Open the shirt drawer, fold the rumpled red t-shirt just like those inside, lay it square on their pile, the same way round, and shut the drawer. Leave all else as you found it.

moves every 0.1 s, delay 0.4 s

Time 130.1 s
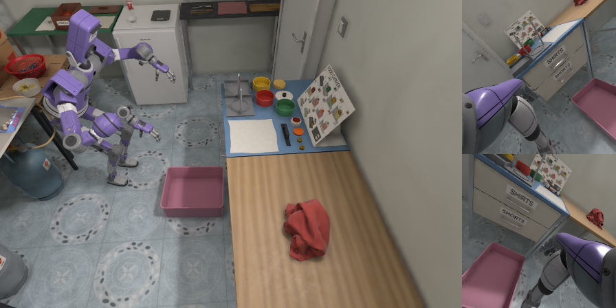C550 R377790532500600500599500485096t515488623i521606624m504606625r487607622e294759490 L386766643500600500401500515096t515512623i521394624m504394625r488393622e332751708

hold
B505502503
B517505510
B532510520
B543514526
B546515527
B540513524
B528509517
B512504508
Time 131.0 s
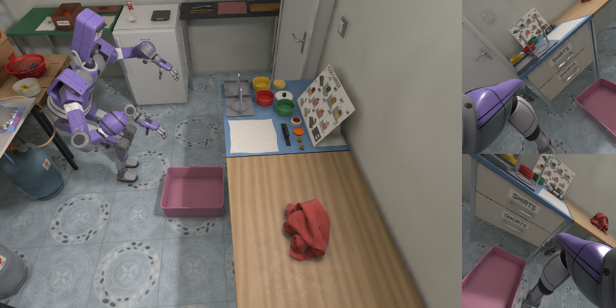C550 R393789540500600500599500490096t515488623i521606624m504606625r487607622e312759495 L396766652500600500401500510096t515512623i521394624m504394625r488393622e340751714

hold
B499500500
B501500501
B503501502
B505501502
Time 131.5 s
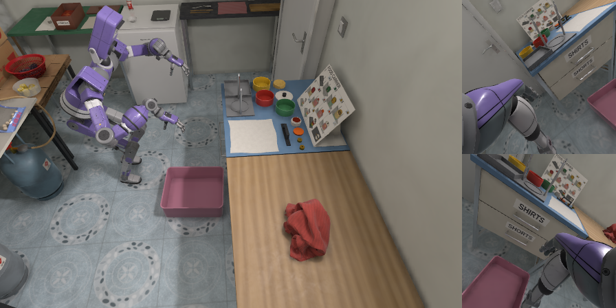C550 R410790550500600500600500495096t515488623i521606624m504606625r487607622e332759500 L407767662500600500400500505096t515512623i521394624m504394625r488393622e347751721

B506502503
B507502504
B507502504
B508502505
B508503505
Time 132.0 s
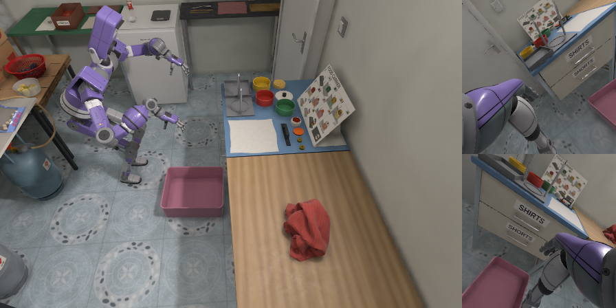C550 R411789551500600500600500496096t515488623i521606624m504606625r487607622e334759501 L408766663500600500400500504096t515512623i521394624m504394625r488393622e348751722

B509503505
B509503505
B510503506
B510503506
B510503506
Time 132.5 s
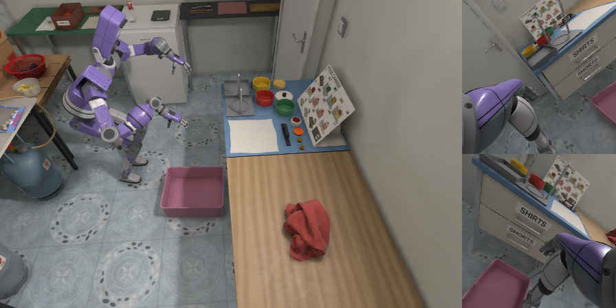C550 R417789555500600500600500498096t515488623i521606624m504606625r487607622e340759503 L411766666500600500400500502096t515512623i521394624m504394625r488393622e350751724

B510503506
B510503507
B510503506
B510503506
B510503506
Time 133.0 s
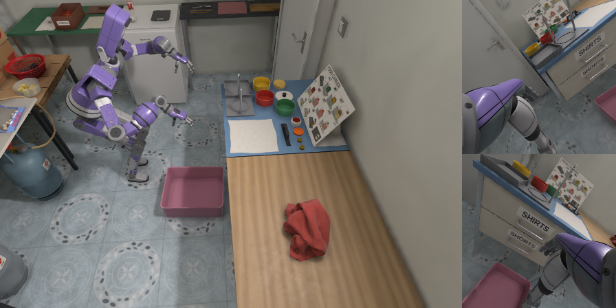C550 R424789559500600500600500500096t515488623i521606624m504606625r487607622e348759506 L416766671500600500400500500096t515512623i521394624m504394625r488393622e353751727

B509503506
B509503505
B508502505
B508502505
B507502504
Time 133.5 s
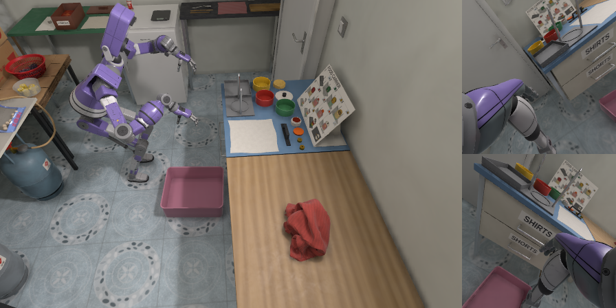C550 R430790564500600500600500502096t515488623i521606624m504606625r487607622e356759509 L420766675500600500400500498096t515512623i521394624m504394625r488393622e356751730

B506502503
B505502503
B504501503
B503501502
B502501501
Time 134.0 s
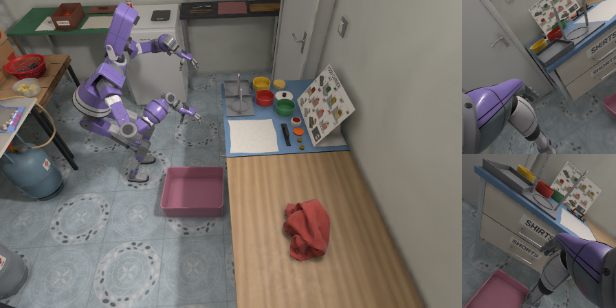C550 R435790567500600500600500504096t515488623i521606624m504606625r487607622e361759511 L423766678500600500400500496096t515512623i521394624m504394625r488393622e358751732

B502501501
hold
hold
B501500501
B502500501
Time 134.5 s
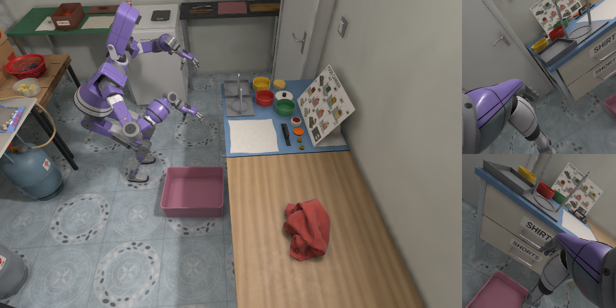C550 R437790569500600500600500505096t515488623i521606624m504606625r487607622e364759512 L424766680500600500400500496096t515512623i521394624m504394625r488393622e359751733

B503501502
B504501502
B504501503
B505501503
B505502503
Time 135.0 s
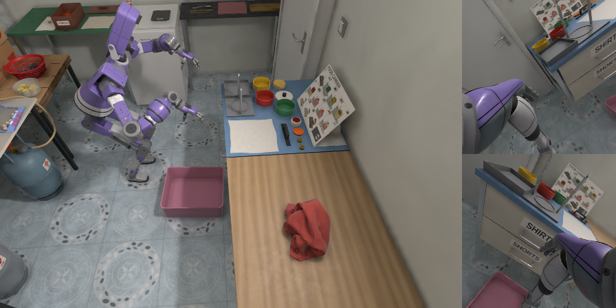C550 R438789570500600500600500505096t515488623i521606624m504606625r487607622e365759513 L424766680500600500400500495096t515512623i521394624m504394625r488393622e359751734

B505502503
B504502503
B504501502
B504501502
B504501502
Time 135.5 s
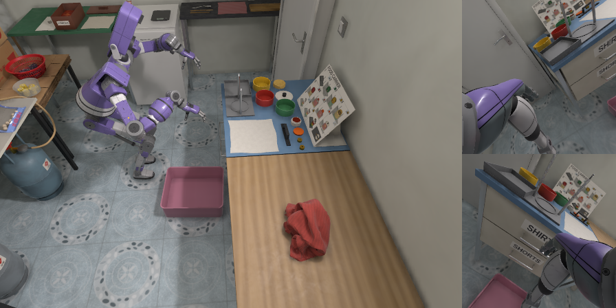C550 R441790572500600500600500506096t515488623i521606624m504606625r487607622e368759514 L426766683500600500400500494096t515512623i521394624m504394625r488393622e360751735

hold
B502501501
hold
hold
hold
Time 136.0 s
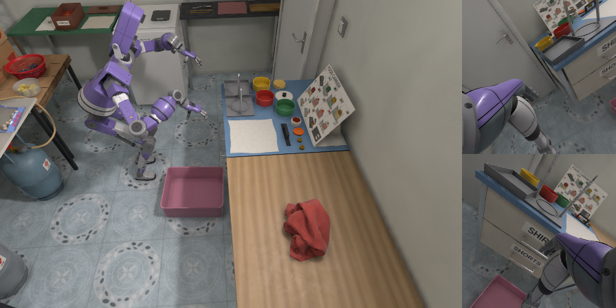C550 R444790574500600500600500507096t515488623i521606624m504606625r487607622e372759515 L428766685500600500400500493096t515512623i521394624m504394625r488393622e361751736

hold
R503503500500500495500r500497500
R507507500501500490500t500508502i500496501m500498500r500494500
R507509500501500489500t500502501i500498501r500498500
R507509500501500489500t500504501i500495501m500495500r500495500
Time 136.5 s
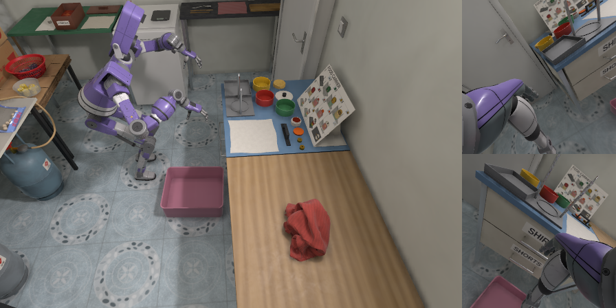C550 R444789574500600500600500507096t515488623i521606624m504606625r487607622e372759516 L428766685500600500400500493096t515512623i521394624m504394625r488393622e362751737

R508509500501500488500t500504500i500495500m500495500
R508509500501500488500t500505500i500495500m500495500r500495500
R508509500501500488500t500504500i500496500m500495500r500496500
R508510500501500488500t500504500i500495500m500495500r500495500
R508510500501500488500t500505500i500495500m500495500r500495500
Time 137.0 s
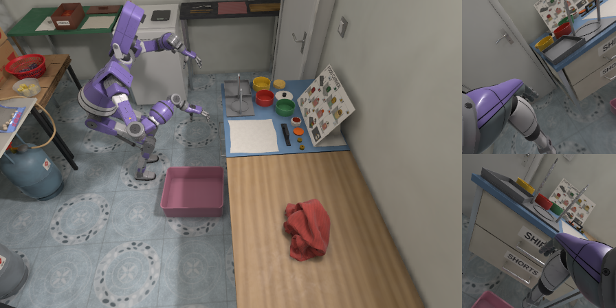C550 R449794574520598501598480507091t515494625i521599626m504601625r488599622e367762514 L428766685500600500400500493096t515512623i521394624m504394625r488393622e362751737

R508509500501500488500i500496500m500495500r500495500
R508509499500500489500t500504500i500496500m500495500r500496500
R508510500500500489500t500504500i500495500m500495500r500495500
R508510500501500488500t500504500i500495500m500495500r500496500
R508510500501500488500t500504500i500495500m500495500r500495500e489515508
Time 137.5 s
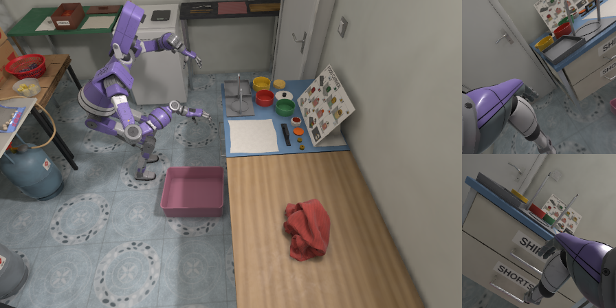C550 R454798574541591503591459506076t515502625i521592625m504593625r488592622e361768515 L428766685500600500400500493096t515512623i521394624m504394625r488393622e362751737

R508510500501500488500t500504500i500496500m500495500r500496500e490516509
R508510500501500488500t500504500i500495500m500495500r500495500
R508510500501500488500t500504500i500496500m500495500r500496500
R508509500501501488500t500504500i500495500m500495500r500495500
R508510500501501488500t500504500i500496500m500495500r500496500
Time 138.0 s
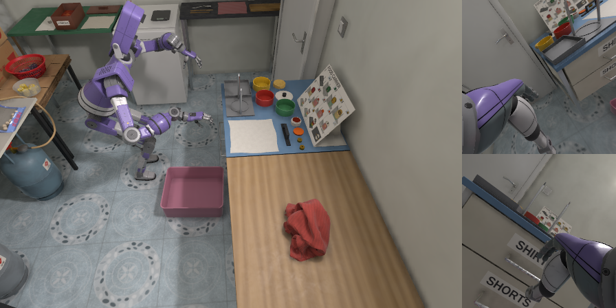C550 R459803574559580504580441506062t515507625i521584625m504585625r488585622e356776519 L428766685500600500400500493096t515512623i521394624m504394625r488393622e362751737

R508510500501500488500t500504500i500495500m500495500r500495500
R508510500500500488500t500504500i500496500m500495500r500496500
R508510499500500488500t500504500i500495500m500495500r500495500e490523533
R508511499501500489500t500504500i500496500m500495500r500496500e496515526
R508510500501500490500t500505500i500497500e504508516
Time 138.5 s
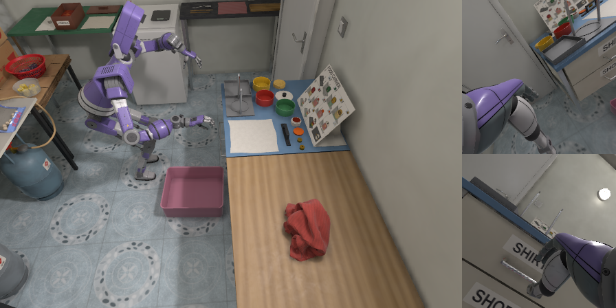C550 R464807575574567505567426504050t515513624i521578625m504578625r488578622e350786527 L428766685500600500400500493096t515512623i521394624m504394625r488393622e362751737

R505506501500500493500t500505500e505503508
Ri500497500m500499500
Rt500511498i500493499m500497499
Rt500501500i500501500m500501500
R502500500t500499500i500503500m500501500r500499500
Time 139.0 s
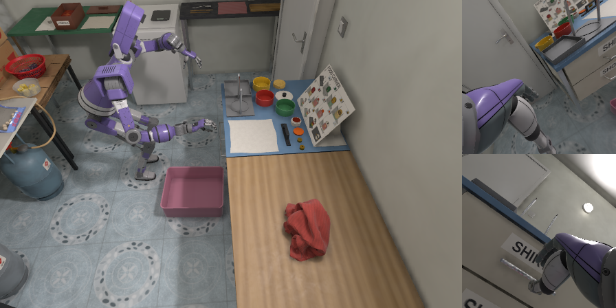C550 R468812574586551506550414504036t515520625i521571625m504571625r488572622e347796541 L428767685500600500400500493096t515512623i521394624m504394625r488393622e362751737

R507503501
R513507501i500501500
R516509501
R517510501
R516510501t500504500i500498500m500499500
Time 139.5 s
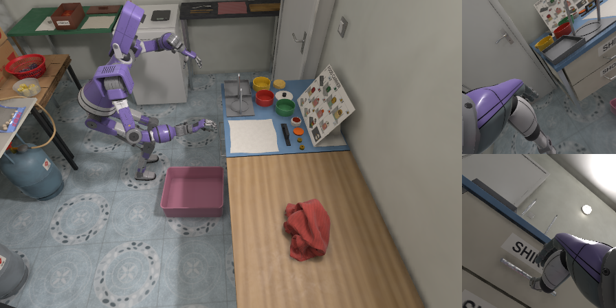C550 R470813575586550506550413504032t515524624i521571625m504571625r488571622e349795542 L428766685500600500400500493096t515512623i521394624m504394625r488393622e362751737

R515508501t500501500i500499500
R509505501t500504500i500497500m500499500
Rt500498500i501500500
Ri500501500
Rt500502500i500498500m500498500r500497500
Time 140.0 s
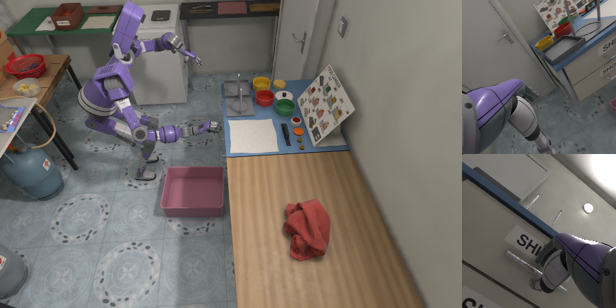C550 R478818575586550506550413504030t515525624i521570625m504570625r488571622e359794544 L428766685500600500400500493096t515512623i521394624m504394625r488393622e362751737

Rt500504500i500496500m500496500r500495500
Rt500504500i500495500m500496500r500495500
Rt500504500i500495500m500496500r500495500
Ri500495500m500496500r500495500
Rt500503500i500495500m500496500r500495500
Rt500503500i500495500m500496500r500495500
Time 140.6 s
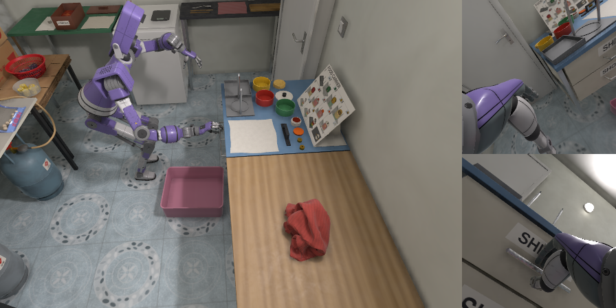C550 R479818575586550506550413504024t515528624i521566625m504567625r488567622e360793545 L428766685500600500400500493096t515512623i521394624m504394625r488393622e362751737

Rt499504500i500495500m500496500r500495500
Rt499504500i500495500m500496500r500495500
Rt500504500i500495500m500495500r500495500
Rt500504500i500496500m500495500r500499500
Rt500499500i500500499m500495500
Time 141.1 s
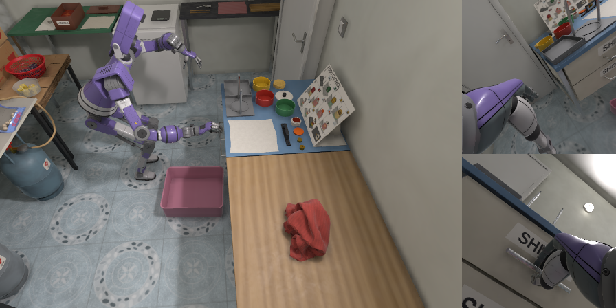C550 R479818575586550506550413504012t516532624i521559625m504561625r488559622e360793545 L428766685500600500400500493096t515512623i521394624m504394625r488393622e362751737

Rt501506498i499495498m500499499r500498499
Rt502521492i499487495m500496497r500496498
Rt504532485i498480491m500492495r500494498
Rt505535482i498478489m500490494r501494497
Rm501490495r501494497
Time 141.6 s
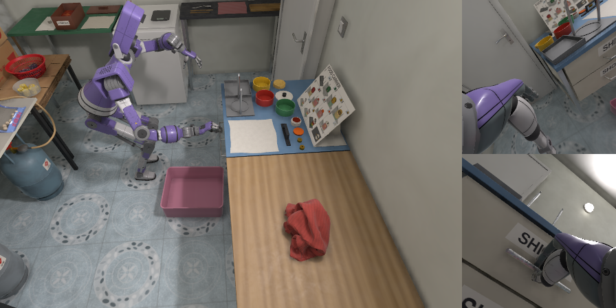C550 R479818575586550506550413504005t515535624i521555625m504555626r488557622e360793545 L428766685500600500400500493096t515512623i521394624m504394625r488393622e362751737

Rr501493497
Rt504532483r501494498
Ri497479490
hold
hold
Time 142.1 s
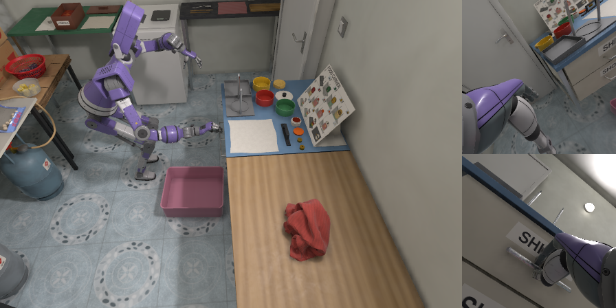C550 R480819575586550506550414504000t515539623i522553625m505554624r487556621e360793545 L428767685500600500400500493096t515512623i521394624m504394625r488393622e362751737

R495498500
R492498500
R491498500
R489498499
R481498499
R473498498
R468498498
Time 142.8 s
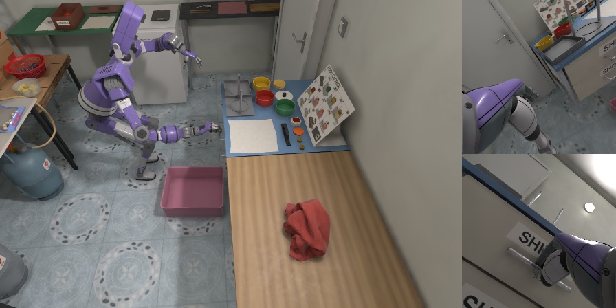C550 R478819575586550506550414504000t515540623i521553625m505554625r488556622e359793544 L428767685500600500400500493096t515512623i521394624m504394625r488393622e362751737

R468498498
R468498498
R468498498
R469498498t504531484i498478489r501493497
R468498498
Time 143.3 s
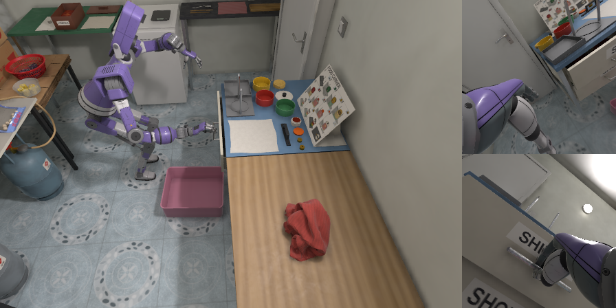C550 R466819574586550506550414504000t515540623i521553625m505554625r488556622e347795540 L428767685500600500400500493096t515512623i521394624m504394625r488393622e362751737

R468498498e472497492
R468498498
R468498498
R469498498
R468498498
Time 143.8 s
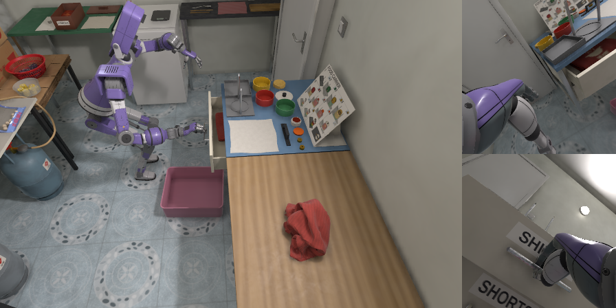C550 R452819573586550506550414504000t515540623i521553625m505554625r488556622e337794536 L428767685500600500400500493096t515512623i521394624m504394625r488393622e362751737

R468498498
R468498498
R468498498
R468498499
R468498499
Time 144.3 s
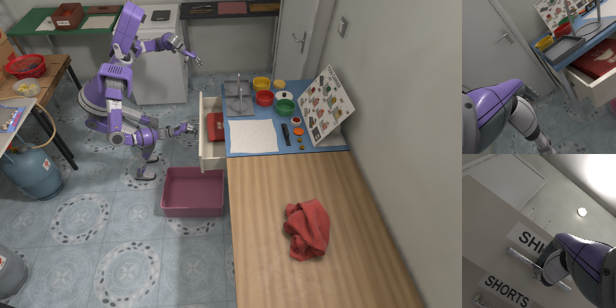C550 R435819572586550506550414504000t515539623i521553625m505554625r488556622e322789530 L428767685500600500400500493096t515512623i521394624m504394625r488393622e362751737

R469498498
R469498498
R475498499
R481498500
R485498500
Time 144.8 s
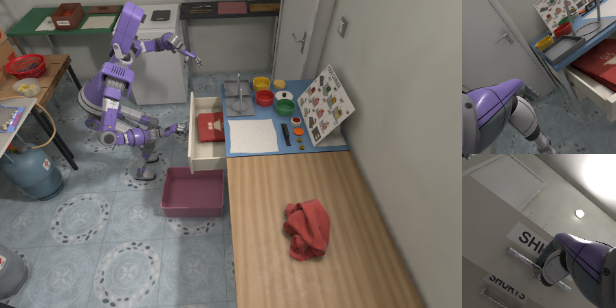C550 R421819571586550506550414504000t515539623i521553625m505554625r488556622e314785526 L428767685500600500400500493096t515512623i521394624m504394625r488393622e362752737

R486498500
R490498500
hold
hold
R491498500
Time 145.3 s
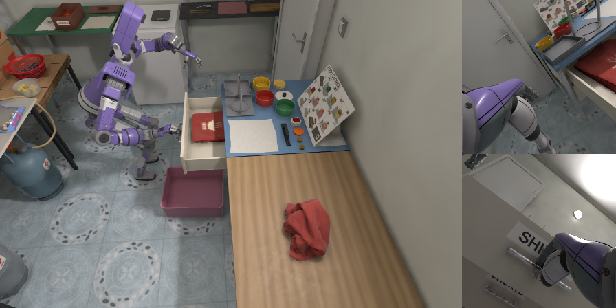C550 R411819570586550506550414504000t515539623i521553625m505554624r488556622e308779523 L428767685500600500400500493096t515512623i521394624m504394625r488393622e362752737

R486498500
R484498500
R484498500
R484498500
R483498500
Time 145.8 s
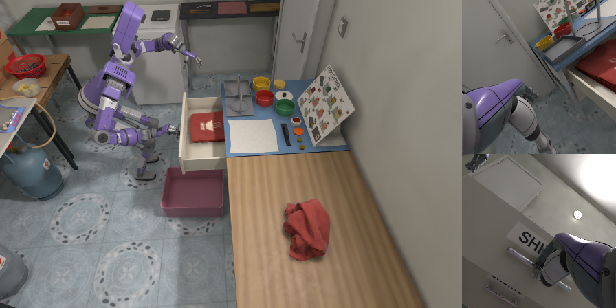C550 R409819570586550506550414504000t515539623i521553625m505554624r488556622e307779523 L428767685500600500400500493096t515512623i521394624m504394625r488393622e362752737

R484498500
R484498500
R484498500
R483498500
R483498500e491493500
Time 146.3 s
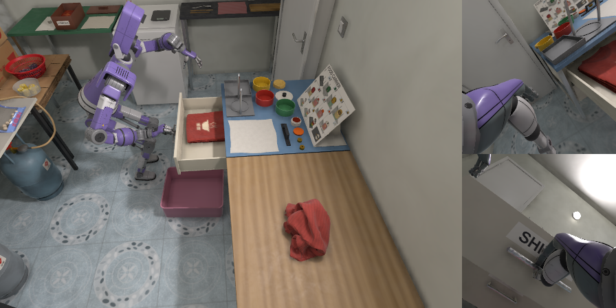C550 R401819570586550506550414504000t515539623i521553625m505554624r488556622e304775521 L428767685500600500400500493096t515512623i521394624m504394625r488393622e362752737

R483498500e491493500
R484498499e492493499
R484498500
R484498500
R484498500
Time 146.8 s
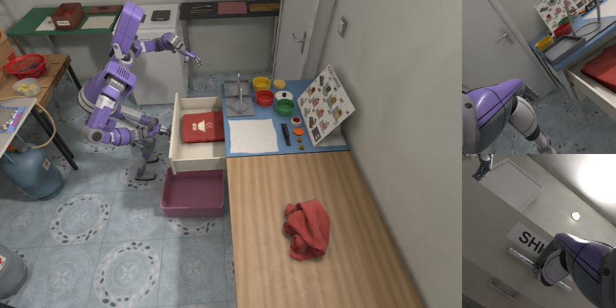C550 R395819569586550506550414504000t515539623i521553625m505554624r488556622e301772520 L428766685500600500400500493096t515512623i521394624m504394625r488393622e362751737

R484498500
R484498500
R489498500
hold
hold
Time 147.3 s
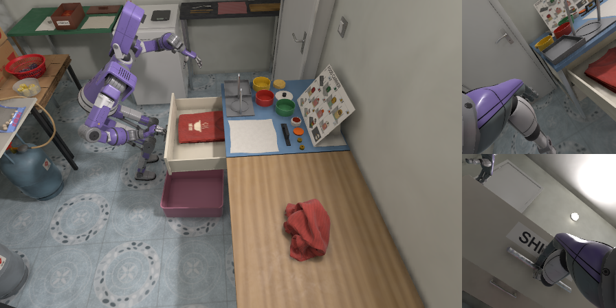C550 R387819569586550506550414504000t515539623i521553625m505554624r488556622e298768520 L428767685500600500400500493096t515512623i521394624m504394625r488393622e362751737

R493498500
R489498500
R487498500
R488498500
hold
R495498500
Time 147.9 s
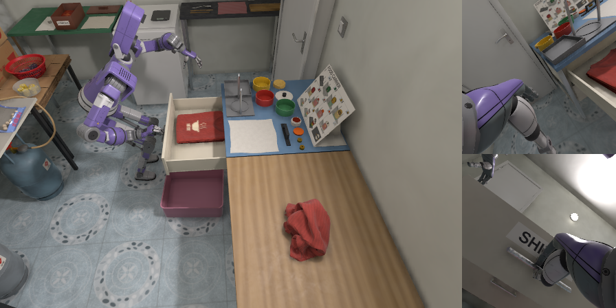C550 R384819568586550506550414504000t515539623i521553625m505554624r488556622e297767519 L428767685500600500400500493096t515512623i521394624m504394625r488393622e362751737

hold
Rt505530485r500493497
R496498500
R493498500
R490498500
R488499500r502492496
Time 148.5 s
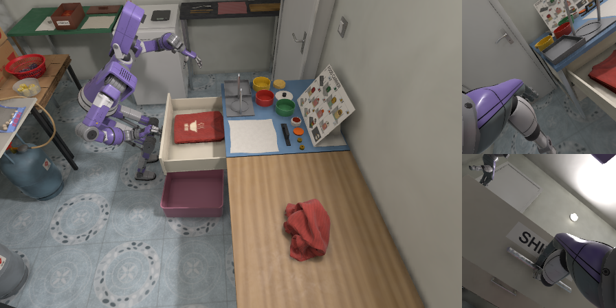C550 R382819568586550506550414504000t515539623i521553625m505554624r488556622e296766519 L428767685500600500400500493096t515512623i521394624m504394625r488393622e362751737

R488499500
R491498500
R494498500501500500500
Rr500493497
hold
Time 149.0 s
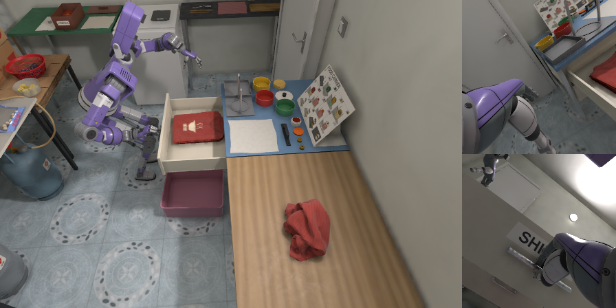C550 R378819568586550506550413504000t515539623i521553625m505553624r488555621e295765519 L428767685500600500400500493096t515512623i521394624m504394625r488393622e362751737

hold
R493499500
R490499500
R487498500
R488498500
R491499500
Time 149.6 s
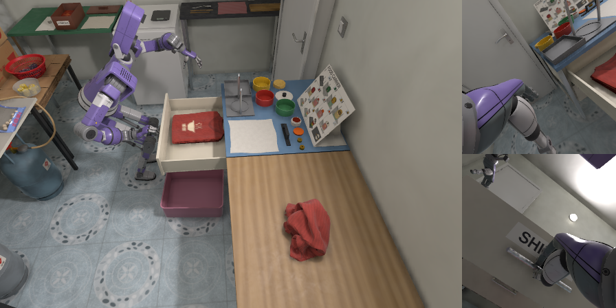C550 R377819568586550506550413504000t515539623i521553625m505553624r487555621e295764519 L428767685500600500400500493096t515512623i521394624m504394625r488393622e362751737

hold
hold
hold
R493498500
R490498500
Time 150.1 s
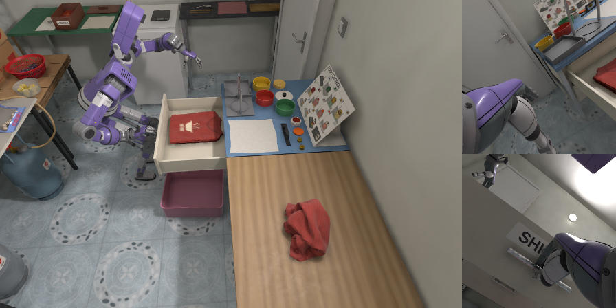C550 R374819568586550506550413504000t515539623i521552625m505553624r487555621e294763518 L428767685500600500400500493096t515512623i521394624m504394625r488393622e362751737

R488499500
R488499500
hold
R494498500
hold
hold
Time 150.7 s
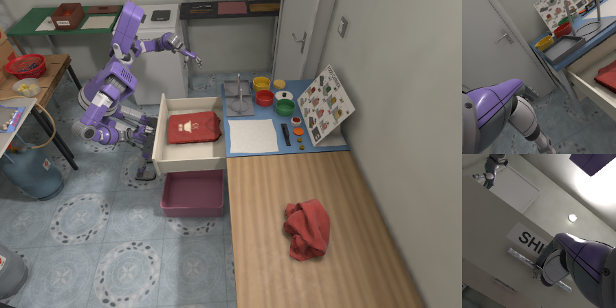C550 R371819567586550506550413503000t515539623i521552625m505553624r487555621e293762518 L428767685500600500400500493096t515512623i521394624m504394625r488393622e362751737

R498499500t503524490i498484493m500494497r501494497
R497498500t501508497i499494498m500498499r500498499
R489493500t500499500i501501500m500501500r500501500
R479488499t500499500i501501500m500501500r500501500
R473485499t500501499i501501499m500501499r500502500
R476487498t500500499i500502499m500502499r500503500
R487493499t500492500i500510500m500509500r500508500
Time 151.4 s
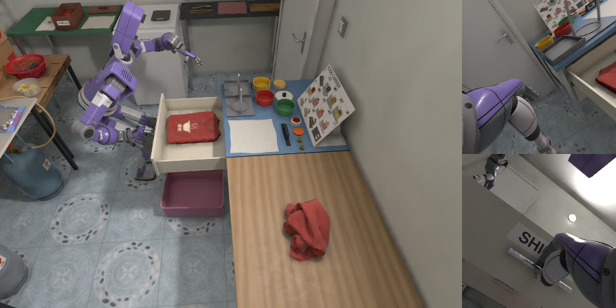C550 R370818567586550506550413503001t515537624i520553626m505554625r487556621e293761518 L428767685500600500400500493096t515512623i521394624m504394625r488393622e362751737

Rt500487501i500515501m500514501r500513500
Rt500490501
Rm499506501
hold
R500499500 L500499500
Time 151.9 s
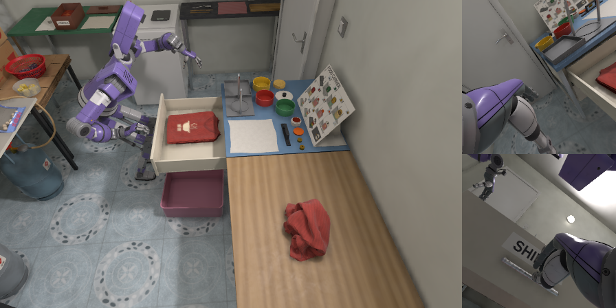C550 R360813567586550506550414503014t515532624i521561625m505561624r487562621e290755516 L428766685500600500400500493096t515512623i521394624m504394625r488393622e362751737

R500495500r501500500e501496499 L500495500e500499498
R500489500e504492497 L500488500e500495496
R501483500e506487495 L500482500e500490495
R501478500500500499500e506483494 L500478500e501486495
R500474500e506479493 L500474500e502483495
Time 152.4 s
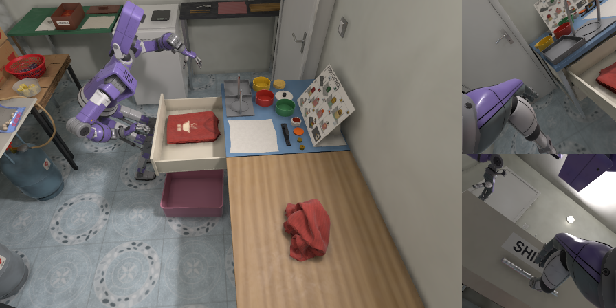C550 R360812567586550506550413503031t515524624i521570626m504570625r487571621e291754516 L428766685500600500400500493096t515512623i521394624m504394625r488393622e362751737

R500474500e505478494 L500473500500500499500e502482495
R500478500e503480496 L500478500e500483497
R500479500e502481497 L500479500e500483497
R500480500e502481497 L500479500e501482497
R500482500e501483498 L500482500e500484497
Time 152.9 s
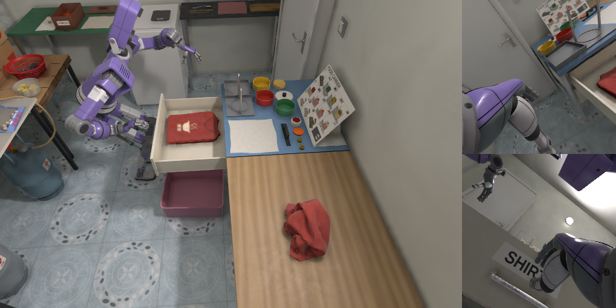C550 R360801567587549506549413503031t515524624i521570626m504570625r488571621e294744513 L428754685500600500400500493096t515512623i521394624m504394625r488393622e363743734

R500481500e501483498 L500481500e500484497
R500480500e502482498 L500480500e500483497
R501479500e502481498 L500479500e500482497
R501480500e501482498 L500480500e500482497
R500481500e501482498 L500481500e499483497
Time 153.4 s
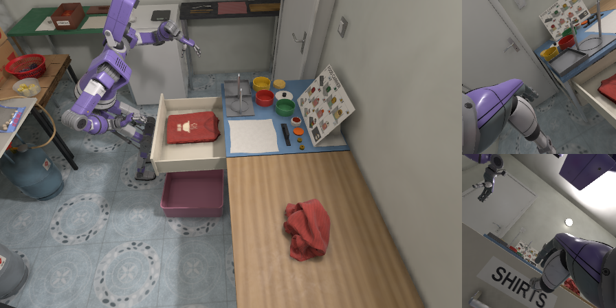C550 R360790567587549506549413503031t515524624i521570626m504570625r488571621e295734511 L428743685501600500400501493096t515512623i521394624m504394625r488393622e363734732

R499481500e501482498 L500482500e499484496
R499484500e500483499 L500485500e497485496
R499490500500500501500e499487501 L500491500500500501500e496488497
Re500494501 L500498500e498496497
hold
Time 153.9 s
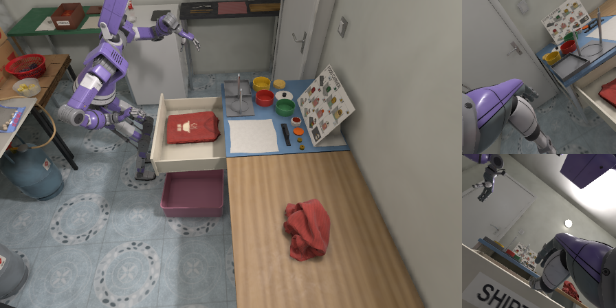C550 R360780567587549506549413503031t515524624i521570626m504570625r488571621e295726510 L428733685501600500400501493096t515512623i521394624m504394625r488393622e363727731

hold
hold
hold
R521497502500500501500t500498500i500502500m500502500r500502500
R542495504
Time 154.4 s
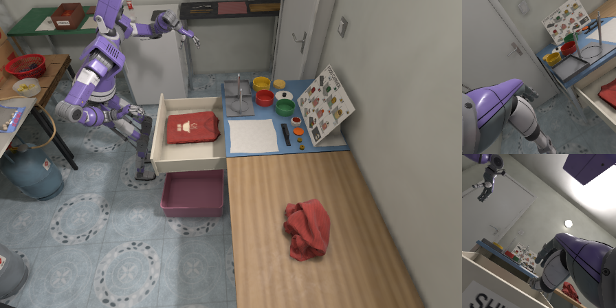C550 R360776567586550506550413503031t515524624i521570626m504570625r488571621e295721510 L428729685500600500400500493096t515512623i521394624m504394625r488393622e361723730

R552494504499500502500t500496500i500504500m500504500r500504500
R551494504t500498500i500502500m500502500r500501500
R550494505500500502500t500496500i500504500m500504500r500504500
R551495505500500502500t500498500i500501500m500502500r500501500
R550494505500500502500t500495500i500505500m500505500r500505500
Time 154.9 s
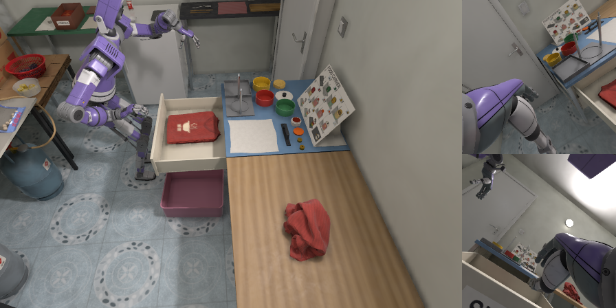C550 R369775568586551506551414503034t515523624i521571626m504571625r488572621e298723510 L428729685500600500400500493096t515512623i521394624m504394625r488393622e361723730

R551494504500500502500t500498500i500501500m500501500r500501500
R550495504500500502500t500495500i500505500m500505500r500505500
R550495504500500502500t500498500i500502500m500501500r500501500
R551494505500499502500t500495500i500505500m500505500r500505500e528519509
R550492504499500503500t500498500i500501500m500501500r500502500e531515508
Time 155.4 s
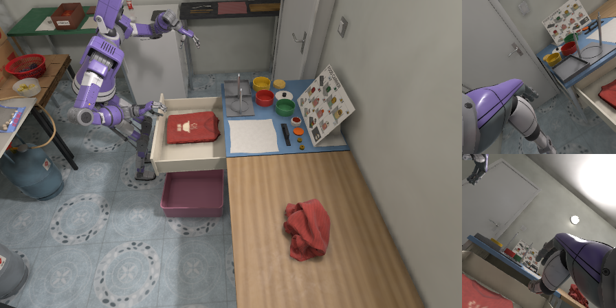C550 R399772570584554505554416504045t515517624i521577626m504577626r488577621e309733512 L428729685500600500400500493096t515512623i521394624m504394625r488393622e361723730

R543484503499500508500t501494500i500505500m500506500r500506500e531505502
R536476502500500513500t501498500i500502500m500502500r500502500e536493493
R532471503499500515500t500494500i500506500m500506500r500506500e543484488
R532470503499500516500t500498500i500502500m500502500r500502500e547480490
R532471503499500516500t500494500i500506500m500506500r500506500e547480494
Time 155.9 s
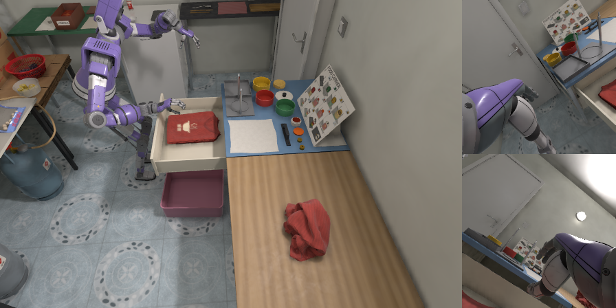C550 R424769572582557505557418504054t514512624i521581626m504581626r488582621e320741516 L428729685500600500400500493096t515512623i521394624m504394625r488393622e361723730

R529473503499499516500t500497500i499503500m500503500r500503500e544480498
R518472501499500515500t500495500i499505500m500505500r500505500e536479498
R507472500499500515500
R502473500499500515500t500496500i500503500m500503500r500503500
R502473501500500515500t500497500i500503500m500503500r500503500
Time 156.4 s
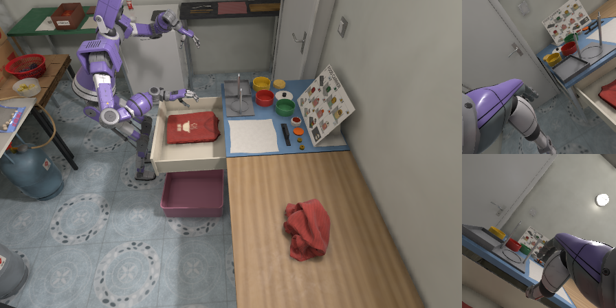C550 R443754574562579504578438505068t515505625i521588626m504588626r488589622e348732512 L428729685500600500400500493096t515512623i521394624m504394625r488393622e361722730

R502474501500500514500
R502473501499500515500t500497500i500503500m500503500r500503500
R501474500499500515500t500498500
R502474501499499513500r500501500
R501483501500499508500
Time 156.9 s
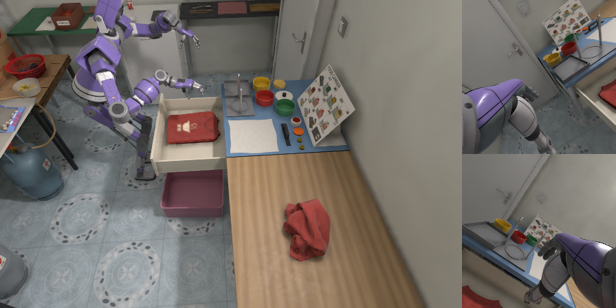C550 R446741574540591502591460506078t515500625i521593626m504593626r488594622e359724512 L428729685500600500400500493096t515512623i521394624m504394625r488393622e361722730

R500495500500500503500
hold
hold
hold
hold
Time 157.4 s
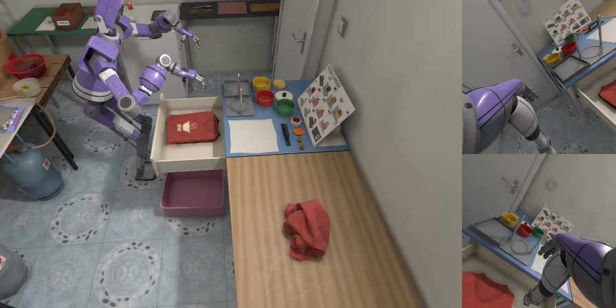C550 R446729574518598501598482508083t515498625i521596626m503596626r488596622e372718517 L428729685500600500400500493096t515512623i521394624m504394625r488393622e361722730

B500498500
B500496500
B500494500
B500502500
hold
hold
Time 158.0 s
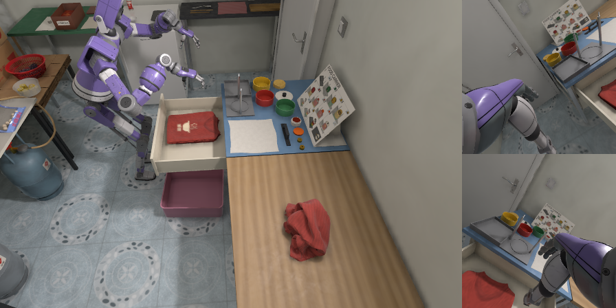C550 R446729573518598501598482507083t515498625i521596626m503596626r488596622e372718516 L428729684500600500400500493096t515512623i521394624m504394625r488393622e361722729

hold
hold
hold
hold
hold
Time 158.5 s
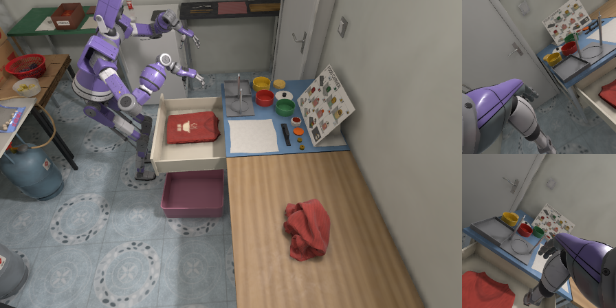C550 R446729574518598501598482507083t515498625i521596626m503596626r488596622e372718517 L428729685500600500400500493096t515512623i521394624m504394625r488393622e361722729

hold
hold
hold
hold
hold
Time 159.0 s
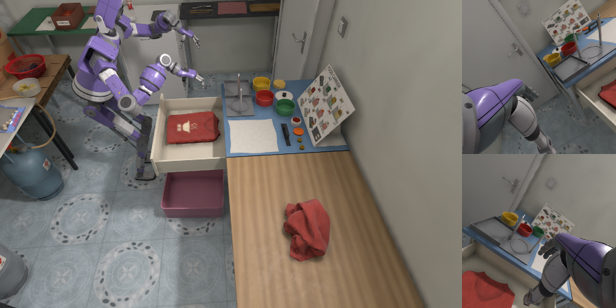C550 R446729574518598501598482507083t515498625i521596626m503596626r488596622e372718517 L428729685500600500400500493096t515512623i521394624m504394625r488393622e361722729

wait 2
B500501500
B500503500
B500505500
B500505500
B500504500
B496497500
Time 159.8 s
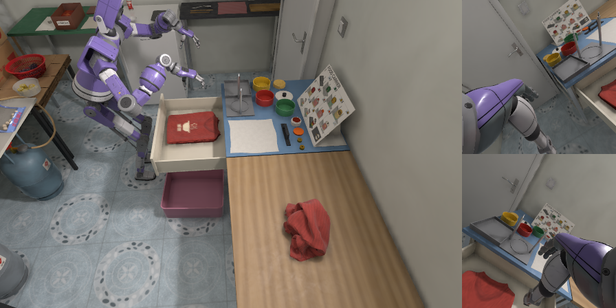C550 R446729574518598501598482507083t515498625i521596626m503596626r488596622e372718517 L428729685500600500400500493096t515512623i521394624m504394625r488393622e361722729

B486492500
B471490500
B458488500
B448486501
B445485501
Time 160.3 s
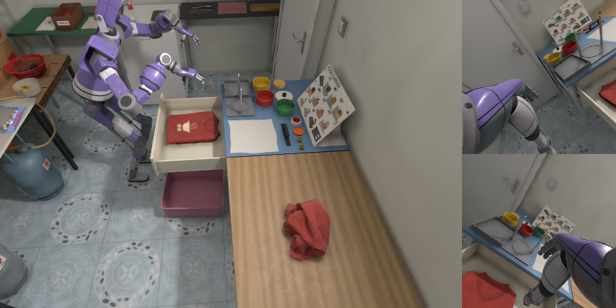C550 R445729575517598501598483507083t515498625i521596626m503596626r488596622e371718518 L427729686500600500400500493096t515512623i521394624m504394625r488393622e361722731

B447485501
B455487500
B466490500
B480494500
hold
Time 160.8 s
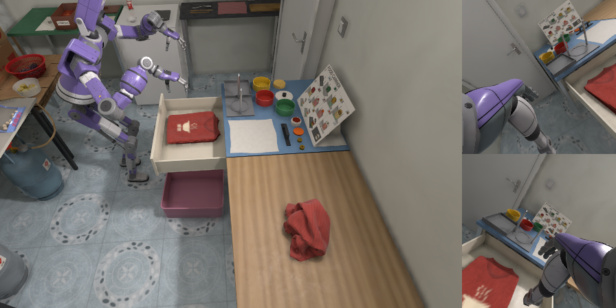C550 R417729565518598501598482507083t515498625i521596626m503596626r488596622e344718508 L399729676500600500400500493096t515512623i521394624m504394625r488393622e333722721

B501499500
B502498500
B501496500
B499493500
B499491500
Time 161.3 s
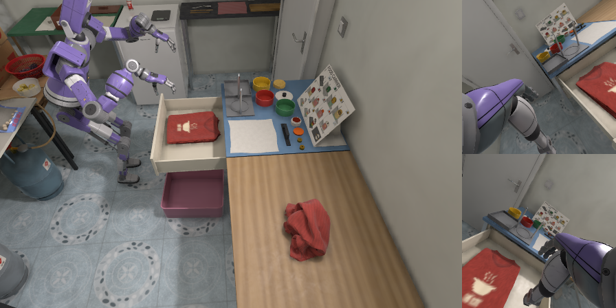C550 R408729561518598501598482507083t515498625i521596626m503596626r488596622e334718504 L390729672500600500400500493096t515512623i521394624m504394625r488393622e323722717

B499489500
B500488500
B500486500
B500485500
B500483500
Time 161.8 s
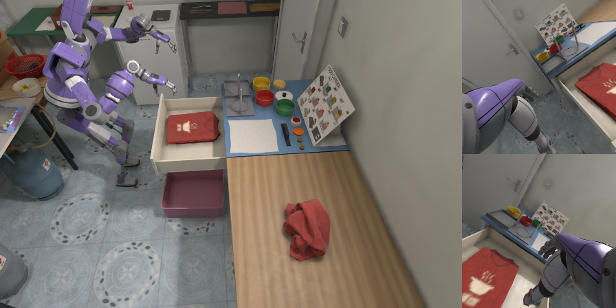C550 R408729558518598501598482507083t515498625i521596626m503596626r488596622e334718502 L390729669500600500400500493096t515512623i521394624m504394625r488393622e323722714

B500481500
B500479500
B500478500
B500477500
B500475500
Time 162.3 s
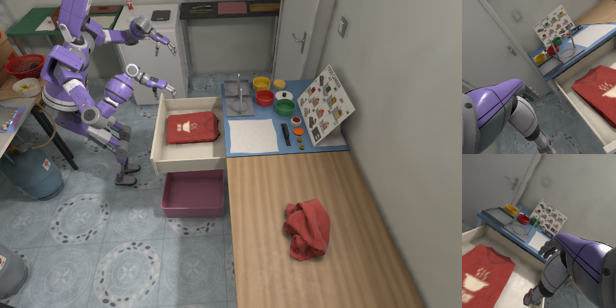C550 R409729549518598501598482507083t515498625i521596626m503596626r488596622e335718492 L391729660500600500400500493096t515512623i521394624m504394625r488393622e324722704

B500474500
B500472500
B500471500
B500470500
B500468500
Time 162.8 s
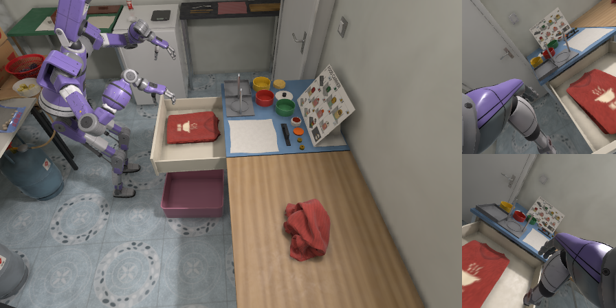C550 R410729537518598501598482507083t515498625i521596626m503596626r488596622e336718482 L392729648500600500400500493096t515512623i521394624m504394625r488393622e325722694

B500467500
B500467500
B500466500
B500465501
B500463501
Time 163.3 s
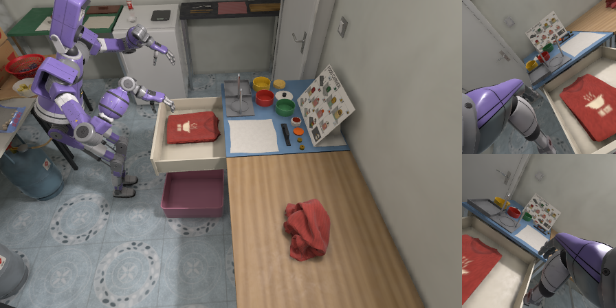C550 R411729519518598501598482507083t515498625i521596626m503596626r488596622e337718462 L393729630500600500400500493096t515512623i521394624m504394625r488393622e326722675

B500463500
B500462500
B500461500
B500461500
B500460500
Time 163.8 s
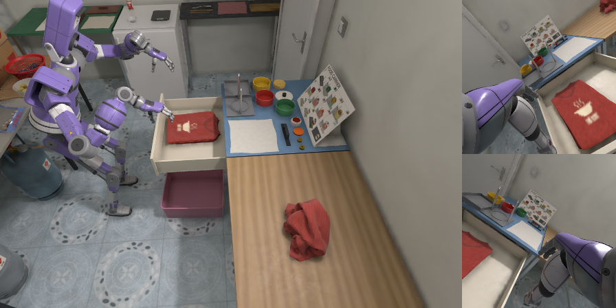C550 R413729500518598501598482508083t515498625i521596626m503596626r488596622e339718443 L394729611500600500400500493096t515512623i521394624m504394625r488393622e327722655

B500460500
B500460500
B500460500
B500459500
B500459500
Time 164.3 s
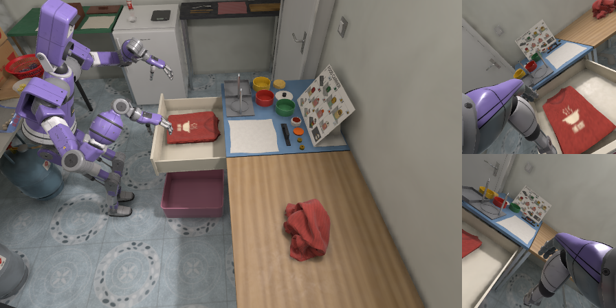C550 R414729478518598501598482508083t515498625i521596626m503596626r488596622e340718421 L396729589500600500400500493096t515512623i521394624m504394625r488393622e329722634

B500458500
B500458500
B500459500
B500459500
B500460500
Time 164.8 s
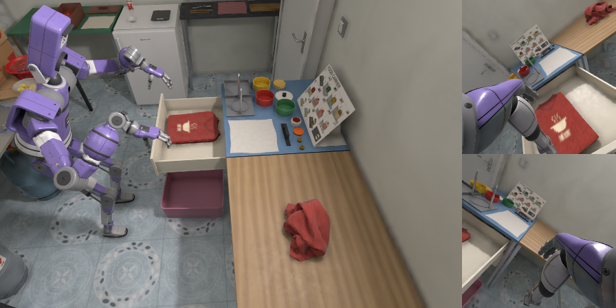C550 R416729459518598501598482508083t515498625i521596626m503596626r488596622e342718404 L397729570500600500400500493096t515512623i521394624m504394625r488393622e330722616

B500460500
B500460500
B500460500
B500462500
B500462500
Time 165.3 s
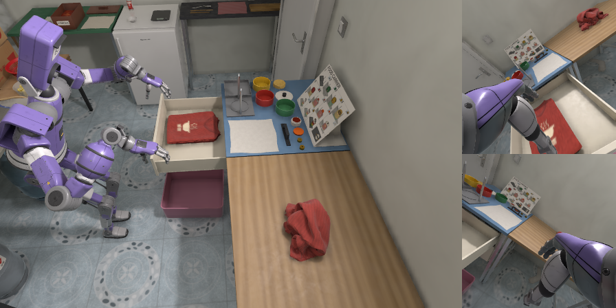C550 R417729436518598501598482508083t515498625i521596626m503596626r488596622e343718381 L399729547500600500400500493096t515512623i521394624m504394625r488393622e332722594

B500463500
B500464500
B500464500
B500465500
B500467501
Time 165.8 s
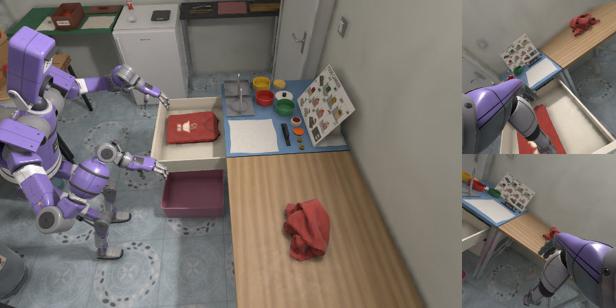C550 R419729413518598501598482508083t515498625i521596626m503596626r488596622e345718356 L401729524500600500400500493096t515512623i521394624m504394625r488393622e334722569

B500468501
B500470500
B500470500
B500471500
B500473500
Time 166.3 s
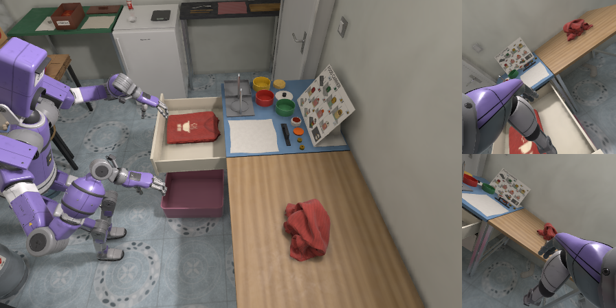C550 R420729395518598501598482508083t515498625i521596626m503596626r488596622e347718338 L402729506500600500400500493096t515512623i521394624m504394625r488393622e335722551

B500474500
B500476500
B500478500
B500479500
B500480500
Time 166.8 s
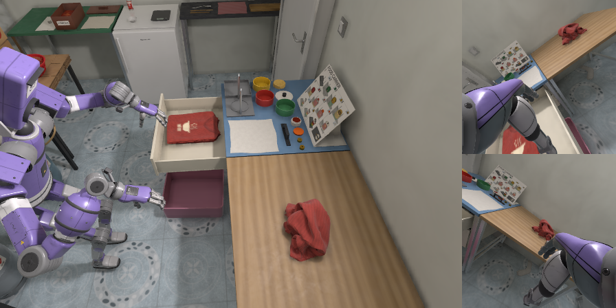C550 R421729381518598501598482508083t515498625i521596626m503596626r488596622e347718325 L403729492500600500400500493096t515512623i521394624m504394625r488393622e336722538

B500482500
B500484500
B500485500
B500487500
B500489500
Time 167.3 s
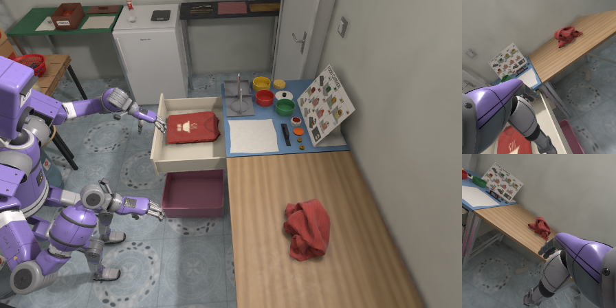C550 R422729369518598501598482508083t515498625i521596626m503596626r488596622e348718312 L404729479500600500400500493096t515512623i521394624m504394625r488393622e337722524

B500491500
B500493500
B500494500
B500496500
hold
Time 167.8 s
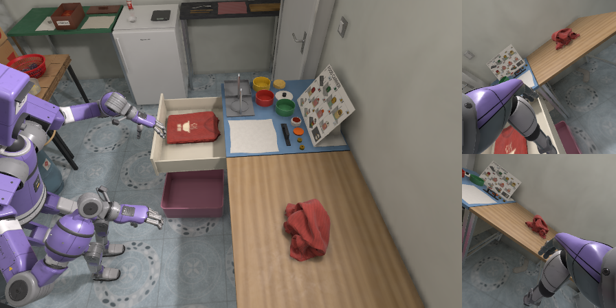C550 R423729362518598501598482508083t515498625i521596626m503596626r488596622e349718305 L404729473500600500400500493096t515512623i521394624m504394625r488393622e337722517

B501499500
B505498500
B512496500
B519493500
B525490500
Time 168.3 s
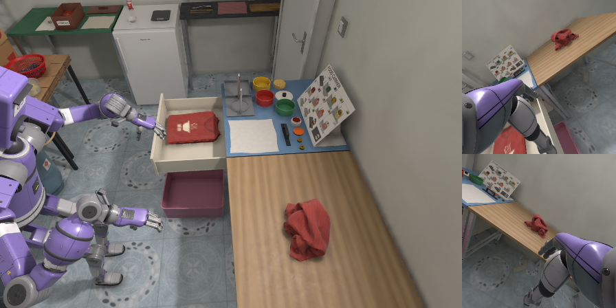C550 R423729360518598501598482508083t515498625i521596626m503596626r488596622e349718303 L404729471500600500400500493096t515512623i521394624m504394625r488393622e337722516

B531488500
B537487500
B543485500
B548483500
B551481500
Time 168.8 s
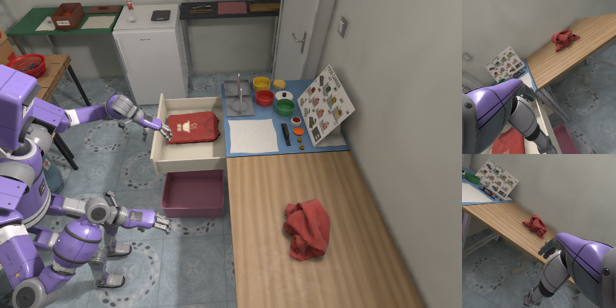C550 R434729357518598501598482508083t515498625i521596626m503596626r488596622e360718300 L415729468500600500400500493096t515512623i521394624m504394625r488393622e349722512

B555480500
B560478500
B563477500
B564477499
B567476499
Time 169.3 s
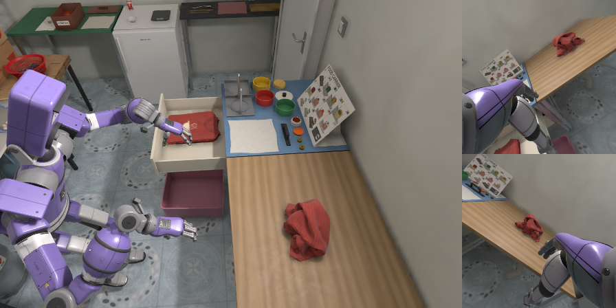C550 R461729350518598501598482508083t515498625i521596626m503596626r488596622e387718292 L442729460500600500400500493096t515512623i521394624m504394625r488393622e376722505

B567476500
B568475500
B567476500
B568475500
B567476500
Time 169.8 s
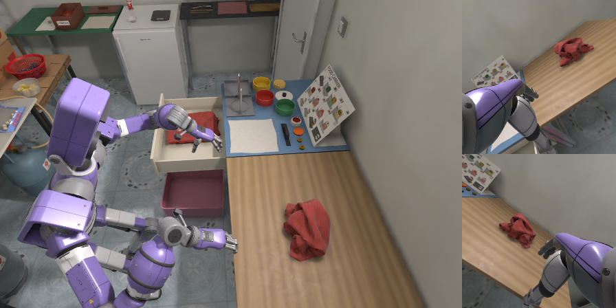C550 R494729340518598501598482508083t515498625i521596626m503596626r488596622e416718284 L475729451500600500400500493096t515512623i521394624m504394625r488393622e405722497

B563477500
B560478500
B557479500
B554481500
B549483500
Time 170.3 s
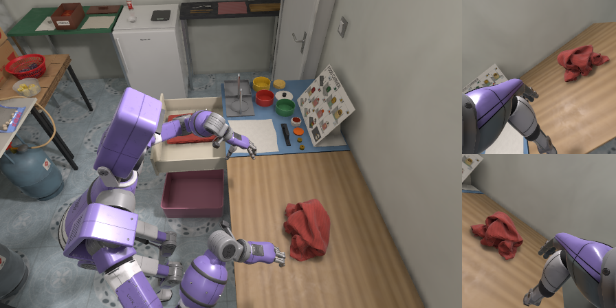C550 R535729329517598501598483508083t515498625i521596626m503596626r488596622e461718271 L517729439500600500400500493096t515512623i521394624m504394625r488393622e450722484

B544484500
B539485500
B534488500
B527490500
B521492500
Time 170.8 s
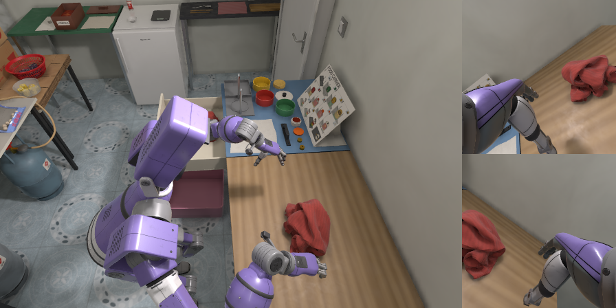C550 R562729321517598501598483508083t515498625i521596626m503596626r488596622e485718265 L543729432500600500400500493096t515512623i521394624m504394625r488393622e473722477

B514495500
B508498500
hold
hold
hold
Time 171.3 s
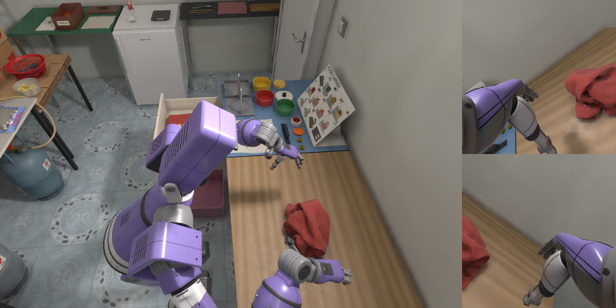C550 R578729317517598501598483508083t515498625i521596626m503596626r488596622e502718260 L559729428500600500400500493096t515512623i521394624m504394625r488393622e491722472

hold
hold
hold
hold
R494511513500500502500t500502500m501498500r500498500 L503511493t500498501i500502501m500502500r500502500
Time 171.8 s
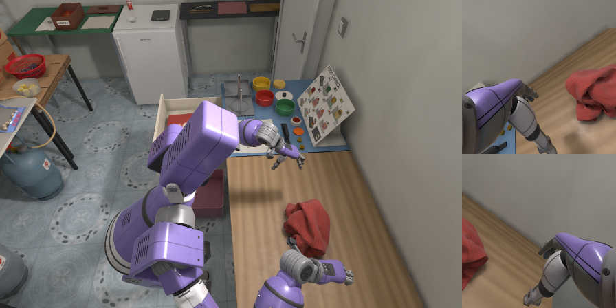C550 R578729316518598501598482508083t515498625i521596626m503596626r488596622e504718259 L560729427500600500400500493096t515512623i521394624m504394625r488393622e493722472

R489523527500500504500t500504500i500498500m501496500r500495500 L506523487t500495501i500503501r500505500
R488529533500500505500t500504500m500496500 L508529485t500483504i500509503m500505501
R488527532500500504500t500504500i500495500m500495500r500495500 L508527485t500498501i500505501m500504500r500503500
R487527532499500504500t500504500i500498500m500496500 L507528484t500500499i500503500m500504500r500503500
R487527531499501505500t500504500i500496500m500495500r500495500 L506527484t500502499i500501499m500504500r500505500
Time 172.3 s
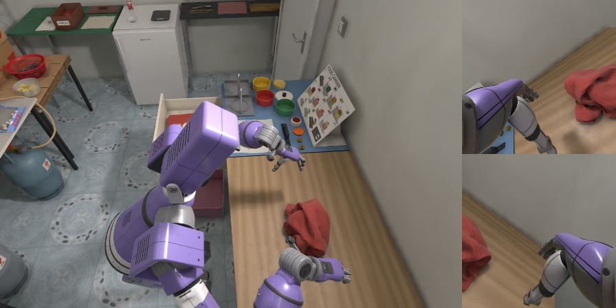C550 R576734322515599501599485508080t515500625i521595626m504594626r488594622e506721262 L561734425500600500400500493096t515509624i521396625m504395625r488396622e493725470

R487528532500500505500t500504500i500498500 L507527485i500502499m500505499
R488527531500500505500t500504500i500496500m500495500r500495500 L507526486i500503500m500504500r500505500
R487527531500500505500t500504500i500493500 L507527485i500503500m500504500
R488527529500500504500t500504500i500493500m500497500r500497500e504513521 L506527486
R492528520t500503500i500498500 L504528489t500496501i500505501m500503500
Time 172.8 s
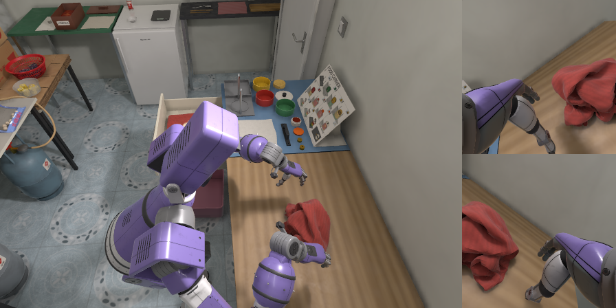C550 R569749339506600500600494507068t515506625i521590626m504587626r488587622e511731274 L565749416500600500400500493086t515504625i521404626m504402625r488403622e494732464

R498528509t500503500i500497500m500498500r500498500 L502528493t500501499i500501500m500501500
R499528504t500507499i500497499m500497499 L500528496t500499499i500499500
R499529504t500501500i500500499r500498500 L500529496t500501499i500498499
R500529504t500502500i500499500m500498500 L500529497t500498499
R500527503500500500500t500499500m500500501 L500527497t500488501i500507500m500504500e494506498
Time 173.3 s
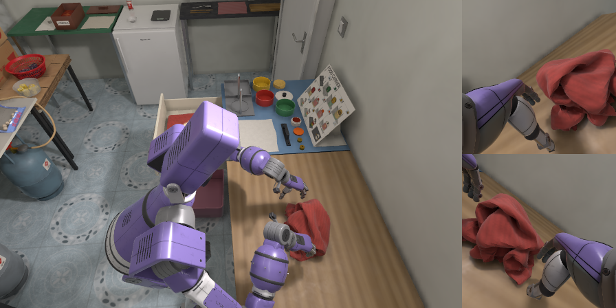C550 R564764352500600500600500507057t515511625i521583626m504582626r488583622e511738283 L568764410500600500400500493078t515501626i521409626m504407625r488406622e493739459

R500520502 L500520498t500499500i500499500m500499500
R500512501t500499500 L500512499t500502500i500498500m500499500
R500508500 L500509499
R500508500m500500499 L500507500
L500504500
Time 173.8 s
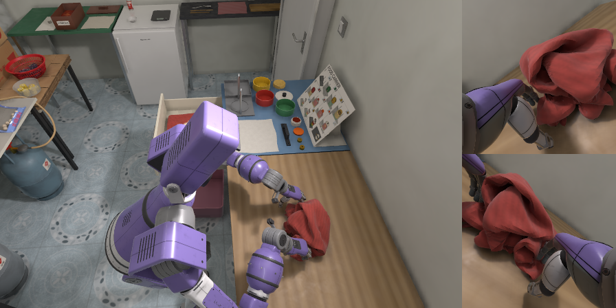C550 R564778353500600500600500507051t515514624i521581626m504580626r488581622e507742284 L568777408500600500400500493071t515496625i521410626m504409625r488406622e489743458

Ri501500500
Ri501501500
hold
R499503500t500503500i500497500m500498500r500497500 Lt500499500i500503500m500503500r500503500
Rt500505500i500495500m500496500r500495500 Lt500497500i500505500m500505500r500505500
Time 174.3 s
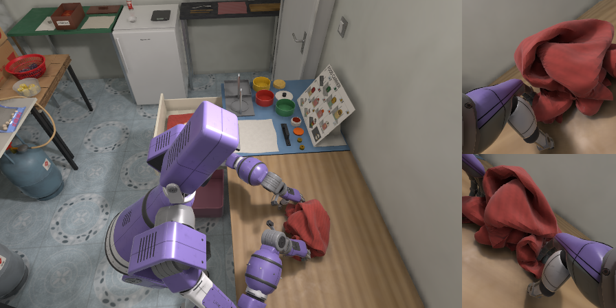C550 R564781353501600500600499507052t515513624i521580625m504580625r488581622e506744284 L568781408500600500400500493078t515500625i521407625m504407625r488406622e488744457

Rm500496500r500495500 Li500505500m500505500r500505500
Rt500504500i500495500m500496500r500495500 Lt500497500i500505500m500505500r500505500
Rt500504500i500495500m500496500r500495500 Lt500497500i500505500m500505500r500505500
Rt500504500i500495500m500496500r500495500 Lt500497500i500505500m500505500r500505500
Rt500504500i500495500m500496500r500495500 Lt500497500i500505500m500505500r500505500
Rt500504500i500495500m500496500r500495500 Lt500497500i500505500m500505500r500505500
Rt500504500i500495500m500496500r500495500 Lt500497500i500505500m500505500r500505500
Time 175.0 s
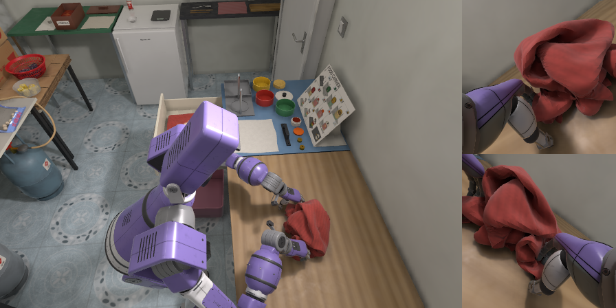C550 R564781353501600500600499507042t515519624i521577625m504575625r488574622e506744284 L568781408500600500400500493067t515496625i521414625m504414625r488413622e488744457

Rt500504500i500494500m500496500r500495500 Lt500496500i500505500m500505500r500505500
Rt500504500i500494500m500496500r500495500 Lt500496500i500505500m500505500r500505500
Rt500504500i500494500m500496500r500495500 Lt500496500i500505500m500505500r500505500
Rt500504500i500493500m500496501r500495500 Lt500495500i500505500m500505500r500505500
Rt500504500i500493499m500496500r500495500 Lt500495500i500505500m500505500r500505500
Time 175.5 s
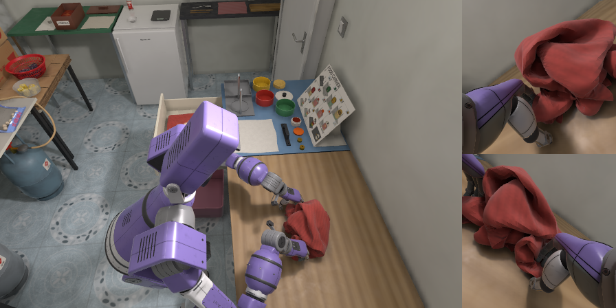C550 R564780354501600500600499507032t515524624i521573626m504569625r488567622e506744284 L568781408500600500400500493056t515492625i521421625m504421625r488420622e488744457

Rt499504500i500492499m500495500r500495500 Lt500495500i500505500m500505500r500505500
Rt499504500i500493500m500495500r500495500 Lt500495500i500505500m500505500r500505500
Rt500505500m500495500r500495500 Lt500494500i500505500m500505500r500505500
Rt500505500i500494500m500495500r500494500 Lt500494500i500505500m500505500r500505500
Rt500505500i500492499m500495500r500494500 Lt500494500i500505500m500505500r500505500
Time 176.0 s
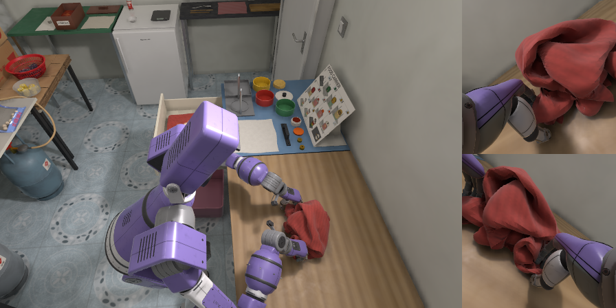C550 R564780354501600500600499507020t516530624i521567626m504563626r488559622e506744284 L568781408500600500400500493041t515485625i521429625m504429625r488428622e488744457

Rt500505500i500492499m500495500r500495500 Lt500494500i500506500m500505500r500505500
Rt500505500i500493500m500494500 Lt500494500i500506500m500505500r500505500
Rt500506500i500499500m500494500 Lt500493500i500506500m500505500r500505500
Rt500509499m500493499 Lt500493500i500506500m500505500r500505500
Rt501512496i500491497m500496497 Lt500493500i500506500m500505500r500505500
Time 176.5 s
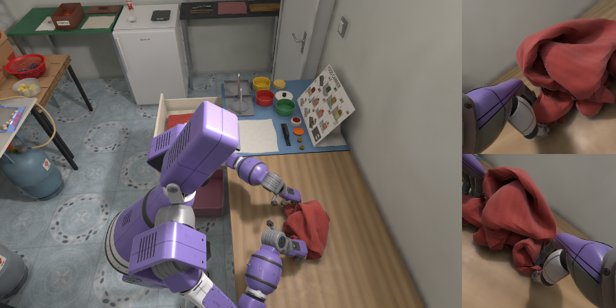C550 R564780354501600500600499507005t515537625i521559626m504555626r488550622e506744284 L568781408500600500400500493025t515477625i521437626m504437625r488436622e488744457

Rt502526489i499482494m501492495 Lt500493499i500507499m500506499r500505500
Rt504537480i498474489m501488492 Lt500493500i500507499m500506500r500505500
Rt505541477i497474487m501486492 Lt500494500i500506499m500505500r500505500
Lt499493500m500504500r500505500
Lt499492499r500504500
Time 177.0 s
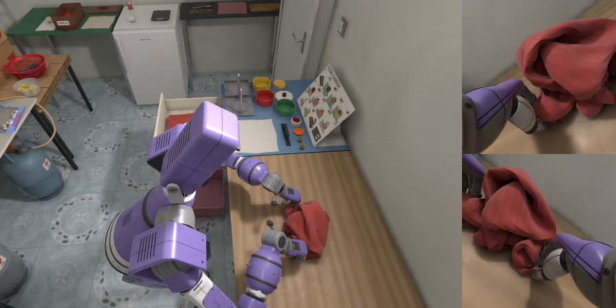C550 R564780353501600500600499507000t515539626i521555626m504552627r488547622e506744284 L568781408500600500400500493005t515466625i521446626m504446626r488445622e488744457

Ri497476488m502487493 Lt501481493i499510496m500505497
Lt503467485i498519492m501509495
Lt506457477i496525488m501512493
Rt505539478i497475488
Lt506458477
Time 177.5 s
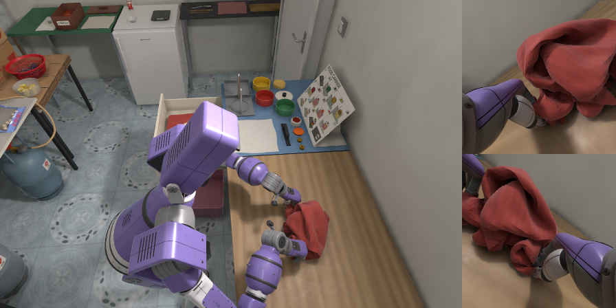C550 R564780353501600500600499507000t516540625i522553626m503549625r488547622e506744284 L568781408500600500400500493000t515463626i521449626m504451626r488452622e488744457

hold
hold
hold
hold
hold
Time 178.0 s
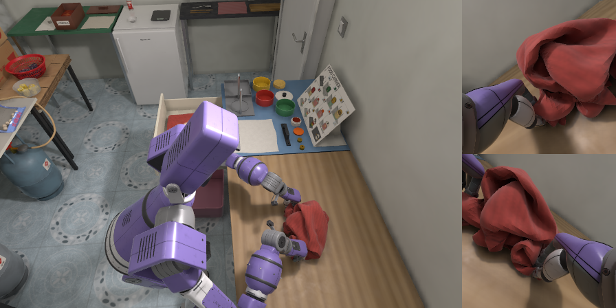C550 R564780353501600500600499507000t516540625i522553626m503549625r488547622e506744284 L568781408500600500400500493000t514462625i522450626m504453625r488453622e488744457

R499503500 L500499500
R499496499 L500493501
R499488498e505493497 L500485502
R501482497 L500481502
R501481497 L500481502
R501482497 L500483502
R502480497 L500481502
R502475496500500497500 L499475503500500497500
R502470495500500493500 L498470503501500493500
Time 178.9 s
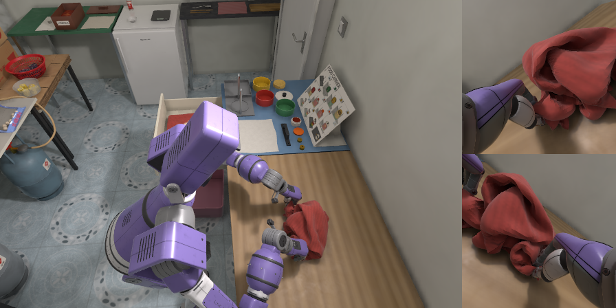C550 R564775353500600500600500507000t516541625i522553626m503549625r488547622e508741283 L568775409500600500400500493000t514461625i522450626m504453625r488453622e490742458

R502466495501500491500 L498467504501500491500
R502467496501500491500e505489493 L499468503501500491500
R503467496500500491500 L499467504501500491500
R503468495500500491500 L498467504500500491500
R503468495501500492500 L498468504500500492500e501490509
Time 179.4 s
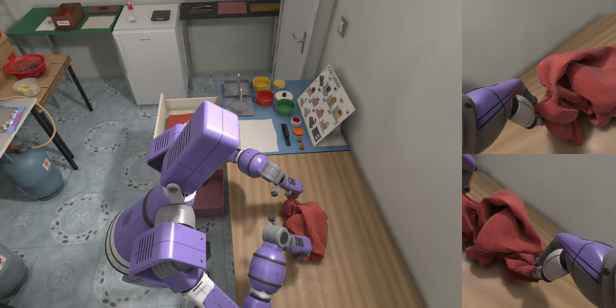C550 R565761350507600500599493507000t516541625i522553626m503549625r488547622e510737281 L568761410507600501401507493000t514461625i522450626m504453625r488453622e491739461

R503468495501500492500 L498468504501500492500e503489508
R503468495500500491500 L499468503501500491500e502491506
R503467495500500491500 L499467503501500491500e502491506
R502467496501500491500 L498467504501500491500e503491506
R503468495501500491500 L498469504500500491500
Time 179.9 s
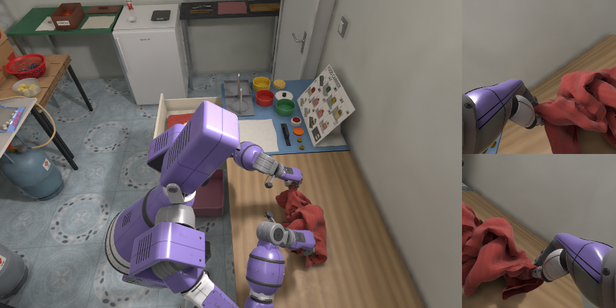C550 R567745348522597502597478507000t516541625i522553626m503549625r488547622e512733278 L568745412522597501403522493000t514461625i522450626m504453625r488453622e491735465

R503468495501500491500 L499468504500500491500
R503468495500500491500 L499468504501500492500m501511494
R503468495500500491500e505486496 L498468504501500492500
R503468495501500491500e505486496 L498467504501500491500
R502467495501500491500e505487497 L499467503501500490500
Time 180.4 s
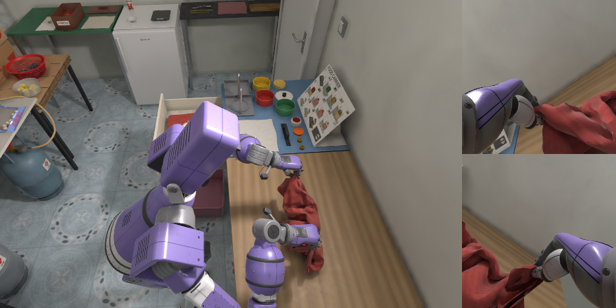C550 R569727346539592503592461506000t516541625i522553626m503549625r488547622e515727276 L567727414539592503408539493000t513460625i522449626m504453625r488453622e492730468

R502470496501500492500e504489498 L499471503500500492500
R502481497500500495500 L499481502500500495500t507461479
R501495499500500498500
hold
hold
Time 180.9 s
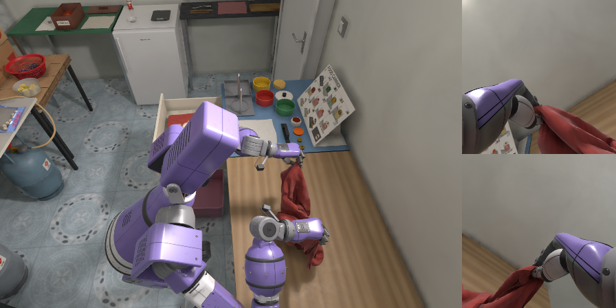C550 R571709343553584504584446506000t516541625i522553626m503549625r488547622e518721275 L567709416553584504416554494000t513459625i522449626m504454625r488453622e495725469

R500500500
hold
hold
hold
hold
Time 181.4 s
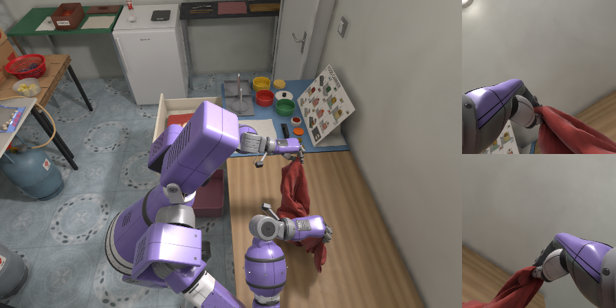C550 R572704342557582504582442506000t516541625i522553626m503549625r488547622e519719274 L567704417557582504418557494000t513458624i523449626m504455625r488453622e495724470

hold
hold
hold
hold
hold
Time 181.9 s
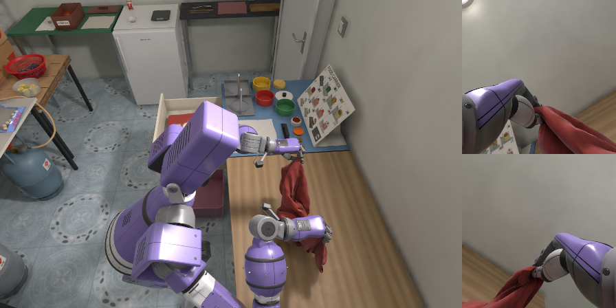C550 R572704342557582504582443506000t516541625i522553626m503549625r488547622e519719274 L567704417557582504418557494000t513458624i523449626m504455625r488453622e495724470

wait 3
R505487496500500501500 L505487505
R510475492 L509474509500500501500
R512470491500500502500 L511470511500500502500
R512470491 L511470511500500502500
R512469491500500501500 L511469511
R512469491500500501500 L511470511499500502500
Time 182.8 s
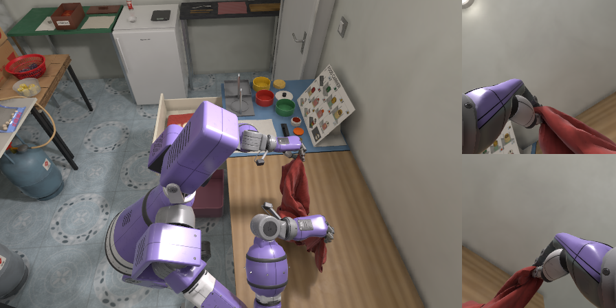C550 R574699341557582504582443506000t516541625i522553626m503549625r488547622e520716275 L569699419557582504418557494000t513458624i523449626m504455625r488453622e498721469

R513470491500500501500 L511470511
R513470491500500501500 L511470510500500501500
R512470491500500501500e506478503 L510471510500500501500
R512469491500500502500e506476503 L510470511500500501500
R511471491 L511470511500500501500
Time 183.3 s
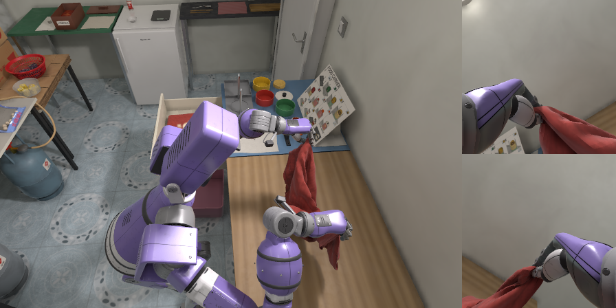C550 R580684336554584504584446506000t516541625i522553626m503549625r488547622e524708276 L574684424554584504416554494000t513458624i523449626m504455625r488453622e504712468

R512470491500500501500 L511470511500500502500
R512470491500500501500 L511470511
R511472491500500501500 L510472510500500501500
R507483494 L506483506
hold
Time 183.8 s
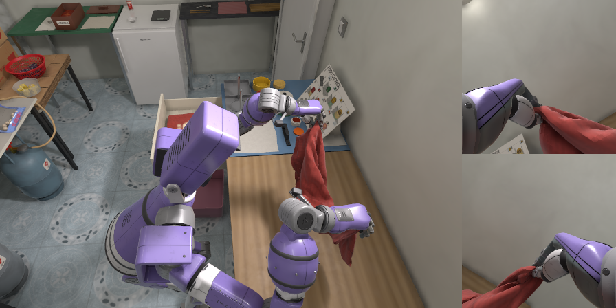C550 R588667331551586504586449506000t516541625i522553626m503549625r488547622e528694279 L581667431551586504414551494000t513458624i523449626m504455625r488453622e511698464

L500499500
Le498498502
hold
hold
hold
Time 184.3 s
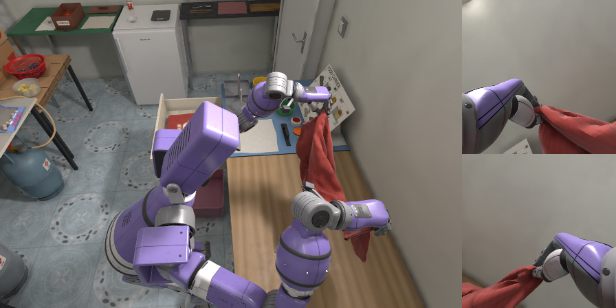C550 R591659328550587504586450506000t516541625i522553626m503549625r488547622e529689281 L584659433550587504414550494000t513458624i523449626m504455625r488453622e513692462

hold
hold
hold
hold
hold
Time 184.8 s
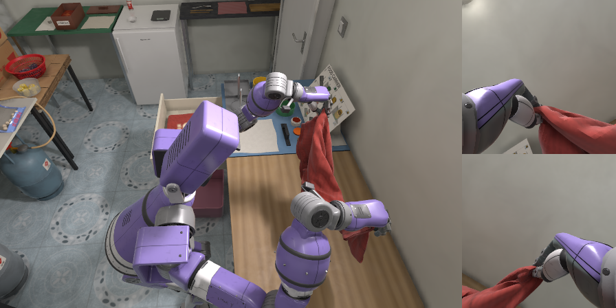C550 R591659328550586504586450506000t516541625i522553626m503549625r488547622e529689281 L584659433550587504414550494000t513458624i523449626m504455625r488453622e513692463

hold
hold
hold
hold
hold
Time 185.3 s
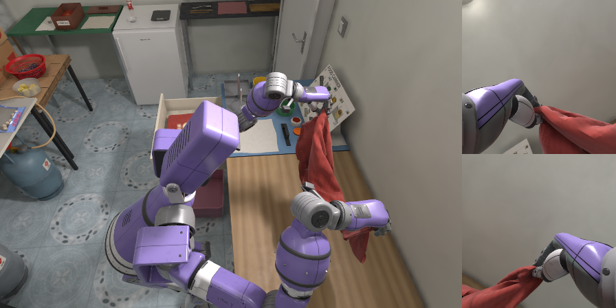C550 R591659328550586504586450506000t516541625i522553626m503549625r488547622e529689281 L584659433550587504414550494000t513458624i523449626m504455625r488453622e513692463

hold
hold
hold
hold
hold
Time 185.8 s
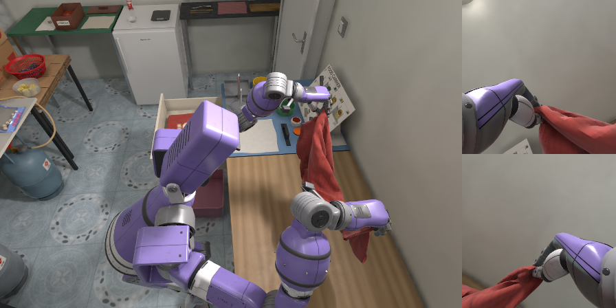C550 R591659328550586504586450506000t516541625i522553626m503549625r488547622e529689281 L584659433550587504414550494000t513458624i523449626m504455625r488453622e513692463

hold
hold
hold
hold
hold
hold
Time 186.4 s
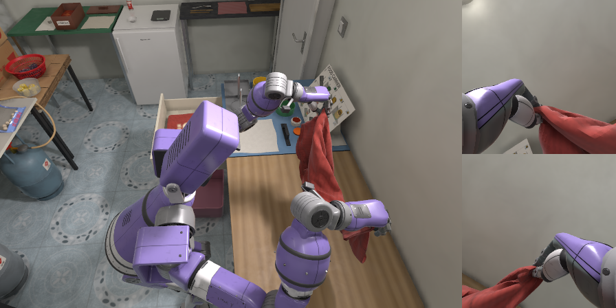C550 R591659328550586504586450506000t516541625i522553626m503549625r488547622e529689281 L584659433550587504414550494000t513458624i523449626m504455625r488453622e513692463

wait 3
R500503500 L500496497
R500507500t503532485i497479491m502492496r500501500 L500493493500500499500
R500508500t501512495i498494497m501502499r500507500 L500492491
R500508500t500502499i499498499m500503500r500506500 L500491491500500499500
R500509500t500494500i500507500m500509500r500510500 L501490492
R500509500t500498500i500500499m500504500r500502500 L501491491500500499500
R500508499t500493499i500506498m500508500r500506500 L500492491500500498500
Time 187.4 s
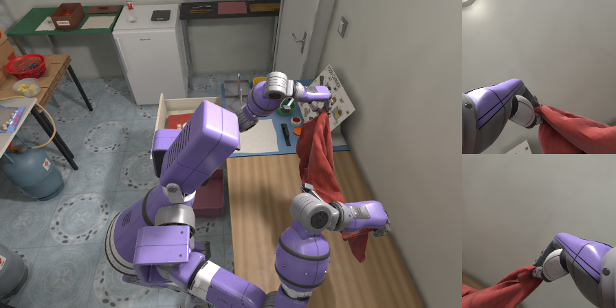C550 R591661329550586504586450506000t515541625i522553627m504549625r488548622e529690281 L584657431551586504414551494000t513458624i523449626m504455625r488453622e514691462

R500509498t500498499i500501499m500502500r500502500 L500490491500500498500
R498514488501497497500t500493500i500507500m500506500r500507500 L499481490500500495500
R497520477501494493500t500497500i500503500m500503500r500504500 L498471489501500492500
R496521471502493491500t500492500i500508500m500507500r500508500 L497466487501500491500
R496521470502493491500t500497500i500502500m500502500r500503500 L496466487501500491500
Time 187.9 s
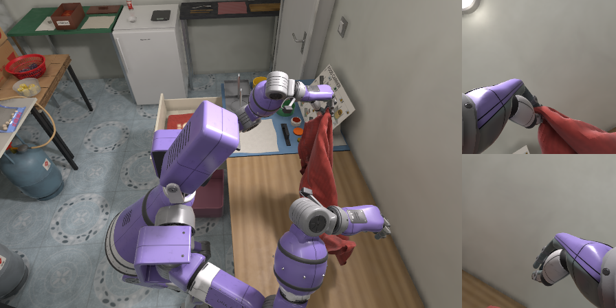C550 R591666328550586504586450506009t515535624i521559625m504560625r488559622e528694279 L584652426553585504415553494000t513458624i523449626m504455625r488453622e517687458

R496522471502493491500t500493500i500507500m500506500r500507500 L497466489500500491500
R496522472502493491500t500497500i500502500m500503500r500503500 L497467489500500491500
R497522471502493491500t500493500i500507500m500508500r500507500e452516468 L497466489501500490500
R497521471502494491500t500497500i500503500m500503500r500502500 L497467488501500490500e500483493
R496522471502493491500t500493500i500507500m500507500r500507500 L498466488500500490500
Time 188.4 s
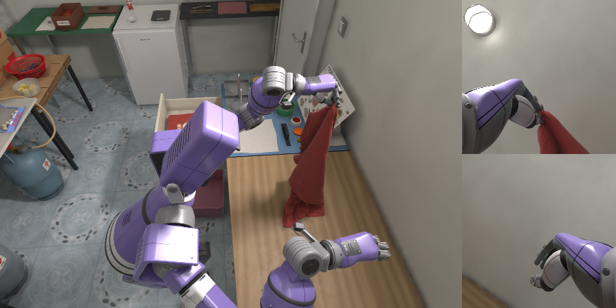C550 R589677314562577513576437514024t515528624i521566625m504566625r488567622e511709261 L583635420565576505425566494000t513458624i523449626m504455625r488453622e519678453

R495522474502493491500t500497500i500503500m500502500r500502500 L497466488500500491500
R489524482503492492500t500493500i500507500m500507500r500507500 L497470489501500492500
R483525492504491493500t500497500i500502500m500502500r500502500 L496472490501500492500
R480525497504490494500t500493500i500507500m500507500r500507500e464506494 L496474491500500492500
R479525498504490494500t500497500i500502500m500502500r500502500 L496474490500500493500
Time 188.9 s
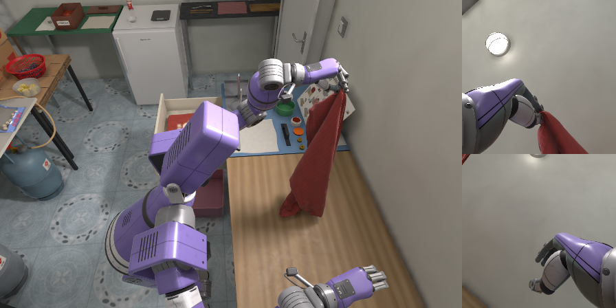C550 R587688299572565524562424521040t515520624i521574625m504575625r488575622e485715247 L582616414577563506437578495000t513458624i523449626m504455625r488453622e520669447

R482522498504492495500t500493500i500507500m500506500r500507500e472501497 L497477491501500494500
R484521496503493496500t500489500i500510500m500510500r500510500e481525508 L497479492501500494500
R485520496503493496500t500497500i500503500m500503500r500503500 L497480493500500494500
R482522499504491495500t500495500i500504500m500505500r500504499 L497478492500500494500
R480524499504490494500r500503499 L496475490500500493500
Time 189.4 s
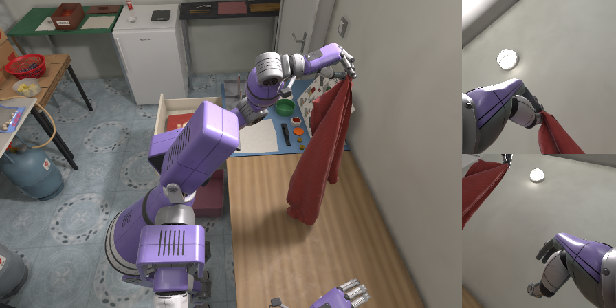C550 R577700297574554541548416524054t515512624i521581625m504581625r488582622e465716243 L581601408585552506448585496000t513458624i523449626m504455625r488453622e519661442

R479524498504490493500t500493500i500507500m500507500r500508500 L496475490500500493500
R479524498504490493500t500498500i500503500m500502500r500503500 L496474490501500493500
R480525499504490493500t500495500i500505500m500505500r500505500 L496474490501500492500
R483521499503491495500 L497479492500501493500
R491512500 L498489496
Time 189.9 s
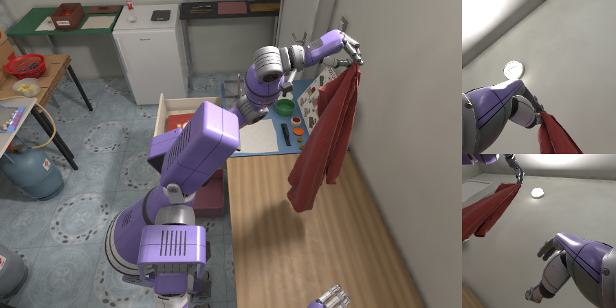C550 R567712296572542555535409524073t515503624i521591625m504591625r487592622e460746262 L579588403590542507458591496000t513458624i523449626m504455625r488453622e519655437

R498504500500498500500 L500497499500500499500
hold
L500500500
hold
hold
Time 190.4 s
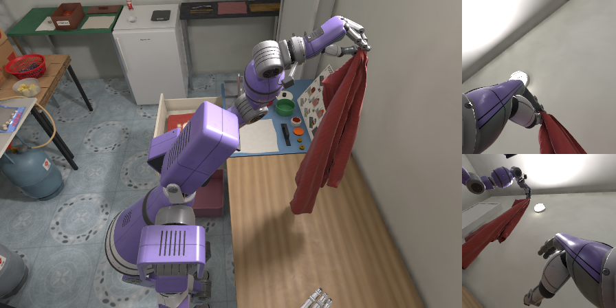C550 R560719296568534565524406523083t515498624i522595625m504596625r487596622e459755273 L578580400594534506466594498000t513458624i523449626m504455625r488453622e518652433

hold
hold
hold
hold
hold
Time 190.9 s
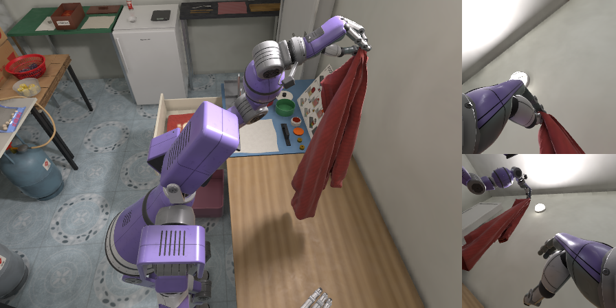C550 R560719296568534565525406524083t515498624i522595625m504596625r487596622e459755272 L578580400594534506466594498000t513458624i523449626m504455625r488453622e518652433

hold
hold
hold
hold
hold
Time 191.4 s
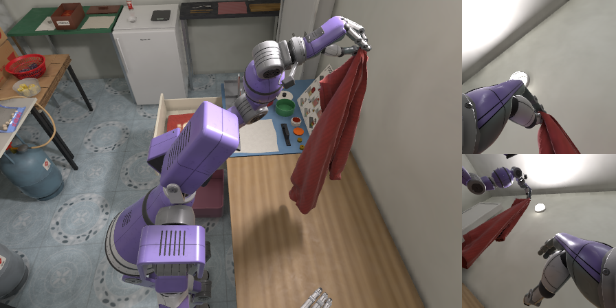C550 R560719296568534565525406524083t515498624i522595625m504596625r487596622e459755272 L578580400594534506466594498000t513458624i523449626m504455625r488453622e518652433

hold
hold
hold
hold
hold
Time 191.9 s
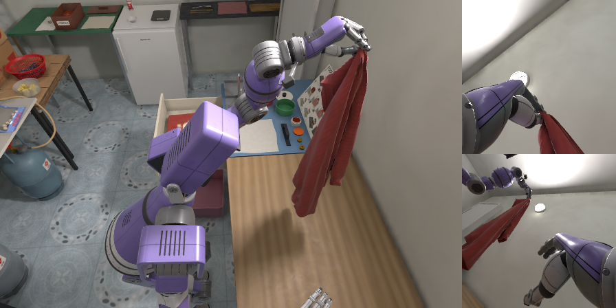C550 R560719296568534565525406524083t515498624i522595625m504596625r487596622e459755272 L578580400594534506466594498000t513458624i523449626m504455625r488453622e518652433

hold
hold
hold
hold
hold
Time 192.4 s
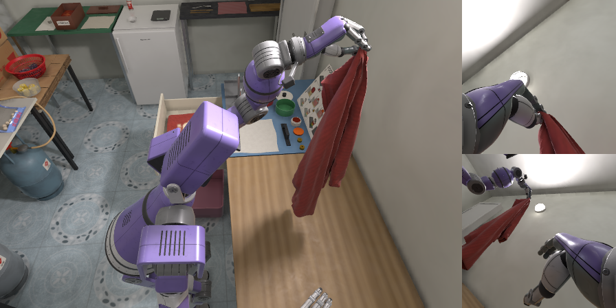C550 R560719296568534565525406524083t515498624i521595625m504596625r487596622e459755272 L578580400594534506466594498000t513458624i523449626m504455625r488453622e518652433

hold
hold
hold
hold
hold
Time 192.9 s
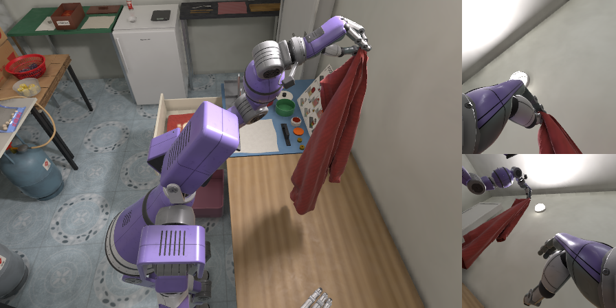C550 R560719296568534565525406524083t515498624i522595625m504596625r487596622e459755272 L578580400594534506466594498000t513458624i523449626m504455625r488453622e518652433

hold
hold
hold
hold
hold
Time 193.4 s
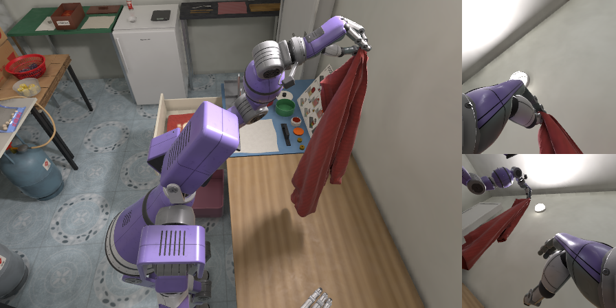C550 R560719296568534565525406524083t515498624i522595625m504596625r487596622e459755272 L578580400594534506466594498000t513458624i523449626m504455625r488453622e518652433

hold
hold
hold
hold
hold
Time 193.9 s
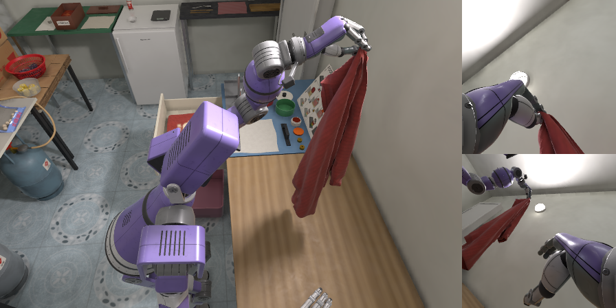C550 R560719296568534565525406524083t515498624i522595625m504596625r487596622e459755272 L578580400594534506466594498000t513458624i523449626m504455625r488453622e518652433

hold
hold
hold
hold
R506500507505497504500t500501500i499499500m500499500r500499500
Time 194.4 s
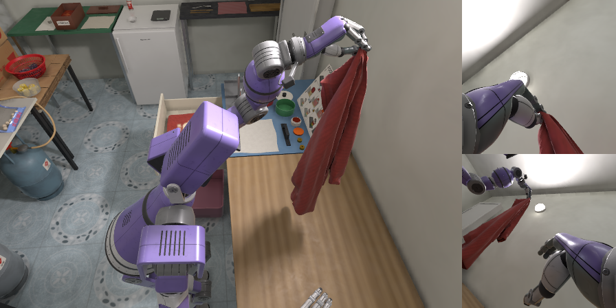C550 R560719296568534565525406524083t515498624i521595625m504596625r487596622e459755272 L578580400594534506466594498000t513458624i523449626m504455625r488453622e518652433

R513500514510493508500t500502500i499498500m500498500r500497500e513495495
R517499517511492510500t501506501i500497501
R517499517511493510500t500503500i500498500m500498500
R516500517512493510500t500505500i500498500r500499500
R516499517512493510500t500512500i500494500m500496500r500498500
R516499517512493510500t500501500i500501500m501500500r500498500
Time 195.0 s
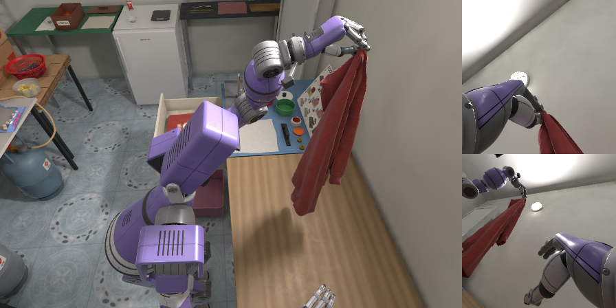C550 R564719300560533573531406517080t515499624i521594625m504594625r487595622e462754271 L578579400594534506466594498000t513458624i523449626m504455625r488453622e518652433

R516500517511493509500t500507500i500496500m500496500r500497500
R516500517511493509500t500495500i500500499m500498500
R516500517512493510500t500497500r500497500
R516500517512493510500i501500500m500499500
R516500518511493510500t500500499i500498501m500497500r500498500
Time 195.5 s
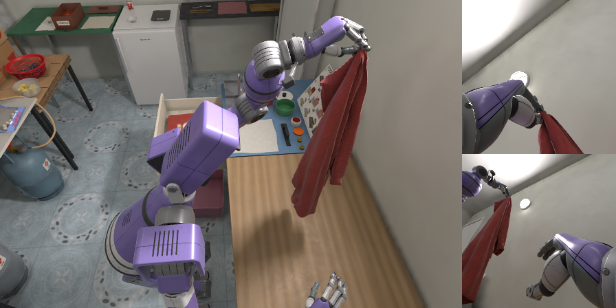C550 R573719311542524588548412501067t515508625i521590626m504591625r488591621e474753272 L578580400594534507466594498000t513458624i523449626m504455625r488453622e518652433

R516500518511492510500t500505500i500495501m500498500
R516500518512492510500t500501500i500498500m500498500r500498500
R515500517511493509500t500505500m500498500r500498500
R515500517511493509500t501512499i500495499m500495499r500497500e516499510
R516500518512493510500t500501500i500500499m500499500
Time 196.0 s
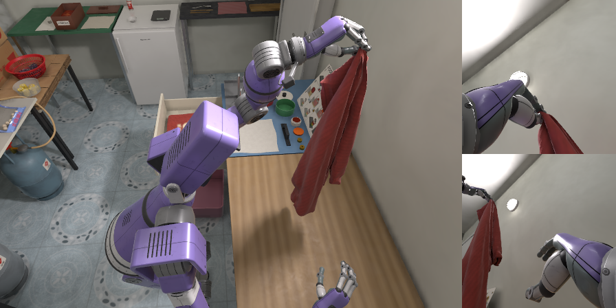C550 R581718321525510596565424491065t515507624i521587626m504587625r488588621e484752277 L578580400594534507466594498000t513458624i523449626m504455625r488453622e518652433

R516501518511493510500t500506500i500495500m500496500r500497500
R516501519511493510500t500495500i500500501m500499500
R515500519511493510500t500498500i500499500m500498500r500498500
R510499522511493510500
R506499526511493510500i500498500m500498500r500498500e507505523
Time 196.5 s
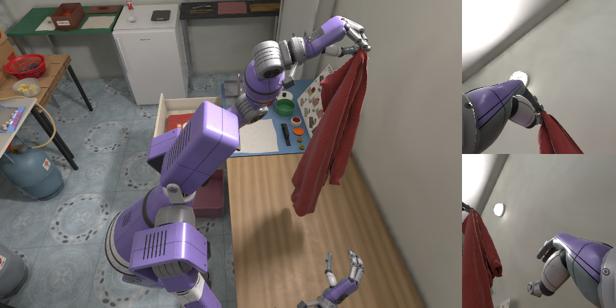C550 R589718331511491599579440486054t515514624i521583625m504584625r488584621e494752284 L578580400594534507466594498000t513458624i523449626m504455625r488453622e518652433

R504499529511494510500t500505500m500499500
R504498529511494509500t500502500i500498500m500498500r500498500
R504498528511493509500t500506500i500497500m500498500
R504498529511493510500t499500500i500498500r500498500
R503498529511493510500t500503500i500498500
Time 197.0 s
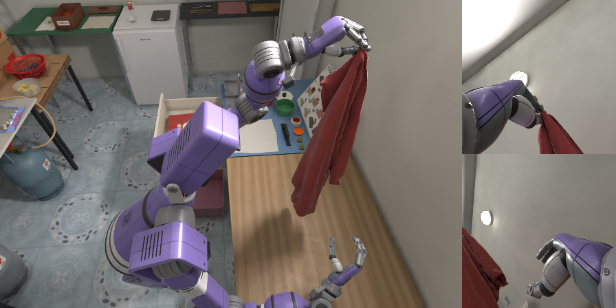C550 R594717344501472596590459487053t515513624i521581625m504581625r488582621e500753295 L578580400594534507466594498000t513458624i523449626m504455625r488453622e518652433

R503499529511493509500t500499500m500498500r500498500
R503498529511493509500
R503498529511493509500t500501500i500498500m500498500r500498500
R504498529511493509500t500504500r500498500e504499520
R504498529511493510500t500502500i500498500m500498500r500498500e504498520
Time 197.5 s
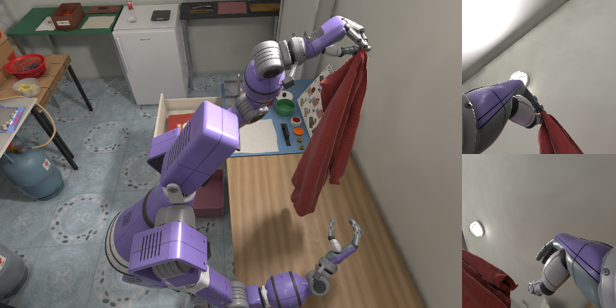C550 R596715359495452587597477493046t515517624i521578625m504579625r488579622e503754307 L578580400594534507466594498000t513458624i523449626m504455625r488453622e518652433

R503498530511493510500t500504500i500497500r500498500e503497522
R502499527510494509500t500499500i500499500
R501499517506496505500
hold
R500500500
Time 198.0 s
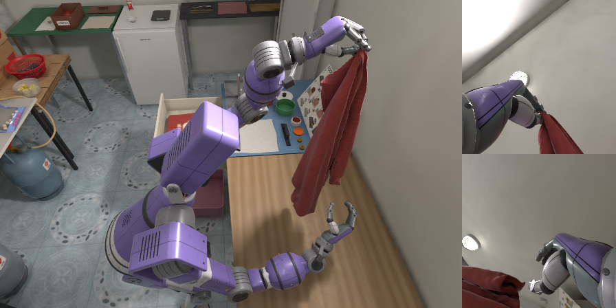C550 R598713373494435576600494503042t515519624i521576625m504576625r488577622e505754317 L578580400594534507466594498000t513458624i523449626m504455625r488453622e518652433

hold
R500500500
hold
hold
hold
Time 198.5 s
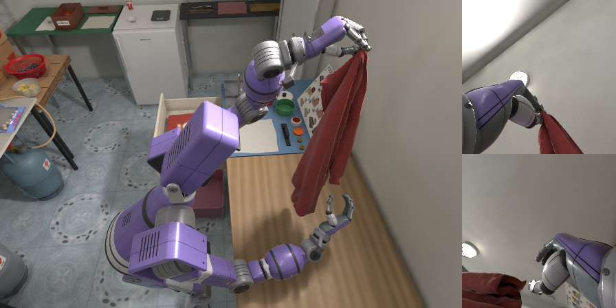C550 R598713379495429570600499507042t515518624i521575625m504575625r488576622e506753323 L578580400594534506466594498000t513458624i523449626m504455625r488453622e518652433

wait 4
R501492506
R501483513
R501479516
R501480516e507495503
R501481515e508494501
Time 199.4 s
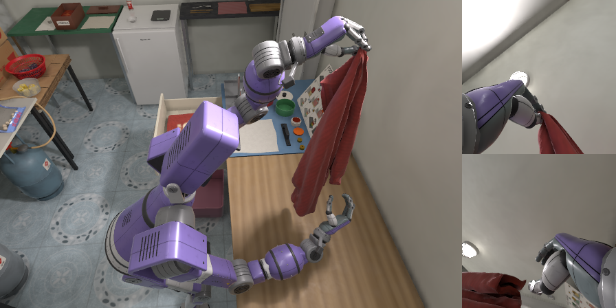C550 R598711380495429570600499507042t515518624i521575625m504575625r488576622e506753323 L578580400594534506466594498000t513458624i523449626m504455625r488453622e518652433

R501481514e507493502
R500484513e506494503
R499489511e504496502
R500492508e503497501
R499491508e503496501
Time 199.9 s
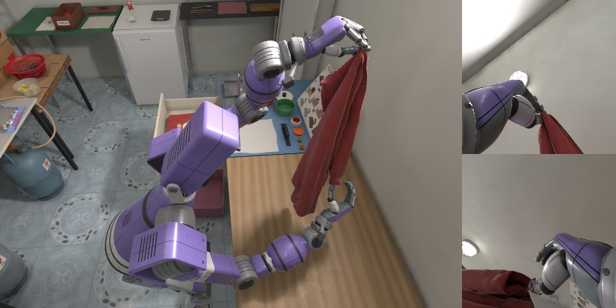C550 R599700388495429570600499507042t515518624i521575625m504575625r488576622e510749325 L578580400594534506466594498000t513458624i523449626m504455625r488453622e518652433

R499492508e503497501
R499492508e503497501
R500493508e503497502
R500491508e504496502
R499492508e503496502
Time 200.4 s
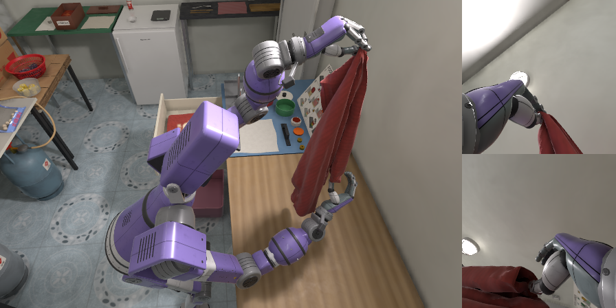C550 R599695393495429570600499507042t515518624i521575625m504575625r488576622e512747327 L578580400594534506466594498000t513458624i523449626m504455625r488453622e518652433

R499493507e503496502
R499495505
hold
hold
hold
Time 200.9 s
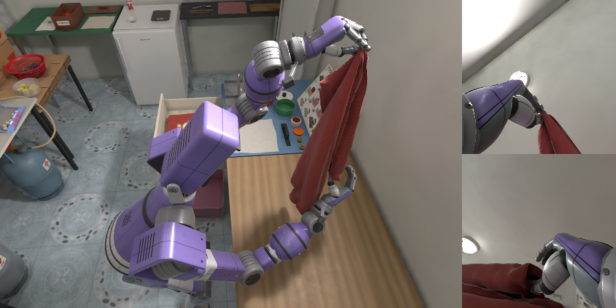C550 R598691397495429570600499507042t515518624i521575625m504575625r488576622e514746328 L578580400594534506466594498000t513458624i523449626m504455625r488453622e518652433

hold
hold
hold
hold
hold
hold
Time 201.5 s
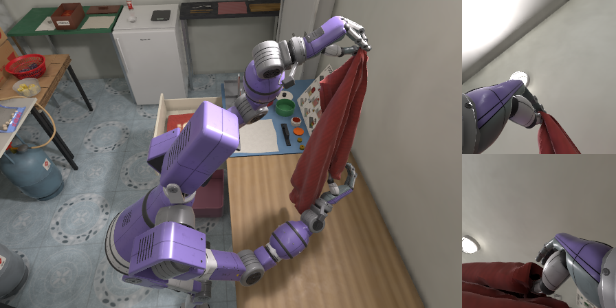C550 R598691398495429570600499507042t515518624i521575625m504575625r488576622e514745328 L578580400594534506466594498000t513458624i523449626m504455625r488453622e518652433

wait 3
R501500501t500501500i500499500r500497500
R503500503t500507499i500496500m500498500r500494500
R503500504t500502500i500498500r500498500e504496500
R503500503t500505500i500497500r500497500
R503500503t501513497i500492498m500496499r500496500
R502499503t500501500i500498500m500499500r500499500
R501500502t500496501i500502501m500499501r500502500
Rm500500501
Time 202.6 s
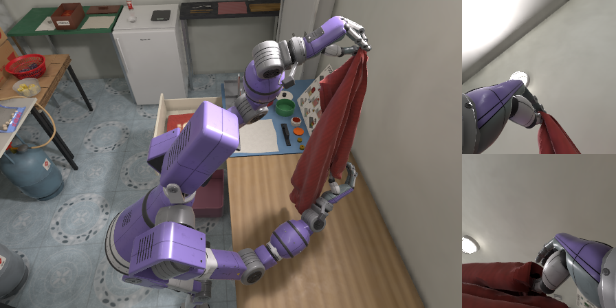C550 R599691399495429570600499507036t515522624i521572625m504574625r488572622e516744328 L578580400594534507466594498000t513458624i523449626m504455625r488453622e518652433

Ri500502500r500502500
Rt500503500i500496500m500497500r500497500
Rt500506500i500494500m500494500r500495500
Ri500494500m500494500r500495500
Rt500505500i500493500m500494500r500495500
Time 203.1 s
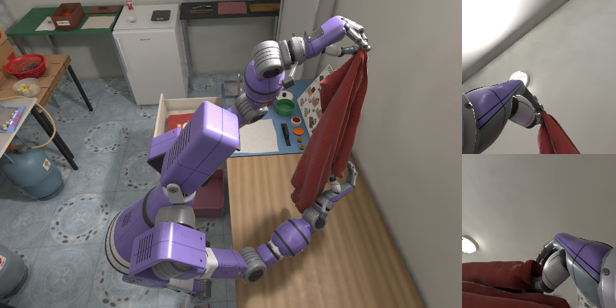C550 R600691400495429570600499507033t515524624i521570626m504572626r488571622e516743329 L578580400594534506466594498000t513458624i523449626m504455625r488453622e518652433

Rt500504500i500494500m500494500r500495500
Rt500504500i500494500m500494500r500495500
Rt500505500i500493500m500494500r500495500
Rt500505500i500493500m500494500r500495500
Rt500505500i500493500m500494500r500495500
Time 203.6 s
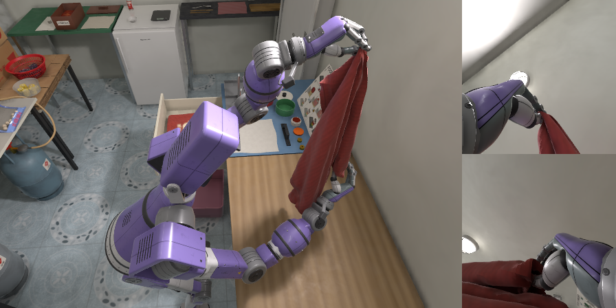C550 R600691400495429570600499507020t515529625i521563626m504565626r488566622e516743329 L578580400594534506466594498000t513458624i523449626m504455625r488453622e518652433

Rt500505500i500493499m500494500r500495500
Rt500505499i500493498m500494499r500495500
Rt500507499m500494499r500495500
Rt500504499i499497499m500498499r500493500
Rt501518494i498489496m500495497
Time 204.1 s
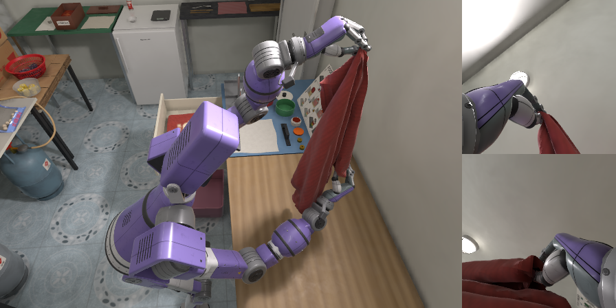C550 R600691400495429570600499507003t515536625i521553626m504555626r488557622e516743329 L578580400594534506466594498000t513458624i523449626m504455625r488453622e518652433

Rt503532485i497480491m501491494
Rt505540478i497475487m501488493
hold
Rt505539479
hold
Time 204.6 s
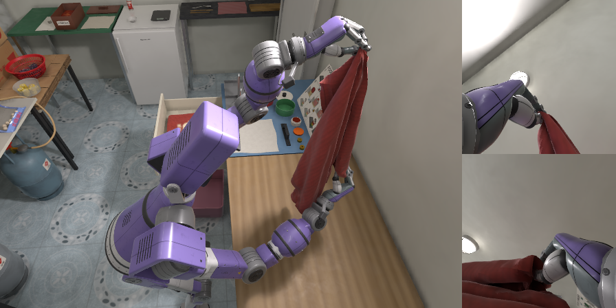C550 R600691400495429570600499507000t515537625i521551626m504551626r488548622e516743329 L578580400594534506466594498000t513458624i523449626m504455625r488453622e518652433

hold
hold
hold
hold
hold
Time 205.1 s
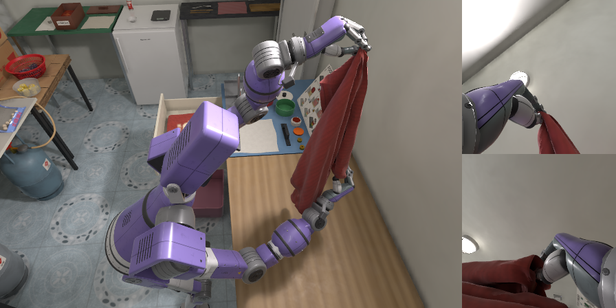C550 R600691400495429570600499507000t515539625i522551626m504550625r488547622e516743329 L578580400594534506466594498000t513458624i523449626m504455625r488453622e518652433

hold
hold
hold
hold
hold
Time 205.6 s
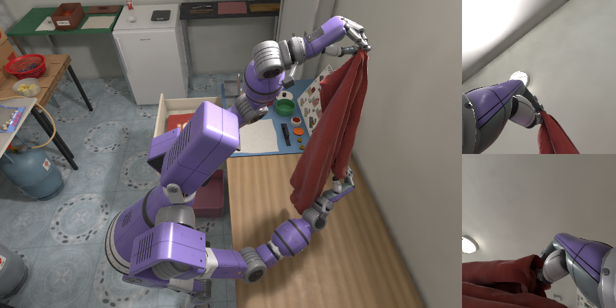C550 R600691400495429570600499507000t515539625i522551626m504550625r488547622e516743329 L578580400594534506466594498000t513458624i523449626m504455625r488453622e518652433

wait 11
R502496487495503497500 L500500502
R505493474491506494500 L500500505
R506492468489508492500e504499473 L500500505
R505492470489507492500e502499477 L501501505
R505492470489507492500e503497475 L501501507
R505492470489507492500m501489494 L500501506
R504490469489508492500 L500501505
R502488470490508492500 L500502505
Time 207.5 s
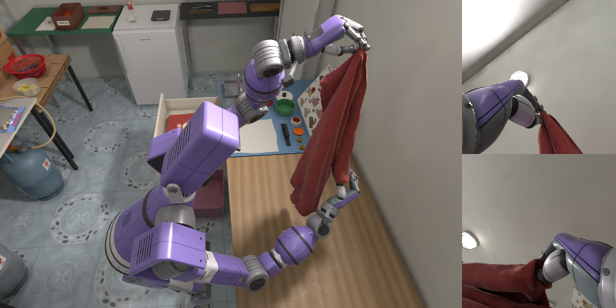C550 R602688390495440580600491499000t515539625i522551626m504550625r488547622e518743319 L578580402594534506466594498000t513458624i523449626m504455625r488453622e518652435

R502488470489507492500e502491471 L500502506
R502488470489507492500 L500502506
R502487469489507492500 L501502506
R501487470489507492500 L501502506e498501507
R501486472489507493500 L500503506
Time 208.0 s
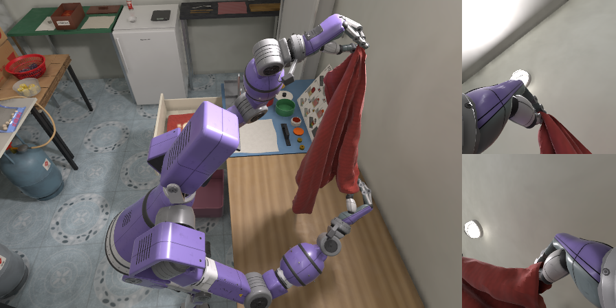C550 R604684374500457590596475488000t515539625i522551626m504549625r488547622e519739302 L579581405594534506466594498000t513458624i523449626m504455625r488453622e518654437

R499483473489508492500 L500504506
R499482473489508492500 L501504506
R499483474490507492500 L500504505
R498482473489507492500 L500504506
R498482475489507493500 L500504506
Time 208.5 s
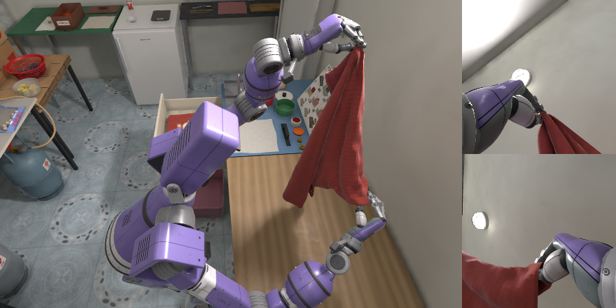C550 R605677358508477597589458483000t515539625i522551626m504549625r488547622e519730286 L579582408594534507466594498000t513458624i523449626m504455625r488453622e517655440

R497480476489507493500 L500504506
R496480479489507492500e494475476 L501505506
R496477479489508492500e493473477 L501506506
R496478479489507492500e493476481 L500505505
R496478479489507492500e492477483 L500505506
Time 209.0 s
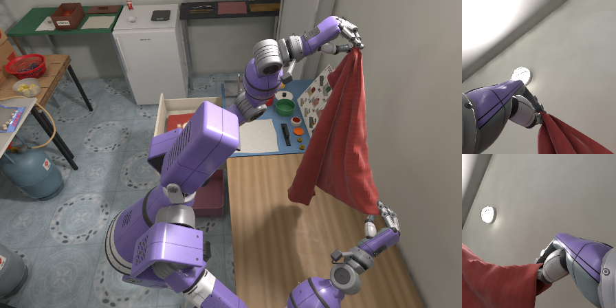C550 R605669345519493598580444481000t515539625i522552626m504549625r488547622e518722275 L579584411594534506466594498000t513458624i523449626m504455625r488453622e517657442

R496479480489507493500i496474487e491478484 L501506506
R494476482489508493500 L500506506
R493475484489508492500 L500507505
R493474486489507492500 L500507506
R494475487489507493500 L500507506
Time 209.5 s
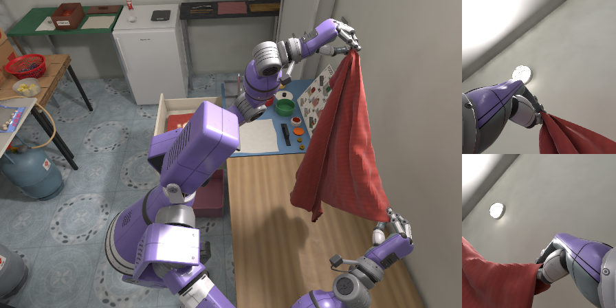C550 R603657333534511594567428484000t516539625i522552626m504548625r488547622e513706262 L580588415594534507466594498000t513458624i523449626m504455625r488453622e518661446

R494475486489507492500 L501508506
R493474486489508492500 L501508505
R493474490489508493500 L500507505
R492472493489507492500 L500508506
R493473494490507492500 L500509506
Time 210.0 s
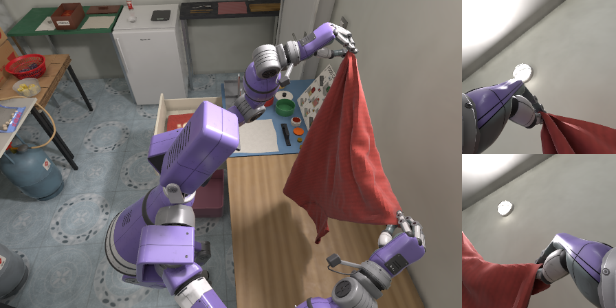C550 R601646325547523585556417491000t516539625i522551626m504548624r488547622e510696257 L580591418594534507466594498000t513458624i523449626m504455625r488453622e518664448

R493473494489508492500e496479498 L501509506
R493472494489508492500 L501509506
R492473495490507493500 L500509506
R493473498492505494500 L501510506
R494473501494504496500 L501511506
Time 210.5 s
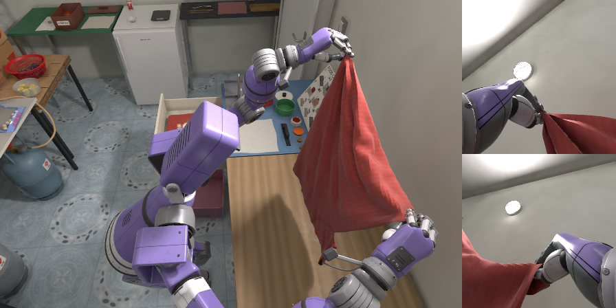C550 R597630319564531570541409503000t516539625i522551626m504548624r488547622e507683255 L580596421594534506466594498000t513458624i523449626m504455625r488453622e517670452

R494473503495503497500 L500511506
R493473502496503497500 L500510506i495526487
R493472502496503496500 L501510506
R494474503496503497500 L501511505
R494474506 L500512505
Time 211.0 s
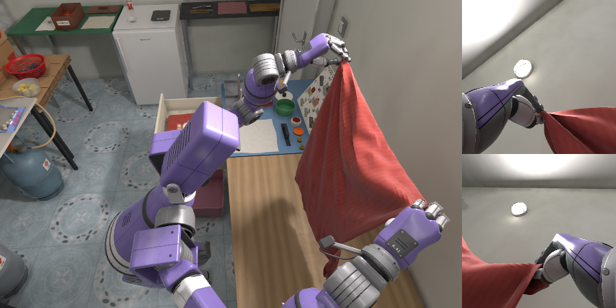C550 R594617317574534559532406514000t516539625i522551626m504548624r488547622e508676257 L580601424594534506466594498000t513458624i523449626m504455625r488453622e517674455

R494474509e502481510 L500512506
R495475511 L500512507
R495475511 L501512506
R495475510 L501513506e494509509
R495476510 L501512505
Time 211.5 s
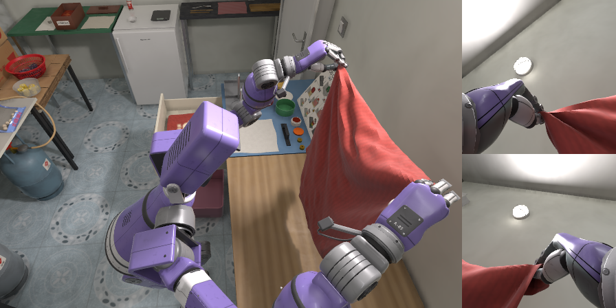C550 R591603319578534553529406519000t516539625i522551626m504548624r488547622e511668262 L581607427594534506466594498000t513458624i523449626m504455625r488453622e516679458

R496485507 L500507503
hold
hold
hold
hold
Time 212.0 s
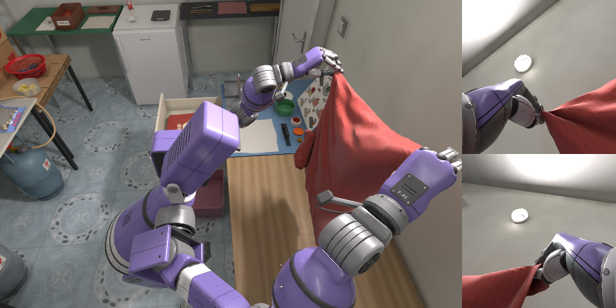C550 R588588325578534553529406519000t516539625i522551626m504548624r488547622e513657270 L581614430594534507466594497000t513458624i523449626m504455625r488453622e513685463

R500500500
hold
hold
hold
hold
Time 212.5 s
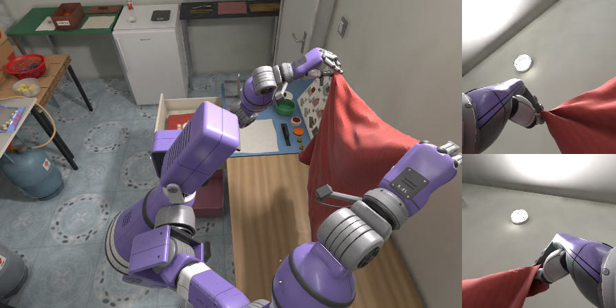C550 R588588325578534553528406519000t516539625i522551626m504548624r488547622e513657270 L581614430594534506466594498000t513458624i523449626m504455625r488453622e513685463

hold
hold
hold
hold
hold
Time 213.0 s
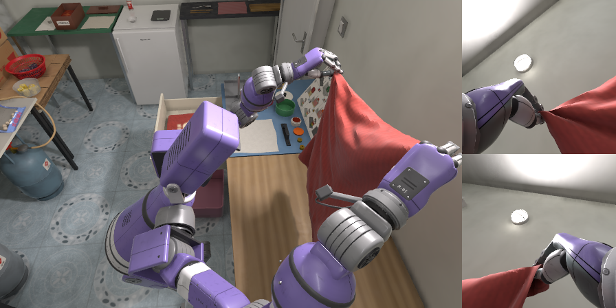C550 R588588325578534553528406519000t516539625i522551626m504548624r488547622e513657270 L581614430594534506466594498000t513458624i523449626m504455625r488453622e513685463

hold
hold
hold
hold
hold
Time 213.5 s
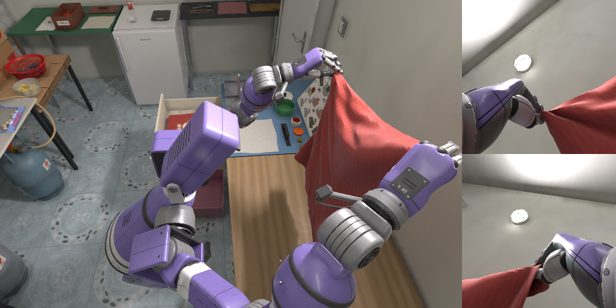C550 R588588325578534553528406519000t516539625i522551626m504548624r488547622e513657270 L581614430594534506466594498000t513458624i523449626m504455625r488453622e513685463

hold
hold
hold
hold
hold
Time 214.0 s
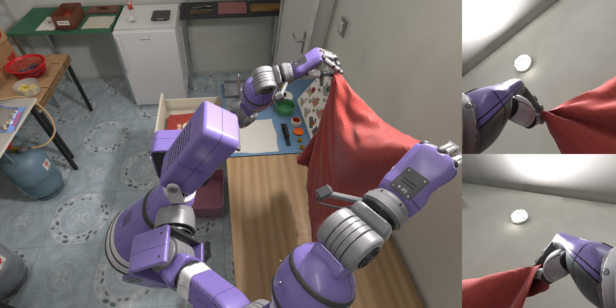C550 R588588325578534553528406519000t516539625i522551626m504548624r488547622e513657270 L581614430594534506466594498000t513458624i523449626m504455625r488453622e513685463

hold
hold
hold
hold
hold
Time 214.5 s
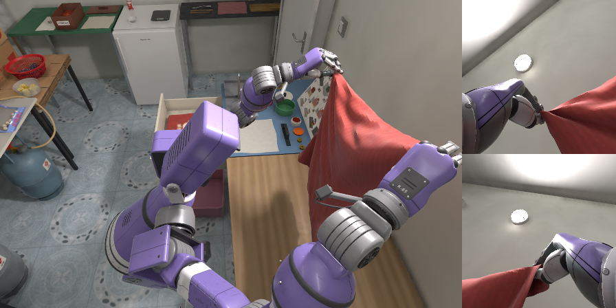C550 R588588325578534553528406519000t516539625i522551626m504548624r488547622e513657270 L581614430594534506466594498000t513458624i523449626m504455625r488453622e513685463

hold
hold
hold
hold
hold
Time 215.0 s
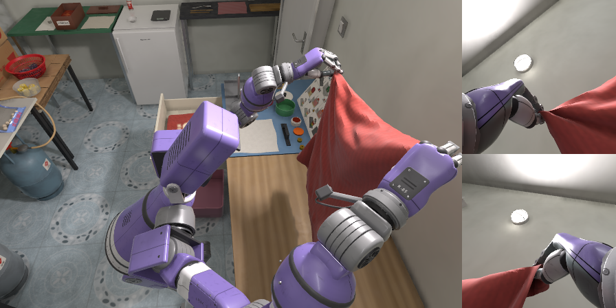C550 R588588325578534553528406519000t516539625i522551626m504548624r488547622e513657270 L581614430594534506466594498000t513458624i523449626m504455625r488453622e513685463

hold
hold
hold
hold
hold
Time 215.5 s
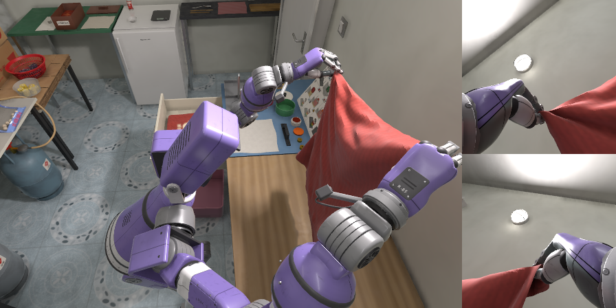C550 R588588325578534553528406519000t516539625i522551626m504548624r488547622e513657270 L581614430594534506466594498000t513458624i523449626m504455625r488453622e513685463

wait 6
B499500500
B493500500
L499500500 B484501500
B474502500
B465503500
B455503500
B448503501
B443504501
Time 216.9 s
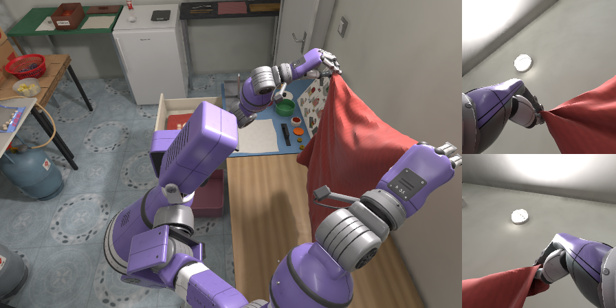C550 R585589325578534553529406519000t516539625i522551626m504548624r488547622e506657270 L578615430594534506466594498000t513458624i523449626m504455625r488453622e507685463

B438504500
B434504500
B432504501
B431505501
B432505500
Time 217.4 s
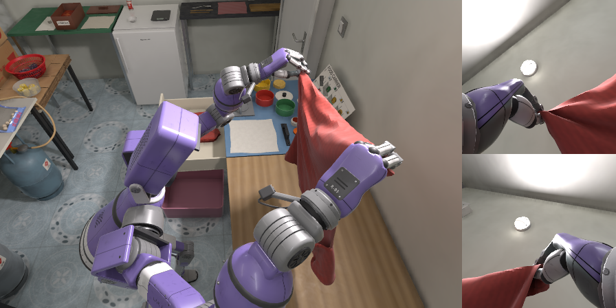C550 R558588325578534553528406519000t516539625i522551626m504548624r488547622e478657270 L550614430594534507466594498000t513458624i523449626m504455625r488453622e478685463

B436504500
B439504500
B444504501
B452503501
B460502500
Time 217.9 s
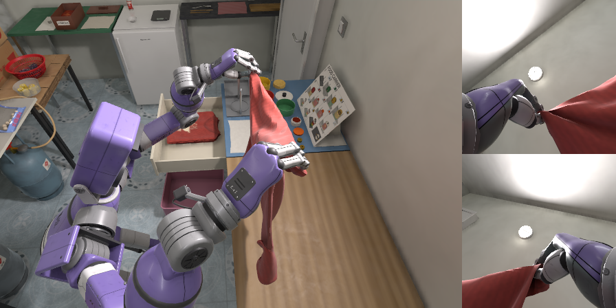C550 R520588325578534553528406519000t516539625i522551626m504548624r488547622e441657269 L512614430594534507466594497000t513458624i523449626m504455625r488453622e441685463

B468502500
B477502500
B487501500
hold
hold
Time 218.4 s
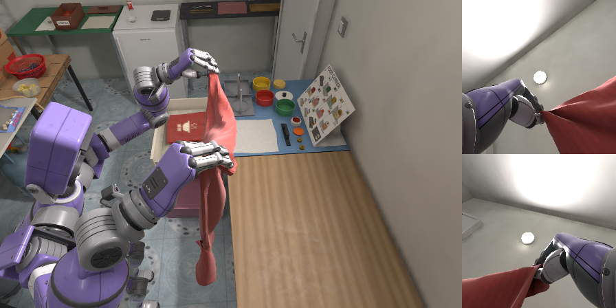C550 R493588325578534553528406519000t516539625i522551626m504548624r488547622e416657269 L485614430594534507466594497000t513458624i523449626m504455625r488453622e416685462

hold
hold
hold
hold
hold
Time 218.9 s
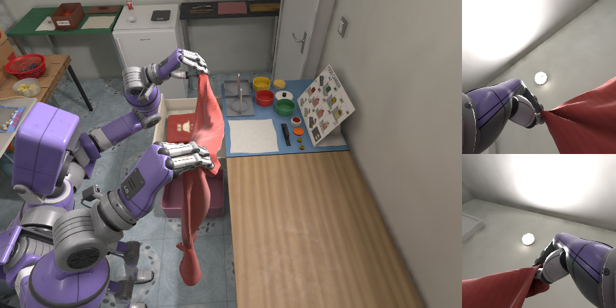C550 R489588324578534553528406519000t516539625i522551626m504548624r488547622e413657269 L481614430594534507466594497000t513458624i523449626m504455625r488453622e413685462

hold
hold
hold
hold
hold
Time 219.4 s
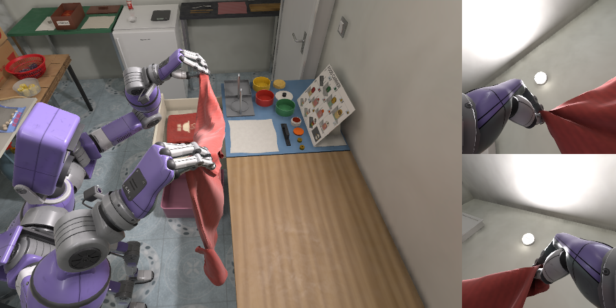C550 R489588325578534553528406519000t516539625i522551626m504548624r488547622e413657269 L481614430594534507466594497000t513458624i523449626m504455625r488453622e412685462

hold
hold
hold
hold
R500500500
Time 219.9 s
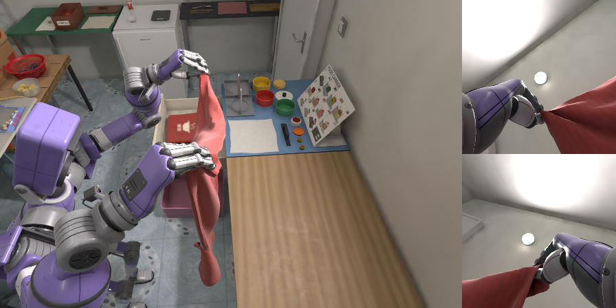C550 R489588325578534553528406519000t516539625i522551626m504548624r488547622e413657269 L481614430594534507466594497000t513458624i523449626m504455625r488453622e412685462

hold
hold
hold
hold
hold
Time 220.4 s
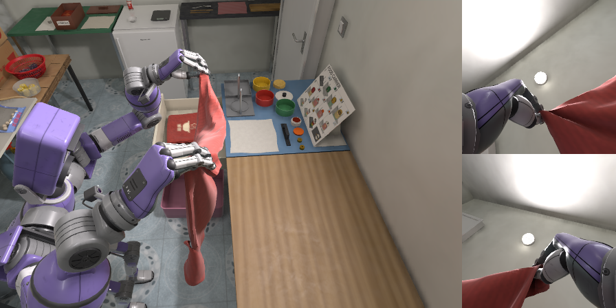C550 R489588325578534553528406519000t516539625i522551626m504548624r488547622e413657269 L481614430594534507466594497000t513458624i523449626m504455625r488453622e412685462

hold
hold
hold
hold
hold
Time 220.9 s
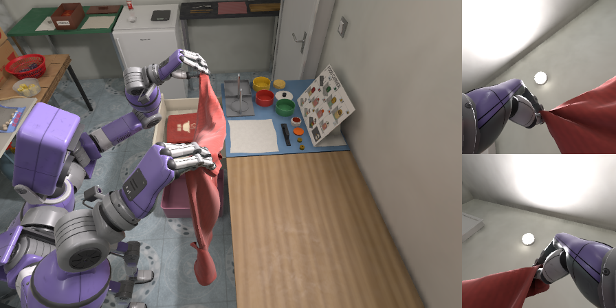C550 R489588325578534553528406519000t516539625i522551626m504548624r488547622e413657269 L481614430594534507466594497000t513458624i523449626m504455625r488453622e412685462

hold
hold
hold
hold
hold
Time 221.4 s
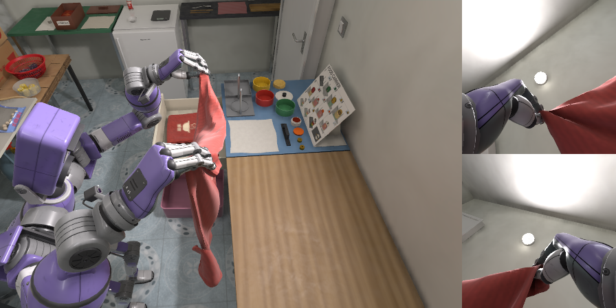C550 R489588325578534553528406519000t516539625i522551626m504548624r488547622e413657269 L481614430594534507466594497000t513458624i523449626m504455625r488453622e412685462

hold
hold
hold
hold
hold
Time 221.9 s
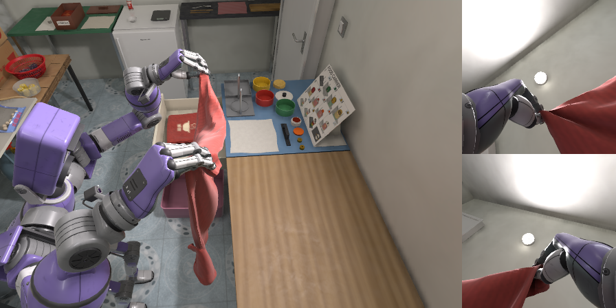C550 R489588325578534553528406519000t516539625i522551626m504548624r488547622e413657269 L481614430594534507466594497000t513458624i523449626m504455625r488453622e412685462

hold
hold
hold
hold
hold
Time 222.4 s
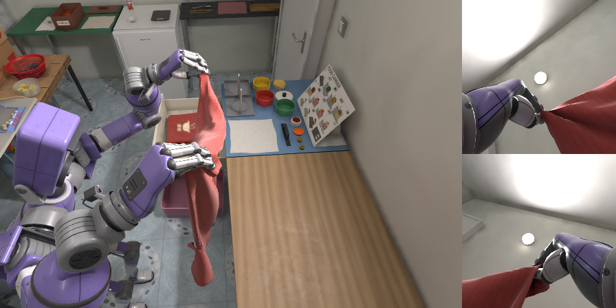C550 R489588325578534553528406519000t516539625i522551626m504548624r488547622e413657269 L481614430594534507466594497000t513458624i523449626m504455625r488453622e412685462

hold
hold
hold
hold
hold
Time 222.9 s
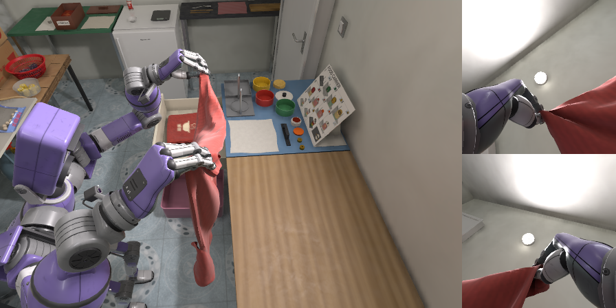C550 R489588325578534553528406519000t516539625i522551626m504548624r488547622e413657269 L481614430594534507466594497000t513458624i523449626m504455625r488453622e412685462

hold
hold
hold
R499514499499501501500 L499513500500500501500
R498528498 L499527500500500502500
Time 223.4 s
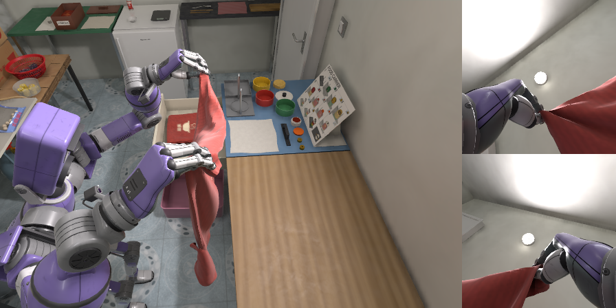C550 R489588325578534553528406519000t516539625i522551626m504548624r488547622e413657269 L481614430594534507466594497000t513458624i523449626m504455625r488453622e412685462

R499534497499501502500 L499533500500500502500
R499534497499501502500 L499533500500500502500
R498533497498502502500 L498533500500500503500
R498533497498502503500 L498533500500500503500
R498533498e488514485 L498532500499500503500
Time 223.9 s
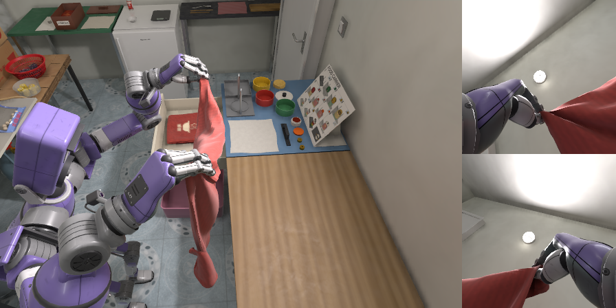C550 R488594324578535552529406519000t516539625i522551626m504548624r488547622e412661266 L480620430593536507465593497000t513458624i523449626m504455625r488453622e411689464

R498534498499501502500 L499532500499500503500e487518509
R498533497499501502500 L499532500
R498533497498501503500 L499532500500500502500
R499533498498501503500 L499533500500500503500
R499532498498501502500 L499532500500500503500
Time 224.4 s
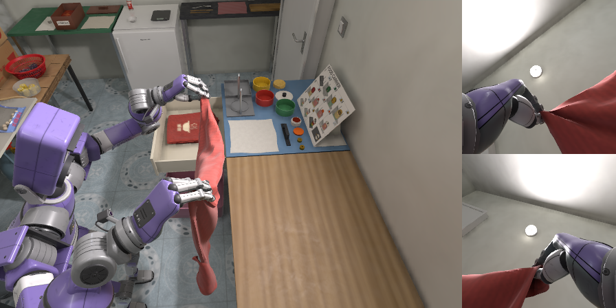C550 R488613323578539549533408520000t516539625i522551626m504548624r488547622e407671257 L480638430592540507461592497000t513458624i523449626m504455625r488453622e406701468

R498533498499501502500 L499532500500500503500
R498534497499502502500 L498533500500500503500
R498532497498502502500 L498532500500500502500e483515506
R499534498498501503500 L499533500500500503500
R501534499499501503500 L498532500500500504500
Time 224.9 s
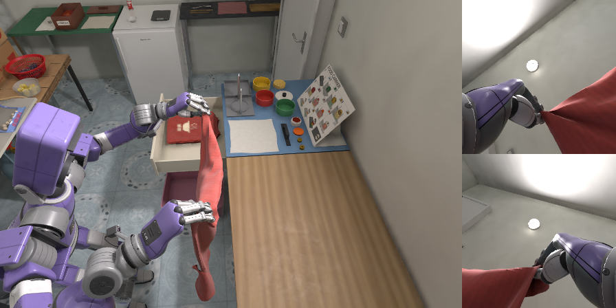C550 R487633321578544545538410522000t516539625i522551626m504548624r488547622e399680249 L479658430590544506456590497000t513458624i523449626m504455625r488453622e397714472

R503535499498502504500 L498532500500500504500
R503536500498502504500e492505496 L497532500500500505500
R503536500498502504500 L497533500499500505500
R503535500498501504500 L497532500499500505500
R504536500498501504500 L497532500500500505500
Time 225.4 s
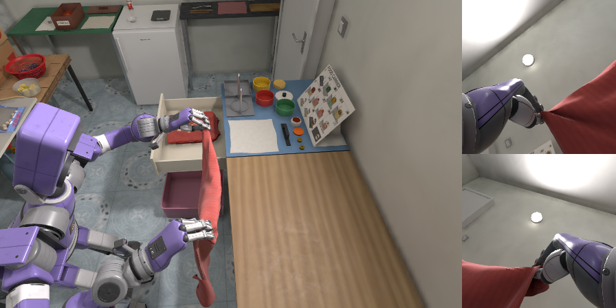C550 R486651320577548542542412523000t516539625i522551626m504548624r488547622e394686246 L478676430587549506451587497000t513458624i523449626m504455625r488453622e388722474

R504535500498502504500 L497531500500500505500e485507503
R503535500498502504500 L497532500500500505500e485507502
R503534500498502503500 L497532500499500505500e486508501
R503535500498501503500 L497532500499500505500e486508500
R504535500498501504500 L498532500500500505500e487508500
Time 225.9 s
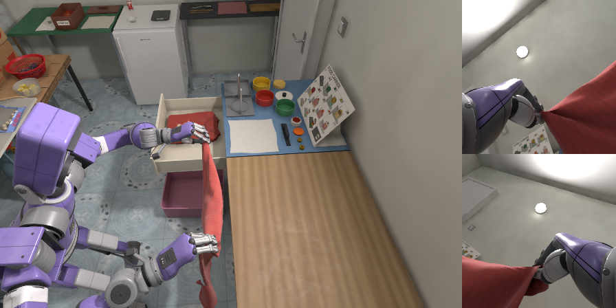C550 R488671320575555538549416525000t516539625i522551626m504548624r488547622e391690244 L476694430583556506444583496000t513458624i523449626m504455625r488453622e380727475

R504536500498502504500 L498533499500500505500e487508499
R504536500498502504500 L497532500500500505500e488508499
R504536500498502504500 L497532500500500505500e488508498
R507537501499502504500 L498529500499500504500e491507498
R511538501499503504500 L500526500499500504500e493506498
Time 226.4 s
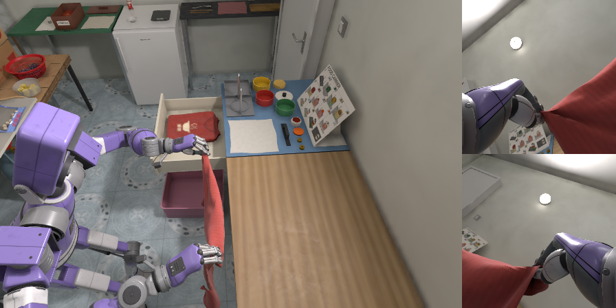C550 R490690319572561534555421526000t516539625i522551626m504548624r488547622e390695244 L474712429577563505437577496000t513458624i523449626m504455625r488453622e373732475

R513540501498503505500 L501525500500500505500e495505498
R514540502498503505500 L501525500500500505500e496505497
R513539502498503504500 L500526500500500505500e496505497
R513540501498503504500 L500525500499500505500e496505497
R513539501498503504500 L500524500499500505500e496505497
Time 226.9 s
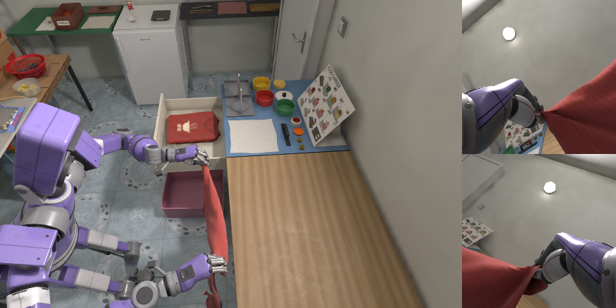C550 R494711319569567529562426525000t516539625i522551626m504548624r488547622e393702246 L473728429572570505431572495000t513458624i523448626m504455625r488453622e368736474

R512537501498503504500 L500524500500500504500e497505497
R507522501499502503500 L500515500500500502500e498503498
R502508501 L500505500500500501500
hold
hold
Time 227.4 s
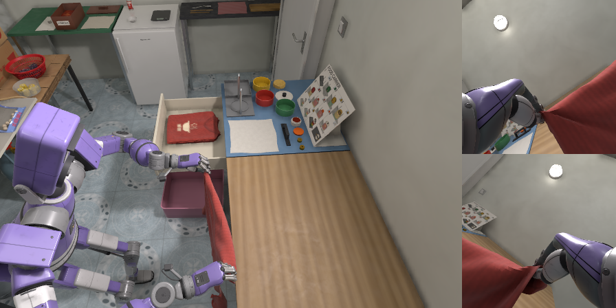C550 R501733320564573523569432525000t516539625i522551626m504548624r488547622e399711252 L473742429565576504424565495000t513458624i523448626m504455625r488453622e366738473

hold
hold
hold
hold
hold
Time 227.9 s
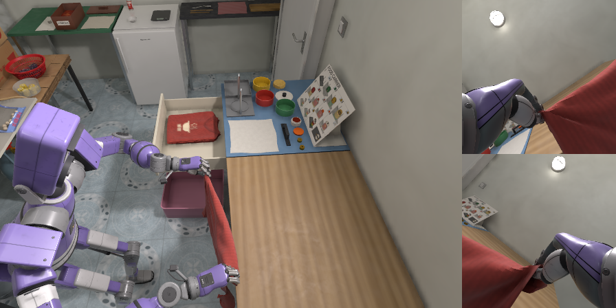C550 R502737320563574522570433524000t516539625i522551626m504548624r488547622e400712252 L473744429564577505423564495000t513458624i523448626m504455625r488453622e366739472

hold
hold
hold
hold
hold
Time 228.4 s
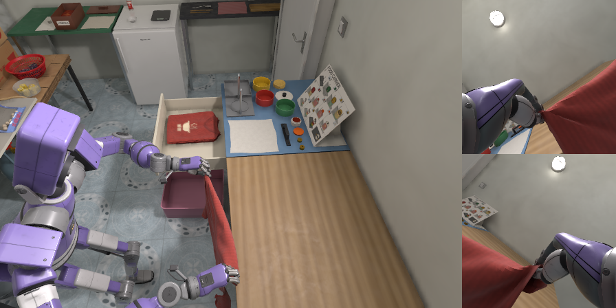C550 R502737320563574522570433524000t516539625i522551626m504548624r488547622e400712252 L473744429564577505424564495000t513458624i523448626m504455625r488453622e366739472

hold
hold
hold
hold
hold
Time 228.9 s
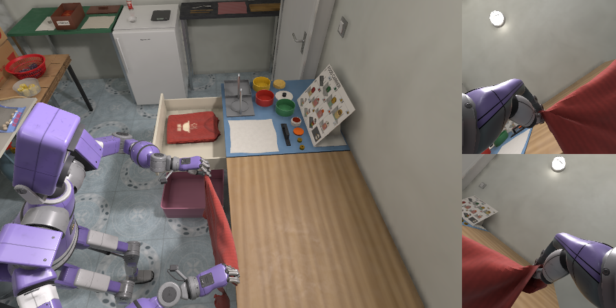C550 R502737320563574522570433524000t516539625i522551626m504548624r488547622e400712252 L473744429564577505424564495000t513458624i523448626m504455625r488453622e366739472

hold
hold
hold
hold
hold
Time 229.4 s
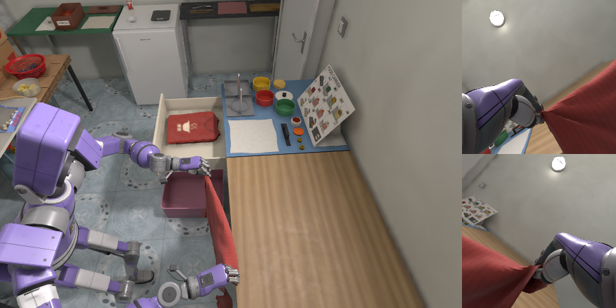C550 R502737320563574522570433524000t516539625i522551626m504548624r488547622e400712252 L473744429564577505424564495000t513458624i523448626m504455625r488453622e366739472

hold
hold
hold
hold
hold
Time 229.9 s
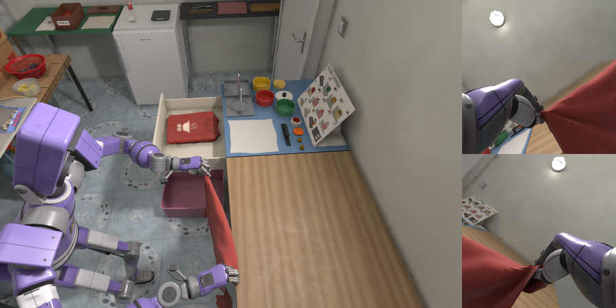C550 R502737320563574522570433524000t516539625i522551626m504548624r488547622e400712252 L473744429564577505424564495000t513458624i523448626m504455625r488453622e366739472

hold
hold
hold
hold
hold
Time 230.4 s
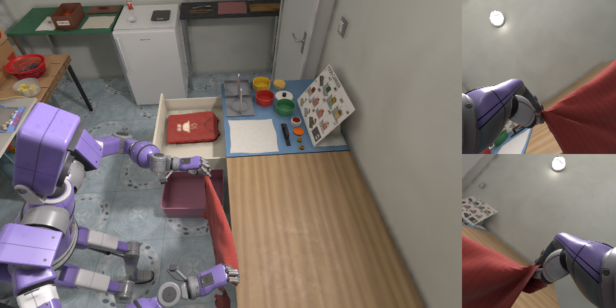C550 R502737320563574522570433524000t516539625i522551626m504548624r488547622e400712252 L473744429564577505424564495000t513458624i523448626m504455625r488453622e366739472

hold
hold
hold
B503500500
B510500500
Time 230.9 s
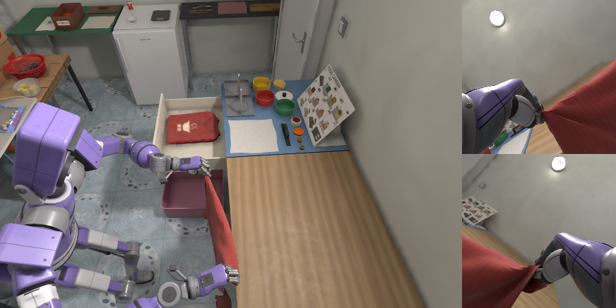C550 R502737320563574522570433524000t516539625i522551626m504548624r488547622e400712252 L473744429564577505424564495000t513458624i523448626m504455625r488453622e366739472

B519500500
B529500500
B537500500
B543500500
B550500500
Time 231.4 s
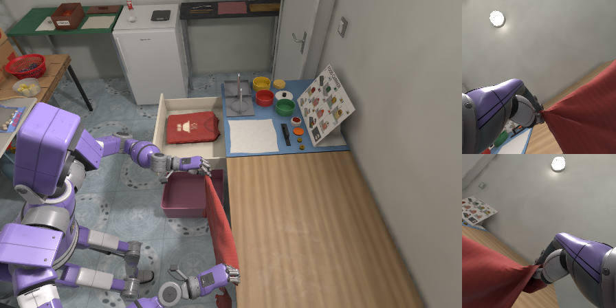C550 R503736320563574522570433524000t516539625i522551626m504548624r488547622e401712253 L474744429564576505424564495000t513458624i523448626m504455625r488453622e367739473

B556500500
B561500499
B565500499
B567500500
B569500500
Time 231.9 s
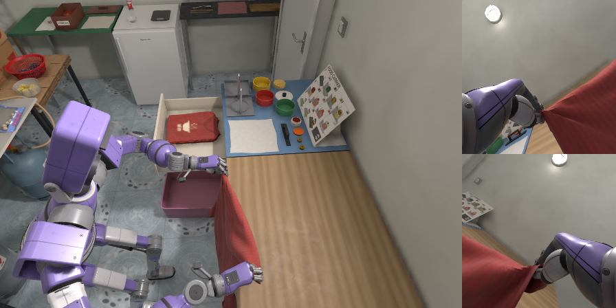C550 R527737322563574522570433524000t516539625i522551626m504548624r488547622e428712255 L498744431564577505424564495000t513458624i523448626m504455625r488453622e394739475

B570500500
B569500500
B569500500
B566500499
B562500499
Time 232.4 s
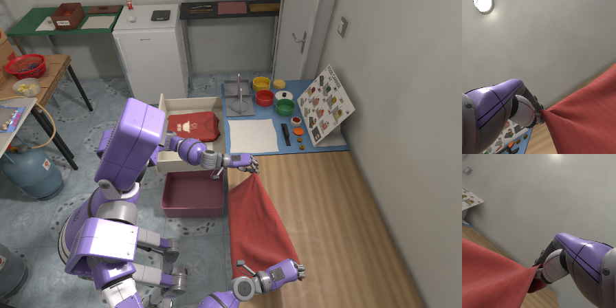C550 R563737325563574522570433524000t516539625i522551626m504548624r488547622e465712257 L535744434564577504423564495000t513458624i523448626m504455625r488453622e431739477

B557500500
B551500500
B544500500
B537500500
B530500500
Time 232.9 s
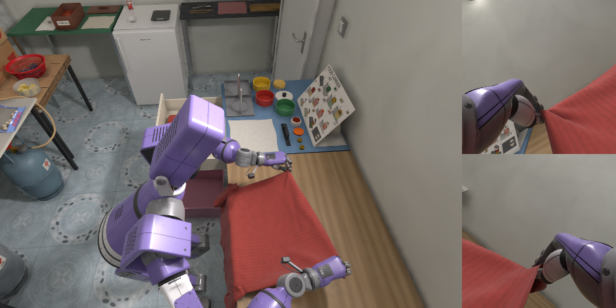C550 R599737327563575522571433524000t516539625i522551626m504548624r488547622e500712260 L571744436564577504423564495000t513458624i523448626m504455625r488453622e466739480

B521500500
B513500500
hold
hold
B500500500
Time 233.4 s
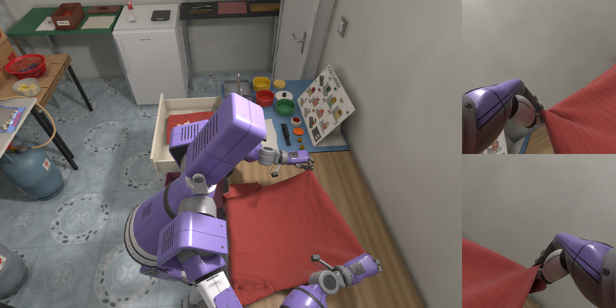C550 R619737329563575522571433524000t516539625i522551626m504548624r488547622e516712261 L591744438564577504423564495000t513458624i523448626m504455625r488453622e483739481

hold
hold
hold
hold
hold
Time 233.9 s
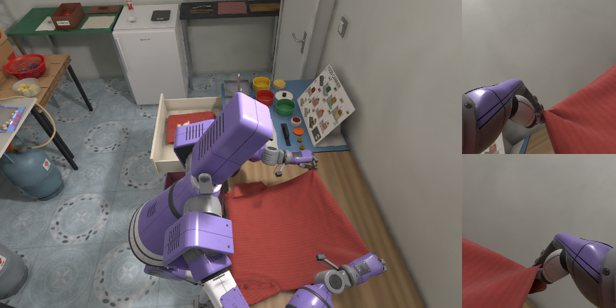C550 R622737329563574522570433524000t516539625i522551626m504548624r488547622e520712261 L594744438564577504424564495000t513458624i523448626m504455625r488453622e486739481

hold
hold
hold
hold
hold
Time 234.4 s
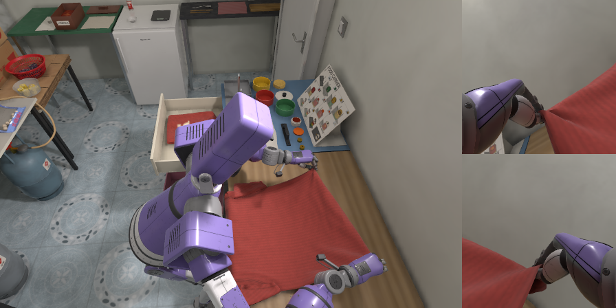C550 R622737329563574522570433524000t516539625i522551626m504548624r488547622e520712261 L594744438564577504424564495000t513458624i523448626m504455625r488453622e486739481

hold
hold
hold
hold
hold
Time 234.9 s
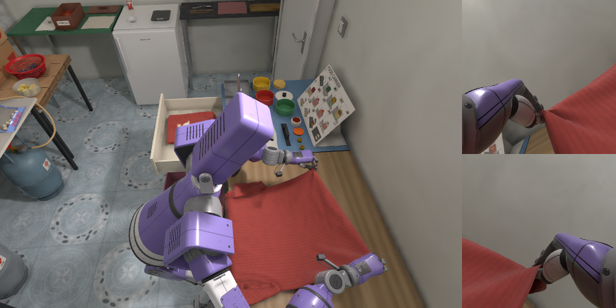C550 R622737329563574522570433524000t516539625i522552626m504548624r488547622e520712261 L594744438564577504423564495000t513458624i523448626m504455625r488453622e486739481

hold
hold
hold
hold
hold
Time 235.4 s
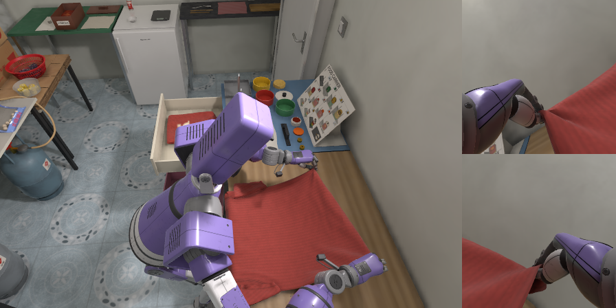C550 R622737329563574522570433524000t516539625i522552626m504548624r488547622e520712261 L594744438564577504423564495000t513458624i523448626m504455625r488453622e486739482

hold
hold
hold
hold
hold
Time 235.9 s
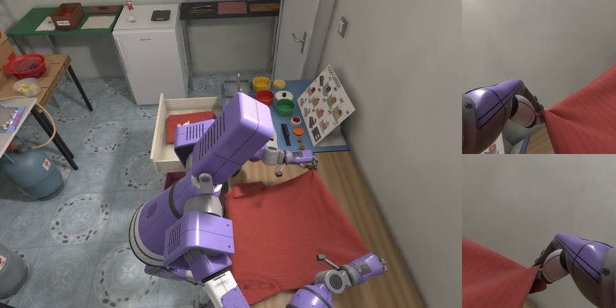C550 R622737329563574522570433524000t516539625i522552626m504548624r488547622e520712261 L594744438564577504423564495000t513458624i523448626m504455625r488453622e486739482

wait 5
R508505501 L507501499500500499500
R516509501 L515502499500500498500
R519512501 L518503499500500498500
R517511501 L516504499500500498500
R510512500 L510507499
R503513499 L503510499
R500514500 L500513498
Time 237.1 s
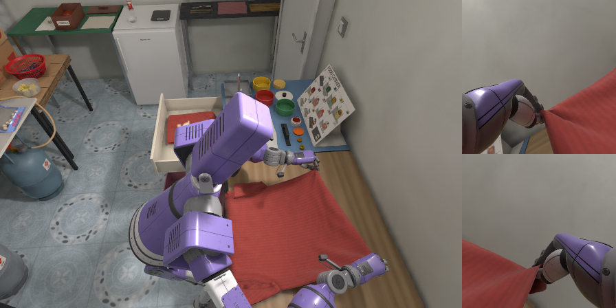C550 R626739329563574522571433524000t516539625i522552626m504548624r488547622e522714263 L597745438565576504424565495000t513458624i523448626m504455625r488453622e488740480

R499514500 L498513499
R494514499 L494514499500500501500
R488513499 L488514498500499502500
R485513499 L485514498500500503500
R485513498 L485514498500500503500e489499504
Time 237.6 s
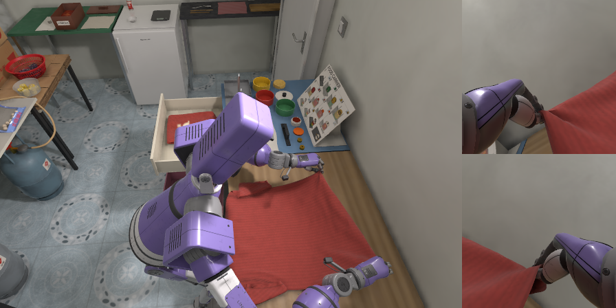C550 R630746329563574522570433524000t516539625i522552626m504548624r488547622e524720267 L602750437566575504426567495000t513458624i523448626m504455625r488453622e489744476

R484514499 L485515498499500503500
R485514499 L485515498499500504500
R485512499 L485514499500500505500
R485510499 L486514499500500505500
R484510499e489502496 L486515499500500506500
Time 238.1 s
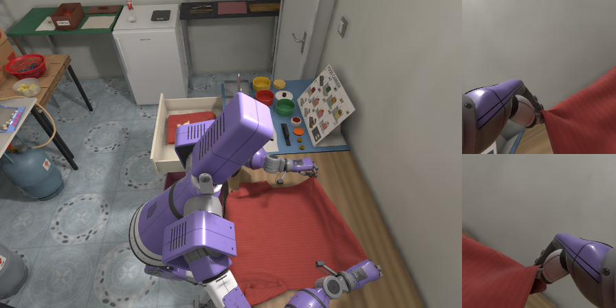C550 R624754329563574522570433524000t516539625i522552626m504548624r488547622e517725266 L595758436563577504423563495000t513458624i523448626m504455625r488453622e483745476

R485509499 L486515498500500507500
R485509499 L486515498499500507500
R486510499 L486515499499500506500
R488508499499500501500 L487512499500500506500
R490506499499500502500 L488511499500500506500
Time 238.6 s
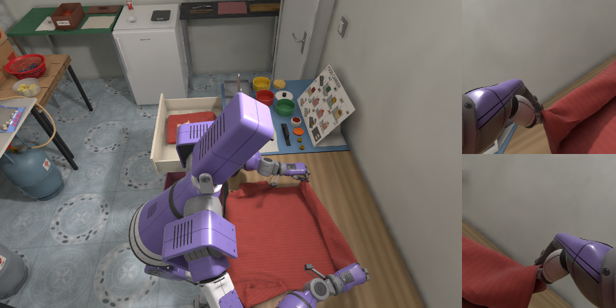C550 R615760328563574522570433524000t516539625i522552626m504548624r488547622e511727264 L587766435556583504417556494000t513457624i523448626m504455625r488453622e478744478

R491506500499499503500 L490510499500500506500
R491506500499500503500 L490510499499500507500
R491505500499500503500 L489510499499500507500
R491505500499500503500 L490509500500500506500
R494503499 L494506500
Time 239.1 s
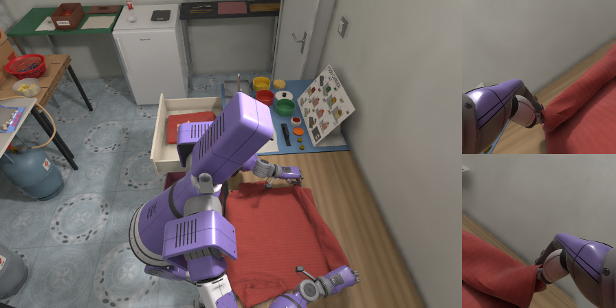C550 R608764328562576521572435525000t516539625i522552626m504548624r488547622e507727262 L579773435546589503411546494000t513457624i523448626m504455625r488453622e476743479

L498502500500500501500
hold
hold
hold
hold
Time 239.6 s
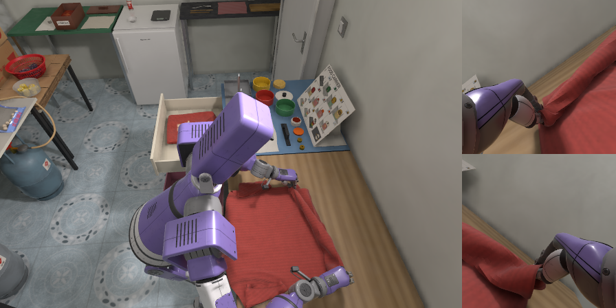C550 R604766327559579520574438526000t516539625i522552626m504548624r488547622e506726261 L574777434538593503408538494000t513457624i523448626m504455625r488453622e475742480

Lt506465480i495525487m501509494
Lt504479490i497513494m500499499r499493500
Lt502503499i499496499m499486501r499482502
Lt502517501i499486499m500484500r500482500
Lt502520501i499483500
Lt501515501i499488500m501490500r501495499
Lt500505500i499497500
Lt500499500m500496500
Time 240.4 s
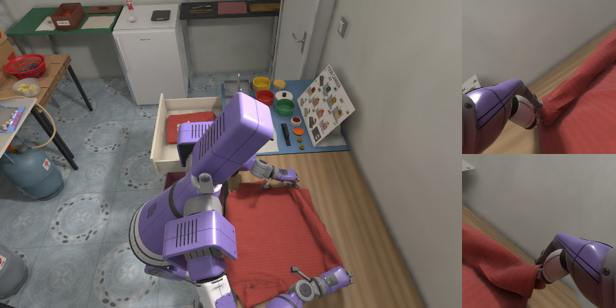C550 R604766328558579520574438526000t516539625i522552626m504548624r488547622e506726261 L574777434537593503408537494003t514461624i522443625m503443625r487438623e475742480

L500500502t500499500m500498500r500498500
L500499508e500492508
L500498514t500501500i500499500m500498500
L499497516
L499496517t500502500i500498500m500498500r500499500
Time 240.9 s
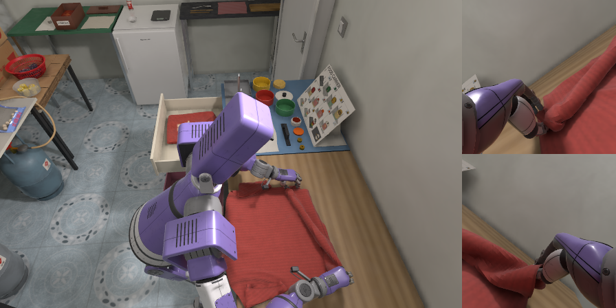C550 R604766328558579520574438526000t516539625i522552626m504548624r488547622e506726261 L574777435537593503408538494027t515474624i521432626m504433625r488432622e475742480

L500497517
L502496515500500501500t500502500i500498500m500498500r500498500
L508490508500500504500t500502500
L515485502499500507500t500503500i500498500m500498500r500497500
L518484500499500508500
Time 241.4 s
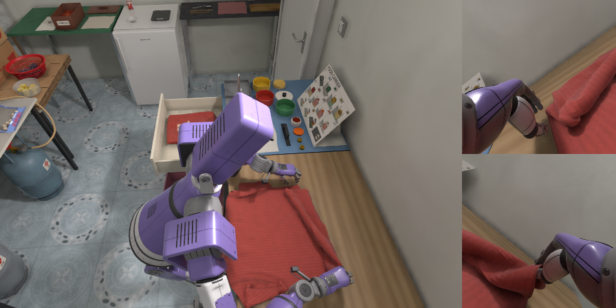C550 R604766327559579520574438526000t516539625i522552626m504548624r488547622e506726260 L574776443537593503408538494031t515476624i521430626m504430625r488430622e473735486

L517484500500500508500t500503500i500497500m500498500r500497500
L516483500500500508500
R500500500 L517483499499500508500t500502500i500498500m500497500r500498500
L518484499499500508500m500498500
L515486499499500507500i500499500
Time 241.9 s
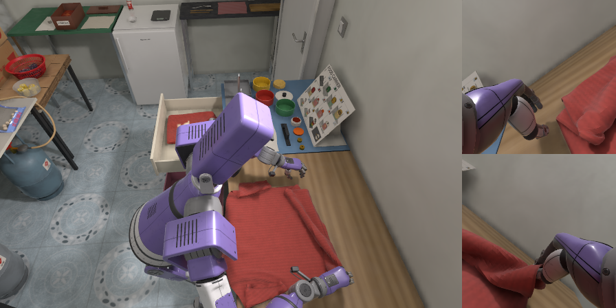C550 R604766328558579520574438526000t516539625i522552626m504548624r488547622e506726260 L581769445526596502404527493037t515479624i521427626m504427625r488427622e483731488

L508491500500500504500
hold
hold
hold
L503505493500500502500t500498500i500502500r500501500
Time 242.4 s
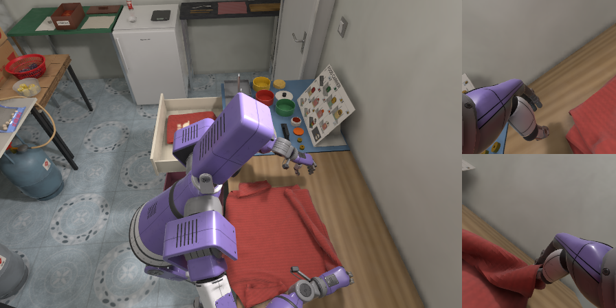C550 R604767328558579520574438526000t516539625i522552626m504548624r488547622e506726260 L588762445514599501401514493041t515481624i521425626m504425625r488425622e495730485

L506510485499500504500t500497500i500503500m500503500r500503500
L508512481499500504500t501495500m500501500
L508512482500500504500t501488497i500507498m500504499r500504500
L507513481500500505500t500499500i500502500m500501500
L507512482500500505500t500493499i500505499m500503500r500503500
L508512482500500504500t500503502i500500501m500501501
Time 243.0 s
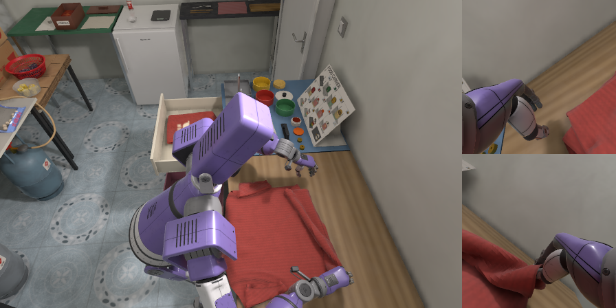C550 R604767328558579520574438526000t516539625i522552626m504548624r488547622e506726260 L590764441510599500401510493037t515479624i521427626m504426625r488427622e500734481

L507512483500500504500t500498500i500502500m500501500
L504513488t501486496i500509498m500505498e508503491
L501513495t500502500i500499500m500502500
L500513498
L500514498i500495501
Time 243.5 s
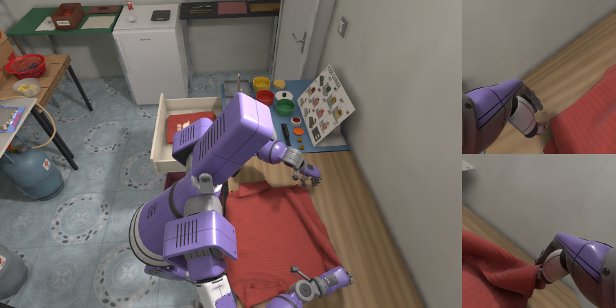C550 R604767328558579520574438526000t516539625i522552626m504548624r488547622e506726260 L593770432502600500400502493025t515471624i521433625m504429625r488431622e507738474

L501513498
L500513498
L499508499
hold
hold
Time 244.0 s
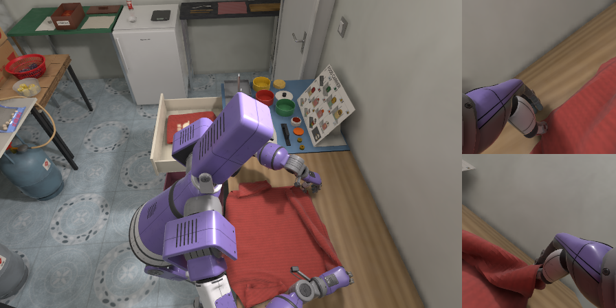C550 R604766328559579520574438526000t516539625i522552626m504548624r488547622e506726261 L594778428500600500400500493027t515473624i521432625m504431625r488431622e509740470

Lt500498500i500502500m500503500r500504500
Lt500496500i500504500m500505500r500506500
Li500504500m500505500r500506500
Lt500496500i500504500m500505500r500506500
Lt500496500i500504500m500505500r500506500
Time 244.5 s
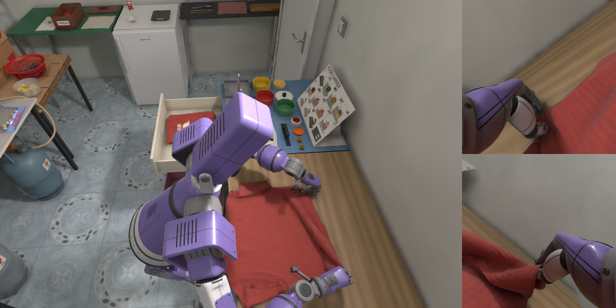C550 R604766328558579520574438526000t516539625i522552626m504548624r488547622e506726261 L594781428500600500400500493027t515474624i521432625m504432625r488432622e508741470

Li500504500m500505500r500506500
Lt500496500i500505500m500506500r500506499
Lt500496500i500505500m500506500r500506499
Lt500496500i500505500m500506500r500505500
Lt500495500i500505500m500506499r500504500
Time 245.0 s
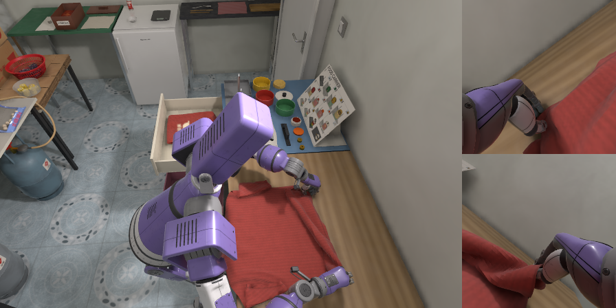C550 R604766328558579520574438526000t516539625i522552626m504548624r488547622e506726261 L594781428500600500400500493014t515469624i521439625m504440626r488442622e508741470

Lt500495500i500505500m500506499r500505500
Lt500495500i500506500m500505500
Lt500494500i500506499m500504500r500503500
Lt500493500i500506499
Lt501490497i500506498m500503498
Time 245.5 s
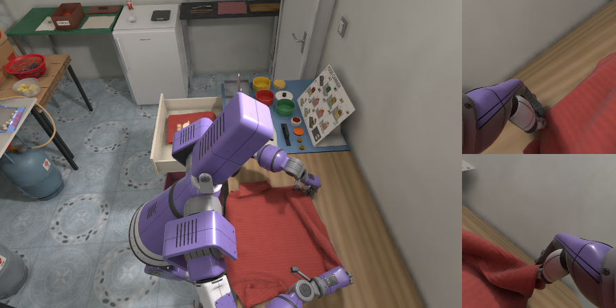C550 R604766328559579520574438526000t516539625i522552626m504548624r488547622e506726261 L594781428500600500400500493001t515464625i521446626m504450625r488450622e508741470

Lt503475490i498515494m501508496
Lt505462481i497521490m501512494
Lt506459478i499523488m501512493
hold
hold
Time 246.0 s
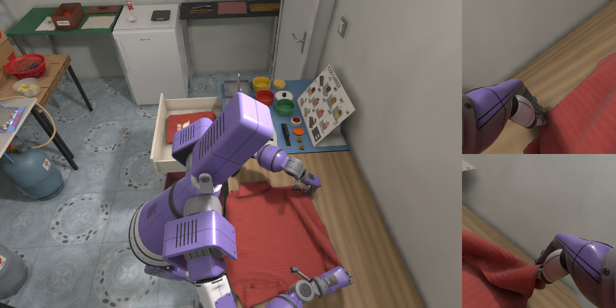C550 R604766327559579520574438526000t516539625i522552626m504548624r488547622e506726261 L594781428500600500400500493000t514463625i520450625m504452626r488453622e508741470

Lm500513492
hold
hold
hold
hold
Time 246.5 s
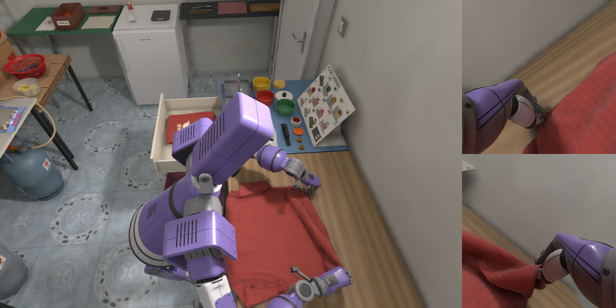C550 R604766328558579520574438526000t516539625i522552626m504548624r488547622e506726261 L594781428500600500400500493000t512457624i521453624m505450627r488453622e508741470

hold
Lt509466481
hold
hold
hold
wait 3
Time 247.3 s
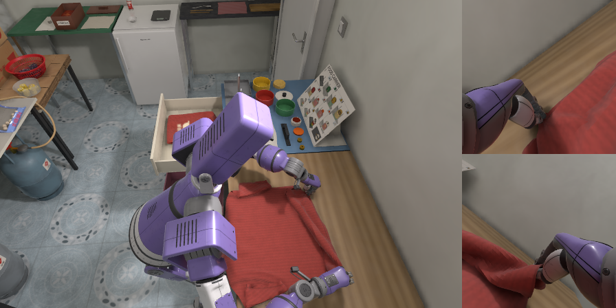C550 R604766328559579520574438526000t516539625i522552626m504548624r488547622e506726261 L594781428500600500400500493000t510456623i521455624m502450627r488453622e508741470

hold
hold
hold
hold
hold
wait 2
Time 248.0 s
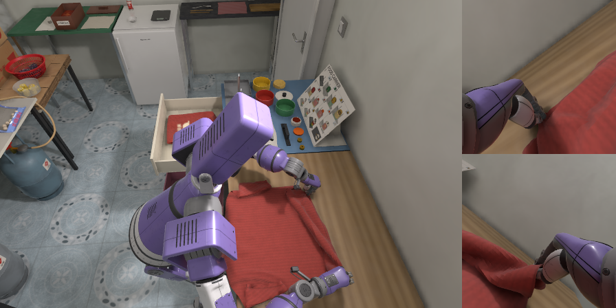C550 R604766328559579520574438526000t516539625i522552626m504548624r488547622e506726261 L594781428500600500400500493000t510456623i521455624m502449627r488453622e508741470

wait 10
L502496501
L504491501
L505488501
L504488502
L503489502
L503489502
L502493500
L501498500
hold
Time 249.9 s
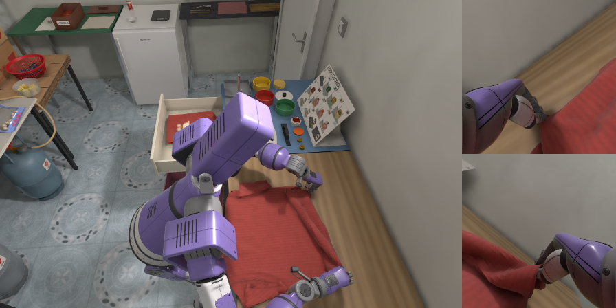C550 R604766328558579520574438526000t516539625i522552626m504548624r488547622e506726261 L596776428500600500400500493000t510456623i521455624m502449627r488453622e510739470

hold
L500500500
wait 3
B508500500
B523500499
B537500498
B543500498
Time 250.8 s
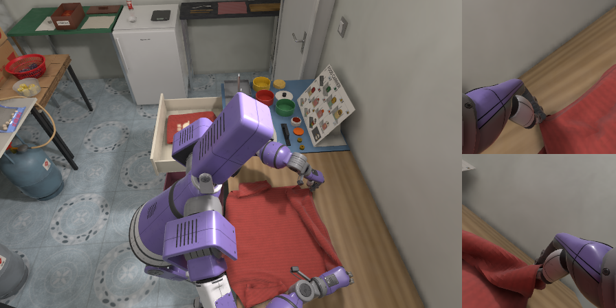C550 R604766328558579520574438526000t516539625i522552626m504548624r488547622e506726261 L596774429500600500400500493000t510456623i521455624m502449627r488453622e511739470

B538501499
B524501500
hold
hold
hold
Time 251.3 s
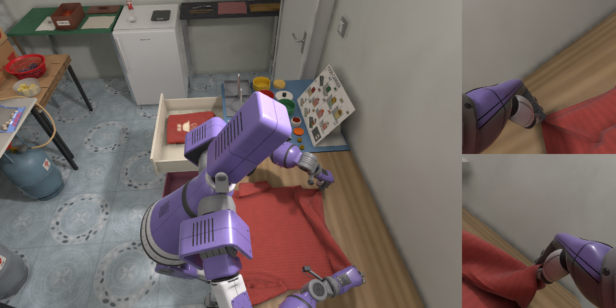C550 R620767328558579520575438525000t516539625i522552626m504548624r488547622e523726262 L613774429500600500400500494000t510456623i521455624m502449627r488453622e529739471

hold
hold
hold
hold
hold
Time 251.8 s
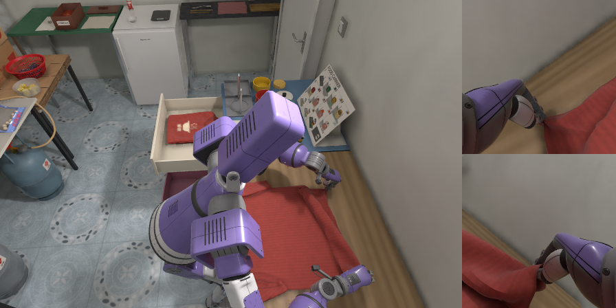C550 R623766329559579520574438525000t516540625i522552626m504548624r488547622e524726262 L616773430500600500400500494000t510456623i521455624m502449627r488453622e530739471

hold
R506501501 L507497504500500496500
R511501502500501501500 L513494508501500491500
R513501503500502501500 L516494509501500489500
R512501503499502501500 L516494509500500489500
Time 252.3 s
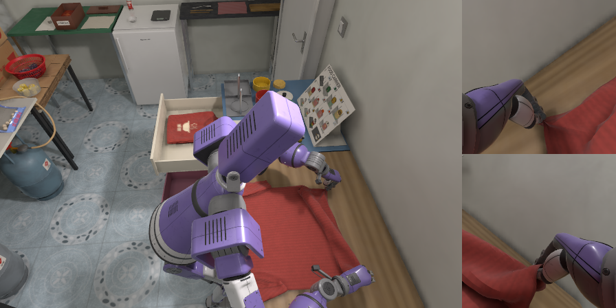C550 R623766329559579520574438525000t516540625i522552626m504548624r488547622e525726262 L616774430500600500400500493000t510456623i521455624m502449627r488453622e531739471

R512501502499502501500 L515494509500500490500
R513501502500502501500 L515494509501500490500i498518490
R513502503500502502500 L516494509501500489500
R513501503 L516494509500499490500
R513502502499501501500 L515498507500499491500
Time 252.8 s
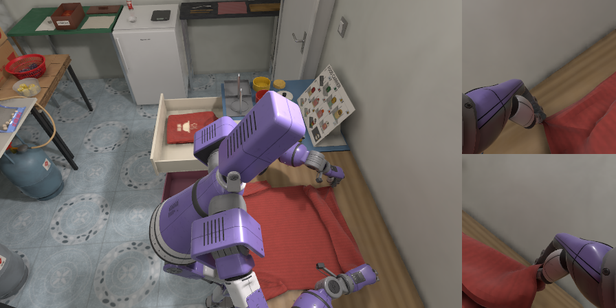C550 R629767330558580518576439524000t516540625i522552626m504548624r488547622e530728265 L624771434516599501402516494000t510456623i521455624m502449627r488453622e529739472

R514504502 L516503504501500492500
R516503502500501501500 L516505502501500493500
R516504502500502501500 L516505502500500493500
R515504502500502501500 L515505503500500492500
R515503502500501501500 L515505503501500492500
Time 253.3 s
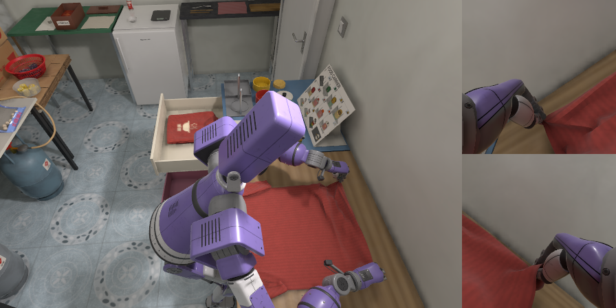C550 R636768331556581516578442522000t516540625i522552626m504548624r488547622e535729269 L633768438533594502406533493000t510456623i521456624m502449627r488453622e528741471

R516503502499501501500 L516505502501500493500
R516503502499501501500 L516505502500500493500
R512504501500501502500 L512505502500500495500
R509505501 L508507501500500497500
R508505500499500501500 L507507500
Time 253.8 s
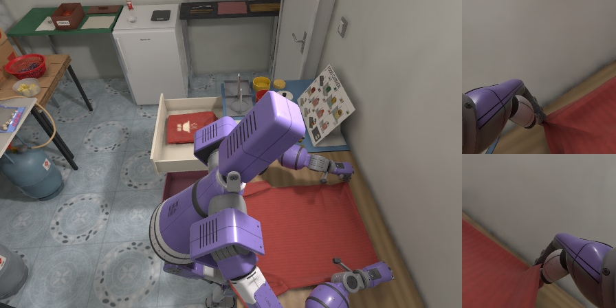C550 R645770332555582514580443521000t516540625i522552626m504548624r488547622e542730275 L642771439546589503411546494000t510456623i521456623m502449627r488453622e530744466

R508505500499500501500 L507507500500500498500
R508505501500500502500 L507507501
R507505501e508496504 L506507501500500499500
R504502500 L504503500
hold
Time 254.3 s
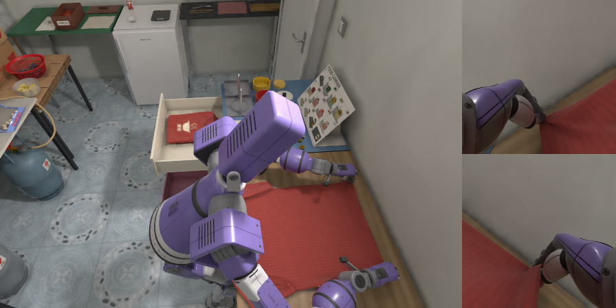C550 R651773333553584513581445521000t516540625i522552626m504548624r488547622e546730279 L648774440551586503414551494000t510456623i520456623m502449627r488453622e532746462

hold
hold
hold
hold
hold
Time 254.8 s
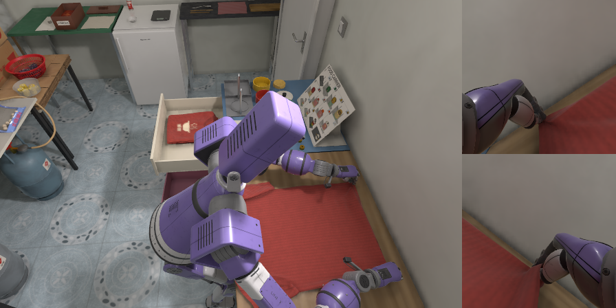C550 R653774333552585513582447520000t516540625i522552626m504548624r488547622e548729280 L650776440552585503415553494000t510456623i520456623m502449627r488453622e533746461

hold
R502494500500500496500 L502494500501499496500
R505488501501500492500 L504487500501499493500
R505485501502500491500 L505484500501500492500e499502497
R505485501503501490500 L506484500501500491500e499502496
R505485501503501490500 L506485500501500491500
R506487501502500491500 L506487499500500492500
R508492500502500492500 L508492500500499494500
R508500501502500493500 L509499500500499496500
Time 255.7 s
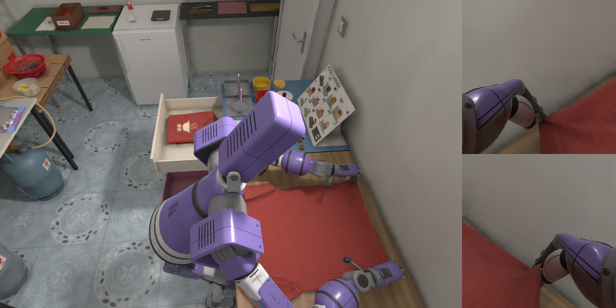C550 R655769333560578515576438519000t516540625i522552626m504548624r488547622e545734281 L652771440560580505421560495000t510455623i520456623m502449627r488453622e532747459

R509503501501500494500 L509503500500500496500
R509503501501500494500 L509503500501500496500
R505503501
L502500500
hold
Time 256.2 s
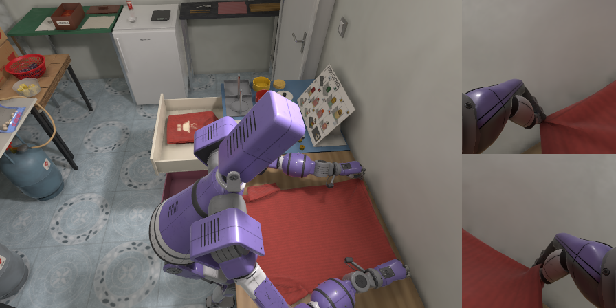C550 R659765334571568518566427516000t516539625i522552626m504548624r488547622e543743289 L657766440569572505428569494000t510455623i520456623m502449627r488453622e533750453

hold
hold
hold
hold
hold
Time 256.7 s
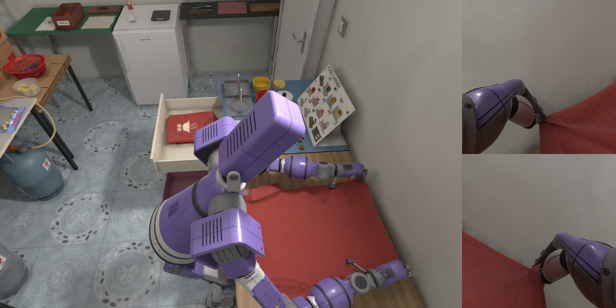C550 R661766334574565518563424516000t516539625i522552626m504548624r488547622e542746293 L659767440571570506430571495000t510455623i520456623m502449627r488453622e534750451

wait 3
R500506499500500501500 L500506500499500501500
R500513498500500502500 L500512501499500503500
R501516499500500502500 L500513500500500504500
R500515500499500502500 L500512500500500504500
R497511499499500503500 L499510500500500504500
R493507499499500505500 L497508500499500506500
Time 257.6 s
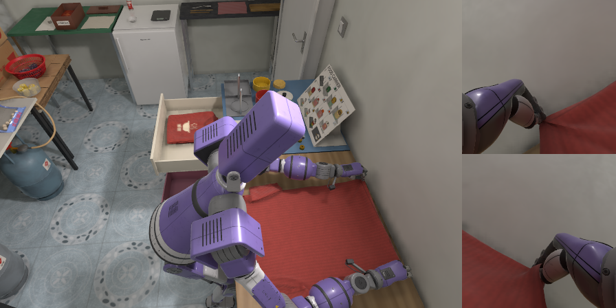C550 R661767334573565518564424516000t516539625i522552626m504548624r488547622e542746293 L658769440570571505429570494000t510455623i520456623m502449627r488453622e534750451

R491504498499501506500 L495506500499500507500
R490506498498500506500 L495505500500500507500
R490506499498500506500 L495506499500500507500
R491506498499500506500 L495506499499500507500
R491506498499500506500 L495506500499500507500
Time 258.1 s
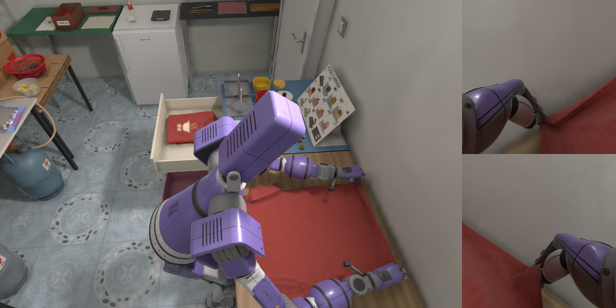C550 R658774333568571517569430517000t516539625i522552626m504548624r488547622e542745290 L657775440562578505422562494000t510455623i520456623m502449627r488453622e535748454

R491505499499500505500e503486487 L495506500499500507500
R494504499499500503500e503490491 L497504500
Re501496497 L499501500500500502500
hold
hold
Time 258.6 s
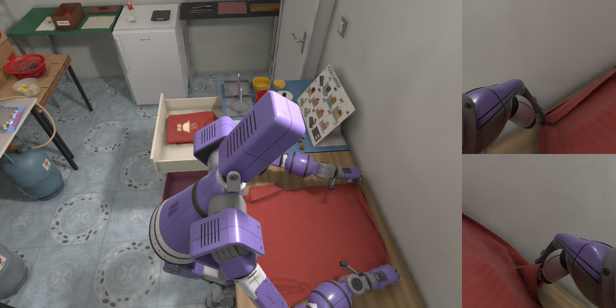C550 R653778332561578515576438518000t516540625i522552626m504548624r488547622e543738283 L654779440552586504415552493000t510455623i520456623m502449627r488453622e536745458

hold
hold
L502491495502499501500
L503482491504499502500
L504479489504498503500e511491500
L504479489504497503500
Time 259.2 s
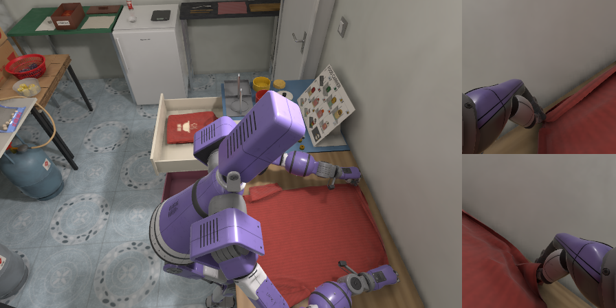C550 R652778332560579514577438519000t516540625i522552626m504548624r488547622e543737282 L654779440550586504414550493000t510455623i520456623m502449627r488453622e537745458

L503484487505497503500
L502488485506497502500
L501491484506497502500
L501491483506497502500
L501491484506497502500
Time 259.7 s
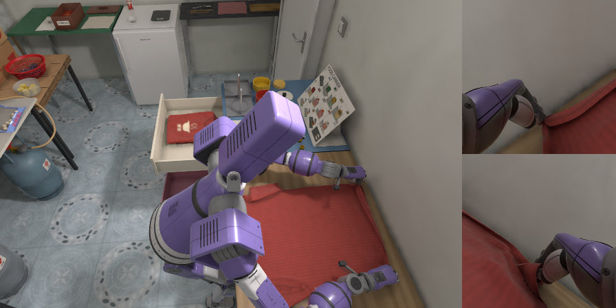C550 R652778332560579514577438519000t516540625i522552626m504548624r488547622e543737282 L655771436547588511412548494000t510455623i520456623m502449627r488453622e541742457

L501491483507497502500
L501495482507497502500
L501499480507497502500
L501501480507496502500
L501501479507496502500
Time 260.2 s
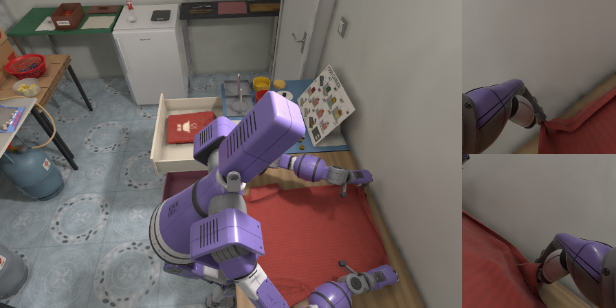C550 R652778332560579514577438519000t516540625i522552626m504548624r488547622e543737282 L655765428543588523411545494000t510455623i520456623m502449627r488453622e546741450

L501501479507497502500
L500502479507497502500
L500505482506497502500
L501507484506497502500
L501509485506498502500
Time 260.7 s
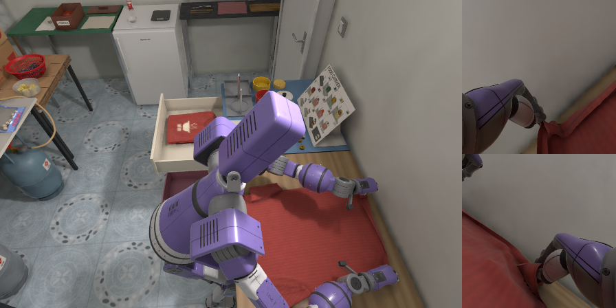C550 R652778332560579514577438519000t516540625i522552626m504548624r488547622e543737282 L656764418537585537410542494000t510454623i520456623m502448627r488453622e551740439

L501510485505498502500
L500510484505498502500e507491479
L500509485505498502500e509489480
L500510488504498501500e506490483
L500510491504498501500e504493485
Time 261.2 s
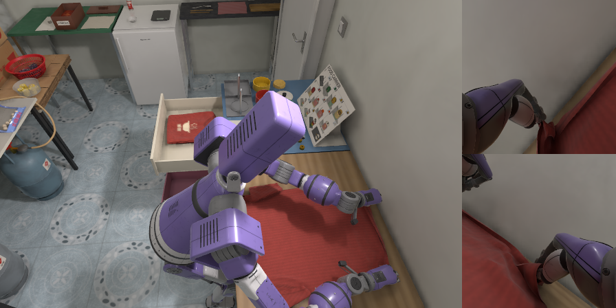C550 R652778332560579514577438519000t516540625i522552626m504548624r488547622e543737282 L656767409532581548408540494000t510454623i520456623m502448627r488453622e555737427

L500509493e504494486
L500509493502499500500e502494486
L500509493503499500500e502492484
L500509493503499500500e502493483
L500505496
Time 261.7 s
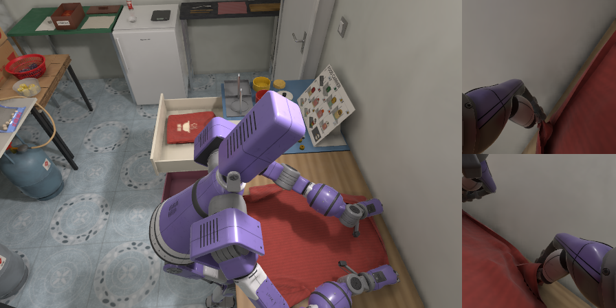C550 R652778332560579514577438519000t516540625i522552626m504548624r488547622e543737282 L656773402527577557407537494000t510454623i520456623m501448628r488453622e558732415

hold
hold
hold
hold
hold
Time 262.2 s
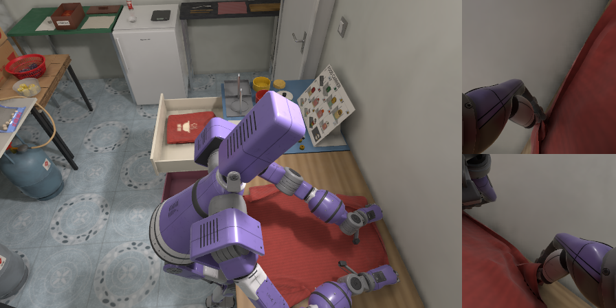C550 R652778332560579514577438519000t516540625i522552626m504548624r488547622e543737282 L656776399527575560408538494000t510454623i520456623m501448628r488453622e559730409

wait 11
L500500496499501500500
L500501492497501499500
L500501491496501498500e501498501
L500501491496502498500e502498503
L501500492496502498500e501499503
L501501493496501499500t510469482i498516491e501499502
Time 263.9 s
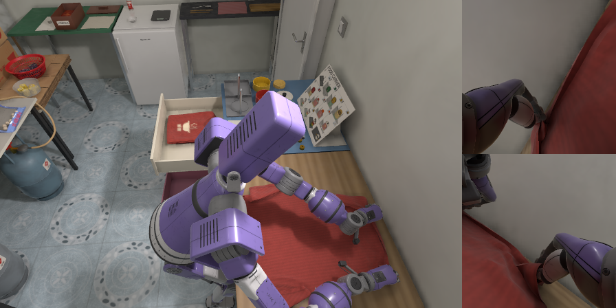C550 R652778332560579514577438519000t516540625i522552626m504548624r488547622e543737282 L656776398527576559408538494000t509454622i520457623m501447628r488453622e559730409

Rt503529486i497481491m500495497r500502500 L500500495t509477489i499510495m503512493r500497500e501499501
Rt501512495i499497498m500503499r500507500 L500500498t507495498i500496500m502503496r500493500e499499501
Rt499499500i499506500m500508501r500508500 Lt506507501i501487502m503497497r500492500e499499500
Rt499496500i499506499m500508501r500508500 Lt507510502i501487502m503497497r500493500
Ri499503499m500506501r500504500 Lt507511503i501488502m502498498
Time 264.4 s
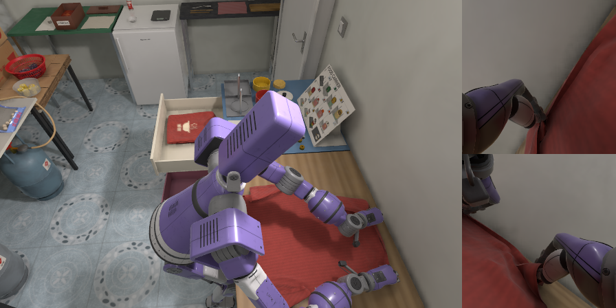C550 R652778332560579514577438519000t516540625i522552626m504548624r488547622e543737282 L656777393531579553409540493000t509454622i520457623m501448628r488453622e560729410

Rm500502500 Lt505506502i500494501r500498500
Rt500499500i500499500 Lt500501500i500499500m500499500
Rt500497500i500502500m500502500r500503500 Lt499501500i499500500m500498500r500497500
Ri500502500m500502500 Li500501500
Rt500497500i500503500m500503500r500503500 Lt499503500i500498500m500497500r500496500
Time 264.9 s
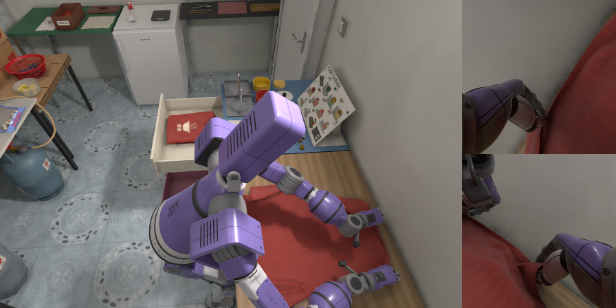C550 R652778332560579514577438519006t515537624i521558625m504558625r488557622e543737282 L656777393531579553409540493007t516464624i521442625m504443625r488444621e560729410

Rt500497500i500503500m500503500r500503500
hold
hold
Rt500497500i500503500m500503500r500503500 Lt500502500i500498500m500497500r500498500
Li500497500r500497500
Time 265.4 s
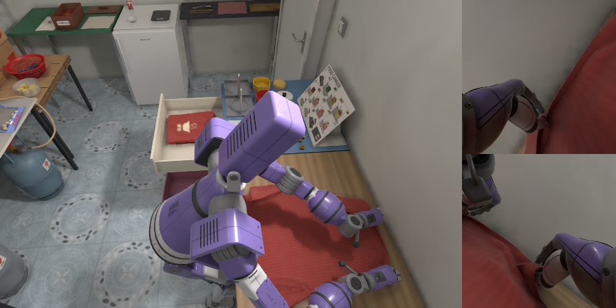C550 R652778332560579514577438519012t515533624i521560625m504561625r488560622e543737282 L656777393531579553409540493011t515467625i521440625m504440625r488440621e560729410

Lt500502500i500498500r500498500
Rr500501500
Rt500497500i500503500m500503500r500503500 Lt500503500i500498500m500498500r500498500
hold
Li500498500r500498500
hold
R500500499t500498500i500501500m500501500r500501500 L500498500499501500500t500502500i500498500m500498500r500498500
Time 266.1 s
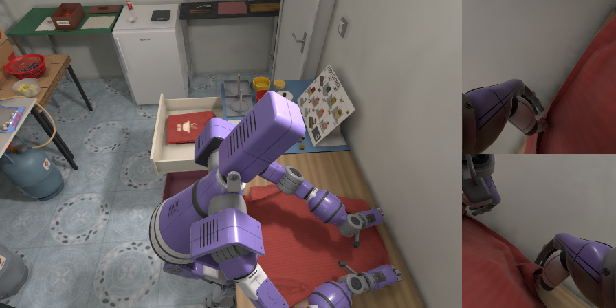C550 R652778332560579514577438519021t515529624i521565625m504565625r488565622e543737282 L656777393531579553409540493018t515470625i521437625m504436625r488436621e560729410

R500499492 L498492499497502499500
R501498485t500497500i500501500m500501500r500502500 L496486500496502499500t500502500i500498500m500498500r500498500e503499523
R501497481i500501500 L495483499495502500500m500498500r500498500e504497524
R501497481i500502500m500501500r500502500 L495482499494502500500t501502500i500498500m500498500r500498500
R501498481m500501500 L495482499494502500500t501502500i500498500m500498500r500498500
R502495483500500501500t500499500m500502500 L494481501494503500500t500502500i500498500m500498500r500498500
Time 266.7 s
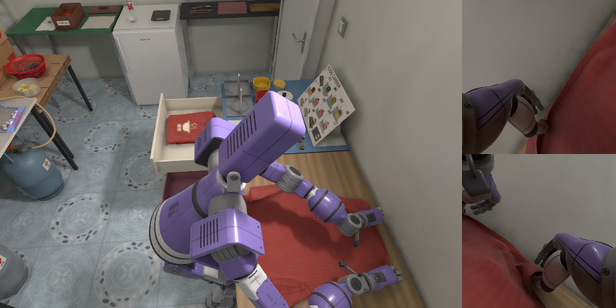C550 R653778330560579514577438519027t515526624i521568625m504568625r488568622e542736281 L655775392533580550409541494025t514473625i521433625m504433625r488432621e560729416

R501491489499501505500m500501500 L487480512493503501500t500502500i500498500
R501487495498503509500t501499500i500501500m500501500r500501500 L480479525491503503500t500503500i500498500m500498500r500498500
R500486497498505511500 L477479531490503504500e489501551
R499486497498505511500t500499500i500501500m500501500r500501500 L477477533490503504500t500502500i500498500m500498500r500498500e487498550
R499487497498504511500 L476478532490503504500e484497546
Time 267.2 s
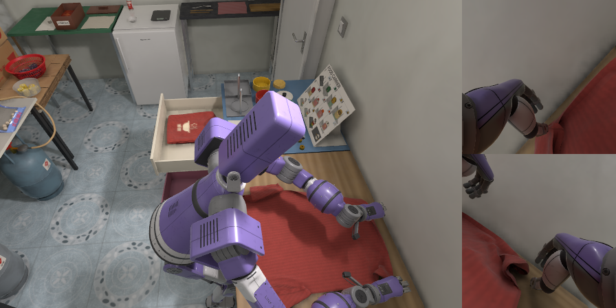C550 R653776321559579514577439519031t514524624i521570625m504570625r488571622e541734277 L653766392535585540409540494030t515476625i521430625m504430625r488430621e560729425

R500487497498504512500t500498500i500501500m500501500r500501500 L477479530491503504500t500502500i500498500m500498500r500498500e483496542
R501485497498505512500 L477478531490503504500e481493541
R500485498499505512500i500501500m500501500r500501500 L476478532490503504500t500502500i500498500m500498500r500498500
R500485499499504511500 L476478532490503504500t500502500
R500488498498504510500 L479480529491503504500
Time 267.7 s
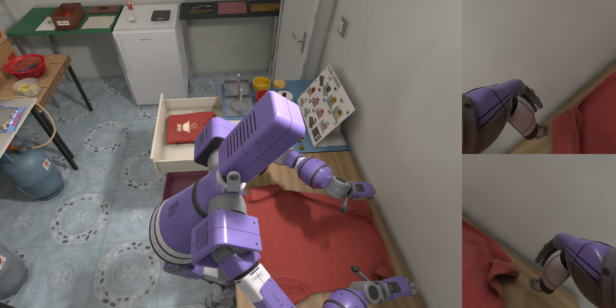C550 R653769318543590507589456514034t515523624i521571625m504571625r488572622e550714272 L639753408531593521406533493036t515479624i521427625m504427625r488427622e552729456

R500492499499502507500 L487487518494502503500
hold
hold
L501500500
R500500500
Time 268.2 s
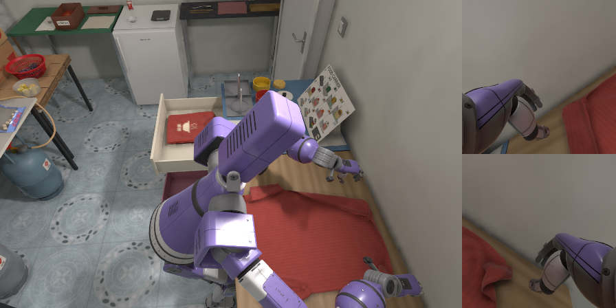C550 R652762317525597502597475507036t515521624i521572625m504572625r488573622e555705274 L627742423526596503404526493041t515481624i521425625m504425625r487425622e541725473

hold
hold
L500501501
hold
L500500501
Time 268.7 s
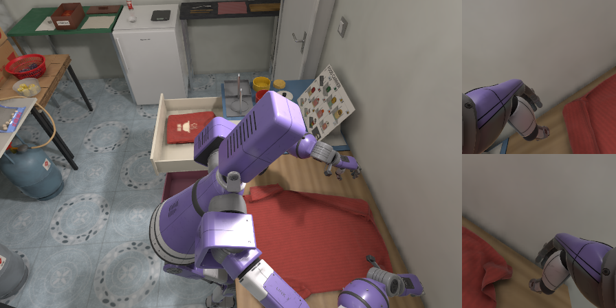C550 R652761317523597502597477507036t515521624i521572625m504572625r488573622e555705274 L627742424525597502403525494041t515482624i521425625m504425625r487425622e541725473

hold
hold
R505507508499500504500t500502500i500499500m500499500r500499500
R510514516499501508500t501508499i500495499m500497499r500497500
R512517521499501510500t500501500i500499500m500499500
R511516519499500511500t500509498i500495499m500497499r500497500
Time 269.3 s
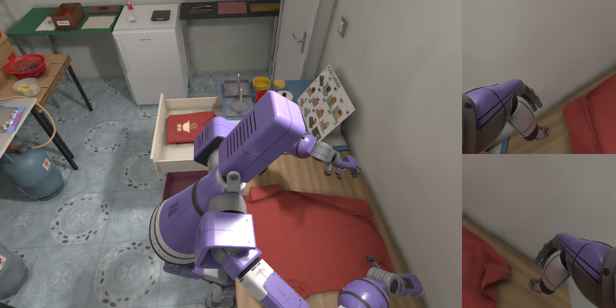C550 R652761317523597502597477507036t515521624i521572625m504572625r488573622e555705274 L627742424525597502403525493041t515482624i521425625m504425625r487425622e541725474

R510516519499500511500t499499501i500500501m500499501
R510516519499500509500t500504500i500497500m500498500
R506515513499500505500t501514496i500491498m500495499
R502514505t500498501i500501500m500499500
R500513501500500500500i500504501
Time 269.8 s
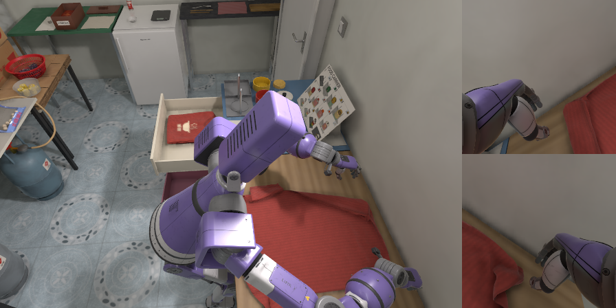C550 R656768324509600500599491507028t515526623i521569625m504570625r488570622e564706285 L627742424525597502403525493041t515482624i521425625m504425625r487425622e541725474

R500513501i500505501e501503505
R500513502
R500512502
R499508501
R500503500
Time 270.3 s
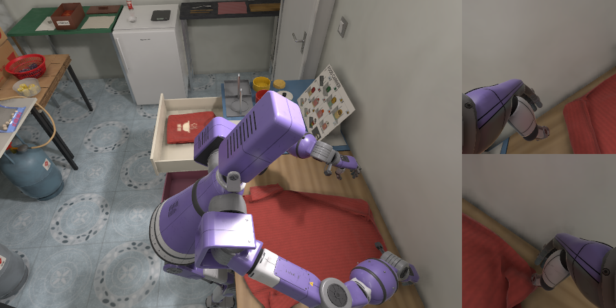C550 R658777330500600500600500507025t515528624i521568625m504568625r488569622e569709296 L627742424525597502403525493041t515482624i521425625m504425625r487425622e541725474

hold
Rt501504500i500498500m500497500r500497500
Rt501507500i500496500m500495500r500495500
Ri500496500m500495500r500494500
Rt500507499i500496500m500495500r500494500
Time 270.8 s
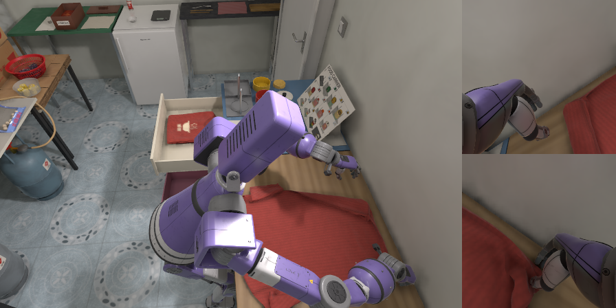C550 R658781330500600500600500507027t514526625i521568625m504568625r488569622e569711298 L627742424525597502404525493041t515482624i521425625m504425625r487425622e541725474

Rt500506499i500496500m500495500r500494500
Rt500505500i500496500m500495500r500494500
Ri500495500m500495500r500494500
Rt500504500i500495500m500495500r500494500
Rt501506500i500495500m500495500r500494500
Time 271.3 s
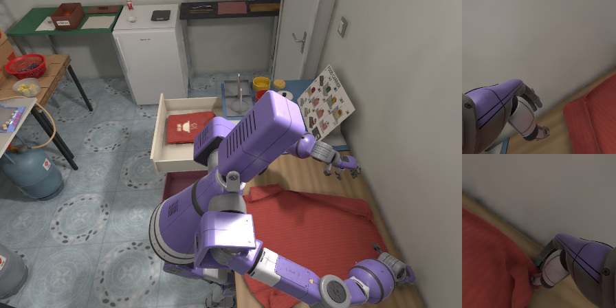C550 R658781331500600500600500507013t515533624i521562625m504560625r488560622e569711298 L627742424525597502403525493041t515482624i521425625m504425625r487425622e541725474

Rt501506500i500495500m500495500r500494500
Rt501507500i500495500m500494500r500494499
Ri500494500m500494500
Rt500503499i500493499m500495499
Rt500505498m500497498
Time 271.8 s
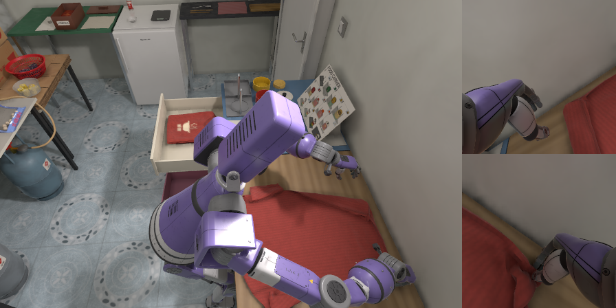C550 R658780331500600500600500507002t515538625i521556626m504553626r487551622e569711298 L627742424525597502404525493041t515482624i521425625m504425625r487425622e541725474

Rt502520493i499489496m501494496
Rt504534485i498484492m501490494
Rt505542477i497478488m501488493
Rt506536480
Rt507530482m502491495
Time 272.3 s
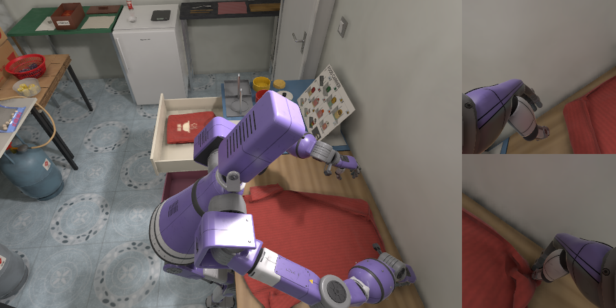C550 R658780331500600500600500507000t515538626i522551626m504549626r487547621e569711298 L627742424525597502404525493041t515482624i521425625m504425625r487425622e541725474

Ri497481490
hold
Ri497481490
hold
hold
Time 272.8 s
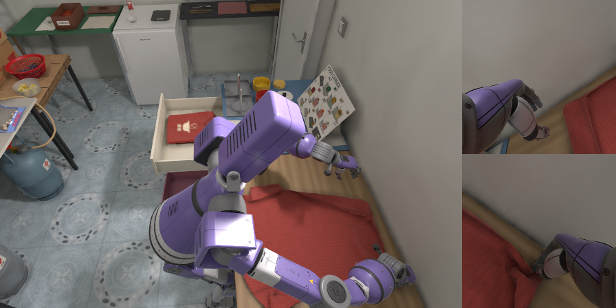C550 R658781330500600500600500507000t514551622i522548625m503547624r487547621e569711298 L627742424525597502404525493041t515482624i521425625m504425625r487425622e541725474

R501497499500501496500
R502492498500500493500
R503489497501500491500
R504488498501500490500
R505492499501500491500
R506496499501500491500
R506499499501500491500t502496501i499499499m501502500r500502500
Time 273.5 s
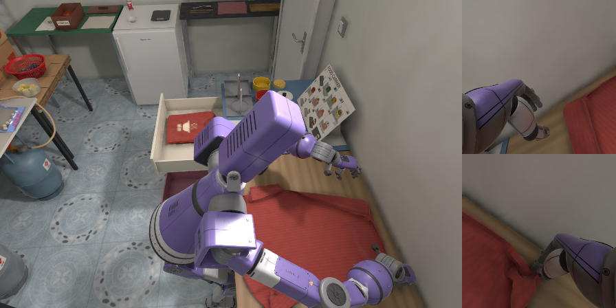C550 R659779330507600500599493507000t513552622i522549625m503547624r487547621e567710294 L627742424525597502403525493041t515482624i521425625m504425625r487425622e541725474

R506499499501500491500r500504500
R507498499501500490500t502502499i499495498m501501499
R507498499500500490500t502512494i499488496m500498499e497507498
R507498498500500491500t501506497i499491498m500499500
R507498498501500492500t500495501i499498500m500502502
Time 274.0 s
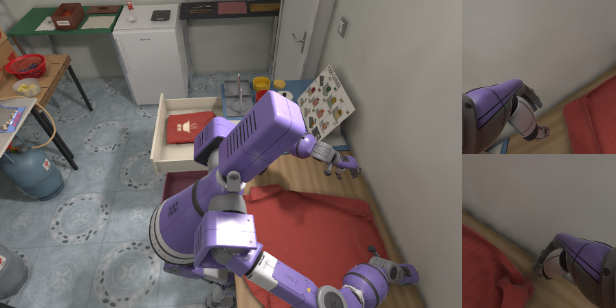C550 R663775329524597501597476506000t514550622i522551625m503547624r488548621e565713291 L627742424525597502403525493041t515482624i521425625m504425625r487425622e541725474

R504499499501500495500t499492501i499501500
Rt499493501m499503502
R500500500500500499500t499495500i500501500
Rt499497500i501501500
Rt499497500
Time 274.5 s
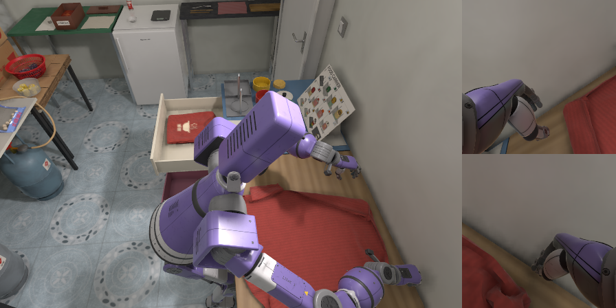C550 R667774329539592502592461506000t514550622i523550626m503548624r487551621e563717290 L627742424525597502403525493041t515482624i521425625m504425625r487425622e541725474

Rt498497500i502503501
R498498501500502503500t498494501i502506502m498506502r500502500
R495496502500504506500t497491501i502508502m498508502r500504500
R494494503500505507500t497483502i501513502m498514503r500509500
R493494502500505507500t499491502i500507502m499506501r500504500
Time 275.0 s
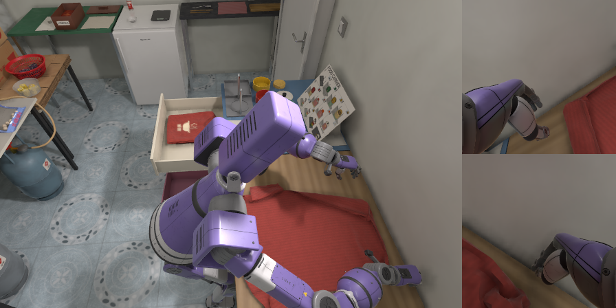C550 R667774329541591503591459506000t514547620i524549625m503546624r487551621e563718290 L627742424525597502403525493041t515482624i521425625m504425625r487425622e541725474

R494494502500504507500t501492501i499509500m500509501r500505500
R494495502500504508500t502498501i499506500m500504500
R494494503500504508500t502494501i498507499m500508501r500508500
R494495503500505507500t501498501i498502499m501502500r500503500
R494499502500504507500t501494501i499505499m501506500r500506500
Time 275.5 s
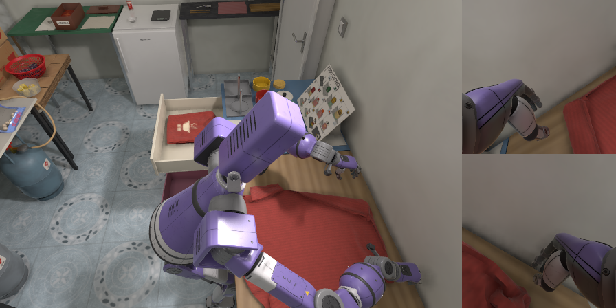C550 R664772329531595500595469499011t511533622i525559628m501558627r487558621e564714290 L627742424525597502403525493041t515482624i521425625m504425625r487425622e541725474

R494502502500504507500t501499500i499501499m502501498r500502500
R494503502501504507500t501494500i499506499m501506498r500507500
R494503502501504507500t501499500i499501499m501501499r500503500
R494503501501504507500t500494501i500506500m500506500r500507500
R494503502501504507500t501497501i500503500m501503500r500503500e504495506
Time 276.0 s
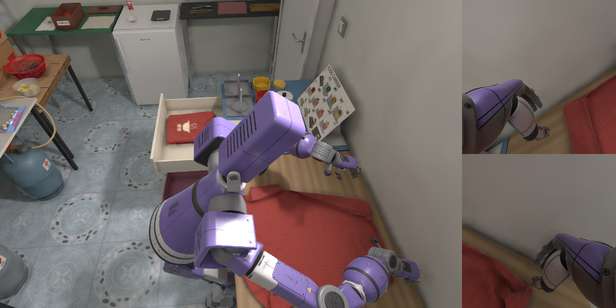C550 R660770331516599498598484490026t514526624i522567626m502567627r487566621e566711292 L627742424525597502403525493041t515482624i521425625m504425625r487425622e541725474

R494503502501504507500t501492501i500508500m501508500r500508500
R495504502500504506500i500507500r500507500
R496509501500502504500t500495500m500505500
R498511500
R500513500
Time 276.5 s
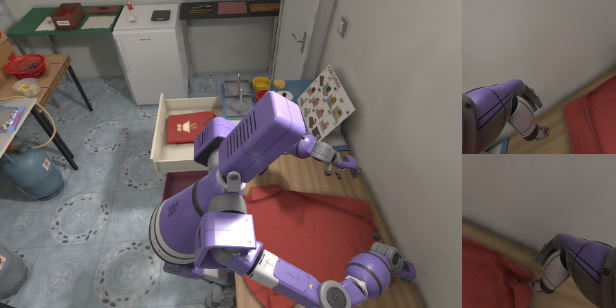C550 R656772332505600500599495483037t515521625i521573626m504573625r487573621e568709294 L627742424525597502404525493041t515482624i521425625m504425625r487425622e541725474

R501513500
R500514500
R500513500
R500508500
hold
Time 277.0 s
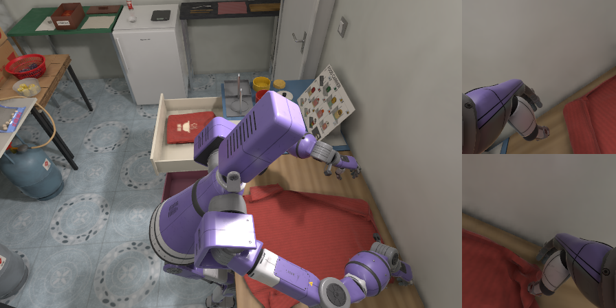C550 R655777332500600500598500481049t515515625i521579626m504579626r487580621e568711296 L627742424525597502403525493041t515482624i521425625m504425625r487425622e541725474

Rt501505500i500497500m500497500r500497500
Rt501510500i500491500m500491500r500492500
Rt500513500i500487500m500488500r500488500
Rt500506500i500492500m500493500r500492500
Rt502516497i499492498m500496499r500493500
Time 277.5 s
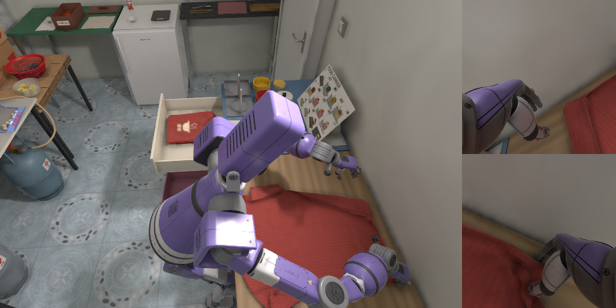C550 R655780332500600500598500481049t515515625i521578626m504578626r487579621e568713298 L627742424525597502404525493041t515482624i521425625m504425625r487425622e541725474

Rt503531491i499485495m500492497r500494500
Rt505539485i499481493m500489496
Ri500485495m500490497r500496500
Rt503520490i500486495m500493498r500496500
Rt503520490i499484494m501493498r500496500
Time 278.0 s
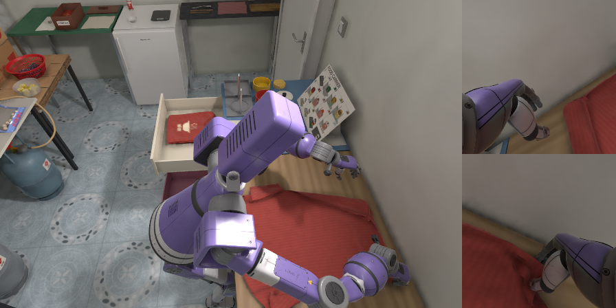C550 R655781332499600500598501481014t515534622i521561623m504565624r487565621e568713298 L627742424525597502403525493041t515482624i521425625m504425625r487425622e541725474

Rt503521490i498483494m501492498r500496500
Rt503522489i499482493r500496500
Rt503523488i500480492m500491497r500496500
Rt503524488i499480492
Rm500490496
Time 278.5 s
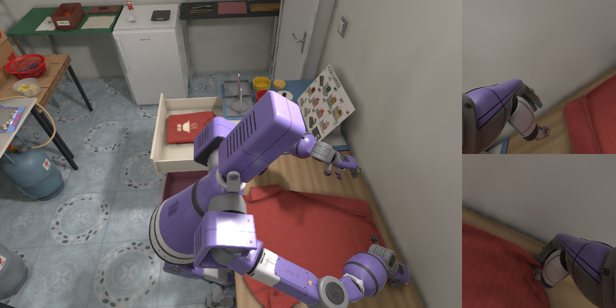C550 R655781332500600500598500481001t516543620i520559624m505558623r487559621e568713298 L627742424525597502404525493041t515482624i521425625m504425625r487425622e541725474

Ri496480491r500498500
Rt504525487i499478491m501490496
hold
Rm501490496r500499500
Rt503526486i497478490m500489495r500498500
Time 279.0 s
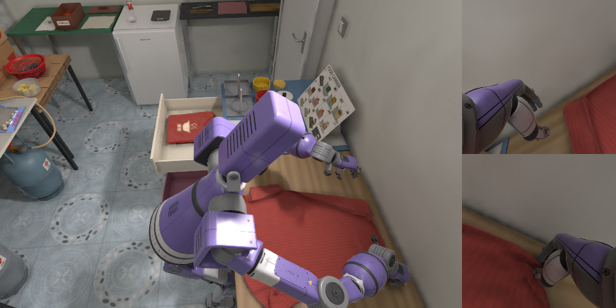C550 R655781332500600500598500481000t515544620i518559625m504557624r487554622e568713298 L627742424525597502404525493041t515482624i521425625m504425625r487425622e541725474

hold
hold
hold
Rt502527486
R500500501500500499500 L499501502t500501500i500499500m500499500r500499500
R502495502498498496500 L497502506500500501500
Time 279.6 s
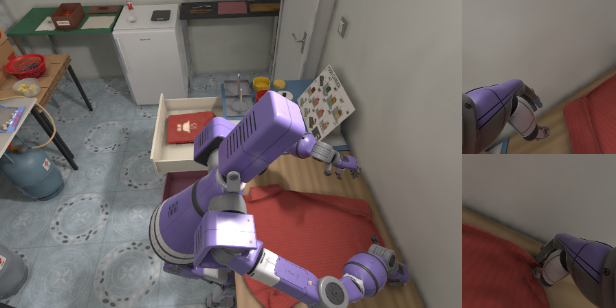C550 R655781332500600500598500481000t518543621i525558625m504557625r487552622e568713298 L627742424525597502403525493041t515482624i521425625m504425625r487425622e541725474

R504489502497497494500i495477490m501489495r501499500 L494503509t500502500i500498500m500498500r500498500
R504486502497497493500m501488495 L493503510500500502500
R504487502497496493500r500499500 L492504511m500498500r500498500
R504487503497496493500t504527485i500476489r500499500 L493504511500500502500i500499500r500499500
R503487505496497493500t504528485i501475489e500494496 L493504511500500502500
R501488510494497493500m500488494e502494501 L493504511499500502500
R499489515493497494500r500499500 L493504512499500502500
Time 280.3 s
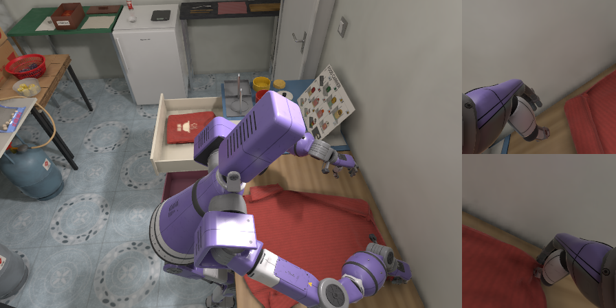C550 R656777333509599496598490485000t515544621i519559626m505556625r488552622e568712295 L624743428523597502403523494045t515483624i521423625m504423625r487423622e537725477

R499489517493498495500 L493503511500500502500
R499490517493498494500 L493504511500500502500
R499489517493498494500 L493504510500500502500
R498491517493498495500 L493504511500500502500
R497495519493498496500 L493504511500500502500
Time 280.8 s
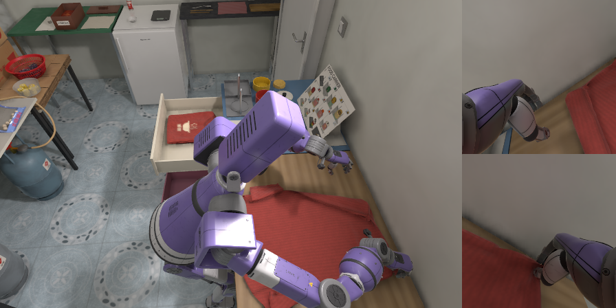C550 R658770337521597488597478492000t516544622i520559626m504556626r488551622e568710296 L620745433520598501402520493046t515483624i521422625m504422625r487422622e533724481

R496499520493499496500 L493504511500500502500
R497501521493499497500e506501518 L493504511500500502500
R497501521493499497500e506500520 L493504511500500502500e491492509
R497501520493499497500 L493504511500500502500
R497502519493499497500 L493503510499500502500
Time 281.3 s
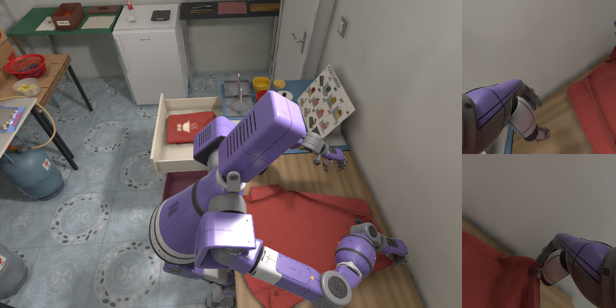C550 R657765346531592477595468500000t516544622i520559626m504556626r488550622e570710301 L616747439517599501402517493046t515483624i521422625m504422625r487422622e528722485

R496506518494500498500 L494503509
R497507517495501499500 L495502508500500501500
R497508515496502500500 L495503508500500502500
R498508515496502500500 L495503507
R498508515496502500500 L495503507500500501500
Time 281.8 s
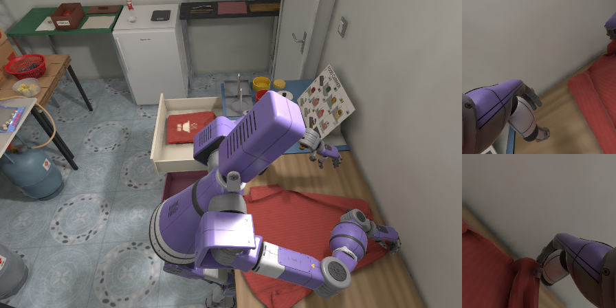C550 R656766357537586464593463506000t516544621i520559626m504556626r488550622e573712314 L612749445513599501401513493046t515483624i521422625m504422625r487422622e522718490

R497508514496502499500 L496503507500500501500
R498508511497501499500 L497502505
R499509509498500500500 L498501504500500501500
R499509508 L498501504
R498509508499500500500 L498501504
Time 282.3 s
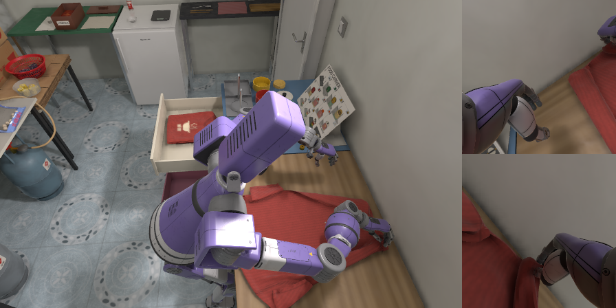C550 R654770365536583457593463506000t516544621i520559626m504556626r488550622e573716325 L609751450511599501401511493046t515483624i521422625m504422625r487422622e519717492

R498509508498501500500 L497501503500500501500
R499507506 L498501503
R500504504
hold
hold
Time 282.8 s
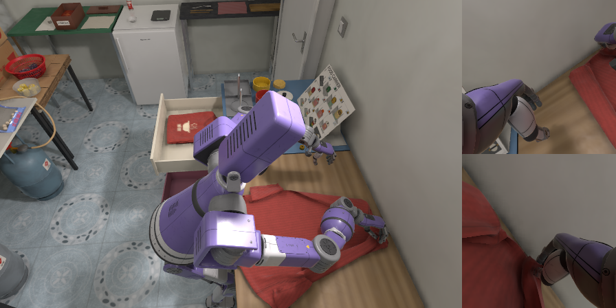C550 R653775369536581454593463506000t516544621i520559626m504556626r488550622e572718331 L608751452510600501401510493046t515483624i521422625m504422625r487422622e518716493

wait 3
L500500499
hold
hold
R501495493503498501500e504493485
R503490486507497501500e506489470
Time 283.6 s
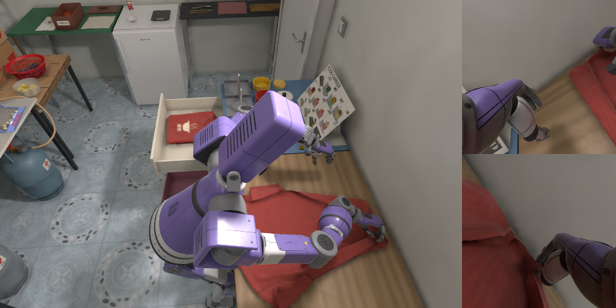C550 R653776371535580452593463506000t516544621i520559626m504556626r488550622e572719334 L608752452509600501401509493046t515483624i521422625m504422625r487422622e517716493

R504487481509497502500
R503488483509497503500
R504486483508497502500
R503489483508497502500
R504492478511497502500
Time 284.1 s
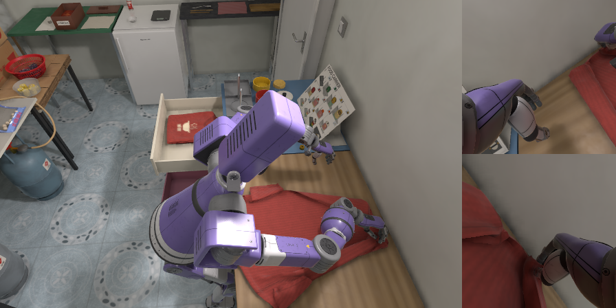C550 R654774367536584459593463506000t516544621i520559626m504556626r488550622e573716324 L608752452509600501401509493046t515483624i521422625m504422625r487422622e517716493

R504495473513498502500
R504497471513499502500e492495466
R504497471513500502500e491494469
R504497472513500502500e489496471
R504498472513500502500e488498472
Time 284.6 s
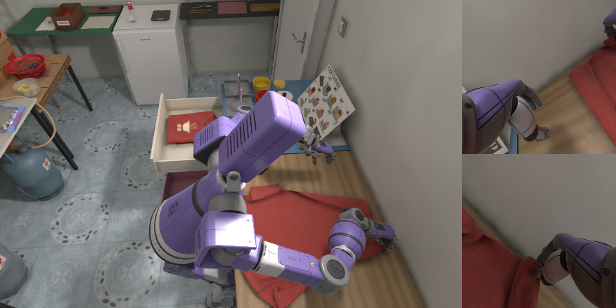C550 R655769359534590474594466506000t516544622i520559626m504556626r488550622e572713310 L608752452509600501401509493046t515483624i521422625m504422625r487422622e517716493

R504502474511500502500e490500478
R504506477510501502500e491501484
R504507479509501502500
R504508479509501502500
R504508479509501502500
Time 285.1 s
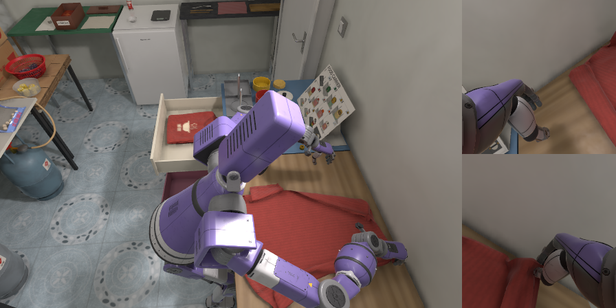C550 R658767343531595499595469498000t516544622i520559626m504556626r488550622e566711291 L608752452509600501401509493046t515483624i521422625m504422625r487422622e517716493

R503509479509501503500
R502510486506501503500
R502511494502501502500
R501512498500500502500
R500512498 L500500500
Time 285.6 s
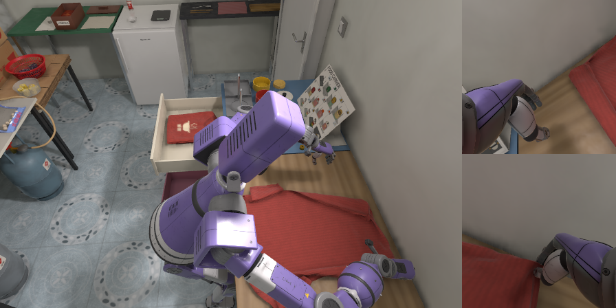C550 R659771333527595514596474492000t516544622i520559626m504556626r488550622e563712287 L608752452509600501401509493046t515483624i521422625m504422625r487422622e517716493

R500507499500500501500
R500503500
hold
hold
hold
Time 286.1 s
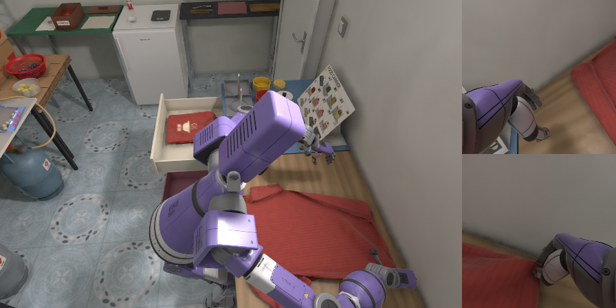C550 R660778329523595519597478490000t516544622i520559626m504556626r488550622e562714287 L608752452509600501401509493046t515483624i521422625m504422625r487422622e517716493

hold
R498492504494500499500
R496484508488501498500
R496480511486501497500e506490504
R496482511486501497500e507490506
R496486512487501497500e507493508
R496490513488501497500
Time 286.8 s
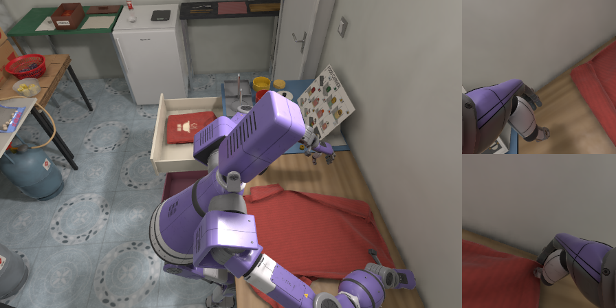C550 R659775330524596513597477491000t516544622i520559626m504556626r488550622e563713287 L608752452509600501401509493046t515483624i521422625m504422625r487422622e517716493

R496491515488501497500
R496492515488501498500
R496493515488501498500
R496494515488501498500
R495496516489501498500
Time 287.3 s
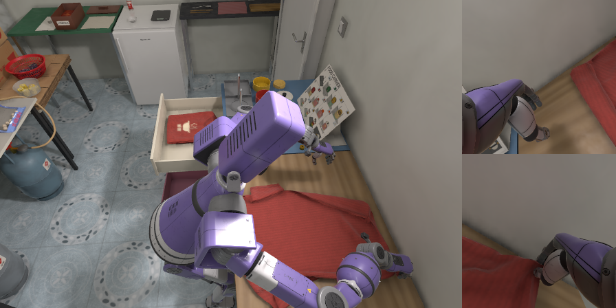C550 R657768336530595489595470495000t516544622i520559626m504556626r488550622e567710292 L608752452509600501401509493046t515483624i521422625m504422625r487422622e517716493

R495500517489501498500
R495502518488501498500
R495502518488501498500e508500526
R495502518489502498500
R496502518489502498500
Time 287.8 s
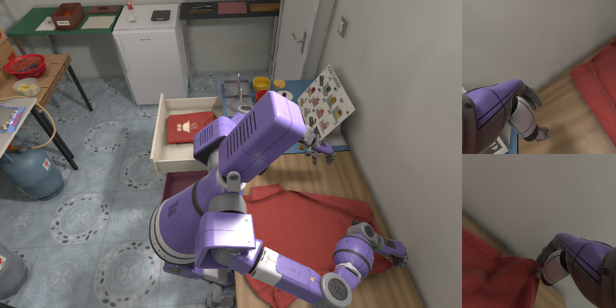C550 R655764343533589468594465501000t516544622i520559626m504556626r488550622e571710302 L608752452509600501401509493046t515483624i521422625m504422625r487422622e517716493

R496506516490502499500
R496508514492502499500
R496509512493503500500
R496510512493503500500
R497510513493503499500
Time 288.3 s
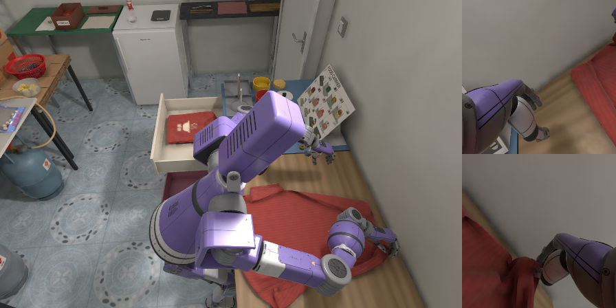C550 R653765352535579449593463506000t516544621i520559626m504556626r488550622e574712316 L608752452509600501401509493046t515483624i521422625m504422625r487422622e517716493

R497510512493503499500
R498509509495502500500
R498509506497501500500
R499509505497501500500
R499509505
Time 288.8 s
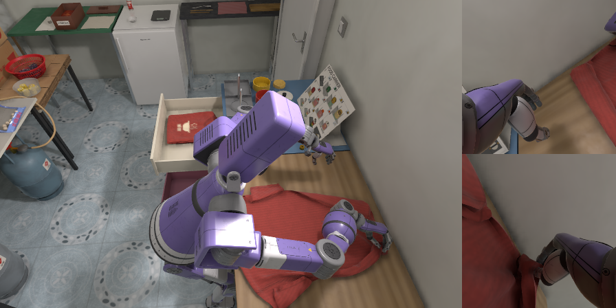C550 R651770358533571437593463506000t516544621i520559626m504556626r488550622e573716330 L608752452509600501401509493046t515483624i521422625m504422625r487422622e517716493

R498509506498500500500
R499508505498500499500
R500505503
R500502501
hold
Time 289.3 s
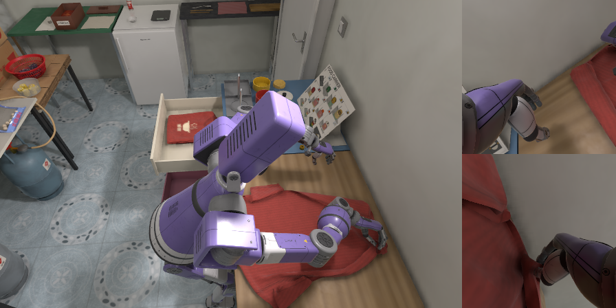C550 R650775361531567432593463506000t516544621i520559626m504556626r488550622e571720337 L608752452509600501401509493046t515483624i521422625m504422625r487422622e517716493

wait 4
Rt504527486i499476489
Rt502515493i500485493m500495496r500505500
Rt499495501i499500498m500505499r500513500
Rt498483502i498508499m500510499r500516500
Rt499481503i499508500m500510500r500511499
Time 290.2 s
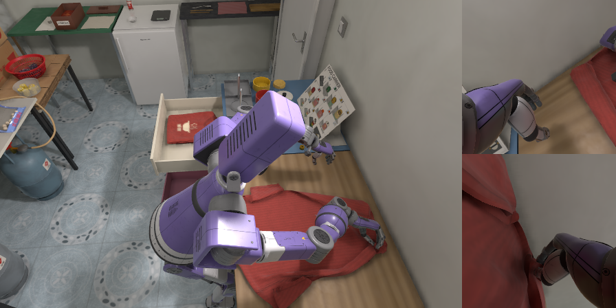C550 R650776363531566431592463507000t516544621i520559626m504556626r488550622e570721339 L608752452509600501401509493046t515483624i521422625m504422625r487422622e517716493

Rt500485502r500506499
Rt500494501m500502501r500502500
Rt500499500
R499499500i500501500m500501500r500501500
R498494503503499501500r500501500
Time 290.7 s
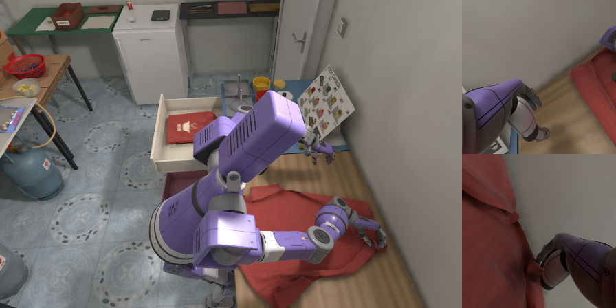C550 R650776363532566431592462507024t515528624i521566625m504567625r487566621e570721339 L608752452509600501401509493046t515483624i521422625m504422625r487422622e517716493

R497488505506498501500t500499500i500502500m500502500r500502500
R496486505507498500500r500502500e507488484
R496486505506498500500t500498500i500502500m500502500r500503500
R496487505506498501500t500498500r500502500
R496486501508497501500t500497500i500502500m500502500r500502500
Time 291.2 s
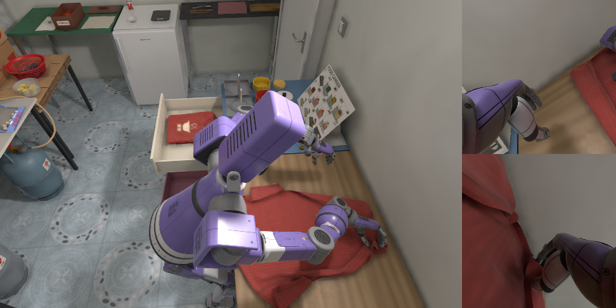C550 R649775364532568434593463507029t515525624i521568626m504569625r487569622e572719336 L608752452509600501401509493046t515483624i521422625m504422625r487422622e517716493

R494483490511496503500
R494479480514495505500t500497500i500503500m500503500r500502500
R493477476515495506500m500502500r500502500
R493477475515495506500t500497500i500503500m500503500r500503500e494483449
R493478475515495506500e490483451
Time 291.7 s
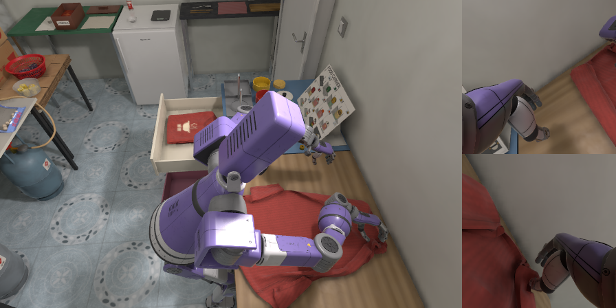C550 R647767366534577446593463506034t515522624i521571626m504572625r487572622e574713323 L608752452509600501401509493046t515483624i521422625m504422625r487422622e517716493

R492480473514495506500t500498500i500502500m500502500r500502500
R490484465513496507500
R490489458512497507500t500498500i500501500m500501500r500502500
R489492455511498507500r500501500
R489493454511498507500t500498500i500502500m500502500r500502500e470488458
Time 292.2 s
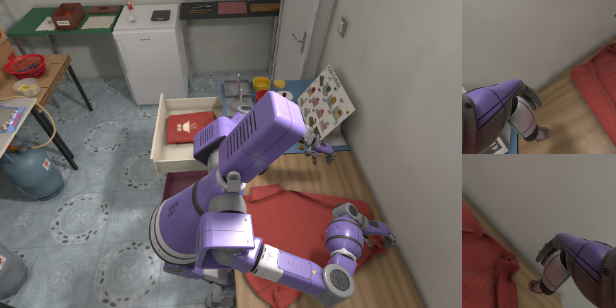C550 R642756354529591472596471506042t515519624i521575626m504575625r487576622e570705296 L608752452509600501401509493046t515483624i521422625m504422625r487422622e517716493

R489492454511498508500r500501500
R491493461509498507500
R495496479505499503500
R499498493502500501500
R500500500
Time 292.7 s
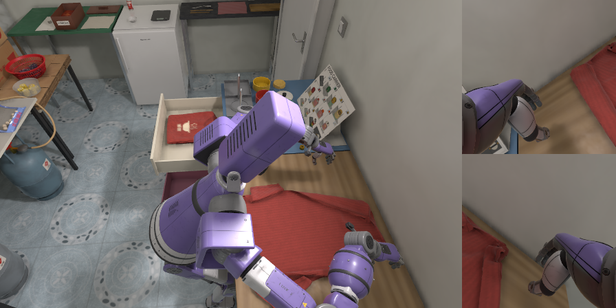C550 R637751334520598492598481507045t515517624i521577626m504577626r487577622e558701276 L608752452509600501401509493046t515483624i521422625m504422625r487422622e517716493

hold
hold
hold
B495500500
B484499500
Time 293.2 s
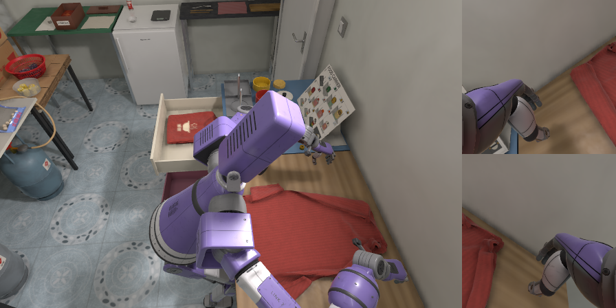C550 R634749324513599501599486507047t515516624i521578626m504578626r487578622e550699268 L608752452509600501401509493046t515483624i521422625m504422625r487422622e517716493

B471497499
B458496499
B448495499
B442494499
B439494499
B438494499
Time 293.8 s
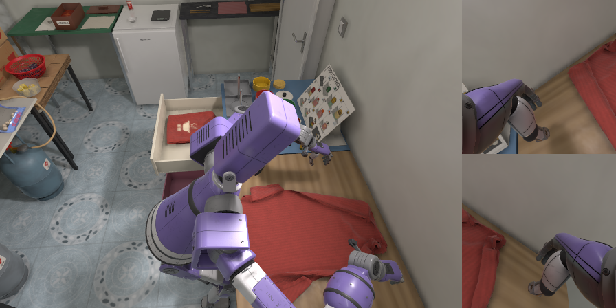C550 R628750323513599501599487507047t515516624i521578626m504578626r487578622e544699267 L602752451508600501401508494046t515483624i521422625m504422625r487422622e511716492

B443494499
B450495499
B459496499
B471497499
B485499500
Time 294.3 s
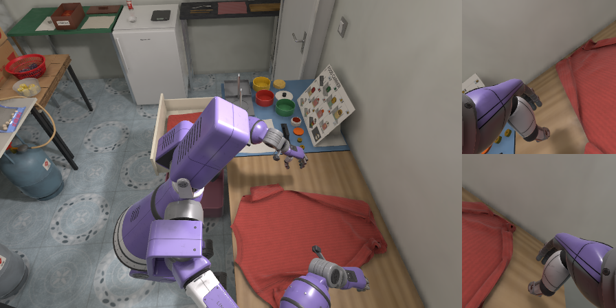C550 R593749316514599501599486506047t515516624i521578626m504578626r487578622e506699260 L568751445509600501401509494046t515483624i521422625m504422625r487422622e475716486

hold
hold
hold
hold
hold
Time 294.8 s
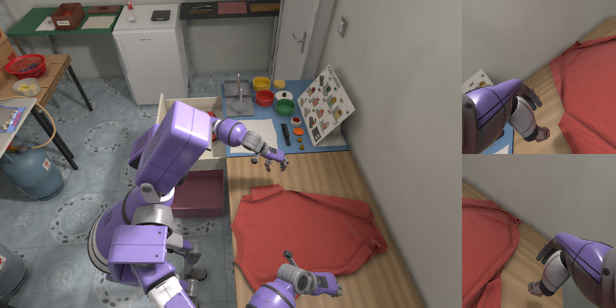C550 R576749313514599501599486506047t515516624i521578626m504578626r487578622e493699258 L551751442509600501401509494046t515483624i521422625m504422625r487422622e461716483

hold
hold
L496503499500508500500m500501500
L492506498500515500500t500499500m500499500r500501500
L490508498500518501500i500501500m500501500
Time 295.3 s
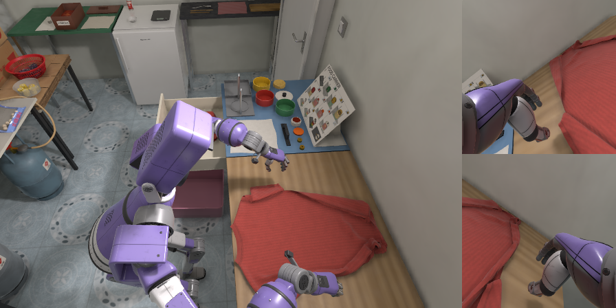C550 R577749314514599501599486506047t515516624i521578626m504578626r487578622e493699258 L552752442509600501401509494046t515483624i521422625m504422625r487422622e462716483

L490509498500519501500m499500500
L490508498500518500500t501495500i500503500m500501500r500501500
L490508498500518500500t500499500i500501500m500502500r500501500
L490507498500518501500
L491507498500518501500i500501500r500501500
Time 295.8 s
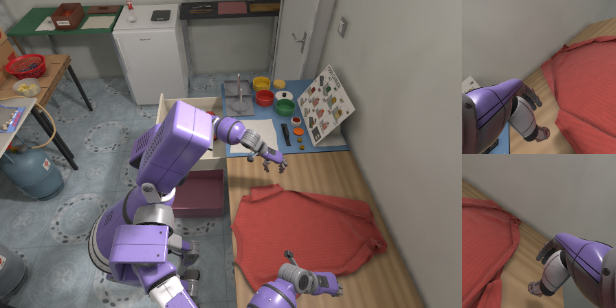C550 R577749314514599501599486506047t515516624i521578626m504578626r487578622e493699258 L549754441508600499402508516045t515483624i521423625m504422625r487423622e457712486

L491508499500518500500i500501500m500501500
L490508499500518500500m500499500r500501500
L490508498500519501500t500499500m500501500
L491508498500518501500m500499500r500501500
L491507497500518500500t500495499i500503499m500501500
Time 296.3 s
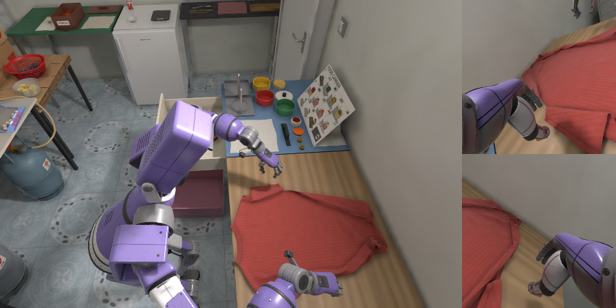C550 R577749314513599501599486506047t515516624i521578626m504578626r487578622e493699258 L544758440507600497411507545042t515481624i521424625m504424625r487424622e454710488

L491507497501519500500t500499500i500501500m500502500r500501500
L491508498501519500500t500496500i500502500m500501500r500501500
L490508498500519501500t500501500i500500501m500501500r500501500
L490508498500518501500t500501500m500501500r500501500
L491508498500518501500t500501500m500502500r500501500
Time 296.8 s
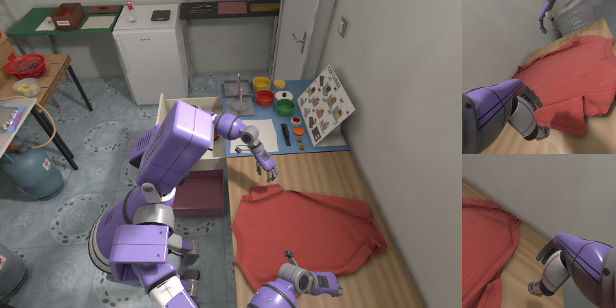C550 R577749314513599501599487506047t515516624i521578626m504578626r487578622e493699258 L538762439505600495434507575038t515479624i521427625m504425625r487425622e453711487

L491508498501518500500
L491507498501518500500i500501499r500501500
L490507498501518501500e509504496
L491508498500517501500e509504496
L494510498500510501500
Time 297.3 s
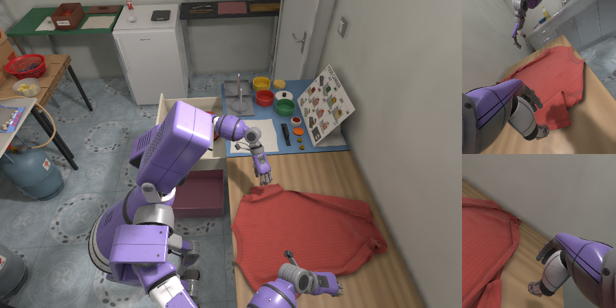C550 R577749314513599501599486506047t515516624i521578626m504578626r487578622e493699258 L533767438503600494464506593037t515479624i521427626m504427625r488426622e456715485

L496513499
L497513499
L497513499
L497513499
L497513499
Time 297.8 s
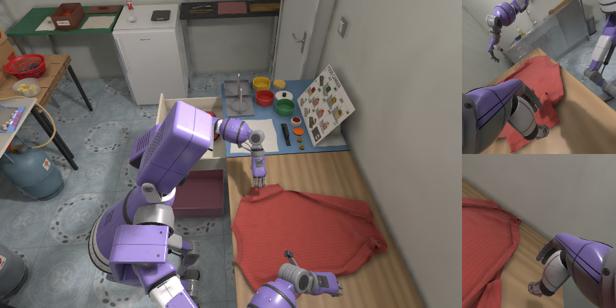C550 R577749314513599501599487506047t515516624i521578626m504578626r487578622e493699258 L528772437500600494490506599036t515479624i521428625m504428625r488427622e459718484

L497512499
L497512499
L498508499
hold
L500502500t500499500
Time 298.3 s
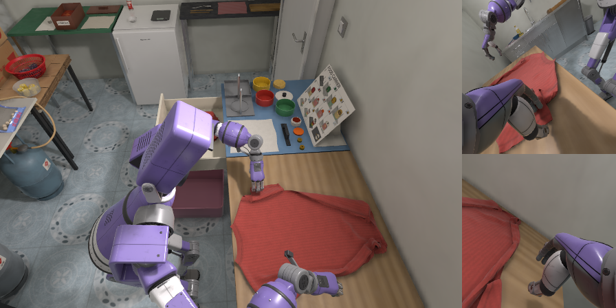C550 R577749314513599501599486506047t515516624i521578626m504578626r487578622e493699258 L527779436500600495489505599036t515479624i521428625m504428625r488427622e458720483

Lt500498500i500501500m500502500r500503500
Lt500496500i500504500m500504500r500505500
Lt500496500m500504500r500505500
Lt500495500i500504500m500504500r500505500
Lt500495500i500504500m500504500r500505500
Lt500495500m500504500r500505500
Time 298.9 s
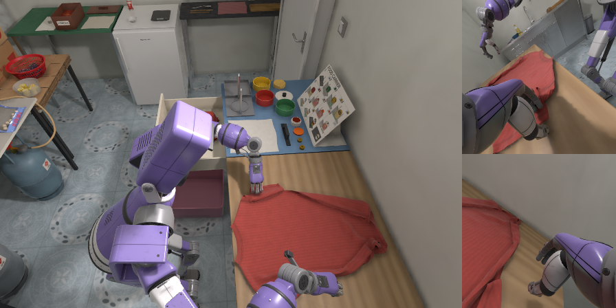C550 R577749314513599501599486506047t515516624i521578626m504578626r487578622e493699258 L526781436500600495489505599035t515479624i521429625m504429625r488429622e458720483

Lt500494500i500504500m500505500r500505500
Li500504500m500505500r500505500
Lt500493499i500504500m500505500r500505500
Lt500493499i500504500m500505500r500505500
Lt500493499i500504500m500505500r500505500
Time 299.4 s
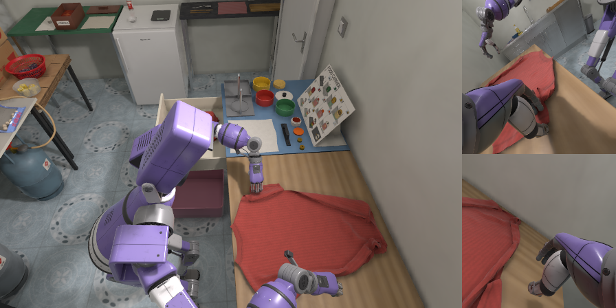C550 R577749314513599501599486506047t515516624i521578626m504578626r487578622e493699258 L526781436500600495489505599026t515476625i521435625m504435625r488437622e458720483

Lt500495500i500504500m500505500r500505500
Lt500496500i500504500m500505500r500505500
Lt500496500i500504500m500505500r500505500
Lt500494500i500505500m500505500r500505500
Li500505500m500505500
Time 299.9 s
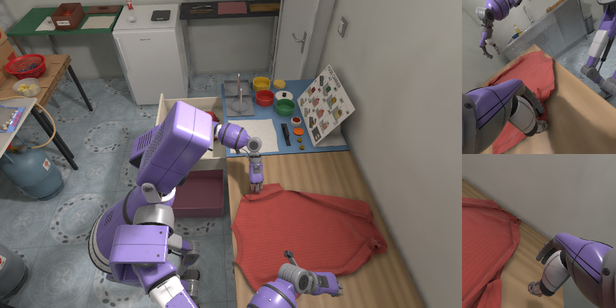C550 R577749314513599501599486506047t515516624i521578626m504578626r487578622e493699258 L526781436500600495489505599011t515469624i521441625m504443625r488445622e458720483

Lt500494500i500505500m500505500
Lt500493499i500506499
Lt500492499m500501499
Lt501489497i499506498m500504498
Lt503474490i498513494m501508496
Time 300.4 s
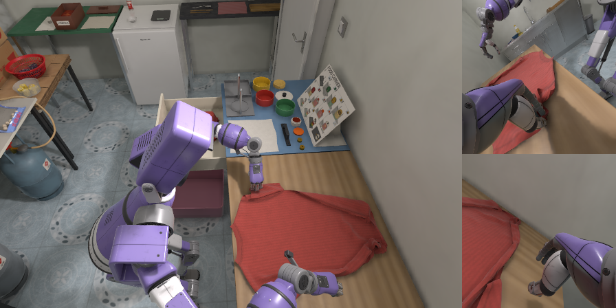C550 R577749314514599501599486506047t515516624i521578626m504578626r487578622e493699258 L526781436501600495489505599001t515465625i521447626m504450626r487452622e458720483

Lt505462481i497521490m502513494
Lt505459478i497524488m502513493
hold
hold
hold
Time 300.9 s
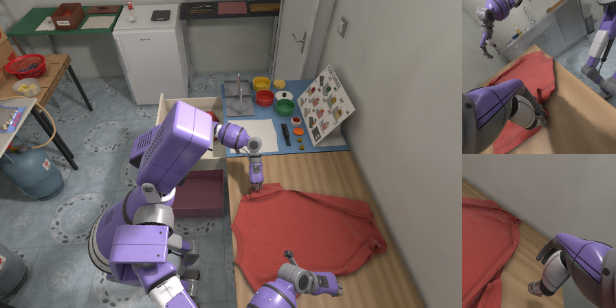C550 R577749314513599501599486506047t515516624i521578626m504578626r487578622e493699258 L526781436501600495489505599000t515462625i521449626m503452625r487453622e458720483

L501495503499498500500
L503487506498497500500
L505482508498496499500
L505481508498495499500
L506481507498493500500
L508479508498492500500
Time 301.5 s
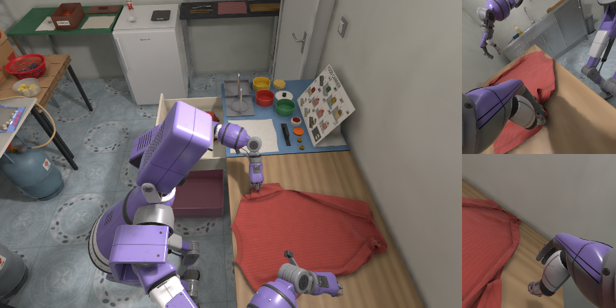C550 R577749314513599501599487506047t515516624i521578626m504578626r487578622e493699258 L527779437501600494488506599000t515461625i522449626m503454625r487453622e457719483

L509478507497491499500
L509479507497491499500
L509480508498491499500
L509480506498491500500
L508478496500492500500
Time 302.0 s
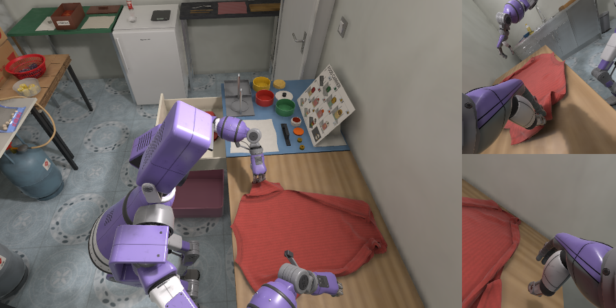C550 R577749314513599501599486506047t515516624i521578626m504578626r487578622e493699258 L530768441502599490476510596000t515461625i522449626m503454625r487453622e455715486

L506478484501495500500e504492501
L505477479502496501500
L505477479502495501500
L505477478502495501500
L505478478502496501500
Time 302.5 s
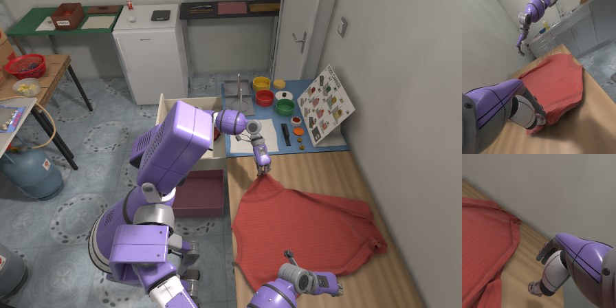C550 R577749314513599501599486506047t515516624i521578626m504578626r487578622e493699258 L535758442505599488462513591000t515461625i522449626m503454625r487453622e455711487

L505483474502496501500
L505488469503497501500
L505490467503497502500
L505490466503497502500
L505490467503497502500
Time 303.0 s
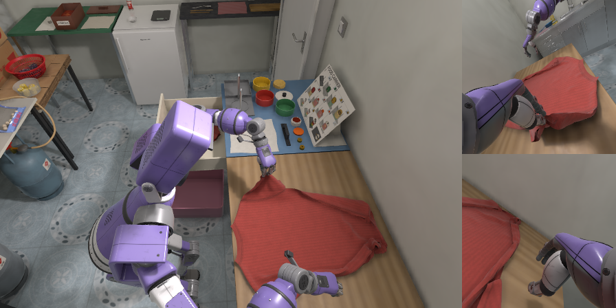C550 R577749314513599501599487506047t515516624i521578626m504578626r487578622e493699258 L538745429504600493453508588000t515461625i522449626m503454625r487453622e462710485

L504492468503497502500
L504498467503498501500
L504506465503498502500e526504481
L505509465503498502500
L505509465503498502500
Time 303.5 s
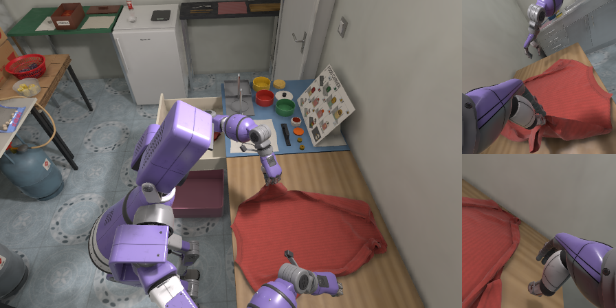C550 R577749314513599501599487506047t515516624i521578626m504578626r487578622e493699258 L540740414501600498449502586000t515461625i522449626m503454625r487453622e473712479

L505510465503499502500
L505511466503499501500
L504515469503498502500
L504520472503498502500
L504523472503498502500
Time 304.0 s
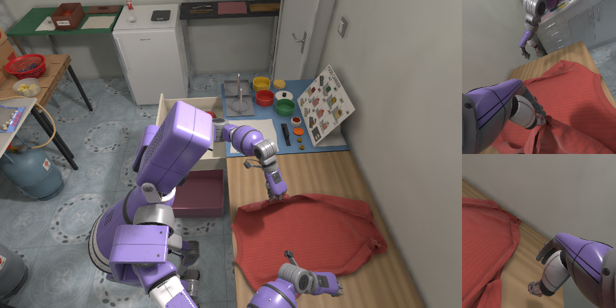C550 R577749314513599501599487506047t515516624i521578626m504578626r487578622e493699258 L542742395497600504445495584000t515461625i522449626m503454625r487453622e487715468

L504523473503498502500
L504523473503497502500
L504523474503497501500
L502523479503499501500
L501522485
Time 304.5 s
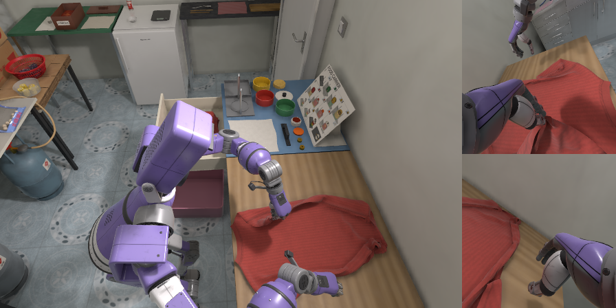C550 R577749314513599501599487506047t515516624i521578626m504578626r487578622e493699258 L545753377492599510443487581000t515461625i522449626m503454625r487453622e498721452

L501521488501500500500
L501521487
L501522487501500501500
L501520488501500501500e502504488
L501513493
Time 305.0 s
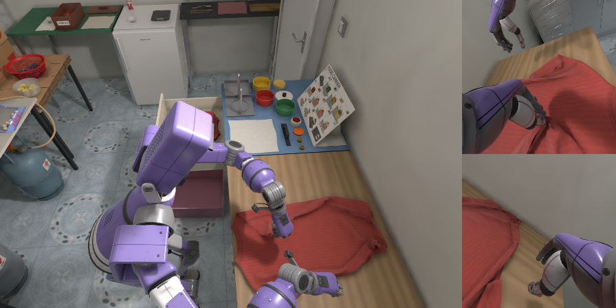C550 R577749314513599501599487506047t515516624i521578626m504578626r487578622e493699258 L546765366489598515441481579000t515461625i522449626m503454625r487453622e501726441

L501504498
hold
L499500500
hold
hold
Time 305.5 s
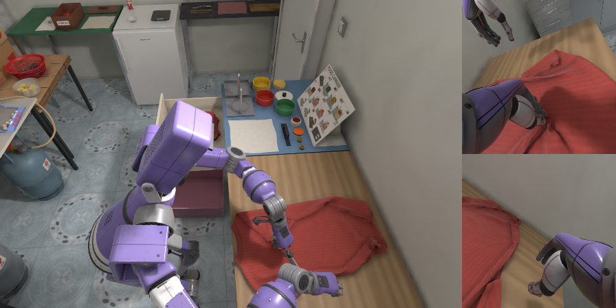C550 R577749314513599501599486506047t515516624i521578626m504578626r487578622e493699258 L546774361488598517441479578000t515461625i522449626m503454625r487453622e501728436

L499501497
L498503494
L497504492
L498504492
L498503493
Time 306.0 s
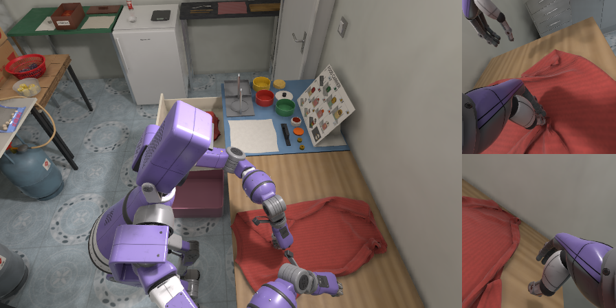C550 R577749314513599501599487506047t515516624i521578626m504578626r487578622e493699258 L546774361488598516441480578000t515461625i522449626m503454625r487453622e501728436

L498503494
L498502496t504469485i497518491m502505496r500498500
Lt502487495i499502498m501496499r500494500
Lt500501499i499493500m500490500r500492500
Lt500503500i498496499m500491500r500493500
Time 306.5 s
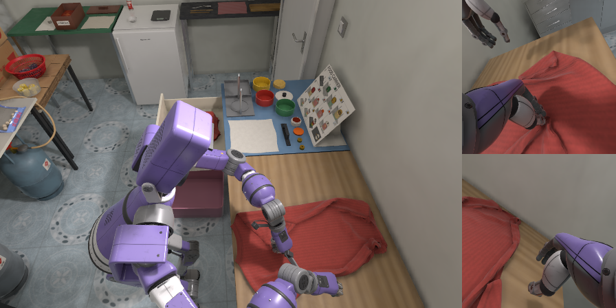C550 R577749314513599501599487506047t515516624i521578626m504578626r487578622e493699258 L545776357488598516441479578000t515461625i522449626m503454625r487453622e502729433

Lt500505500i499498499m500493500
Li500498500r500497500
Lt500503500i500497500r500497500
Lt500504500i500497500m500498500r500496500
Li500497500m500497500r500496500
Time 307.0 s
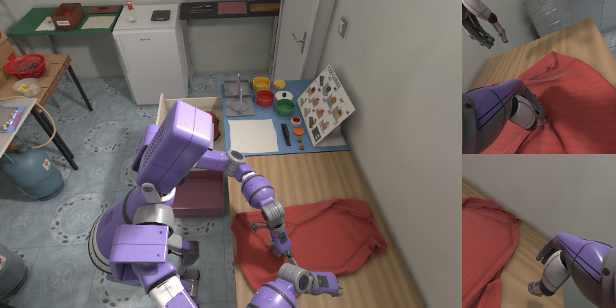C550 R577749314513599501599486506047t515516624i521578626m504578626r487578622e493699258 L544777356488598516441480578003t515462624i521444625m504444625r488444622e502730433

Lt500503500i500497500r500497500
Lt500503500i500497500m500497500r500497500
hold
Lr500498500
Lt500503500i500497500m500497500r500497500
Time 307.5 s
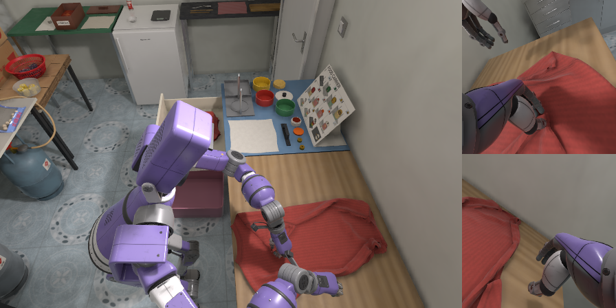C550 R577749314513599501599487506047t515516624i521578626m504578626r487578622e493699258 L544776356488598516441480578013t515467624i521440625m504439625r488439622e502730433

hold
Ri500499500m500499500 L500499500t500503500i500497500m500497500r500497500
R498501499500497500500 L501494498t500502500i500498500
R497501498500493500500t501501500r500499500 L503488496498500499500t500503500i500497500m500497500r500497500
R496502497500492501500 L503485495497500498500
R496502498500492501500i500499500 L503484495497499498500t501503500i500497500m500497500r500497500
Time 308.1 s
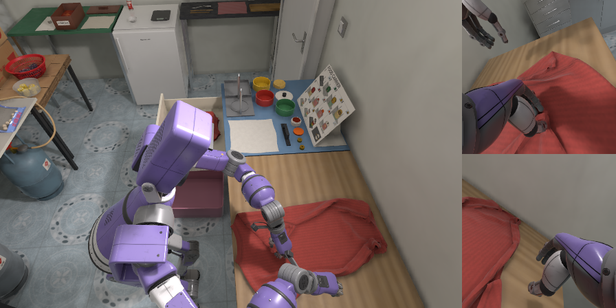C550 R577749314513599501599486506047t515516624i521578626m504578626r487578622e493699258 L545776356488598516441480578022t515472624i521435625m504435625r487434622e502729433

R496502498500492501500t500501500m500499500 L503484495498500498500
R495502497500491501500t499500500r500499500 L503484498498499498500t500502500
R493503497500488501500t500505500i500497500m500498500 L504482514498494498500
R491504497500486501500t500501500i500499500m500499500r500499500 L506479532498488497500i500499500m500499500r500499500
R489504497499484501500 L506477540498486497500
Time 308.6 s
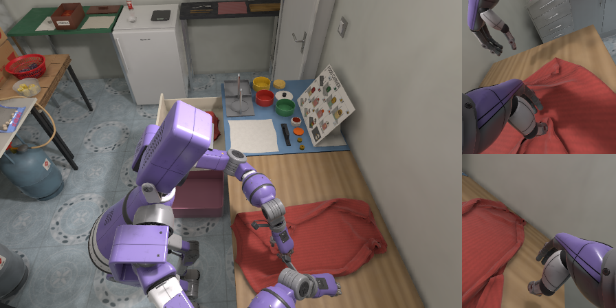C550 R575750313512599502598487518045t515517624i521577626m504577626r487577622e490698256 L546770354490599513440484579030t515475624i521431625m504431625r487430622e503727433

R489504497499484501500t500499500r500499500 L506477540497485497500t500501500i500499500r500499500
R489505496500484501500 L506478539498485497500e489490531
R489505496500484501500i500499500r500499500 L506478540498486498500t500502500i500499500m500499500r500499500
R489505496500484501500t500501500m500499500 L506477540498486498500
R489505497500484501500t500500501r500499500 L506478539498485498500i500499500m500499500r500499500
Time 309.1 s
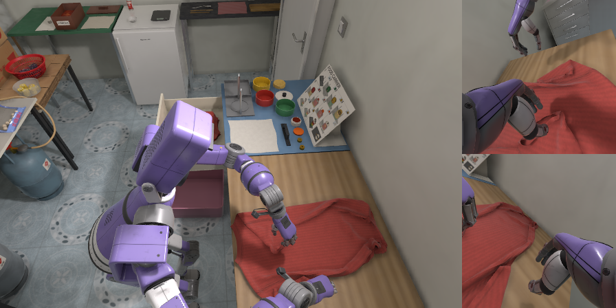C550 R571752311510599504590489542042t515518624i521575626m504575625r487576622e485697252 L549758367494600507427491568033t515477624i521429625m504429625r487428622e499725446

R489505497499484501500t500501500 L506477540498485497500
R489504497499484501500i500499500r500499500 L506479541498486497500
R488504498499483501500t500501500m500499500 L505486542499486497500
R487505498499482500500t500501500r500499500 L503493543500485497500
R486504499499483500500m500499500 L502497542500486498500
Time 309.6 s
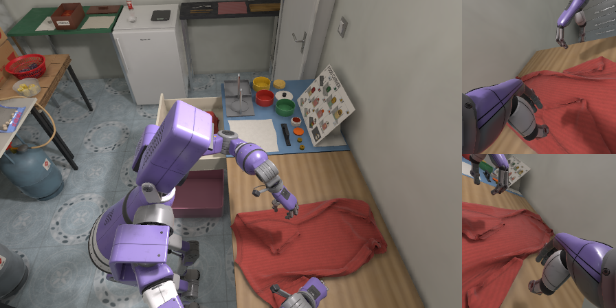C550 R565755309507600506574491567041t515518625i521574626m504575625r487575622e482698250 L552746388498600501411497545036t515479624i521428625m504428625r487427622e492719460

R486504499499483501500i500499500r500499500e500499500 L502497542500486498500e480492521
R486505499499483501500t500501500m500499500 L502497543500485497500
R486504499499482501500r500499500 L502497544500485497500
R486505499499482501500t500505499i500497499m500498499 L502498544500486497500
R488504499499484501500t500501500i501500500m500499500 L502498539500487497500
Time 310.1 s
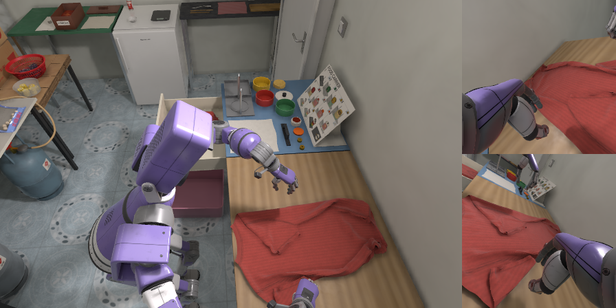C550 R558756309505600506551492585039t515520624i521573626m504574625r487574622e481699250 L554741409503600500403503522036t515479624i521428625m504428625r487427622e484717470

R493503499499491501500 L502498524500492498500
R497501499500497500500i500501500
hold
R500500500
R500501501500499500500
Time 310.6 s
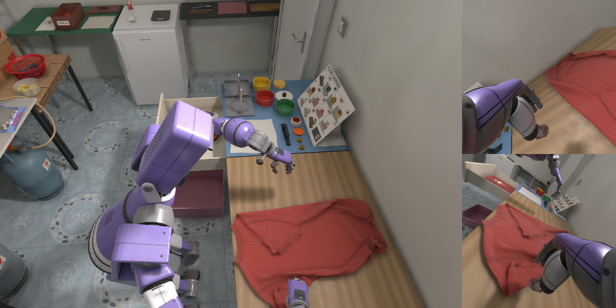C550 R550759308501600505520495598034t515522624i521571625m504572625r487573622e482700251 L556739433509600501401509494036t515479624i521428625m504428625r487427622e472713480

R498506505499494500500
R495512509499489500500
R493515511499486500500
R493514511499486500500
R494513511498486500500
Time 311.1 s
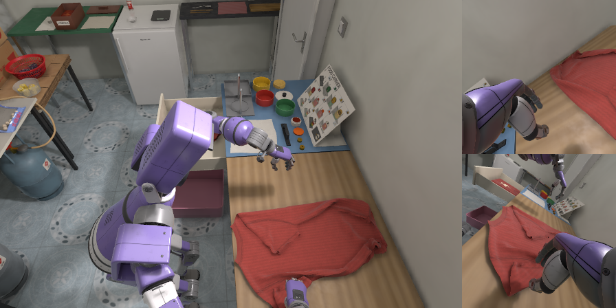C550 R550759308501600505517494598036t515521624i521572625m504572625r487573622e483701251 L556739434509600501401509493036t515479624i521428625m504428625r487427622e472713480

R493514511498485500500
R494514511499486501500e513504511
R494514511499487501500
R496512507499492500500
R498512503
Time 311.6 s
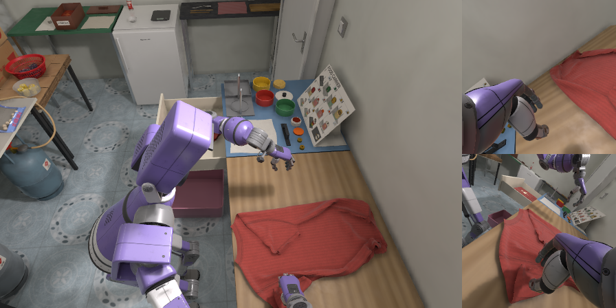C550 R546767314500600503491497600036t515521624i521572625m504572625r487573622e489705256 L556739434509600501401509493036t515479624i521428625m504428625r487427622e472713480

R500510500
R500510500
R500510501
R500510501
R500510501
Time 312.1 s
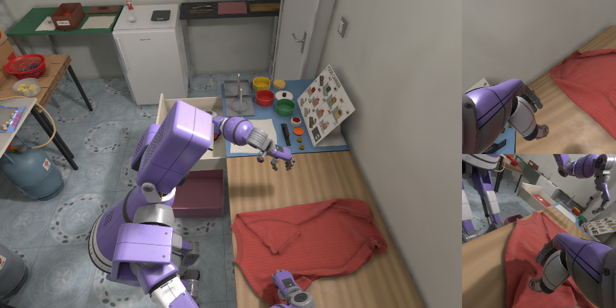C550 R544773318499600502476498597036t515521624i521572625m504572625r487573622e492707259 L556739434509600501401509493036t515479624i521428625m504428625r487427622e472713480

R500509501
R500506500
hold
hold
Rt500505500i500496500m500495500r500495500
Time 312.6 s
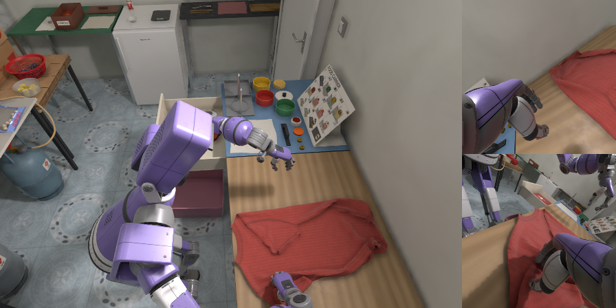C550 R544779318499600502476498597036t515521624i521572625m504572625r487573622e493709261 L556739434509600501401509493036t515479624i521428625m504428625r487427622e472713480

hold
Rt500505500i500496500m500495500r500495500
Rt500505500i500496500m500495500r500495500
Rt500505500i500496500m500495500r500495500
Rt500505500i500496500m500495500r500495500
Rt500505500i500496500m500495500r500495500
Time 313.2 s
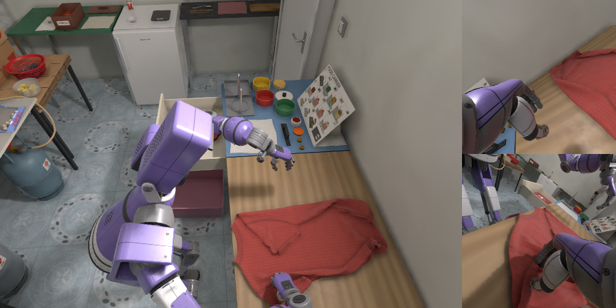C550 R544780318499600502476498597028t515525625i521568625m504568625r487568622e493710261 L556739434509600501401509493036t515479624i521428625m504428625r487427622e472713480

Rt500506500i500496500m500494500r500495500
Rt500506499i500496500m500494499r500495500
Rt500506499i500496500m500494499r500495500
Rt500506500i500495500m500495500r500495500
Ri500495500m500496500r500494500
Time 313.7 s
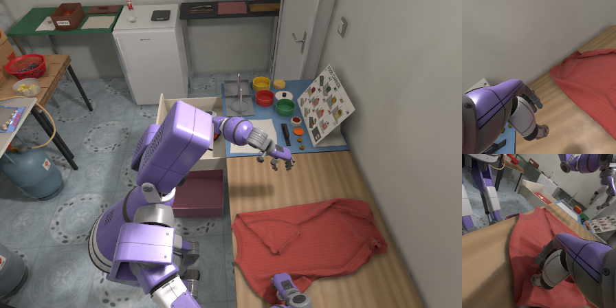C550 R544780318499600502476498597016t515531625i521562625m504560626r487560622e493710261 L556739434509600501401509493036t515479624i521428625m504428625r487427622e472713480

Rt500506500i500495500m500495500r500494500
Rt500508499i500494500m500494500r500494500
Rt500509499i500493499
Rt500504499i500492498
Rt501513496m501495497
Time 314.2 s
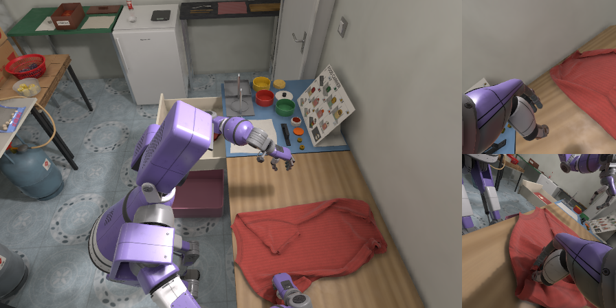C550 R544780318499600502476498597004t515536625i521556626m504553626r487552622e493710261 L556739434509600501401509493036t515479624i521428625m504428625r487427622e472713480

Rt503527489i498485494m501490495
Rt505540480i497479489m501487492
Rt506543477i498476488m502486492
Rt505542477
hold
hold
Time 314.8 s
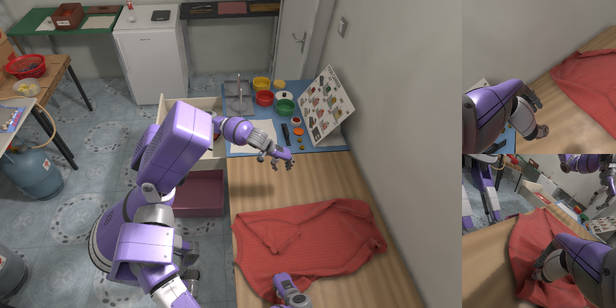C550 R544780318499600502476498597000t515538626i520552626m504550627r487547622e493710261 L556739434509600501401509493036t515479624i521428625m504428625r487427622e472713480

hold
R500500500
R501495498501501500500
R501489496501502500500
R501485495501503500500
R502484496501503500500t505540478
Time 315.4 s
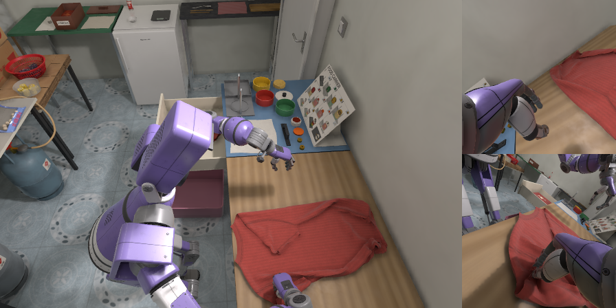C550 R544780318499600502476498597000t515540625i521553626m502548625r487547622e493710261 L556739434509600501401509493036t515479624i521428625m504428625r487427622e472713480

R502485496501503500500
R502486496501503501500
R501491497501502501500
hold
hold
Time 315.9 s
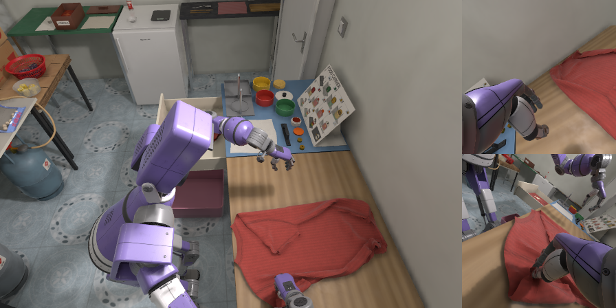C550 R545773316500600504481496598000t516540625i521553626m502547625r487547622e491707258 L556739434509600501401509493036t515479624i521428625m504428625r487427622e472713480

R500500500
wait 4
R502495490502499500500e499495498 L499499508
R503490480504497500500 L499497517
R503489476504497501500 L498496520
R504489477504497501500 L498497519
R505488477504497501500 L499497519
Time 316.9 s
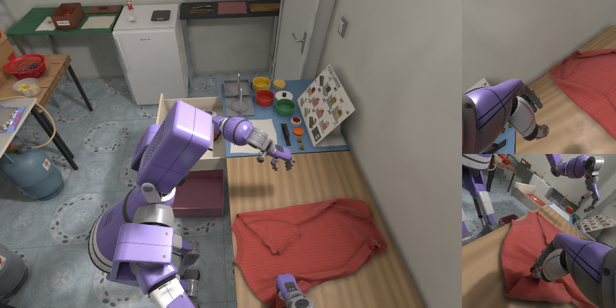C550 R545770315499600505483495598000t516540625i521553626m502547625r487547622e490707257 L556739434509600501401509493036t515479624i521428625m504428625r487427622e472713480

R504491477503497501500 L499497519
R503497477503497501500 L499496519
R502504477503497501500 L499496519
R502508477503497501500 L499496520
R502508478502497501500 L499496519
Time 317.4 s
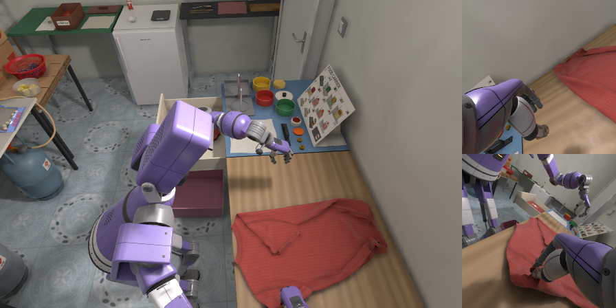C550 R547764302497599513477487596000t516540625i521553626m502547625r487547622e489705256 L555737444509600501401509493036t515479624i521428625m504428625r487427622e465709484

R502508478502496501500 L498496519
R502508479502497501500 L498497518
R501505487 L499498511
L500499503
hold
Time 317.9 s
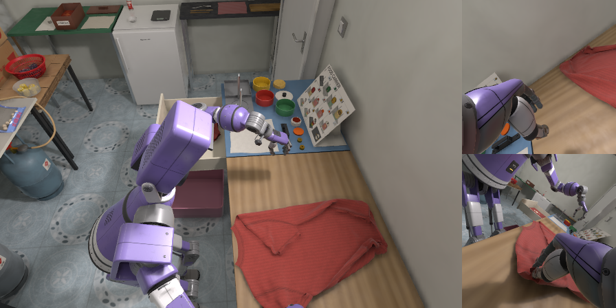C550 R548766290495598518472481594000t516540625i521553626m502547625r487547622e492707259 L555735455509600501401509493036t515479624i521428625m504428625r487427622e460706487

hold
hold
hold
hold
R498485512499503499500e491489489
R497469524497506499500e484481482
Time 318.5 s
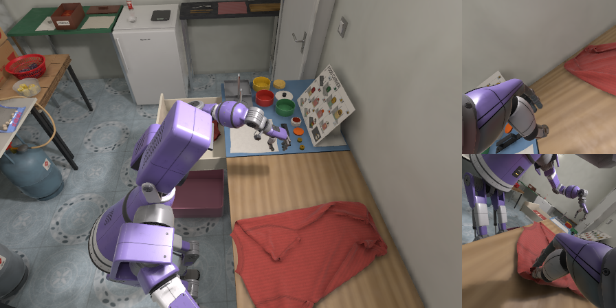C550 R549768286494598520470479593000t516540625i521553626m502547625r487547622e493708260 L554734459509600501401509493036t515479624i521428625m504428625r487427622e459705487

R495462528496508499500
R495464529496509499500
R496468533496510499500
R496473536496510499500
R495475537495510499500
R495477538495511500500
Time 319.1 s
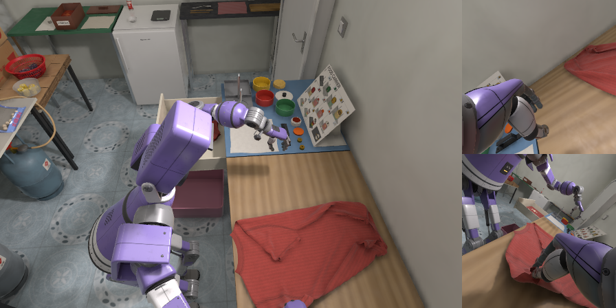C550 R547756295497599515478485596000t515540625i521553626m502547625r487547622e488702255 L554734459509600501401509493036t515479624i521428625m504428625r487427622e459705487

R495484540496511500500e505490502
R495491543495511500500 Le499497501
R494494544495511500500
R495495544495511500500
R495502543495511501500
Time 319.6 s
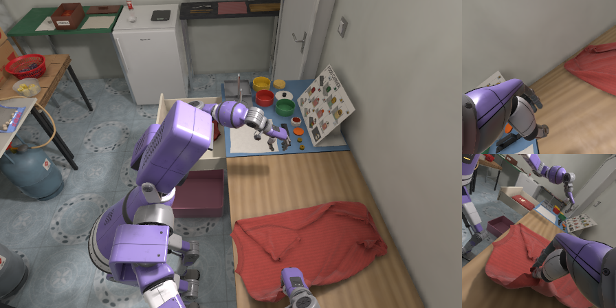C550 R545741317500600505500495600000t515540625i521553626m502547625r487547622e486695252 L554734459509600501401509493036t515479624i521428625m504428625r487427622e459705487

R495509542495511501500
R495513542496511501500
R495514540496511501500e523499524
R496519537496510501500e522500525
R496525534496510501500
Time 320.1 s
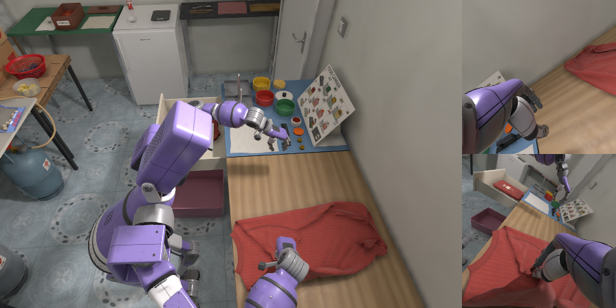C550 R542742340499600494520507598000t515540625i521553626m502547625r487547622e496693260 L554734459509600501401509493036t515479624i521428625m504428625r487427622e459704488

R496530533496510502500
R496530531496509502500
R497532524497507501500
R497533516498505500500
R497535513498505501500e506516517
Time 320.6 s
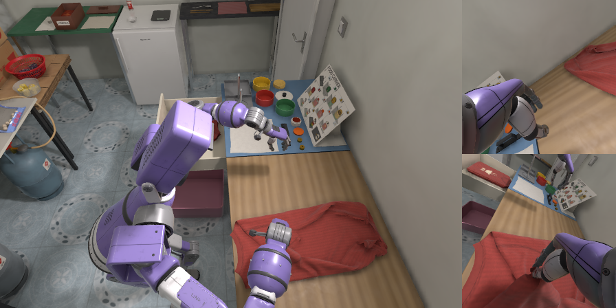C550 R540753360494599486538515591000t515541625i521553626m502547625r487547622e508695275 L554734459509600501401509493036t515479624i521428625m504428625r487427622e459704488

R498532511498504501500e505514516 L500500500
R498521507e503509510
hold
R500500500
hold
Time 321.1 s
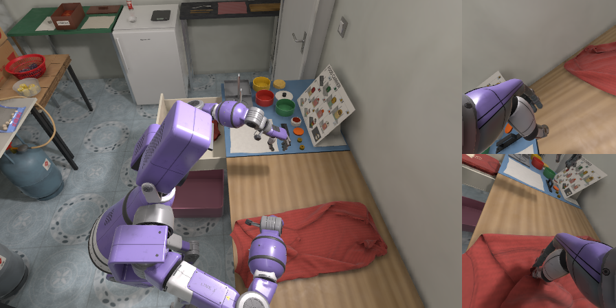C550 R538771369490598482547521586000t515541625i521553626m502547625r487547622e513704286 L554734459509600501401509493036t515479624i521428625m504428625r487427622e459704488

hold
hold
R498502506499500500500
R496505512498501501500
R495506515498500501500
R495506515498500501500
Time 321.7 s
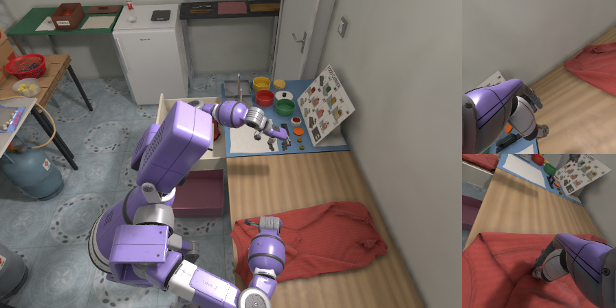C550 R538773370490598482547521586000t515541625i521553626m502547625r487547622e513704287 L554734459509600501401509493036t515479624i521428625m504428625r487427622e459704488

R495506514498500501500
R496505514
R497503509499500500500
hold
hold
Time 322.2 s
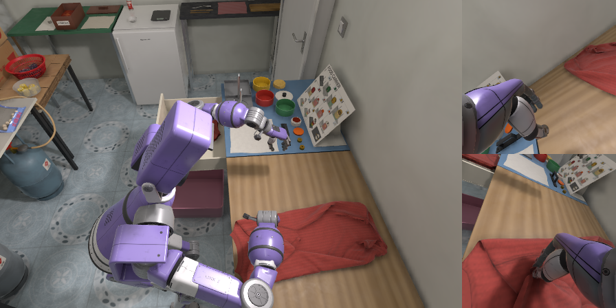C550 R536776376488597478547525585000t515541625i521553626m502547625r487547622e515706293 L554734459509600501401509493036t515479624i521428625m504428625r487427622e459704488

hold
hold
Rt504533483i498480491m503493495r500503500
Rt502512494i499497498m501504499r500508500
Rt500491499i500513500m501516500r499517500
Rt499485500i500512499r500514500
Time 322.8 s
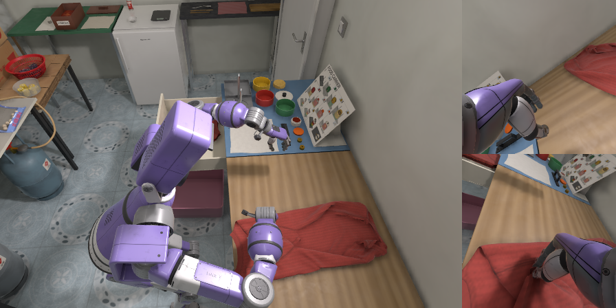C550 R534777379488597477547526585000t515541625i521553626m502547625r487547622e516707297 L554734459509600501401509493036t515479624i521428625m504428625r487427622e459704488

Rt499482501i500513499m501516500
Rt500491500i500505499m500507500r501506500
Rt500498500
Rr500503500
R501495502t500499500i500501500m500501500r500502500
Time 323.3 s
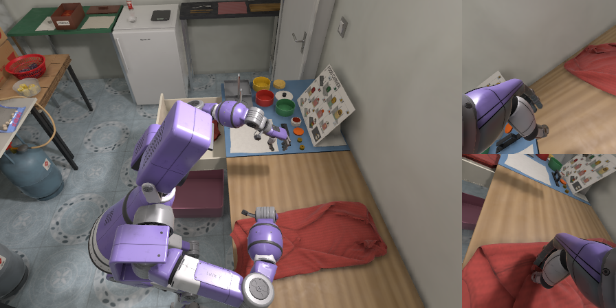C550 R534777379488597477547526585023t515528624i521566625m504565625r487564622e516707297 L554734459509600501401509493036t515479624i521428625m504428625r487427622e459704488

R501488506t500499500r500502500
R500483508t500498500i500502500m500502500r500502500
R500482508r500502500
R506477497503500499500t500498500i500502500m500502500r500502500
R512470483507500497500e494485471
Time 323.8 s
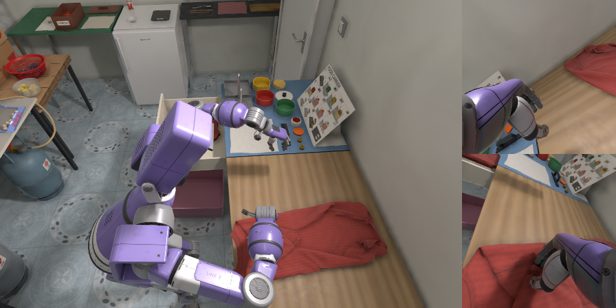C550 R535774380488597477547526584029t515525624i521568625m504569625r488569622e517706298 L554734459509600501401509493036t515479624i521428625m504428625r487427622e459704488

R516466473510500495500i500502500r500502500e489484460
R516466471510500494500t500499500m500501500e485487459
R516466472510500495500t500498500m500502500e483489461
R517465472510500495500
R519475470508501496500i500501500r500501500
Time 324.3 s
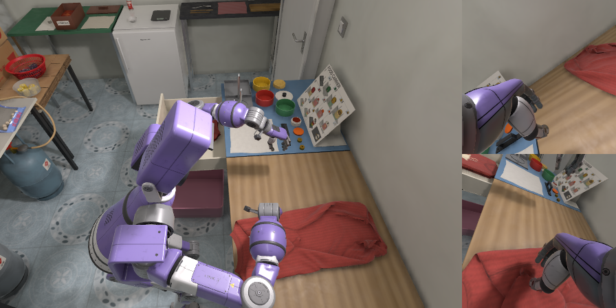C550 R539760376493599486548516586033t515523624i521571625m504571625r488572622e515700289 L554734459509600501401509493036t515479624i521428625m504428625r487427622e459704488

R523486467505502497500t500499500m500501500
R525494465503503498500
R526495464503503498500t500499500i500501500r500501500
R525495465503502498500
R524495465503502498500t500499500m500501500r500501500e488499487
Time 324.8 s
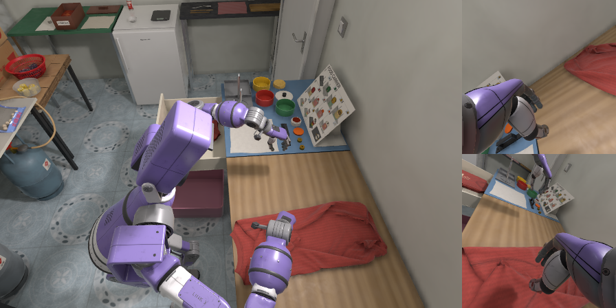C550 R548746362501600501549498587037t515521624i521572625m504573625r488573622e507696273 L554734459509600501401509493036t515479624i521428625m504428625r487427622e459704488

R525495466503503498500e490498489
R525495465503503498500t500499500i500501500r500501500e491500491
R525495465503503498500e493502493
R525494466503503498500t500499500m500501500e496501496
R525495465503503498500i500501500
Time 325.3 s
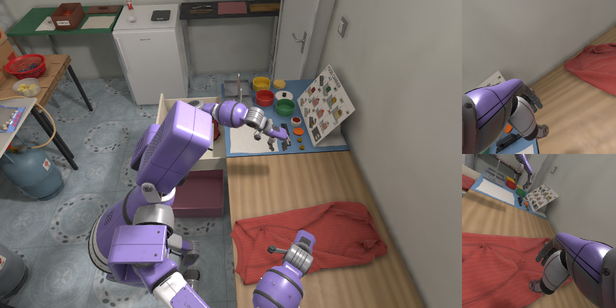C550 R564743341506600508553490584039t515520624i521574625m504574625r488574622e498696263 L554734459509600501401509493036t515479624i521428625m504428625r487427622e459704488

R525494464503503498500
R517497476502502499500
R507498490
hold
hold
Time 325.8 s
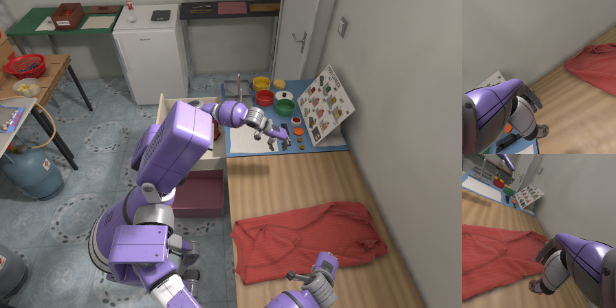C550 R577740322509599514557484580041t514519624i521575625m504575625r488575622e496697260 L554734459509600501401509493036t515479624i521428625m504428625r487427622e459704488

R491505502499498500500t501501500m500499500r500499500 L493506488500507501500i500501500r500502500
R481509502498496500500t501504500i500499500r500497500 L487511475501515501500t501496500i500502500r500503500
R476510502498495501500t501516497i499492499m500495499 L484512471501518501500t501484497i500508498m500504499r500503500
R477510502498495501500t500504500i500496500m500495500r500496500 L484512471500518502500t500497500i500504500m500504500r500503500
R478510503497495502500i500497501m500496500 L485513471500518502500t500501501m500504501
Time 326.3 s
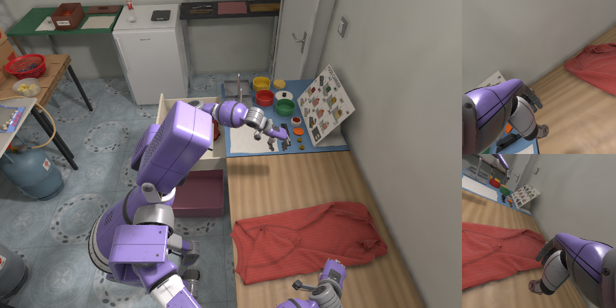C550 R579739320510599514558483580041t514519624i521575625m504575625r488575622e496698261 L554734458509600501401509494036t515479624i521428625m504428625r487427622e459704488

R478510503497495502500t500503500i500498500r500496500 L485514471501518501500t500499500i500501500m500500501r500503500
R477510502498494501500t502518495i500490498m500495498e491498493 L484513471501518501500t500501500i500501500m500501500
R476511503498494501500t500502500i500496500m500495500r500496500 L484513470500518501500t500497500i500502500m500502500r500504500
R477510503498495502500t500501500i500498500m500498500 L484512470500518502500t501487496i500508498m500505498
R477511503498495502500t500507498i500494498m500496499r500496500 L485513471500518502500t500498501i500503501m500504500r500503500
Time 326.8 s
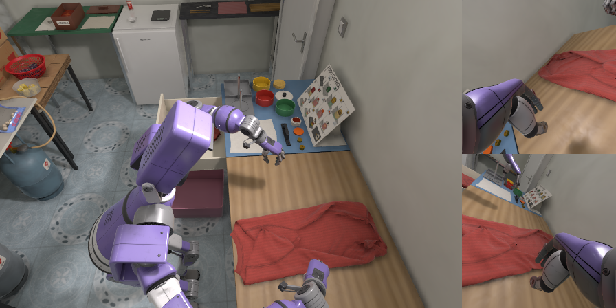C550 R565745321507599510550488586028t515527624i521570625m504570625r488570622e490699255 L545742441506600500405506531025t515472624i521433625m504432625r487432622e456705488

R477510502498495501500t499497502i500498501m500498501 L485513471500518501500t500502501i500498501m501500500r500502500
R477510502498495501500t500502500i500498500m500498500r500496500 L484513470501517501500t500495499i500502499m500502500r500503500
R477510502498495502500t499494502i500503501m500500501 L484512471501517502500t500500501i500503500m500504501
R478510503497495502500t500500501i500497500m500496500r500497500 L485512471500518502500t500495499i500505499m500502500r500503500
R478510503497495501500t501505499i500497500m500498500 L485513471500518501500t499504501i500498501
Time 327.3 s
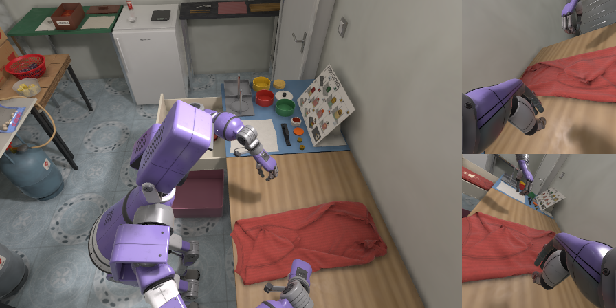C550 R552751323504600506541493591009t516538622i521561624m504563624r488564622e484699252 L536749425504600499421504561016t515467624i521437625m504436625r487437622e458709487

R477510502498494501500t500500501i500500501r500497500 L485513471501518501500t499499501i500503501m500504500r500503500e513510492
R477510502498494502500t500501501i500497501m500496501r500497500 L485512471501518501500t500496499i500502500m500503500
R478512503498495502500t501507497i500495498m500497499 L485514471500516501500t500500501i500501500m500501500
R481521506t500501500i500497500m500499500 L486523471500510501500t500498500i500503500m500501500
R485530510m500499500e501506501 L489530472t501486495i499509497m500504498
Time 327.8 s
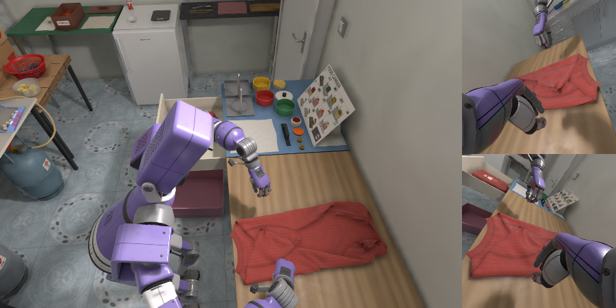C550 R540756324502600502532498595008t515537623i521560625m504561625r488560622e480699249 L527756409501600500445501584011t515465624i521439625m504439625r487441622e464715483

R486534511i500501501 L491533472t500500501i500501500m500501500
R487532511 L492532475t500504502m500501501
R492523506 L495523485500500500500t500506502
R497514502 L498514495
R500510500 L499510500
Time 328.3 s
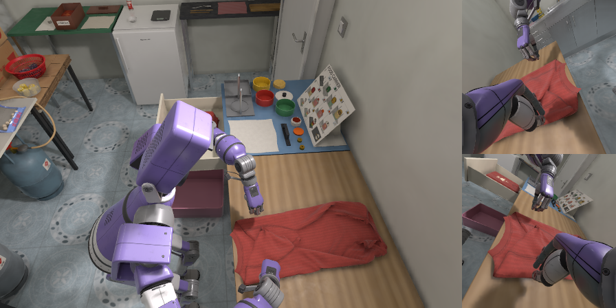C550 R531767327500600500527500596006t515537624i521557626m504558625r488557622e479701249 L521768395500600501459500591000t515457622i521446624m504443624r487442622e469723477

R500509500 L500509501
R500509500 L500509500
R500509500 L500509500
hold
L500502500
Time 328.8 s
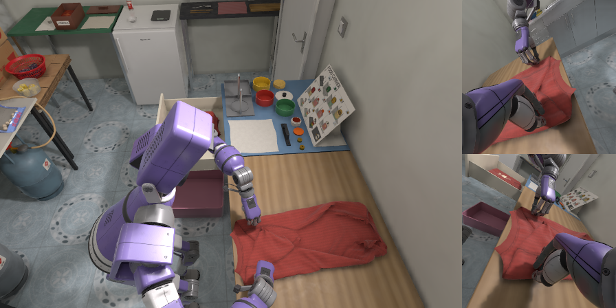C550 R528777329500600500527500596006t515537624i521557625m504557625r488557622e480705250 L519777389500600501459500591005t515463625i521443625m504443625r487442622e469730473

hold
Lm500499500
hold
hold
R501501500
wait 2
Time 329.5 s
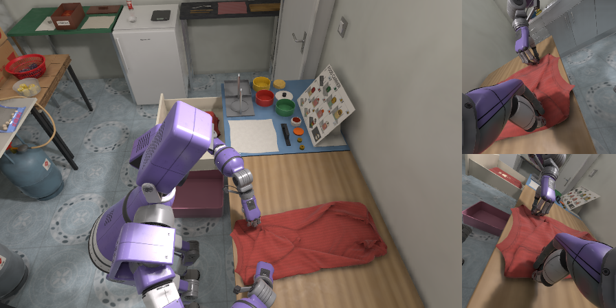C550 R528780329500600500527500596005t515537624i521557625m504557625r488557622e480707251 L519780389500600500459500591005t515463625i521443625m504443625r487442622e468731473

hold
R500502500 L499502500
R498502501 L498502501
R494502502m501500500 L495502502
R489502503 L491502503
R487502503i500501500 L489502504
R487501503 L490502504
R487502503m500501501 L490502504
R488502504m499501501 L490502504
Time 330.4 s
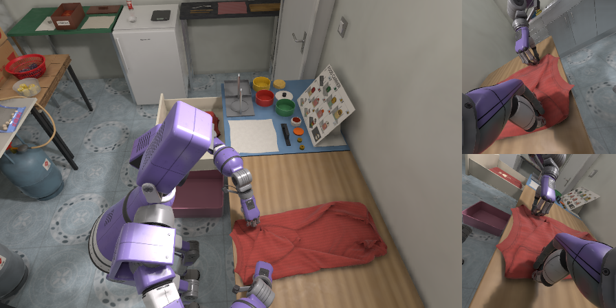C550 R526780330500600500527500596005t515537624i521556625m504557625r488557622e480707251 L518780390500600500459500591005t515463624i521443625m504443625r487442622e468731473

R492501502
L497502501
R499502500i500501501
Rt499500501 Li499501500
Lt501501499
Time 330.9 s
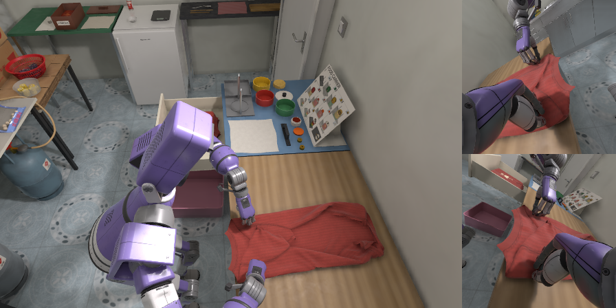C550 R520780331500600500527500596005t515537624i521557625m504557625r488557622e478707249 L513780392501600500459500591005t515463624i521443625m504443625r487442622e464729476

hold
Ri501502500 Lt501501500
Rt500499500 Lt501502500r500501500
Rt500499499 Lt501496499i500504499m500501500r500506500
Lt501490497i500507498m500503499
Lt501486495i500509496m500504498
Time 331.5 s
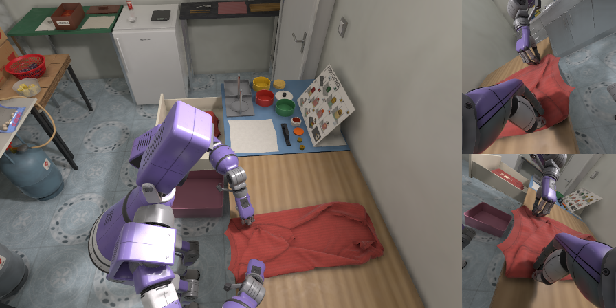C550 R520780332500600500528500596005t514537625i521556625m504557625r488557622e478707249 L512780392500600500459500591005t515463624i520443626m504443625r487442622e463729476

Lt501490496i500506497r500502500
Rt501499500 Lt501495498i500504498
Lt501497499i500504499
R496502501 L498501502m500500501
R491502503i499501501 L493501504t501498500i500504499
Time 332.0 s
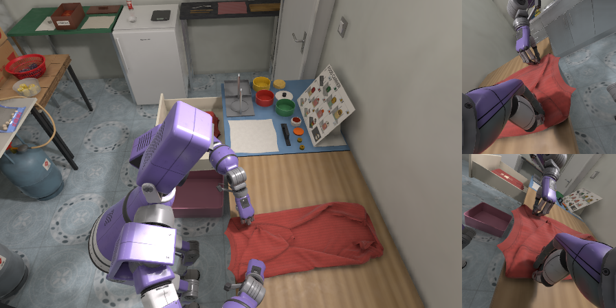C550 R520780332500600500527500596005t515537624i521557625m504557625r488557622e478707249 L512781392500600500459500591000t515456621i521447624m504446623r487448622e463729476

R486502504t500500501m500502501 L489501505t501499500i500503499
R484502505 L487501505t500500501m500499500r500501500
R484502505t500501500 L488501506t500501501i500501500
R485502505m501501500 L488501506t500502501m500499501
R484502506i501501500 L488501506t500502501r500501499
R484502506 L487501506t500503501i500501500
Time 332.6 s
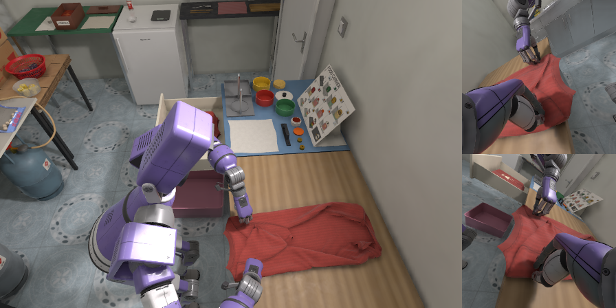C550 R517780333501600500527499596006t515536624i521557626m504557625r488557622e477707249 L510781393500600500459500591000t515457622i521447625m504447624r487448622e461728478

R487502504 L490501505r500501500
R493501502i500501500
Rm499501501 Lr500501500
L499501500
hold
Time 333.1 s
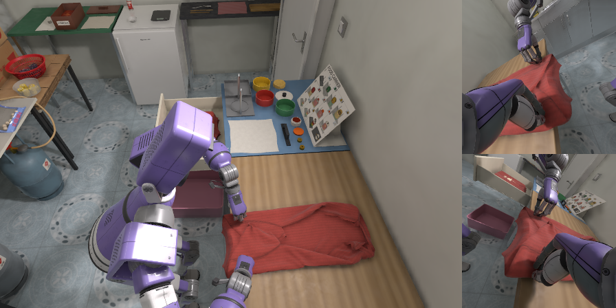C550 R509780336501600500527500596005t515537624i521557626m505557625r488557622e474708248 L503780396500600500459500591000t515459623i521447625m504446625r487450621e455724482

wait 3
Ri501500500
Rm500501500
Rm500501500
R501492499t500497500i500503500m500503500r500503500 L501492501t500503501i500499501r500499500
R503476498i499503500e499486497 L503475502t500504501i500497501m500497501r500495500
R513465496500503500500t500494500i499505500m500505500r500505500 L513465507500497500500t500506500i500493500m500494500r500490500
R526465493500507500500r500504500 L526466513500493500500t500507500i500491499m500492500r501491500
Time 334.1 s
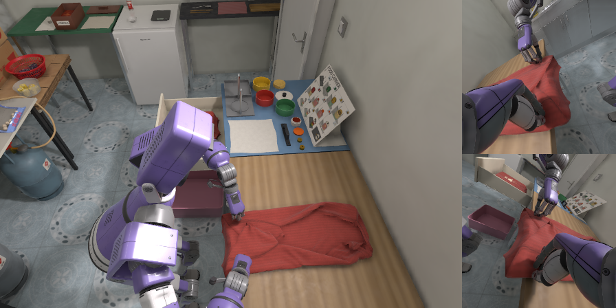C550 R507780336500600500527500596005t515537624i522557625m504557625r488557622e474708248 L502780397500600500459500591000t515460623i521447625m504446625r487451622e455724482

R535470491500510500500t500495500i500504500m500504500r500505500 L534469516500490500500t500503500i500495500m500496500r500493500
R539470491500511500500t500496500i500504500m500504500r500505500 L538469518500489500500t500507500i500493500m500493500r500491500
R539469491500512500500t500496500i500505500m500504500r500504500 L538469518500488500500t500505500m500496500
R538470490500512500500t500495500i500505500m500505500r500505500 L537470518500488500500t500508500i500493500m500493500r500492500e514489499
R539477493500510500500i500504500m500504500 L538477516500490500500t500503500i500497500m500497500r500497500
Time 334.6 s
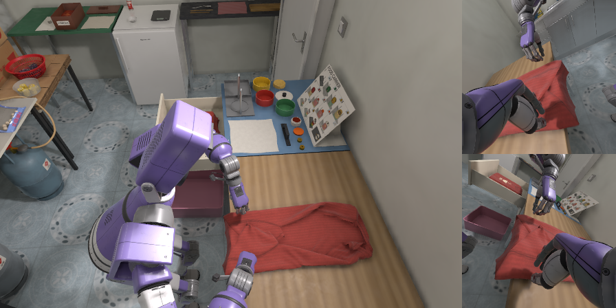C550 R515766334500600500534500594017t515531624i521563625m504563625r488563622e474701247 L510766401500600501453500588013t515467624i521439625m504439625r488441621e459718484

R540488499500507500500t500497500 L539489511500493500500t500504500i500496500m500496500r500496500
R541498502499505500500t500498500i500502500m500502500r500502500 L540498508500495500500
R542501503499505500500e525502516 L541500508500495500500m500498500
R541500503500505499500t500498500e524500517 L541500507500495499500t500502500i500499500m500498500r500499500
R541500503500505499500e523502518 L541500507501496499500i500499500m500499500
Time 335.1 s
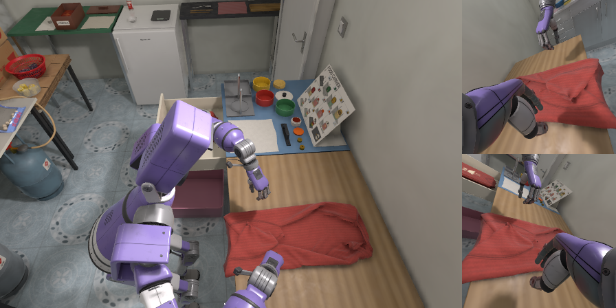C550 R536752329500600501552500585030t515525624i521570625m504570625r488570622e481699250 L531752410500600500436500577028t515475624i521432625m504432625r487431621e467715482

R541500503500504499500i500501500m500501500r500501500e522504519 L541500507501496499500i500499500m500499500r500499500
R542500503500504499500e523502521 L541501508500495499500
R542500503500505499500t500499500i500501500m500501500 L541500508500495499500t500501500i500499500m500499500r500499500
R540500503500505499500 L540500508500495499500
R531500502500504499500 L531500506500496499500
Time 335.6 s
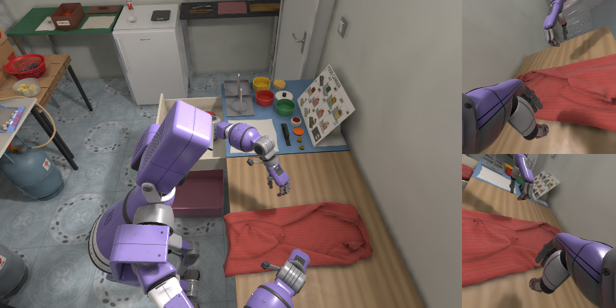C550 R559752331499600500560500580034t515522624i521571625m504571625r488572622e495700260 L553752414499600500430499571034t515478624i521429625m504428625r487428621e480717473

R515500501 L516500503
R503500500
hold
hold
hold
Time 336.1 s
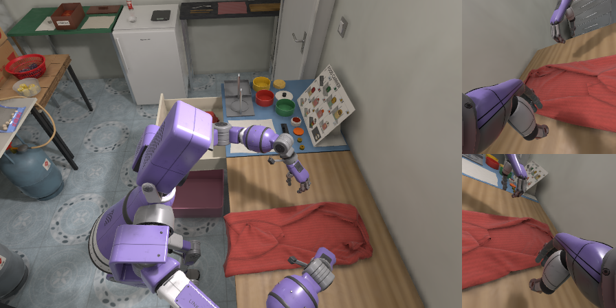C550 R578752332500600500565500576036t515521624i521572625m504572625r488573622e504701269 L571752417499600500425500566036t514478624i521428625m504428625r487427621e489717465

B505500500
B515500500
B530500500
B543499500
B552499500
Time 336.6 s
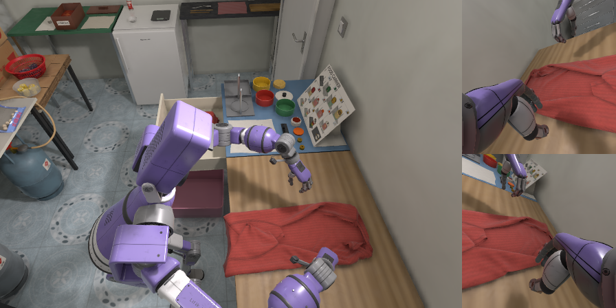C550 R579752332500600500566500575036t515521624i521572625m504572625r488573622e504701270 L572752417500600500424500565036t514478624i521428625m504427625r487427621e490717465

B557499500
B560499500
B557499500
B550500501
B538500501
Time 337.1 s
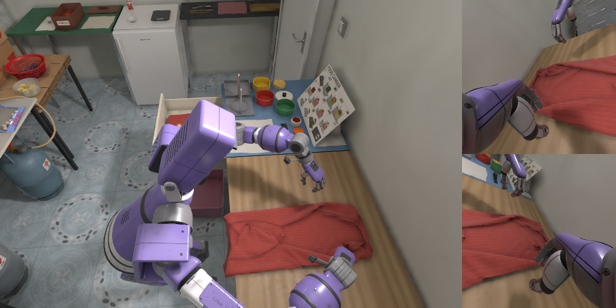C550 R599752333500600500566500575036t515521624i521572625m504572625r488573622e528701271 L593752418500600500424500565036t514479624i521428625m504427625r487427621e514717466

B525500500
B511499500
hold
hold
hold
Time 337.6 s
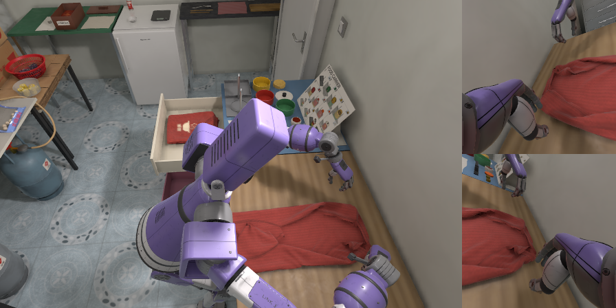C550 R626752335500600500565500576036t515521624i521572625m504572625r488573622e552701272 L620752420500600500424500565036t514479624i521428625m504427625r487427621e538717467

hold
hold
hold
hold
R499505509500493500500t500498500i500502500m500502500r500502500
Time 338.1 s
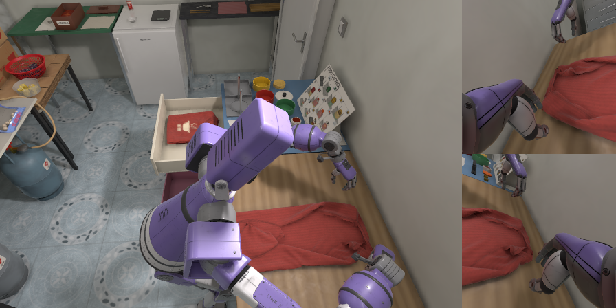C550 R627752335500600500565500576036t515521624i521572625m504572625r488573622e553701272 L620752420500600500424500565036t514479624i521428625m504427625r487427621e538717467

R498511518500486500500t500497500i500503500m500503500r500503500
R498513522500484500500i500503500
R498512522500484500500t500498500i500502500m500502500r500502500
R497512522500484500500t500497500i500502500m500502500r500502500
R497513522500484500500i500502500m500502500r500502500
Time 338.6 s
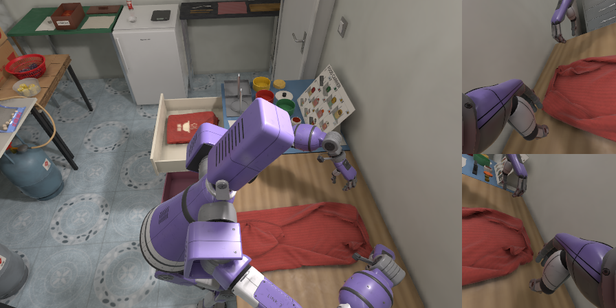C550 R627753337500600500560500580038t515520624i521573625m504573625r488574622e554703275 L621752420500600500424500565036t514479624i521428625m504427625r487427621e538717467

R498513522500484500500t501497500i500503500m500503500r500503500
R498513521500484500500
R498513521500484500500t500497500i500503500m500503500r500503500
R498513521500486500500t500498500
R498519519500491500500
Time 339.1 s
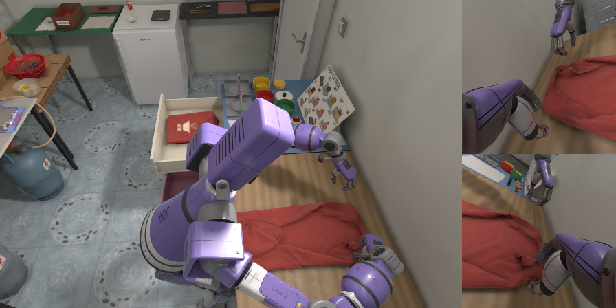C550 R626759348500600500536500593045t514517624i521577625m504577625r487577622e559707283 L621752420500600500424500565036t514479624i521428625m504427625r487427621e538717467

R498525515e502509515
R499522507
R499516502
R500515500
R500514500
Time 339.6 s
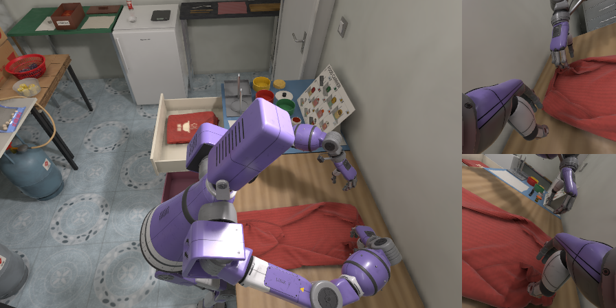C550 R625767360500600500510500599052t515514624i521580625m504580625r487581622e563712297 L621752420500600500424500565036t514479624i521428625m504427625r487427621e538717467

R500508500
hold
R500500500
hold
hold
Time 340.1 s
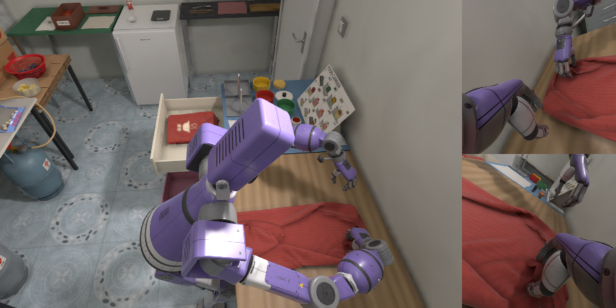C550 R624777361500600500510500599052t515514624i521580625m504581625r487581622e563716300 L621752420500600500424500565036t514479624i521428625m504427625r487427621e538717467

hold
hold
R499500500
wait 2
R500500500
hold
Rt500506500i500495500m500495500r500495500
R500499500
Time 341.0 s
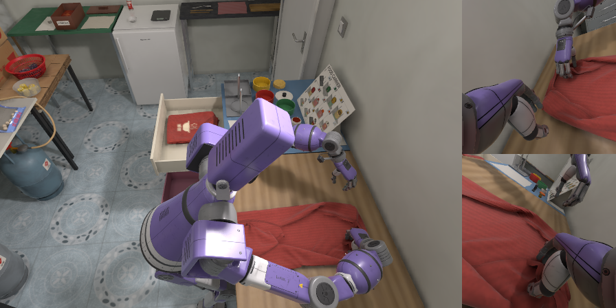C550 R624778361500600500510500599052t515514624i521580625m504581625r487581622e563716300 L621752420500600500424500565036t514479624i521428625m504427625r487427621e538717467

R501499500t500510500i500491500m500490500r500490500
R501499500t500511500i500488500m500488500r500488500
Rt500504500i500497500m500499500r500495500
R500499500t501518495i500490497m501495498r500495499
Rt503531488i499482494m501490496r500495500
Rt504533485i499480493m500487496
Rt503520491r500496500
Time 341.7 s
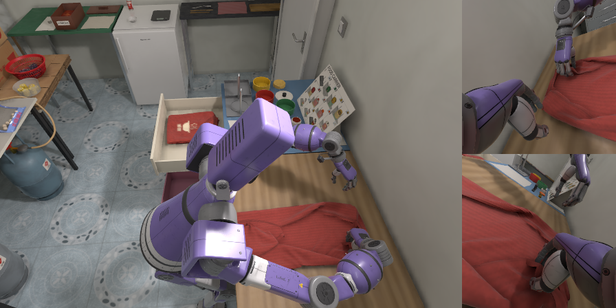C550 R624777361500600500510500599027t515526624i521568626m504568626r487567622e563716300 L621752420500600500424500565036t514479624i521428625m504427625r487427621e538717467

Ri500487495m500493498r500497500
Rt503518491i500486495m501492498r500497500
Rt503519490i499484494m501491497r500497500
Rt503520490i499483494m500490497r500497500
Ri499482494
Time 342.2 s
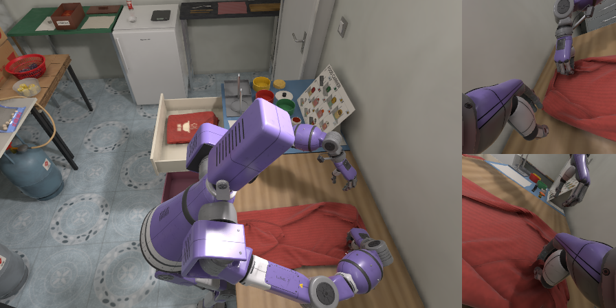C550 R624777361500600500510500599001t516545619i521559623m504562623r487562622e563716300 L621752420500600500424500565036t514479624i521428625m504427625r487427621e538717467

Rt503522489i499482493m500490496r500498500
R502498501500501500500t503523488i498481492m501489496r500497500
R507491504502506500500
R512484507505512499500t503524488
R514481507506514498500i500480492
R515482508506514498500t504524487m501488495r500499499
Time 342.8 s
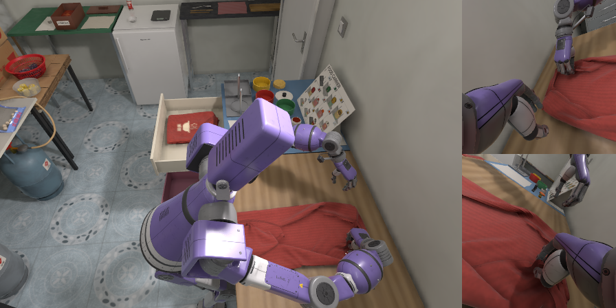C550 R624777361500600500510500599000t516544620i521559624m503560624r487557622e563716300 L621752420500600500424500565036t514479624i521428625m504427625r487427621e538717467

R517490510505514499500t503524487i499479491r500498499
R518497512504515499500t503525486
R518500512503515498500m500486494e503497509
R517500511503513498500i492484493r500498500e503496509
R510500507502508499500t505522488
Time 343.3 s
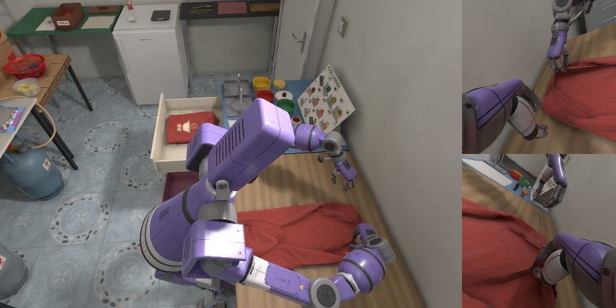C550 R631769365503600509532491594000t517544621i524558625m505561626r487555622e563714300 L621752420500600500424500565036t514479624i521428625m504427625r487427621e538717467

Ri494486494
Rt508523488i496484493m501486494
Rr500498500
Ri496484492m501485493
Rt508524487i496483492r500497500
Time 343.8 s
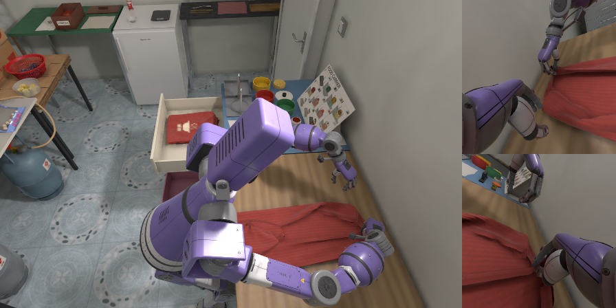C550 R639769371507599512551486585000t511548619i523553624m504560626r487553622e565713303 L621752420500600500424500565036t514479624i521428625m504427625r487427621e538717467

hold
Ri498482491
Rm501484493
hold
Ri499481491
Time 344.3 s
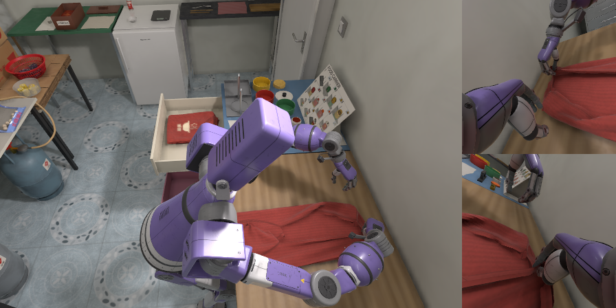C550 R639769371507599512551486585000t511548620i523553624m504561627r487553623e565713303 L621752420500600500424500565036t514479624i521428625m504427625r487427621e538717467

hold
hold
Rt509525486m500483492
hold
R501502499499501500500
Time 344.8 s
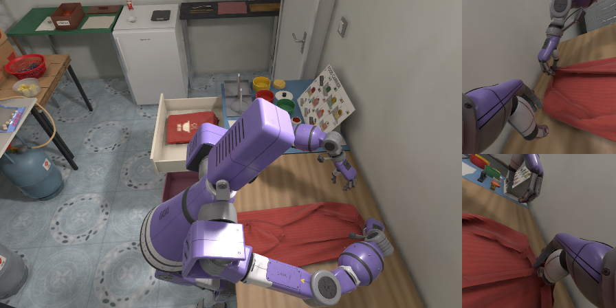C550 R639769371507599512551486585000t510548620i522553625m505561627r486553623e565713303 L621752420500600500424500565036t514479624i521428625m504427625r487427621e538717467

R502507496497502501500
R503510494496503502500
R503511493496504503500
R502511494496504503500
R502510497496503502500
R502510499496502502500
R502509500496502503500
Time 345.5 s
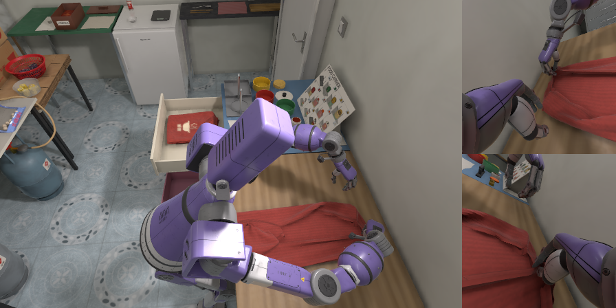C550 R640772369506600508554490584000t510548620i522553625m504561627r486553623e565713305 L621752420500600500424500565036t514479624i521428625m504427625r487427621e538717467

R501508500497502502500
hold
hold
hold
hold
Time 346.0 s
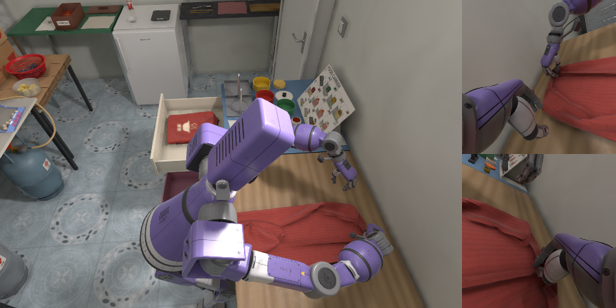C550 R641777367501600501558498581000t510548620i522553625m504561627r486553623e566714310 L621752420500600500424500565036t514479624i521428625m504427625r487427621e538717467

hold
R500499500t509520490i498485493m500486494r501499499
R500498500t507502498i498498497m500496496r501507499
Rt505483504i499512501m500505498r500517500
R500498500t505488504i498505501m501498498r500504499
R501489501t505482505i499509502m500502500r500503499
R501480502t501492501i499504500r501500499
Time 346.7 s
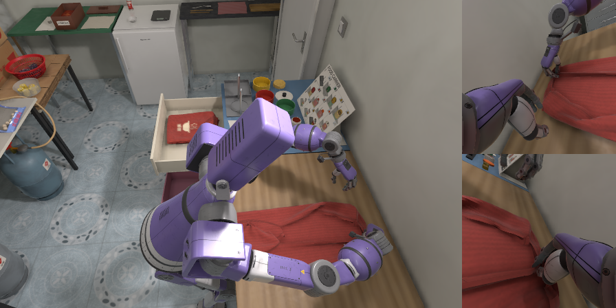C550 R641778367501600500559500581000t510548620i523553624m503561627r487555623e566714310 L621752420500600500424500565036t514479624i521428625m504427625r487427621e538717467

R501475503t500491500i500508500m500508500r501508500
R500475499t499500500i500501500m500501500r500501500
R497477483500501501500t499496500i500504500m500505500r500504500
R493479465500503501500t500498500i500502500m500502500e494486461
R491481456500504500500t500493500i500507500m500508500r500508500e490486454
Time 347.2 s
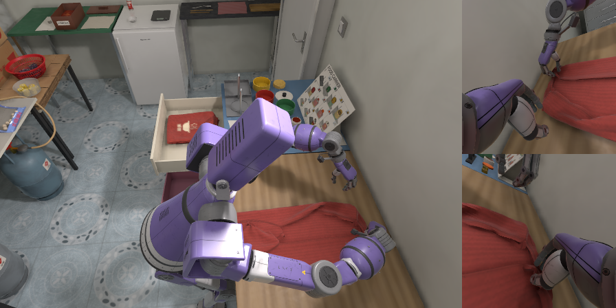C550 R641772368501600500559499581020t516529625i521564625m504563625r487564622e566711309 L621752420500600500424500565036t514479624i521428625m504427625r487427621e538717467

R491481455500504500500t500498500i500501500m500501500r500502500
R491481456500504501500t500494500i500505500m500505500r500505500
R492482460500503501500t500496500i500504500
R495490475500502500500
R498497491
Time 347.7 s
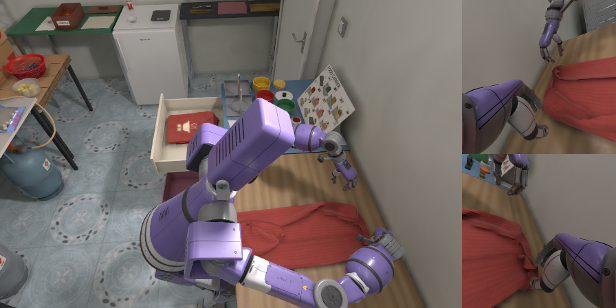C550 R637759350501600500563500578034t515523625i521571626m504572625r487572622e563703289 L621752420500600500424500565036t514479624i521428625m504427625r487427621e538717467

R499500499500500501500
hold
hold
L506506485500507500500t501501500i500499500m500499500r500499500
L513513471500513500500t501502500r500498500
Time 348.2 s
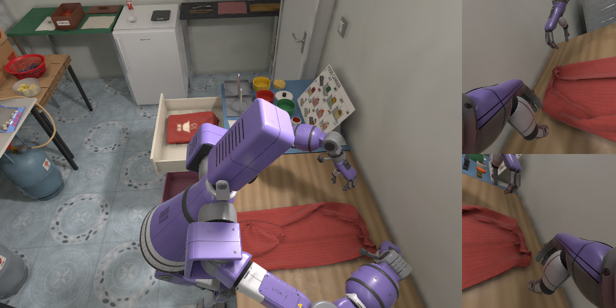C550 R635754339500600500566500575041t515519625i521575626m504575625r488576622e558701280 L621752420500600500424500565036t514479624i521428625m504427625r487427621e538717467

L516516465500515500500i500499500m500499500
L515516465500516500500i500499500m500499500
L514516466500516499500i500499500m500499500
L515515466500516499500t500501500i500498500m500499500r500499500
L516515467501515499500i500499500m500499500
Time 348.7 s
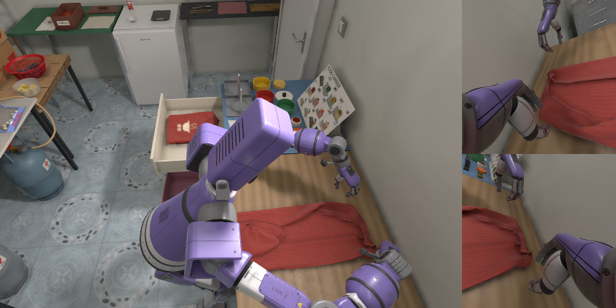C550 R635754339500600500566500575041t515519625i521575626m504575625r488576622e558701280 L624755412500600500433500574038t515480624i521427625m504427625r487426621e542718462

L515517468501514499500
L509524476500509500500
L505529485
L502527494
L501519498
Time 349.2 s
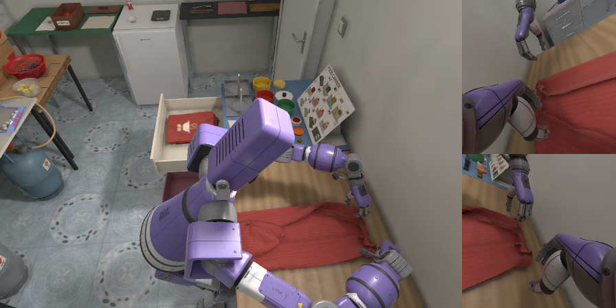C550 R635754339500600500566500575041t515519625i521575626m504575625r488576622e558701280 L633765392500600500460500592041t515481624i521425625m504425625r487425621e556717436

L501516500
L500515500
L500509501
hold
L500500500
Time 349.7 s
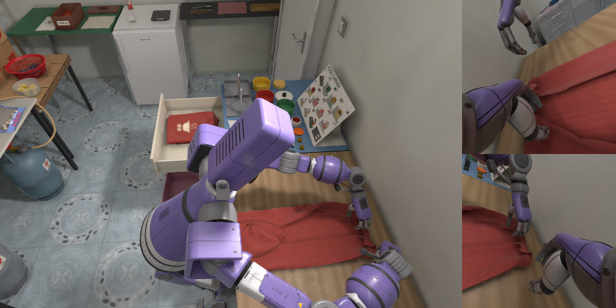C550 R635754339500600500566500575041t515519625i521575626m504575625r488576622e558701280 L635777388500600500463500593041t515481624i521425625m504425625r487424621e558718426

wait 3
Lt500496500i500505500m500505500r500505500
hold
Lt500495500i500503500m500501500r500506500
Lt501481496i500510498m500505499r500505500
Lt503469490i499517495m500509497r500504500
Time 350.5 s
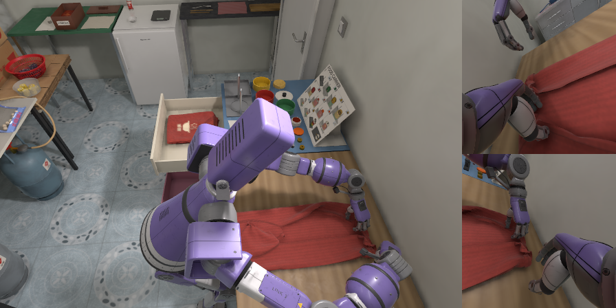C550 R635754339500600500566500575041t515519625i521575626m504575625r488576622e558701280 L634780388500600500462500593041t515481624i521425625m504425625r487425621e558719425

Lt502476492i499514496r500504500
L500500499t502480491i500513496m501509497r500505500
L500501499t501490496i500509498m500506499r500505500
Lt502488494i500512496m500506499r500504500
Lt502486494i499514495m500506500r500504500
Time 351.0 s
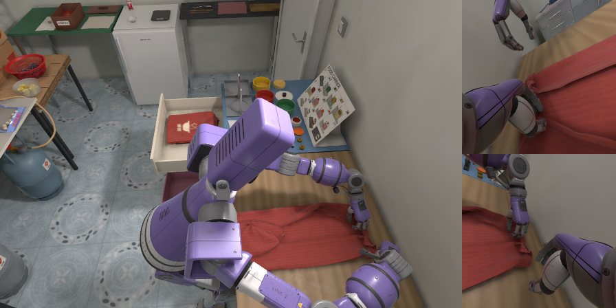C550 R635754339500600500566500575041t515519625i521575626m504575625r488576622e558701280 L634780388500600500462500593001t517455618i520442622m504436623r487433621e558719425

Lt502485492i499515494m500505499r500504500
Lt502485492i499516494m500505499r500504500
Lt499515507i500496502m500496503r500501500
Lt499511507i499500502m500499504r500505500
Li499502501m500500503r500505500
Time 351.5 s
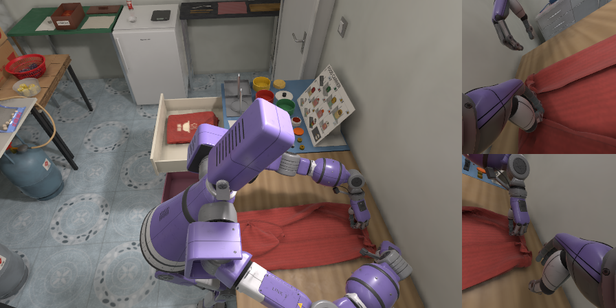C550 R635754339500600500566500575041t515519625i521575626m504575625r488576622e558701280 L634780388500600500462500593000t517449617i521443623m504444622r487440622e558719425

Lt500500502i500504500m500504501r500505500
Lt500497501i500505500m500506500r500505500
Lt500496500i500505500m500506499r500505500
L502496499499498499500t500495500i500506500m500506500r500504500
L503490498497494498500i500507499
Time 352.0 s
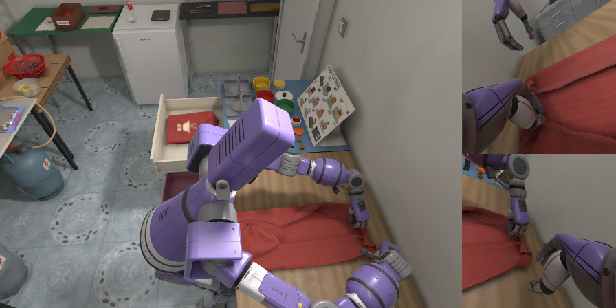C550 R635754339500600500566500575041t515519625i521575626m504575625r488576622e558701280 L634780388500600500462500593000t515459624i521444625m504445626r487447622e558719425

L503485498496492498500t501491497i499506498m500503498
L504483499496491498500t503474489i498516493m501508495
L506487498496491498500t505460480i497522489m501512493e498500512
L509494498497491499500t506458478i495522489
L507497499i495519490m501512493
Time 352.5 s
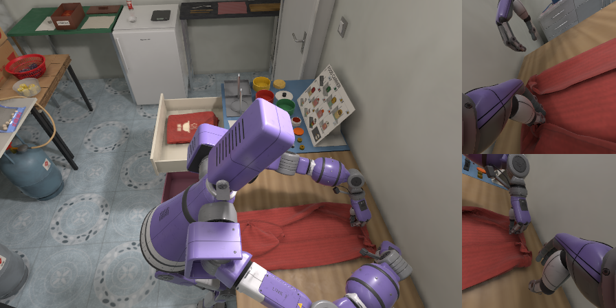C550 R635754339500600500566500575041t515519625i521575626m504575625r488576622e558701280 L635777387502600497457503590000t515458626i522449626m504452627r487453622e556721429

L502499499500498500500t501503500i498498500m498498499r500496500
Lt501505500
hold
L500500500t503490495i499508497m501503498
Lt503484493i500511496m500505498
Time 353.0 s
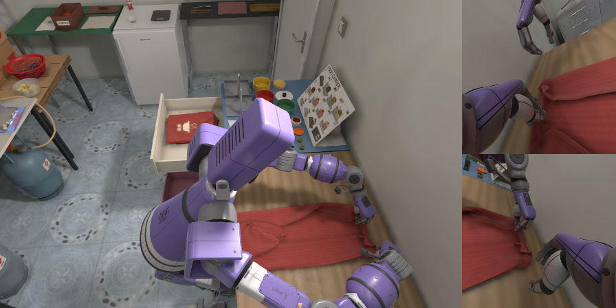C550 R635754339500600500566500575041t515519625i521575626m504575625r488576622e558701280 L639772386504600493446508584000t513452624i522451625m504452626r487453622e556721432

Lt503489495i500508497m500503499
L499499502500501500500t502495497i499503499m500500499r500498500
L497498504501503501500t501501499i499499500m500499500r500499500
L496498506501504501500t500512501i500492501m499492501r500493500
L496498506501505501500t500510501i501493501m500495501r500497500
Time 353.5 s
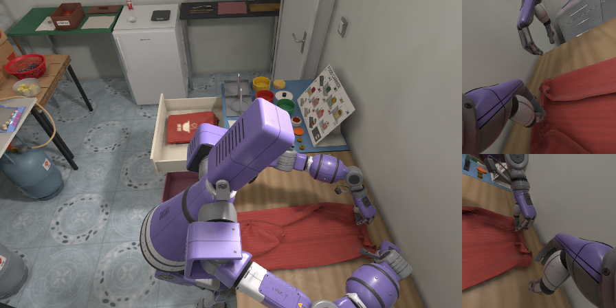C550 R635754339500600500566500575041t515519625i521575626m504575625r488576622e558701280 L639772386505600493445508583000t513453623i523451625m503450625r487449622e556721432

L496498506501504501500t500512501i500491501m500492501r500494500
L495497506502504501500t501504501i499496500m501497500r500498500
L495497506502504501500t501507501i499493500m500493500r500493500
L496498506501504501500t501510501i499490500m500489500r500491500
L497500504501504501500t501514500i500485500m500485500r500486500
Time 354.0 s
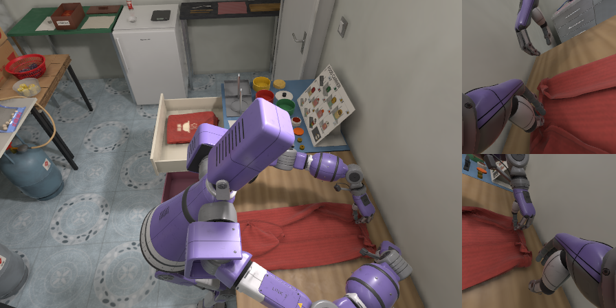C550 R635754339500600500566500575041t515519625i521575626m504575625r488576622e558701280 L637771388503600495451506587004t513463623i523443626m503444626r487444622e556720433

L497502503t500516500i500484500m501485500r500484500
L498503502501502500500t500514500i500486499m501486500r501488500
L498504503501503500500t501509500i499492499m501492499r500490500
L498503503501503501500t501504500
L498503502501502501500
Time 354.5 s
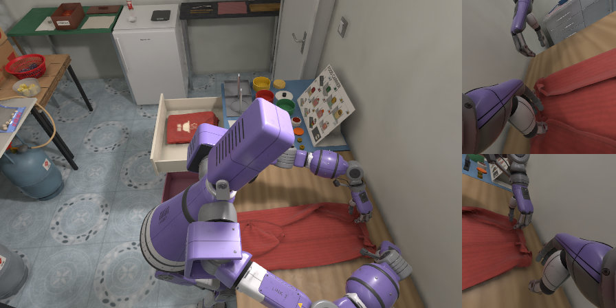C550 R635754339500600500566500575041t515519625i521575626m504575625r488576622e558701280 L635770391501600497457503590035t514478624i522427626m503428626r487429622e556719435

L498503502501502500500
L497504503501502500500
L498506502
L500509501501501501500
L500511500
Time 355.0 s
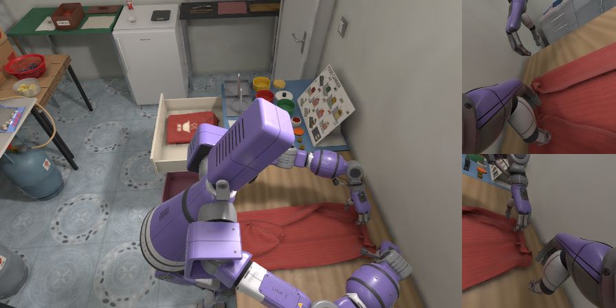C550 R635754339500600500566500575041t515519625i521575626m504575625r488576622e558701280 L634772393500600498460502592057t515489624i521417625m504417625r487417622e556719434

L500511500
L500512500
L500510500
L500507500
hold
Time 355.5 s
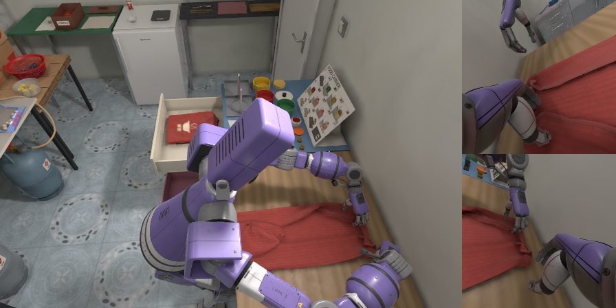C550 R635754339500600500566500575041t515519625i521575626m504575625r488576622e558701280 L633776394500600500463500593057t515490624i521417625m504417625r487417622e556719432

hold
L500501501
Lt500496500i500503500m500502500r500503500
L500501501t500492500i500504500r500506500
L499501502t501477497i500512499m500506499
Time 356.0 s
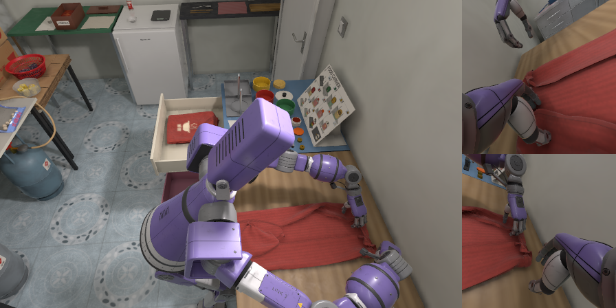C550 R635754339500600500566500575041t515519625i521575626m504575625r488576622e558701280 L633780394500600500463500593057t515490624i521417625m504417625r487417622e556720430

L499501503t503465491i500519497m500510498r500504500
Lt503464488i499521496m500513498r500505500
L499500502t502476490i499517495m500513498r500508500
L499500502t501487495i500512496m500512498r500510500
L499500503t501489496i500513496m500509499r500509500
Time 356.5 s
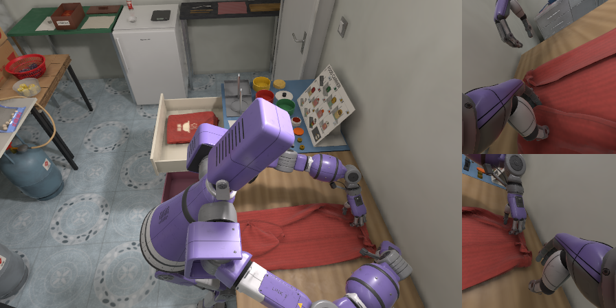C550 R635754339500600500566500575041t515519625i521575626m504575625r488576622e558701280 L633780394500600500463500593025t516467621i521430624m504424624r487423622e556721431

L499500502t501488495i500515496m500507499r500507500
L499500502t501486494i499516495m500507499r500505500
L499500502t501485493i499518494m500508498r500505500
Lt501484492i500519493
Lt502484492i500519493m500508497r500504499
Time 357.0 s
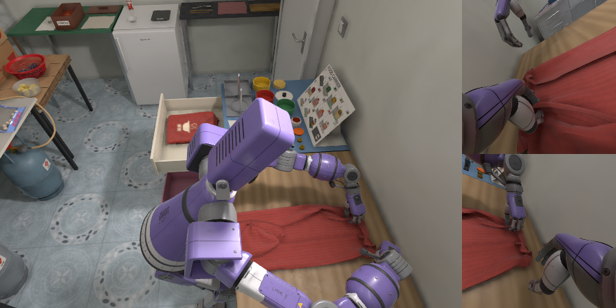C550 R635754339500600500566500575041t515519625i521575626m504575625r488576622e558701280 L632780396500600500463500593000t518451617i521437623m504437623r487435622e555721432

Lm501509497
Lt501482491i499520492
Lm501509497r500502500
Lt501481490i499521492
Li498522492m500510496
Lr500502500
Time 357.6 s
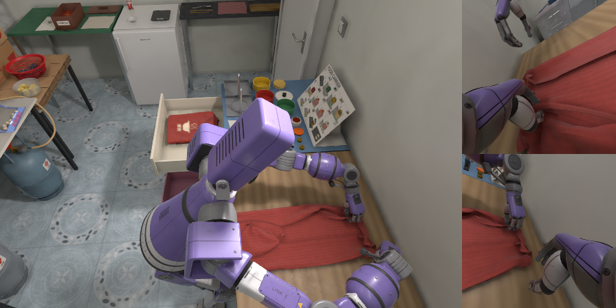C550 R635754339500600500566500575041t515519625i521575626m504575625r488576622e558701280 L632780396500600500463500593000t518451618i520438625m504440624r487442621e555721433

Lt501480489i499523491m500510496
Lt502479489
Lm501510496
Lr500501500
Lt502478488i500524490m501511495r500502500
L501497500499498499500
L502494499499497499500
L502493499499497499500m500509496
L503492497498497499500t499478487m500507497r500501500
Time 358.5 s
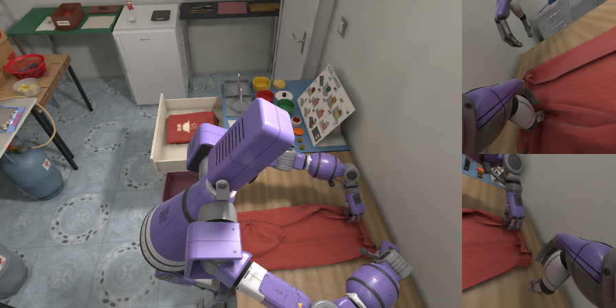C550 R635754339500600500566500575041t515519625i521575626m504575625r488576622e558701280 L632780396500600500463500593000t518451620i522438626m504440625r487445622e555721433

L503492498498497500500i494524490
L502492499498497500500
L501495499i497525490
Li503526490
hold
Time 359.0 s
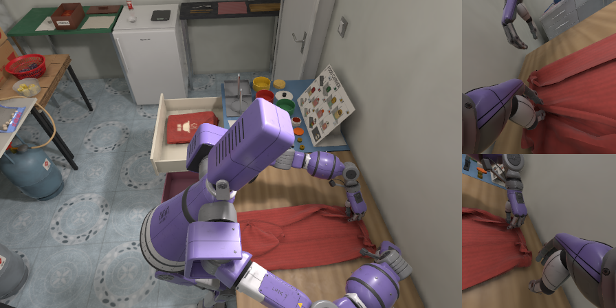C550 R635754339500600500566500575041t515519625i521575626m504575625r488576622e558701280 L633777395501600497458503591000t519451620i522437626m504447622r487447622e554722435

Lt501478487
hold
Lm501504498
Lr500501500
L501500500500499500500
L505499499500497499500
L509498499499495499500
L510497498498494499500
L510498498499494499500
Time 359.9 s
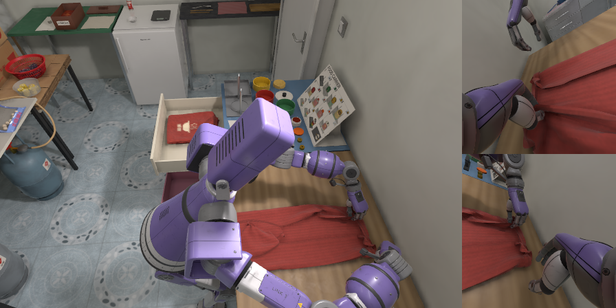C550 R635754339500600500566500575041t515519625i521575626m504575625r488576622e558701280 L633775395501600496456504590000t519451620i516438626m504448622r487447622e554722436

L510498498499495499500
L510498498498494499500
L510497498498494499500
L508498498499495499500
hold
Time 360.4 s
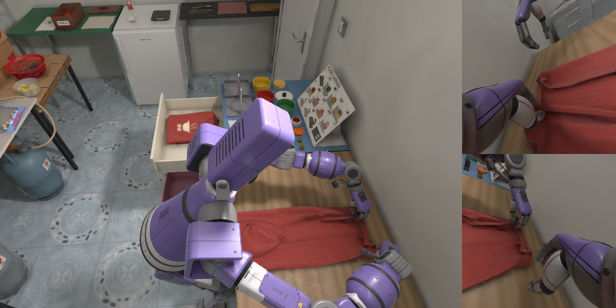C550 R635754339500600500566500575041t515519625i521575626m504575625r488576622e558701280 L638774394503600495448506585000t519451620i516438626m504448622r487448622e556720433

L502500500500499499500
hold
hold
hold
hold
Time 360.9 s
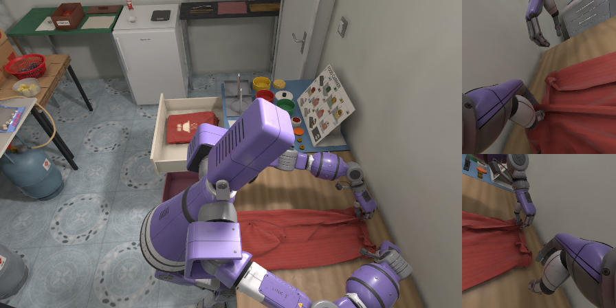C550 R635754339500600500566500575041t515519625i521575626m504575625r488576622e558701280 L642774393505600493442509581000t519451620i516438626m504448622r487448622e556720431

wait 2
L498503499501501501500
L497506499502503502500
L497508498503503502500
L497507498503503502500
L497508498503503502500
L497507499502503501500
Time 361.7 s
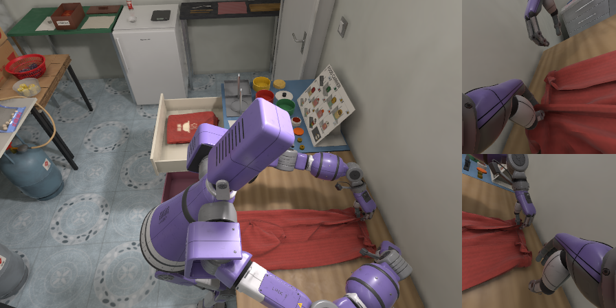C550 R635754339500600500566500575041t515519625i521575626m504575625r488576622e558701280 L642774393504600494442508581000t519451620i516438626m504448622r487448622e556720431

L498504499501502501500
hold
L500500500
hold
hold
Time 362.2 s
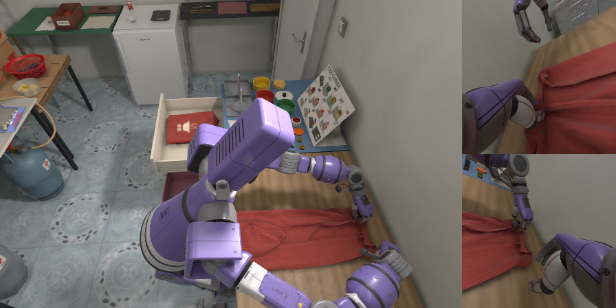C550 R635754339500600500566500575041t515519625i521575626m504575625r488576622e558701280 L640778393501600498447502585000t519451620i516438626m504448622r487448622e558718426

Lt499488494i504519493m500499500r500496500
Lt497508502i504506497m500490502r500488500
Lt495523504i503495499m500486502r500484500
Lt494525504i502493499m500485502
Lt497519503i501491501
Lt499507501i501497501m500496501
Lt500501500
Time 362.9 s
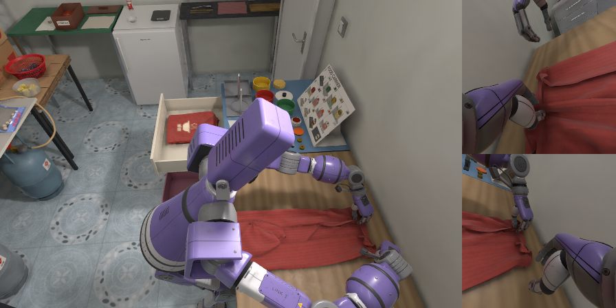C550 R635754339500600500566500575041t515519625i521575626m504575625r488576622e558701280 L640778393501600498447502585000t521452620i519438626m504445623r487443622e558718426

L500498500i500499500r500499500
L501489498500498500500
L501479497500496499500t500501500i500498500m500499500r501498500
L500473497499495499500e497498521
L498473500499495500500t500503500i500498500m500497500r500497500
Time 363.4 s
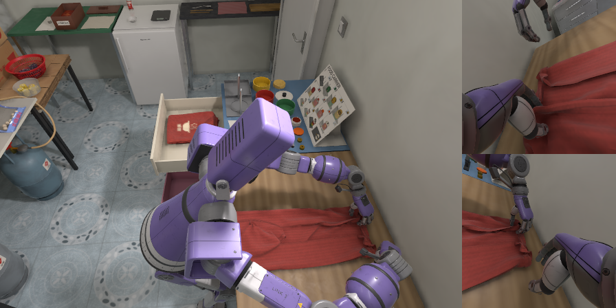C550 R635754339500600500566500575041t515519625i521575626m504575625r488576622e558701280 L640778393501600498447502585031t515476624i521431626m504430625r487431622e558718426

L493477515499493500500
L488481532500491500500i500498500m500498500r500498500
L485484541500490501500t500502500i500498500m500498500r500498500
L484483541500490501500t500502500i500498500m500498500r500498500
L484483540501490501500t500503500i500497500m500497500r500497500
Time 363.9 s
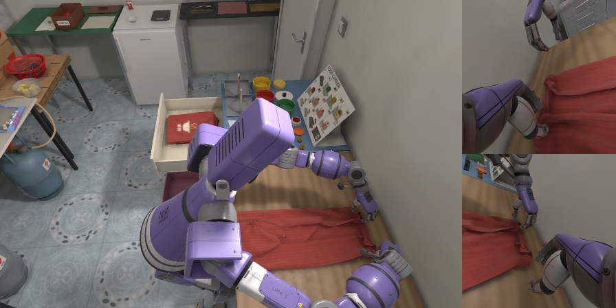C550 R635754339500600500566500575041t515519625i521575626m504575625r488576622e558701280 L640766392502600498440503580035t515478624i521428626m504428626r488428622e555718438

L485483540501490502500
L485483541501489502500t500503500i500497500m500497500r500497500e481490532
L486484538501490501500
L492490523500495501500
L497497507
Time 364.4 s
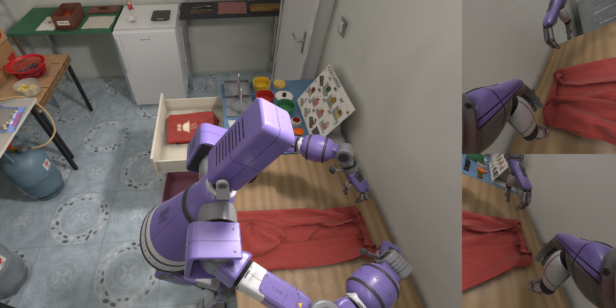C550 R635754339500600500566500575041t515519625i521575626m504575625r488576622e558701280 L632758411502600499428502569041t515481624i521425626m504425626r487425622e547718455

hold
hold
R504504508500507500500t500498500i500501500m500502500r500501500 L508506489500494501500t500501501i500499500r500499500
R508509516499514501500i500502500r500502500 L516512477501487501500t500502501m500499500
R510512519499517502500t500498500i500502500m500502500r500502500 L520515471501485501500t501502500
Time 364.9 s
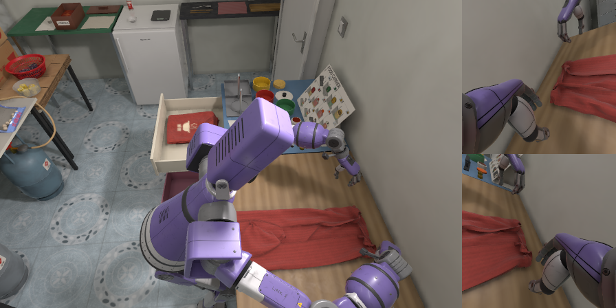C550 R635754339500600500566500575041t515519625i521575626m504575625r488576622e558701280 L627752426500600500419500559046t515483624i521422626m504422626r487422622e540715466

R511512518499518501500t500498500i500502500m500502500r500502500 L520515471501485501500i500499500m500498500r500499500
R510512518499518501500t500497500i500502500m500502500r500502500 L519515472501486501500
R510511518499517501500i500502500r500502500 L518514472501486501500t500501500i500498500r500498500
R510511518499517501500t500498500i500502500m500502500r500503500 L518514472501485501500
R509513518499516501500i500502500r500502500 L518515473501486501500
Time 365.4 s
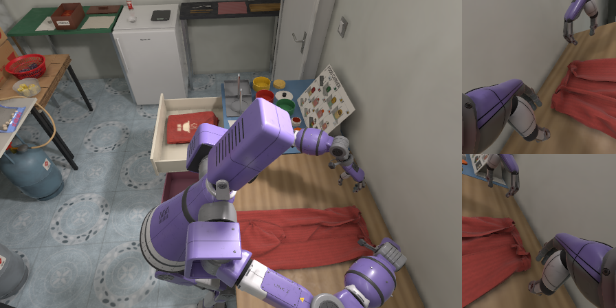C550 R638758345498600499579502561045t515517625i521577626m504577625r487577622e562702287 L633757417498600500410498544049t515485625i521422626m504421626r487421622e547717457

R508521517499510501500 L515523479501492500500
R506529514e504511524 L510529487
R503526508 L505526494
R501517503500500499500 L501518498500500500500
R500514500 L500515499
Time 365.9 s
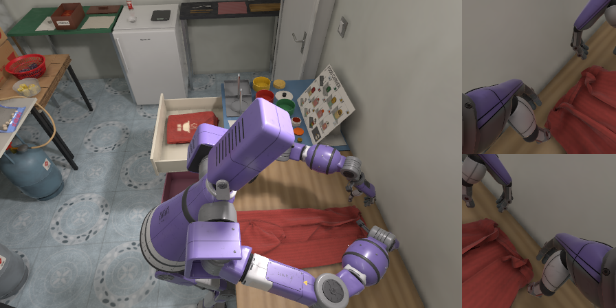C550 R644765355495600499594505534051t514514625i521580626m504580625r487581622e566705301 L643765402495600501402495520052t515486625i521420626m504420626r487419622e555718439

R500514500 L500514500
R500514500 L500514500
R500514499 L500514500
R500508500 L500508500
Rt501499500
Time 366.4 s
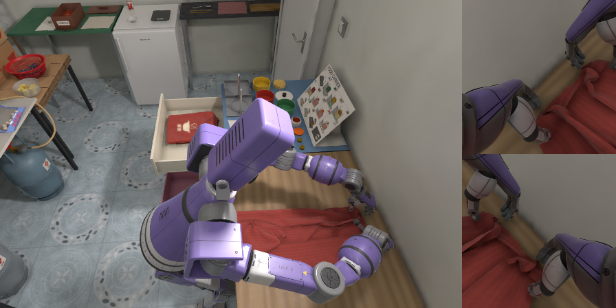C550 R645776358495600498594506533051t514514625i521580626m504580625r487581622e566709306 L645776400495600501402494519052t515486625i521420626m504420626r487419622e555721434

L500501500
hold
hold
hold
hold
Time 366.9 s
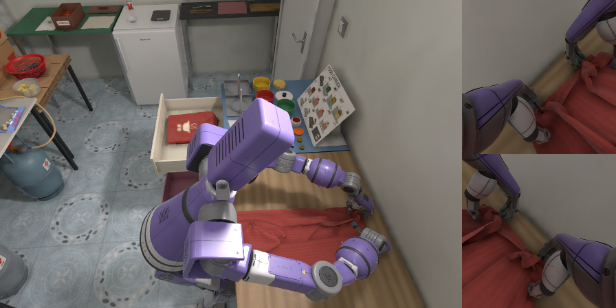C550 R645781358495600498594506533052t515513624i521580626m504580625r487581622e566711308 L645781400495600501402495519052t515487625i521420626m504420626r487419622e555723432

R501501500 Li499500500m500499500
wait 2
R499501499t500503500i500497500m500498500r500497500 L499501500t500498500i500503500m500502500r500503500
R498501499t500505500r500494500 L498501501t501489499i500506499m500503499r500506500
R497501499t501517498i500490499m500495499r500494500 L497501501t502476495i500513498m500507498r500506500
R498501499t500504500i500496500m500496500 L497501501t503464489i500520495m500512497r500505500
R498501499t500503500i500497500m500495500r500497500 L498501500t503467488i500519495m500513497r500506500
R498501498t500509498i500494499r500495500 L498500500t502479492i500514496m500511498r500508500
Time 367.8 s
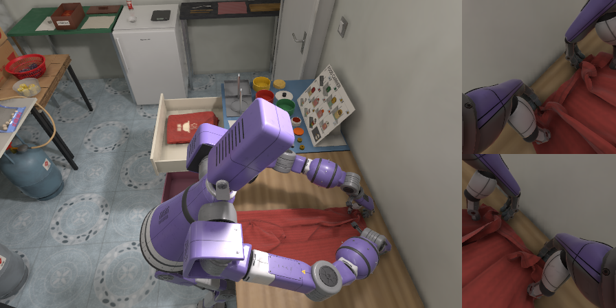C550 R645781358495600498594506533052t515513624i521580626m504580625r487580622e566711308 L645781400495600501402495519051t515486625i520420626m504420625r487420622e555723432

R497501498t502524493i500485496m500494498r500495500 L497500501t501491498i500510499m500507500r500508500
R497501499t504535487i499479494m500490497r500495500 L497501501t500495499i500509499r500507500e499499505
R498501499t503529488i499483495m501490497r500496500 L497501501t500497500i500508499r500506500e499498505
R498501499t502518492i499488496m501492498r500495500 L497501501t499499500i499507498m501504500r500505500
R498501499t502518492i500486496m500493499r500495500 L497502500t499500501i499505499r500504500
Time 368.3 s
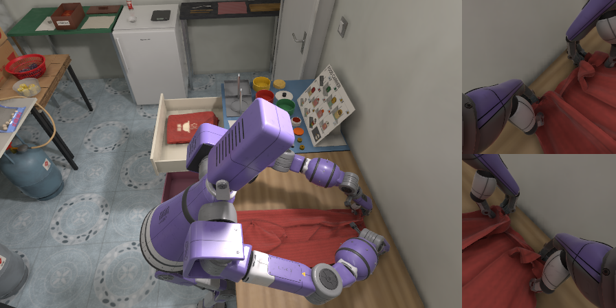C550 R643781357495600498594506533029t515527623i521569625m504572625r487571622e566711305 L643781400495600501402495519003t517455618i521438623m504435622r487432622e553724435

R497501499t503519491i500484495m500493499r500495500 L497502500t499498500i500506499m500504500
R497500499t503520490i500483494m500492498r500495500 L497501501t501488495i500512496m500506498r500502499
R498501499i499482494m500492498r500496500 L497501501t501488495m500506498r500503499
R499501500t502518492i499484495r500496499 Lt500490497i499510497
Rt501516493i500485495m500494498 Lt500493498i499509497m500504499
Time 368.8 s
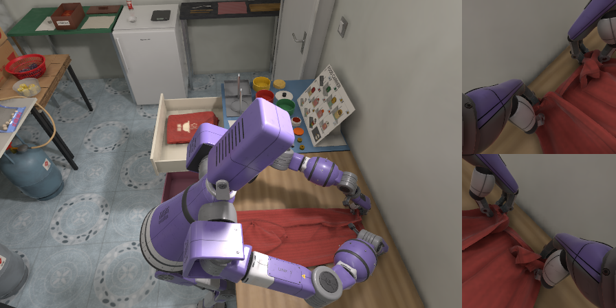C550 R642781357495600498594505533004t516544619i521561623m504563623r487564622e565711303 L641781400495600501402495519004t517457620i520439624m504438624r487440622e553724437

Rt501513496i500487496m500495499r500497500 Lt499495498i500508497r500502500
Rt501514495i500486496 Lt500493498i500510497m500505499r500502500
Rt502524488i499480492m501491496 Lt501482492i500516494m500509497
Rt503526486i499479491m501490496r500497499 Lt502476488i499520492m501510496
Ri498479491m501490496 Lt502476487m501510496r500502500
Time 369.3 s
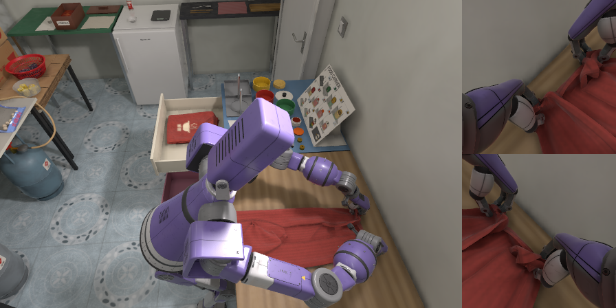C550 R641781356495600498594505533003t517542621i521560625m504561625r487558622e565711302 L640781401495600501402495519002t517457621i521440625m504439625r487442622e552724438

Rt502526486 Lt502476487
Rt502527486m500490496 Lt502476487i499521491m500511496r501502500
Ri497478491r500498500 Lt502475487i499522491m500511495r501502499
Rm500489496 Lr500502499
Rt502528485m501488495r500497500 Lm501511495r500502500
Ri490483493r501497499 Lt504475486i503523491r500502500
R499500500t504528485i490484493m500489495r501497499 L500501501
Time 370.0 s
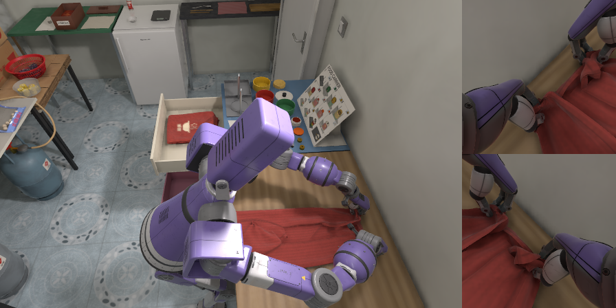C550 R641781356495600498594505533002t518543621i526559625m504561625r487557622e565711302 L640781400495600501402495519000t516455621i518439625m504441625r488444622e552724438

R496495499501500498500m500489495 L497496501500500498500
R494490498501500497500i494480491 L493490500499500497500t501474486m501511495r500502499
R493486498501500497500m501488495 L492487500499500497500
R493485499501500497500t507527485i499478490r500499500 L492486500499500497500t501473485i496523490
R493486499501500497500 L493486500499500496500m500511495
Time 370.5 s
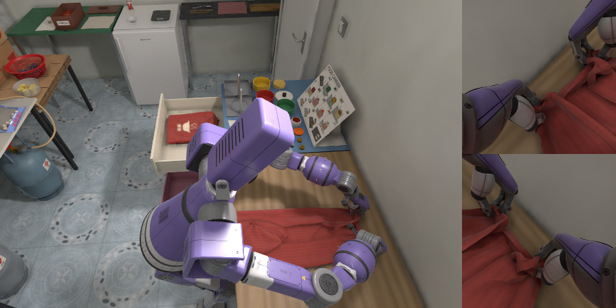C550 R640780357496600499594504533000t513545621i522557625m504559625r488553621e565711301 L640780401496600501402496519000t519456621i523440626m504442625r487445622e552724439

R492486499501500497500i500477490e497492486 L493486500500500496500r500502500
R492486499501500497500m501487494r500499500e497492487 L492487500500500497500m500512495
R493488499501500497500i496478490e497494489 L493488500499500498500i491520491
R497493499 L496493500499500499500t503474486m501512495
Rt508528485 Lt503473485r500501500
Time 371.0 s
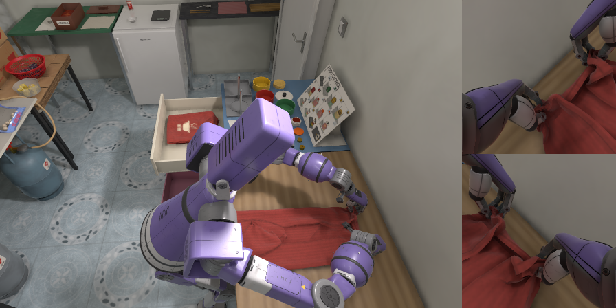C550 R637773356502600500595498533000t513546621i524556625m504559626r488552621e563709294 L636773401502600500402502519000t519456621i529442625m504442625r487447621e549725446

R500501500 L500501500500500500500i490516493
Rr500499500
Ri496477489 L500500500i494519491m501513494
Rm501486493 Li500522490r500501500
Rt507528484
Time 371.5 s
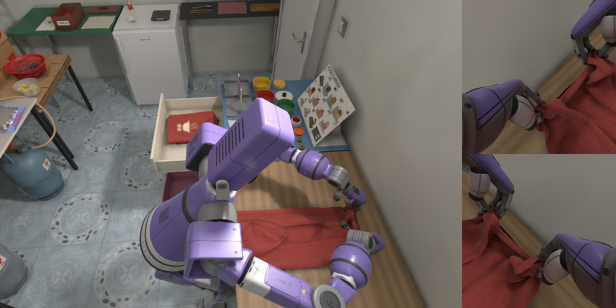C550 R635769356505600501594495533000t513546621i523556626m504560626r488551622e562706290 L634769401505600499402505519000t515453621i526445625m504442625r487449622e547725450

Lt509473485
hold
hold
hold
R492489499501500498500 L492489499500500498500
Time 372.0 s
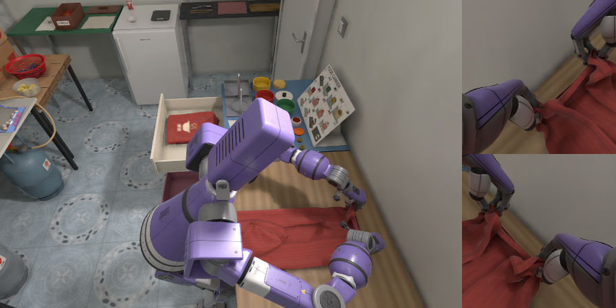C550 R635769356505600501594495533000t513546621i523556626m503559626r488551622e562706290 L634769401505600499402505519000t511453621i520443625m504440627r487449622e547725450

R485478499502500496500 L484478499499500496500
R482473498502500495500 L480474500499500495500
R481474498501500496500 L480475499499500496500
R479473498501500496500 L479474499499500496500e491494517
R477472498502500495500 L476472498499500495500e490493518
R474472498502500495500 L473471498499500495500
R475474498502500496500 L475474499499500495500
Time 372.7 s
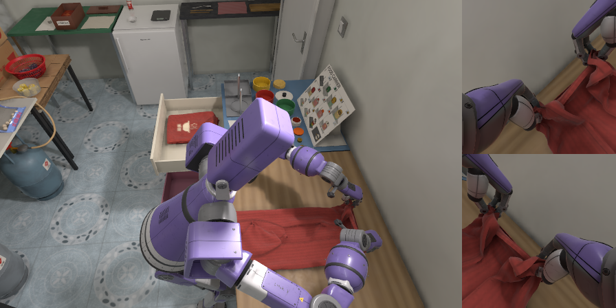C550 R627759355511599504594488532000t513546621i523556626m503559626r488551622e559703282 L627759400512599497403512519000t511453621i520443625m504440627r487449622e542725457

R485484499501500498500 L485485500
L495496500
Li499522490
hold
hold
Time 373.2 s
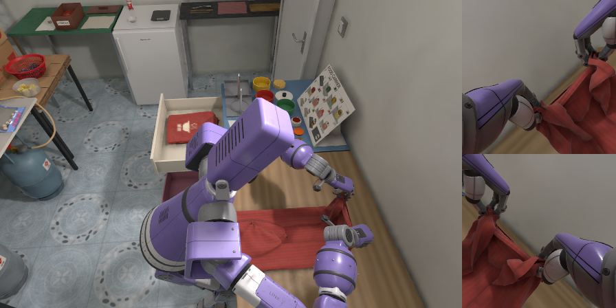C550 R616745354520598507593479532000t513546621i523556626m503559626r488551622e554700273 L615746399521598496404521518000t511453621i520443625m504440627r487449622e537722465

Lm501516492 B499500500
B494500500
Lm500516492 B485500500
B474500500
B463500500
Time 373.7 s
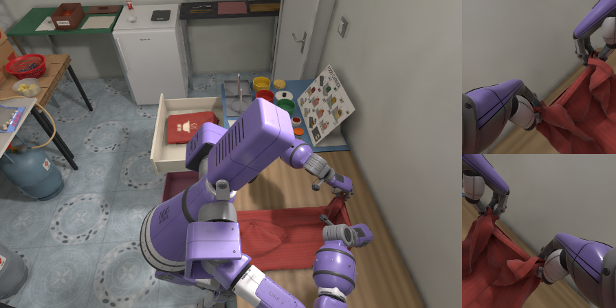C550 R616745354519598507593480532000t513546621i523556626m503559626r488551622e554700273 L615746399520598496404521519000t512453621i523444625m505440627r487449622e537722465

Lr500501500 B455500500
L499499500 B448500501
B442500501
B437500500
B434500500
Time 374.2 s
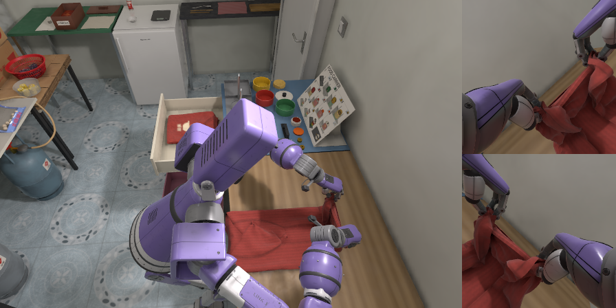C550 R601746353519598507593480532000t513546621i523556626m503559626r488551622e538700272 L599746398520598496404520519000t512453621i523444625m503440627r487450622e522722464

B432500500
B432500500
B434500500
B439500501
B444500501
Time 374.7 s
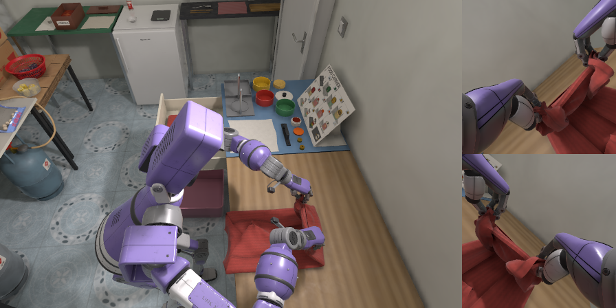C550 R566746351519598507593480532000t513546621i523556626m503559626r488551622e504700270 L565746396520598496404521518000t512453621i523444625m503440627r487450622e488722462

B450500500
B458500500
B466500500
B476500500
B486500500
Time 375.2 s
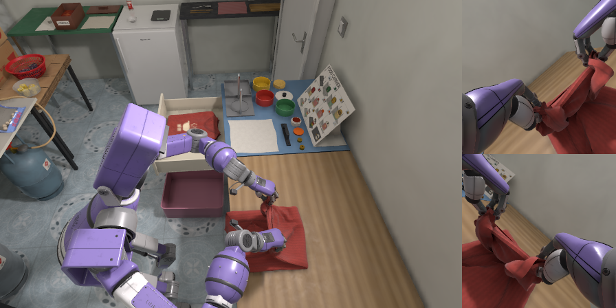C550 R536745349519598507592479532000t513546621i523556626m503559626r488551622e477700268 L535745395520598496404521518000t512453621i523444625m503440627r487450622e460722460

hold
hold
hold
hold
hold
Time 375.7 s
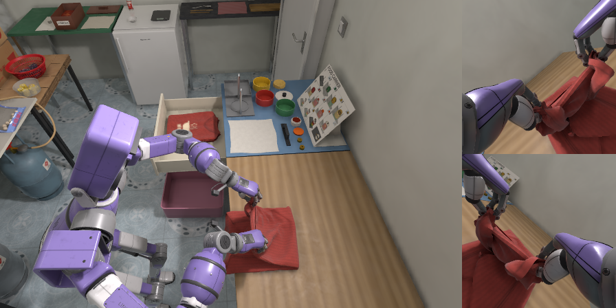C550 R522745348520598507592479532000t513546621i523556626m503559626r488551622e460700267 L521745394520598496404521518000t512453621i523444625m503440627r487450622e444722459

hold
hold
R493509499501500496500 L494509500499500496500
R486518498503500492500 L487518499499500492500
R483522498504500491500 L484522499499500490500
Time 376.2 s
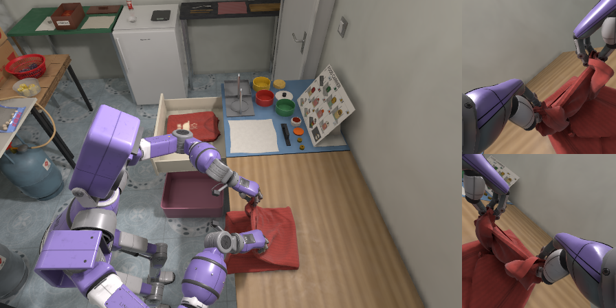C550 R523745348519598507593480532000t513546621i523556626m503559626r488551622e461700267 L521746394520598496404521518000t512453621i523444625m503440627r487450622e444722459

R483522498503500490500 L485521499498500490500
R483522498503500490500 L486522499498500490500
R483522498503500491500 L486522499498500490500
R486520498503500492500 L487520499498500491500
R489518498503500492500e489515496 L490518499499500492500
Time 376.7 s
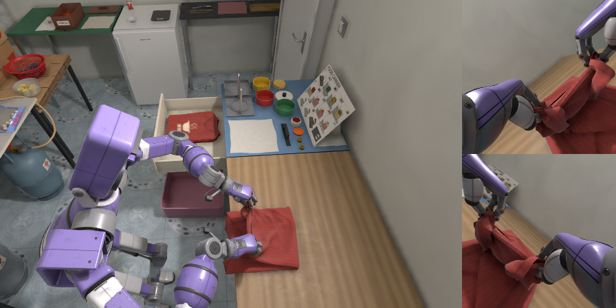C550 R517754348532594511589466531000t513546621i523557626m503559626r488551622e455708263 L516754393533594494408534518000t512453621i523444625m503440627r487450622e435729462

R490519498503500493500 L491519500499500493500
R491518499503500493500 L492518500498500493500
R491517499502500493500 L492518500498500493500e482511499
R490518499502500493500 L491518499499500492500e482511497
R490519498503500493500 L491519499499500492500
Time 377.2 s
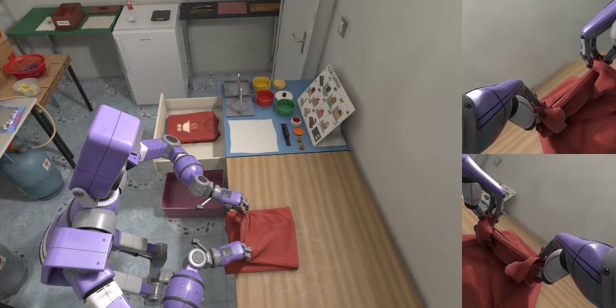C550 R510764347546587516583451528000t513546621i523557626m503559626r488551622e448718260 L510764392548587491414549517000t512453621i523444625m503440627r487450622e423738464

R491517498503500493500 L492517499499500493500
R494511499r500499500 L495511500499500496500
hold
hold
hold
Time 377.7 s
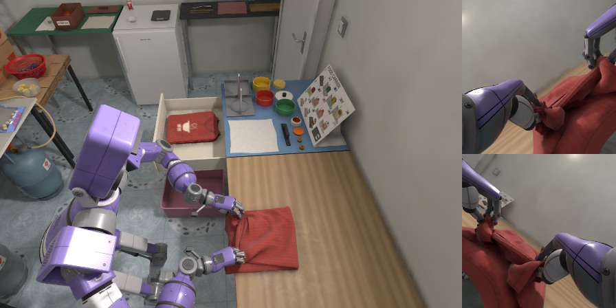C550 R505773347557580520575440526000t513546621i523557626m503559626r488551622e442727260 L506773392559580488422561516000t512453621i523444625m503440627r487450622e413745462

hold
hold
L500500500
R500499499
hold
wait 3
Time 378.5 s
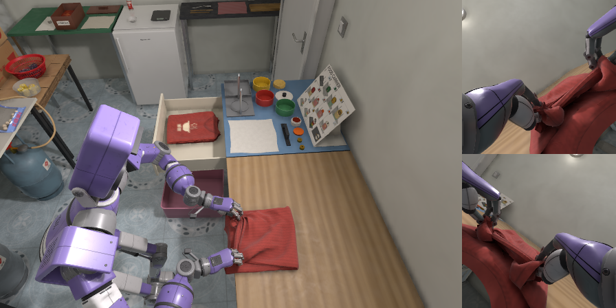C550 R505774347558579520575439526000t513546621i523557626m503559626r488550622e441728260 L506774392560579488423561515000t512453621i523444625m503440627r487450622e412745462

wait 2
R499500500 L498501500
R498501500t506522489i496481492m501488495r500501500 L497501500t507479490i497518492m502514493r500499500
R497502500t504505498i497492496m501495497r500506500 L497501500t505496499i498506497m501506496r500494500
Rt503492503i500499499m501498499r500507500 L497502500t503509503i498500500m500503498r500492500
Rt504484503i502506499m501504499r500508499 Lt503518504i498493500m500497498r501489500
R499500500t504477502i501513499m501511499r500510500 Lt504524502i498485499m500490498r501488500
Rt502478500i500517499m500514499r500514500 Lt502521501i499480499m500486500r500485500
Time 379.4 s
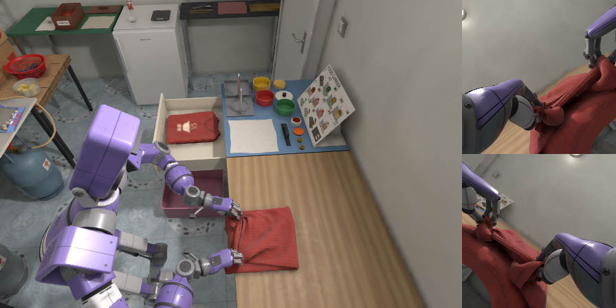C550 R504774346558579520575439526000t511546621i519558626m503560627r488552622e441728260 L505774392560579488423562515000t512453621i523444626m504439627r487448622e411745462

Rt500489500i500510500m500509500 Lt500510500i500489500m500491500r500490500
Rt499498500i500503501r500507500 Li501498500r500494500
R499499500t499500500i500501501m500502500r500505500 L499498500i501501501m500499500r500497500
R494493498m500502500r500504500 L493492501t500501500i500499500m500498500r500497500
R488486495t500499500i500501500m500502500r500503500 L487486503t500502500
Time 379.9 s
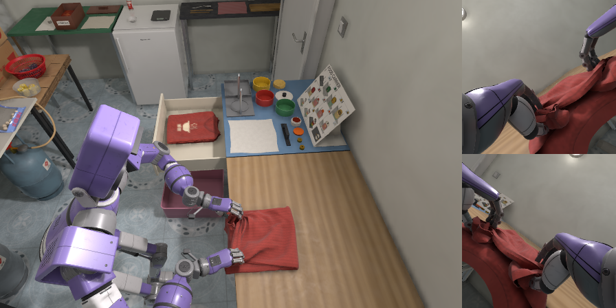C550 R504775346558579520575439526037t516520624i521573625m504571625r488568621e441728260 L504775392560579488423561515037t516479625i520426625m504429625r488430622e410746462

R484483494t500497500i500503500m500504500r500504500 L484484503t500504500i500496500m500496500r500496500
R484483494500500499500m500502500r500502500e495491490 L484484503t500502500i500498500m500498500r500498500
R488483493500500498500t500496500i500503500m500503500r500503500 L486483505500500498500t500503500i500497500m500496500r500497500
R491483492501500497500 L488482507499500496500m500498500
R492482491502500495500t500497500i500503500m500503500r500503500 L488481508499500495500t500503500i500497500m500497500r500497500e490488512
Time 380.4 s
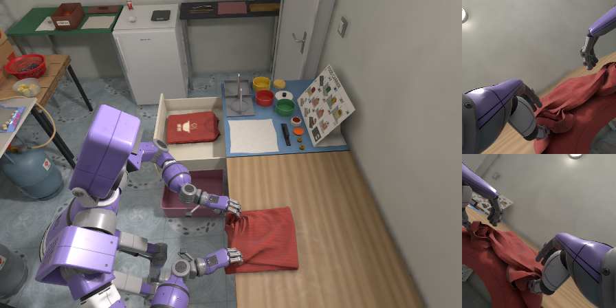C550 R499769345558579520575439526042t515518624i521576626m504576625r488576622e438726257 L499770393560579488423562515043t515482625i521424625m504425625r488424622e408743465

R492484492502500496500 L488484507499500496500
R495490496501500498500 L493491504t500502500
R498496499500500499500 L498497501500500499500
R501500500
hold
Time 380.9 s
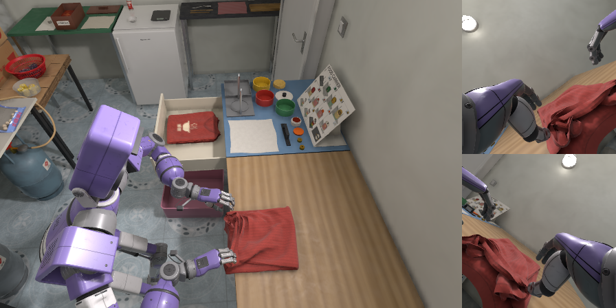C550 R494760341563575522571434524051t515514624i521580626m504580625r488580621e434721251 L493760396565575487427566514050t515486625i521420625m504420625r488420622e403738471

hold
hold
L506501499501499505500t500498500i500501500r500503500
L511503497502498510500t501491499i500505500m500503500r500506500
L514503496502498513500t500497500i500502500m500502500r500502500
L513503496502499513500t500496500i500505500m500505500r500505500
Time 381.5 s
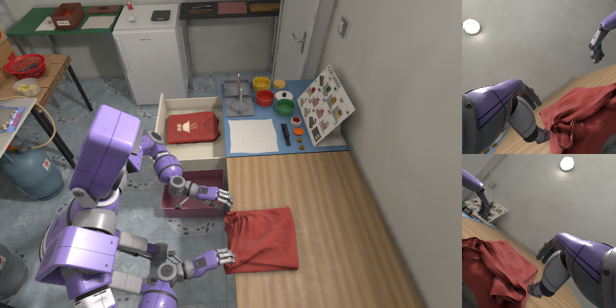C550 R493759340563574522570433524052t515514624i521580626m504580625r488580621e434721251 L492759397566574487427567514052t515487625i521420625m504420625r488420622e403738471

L513503496502499513500t500497500i500505500m500505500r500505500
L513503496502498513500t500496500m500505500r500505500
L513503496502498512500t500496500i500505500m500505500r500505500
L513504496502498512500t500497500i500505500m500505500
L511507496502498510500t500496500m500505500e520497491
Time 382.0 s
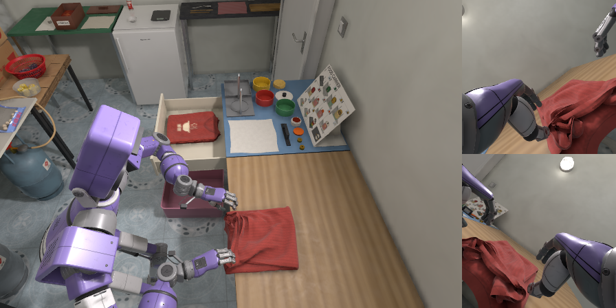C550 R493759340563574522570433524052t515514624i521580626m504580625r488580621e434721251 L497761395550586491415551514042t515481624i521425625m504424625r488426622e415738468

L508510497501498507500t500494499i500503500m500502500
L507512498500498506500t501483496i500509498m500505499
L506513498500498505500t500499500i500501500m500501500
L504511498501499503500t499505501i500497500
L501510499t499508502i500495501m500498500
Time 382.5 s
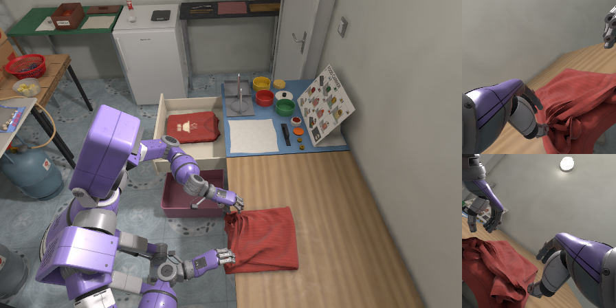C550 R494759340563574522570433524052t515514624i521580626m504580625r488580621e434721251 L503765393532595496406532512028t515475624i521432625m504432625r488432622e426737462

L500510500m500499500
L499510500
L500510500
L500509500
L500505500
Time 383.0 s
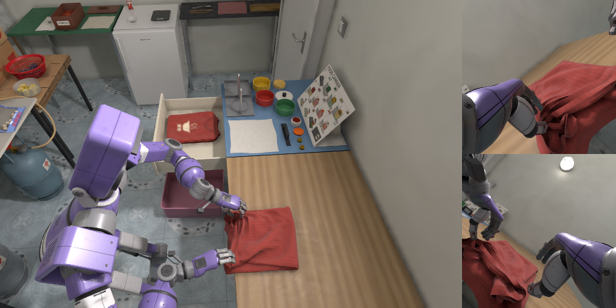C550 R493759340563574522570433524052t515514624i521580626m504580625r488580621e434721251 L505771393526597498404526510025t515473624i521433625m504433625r488432622e427739459

hold
hold
hold
hold
hold
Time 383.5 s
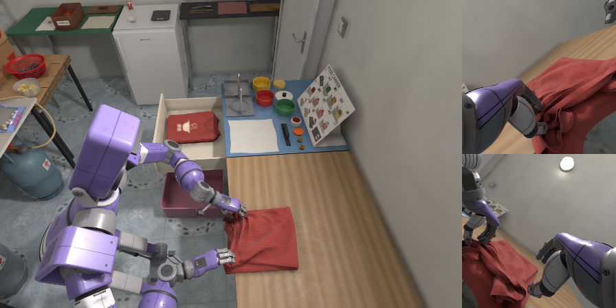C550 R493759340563574522570433524052t515514624i521580626m504580625r488580621e434721251 L505775393526597497404526510026t515474624i521432625m504433625r488432622e426740459

L500502500500500499500t500499500i500501500m500501500r500501500
L500504500499500497500i500502500r500502500
L500505500499500496500t501493499i500503500r500506500
L500504500500500496500t501485496i500507498m500504499
L499503500500500497500t503474491i499514496m501508498r500504500
L499502500499500497500t504470486i499517493m501510496r500502500
L499501500499500497500t503477489i499515495m500508497r500503500
L499501500500500497500i500516494m500506498
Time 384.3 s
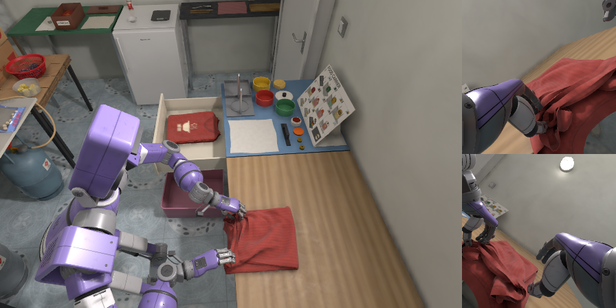C550 R493759340563574522570433524052t515514624i521580626m504580625r488580621e434721251 L505777393531595497405531510016t515467623i521436625m504435625r488437622e424742459

L499501500500500497500t503480490m500506499r500503500
L499500500500500497500t503479489i499519493m500506498r500503500
L499500500m500506498r500503500
Lt502482491i499518493r500503500
Lt502486493i500516494m501504499
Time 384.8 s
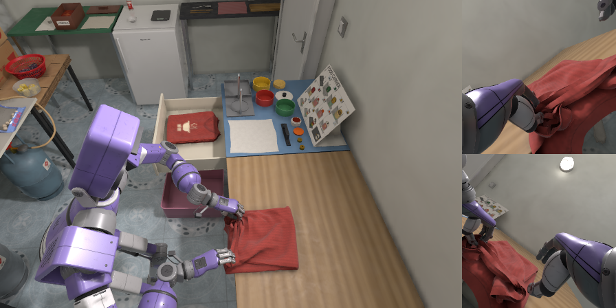C550 R493759340563574522570433524052t515514624i521580626m504580625r488580621e434721251 L505777393535593496407536510000t517454620i521440624m504443623r488441622e422743459

Lt502483492i500518494m501505499
Lt502478489i499521492m500506498r500501500
Lt503476487i499522491m500507497
Li498523491m500507497r500502500
Lt502476487m501507497
Li490517493r500502500
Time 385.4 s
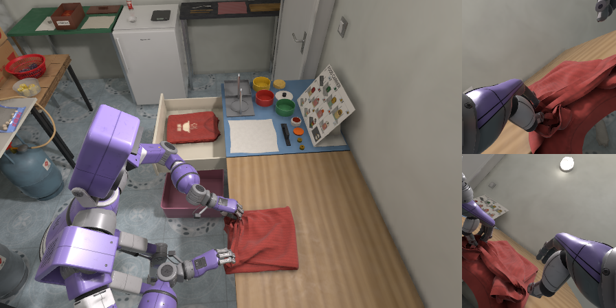C550 R493759340563574522570433524052t515514624i521580626m504580625r488580621e434721251 L505777393537593496408537510000t517454620i522440625m504445624r488445622e420743459

Lm501508496r500502500
Lt503480488i492518491m501509496
Li497525489
hold
hold
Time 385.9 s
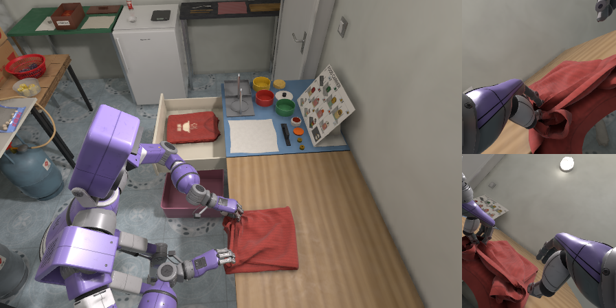C550 R493759340563574522570433524052t515514624i521580626m504580625r488580621e434721251 L505777393537593496408537510000t515447618i525442626m504445624r488447622e420743459

L499500500500500499500
L496499500499500497500
L493498501499500494500
L491498501499500492500e488502504
L490498501500500492500
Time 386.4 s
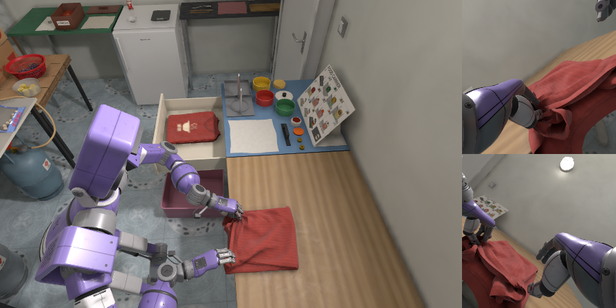C550 R493759340563574522570433524052t515514624i521580626m504580625r488580621e434721251 L505777393538593496408538510000t516447619i521438627m504445624r488449622e420743459

L490498500499500492500
L491498500499499492500
L491500500499499493500
L491502500499500493500
L492503501499500492500
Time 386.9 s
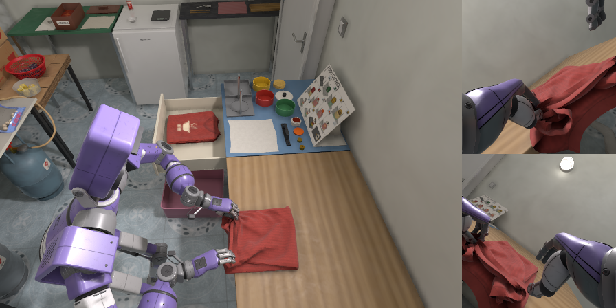C550 R493759340563574522570433524052t515514624i521580626m504580625r488580621e434721251 L500776393550587495414550509000t516447619i521438627m504445624r488449622e413745461

L492503501500500492500
L491504500500500492500
L492503500499500493500
L495502500499500496500
L498501500
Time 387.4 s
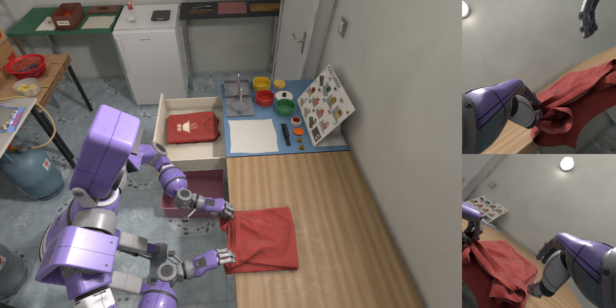C550 R493759340563574522570433524052t515514624i521580626m504580625r488580621e434721251 L497776393560580494421561508000t516447619i521438627m504445624r488449622e407747461

hold
hold
hold
hold
hold
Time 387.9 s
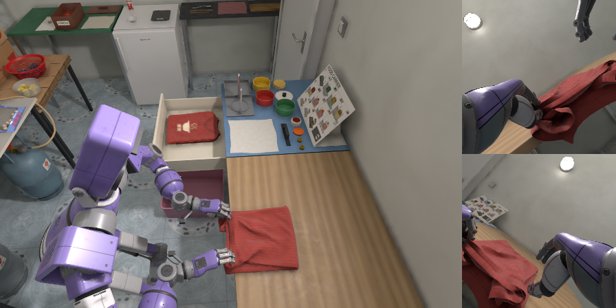C550 R493759340563574522570433524052t515514624i521580626m504580625r488580621e434721251 L494777393566575493426567508000t516447619i521438627m504445624r488449622e401749461

hold
hold
hold
Lr500501500
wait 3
L503501500
L506502500
L507502501
L506502501r500499500
L504501500t502490494i499519492m500505497r500495500
Lt500510503i500506497m500495500r500492500
Lt499524506i500496499m500488501r500489500
Lt499527506i499494499m500487501r500492499
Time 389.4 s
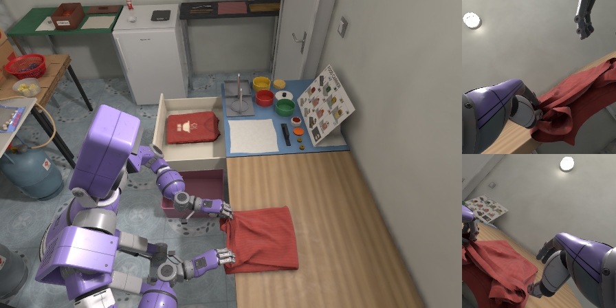C550 R493759340563574522570433524052t515514624i521580626m504580625r488580621e434721251 L497778393566575493426567508000t516447619i521438627m504445624r488449622e403749460

Lt499521503r500491500
Lt499508500i500497500m500498500
Lt500501500
R499501500t500498500i500502500m500502500r500503500 L498500500500500499500t500499500i500499500m500499500r500497500
R494504501501502497500t500497500i500503500m500503500 L492495500500500498500
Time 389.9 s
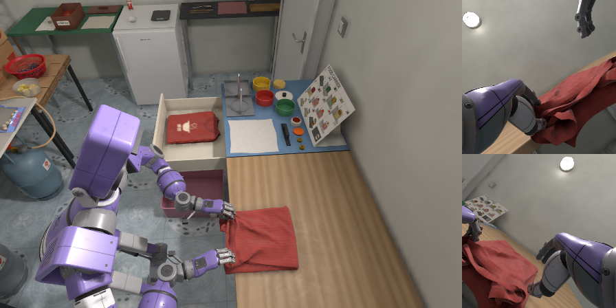C550 R493759340563574522570433524052t515514624i521580626m504580625r488580621e434721251 L497778393566574493426567508026t515473624i521433625m504433625r488436621e403749460

R490508501502503494500t500498500i500502500m500502500r500502500 L486489500500500496500t500502500i500498500m500498500r500498500e492496506
R488509502502503493500t500496500i500504500m500504500r500503500 L483487500499500495500
R488510502502503494500t500498500i500502500m500502500 L483488500499500495500t500503500i500497500m500498500r500498500
R489510502502503495500t500495500i500505500m500505500r500505500 L484492500500500495500t500503500i500497500m500497500r500497500
R491511502501502495500t500497500i500502500m500502500r500502500 L485495501500500494500r500497500
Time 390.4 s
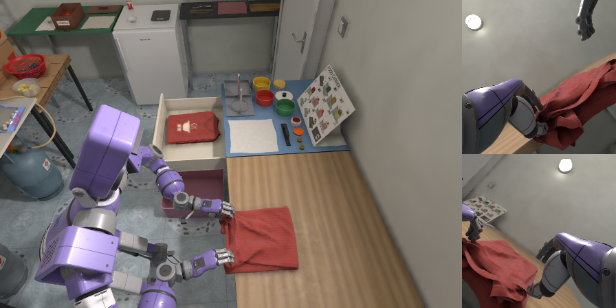C550 R491761340567571521568430522056t515511624i521583626m504583625r488583621e433724252 L494775393569572493428569508029t515475624i521431625m504431625r488431622e401749461

R491511502501502495500t500494500i500505500m500505500r500505500 L485497501499500494500t500504500i500496500m500496500r500496500
R492511501501502495500t500497500i499502500m500502500r500502500 L486498501499500494500t500502500i500498500
R492511502501502496500t500495500i499505500m500506500r500506500e499510507 L485498500500500494500t500505500i500495500m500495500r500495500
R492511502501501496500t500498500i500503500m500503500r500503500e500509507 L486499500500500494500t500502500i500498500m500498500r500498500
R495511501501501497500t500496500i500504500m500504500r500504500 L492503500499500495500t500506500i500495500m500495500r500495500
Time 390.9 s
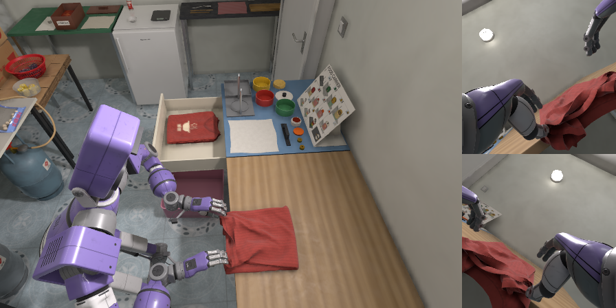C550 R486766341575563520561423517067t515506624i522588626m504588625r487588622e430731255 L486771393576565492435576507037t515479624i521427625m504427625r488426622e394748463

R498510500501500498500 L497508500t500502500i500498500m500498500r500498500
R500509500501500498500t500497500i500502500m500503500r500503500 L500509500500500498500t500506500i500494500m500494500r500494500
R500510500t500497500i500502500m500503500 L500509500t500502500i500498500m500498500r500498500
R500510501500500499500r500502500 L500510500500500499500t500507500i500494500m500494500r500494500
R500509500500500498500i500502500m500502500r500502500 L500510500500500498500t501502500i500498500m500498500r500498500
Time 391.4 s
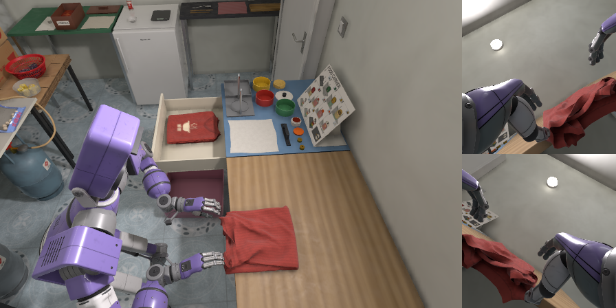C550 R483771342579558520556418514079t515500624i521594626m504594625r487594622e429736258 L480772393581558491442582506049t515485624i521421625m504421625r488420622e389748463

R500509500500500498500 L500510500500500498500t501507500i500493500m500494500r500494500
R500509500500500498500t501498500i500502500m500502500r500502500 L500509500t500502500i500498500m500498500r500498500
R499509500 L500509500499500499500t500507500i500494500m500493500r500493500
R499509500501500499500t500498500i500502500m500502500r500502500 L500509500500500498500t500502500i500498500m500498500r500498500
R500509500501500498500t500499500 L500509500500500498500t500507500i500493500m500493500r500493500e504502498
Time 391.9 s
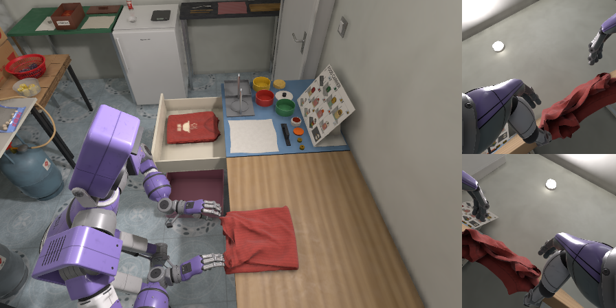C550 R483776342581555520553417514085t514497624i521597626m504597625r487597622e428739260 L480777393583555491445584506062t515491624i521415625m504415625r487414622e388749461

R500509500t500499500i500501500r500502500 L500509500500500498500t500503500i500497500m500498500r500498500
R500510501500500499500t500499500 L500510500500500498500t500507500i500493500m500493500r500493500
R500510501500500498500t500498500i500502500m500502500r500502500 L500509500t500503500i500497500m500497500r500497500
R500509500 L500509500500500499500t500507500i500493500m500493500r500493500
R499509500501500499500 L500509500500500498500
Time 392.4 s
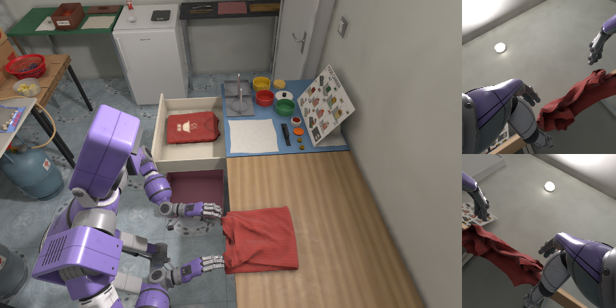C550 R483781342583552521551415513090t515494624i521600626m504599625r487600622e428741263 L480781393585552491448585506077t515499625i521407626m504407625r487407622e389751459

Ri500499500 L500506500
hold
hold
hold
R505497500 L506500500
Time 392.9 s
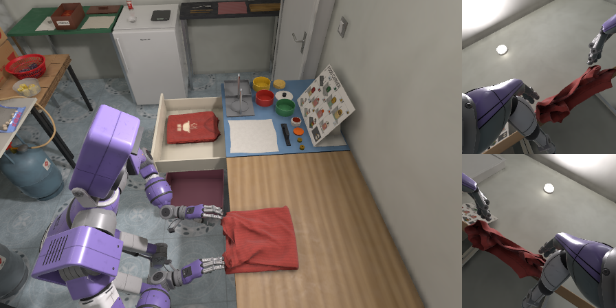C550 R483786342584550521549413512094t515492624i521601626m503601625r487602622e427744265 L480786393586550491451587506094t515508624i521398626m503400625r487399622e390752457

R509494500e507496500 L511499501
R510492501 L514499501
R510493501 L513500500
R511497501 L508505500
R513500501 L502512500
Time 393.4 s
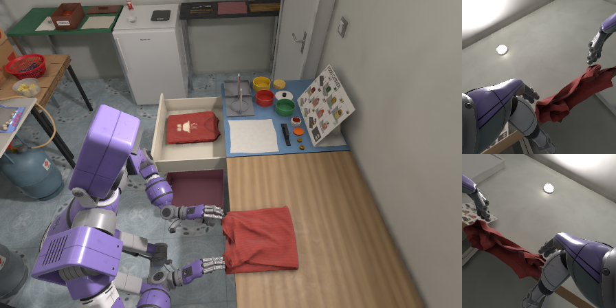C550 R485784343584550521549413512094t515492624i521601626m503601625r487602622e428743265 L483786394586550491451587506094t515508624i521398626m503399625r487399622e391753457

R514501501 L500514500
R513501500 L501513500
R508504500 L504508501
R503507500 L507502501
R500508501 L508498501
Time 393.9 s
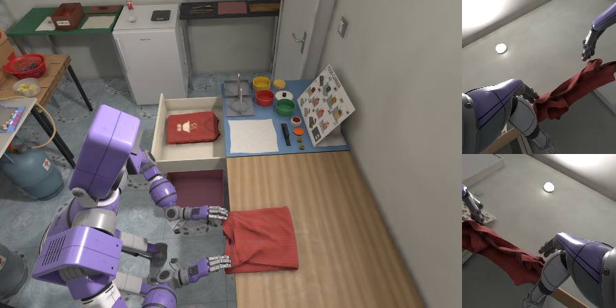C550 R491783343584550521549414512094t515492624i521601626m503601625r487602622e431742265 L486790394586550491451587506094t515508624i521398626m503399625r487399622e393754454

R500508501 L508498500
R500509500 L509498500i500501500
R500509499 L509498501
R500508500 L508498501
R500508501 L508498501
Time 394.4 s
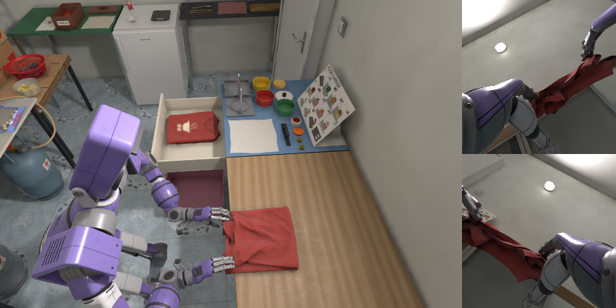C550 R493786343584550521549413512094t515492624i521601626m503601625r487602622e431743267 L489791394586550491451587506094t515508624i521398626m503399625r487399622e395755453

R500505500
L502500500
hold
Rm501499500
hold
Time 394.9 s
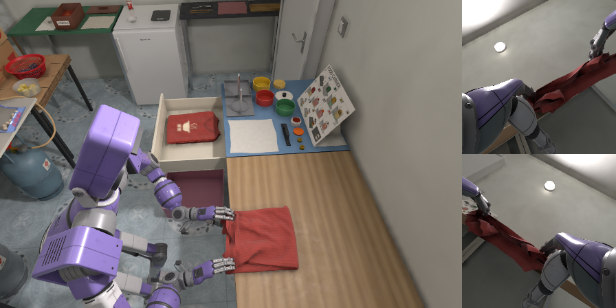C550 R493790343584550521549413512094t515492624i521601626m503602625r487602622e431745269 L494790394586550491451587506093t515508624i521399626m503399625r487399622e397755453

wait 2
R500501500 L500501500
R500502500e504500502 L500503500
R500503501 L500505500
L500505500
R500501500 L498503500
L495501500
R500501500 L494501500
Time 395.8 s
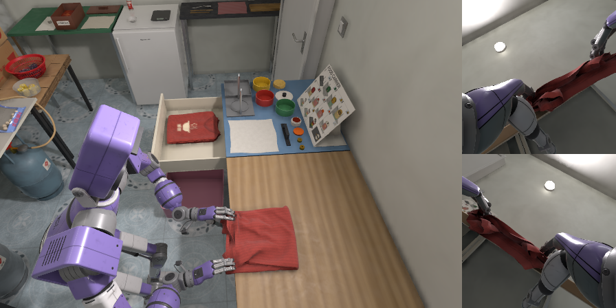C550 R493791343584550521549413512094t515492624i521601625m504601625r487602622e432745269 L494791394586550491451587506093t515508624i521399625m503399625r487399622e398756452

L494501499
R500501500 L494500499
Rt500503500i500497500m500496500r500498500 L494500500t500498500i500504500m501503500r500501500
R500499500t500508502i500495501m500497500r500494500 L497499500t500496501i500504501m501501500r500506500
R501498501t500502500i500498500r500498500 L500498499t500486502i499509502m500504500
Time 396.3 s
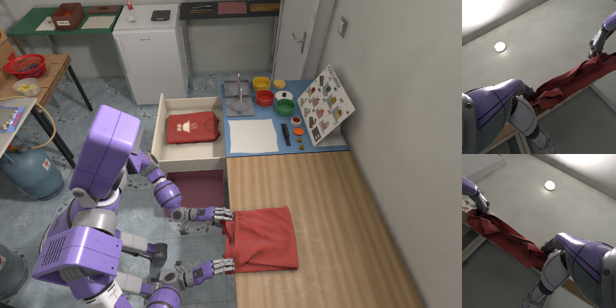C550 R493791343584550521549413512095t515492624i521601625m504601625r487602622e432745269 L492792394586550491451587506094t515508624i521398625m503399625r487399622e397756452

R502498500t500501500i500499500r500495500 L502497500t500497500i500505500m500504500r500502500
R502498500t500510501i500493501m500496500 L502497500t500497500i500503500m500502500r500502500
R502497500t500500499i500498500m500497500r500499500 L502498500t500486500i500510501m500505500r500503500
R501497501t500501499i500496500m500494500r500495500 L502497500t500501499i500503500
R501498500t500499499i500497500m500494501 L502497500t500503498i500502499m500505500r500504500
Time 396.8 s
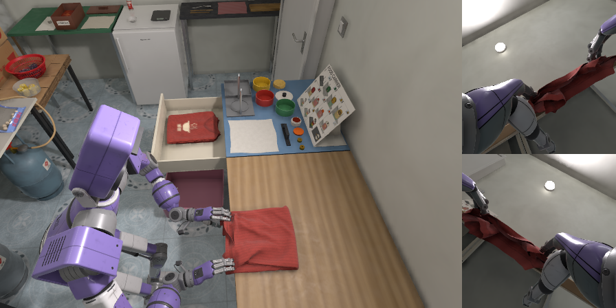C550 R493791343584550521549413512088t515497625i521599625m504600625r487598622e432745269 L490791394586550491451587506081t515499626i521403626m504402625r487404622e396755453

R502498500t500504500i500496500r500495500 L501498500t500505498i500501499m500505500r500504500
R502497500t500504500i500496500m500495500r500496500 L502497500t500498499i500504500m500505500r500504500
R501497500t500504500i500494500m500495500r500495500 L502497500t500495500i500506500m500505500r500504500
R501497501t500504500i500496500m500495500r500495500 L502497500t500494500i500506500m500505500r500504500
R502498501t500504500i500496500m500495500r500495500 L501497500t500494500i500505500m500505500r500504500
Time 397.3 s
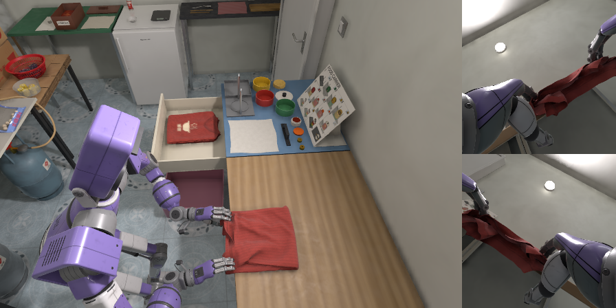C550 R494789343584550521549413512078t515500625i521594626m504593626r487592622e432744269 L491790394586550491451587506075t515497625i521407625m504408625r487408622e396755453

R502498501t500504500i500496500m500495500r500496500 L501497500t500495500i500506500m500504500r500504500
R501497500t500504500i500496500m500495500r500495500 L502497500t500492500i500505500r500506500
R501497500t500504500i500496500m500495500r500496500 L502497499t501481498i500511499m500506499r500506500
R502498500t500504500i500496500m500495500r500495500 L502497499t500497500i500504500m500505500r500503500
R502498501t500504500i500496500m500495500r500496500 L501498500t500501500i500504500m500505500r500504500
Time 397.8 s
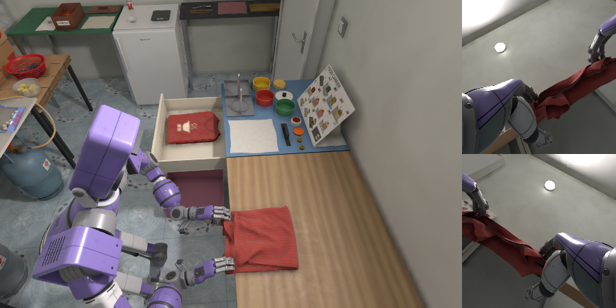C550 R495788344584550521549414512065t515507625i521587626m504586626r487584622e433744268 L492788394586550491451587506060t515490624i521414625m504416625r487414622e396755454

R501497501t500506500i500493500m500494500r500495500 L501498500t500494500i500506500r500506500
R501497501t500504500i500495500m500494500r500496500 L502497500t502477495i500513498m500506499
R501497500t500506500i500495500m500494500r500495500 L502497500t503464488i500520495m500510497r500504500
R502497500t500504500i500494500m500494500r500496500 L501498500t503470488i500520495m500512497r500506500
R502498500t500504500m500494499r500495500 L501498500t502482492i499516496m500510498r500507500
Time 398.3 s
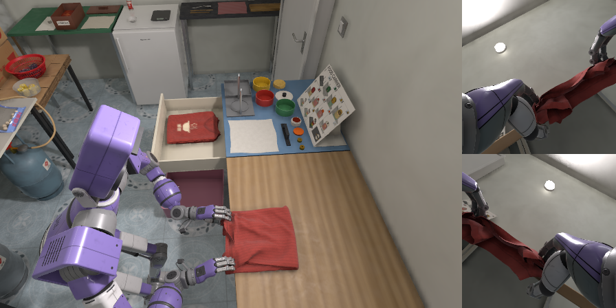C550 R496786344584550521549414512053t515513625i521581626m504580626r487578622e433743268 L493787394586550491451587506044t515481624i521422625m504423625r488422622e396755454

R502498500t500504500i500494500m500494499r500496500 L501499500t501490496r500507500
R502497500t500505500i500494500m500494500r500495500 L502499500t501488495i499517495m500507498r500505499
R502497500t500505500i500494500m500494500r500496500 L502498501t501489496i500516496m500507499r500504499
R501498501t500505500i500494500m500494500r500495500 L502498501t501486494i500517495m500507499r500504500
R501498501t500505500i500494500m500495500 L502499500t502484492i500519494m500508498
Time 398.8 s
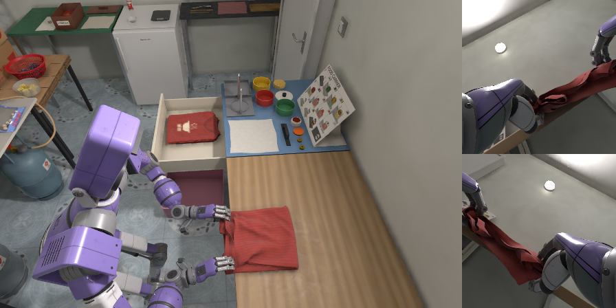C550 R497785344584550521549414512037t515520625i521573626m504572626r487570622e433743268 L494785394586549491451587505004t517453618i521434624m504433623r488432622e397755454

R501497500t500505499i500493499m500493499r500495500 L502499500t502482491i499520493m500509497r500503500
R502497500t500505500 L502498500i499521493m501509497r500503500
R502498500t500505500 L502498500t502481490m501509497
Ri500498500 Li499522492m501510497r500502500
R500500500t500509497i500494498m500496498r500496500 Li499521492r500502500
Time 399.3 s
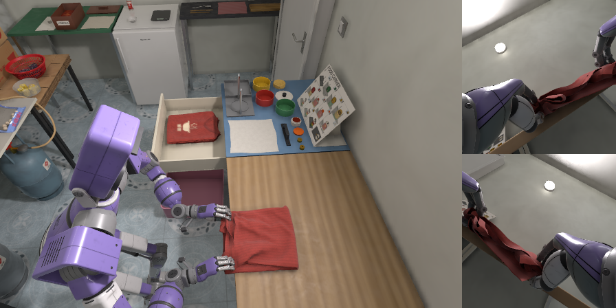C550 R497783344584550521549413512022t515527625i521564626m504564626r487563622e434742267 L495783394586549491451587505002t517453619i521436625m504436624r487438622e397754454

Rt502522492i499486496m500492497r500493500 Lt502480490m500510496
Rt504532485i499480492m500488496 Lt502479489i499522492r500502500
Rt504531484i499479491m500489495 Lm500510496
Rm501488495 Lt502479488i499523491m501511495r500502499
Rt504530485m501488495r500497499 Lt503478488i500524491
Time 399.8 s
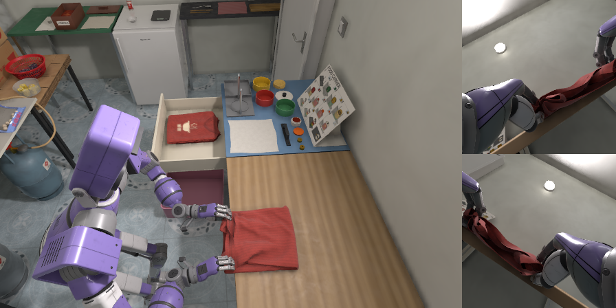C550 R498782344584550521549413512010t515535623i521559625m504559625r487558622e434742267 L495782393586550491451587506001t517453619i521436625m504438625r487441622e397754454

Rm501487495
Rt502531484r501496499 Lr500501500
Rt502532484i491481492m500486494
hold
Ri495478491 Lm500512495r500501500
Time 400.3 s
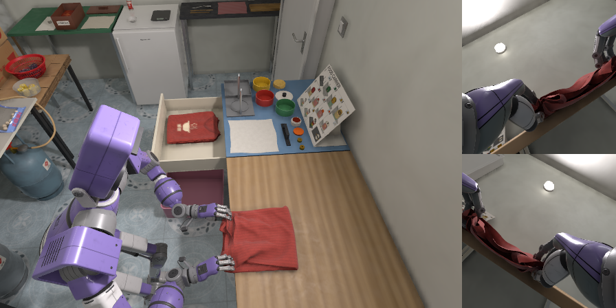C550 R498782344584550521548413512005t518538623i528557625m505559625r487555622e434742267 L495782393586550491451587506001t518453620i523437626m505438625r487442622e397754454

Ri503476490r500497499
Rt504532483m501486494 Lt501477487
Rr500496499 Lr500501500
hold
hold
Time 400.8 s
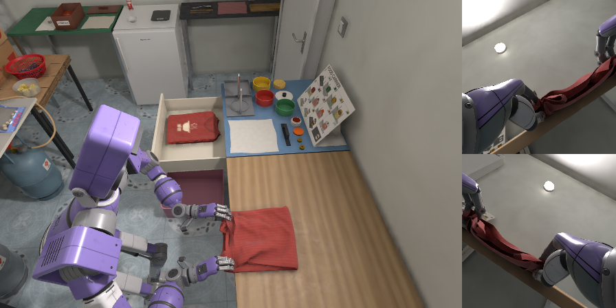C550 R498782344584550521548413512004t517539623i525558626m504558626r488553622e434742267 L495782394586550491451587505001t519453620i524437626m505438625r487443622e397754454

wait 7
R499496499499500501500 L500495500500500501500
R499490499499500502500 L500488500500500502500e501494507
R499486499500500503500 L499485501500500503500
R499485499499500503500i496476489m501486493 L499484501500500503500
R499484499499500502500 L499485501500500502500
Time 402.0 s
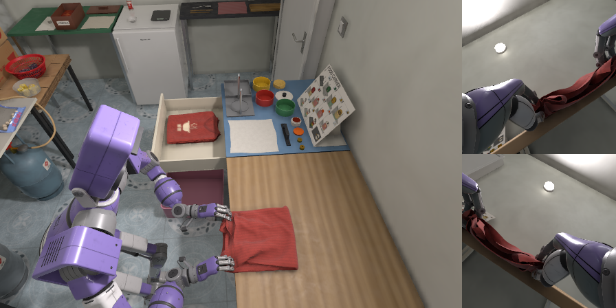C550 R498781344584550521548413512004t517539623i524558626m504558626r487552622e434742267 L495782394586550491451587506001t519453620i524437626m505438625r487443622e397754454

R499484499500500502500e504491493 L499485500500500502500
R499484499500500502500t504533483 L499484500501500502500
R500486499499500502500 L499485501501500502500
R500491499 L500491501
L500497500
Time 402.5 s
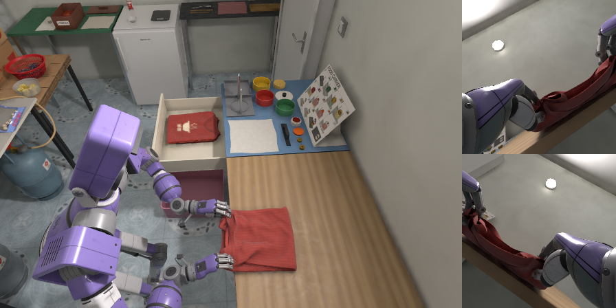C550 R497773344582554520552416513003t516539623i521557626m503557626r487551622e434737262 L494774394584554491446584505000t519453620i524437626m505438625r487443622e397751459

hold
hold
hold
hold
hold
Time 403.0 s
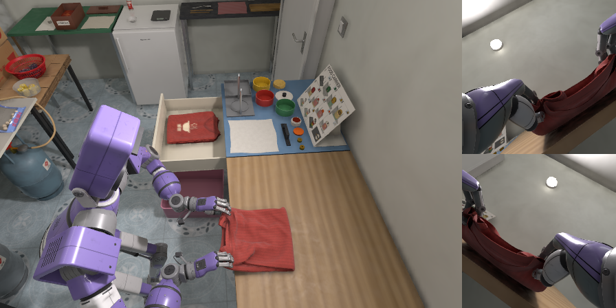C550 R497769343581556520554417514003t516539623i521558626m503557626r487551622e434735261 L494769394583556492444583506000t519453620i524437626m505438625r487443622e397750460

R504488500500500502500 L504489501500500502500
R508477500500500504500 L508477502500500504500
R509472499499500505500 L509472502500500504500r500501500
R509473499499500505500e508483494 L509473501501500504500e516490508
R509472500499500504500 L509472501501500505500
R510472500499500504500 L510472502500500505500
R511474500499500505500 L511473501500500504500
R513473500499500505500 L513473501501500504500t501476487i496523490
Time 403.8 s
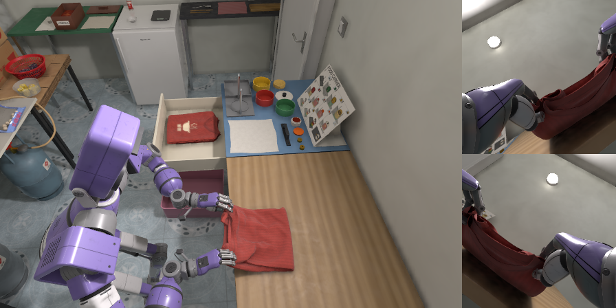C550 R500760343577560519559420515003t516539623i521558626m503557626r487551622e437729258 L497761395580560492440580506000t519453620i524437626m505439625r487444622e402747463

R514474500499500504500 L514474501501500505500
R515473501499500504500e513481500 L515473502501500505500i498524490e525485504
R514473501499500504500 L514474501500500504500e525485503
R514473501499500505500 L514474502500500504500m500511495
R514473500498500505500 L515473502500500505500
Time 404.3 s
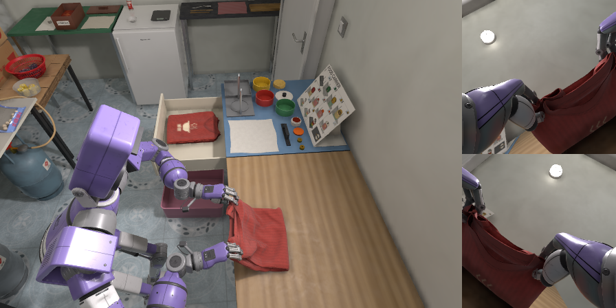C550 R506746343572567518565426516003t516539623i521558626m503557626r487551622e441721256 L503746395574567492433574507000t518453620i520437626m505439625r487444622e413742465

R515473501499500504500 L515473501501500505500
R515476501499500503500 L515475501501500504500t501475486r500501500
R516478501499500503500 L515478501500500503500
R516479500499500503500 L516479502500500502500
R516479501500500503500e509484504 L516480502500500502500
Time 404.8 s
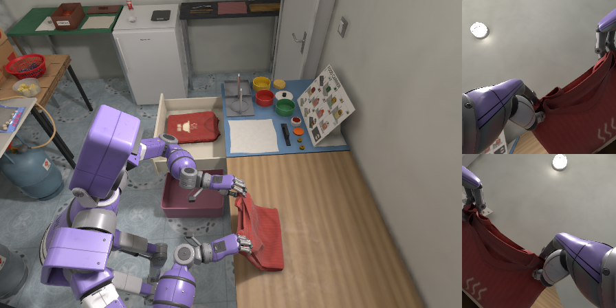C550 R514732344566573516571432518003t516539623i521557626m503557626r487551622e448712257 L511732396567573493427568508000t519453621i522437626m504440625r487444622e426734465

R516479501500500503500e510482506 L516479501500500503500
R516479501499500502500 L516479501500500503500
R515480500499500502500 L516480501500500502500
R515479501500500503500 L515479502501500502500
R511482501 L510481501501500502500e513484497
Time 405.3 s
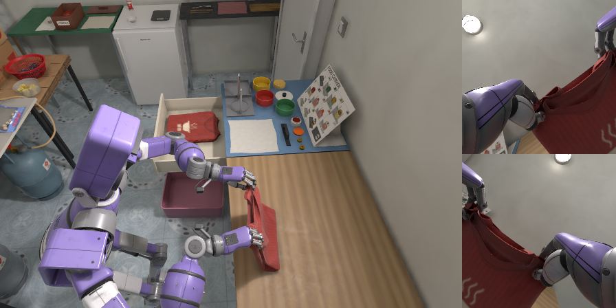C550 R522720344561577516575437519003t516539623i521557626m503557626r487551622e453703259 L519720397563577493423564508000t519454621i522437626m504440625r487445622e436727462

R506483500499500502500 L506483501500500502500
R504484500 L504484501i498524490
R504485500500500501500 L504485501500500501500
R504485500500501501500 L504484500500500501500t501473485m500510496
R503485500499501501500 L503485499500500502500r500501499
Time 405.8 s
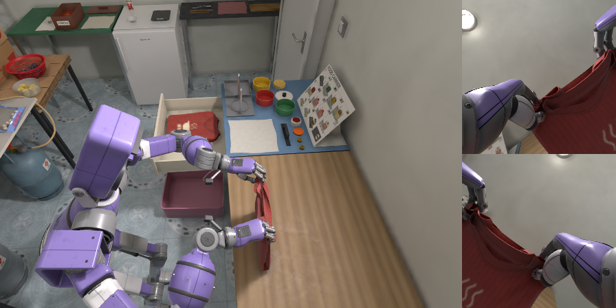C550 R530710345558580515578440520003t516539623i521557626m503557626r487551622e457697262 L527710397559580494420560509000t519454621i522438626m504440625r487445622e444720460

R502491500500500501500 L502491500
R501496500 Lr500501500
Lt501473485i492523491m501506498
hold
Li494524490r500501500
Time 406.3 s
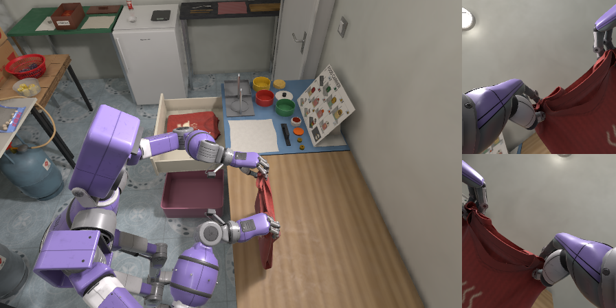C550 R532702345556582514579442520003t516539623i521557626m503557626r487551622e458693264 L528702397557582494418557509000t520453621i528439626m504446623r487446621e448715458

Lt502473484i498526489m501507497
Lr500501500
hold
Lt500472484
Lr500501500
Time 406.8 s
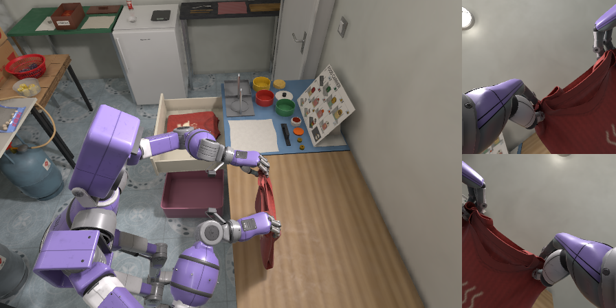C550 R532702345556582514579442520003t516539623i521557626m503557626r487551622e458693264 L529702397557582494418557509000t518453622i522438626m504446623r487447622e448715458

hold
hold
hold
hold
hold
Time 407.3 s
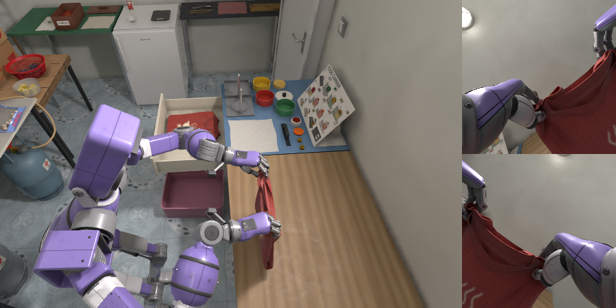C550 R532702345556582514579442520003t516539623i521557626m503557626r487551622e458693264 L529702397557582494418557509000t520453622i526439626m505446623r487448622e448715458

hold
hold
hold
hold
B496503500
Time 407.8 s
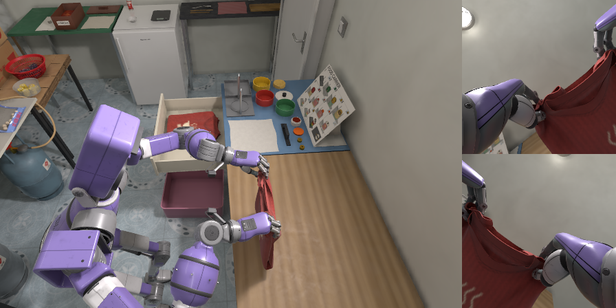C550 R532702345556582514579442520003t516539623i521557626m503557626r487551622e458693264 L529702397557582494418557509000t520453622i526439626m505446624r487448622e448715458

B489507500
B481512500
B473518500
B466523500
B460526500
B454530500
B451532501
B447535501
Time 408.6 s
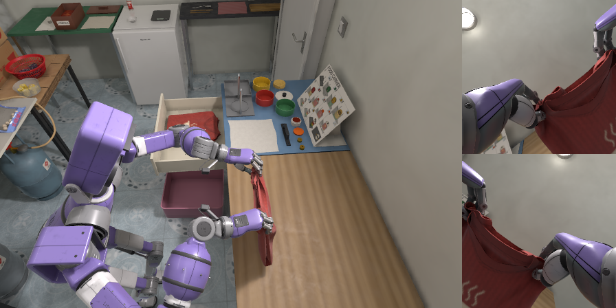C550 R522702350556582514579442520003t516539623i521557626m503557626r487551622e447693270 L519702402557582494418557509000t520453622i526439626m505446624r487448622e436715465

B444537500
B443537500
B443537500
B446536500
B448535500
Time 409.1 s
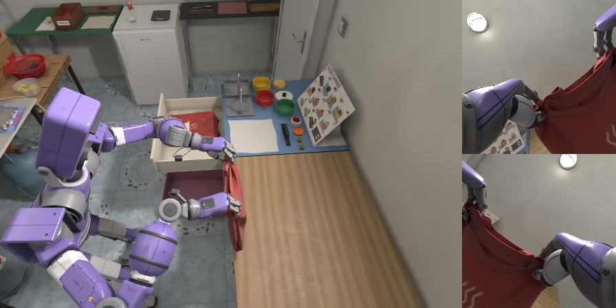C550 R495702366556582514579442520003t516539623i521557626m503557626r487551622e419693286 L492702418557582494418557508000t520453622i526439626m505446624r487448622e408715481

B451532501
B456528501
B462524500
B469520500
B476516500
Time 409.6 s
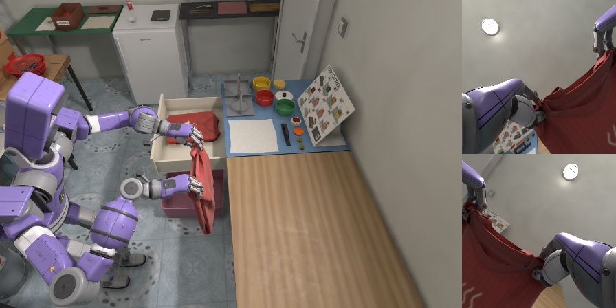C550 R464702384556582514579442520003t516539623i521557626m503557626r487551622e388693304 L460702436557582494418557508000t520453622i526439626m505446624r487448622e377715498

B483512500
B490507500
hold
B500501500
B501504500
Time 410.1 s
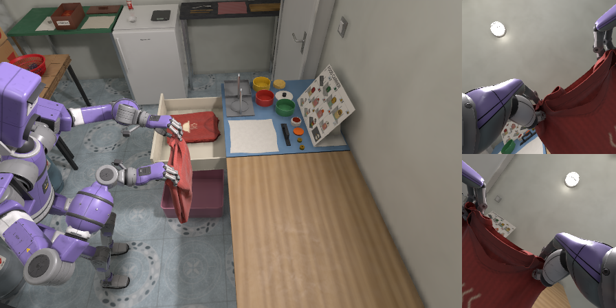C550 R445701394556582514579442520003t516539623i521557626m503557626r487551622e371693313 L442702446557582494419557508000t520453622i526439626m505446624r487448622e360715508

B500507500
B499509500
B499510500
B500512500
B500514500
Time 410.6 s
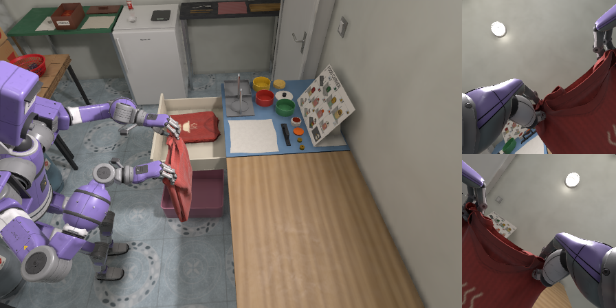C550 R444702395556582515579442520003t516539623i521557626m503557626r487551622e371693315 L441702448557582494418557508000t520453622i526439626m505446624r487448622e360715509

R500500501 B500517500
B500519500
B500520500
B500522500
B500524499
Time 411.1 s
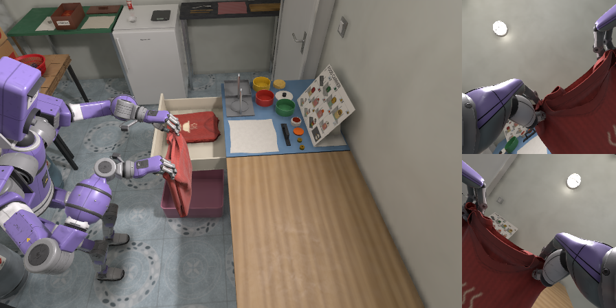C550 R443702402556582514579442520003t516539623i521557626m503557626r487551622e370693322 L440702454557582494418557508000t520453622i526439626m505446624r487448622e359715517

B500526499
B500527500
B500529500
B500530500
B500531500
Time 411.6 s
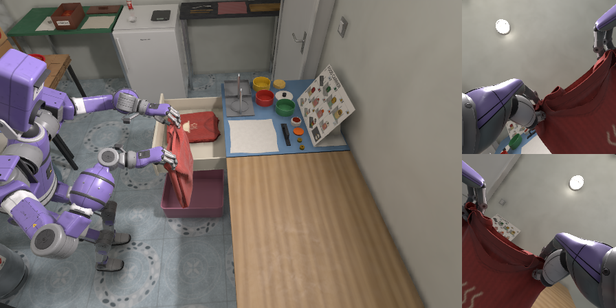C550 R442702414556582514579442520003t516539623i521557626m503557626r487551622e369694334 L439702466557582494418557508000t520453622i526439626m505446624r487448622e358715529

B500533500
B500534500
B500535500
B500536500
B500537499
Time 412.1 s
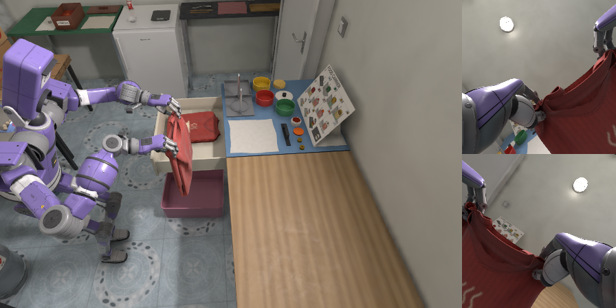C550 R441702428556582514579442520003t516539623i521557626m503557626r487551622e368694347 L438702481557582494418557508000t520453622i526439626m505446624r487448622e357715542

B500538499
B500539500
B500540500
B500540500
B500540500
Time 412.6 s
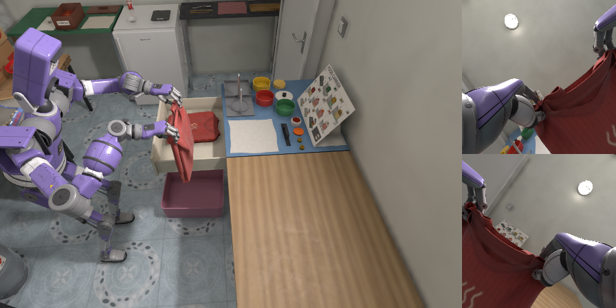C550 R440702449556582514579442520003t516539623i521557626m503557626r487551622e366694370 L437702502557582494418557509000t520453622i526439626m505446624r487448622e356715565

B500541500
B500541499
B500541499
B500540500
B500540500
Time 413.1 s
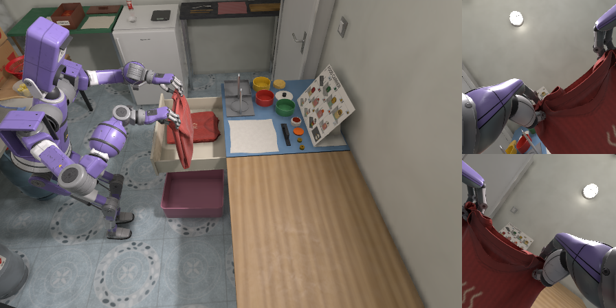C550 R438702471556582514579442520003t516539623i521557626m503557626r487551622e365694392 L435702524557582494418557509000t520453622i526439626m505446624r487448622e354715587

B500539500
B500540500
B500539500
B500538499
B500537499
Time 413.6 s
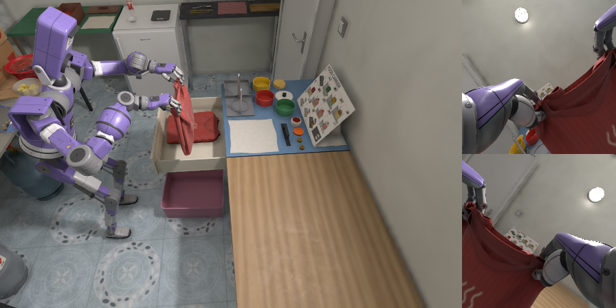C550 R437702493556582514579442519003t516539623i521557626m503557626r487551622e363694414 L434702545557582494418557509000t520453622i526439626m505446624r487448622e353715609

B500537500
B500535500
B500534500
B500533500
B500533500
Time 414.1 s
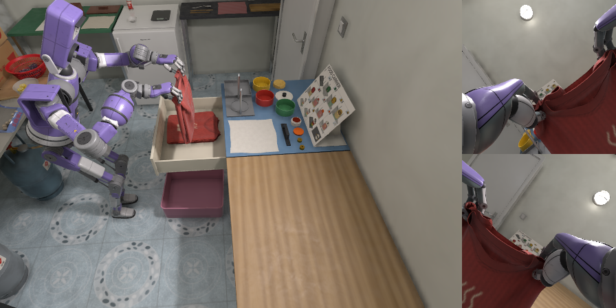C550 R435702514556582514579442519003t516539623i521557626m503557626r487551622e362694435 L432702566557582494418557509000t520453622i526439626m505446624r487448622e352715630

B500531500
B500529500
B500527500
B500526500
B500524499
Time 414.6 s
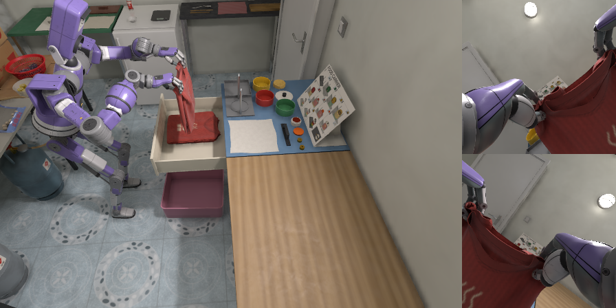C550 R434702532556582514579442519003t516539623i521557626m503557626r487551622e360694453 L431702585557582493418557509000t520453622i526439626m505446624r487448622e351715648

B500523499
B500521500
B500519500
B500516500
B500514500
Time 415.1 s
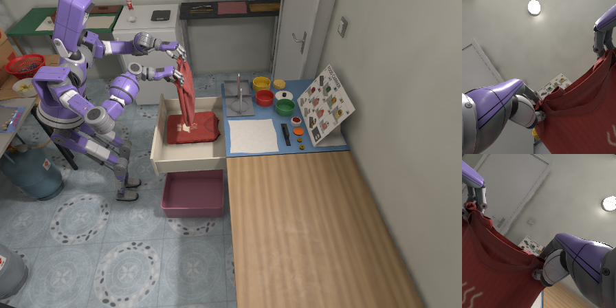C550 R433702546556582514579442519003t516539623i521557626m503557626r487551622e359693467 L430702599557582493418557509000t520453622i526439626m505446624r487448622e350715661

B500513500
B500511500
B500509500
B500507500
B500504500
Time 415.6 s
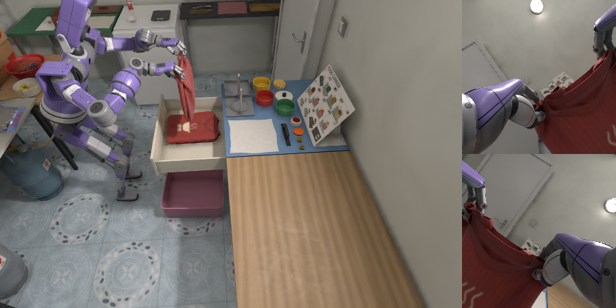C550 R432702555556582514579442519003t516539623i521557626m503557626r487551622e359693475 L430702608557582493418557509000t520453622i526439626m505446624r487448622e349715670

B500502500
hold
hold
hold
hold
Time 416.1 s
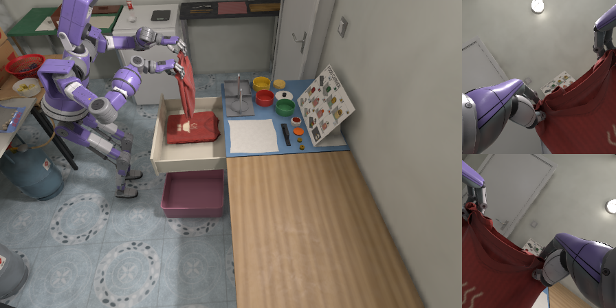C550 R432702560556582514579442519003t516539623i521557626m503557626r487551622e359693479 L429702612557582493418557509000t520453622i526439626m505446624r487448622e349715673

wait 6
R500501500 L500501500
R500507500e502519503 L500507500e502514494
R500515500500500501500e505539506 L500515500500500501500e503529489
R501522500e505548508 L501522500e504537488
R501524500e504548508 L501524500e503538489
R500526500e503548508 L500526500e502538490
R500522500e503541508 L499522500e503533492
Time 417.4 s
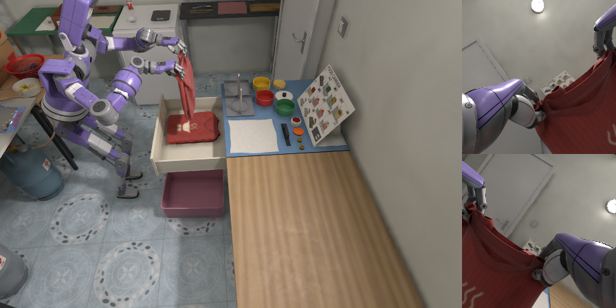C550 R432706560555582514580443519003t516539623i521557626m503557626r487551622e359702480 L429706612556583493418556509000t520453622i526439626m505446624r487448622e349722671

R500520500e503537508 L500520500e503530493
R500519500e503534507 L500519500e503528493
R500520500e502535507 L500520500e502528493
R500519500e502533507 L500519500e503527493
R500519500e502534508 L500519500e503527493
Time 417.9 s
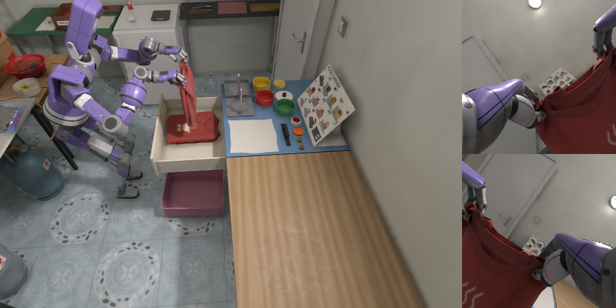C550 R432718560555582514580443519003t516539623i521557626m503557626r487551622e361726484 L430718612556583493418556509000t520453622i526439626m505446624r487448622e351741666

R500519500e502535510 L499519500e503528492
R499517500e503535512 L499516500500500499500e503527491
R499511500e505532513 L500511500e506524490
R500505500500500499500e504522512 Le505515490
Re501511508
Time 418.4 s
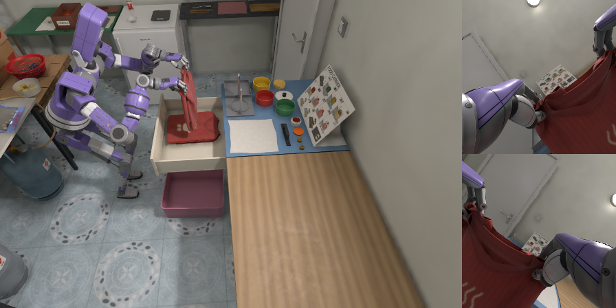C550 R432728559555582514580443519003t516539623i521557626m503557626r487551622e362740487 L430728612556583493418556509000t520453622i526439626m505446624r487448622e352753663

hold
R499501500 L499501500
hold
hold
hold
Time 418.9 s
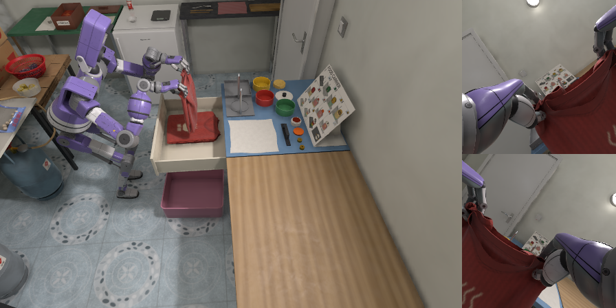C550 R432731559556582514579442519003t516539623i521557626m503557626r487551622e364754493 L430732612557582493419557509000t520453622i526439626m505446624r487448622e354762659

R491502500498500504500 L490502500500499504500
R482504499497499508500 L480504499501499508500
R479505499497499509500 L475505498501499509500
R479505499497499510500 L475505498501498510500
R480505500498498510500 L476505499501498510500
R480505499498498510500 L477505499501499510500
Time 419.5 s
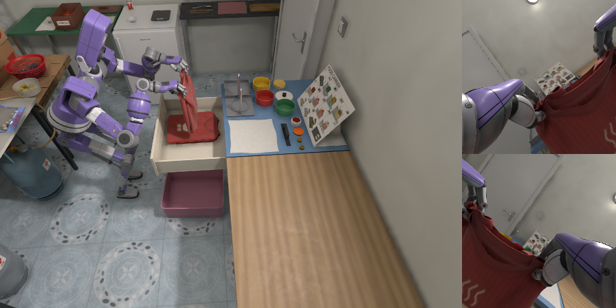C550 R428733559551585513582447521003t516539623i521557626m503557626r487551622e364753493 L425733612552585494415553508000t520453622i526439626m505446624r487448622e354762659

R479505499497499510500 L476505498501499510500e506490502
R479505499497499510500 L476505498501499511500e506485508
R479505500497498510500e503488496 L476505498501498510500e505479514
R480505499497498510500e503483491 L477505498501498510500e502470524
R483505499497499509500t504534482e502482491 L481505499501499509500e500471524
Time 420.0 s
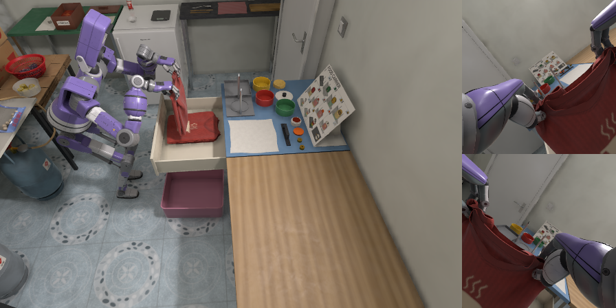C550 R418736559537592510589462525003t516539623i521557626m503557626r487550622e365751493 L413736611538592497408538507000t520453622i526439626m505446623r487448622e356760657

R485505499498500508500e502483492 L485505501500500509500e499476518
R487505500498500507500e501484492 L487505500500501508500e499482513
R488505499498500507500e501484493 L488504499500500507500e499484510
R488504499498500507500e500484493 L488504499500500507500e499484509
R488505499498500507500e500485493 L488505499500500507500e499486508
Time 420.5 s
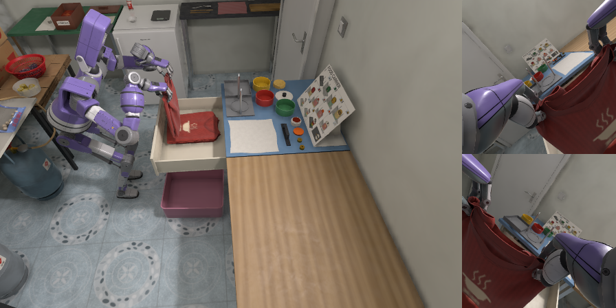C550 R406739558519598506594480529003t516539623i521557626m503557626r487550622e367743489 L400739610520598499402520505000t520453622i526439626m505447623r487448622e358746668

R488505499498500507500e500485494 L488505499500500507500e499487506
R488505499498500507500e500485494 L488505499500501507500e499489504
R488505499498500507500e500485494 L487505499500501508500e499489504
R489504499498500506500e499487495 L488505499500500507500e500491503
R493502500499500504500e500491497 Le499494502
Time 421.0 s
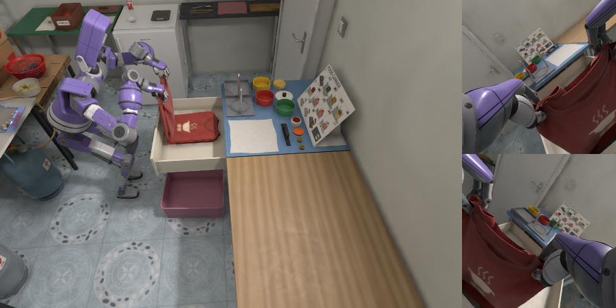C550 R399742558507600502595493529003t516539623i521557626m503557626r487550622e367735485 L392742610508600500400508505000t520454622i526439626m505447623r487448622e357739673

Rm501486494 L498501500500500502500
R500500500
hold
Ri498476489r500498500
hold
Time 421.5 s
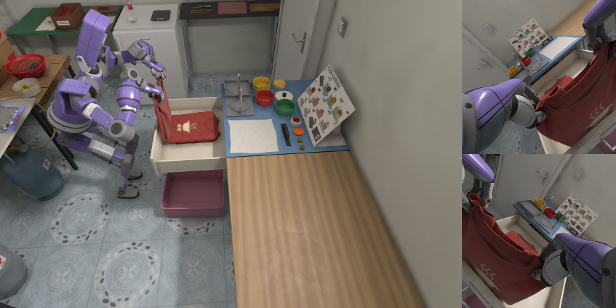C550 R394744557499600499596501529003t516539623i521557626m503556625r487550622e366730483 L388744609499600500400499505000t520454622i526440626m505447623r487448622e357735674

hold
hold
hold
hold
hold
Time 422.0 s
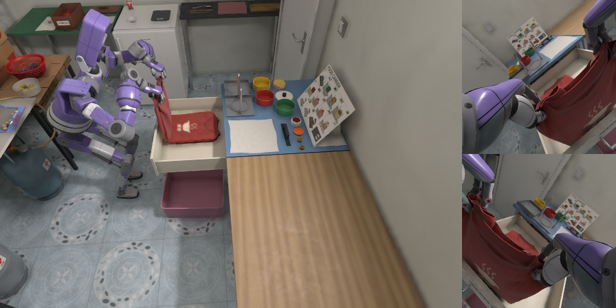C550 R394744557499600499596502529003t517538624i522556626m502556626r487549622e366730483 L387744609498600500400498505000t520454622i526440626m505447623r487448622e357735674

hold
hold
R500504500500500501500 L501503500
R500508500500501501500e498498497 L502507500500501500500e496498505
R501510500e497496495 L503510500500502501500e494497508
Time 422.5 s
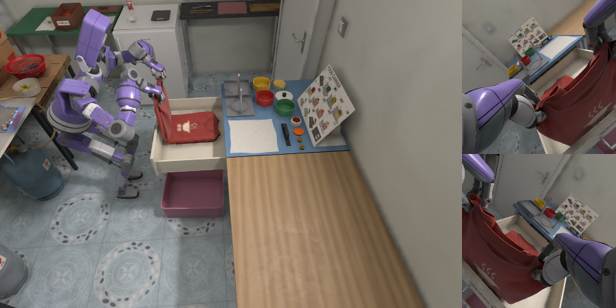C550 R394744557499600499596502529003t517538624i522556626m502556626r487549622e366730483 L387744609498600500400498505000t520454622i526440626m505447623r487448622e357735674

R501509500499501501500t504535481e497497496 L503510500e495497507
R500509500499501501500 L503509501500501501500e495498506
R502509500500502501500 L504509501e495497506
R512508501 L513508501500501500500e495492508
R523507502 L524507502e497487506
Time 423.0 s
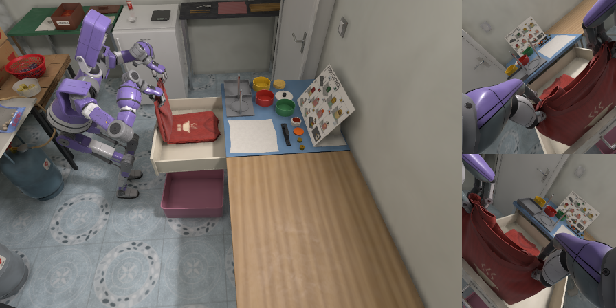C550 R394748558497600499596503528003t517538624i522556626m502556626r487549622e365729482 L389748609497600500400497507000t520454622i526440626m505447623r487448622e355734677

R528507502 L529507503e500492502
R528508502 L530507503500501500500e502500498
R530512502500501500500 L531511503500501500500
R532516503 L533516503
R532518504500501501500 L533518503500501501500
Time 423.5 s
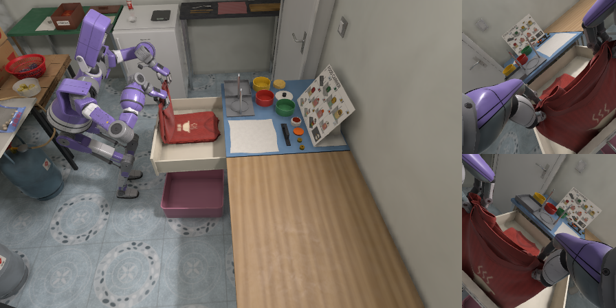C550 R402752558496600499596504526003t517538624i522556626m502556626r487549622e366731483 L397752610496600501400496508000t520454622i526440626m505447623r487448622e353731679

R531519503 L532519503
R530521503499501501500 L531522503500500501500
R529524502 L531525503500500502500
R529526503499501501500 L531527503500501502500
R528526503500500502500 L529526502500501501500
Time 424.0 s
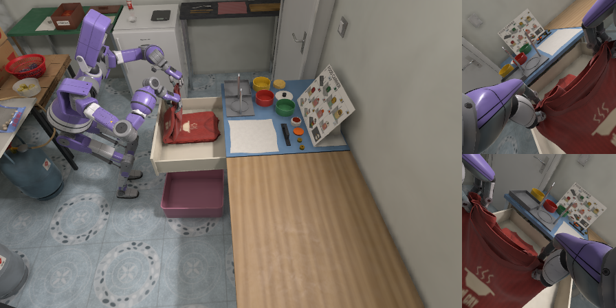C550 R419760560494600499597506525003t517538624i522556626m502556626r487549622e369735489 L415760612495600501401494510000t520454622i526440626m505447623r487448622e356734676

R526527502500500502500 L526527502500500501500
R523529502500500502500 L524529502500500502500
R523530503499500502500m503486494 L523530502500500502500
R523529503 L523529502500500502500
R518526502500501501500 L518527502
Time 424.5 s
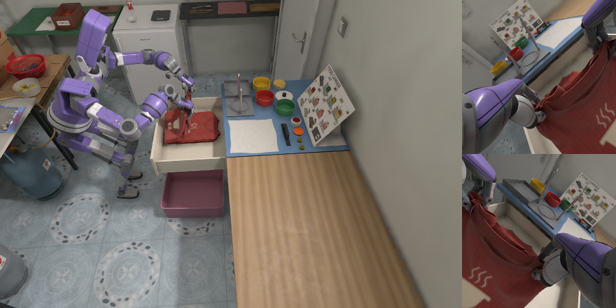C550 R433773561491600498597510524003t517538624i522556626m502556626r487549622e371739495 L429773613491600501401491510000t520454622i526440626m505447623r487448622e359738670

R513523501500501501500t503536481m501486493 L513523501501500501500
R511521501500500501500 L511522501
R511520501500500501500 L511520501500500501500
R511521501499500501500i497476489r500499500 L511521501
R511521502499500501500 L511520501500500501500
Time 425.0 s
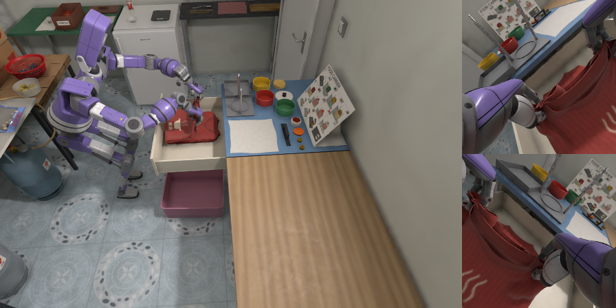C550 R444788562487599497596514524003t517538624i522556626m504556626r487549622e374744504 L440788614487599501401487510000t520454622i526440626m505447623r487448622e362743662

R509519501500500501500 L509519501500500501500
R507517500500500501500 L507517501500500501500
R506516500499500501500 L506516500500500501500
R505515501499500501500 L506516500500500501500
R505516500500500501500 L505516500501500501500
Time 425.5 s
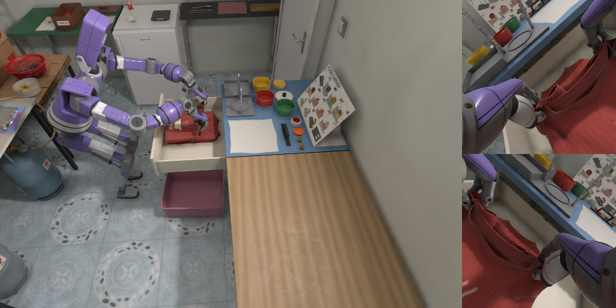C550 R450800563484599496596516524003t516538624i521556626m502555626r487548622e375747513 L447800615484599502402484510000t520454622i526440626m505447623r487448622e365747654

R505515500500500501500 L505515500501500501500
R503510500 L503510501
hold
hold
L500500500
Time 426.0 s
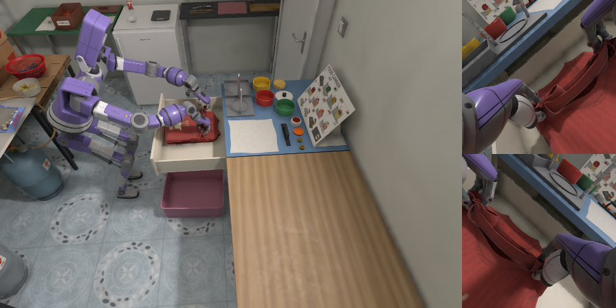C550 R453808563482598495595519524003t516538624i521556626m502555626r487548622e375749518 L449808615482598502402482510000t520454622i526440626m505447623r487448622e366749649

hold
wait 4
R502501500500500501500 L502501500500500501500
R503501500499500502500t503532485i499479491m502488494r500500499 L503501500500500502500t500476487i494522491m500505498r500499500
R503501500499500503500t501518494i500489496m502494497r500504500 L503501500500500503500t497491496i494514496m500501500r500497500
R503501501t499503500i500498499m502500499r500508500 L503502500t495507501i494505498m500496501r500493500
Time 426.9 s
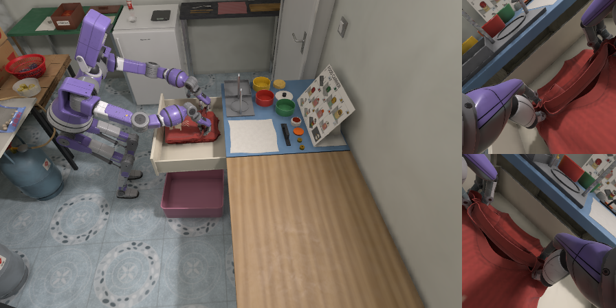C550 R453809563482598495595519524003t516538624i521556626m502555626r487548622e376749520 L450809615481598502402481510000t520454622i526440626m505447623r487448622e367749647

R502501500500500501500t499494500i500506499m501507499r501508499 L502501500500500501500t495516502i495497499m500489502r501492499
Rt498487499i500514498m501514498r501511500 L501500500t496523501i497489498m500483501r501489500
Rt498484499i500515498m500516498r500514500 Lt498521500i498486499m500486500r500490500
Rt499489500i500509500m500509500r500510500 Lt500508500i499493500m500494500r500491500
Rt500498501i500501501m500501501r500507500 Lt501500500
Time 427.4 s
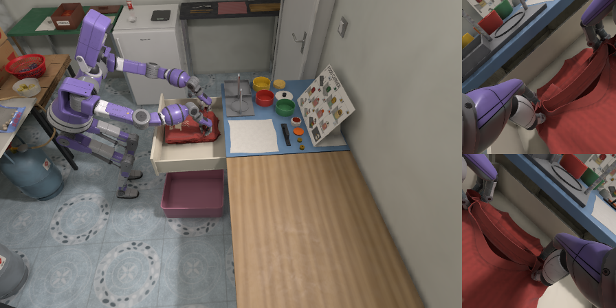C550 R454810563478597495595522524009t516535625i521559626m504559626r487555621e377747524 L451810615478597502403478510006t516462624i522441625m504442625r487442621e369747643

R501500500i500499501m500498501r500504500 Li501501501r500496500
R505497501500500499500t501502500 L505497501500500499500
R509494501500500498500t501500500m500501500r500502500 L509494501500500498500t500501500i501499500m500499500
R511493501500500498500 L511493501500500498500i500499500
R512493502501500498500t500498500i500501500r500502500 L511494501500500498500t500502500i500498500m500498500r500498500
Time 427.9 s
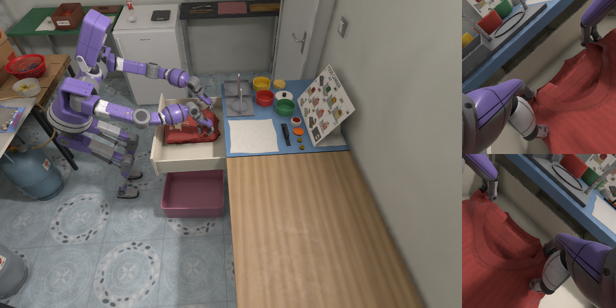C550 R455810563478597494595522524034t514522625i521571625m504571625r488570621e377747525 L451810615478597502403478510033t515477624i520429625m504430625r488430621e369747643

R512492502501500498500m500501500r500501500 L512493501500500497500
R510492501500500497500i500501500 L511492501500500497500
R508488500501500496500 L508487501500500496500
R506483498501500495500 L506482502499500495500
R505481498501500494500 L504481503499500494500
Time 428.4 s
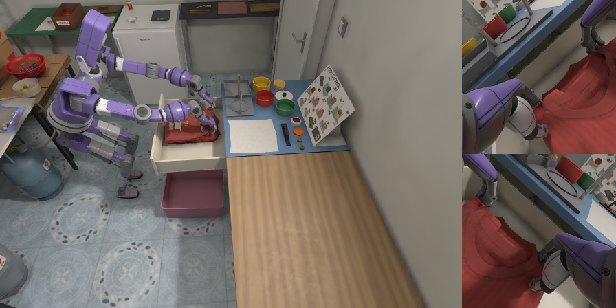C550 R460806564481598496595519524036t515521625i521572626m504572625r488573621e378743531 L457806616481598502402481510036t515479624i521428625m504428625r488427621e371744638

R504481498501499494500 L503481503499501494500
R498483495502494495500e498499473 L498483504499506495500e494498524
R492485491503489496500 L491485505499511496500
R488486489503486496500 L487486506499514496500
R488486490502486496500 L486487506498515496500
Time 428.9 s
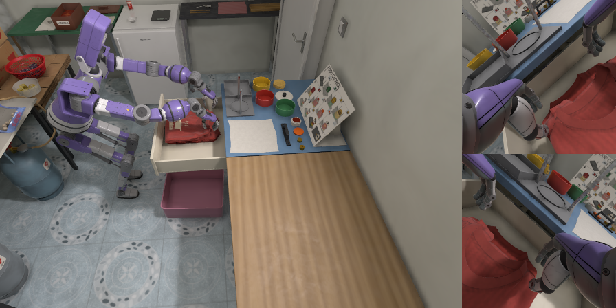C550 R464797563491600497596509525037t515521625i521572626m504573625r488573621e378742525 L460797617491600501401491511037t515479624i521427625m504428625r488427621e370743643

R489485490502486496500 L487486507498515496500
R488486490502485497500 L488486506498514496500
R489486489502485497500 L488486506498514496500
R490486490503487496500 L488486506498513496500
R494492494502492498500 L493492504499508498500
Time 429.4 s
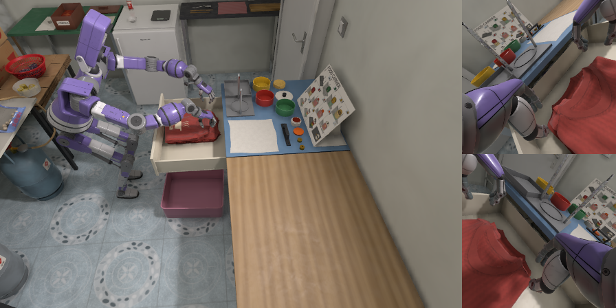C550 R460790559499600499589501545037t515521625i521572626m504573625r488573621e376743510 L455790619499600500406499533037t515479624i521427626m504428625r488427621e366743656

hold
R500500500
hold
R500501500 L499501500
R500507500e499513504 L499506500e500513497
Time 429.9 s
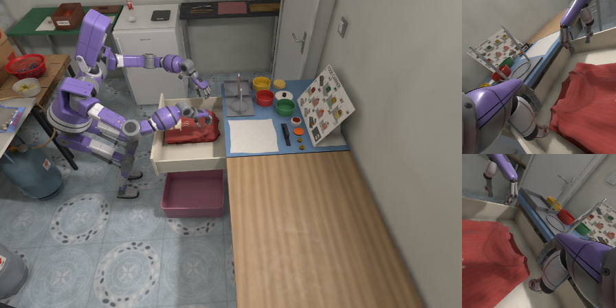C550 R455784554505600503578495563037t515521625i521572626m504573625r488573621e372744499 L450784622505600498414505551037t515479624i521427626m504428625r488427621e360744666

R500516501e499530508 L500515500e500530493
R500523500e499540509 L500524499e500540490
R500524499e499539509 L500525500e500540490
R500521500e499535509 L500521501500500500500e501535491
R500516500e501532508 L500515500e502531492
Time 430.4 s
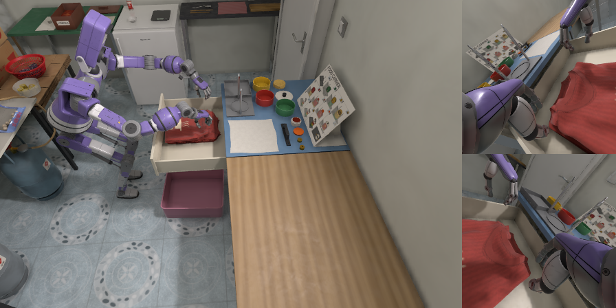C550 R455788555504600503578495563037t515521625i521572626m504573625r488573621e371750501 L450787622505600497414505551037t515479624i521427626m504428625r488427621e360750664

Re501522507 Le502522493
hold
hold
hold
R500501500
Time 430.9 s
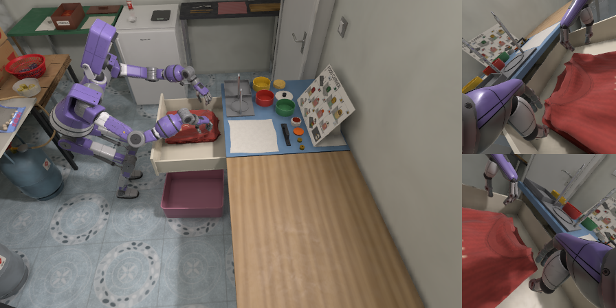C550 R455797554504600503578495563037t515521625i521572626m504573625r488573621e371768505 L450797622504600497414505551037t515479624i521427626m504428625r488427621e360768660

Rt500499500i500501500m500501500r500501500 Lt500501500i500499500m500499500r500499500
R499500500502496497500 L499502499499504497500
R498501501504491493500 L497504499498509494500t500502500i500499500m500498500r500499500
R498502501505489492500t500499500i500502500m500501500r500501500 L495505499497512492500i500499500r500499500
R499502501506488492500i500501500 L495506499497512492500t500502500i500498500m500498500r500498500
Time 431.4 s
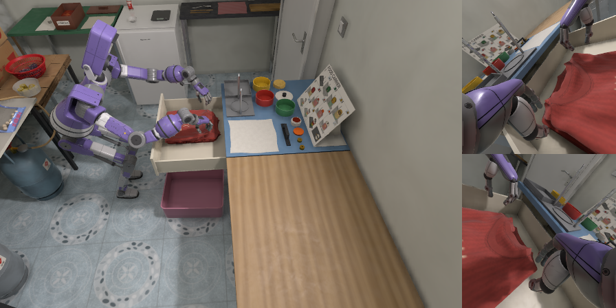C550 R455797554504600503578495563037t515521625i521572626m504573625r488573621e371768506 L450797622504600497414505551037t515479624i521427626m504427625r488426621e360768659

R499502500506488491500t500498500i500502500m500502500r500502500 L496505498497512493500
R498502500506488491500t500499500i500501500m500501500r500501500 L496505498497512493500
R498502500506488492500t500498500i500502500m500502500r500502500 L496506499497512492500t501502501i500499500m500499500r500499500
R498503501506488492500t500499500i500501500m500501500r500501500 L496506499497511492500i500499500m500499500r500499500
R499502501506488491500t500497500i500502500m500502500r500503500 L496506498497511493500t500502500i500498500m500498500r500498500
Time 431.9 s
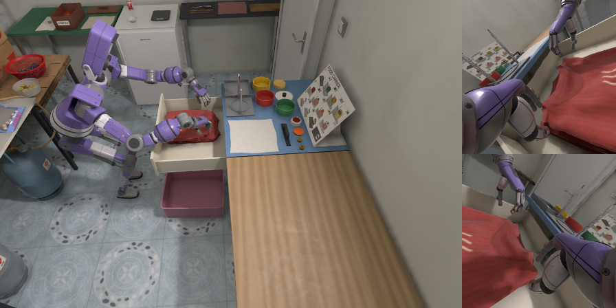C550 R455797555517598514562478575040t515519625i521575626m504575626r488575621e367772502 L449799621516598491428518567042t514481624i521425626m504425625r488424621e356772662

R499502500506488491500r500502500 L496506499497512493500
R499505500504492495500 L497508499498508495500
R500509501 L499511499
R500512500 L500512499
R500512500 L500512499
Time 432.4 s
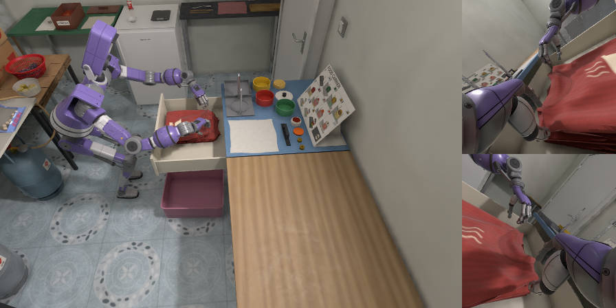C550 R454798556527592528541463583045t515517625i521577626m504577626r487578621e365775501 L447801620526595482445530578046t515484625i521423626m504423625r488422621e353775663

R500512500 L500512499
R500511500 L500512500
R500511500 L500511500
R500511500 L500511499
R500507500 L500507499
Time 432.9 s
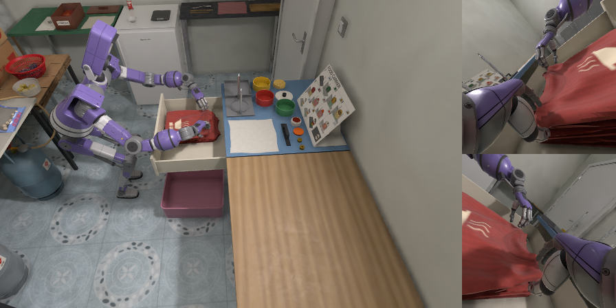C550 R454803556528591532536460584047t515516625i521577626m504577626r487578621e364777503 L447807619528594479450533580047t515484624i521422626m504422625r488422621e352778662

R500503500 L500503500
hold
hold
hold
Rt500503500i500498500m500498500r500498500 Lt500498500i500502500m500502500r500501500
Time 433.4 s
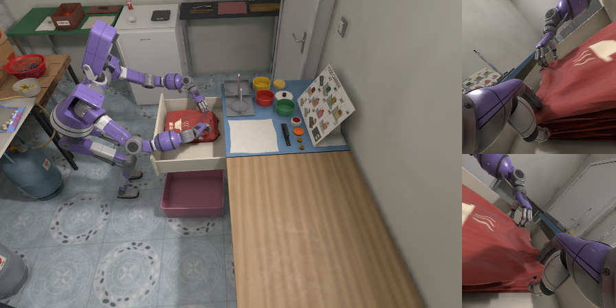C550 R454808556528591532536460584047t515516625i521577626m504577626r487578621e364778504 L447812619528594479450533580047t515484624i521422626m504422625r488422621e351779660

Rt501505499i500497499m500498499r500493500 Lt500495500i500503500r500506500
R500501500t500502500i500498500m500498500r500499500 Lt500499500i500501500r500501500
Rm500499500r500500501 Lt500494499i500504499m500502499r500504500
Rr500502500 L500501500t501500500i500501500m500501500r500499500
Rt500501500i500498500m500498500r500498500 Lt500500501i500501500m500501500r500501500
Rt500504500m500499500r500494500 Lt500499500i500501500r500504500
Rt501513498i500493499m500496499r500494500 Lt501488498i500506499m500503499r500505500
Rt500502500i500498500m500499500r500498500 Lt500499500i499500500m499500500r500501500
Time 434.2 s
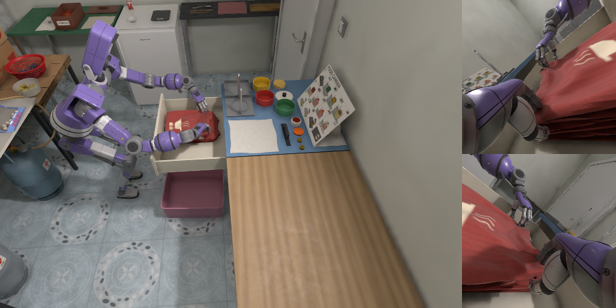C550 R454808556528591532536460584042t515518625i521575626m504575625r487576622e363778505 L447812619528594479450533580039t515479624i521426625m504425625r488426621e351779660

Rt501508498i500494499m500496499r500496500 Lt500492499i500504500m500503500r500503500
R500501501t500498500i500499500m500497500r500499500 Lt499503501i500499501m500500501r500501500
Rt500507499i500496499m500498500r500497500 Lt499500500i500501500r500502500
Rt501515496i500492498m500497499r500498500 L500501500t501487497i500508498m500505499r500503500
Rt502522493i499488497m500495498r500497500 Lt502478494i500513497m500507498
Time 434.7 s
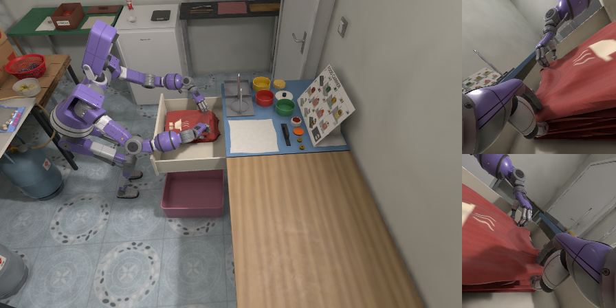C550 R454808556528591532536460584031t515526624i521570625m504572625r487570622e363778505 L447813619528594479450533580033t516475624i521428625m504426625r488429621e351779660

Rt503525490i499485496m500491498r500497500 Lt500503501i500499501m500501500r500501500
R501501500t501514495i500491498r500497500 Lt499509503i500495502m500500501r500501500
Rt501508498i500492498m500496500r500496500 L501500500t500497500i500503500m500502500r500503500
Rt500503500i500494499r500496500 Lt500504501i500501500m500503500r500500501
Rt499499501i500496500m500499501r500496500 Lr500499500
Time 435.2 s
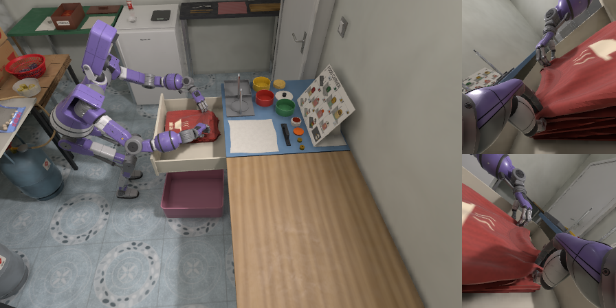C550 R454808557528591532536460584005t517543619i520560623m504566623r487566622e363778505 L447813619528594479450533580009t516459621i521438623m504432624r488433621e351779660

Rt499498501r500497500 Lt499505501i500500501r500501500
Rt499497501i500498499r500499500 Lt500499500i500501500r500504500
Rt499493502i500501500m500501500r500502500 L500501500t501489497i500505498m500502499r500505500
Rt499490503i500504501m500502501r500504500 Lt500500501i500501500m500503500r500501500
Rt499491502i500505501r500504500 Lt500496499i500504500m500501500r500503500
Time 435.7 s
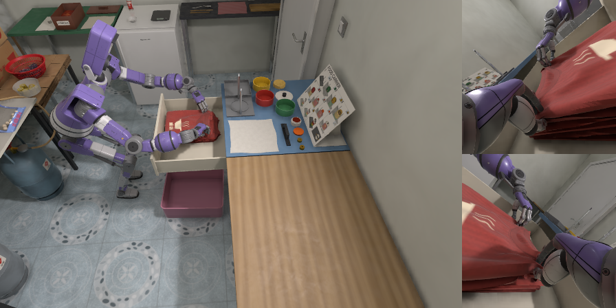C550 R454809557528591532536460584004t516542621i521560625m504562624r487560622e364778505 L447813619528594479450533580021t515471624i521435625m504434625r488434622e351779660

R500501501t500498501i500501501m500499501r500500499 Lt501489496i500508498m500503499
Rt500504500i500499500m500499500r500495500 Lt502476490i499515495m500507498r500504500
Rt501512497i500494499m500497499r500495500 Lt503477490i499514495m500508498
Rt500502499i500498499m500498499r500498500 Lt503479490i499514494
Rt501511496i500493498m500495499r500497500 Lt504475487i499518492m500507497r500502500
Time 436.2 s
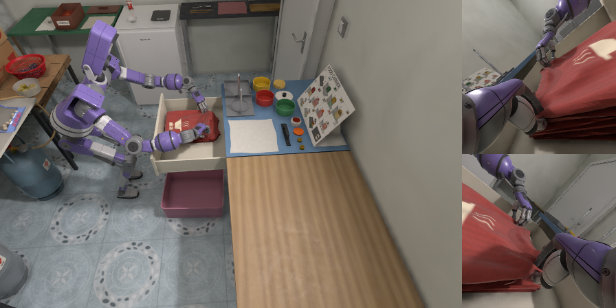C550 R454809557528591532536460584016t515532624i521562625m504563625r487563622e364778505 L447813619528594479450533580014t515466624i521438625m504436625r488438622e351779660

Rt503522490i499487495m500492497 Lt504474486i499519492m501508497r500502500
Rt504530484i499482492m500490495 Li500520492r500502500
Rm500492496 Lt505474486r500502500
Rt504528485r500499500 Lt506473486i503521491m500508497
Ri498482492m501492497 Li503522491
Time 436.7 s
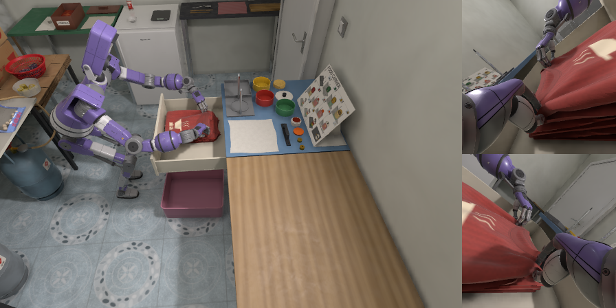C550 R454809557528591532536460584002t516541622i521557624m504559625r487557622e364778505 L447813619528594479450533580001t514457621i519442624m504441624r488443622e351779660

Rt504528485i498481492m501491497r500498500 Lr500501500
Lt505472485m500509496r500502500
Rt505528485i502479492m501491496 Li501523490
Rm501491496r500499500
Rt503528485i497479491
Ri490483493m500491496r500498500
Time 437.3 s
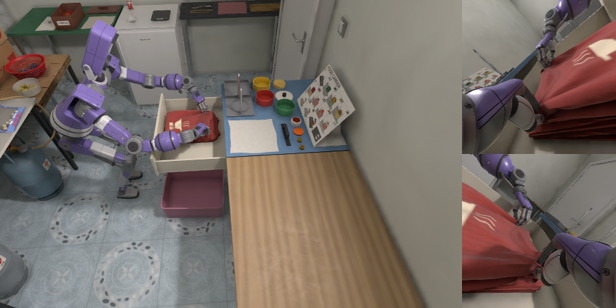C550 R454809557528591532536460584000t515543622i518559624m504557624r487555622e364778505 L447813619528594479450533580000t515457622i519442625m504442624r488445622e351779660

R501498500t503527485 L501497500t505471484
R502494500i492481491m500490496 L502493501
R502491500i495478490r500499500 L502490501
R502491500t505527484m501489495 L502490502m501509496
R502491500r500499500 L503489502
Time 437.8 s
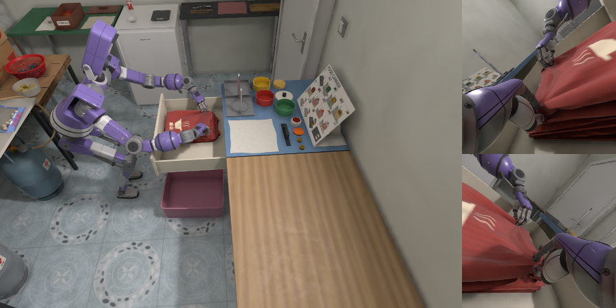C550 R454809557528591532536460584000t516547621i527556625m504556624r487553622e364778505 L447813619528594479450533580000t515457622i519442625m504442624r488447622e351779660

R502491500m502489495 L503489502
R502494500 L501493501
hold
hold
hold
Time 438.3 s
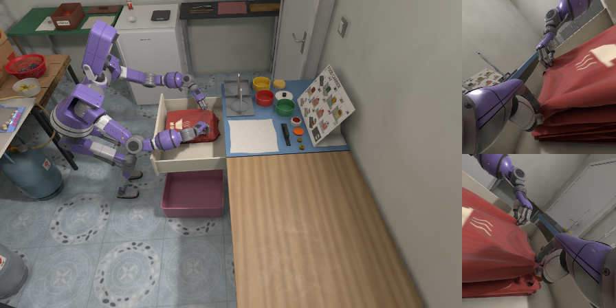C550 R456804557528591532536460584000t514547621i524557626m502556625r487551622e365776505 L448808620528594479450533580000t515457622i519442625m504442624r488447622e353777661

hold
R501495500 L501494501
R502490500 L502489501
R502488500 L503486501
R502490501 L503488501
R505493501500500499500 L504492501501501499500
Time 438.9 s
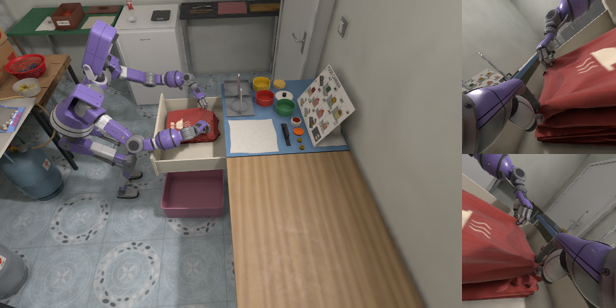C550 R456803557527591532536460584000t515547621i524557626m504556625r487551622e366776505 L448806620528594479450533580000t515457622i519442625m504442624r488447622e353776661

R507498502500500498500 L506498501501501498500
R508500502500500497500 L508500501500500498500
R508500502500500497500 L508500502500499498500
R508500501500500498500 L507500502500500498500
R507500501500500498500 L507500502500500498500
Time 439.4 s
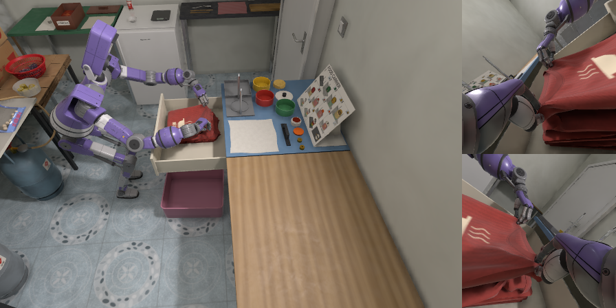C550 R458798558529590532536459584000t515547621i524557626m504556625r487551622e368773506 L451801620529594480451533581000t515457622i519442625m504442624r488447622e356774661

R505500501 L505500501500500498500
hold
hold
hold
hold
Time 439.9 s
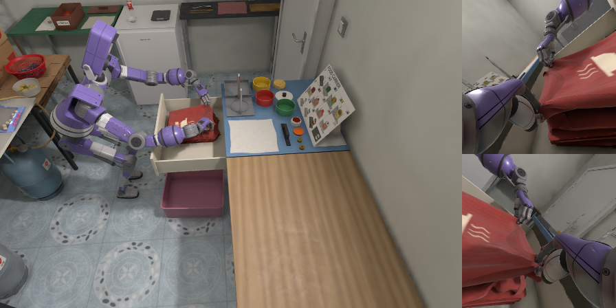C550 R462798558532589532534458584000t515547621i524557626m504556625r487551622e370772509 L454801621533592480452535581000t515456622i519442625m504442624r488447622e357773659

hold
R503504501500500499500 L503504500500500499500
R507508501500500498500 L507507501500500498500
R509510502500500497500 L509509501500500498500
R508510502 L508509501501500498500
R505511501500500498500 L505510501
R503512500 L503510501500500499500
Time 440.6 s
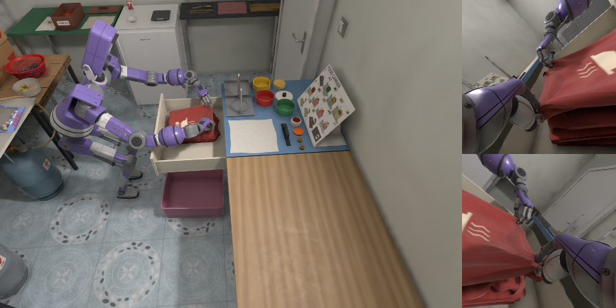C550 R464800559534589532533457584000t515547621i524557626m504556625r487551622e370772510 L456802621534592480453536581000t515456622i519442625m504442624r488447622e358773658

R503514501 L503512500500500499500
R503514500500501499500 L502513500
R503514500 L502512500500499499500
R502513501500500499500 L502511500
R502508501 L501508500
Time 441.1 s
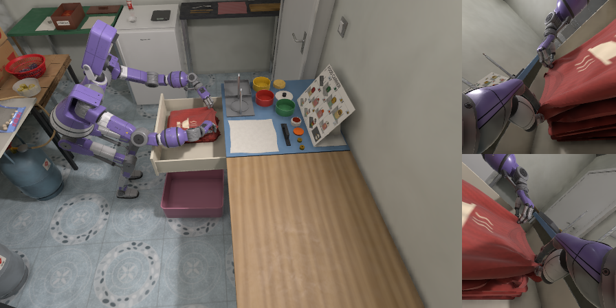C550 R466806559536588532532456584000t515547621i524557626m504556625r487551622e372771514 L459807622536591480454536581000t515456622i519442625m504442624r488447622e360773655

hold
hold
hold
hold
hold
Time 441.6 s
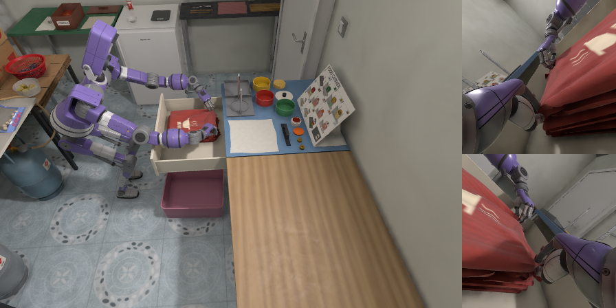C550 R468811560537587532532455584000t515547621i524557626m504556625r487551622e373770517 L460812622537591480453537580000t515456622i519442625m504442624r488447622e360774653

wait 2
R500500499t504523488i495481492m501490496 L501499501t504475487i500521491m500508496
R500499498t502509496i496489496m501495498r500504500 Lt502489496i501511496m500504499r500497500
R500498498t501491502i498500499m501503500r500508500 L500498501t501505501i503501499m500499500r500493500
Rt501489503i500499499m501502500 L500498501t501510502i504498500m500498501r500493500
R500499499t501483503i499505499m500507500r500509500 Lt500517502i502492500m500492500r500491500
Rt501480502i500512500m500512500r500509499 Lt500518501i502488500m500489500r500491500
Rt500488500i500510500m500510500r500510500 Lt500510500i501492500m500492500r500492500
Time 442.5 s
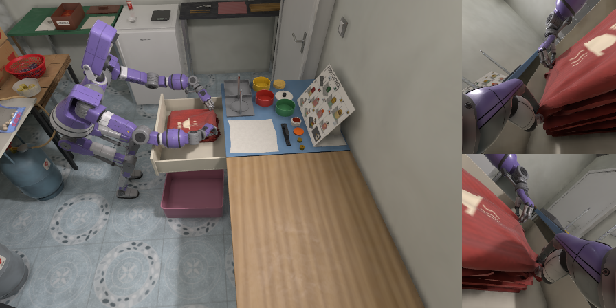C550 R468811559537587532532455584000t514546622i521559626m503556625r487553622e373770517 L460812622537591480453537580001t514457622i518441625m504442625r488445622e360774653

Rt500496500m500505500 Lt500502500i500497500
Ri500501500
R500499500 L500499500t500499500i499500500r500499500
R499493499r500501500 L499493501
R499486498t500499500i500501500m500501500 L499486502t500501500i500499500m500499500r500499500
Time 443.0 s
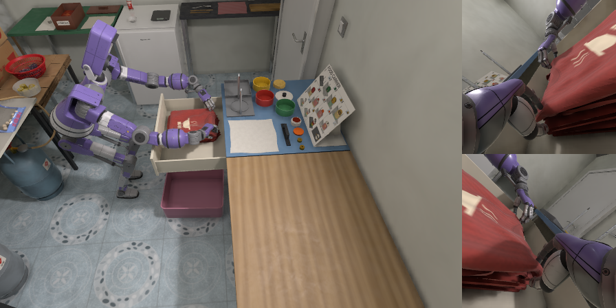C550 R468811559537587532532455584031t515524624i521569625m504569625r487569622e373770517 L460812622537591480453537580031t515477624i522431625m504431625r488431622e360773653

R499483498r500501500 L498483502
R499483498t500498500i500502500m500502500r500501500 L498483502t500502500i500498500m500498500r500498500
R498484498i500501500m500501500r500501500 L498484502500501500500
R497482496500501501500i500501500m500501500r500501500 L497482502500500500500
R489477490501504502500 L489477507498495501500
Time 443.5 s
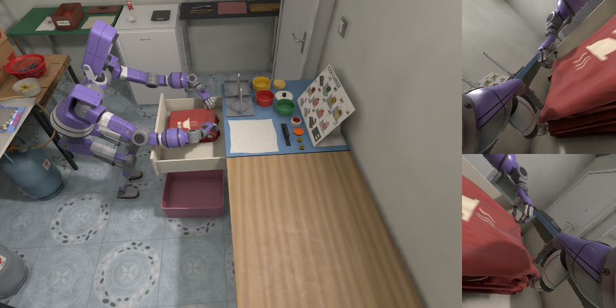C550 R467806558538587532532455584031t515524625i521570625m504570625r487570622e372771514 L459807623537591480453537581031t515476624i521430625m504430625r488430622e359773655

R479472484502509504500r500501500e479512464 L480472512496491502500
R473470481503511505500 L475469513494490503500e475504531
R473470481504511505500t500499500m500501500 L474468513494489503500t500501500i500499500
R474470481504511505500 L475470513495489503500
R474469480503511505500i500501500 L475469513495489503500m500499500r500499500
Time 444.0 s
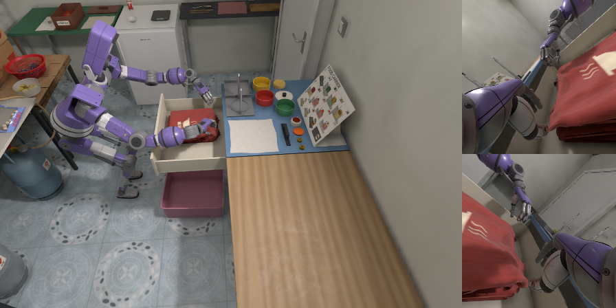C550 R463794554537588530539456581034t515522625i521571625m504571625r487572622e367773504 L454795626537591481448538576034t515478624i521429625m504429625r488428622e354774663

R474469480503511505500 L475469513494489503500
R475470481504511506500r500501500 L476470514494490503500
R475471481503511506500 L476470514495490503500
R477472481503510505500 L477471512495490503500
R486483489502506503500 L486483507497494502500
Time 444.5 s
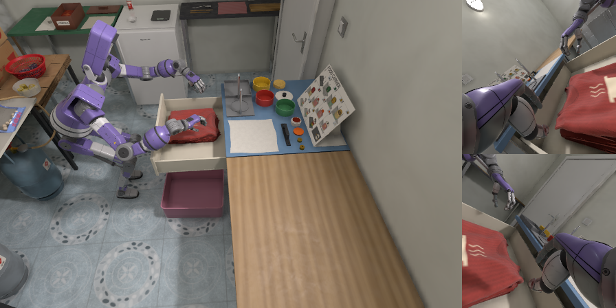C550 R448778543536589527559456568036t515522625i521572625m504572625r487572622e356774487 L440778633537591479431542559035t515478624i521428625m504428625r488427622e342773677

R495494496 L495494503
hold
hold
B499500500
B491500500
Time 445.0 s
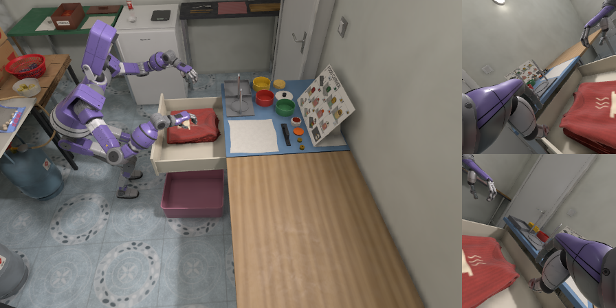C550 R438767536533591526571458557036t515522625i521572625m504572625r487573622e350771479 L431767638537591479423542547035t515478624i521428625m504428625r488427622e336770684

B477500500
B462500501
B451500501
B446500501
R500501500 B445500501
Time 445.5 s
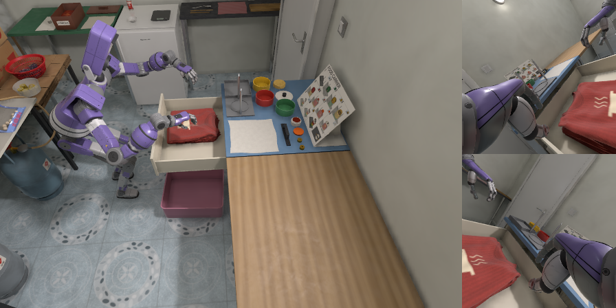C550 R435767535532591526571458557036t515522625i521572625m504572625r487573622e346771478 L428768638536591478423542547035t515478624i521428625m504428625r488427622e332770683

B453500501
B464500500
B479499500
hold
hold
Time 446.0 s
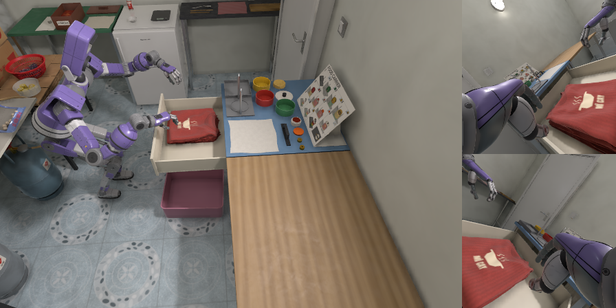C550 R409767534533591526570458557036t515522625i521572625m504572625r487573622e324771477 L401767637537590479423543547035t515478624i521428625m504428625r488427622e309770682

hold
hold
hold
hold
hold
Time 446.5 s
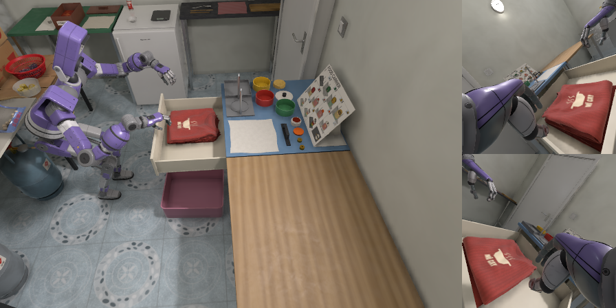C550 R402767534533591526570458557036t515522625i521572625m504572625r487573622e314771476 L395767636537591479422542547035t515478624i521428625m504428625r488427622e299770681

R487503505501502498500t500502500r500497500
R475507509502504497500t500508498i500496499m500498499r500494500
R469508511503505496500t500503500i500498500m500498500r500497500
R470508511503504496500t500504500i500496500m500495500r500494500
R470509512503504496500
R470509511503505497500t500504500i500494500m500495500r500494500
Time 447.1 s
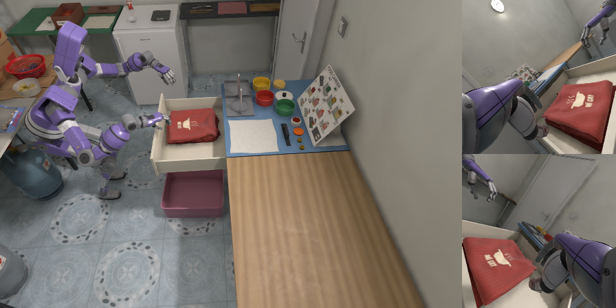C550 R398768535535590527571456555034t515523625i521572625m504572625r487571622e309773474 L394767636537591479423542547035t515478624i521428625m504428625r488427622e298770681

R471508511502505497500t500504500i500496500m500495500r500495500
R471508511502504497500t500504500i500494500m500495500r500494500
R471509512503504496500t500504500m500495500
R472511512503504496500t500504500i500496500m500495500
R481519512503504495500t500504500i500496500m500495500
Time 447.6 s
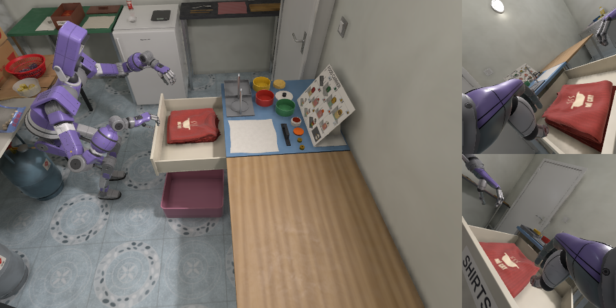C550 R384772540543586528572449547023t515529624i521566625m504566625r487564622e297780473 L394767636537591479423542547035t515478624i521428625m504428625r488427622e298770681

R493528512503503494500t500504499i500498500m500499500r500499500
R498533513503503494500t501515495i500492497m500496498
R498534513503503494500t500501500i500499500m500499500
R498534513503502493500t500504498i500497499m500498499
R499533512503502493500t499495502i500502501m500500501r500499500
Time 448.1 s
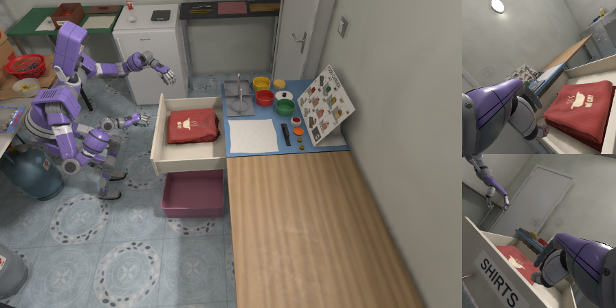C550 R370779547553580529570440538008t516536624i521559625m504558625r487558622e278793480 L394767636537591479423542547035t515478624i521428625m504428625r488427622e298770681

R499533513503503494500t500499500i500501500
R498531512503503494500t501507498i500496499m500498499
R498520508502502496500t500499501i500501501m500499500
Rt500506498i500497499m500498499
Rt499495502i500501501m500501501
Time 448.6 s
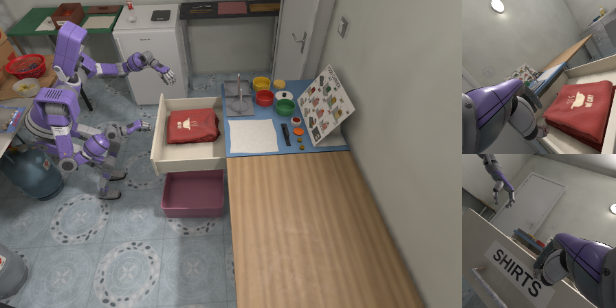C550 R369797554564571530564429531001t515540623i521556625m504556625r487557622e262802495 L394767636537591479423542547035t515478624i521428625m504428625r488427622e298770681

R500500500
R501500500
R507500500m500501500
R513500501
R515500501
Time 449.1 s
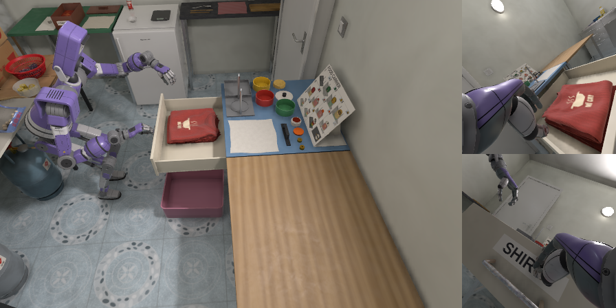C550 R369804557568567530561426527000t515541623i521556625m504555625r487556622e258804500 L394767636537591479423542547035t515478624i521428625m504428625r488427622e298770681

R515500501
R516501501
R519502501r499505501
R524502501500500500500m500503502r499506501
R527502501501501499500r499507502
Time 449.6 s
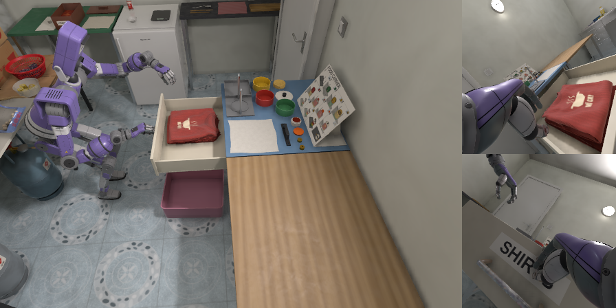C550 R373803558568567530561426527003t515538624i521556626m504555625r488554621e262804500 L394767636537591479423542547035t515478624i521428625m504428625r488427622e298770681

R530502501501502499500m500504502r499508503
R530501502501502499500r499508503
R530501501500502499500m499504501r499508503
R530501501500502499500r499508503
R530500501501502499500
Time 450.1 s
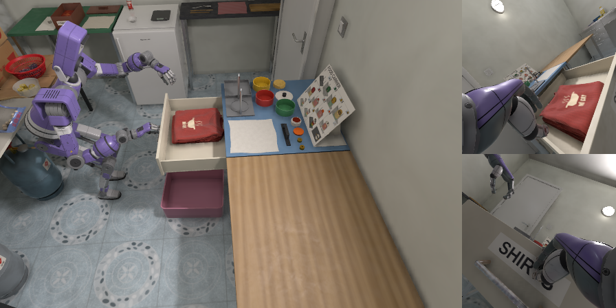C550 R384804558570565530560424526002t515538624i521556626m504554625r488553620e274806504 L394767636537591479423542547035t515478624i521428625m504428625r488427622e298770681

R529500501501502499500m499504502r499508502
R530500501500502498500
R530500501500502498500r498508502
R530500501501502499500
R530499501501502499500m500504501
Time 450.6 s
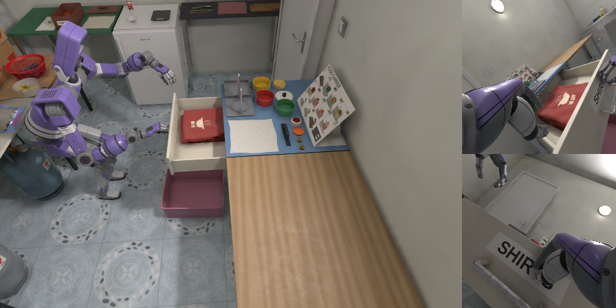C550 R397804559572564528559423523003t515538624i521556626m504555625r488555622e283806508 L394767636537591479423542547035t515478624i521428625m504428625r488427622e298770681

R530499500501502498500
R530500500501502498500
R530500501500502498500
R530499501500502499500
R530499501501502499500m500505502
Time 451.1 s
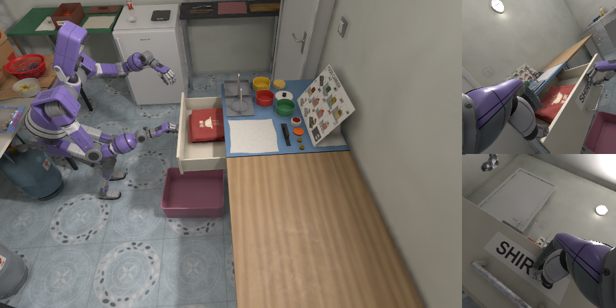C550 R413804561575561526557421520003t515538624i521556626m504555625r487556621e297804516 L394767636537591479423542547035t515478624i521428625m504428625r488427622e298770681

R528499500501502499500r499507503
R522499500500502499500
R516499499
R513499499
R513499499
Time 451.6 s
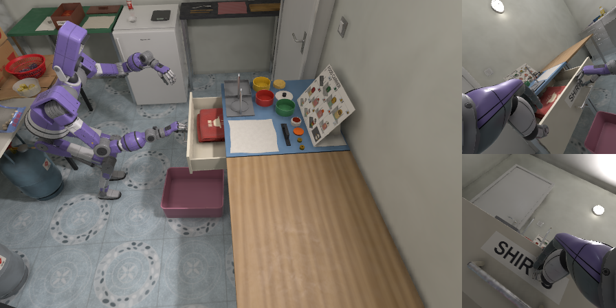C550 R427804562578558524556419517003t515538624i521556626m504555625r487557621e306800521 L394767636537591479423542547035t515478624i521428625m504428625r488427622e298770681

R513499499
R512499499m499505502r499506502
R508499499
hold
hold
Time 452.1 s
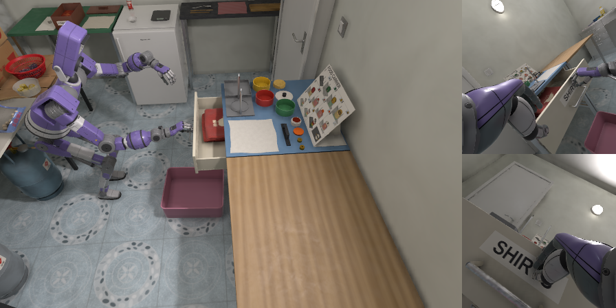C550 R434804562579558522555418516003t515538624i521556626m504556625r487557622e313796524 L394767636537591479423542547035t515478624i521428625m504428625r488427622e298770681

hold
R502500499m499504501 B501500500
R500500499r500505502 B503500500
R499500499 B504500500
R498500499r500505501 B505500500
R496500498 B507500500
R494500498r499504501 B509500500
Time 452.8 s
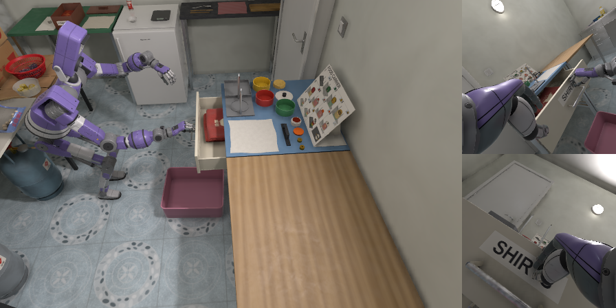C550 R437804562579557522555418516003t515538624i521556626m504556625r487557622e315795525 L394767636537591479423543547035t515478624i521428625m504428625r488427622e299770681

R492500498 B510500500
R491500498m500504502 B511500500
R490500498 B512500500
R489500498 B513500500
R488500498r500503501 B514500500
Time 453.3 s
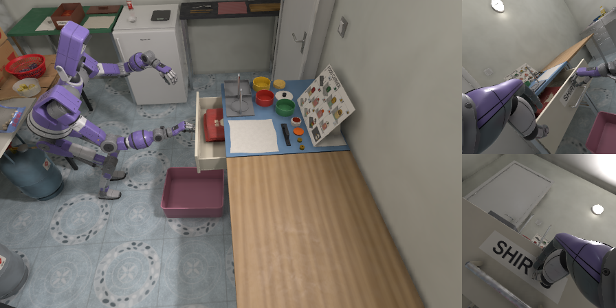C550 R437804562579557522555418516003t515538624i521556626m504556625r488557622e315797524 L398767636537591479423542547035t515478624i521428625m504428625r488427622e303770681

R487500498 B514500501
R486500498 B515500501
R485500498r499502501 B516500500
R485500499m500503501 B516500500
R485500498 B517501500
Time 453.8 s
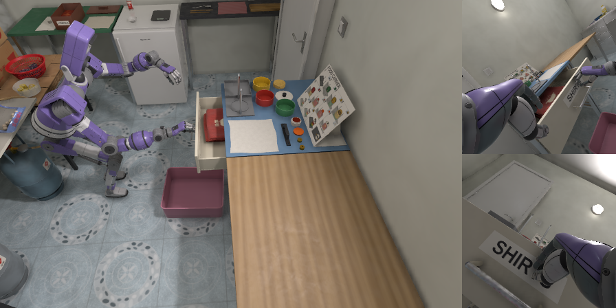C550 R437804562579557522555418516003t515538624i521556626m504556626r487558622e316801523 L405767637537591479423542547035t515478624i521428625m504428625r488427622e310770682

R485500498m500503501 B517501500
R485500498r500501501 B517500500
R485501499m500503501 B516500500
R485501498 B516500500
R485501499r500502501 B515500500
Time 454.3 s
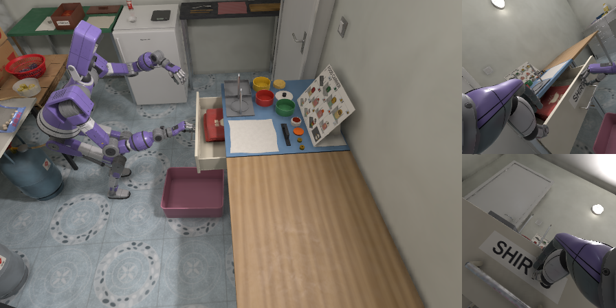C550 R437804562579557522555418516003t515538624i521556626m504556626r487557622e316805523 L414767638537591479423542547035t515478624i521428625m504428625r488427622e319770683

R486501499 B515500501
R487500499r500501500 B514500500
R488500499 B513500500
R489500499 B512500500
R490501499 B510500500
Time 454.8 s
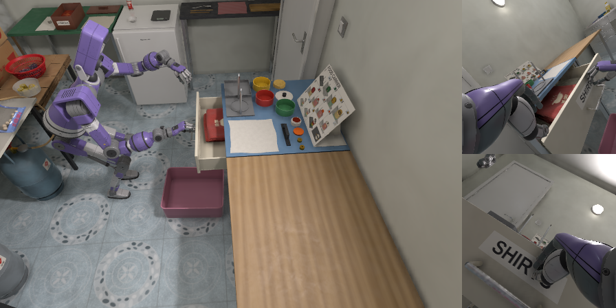C550 R437804562579557522555418516004t515538624i521556626m504556626r487557622e317807523 L422767639537591479423542547035t515478624i521428625m504428625r488427622e327770683

R491501499r500501500 B509500500
R493500499 B508500500
R494500499r500499500 B507500500
R495501499 B506500500
R497501500 B504500500
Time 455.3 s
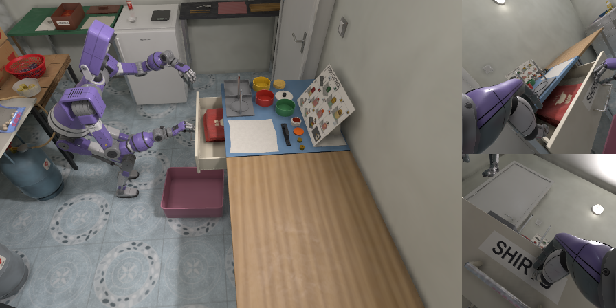C550 R437804562579557523555418516004t515538624i521556626m504557626r487557622e317808522 L429767639537591479423542547035t515478624i521428625m504428625r488427622e334770684

R499501500m499502501
hold
hold
R501500499
hold
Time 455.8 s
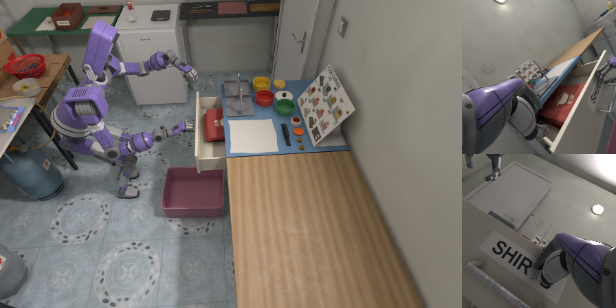C550 R437804562579557523555418516003t515538624i521556626m504556625r487556622e317808522 L432767639537591479422542547035t515478624i521428625m504428625r488427622e336770684

hold
R509500501
R518500502m500502500
R524502502
R526502502m500506502
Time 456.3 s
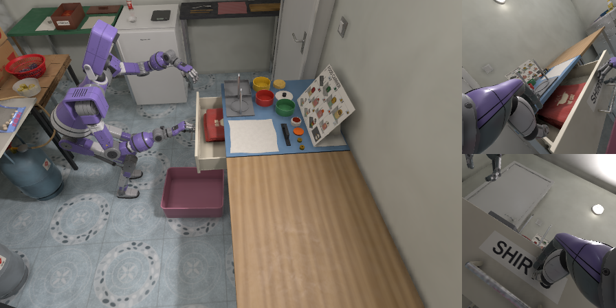C550 R437804562579557523555418516003t515538624i521556626m504556626r487556622e317808522 L432767639537591479423542547035t515478624i521428625m504428625r488427622e336770684

R526502502500500500500r500503501
R526502502m500507503
R527502502500501500500m500507504r500504501
R527502503500501500500m500508504
R527502503500500499500r499504501
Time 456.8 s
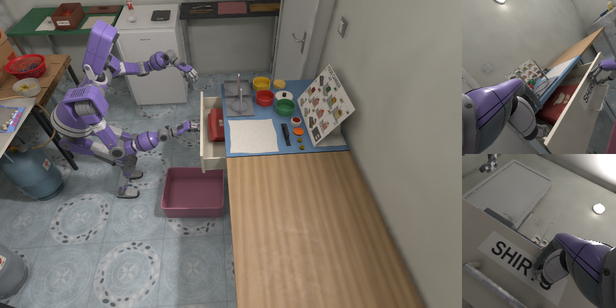C550 R447803562579557522554418516002t515538624i521556626m504553624r488554621e327807524 L432767639537591479423542547035t515478624i521428625m504428625r488427622e336770684

R527501503500500499500m500507503
R526501503m500508503
R526501502501501500500
R527501502
R527501503500501499500
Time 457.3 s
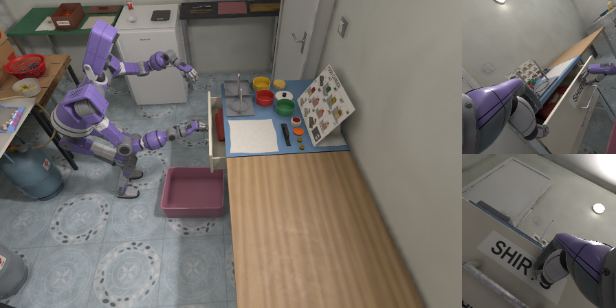C550 R459804563581555522553416515003t515538624i521556626m504555625r488556621e336804526 L432767639537591479423542547035t515478624i521428625m504428625r488427622e336770684

R526501503
R525500502
R520500502500500500500m499508503
R513500501
R509500501r500502502
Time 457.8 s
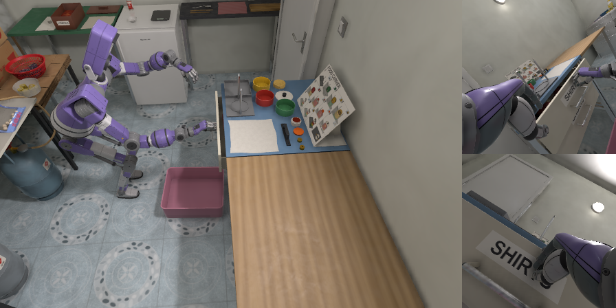C550 R473804564582553520552415513003t515538624i521556626m504555625r487557621e350797531 L432767639537591479423542547035t515478624i521428625m504428625r488427622e336770684

R508500501
R509500501m499509503
R509500500
R509500500
R508500500r500502500
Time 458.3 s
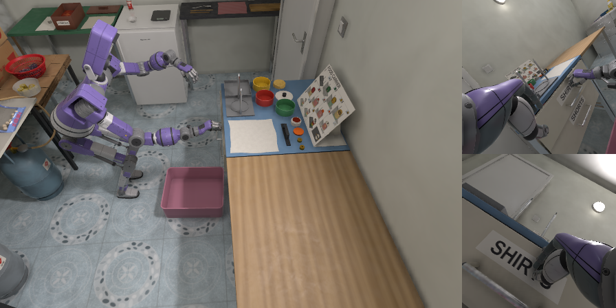C550 R479804565583553520551415513003t515538624i521556626m504555625r487556622e356793533 L432767639537591479423542547035t515478624i521428625m504428625r488427622e336770684

R506500500
hold
hold
hold
R504500500
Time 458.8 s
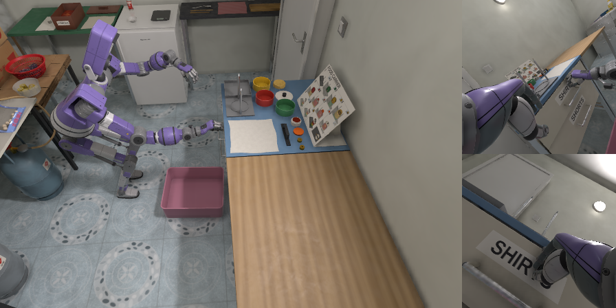C550 R482804565583553520551415513003t515538624i521556626m504556625r488557622e360789534 L432767639537591479423542547035t515478624i521428625m504428625r488427622e336770684

R505500500m500509503
R506500500
R506500500
hold
Rr500501500
hold
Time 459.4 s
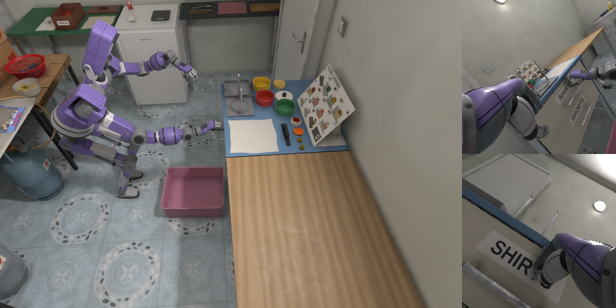C550 R483804565583553520551415513003t515538624i521556626m504556625r488557622e361788534 L432767639537591479423542547035t515478624i521428625m504428625r488427622e336770684

hold
R504500500
R506501500
R506502501
R506502501r500500501
R505502500r500499500
Rm499508504
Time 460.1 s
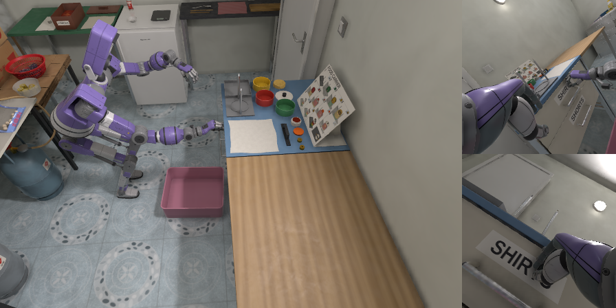C550 R484804565583553520551415513003t515538624i521556626m504556625r488557621e362787534 L432767639537591479423542547035t515478624i521428625m504428625r488427622e336770684

hold
hold
R492500498t500499500i500501500m499511504r500502500 L500501500t500502500i500498500m500498500r500498500
R479496495t500497500i500502500m499513504r500503500 L499500501t500504500i500497500m500497500r500497500
R471492493m500505501 L497499501i500497500m500497500r500497500
R469491494i500502500m501496498r500502500 L496499501t500503500i500497500m500497500r500497500
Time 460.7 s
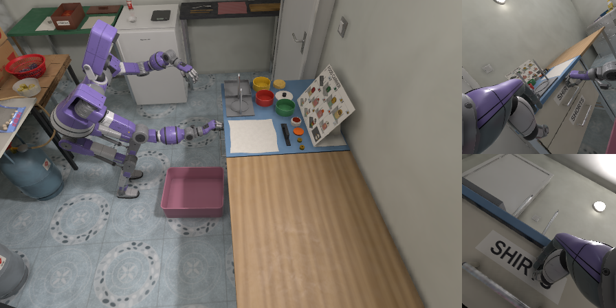C550 R485804565583552520551415513003t515538624i521556626m504555625r488556621e363786535 L432767639537590479423543547035t515478624i521428625m504428625r488427622e336770684

R470492494t500498500m501494497 L497500501t500503500i500497500m500497500r500497500
R472493494t500498500i500502500r500502500 L498501501
R478493495500500501500t500496500i500504500m500501499r500504500 L497500501t501503500i500497500m500497500r500497500
R485493495t500498500i500502500m500501499r500502500 L497500501
R488492495500500502500t501494500i500506500m500505500r500505500 L497500501t500504500i500496500m500497500r500496500
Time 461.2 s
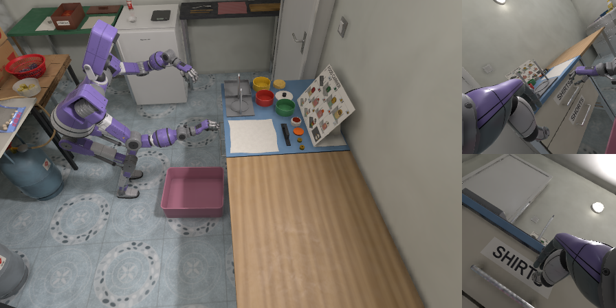C550 R471800562582553520552415513011t515535624i521559626m504562627r488560621e348798529 L431767640537591479422543547045t514483624i521423625m504423625r487423622e335770685

R488493495t501498500i500502500m500502500r500502500 L497500501i500498500r500498500
R487492496499500502500t500493500i500507500m500506500r500507500 L497500501t500504500i500496500m500496500r500496500
R487493496499500502500t500498500i500502500m500502500r500502500 L498500501t500502500i500498500m500498500r500498500
R488492496500499502500t500493500i500506500m500506500r500506500 L498500501t500504500i500496500m500496500r500496500
R488493495500499502500t500498500i500501500m500502500r500501500 L497500501t500502500i500498500m500498500r500498500
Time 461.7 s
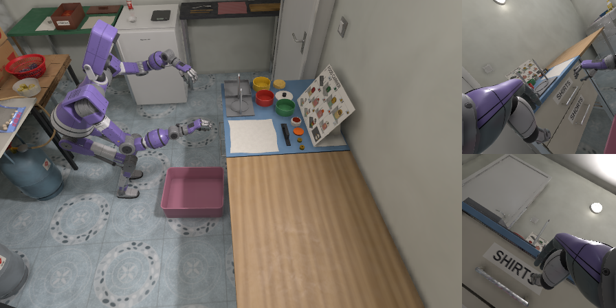C550 R462796560581555520554417513020t515529624i521564626m504565626r488565621e340802525 L429767640537591479423542547053t515487624i521419625m504419625r487418622e333770686

R488492495499500502500t500494500i500506500m500506500r500506500 L497500501t500504500i500496500m500496500r500496500
R488492496499500502500t500499500i500502500m500502500r500502500 L497500501t500502500i500498500m501498500r500499500
R488493496500500502500t500494500i500507500m500506500r500506500 L497500501t500505500i500496500m501496500r500496500
R487493495500500502500t500498500i500501500m500501500r500501500 L497500501t500502500i500499500m500498500r500498500
R487492495499500502500t500493500i500506500m500506500r500506500 L497500501t500505500i500496500m500495500r500495500
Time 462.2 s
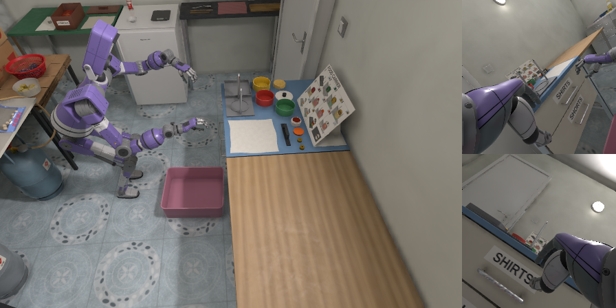C550 R454792557578559519557419514033t515523624i521570626m504571625r488571622e335804521 L427767641537591479423542547062t515492624i521414625m503414625r487414622e332770686

R488492496499500502500t500498500i500501500m500501500r500502500 L497500501t500502500i500498500m500498500r500498500
R488493496500500502500t500494500i500506500m500506500r500506500 L497500501t500505500i500495500m500496500r500496500
R488493495500500502500t500499500i500501500m500501500r500501500 L497500500t500502500i500498500m500499500r500499500
R488492495499500502500t500494500i500506500m500506500r500506500 L497500500t500505500i500495500m500495500r500495499
R488492495499500502500t500498500i500502500m500502500r500502500 L497500501t500502500i500498500m500498500r500498499
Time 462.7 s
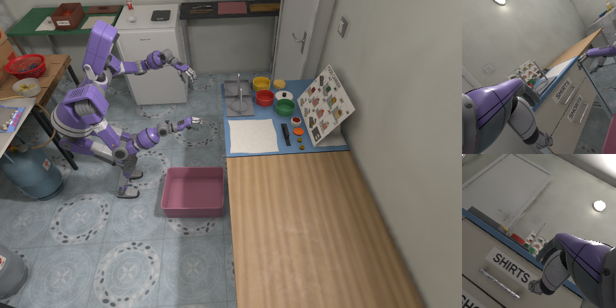C550 R447788555576562519560422515046t515516624i521577626m504577626r488578622e331805518 L426767641537591479423542547073t515497624i521410625m504409625r487409622e330770687

R487492495500500502500t500493500i500506500m500507500r500506500 L497500501t500504500i500496500m500495500r500495500
R487493496500500502500t500498500i500502500m500502500r500502500 L497500501t500502500i500498500m500498500r500498500
R488493496499500503500t500494500i500506500m500506500r500506500 L497500501t500504500i500496500m500495500r500496500
R488492495t501498500i500502500m500502500r500503500 L498500501t500502500i500498500m500498500r500498500
R488492495500500502500t501493500i500507500m500507500r500507500 L498500501t500504500i500496500m500496500r500495500
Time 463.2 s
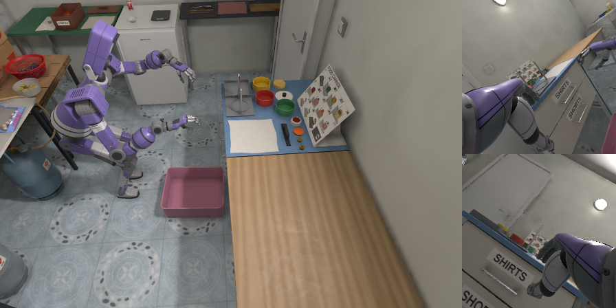C550 R441784552574565518563424516057t515511625i521583626m504583626r488583622e328805514 L424767642537590479423543547083t515502624i521404625m504404625r487404621e329770688

R488493495500500502500t500497500i500503500m500503500r500503500 L497500501t500502500i500498500m500498500r500498500
R488493496499500502500t500492500i500507500m500507500r500507500 L497500501t501504499i500497499m500495500r500496500
R487492496499500502500t500496500i500503500m500503500r500503500 L497500501t501502500i500498500m500497500
R488492496499500502500t500492500i500508500m500508500r500507500 L497500501t500504499i500496499m500496500r500496500
R489493496499500502500t500489499i500510499m500511500r500509500 L497501501
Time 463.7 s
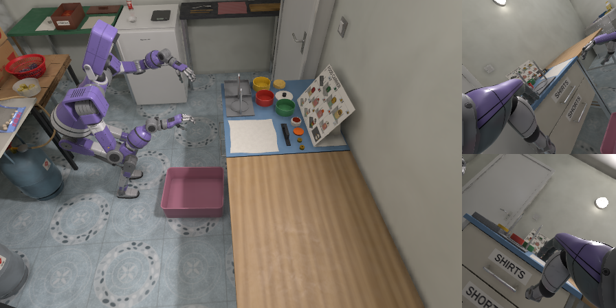C550 R434780549571568518566427516072t515504625i521590626m504591626r487591622e325805511 L423767642537591479423542547094t515508624i521398625m504399625r487398622e327769689

R493496497500500502500t500490498i500510498m500511499r500508500
Rr500507500
hold
R500500500m500501500
hold
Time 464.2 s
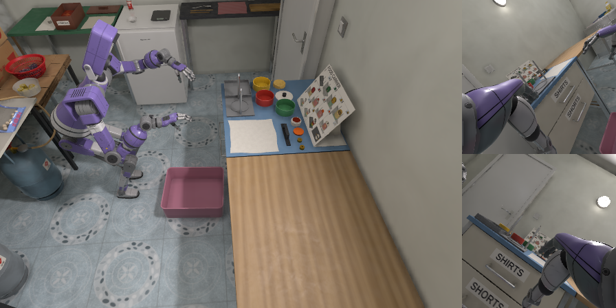C550 R428777547569571517569429517096t515490624i522604625m504604626r487603622e324804508 L421767643537591479422542547096t515512623i521394624m504394625r487393622e326769690

hold
hold
hold
hold
hold
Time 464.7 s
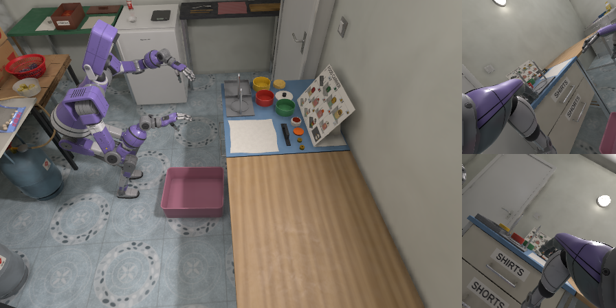C550 R428777547568571517569430517096t515488623i522606624m504607625r487607622e324804508 L421767643537591479422542547096t515512623i521394624m504394625r487393622e326769690

hold
hold
hold
hold
hold
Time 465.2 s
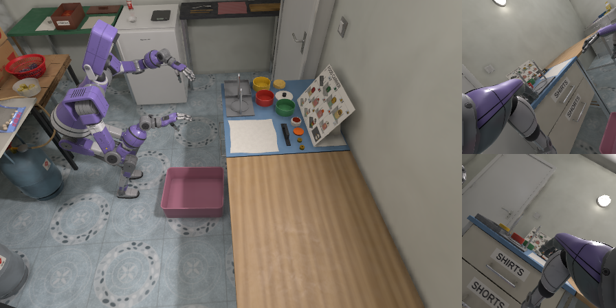C550 R428777547568571517569430517096t515488623i522606624m504607625r487607622e324804508 L421767643537591479422542547096t515512623i521394624m504394625r487393622e326769690

done
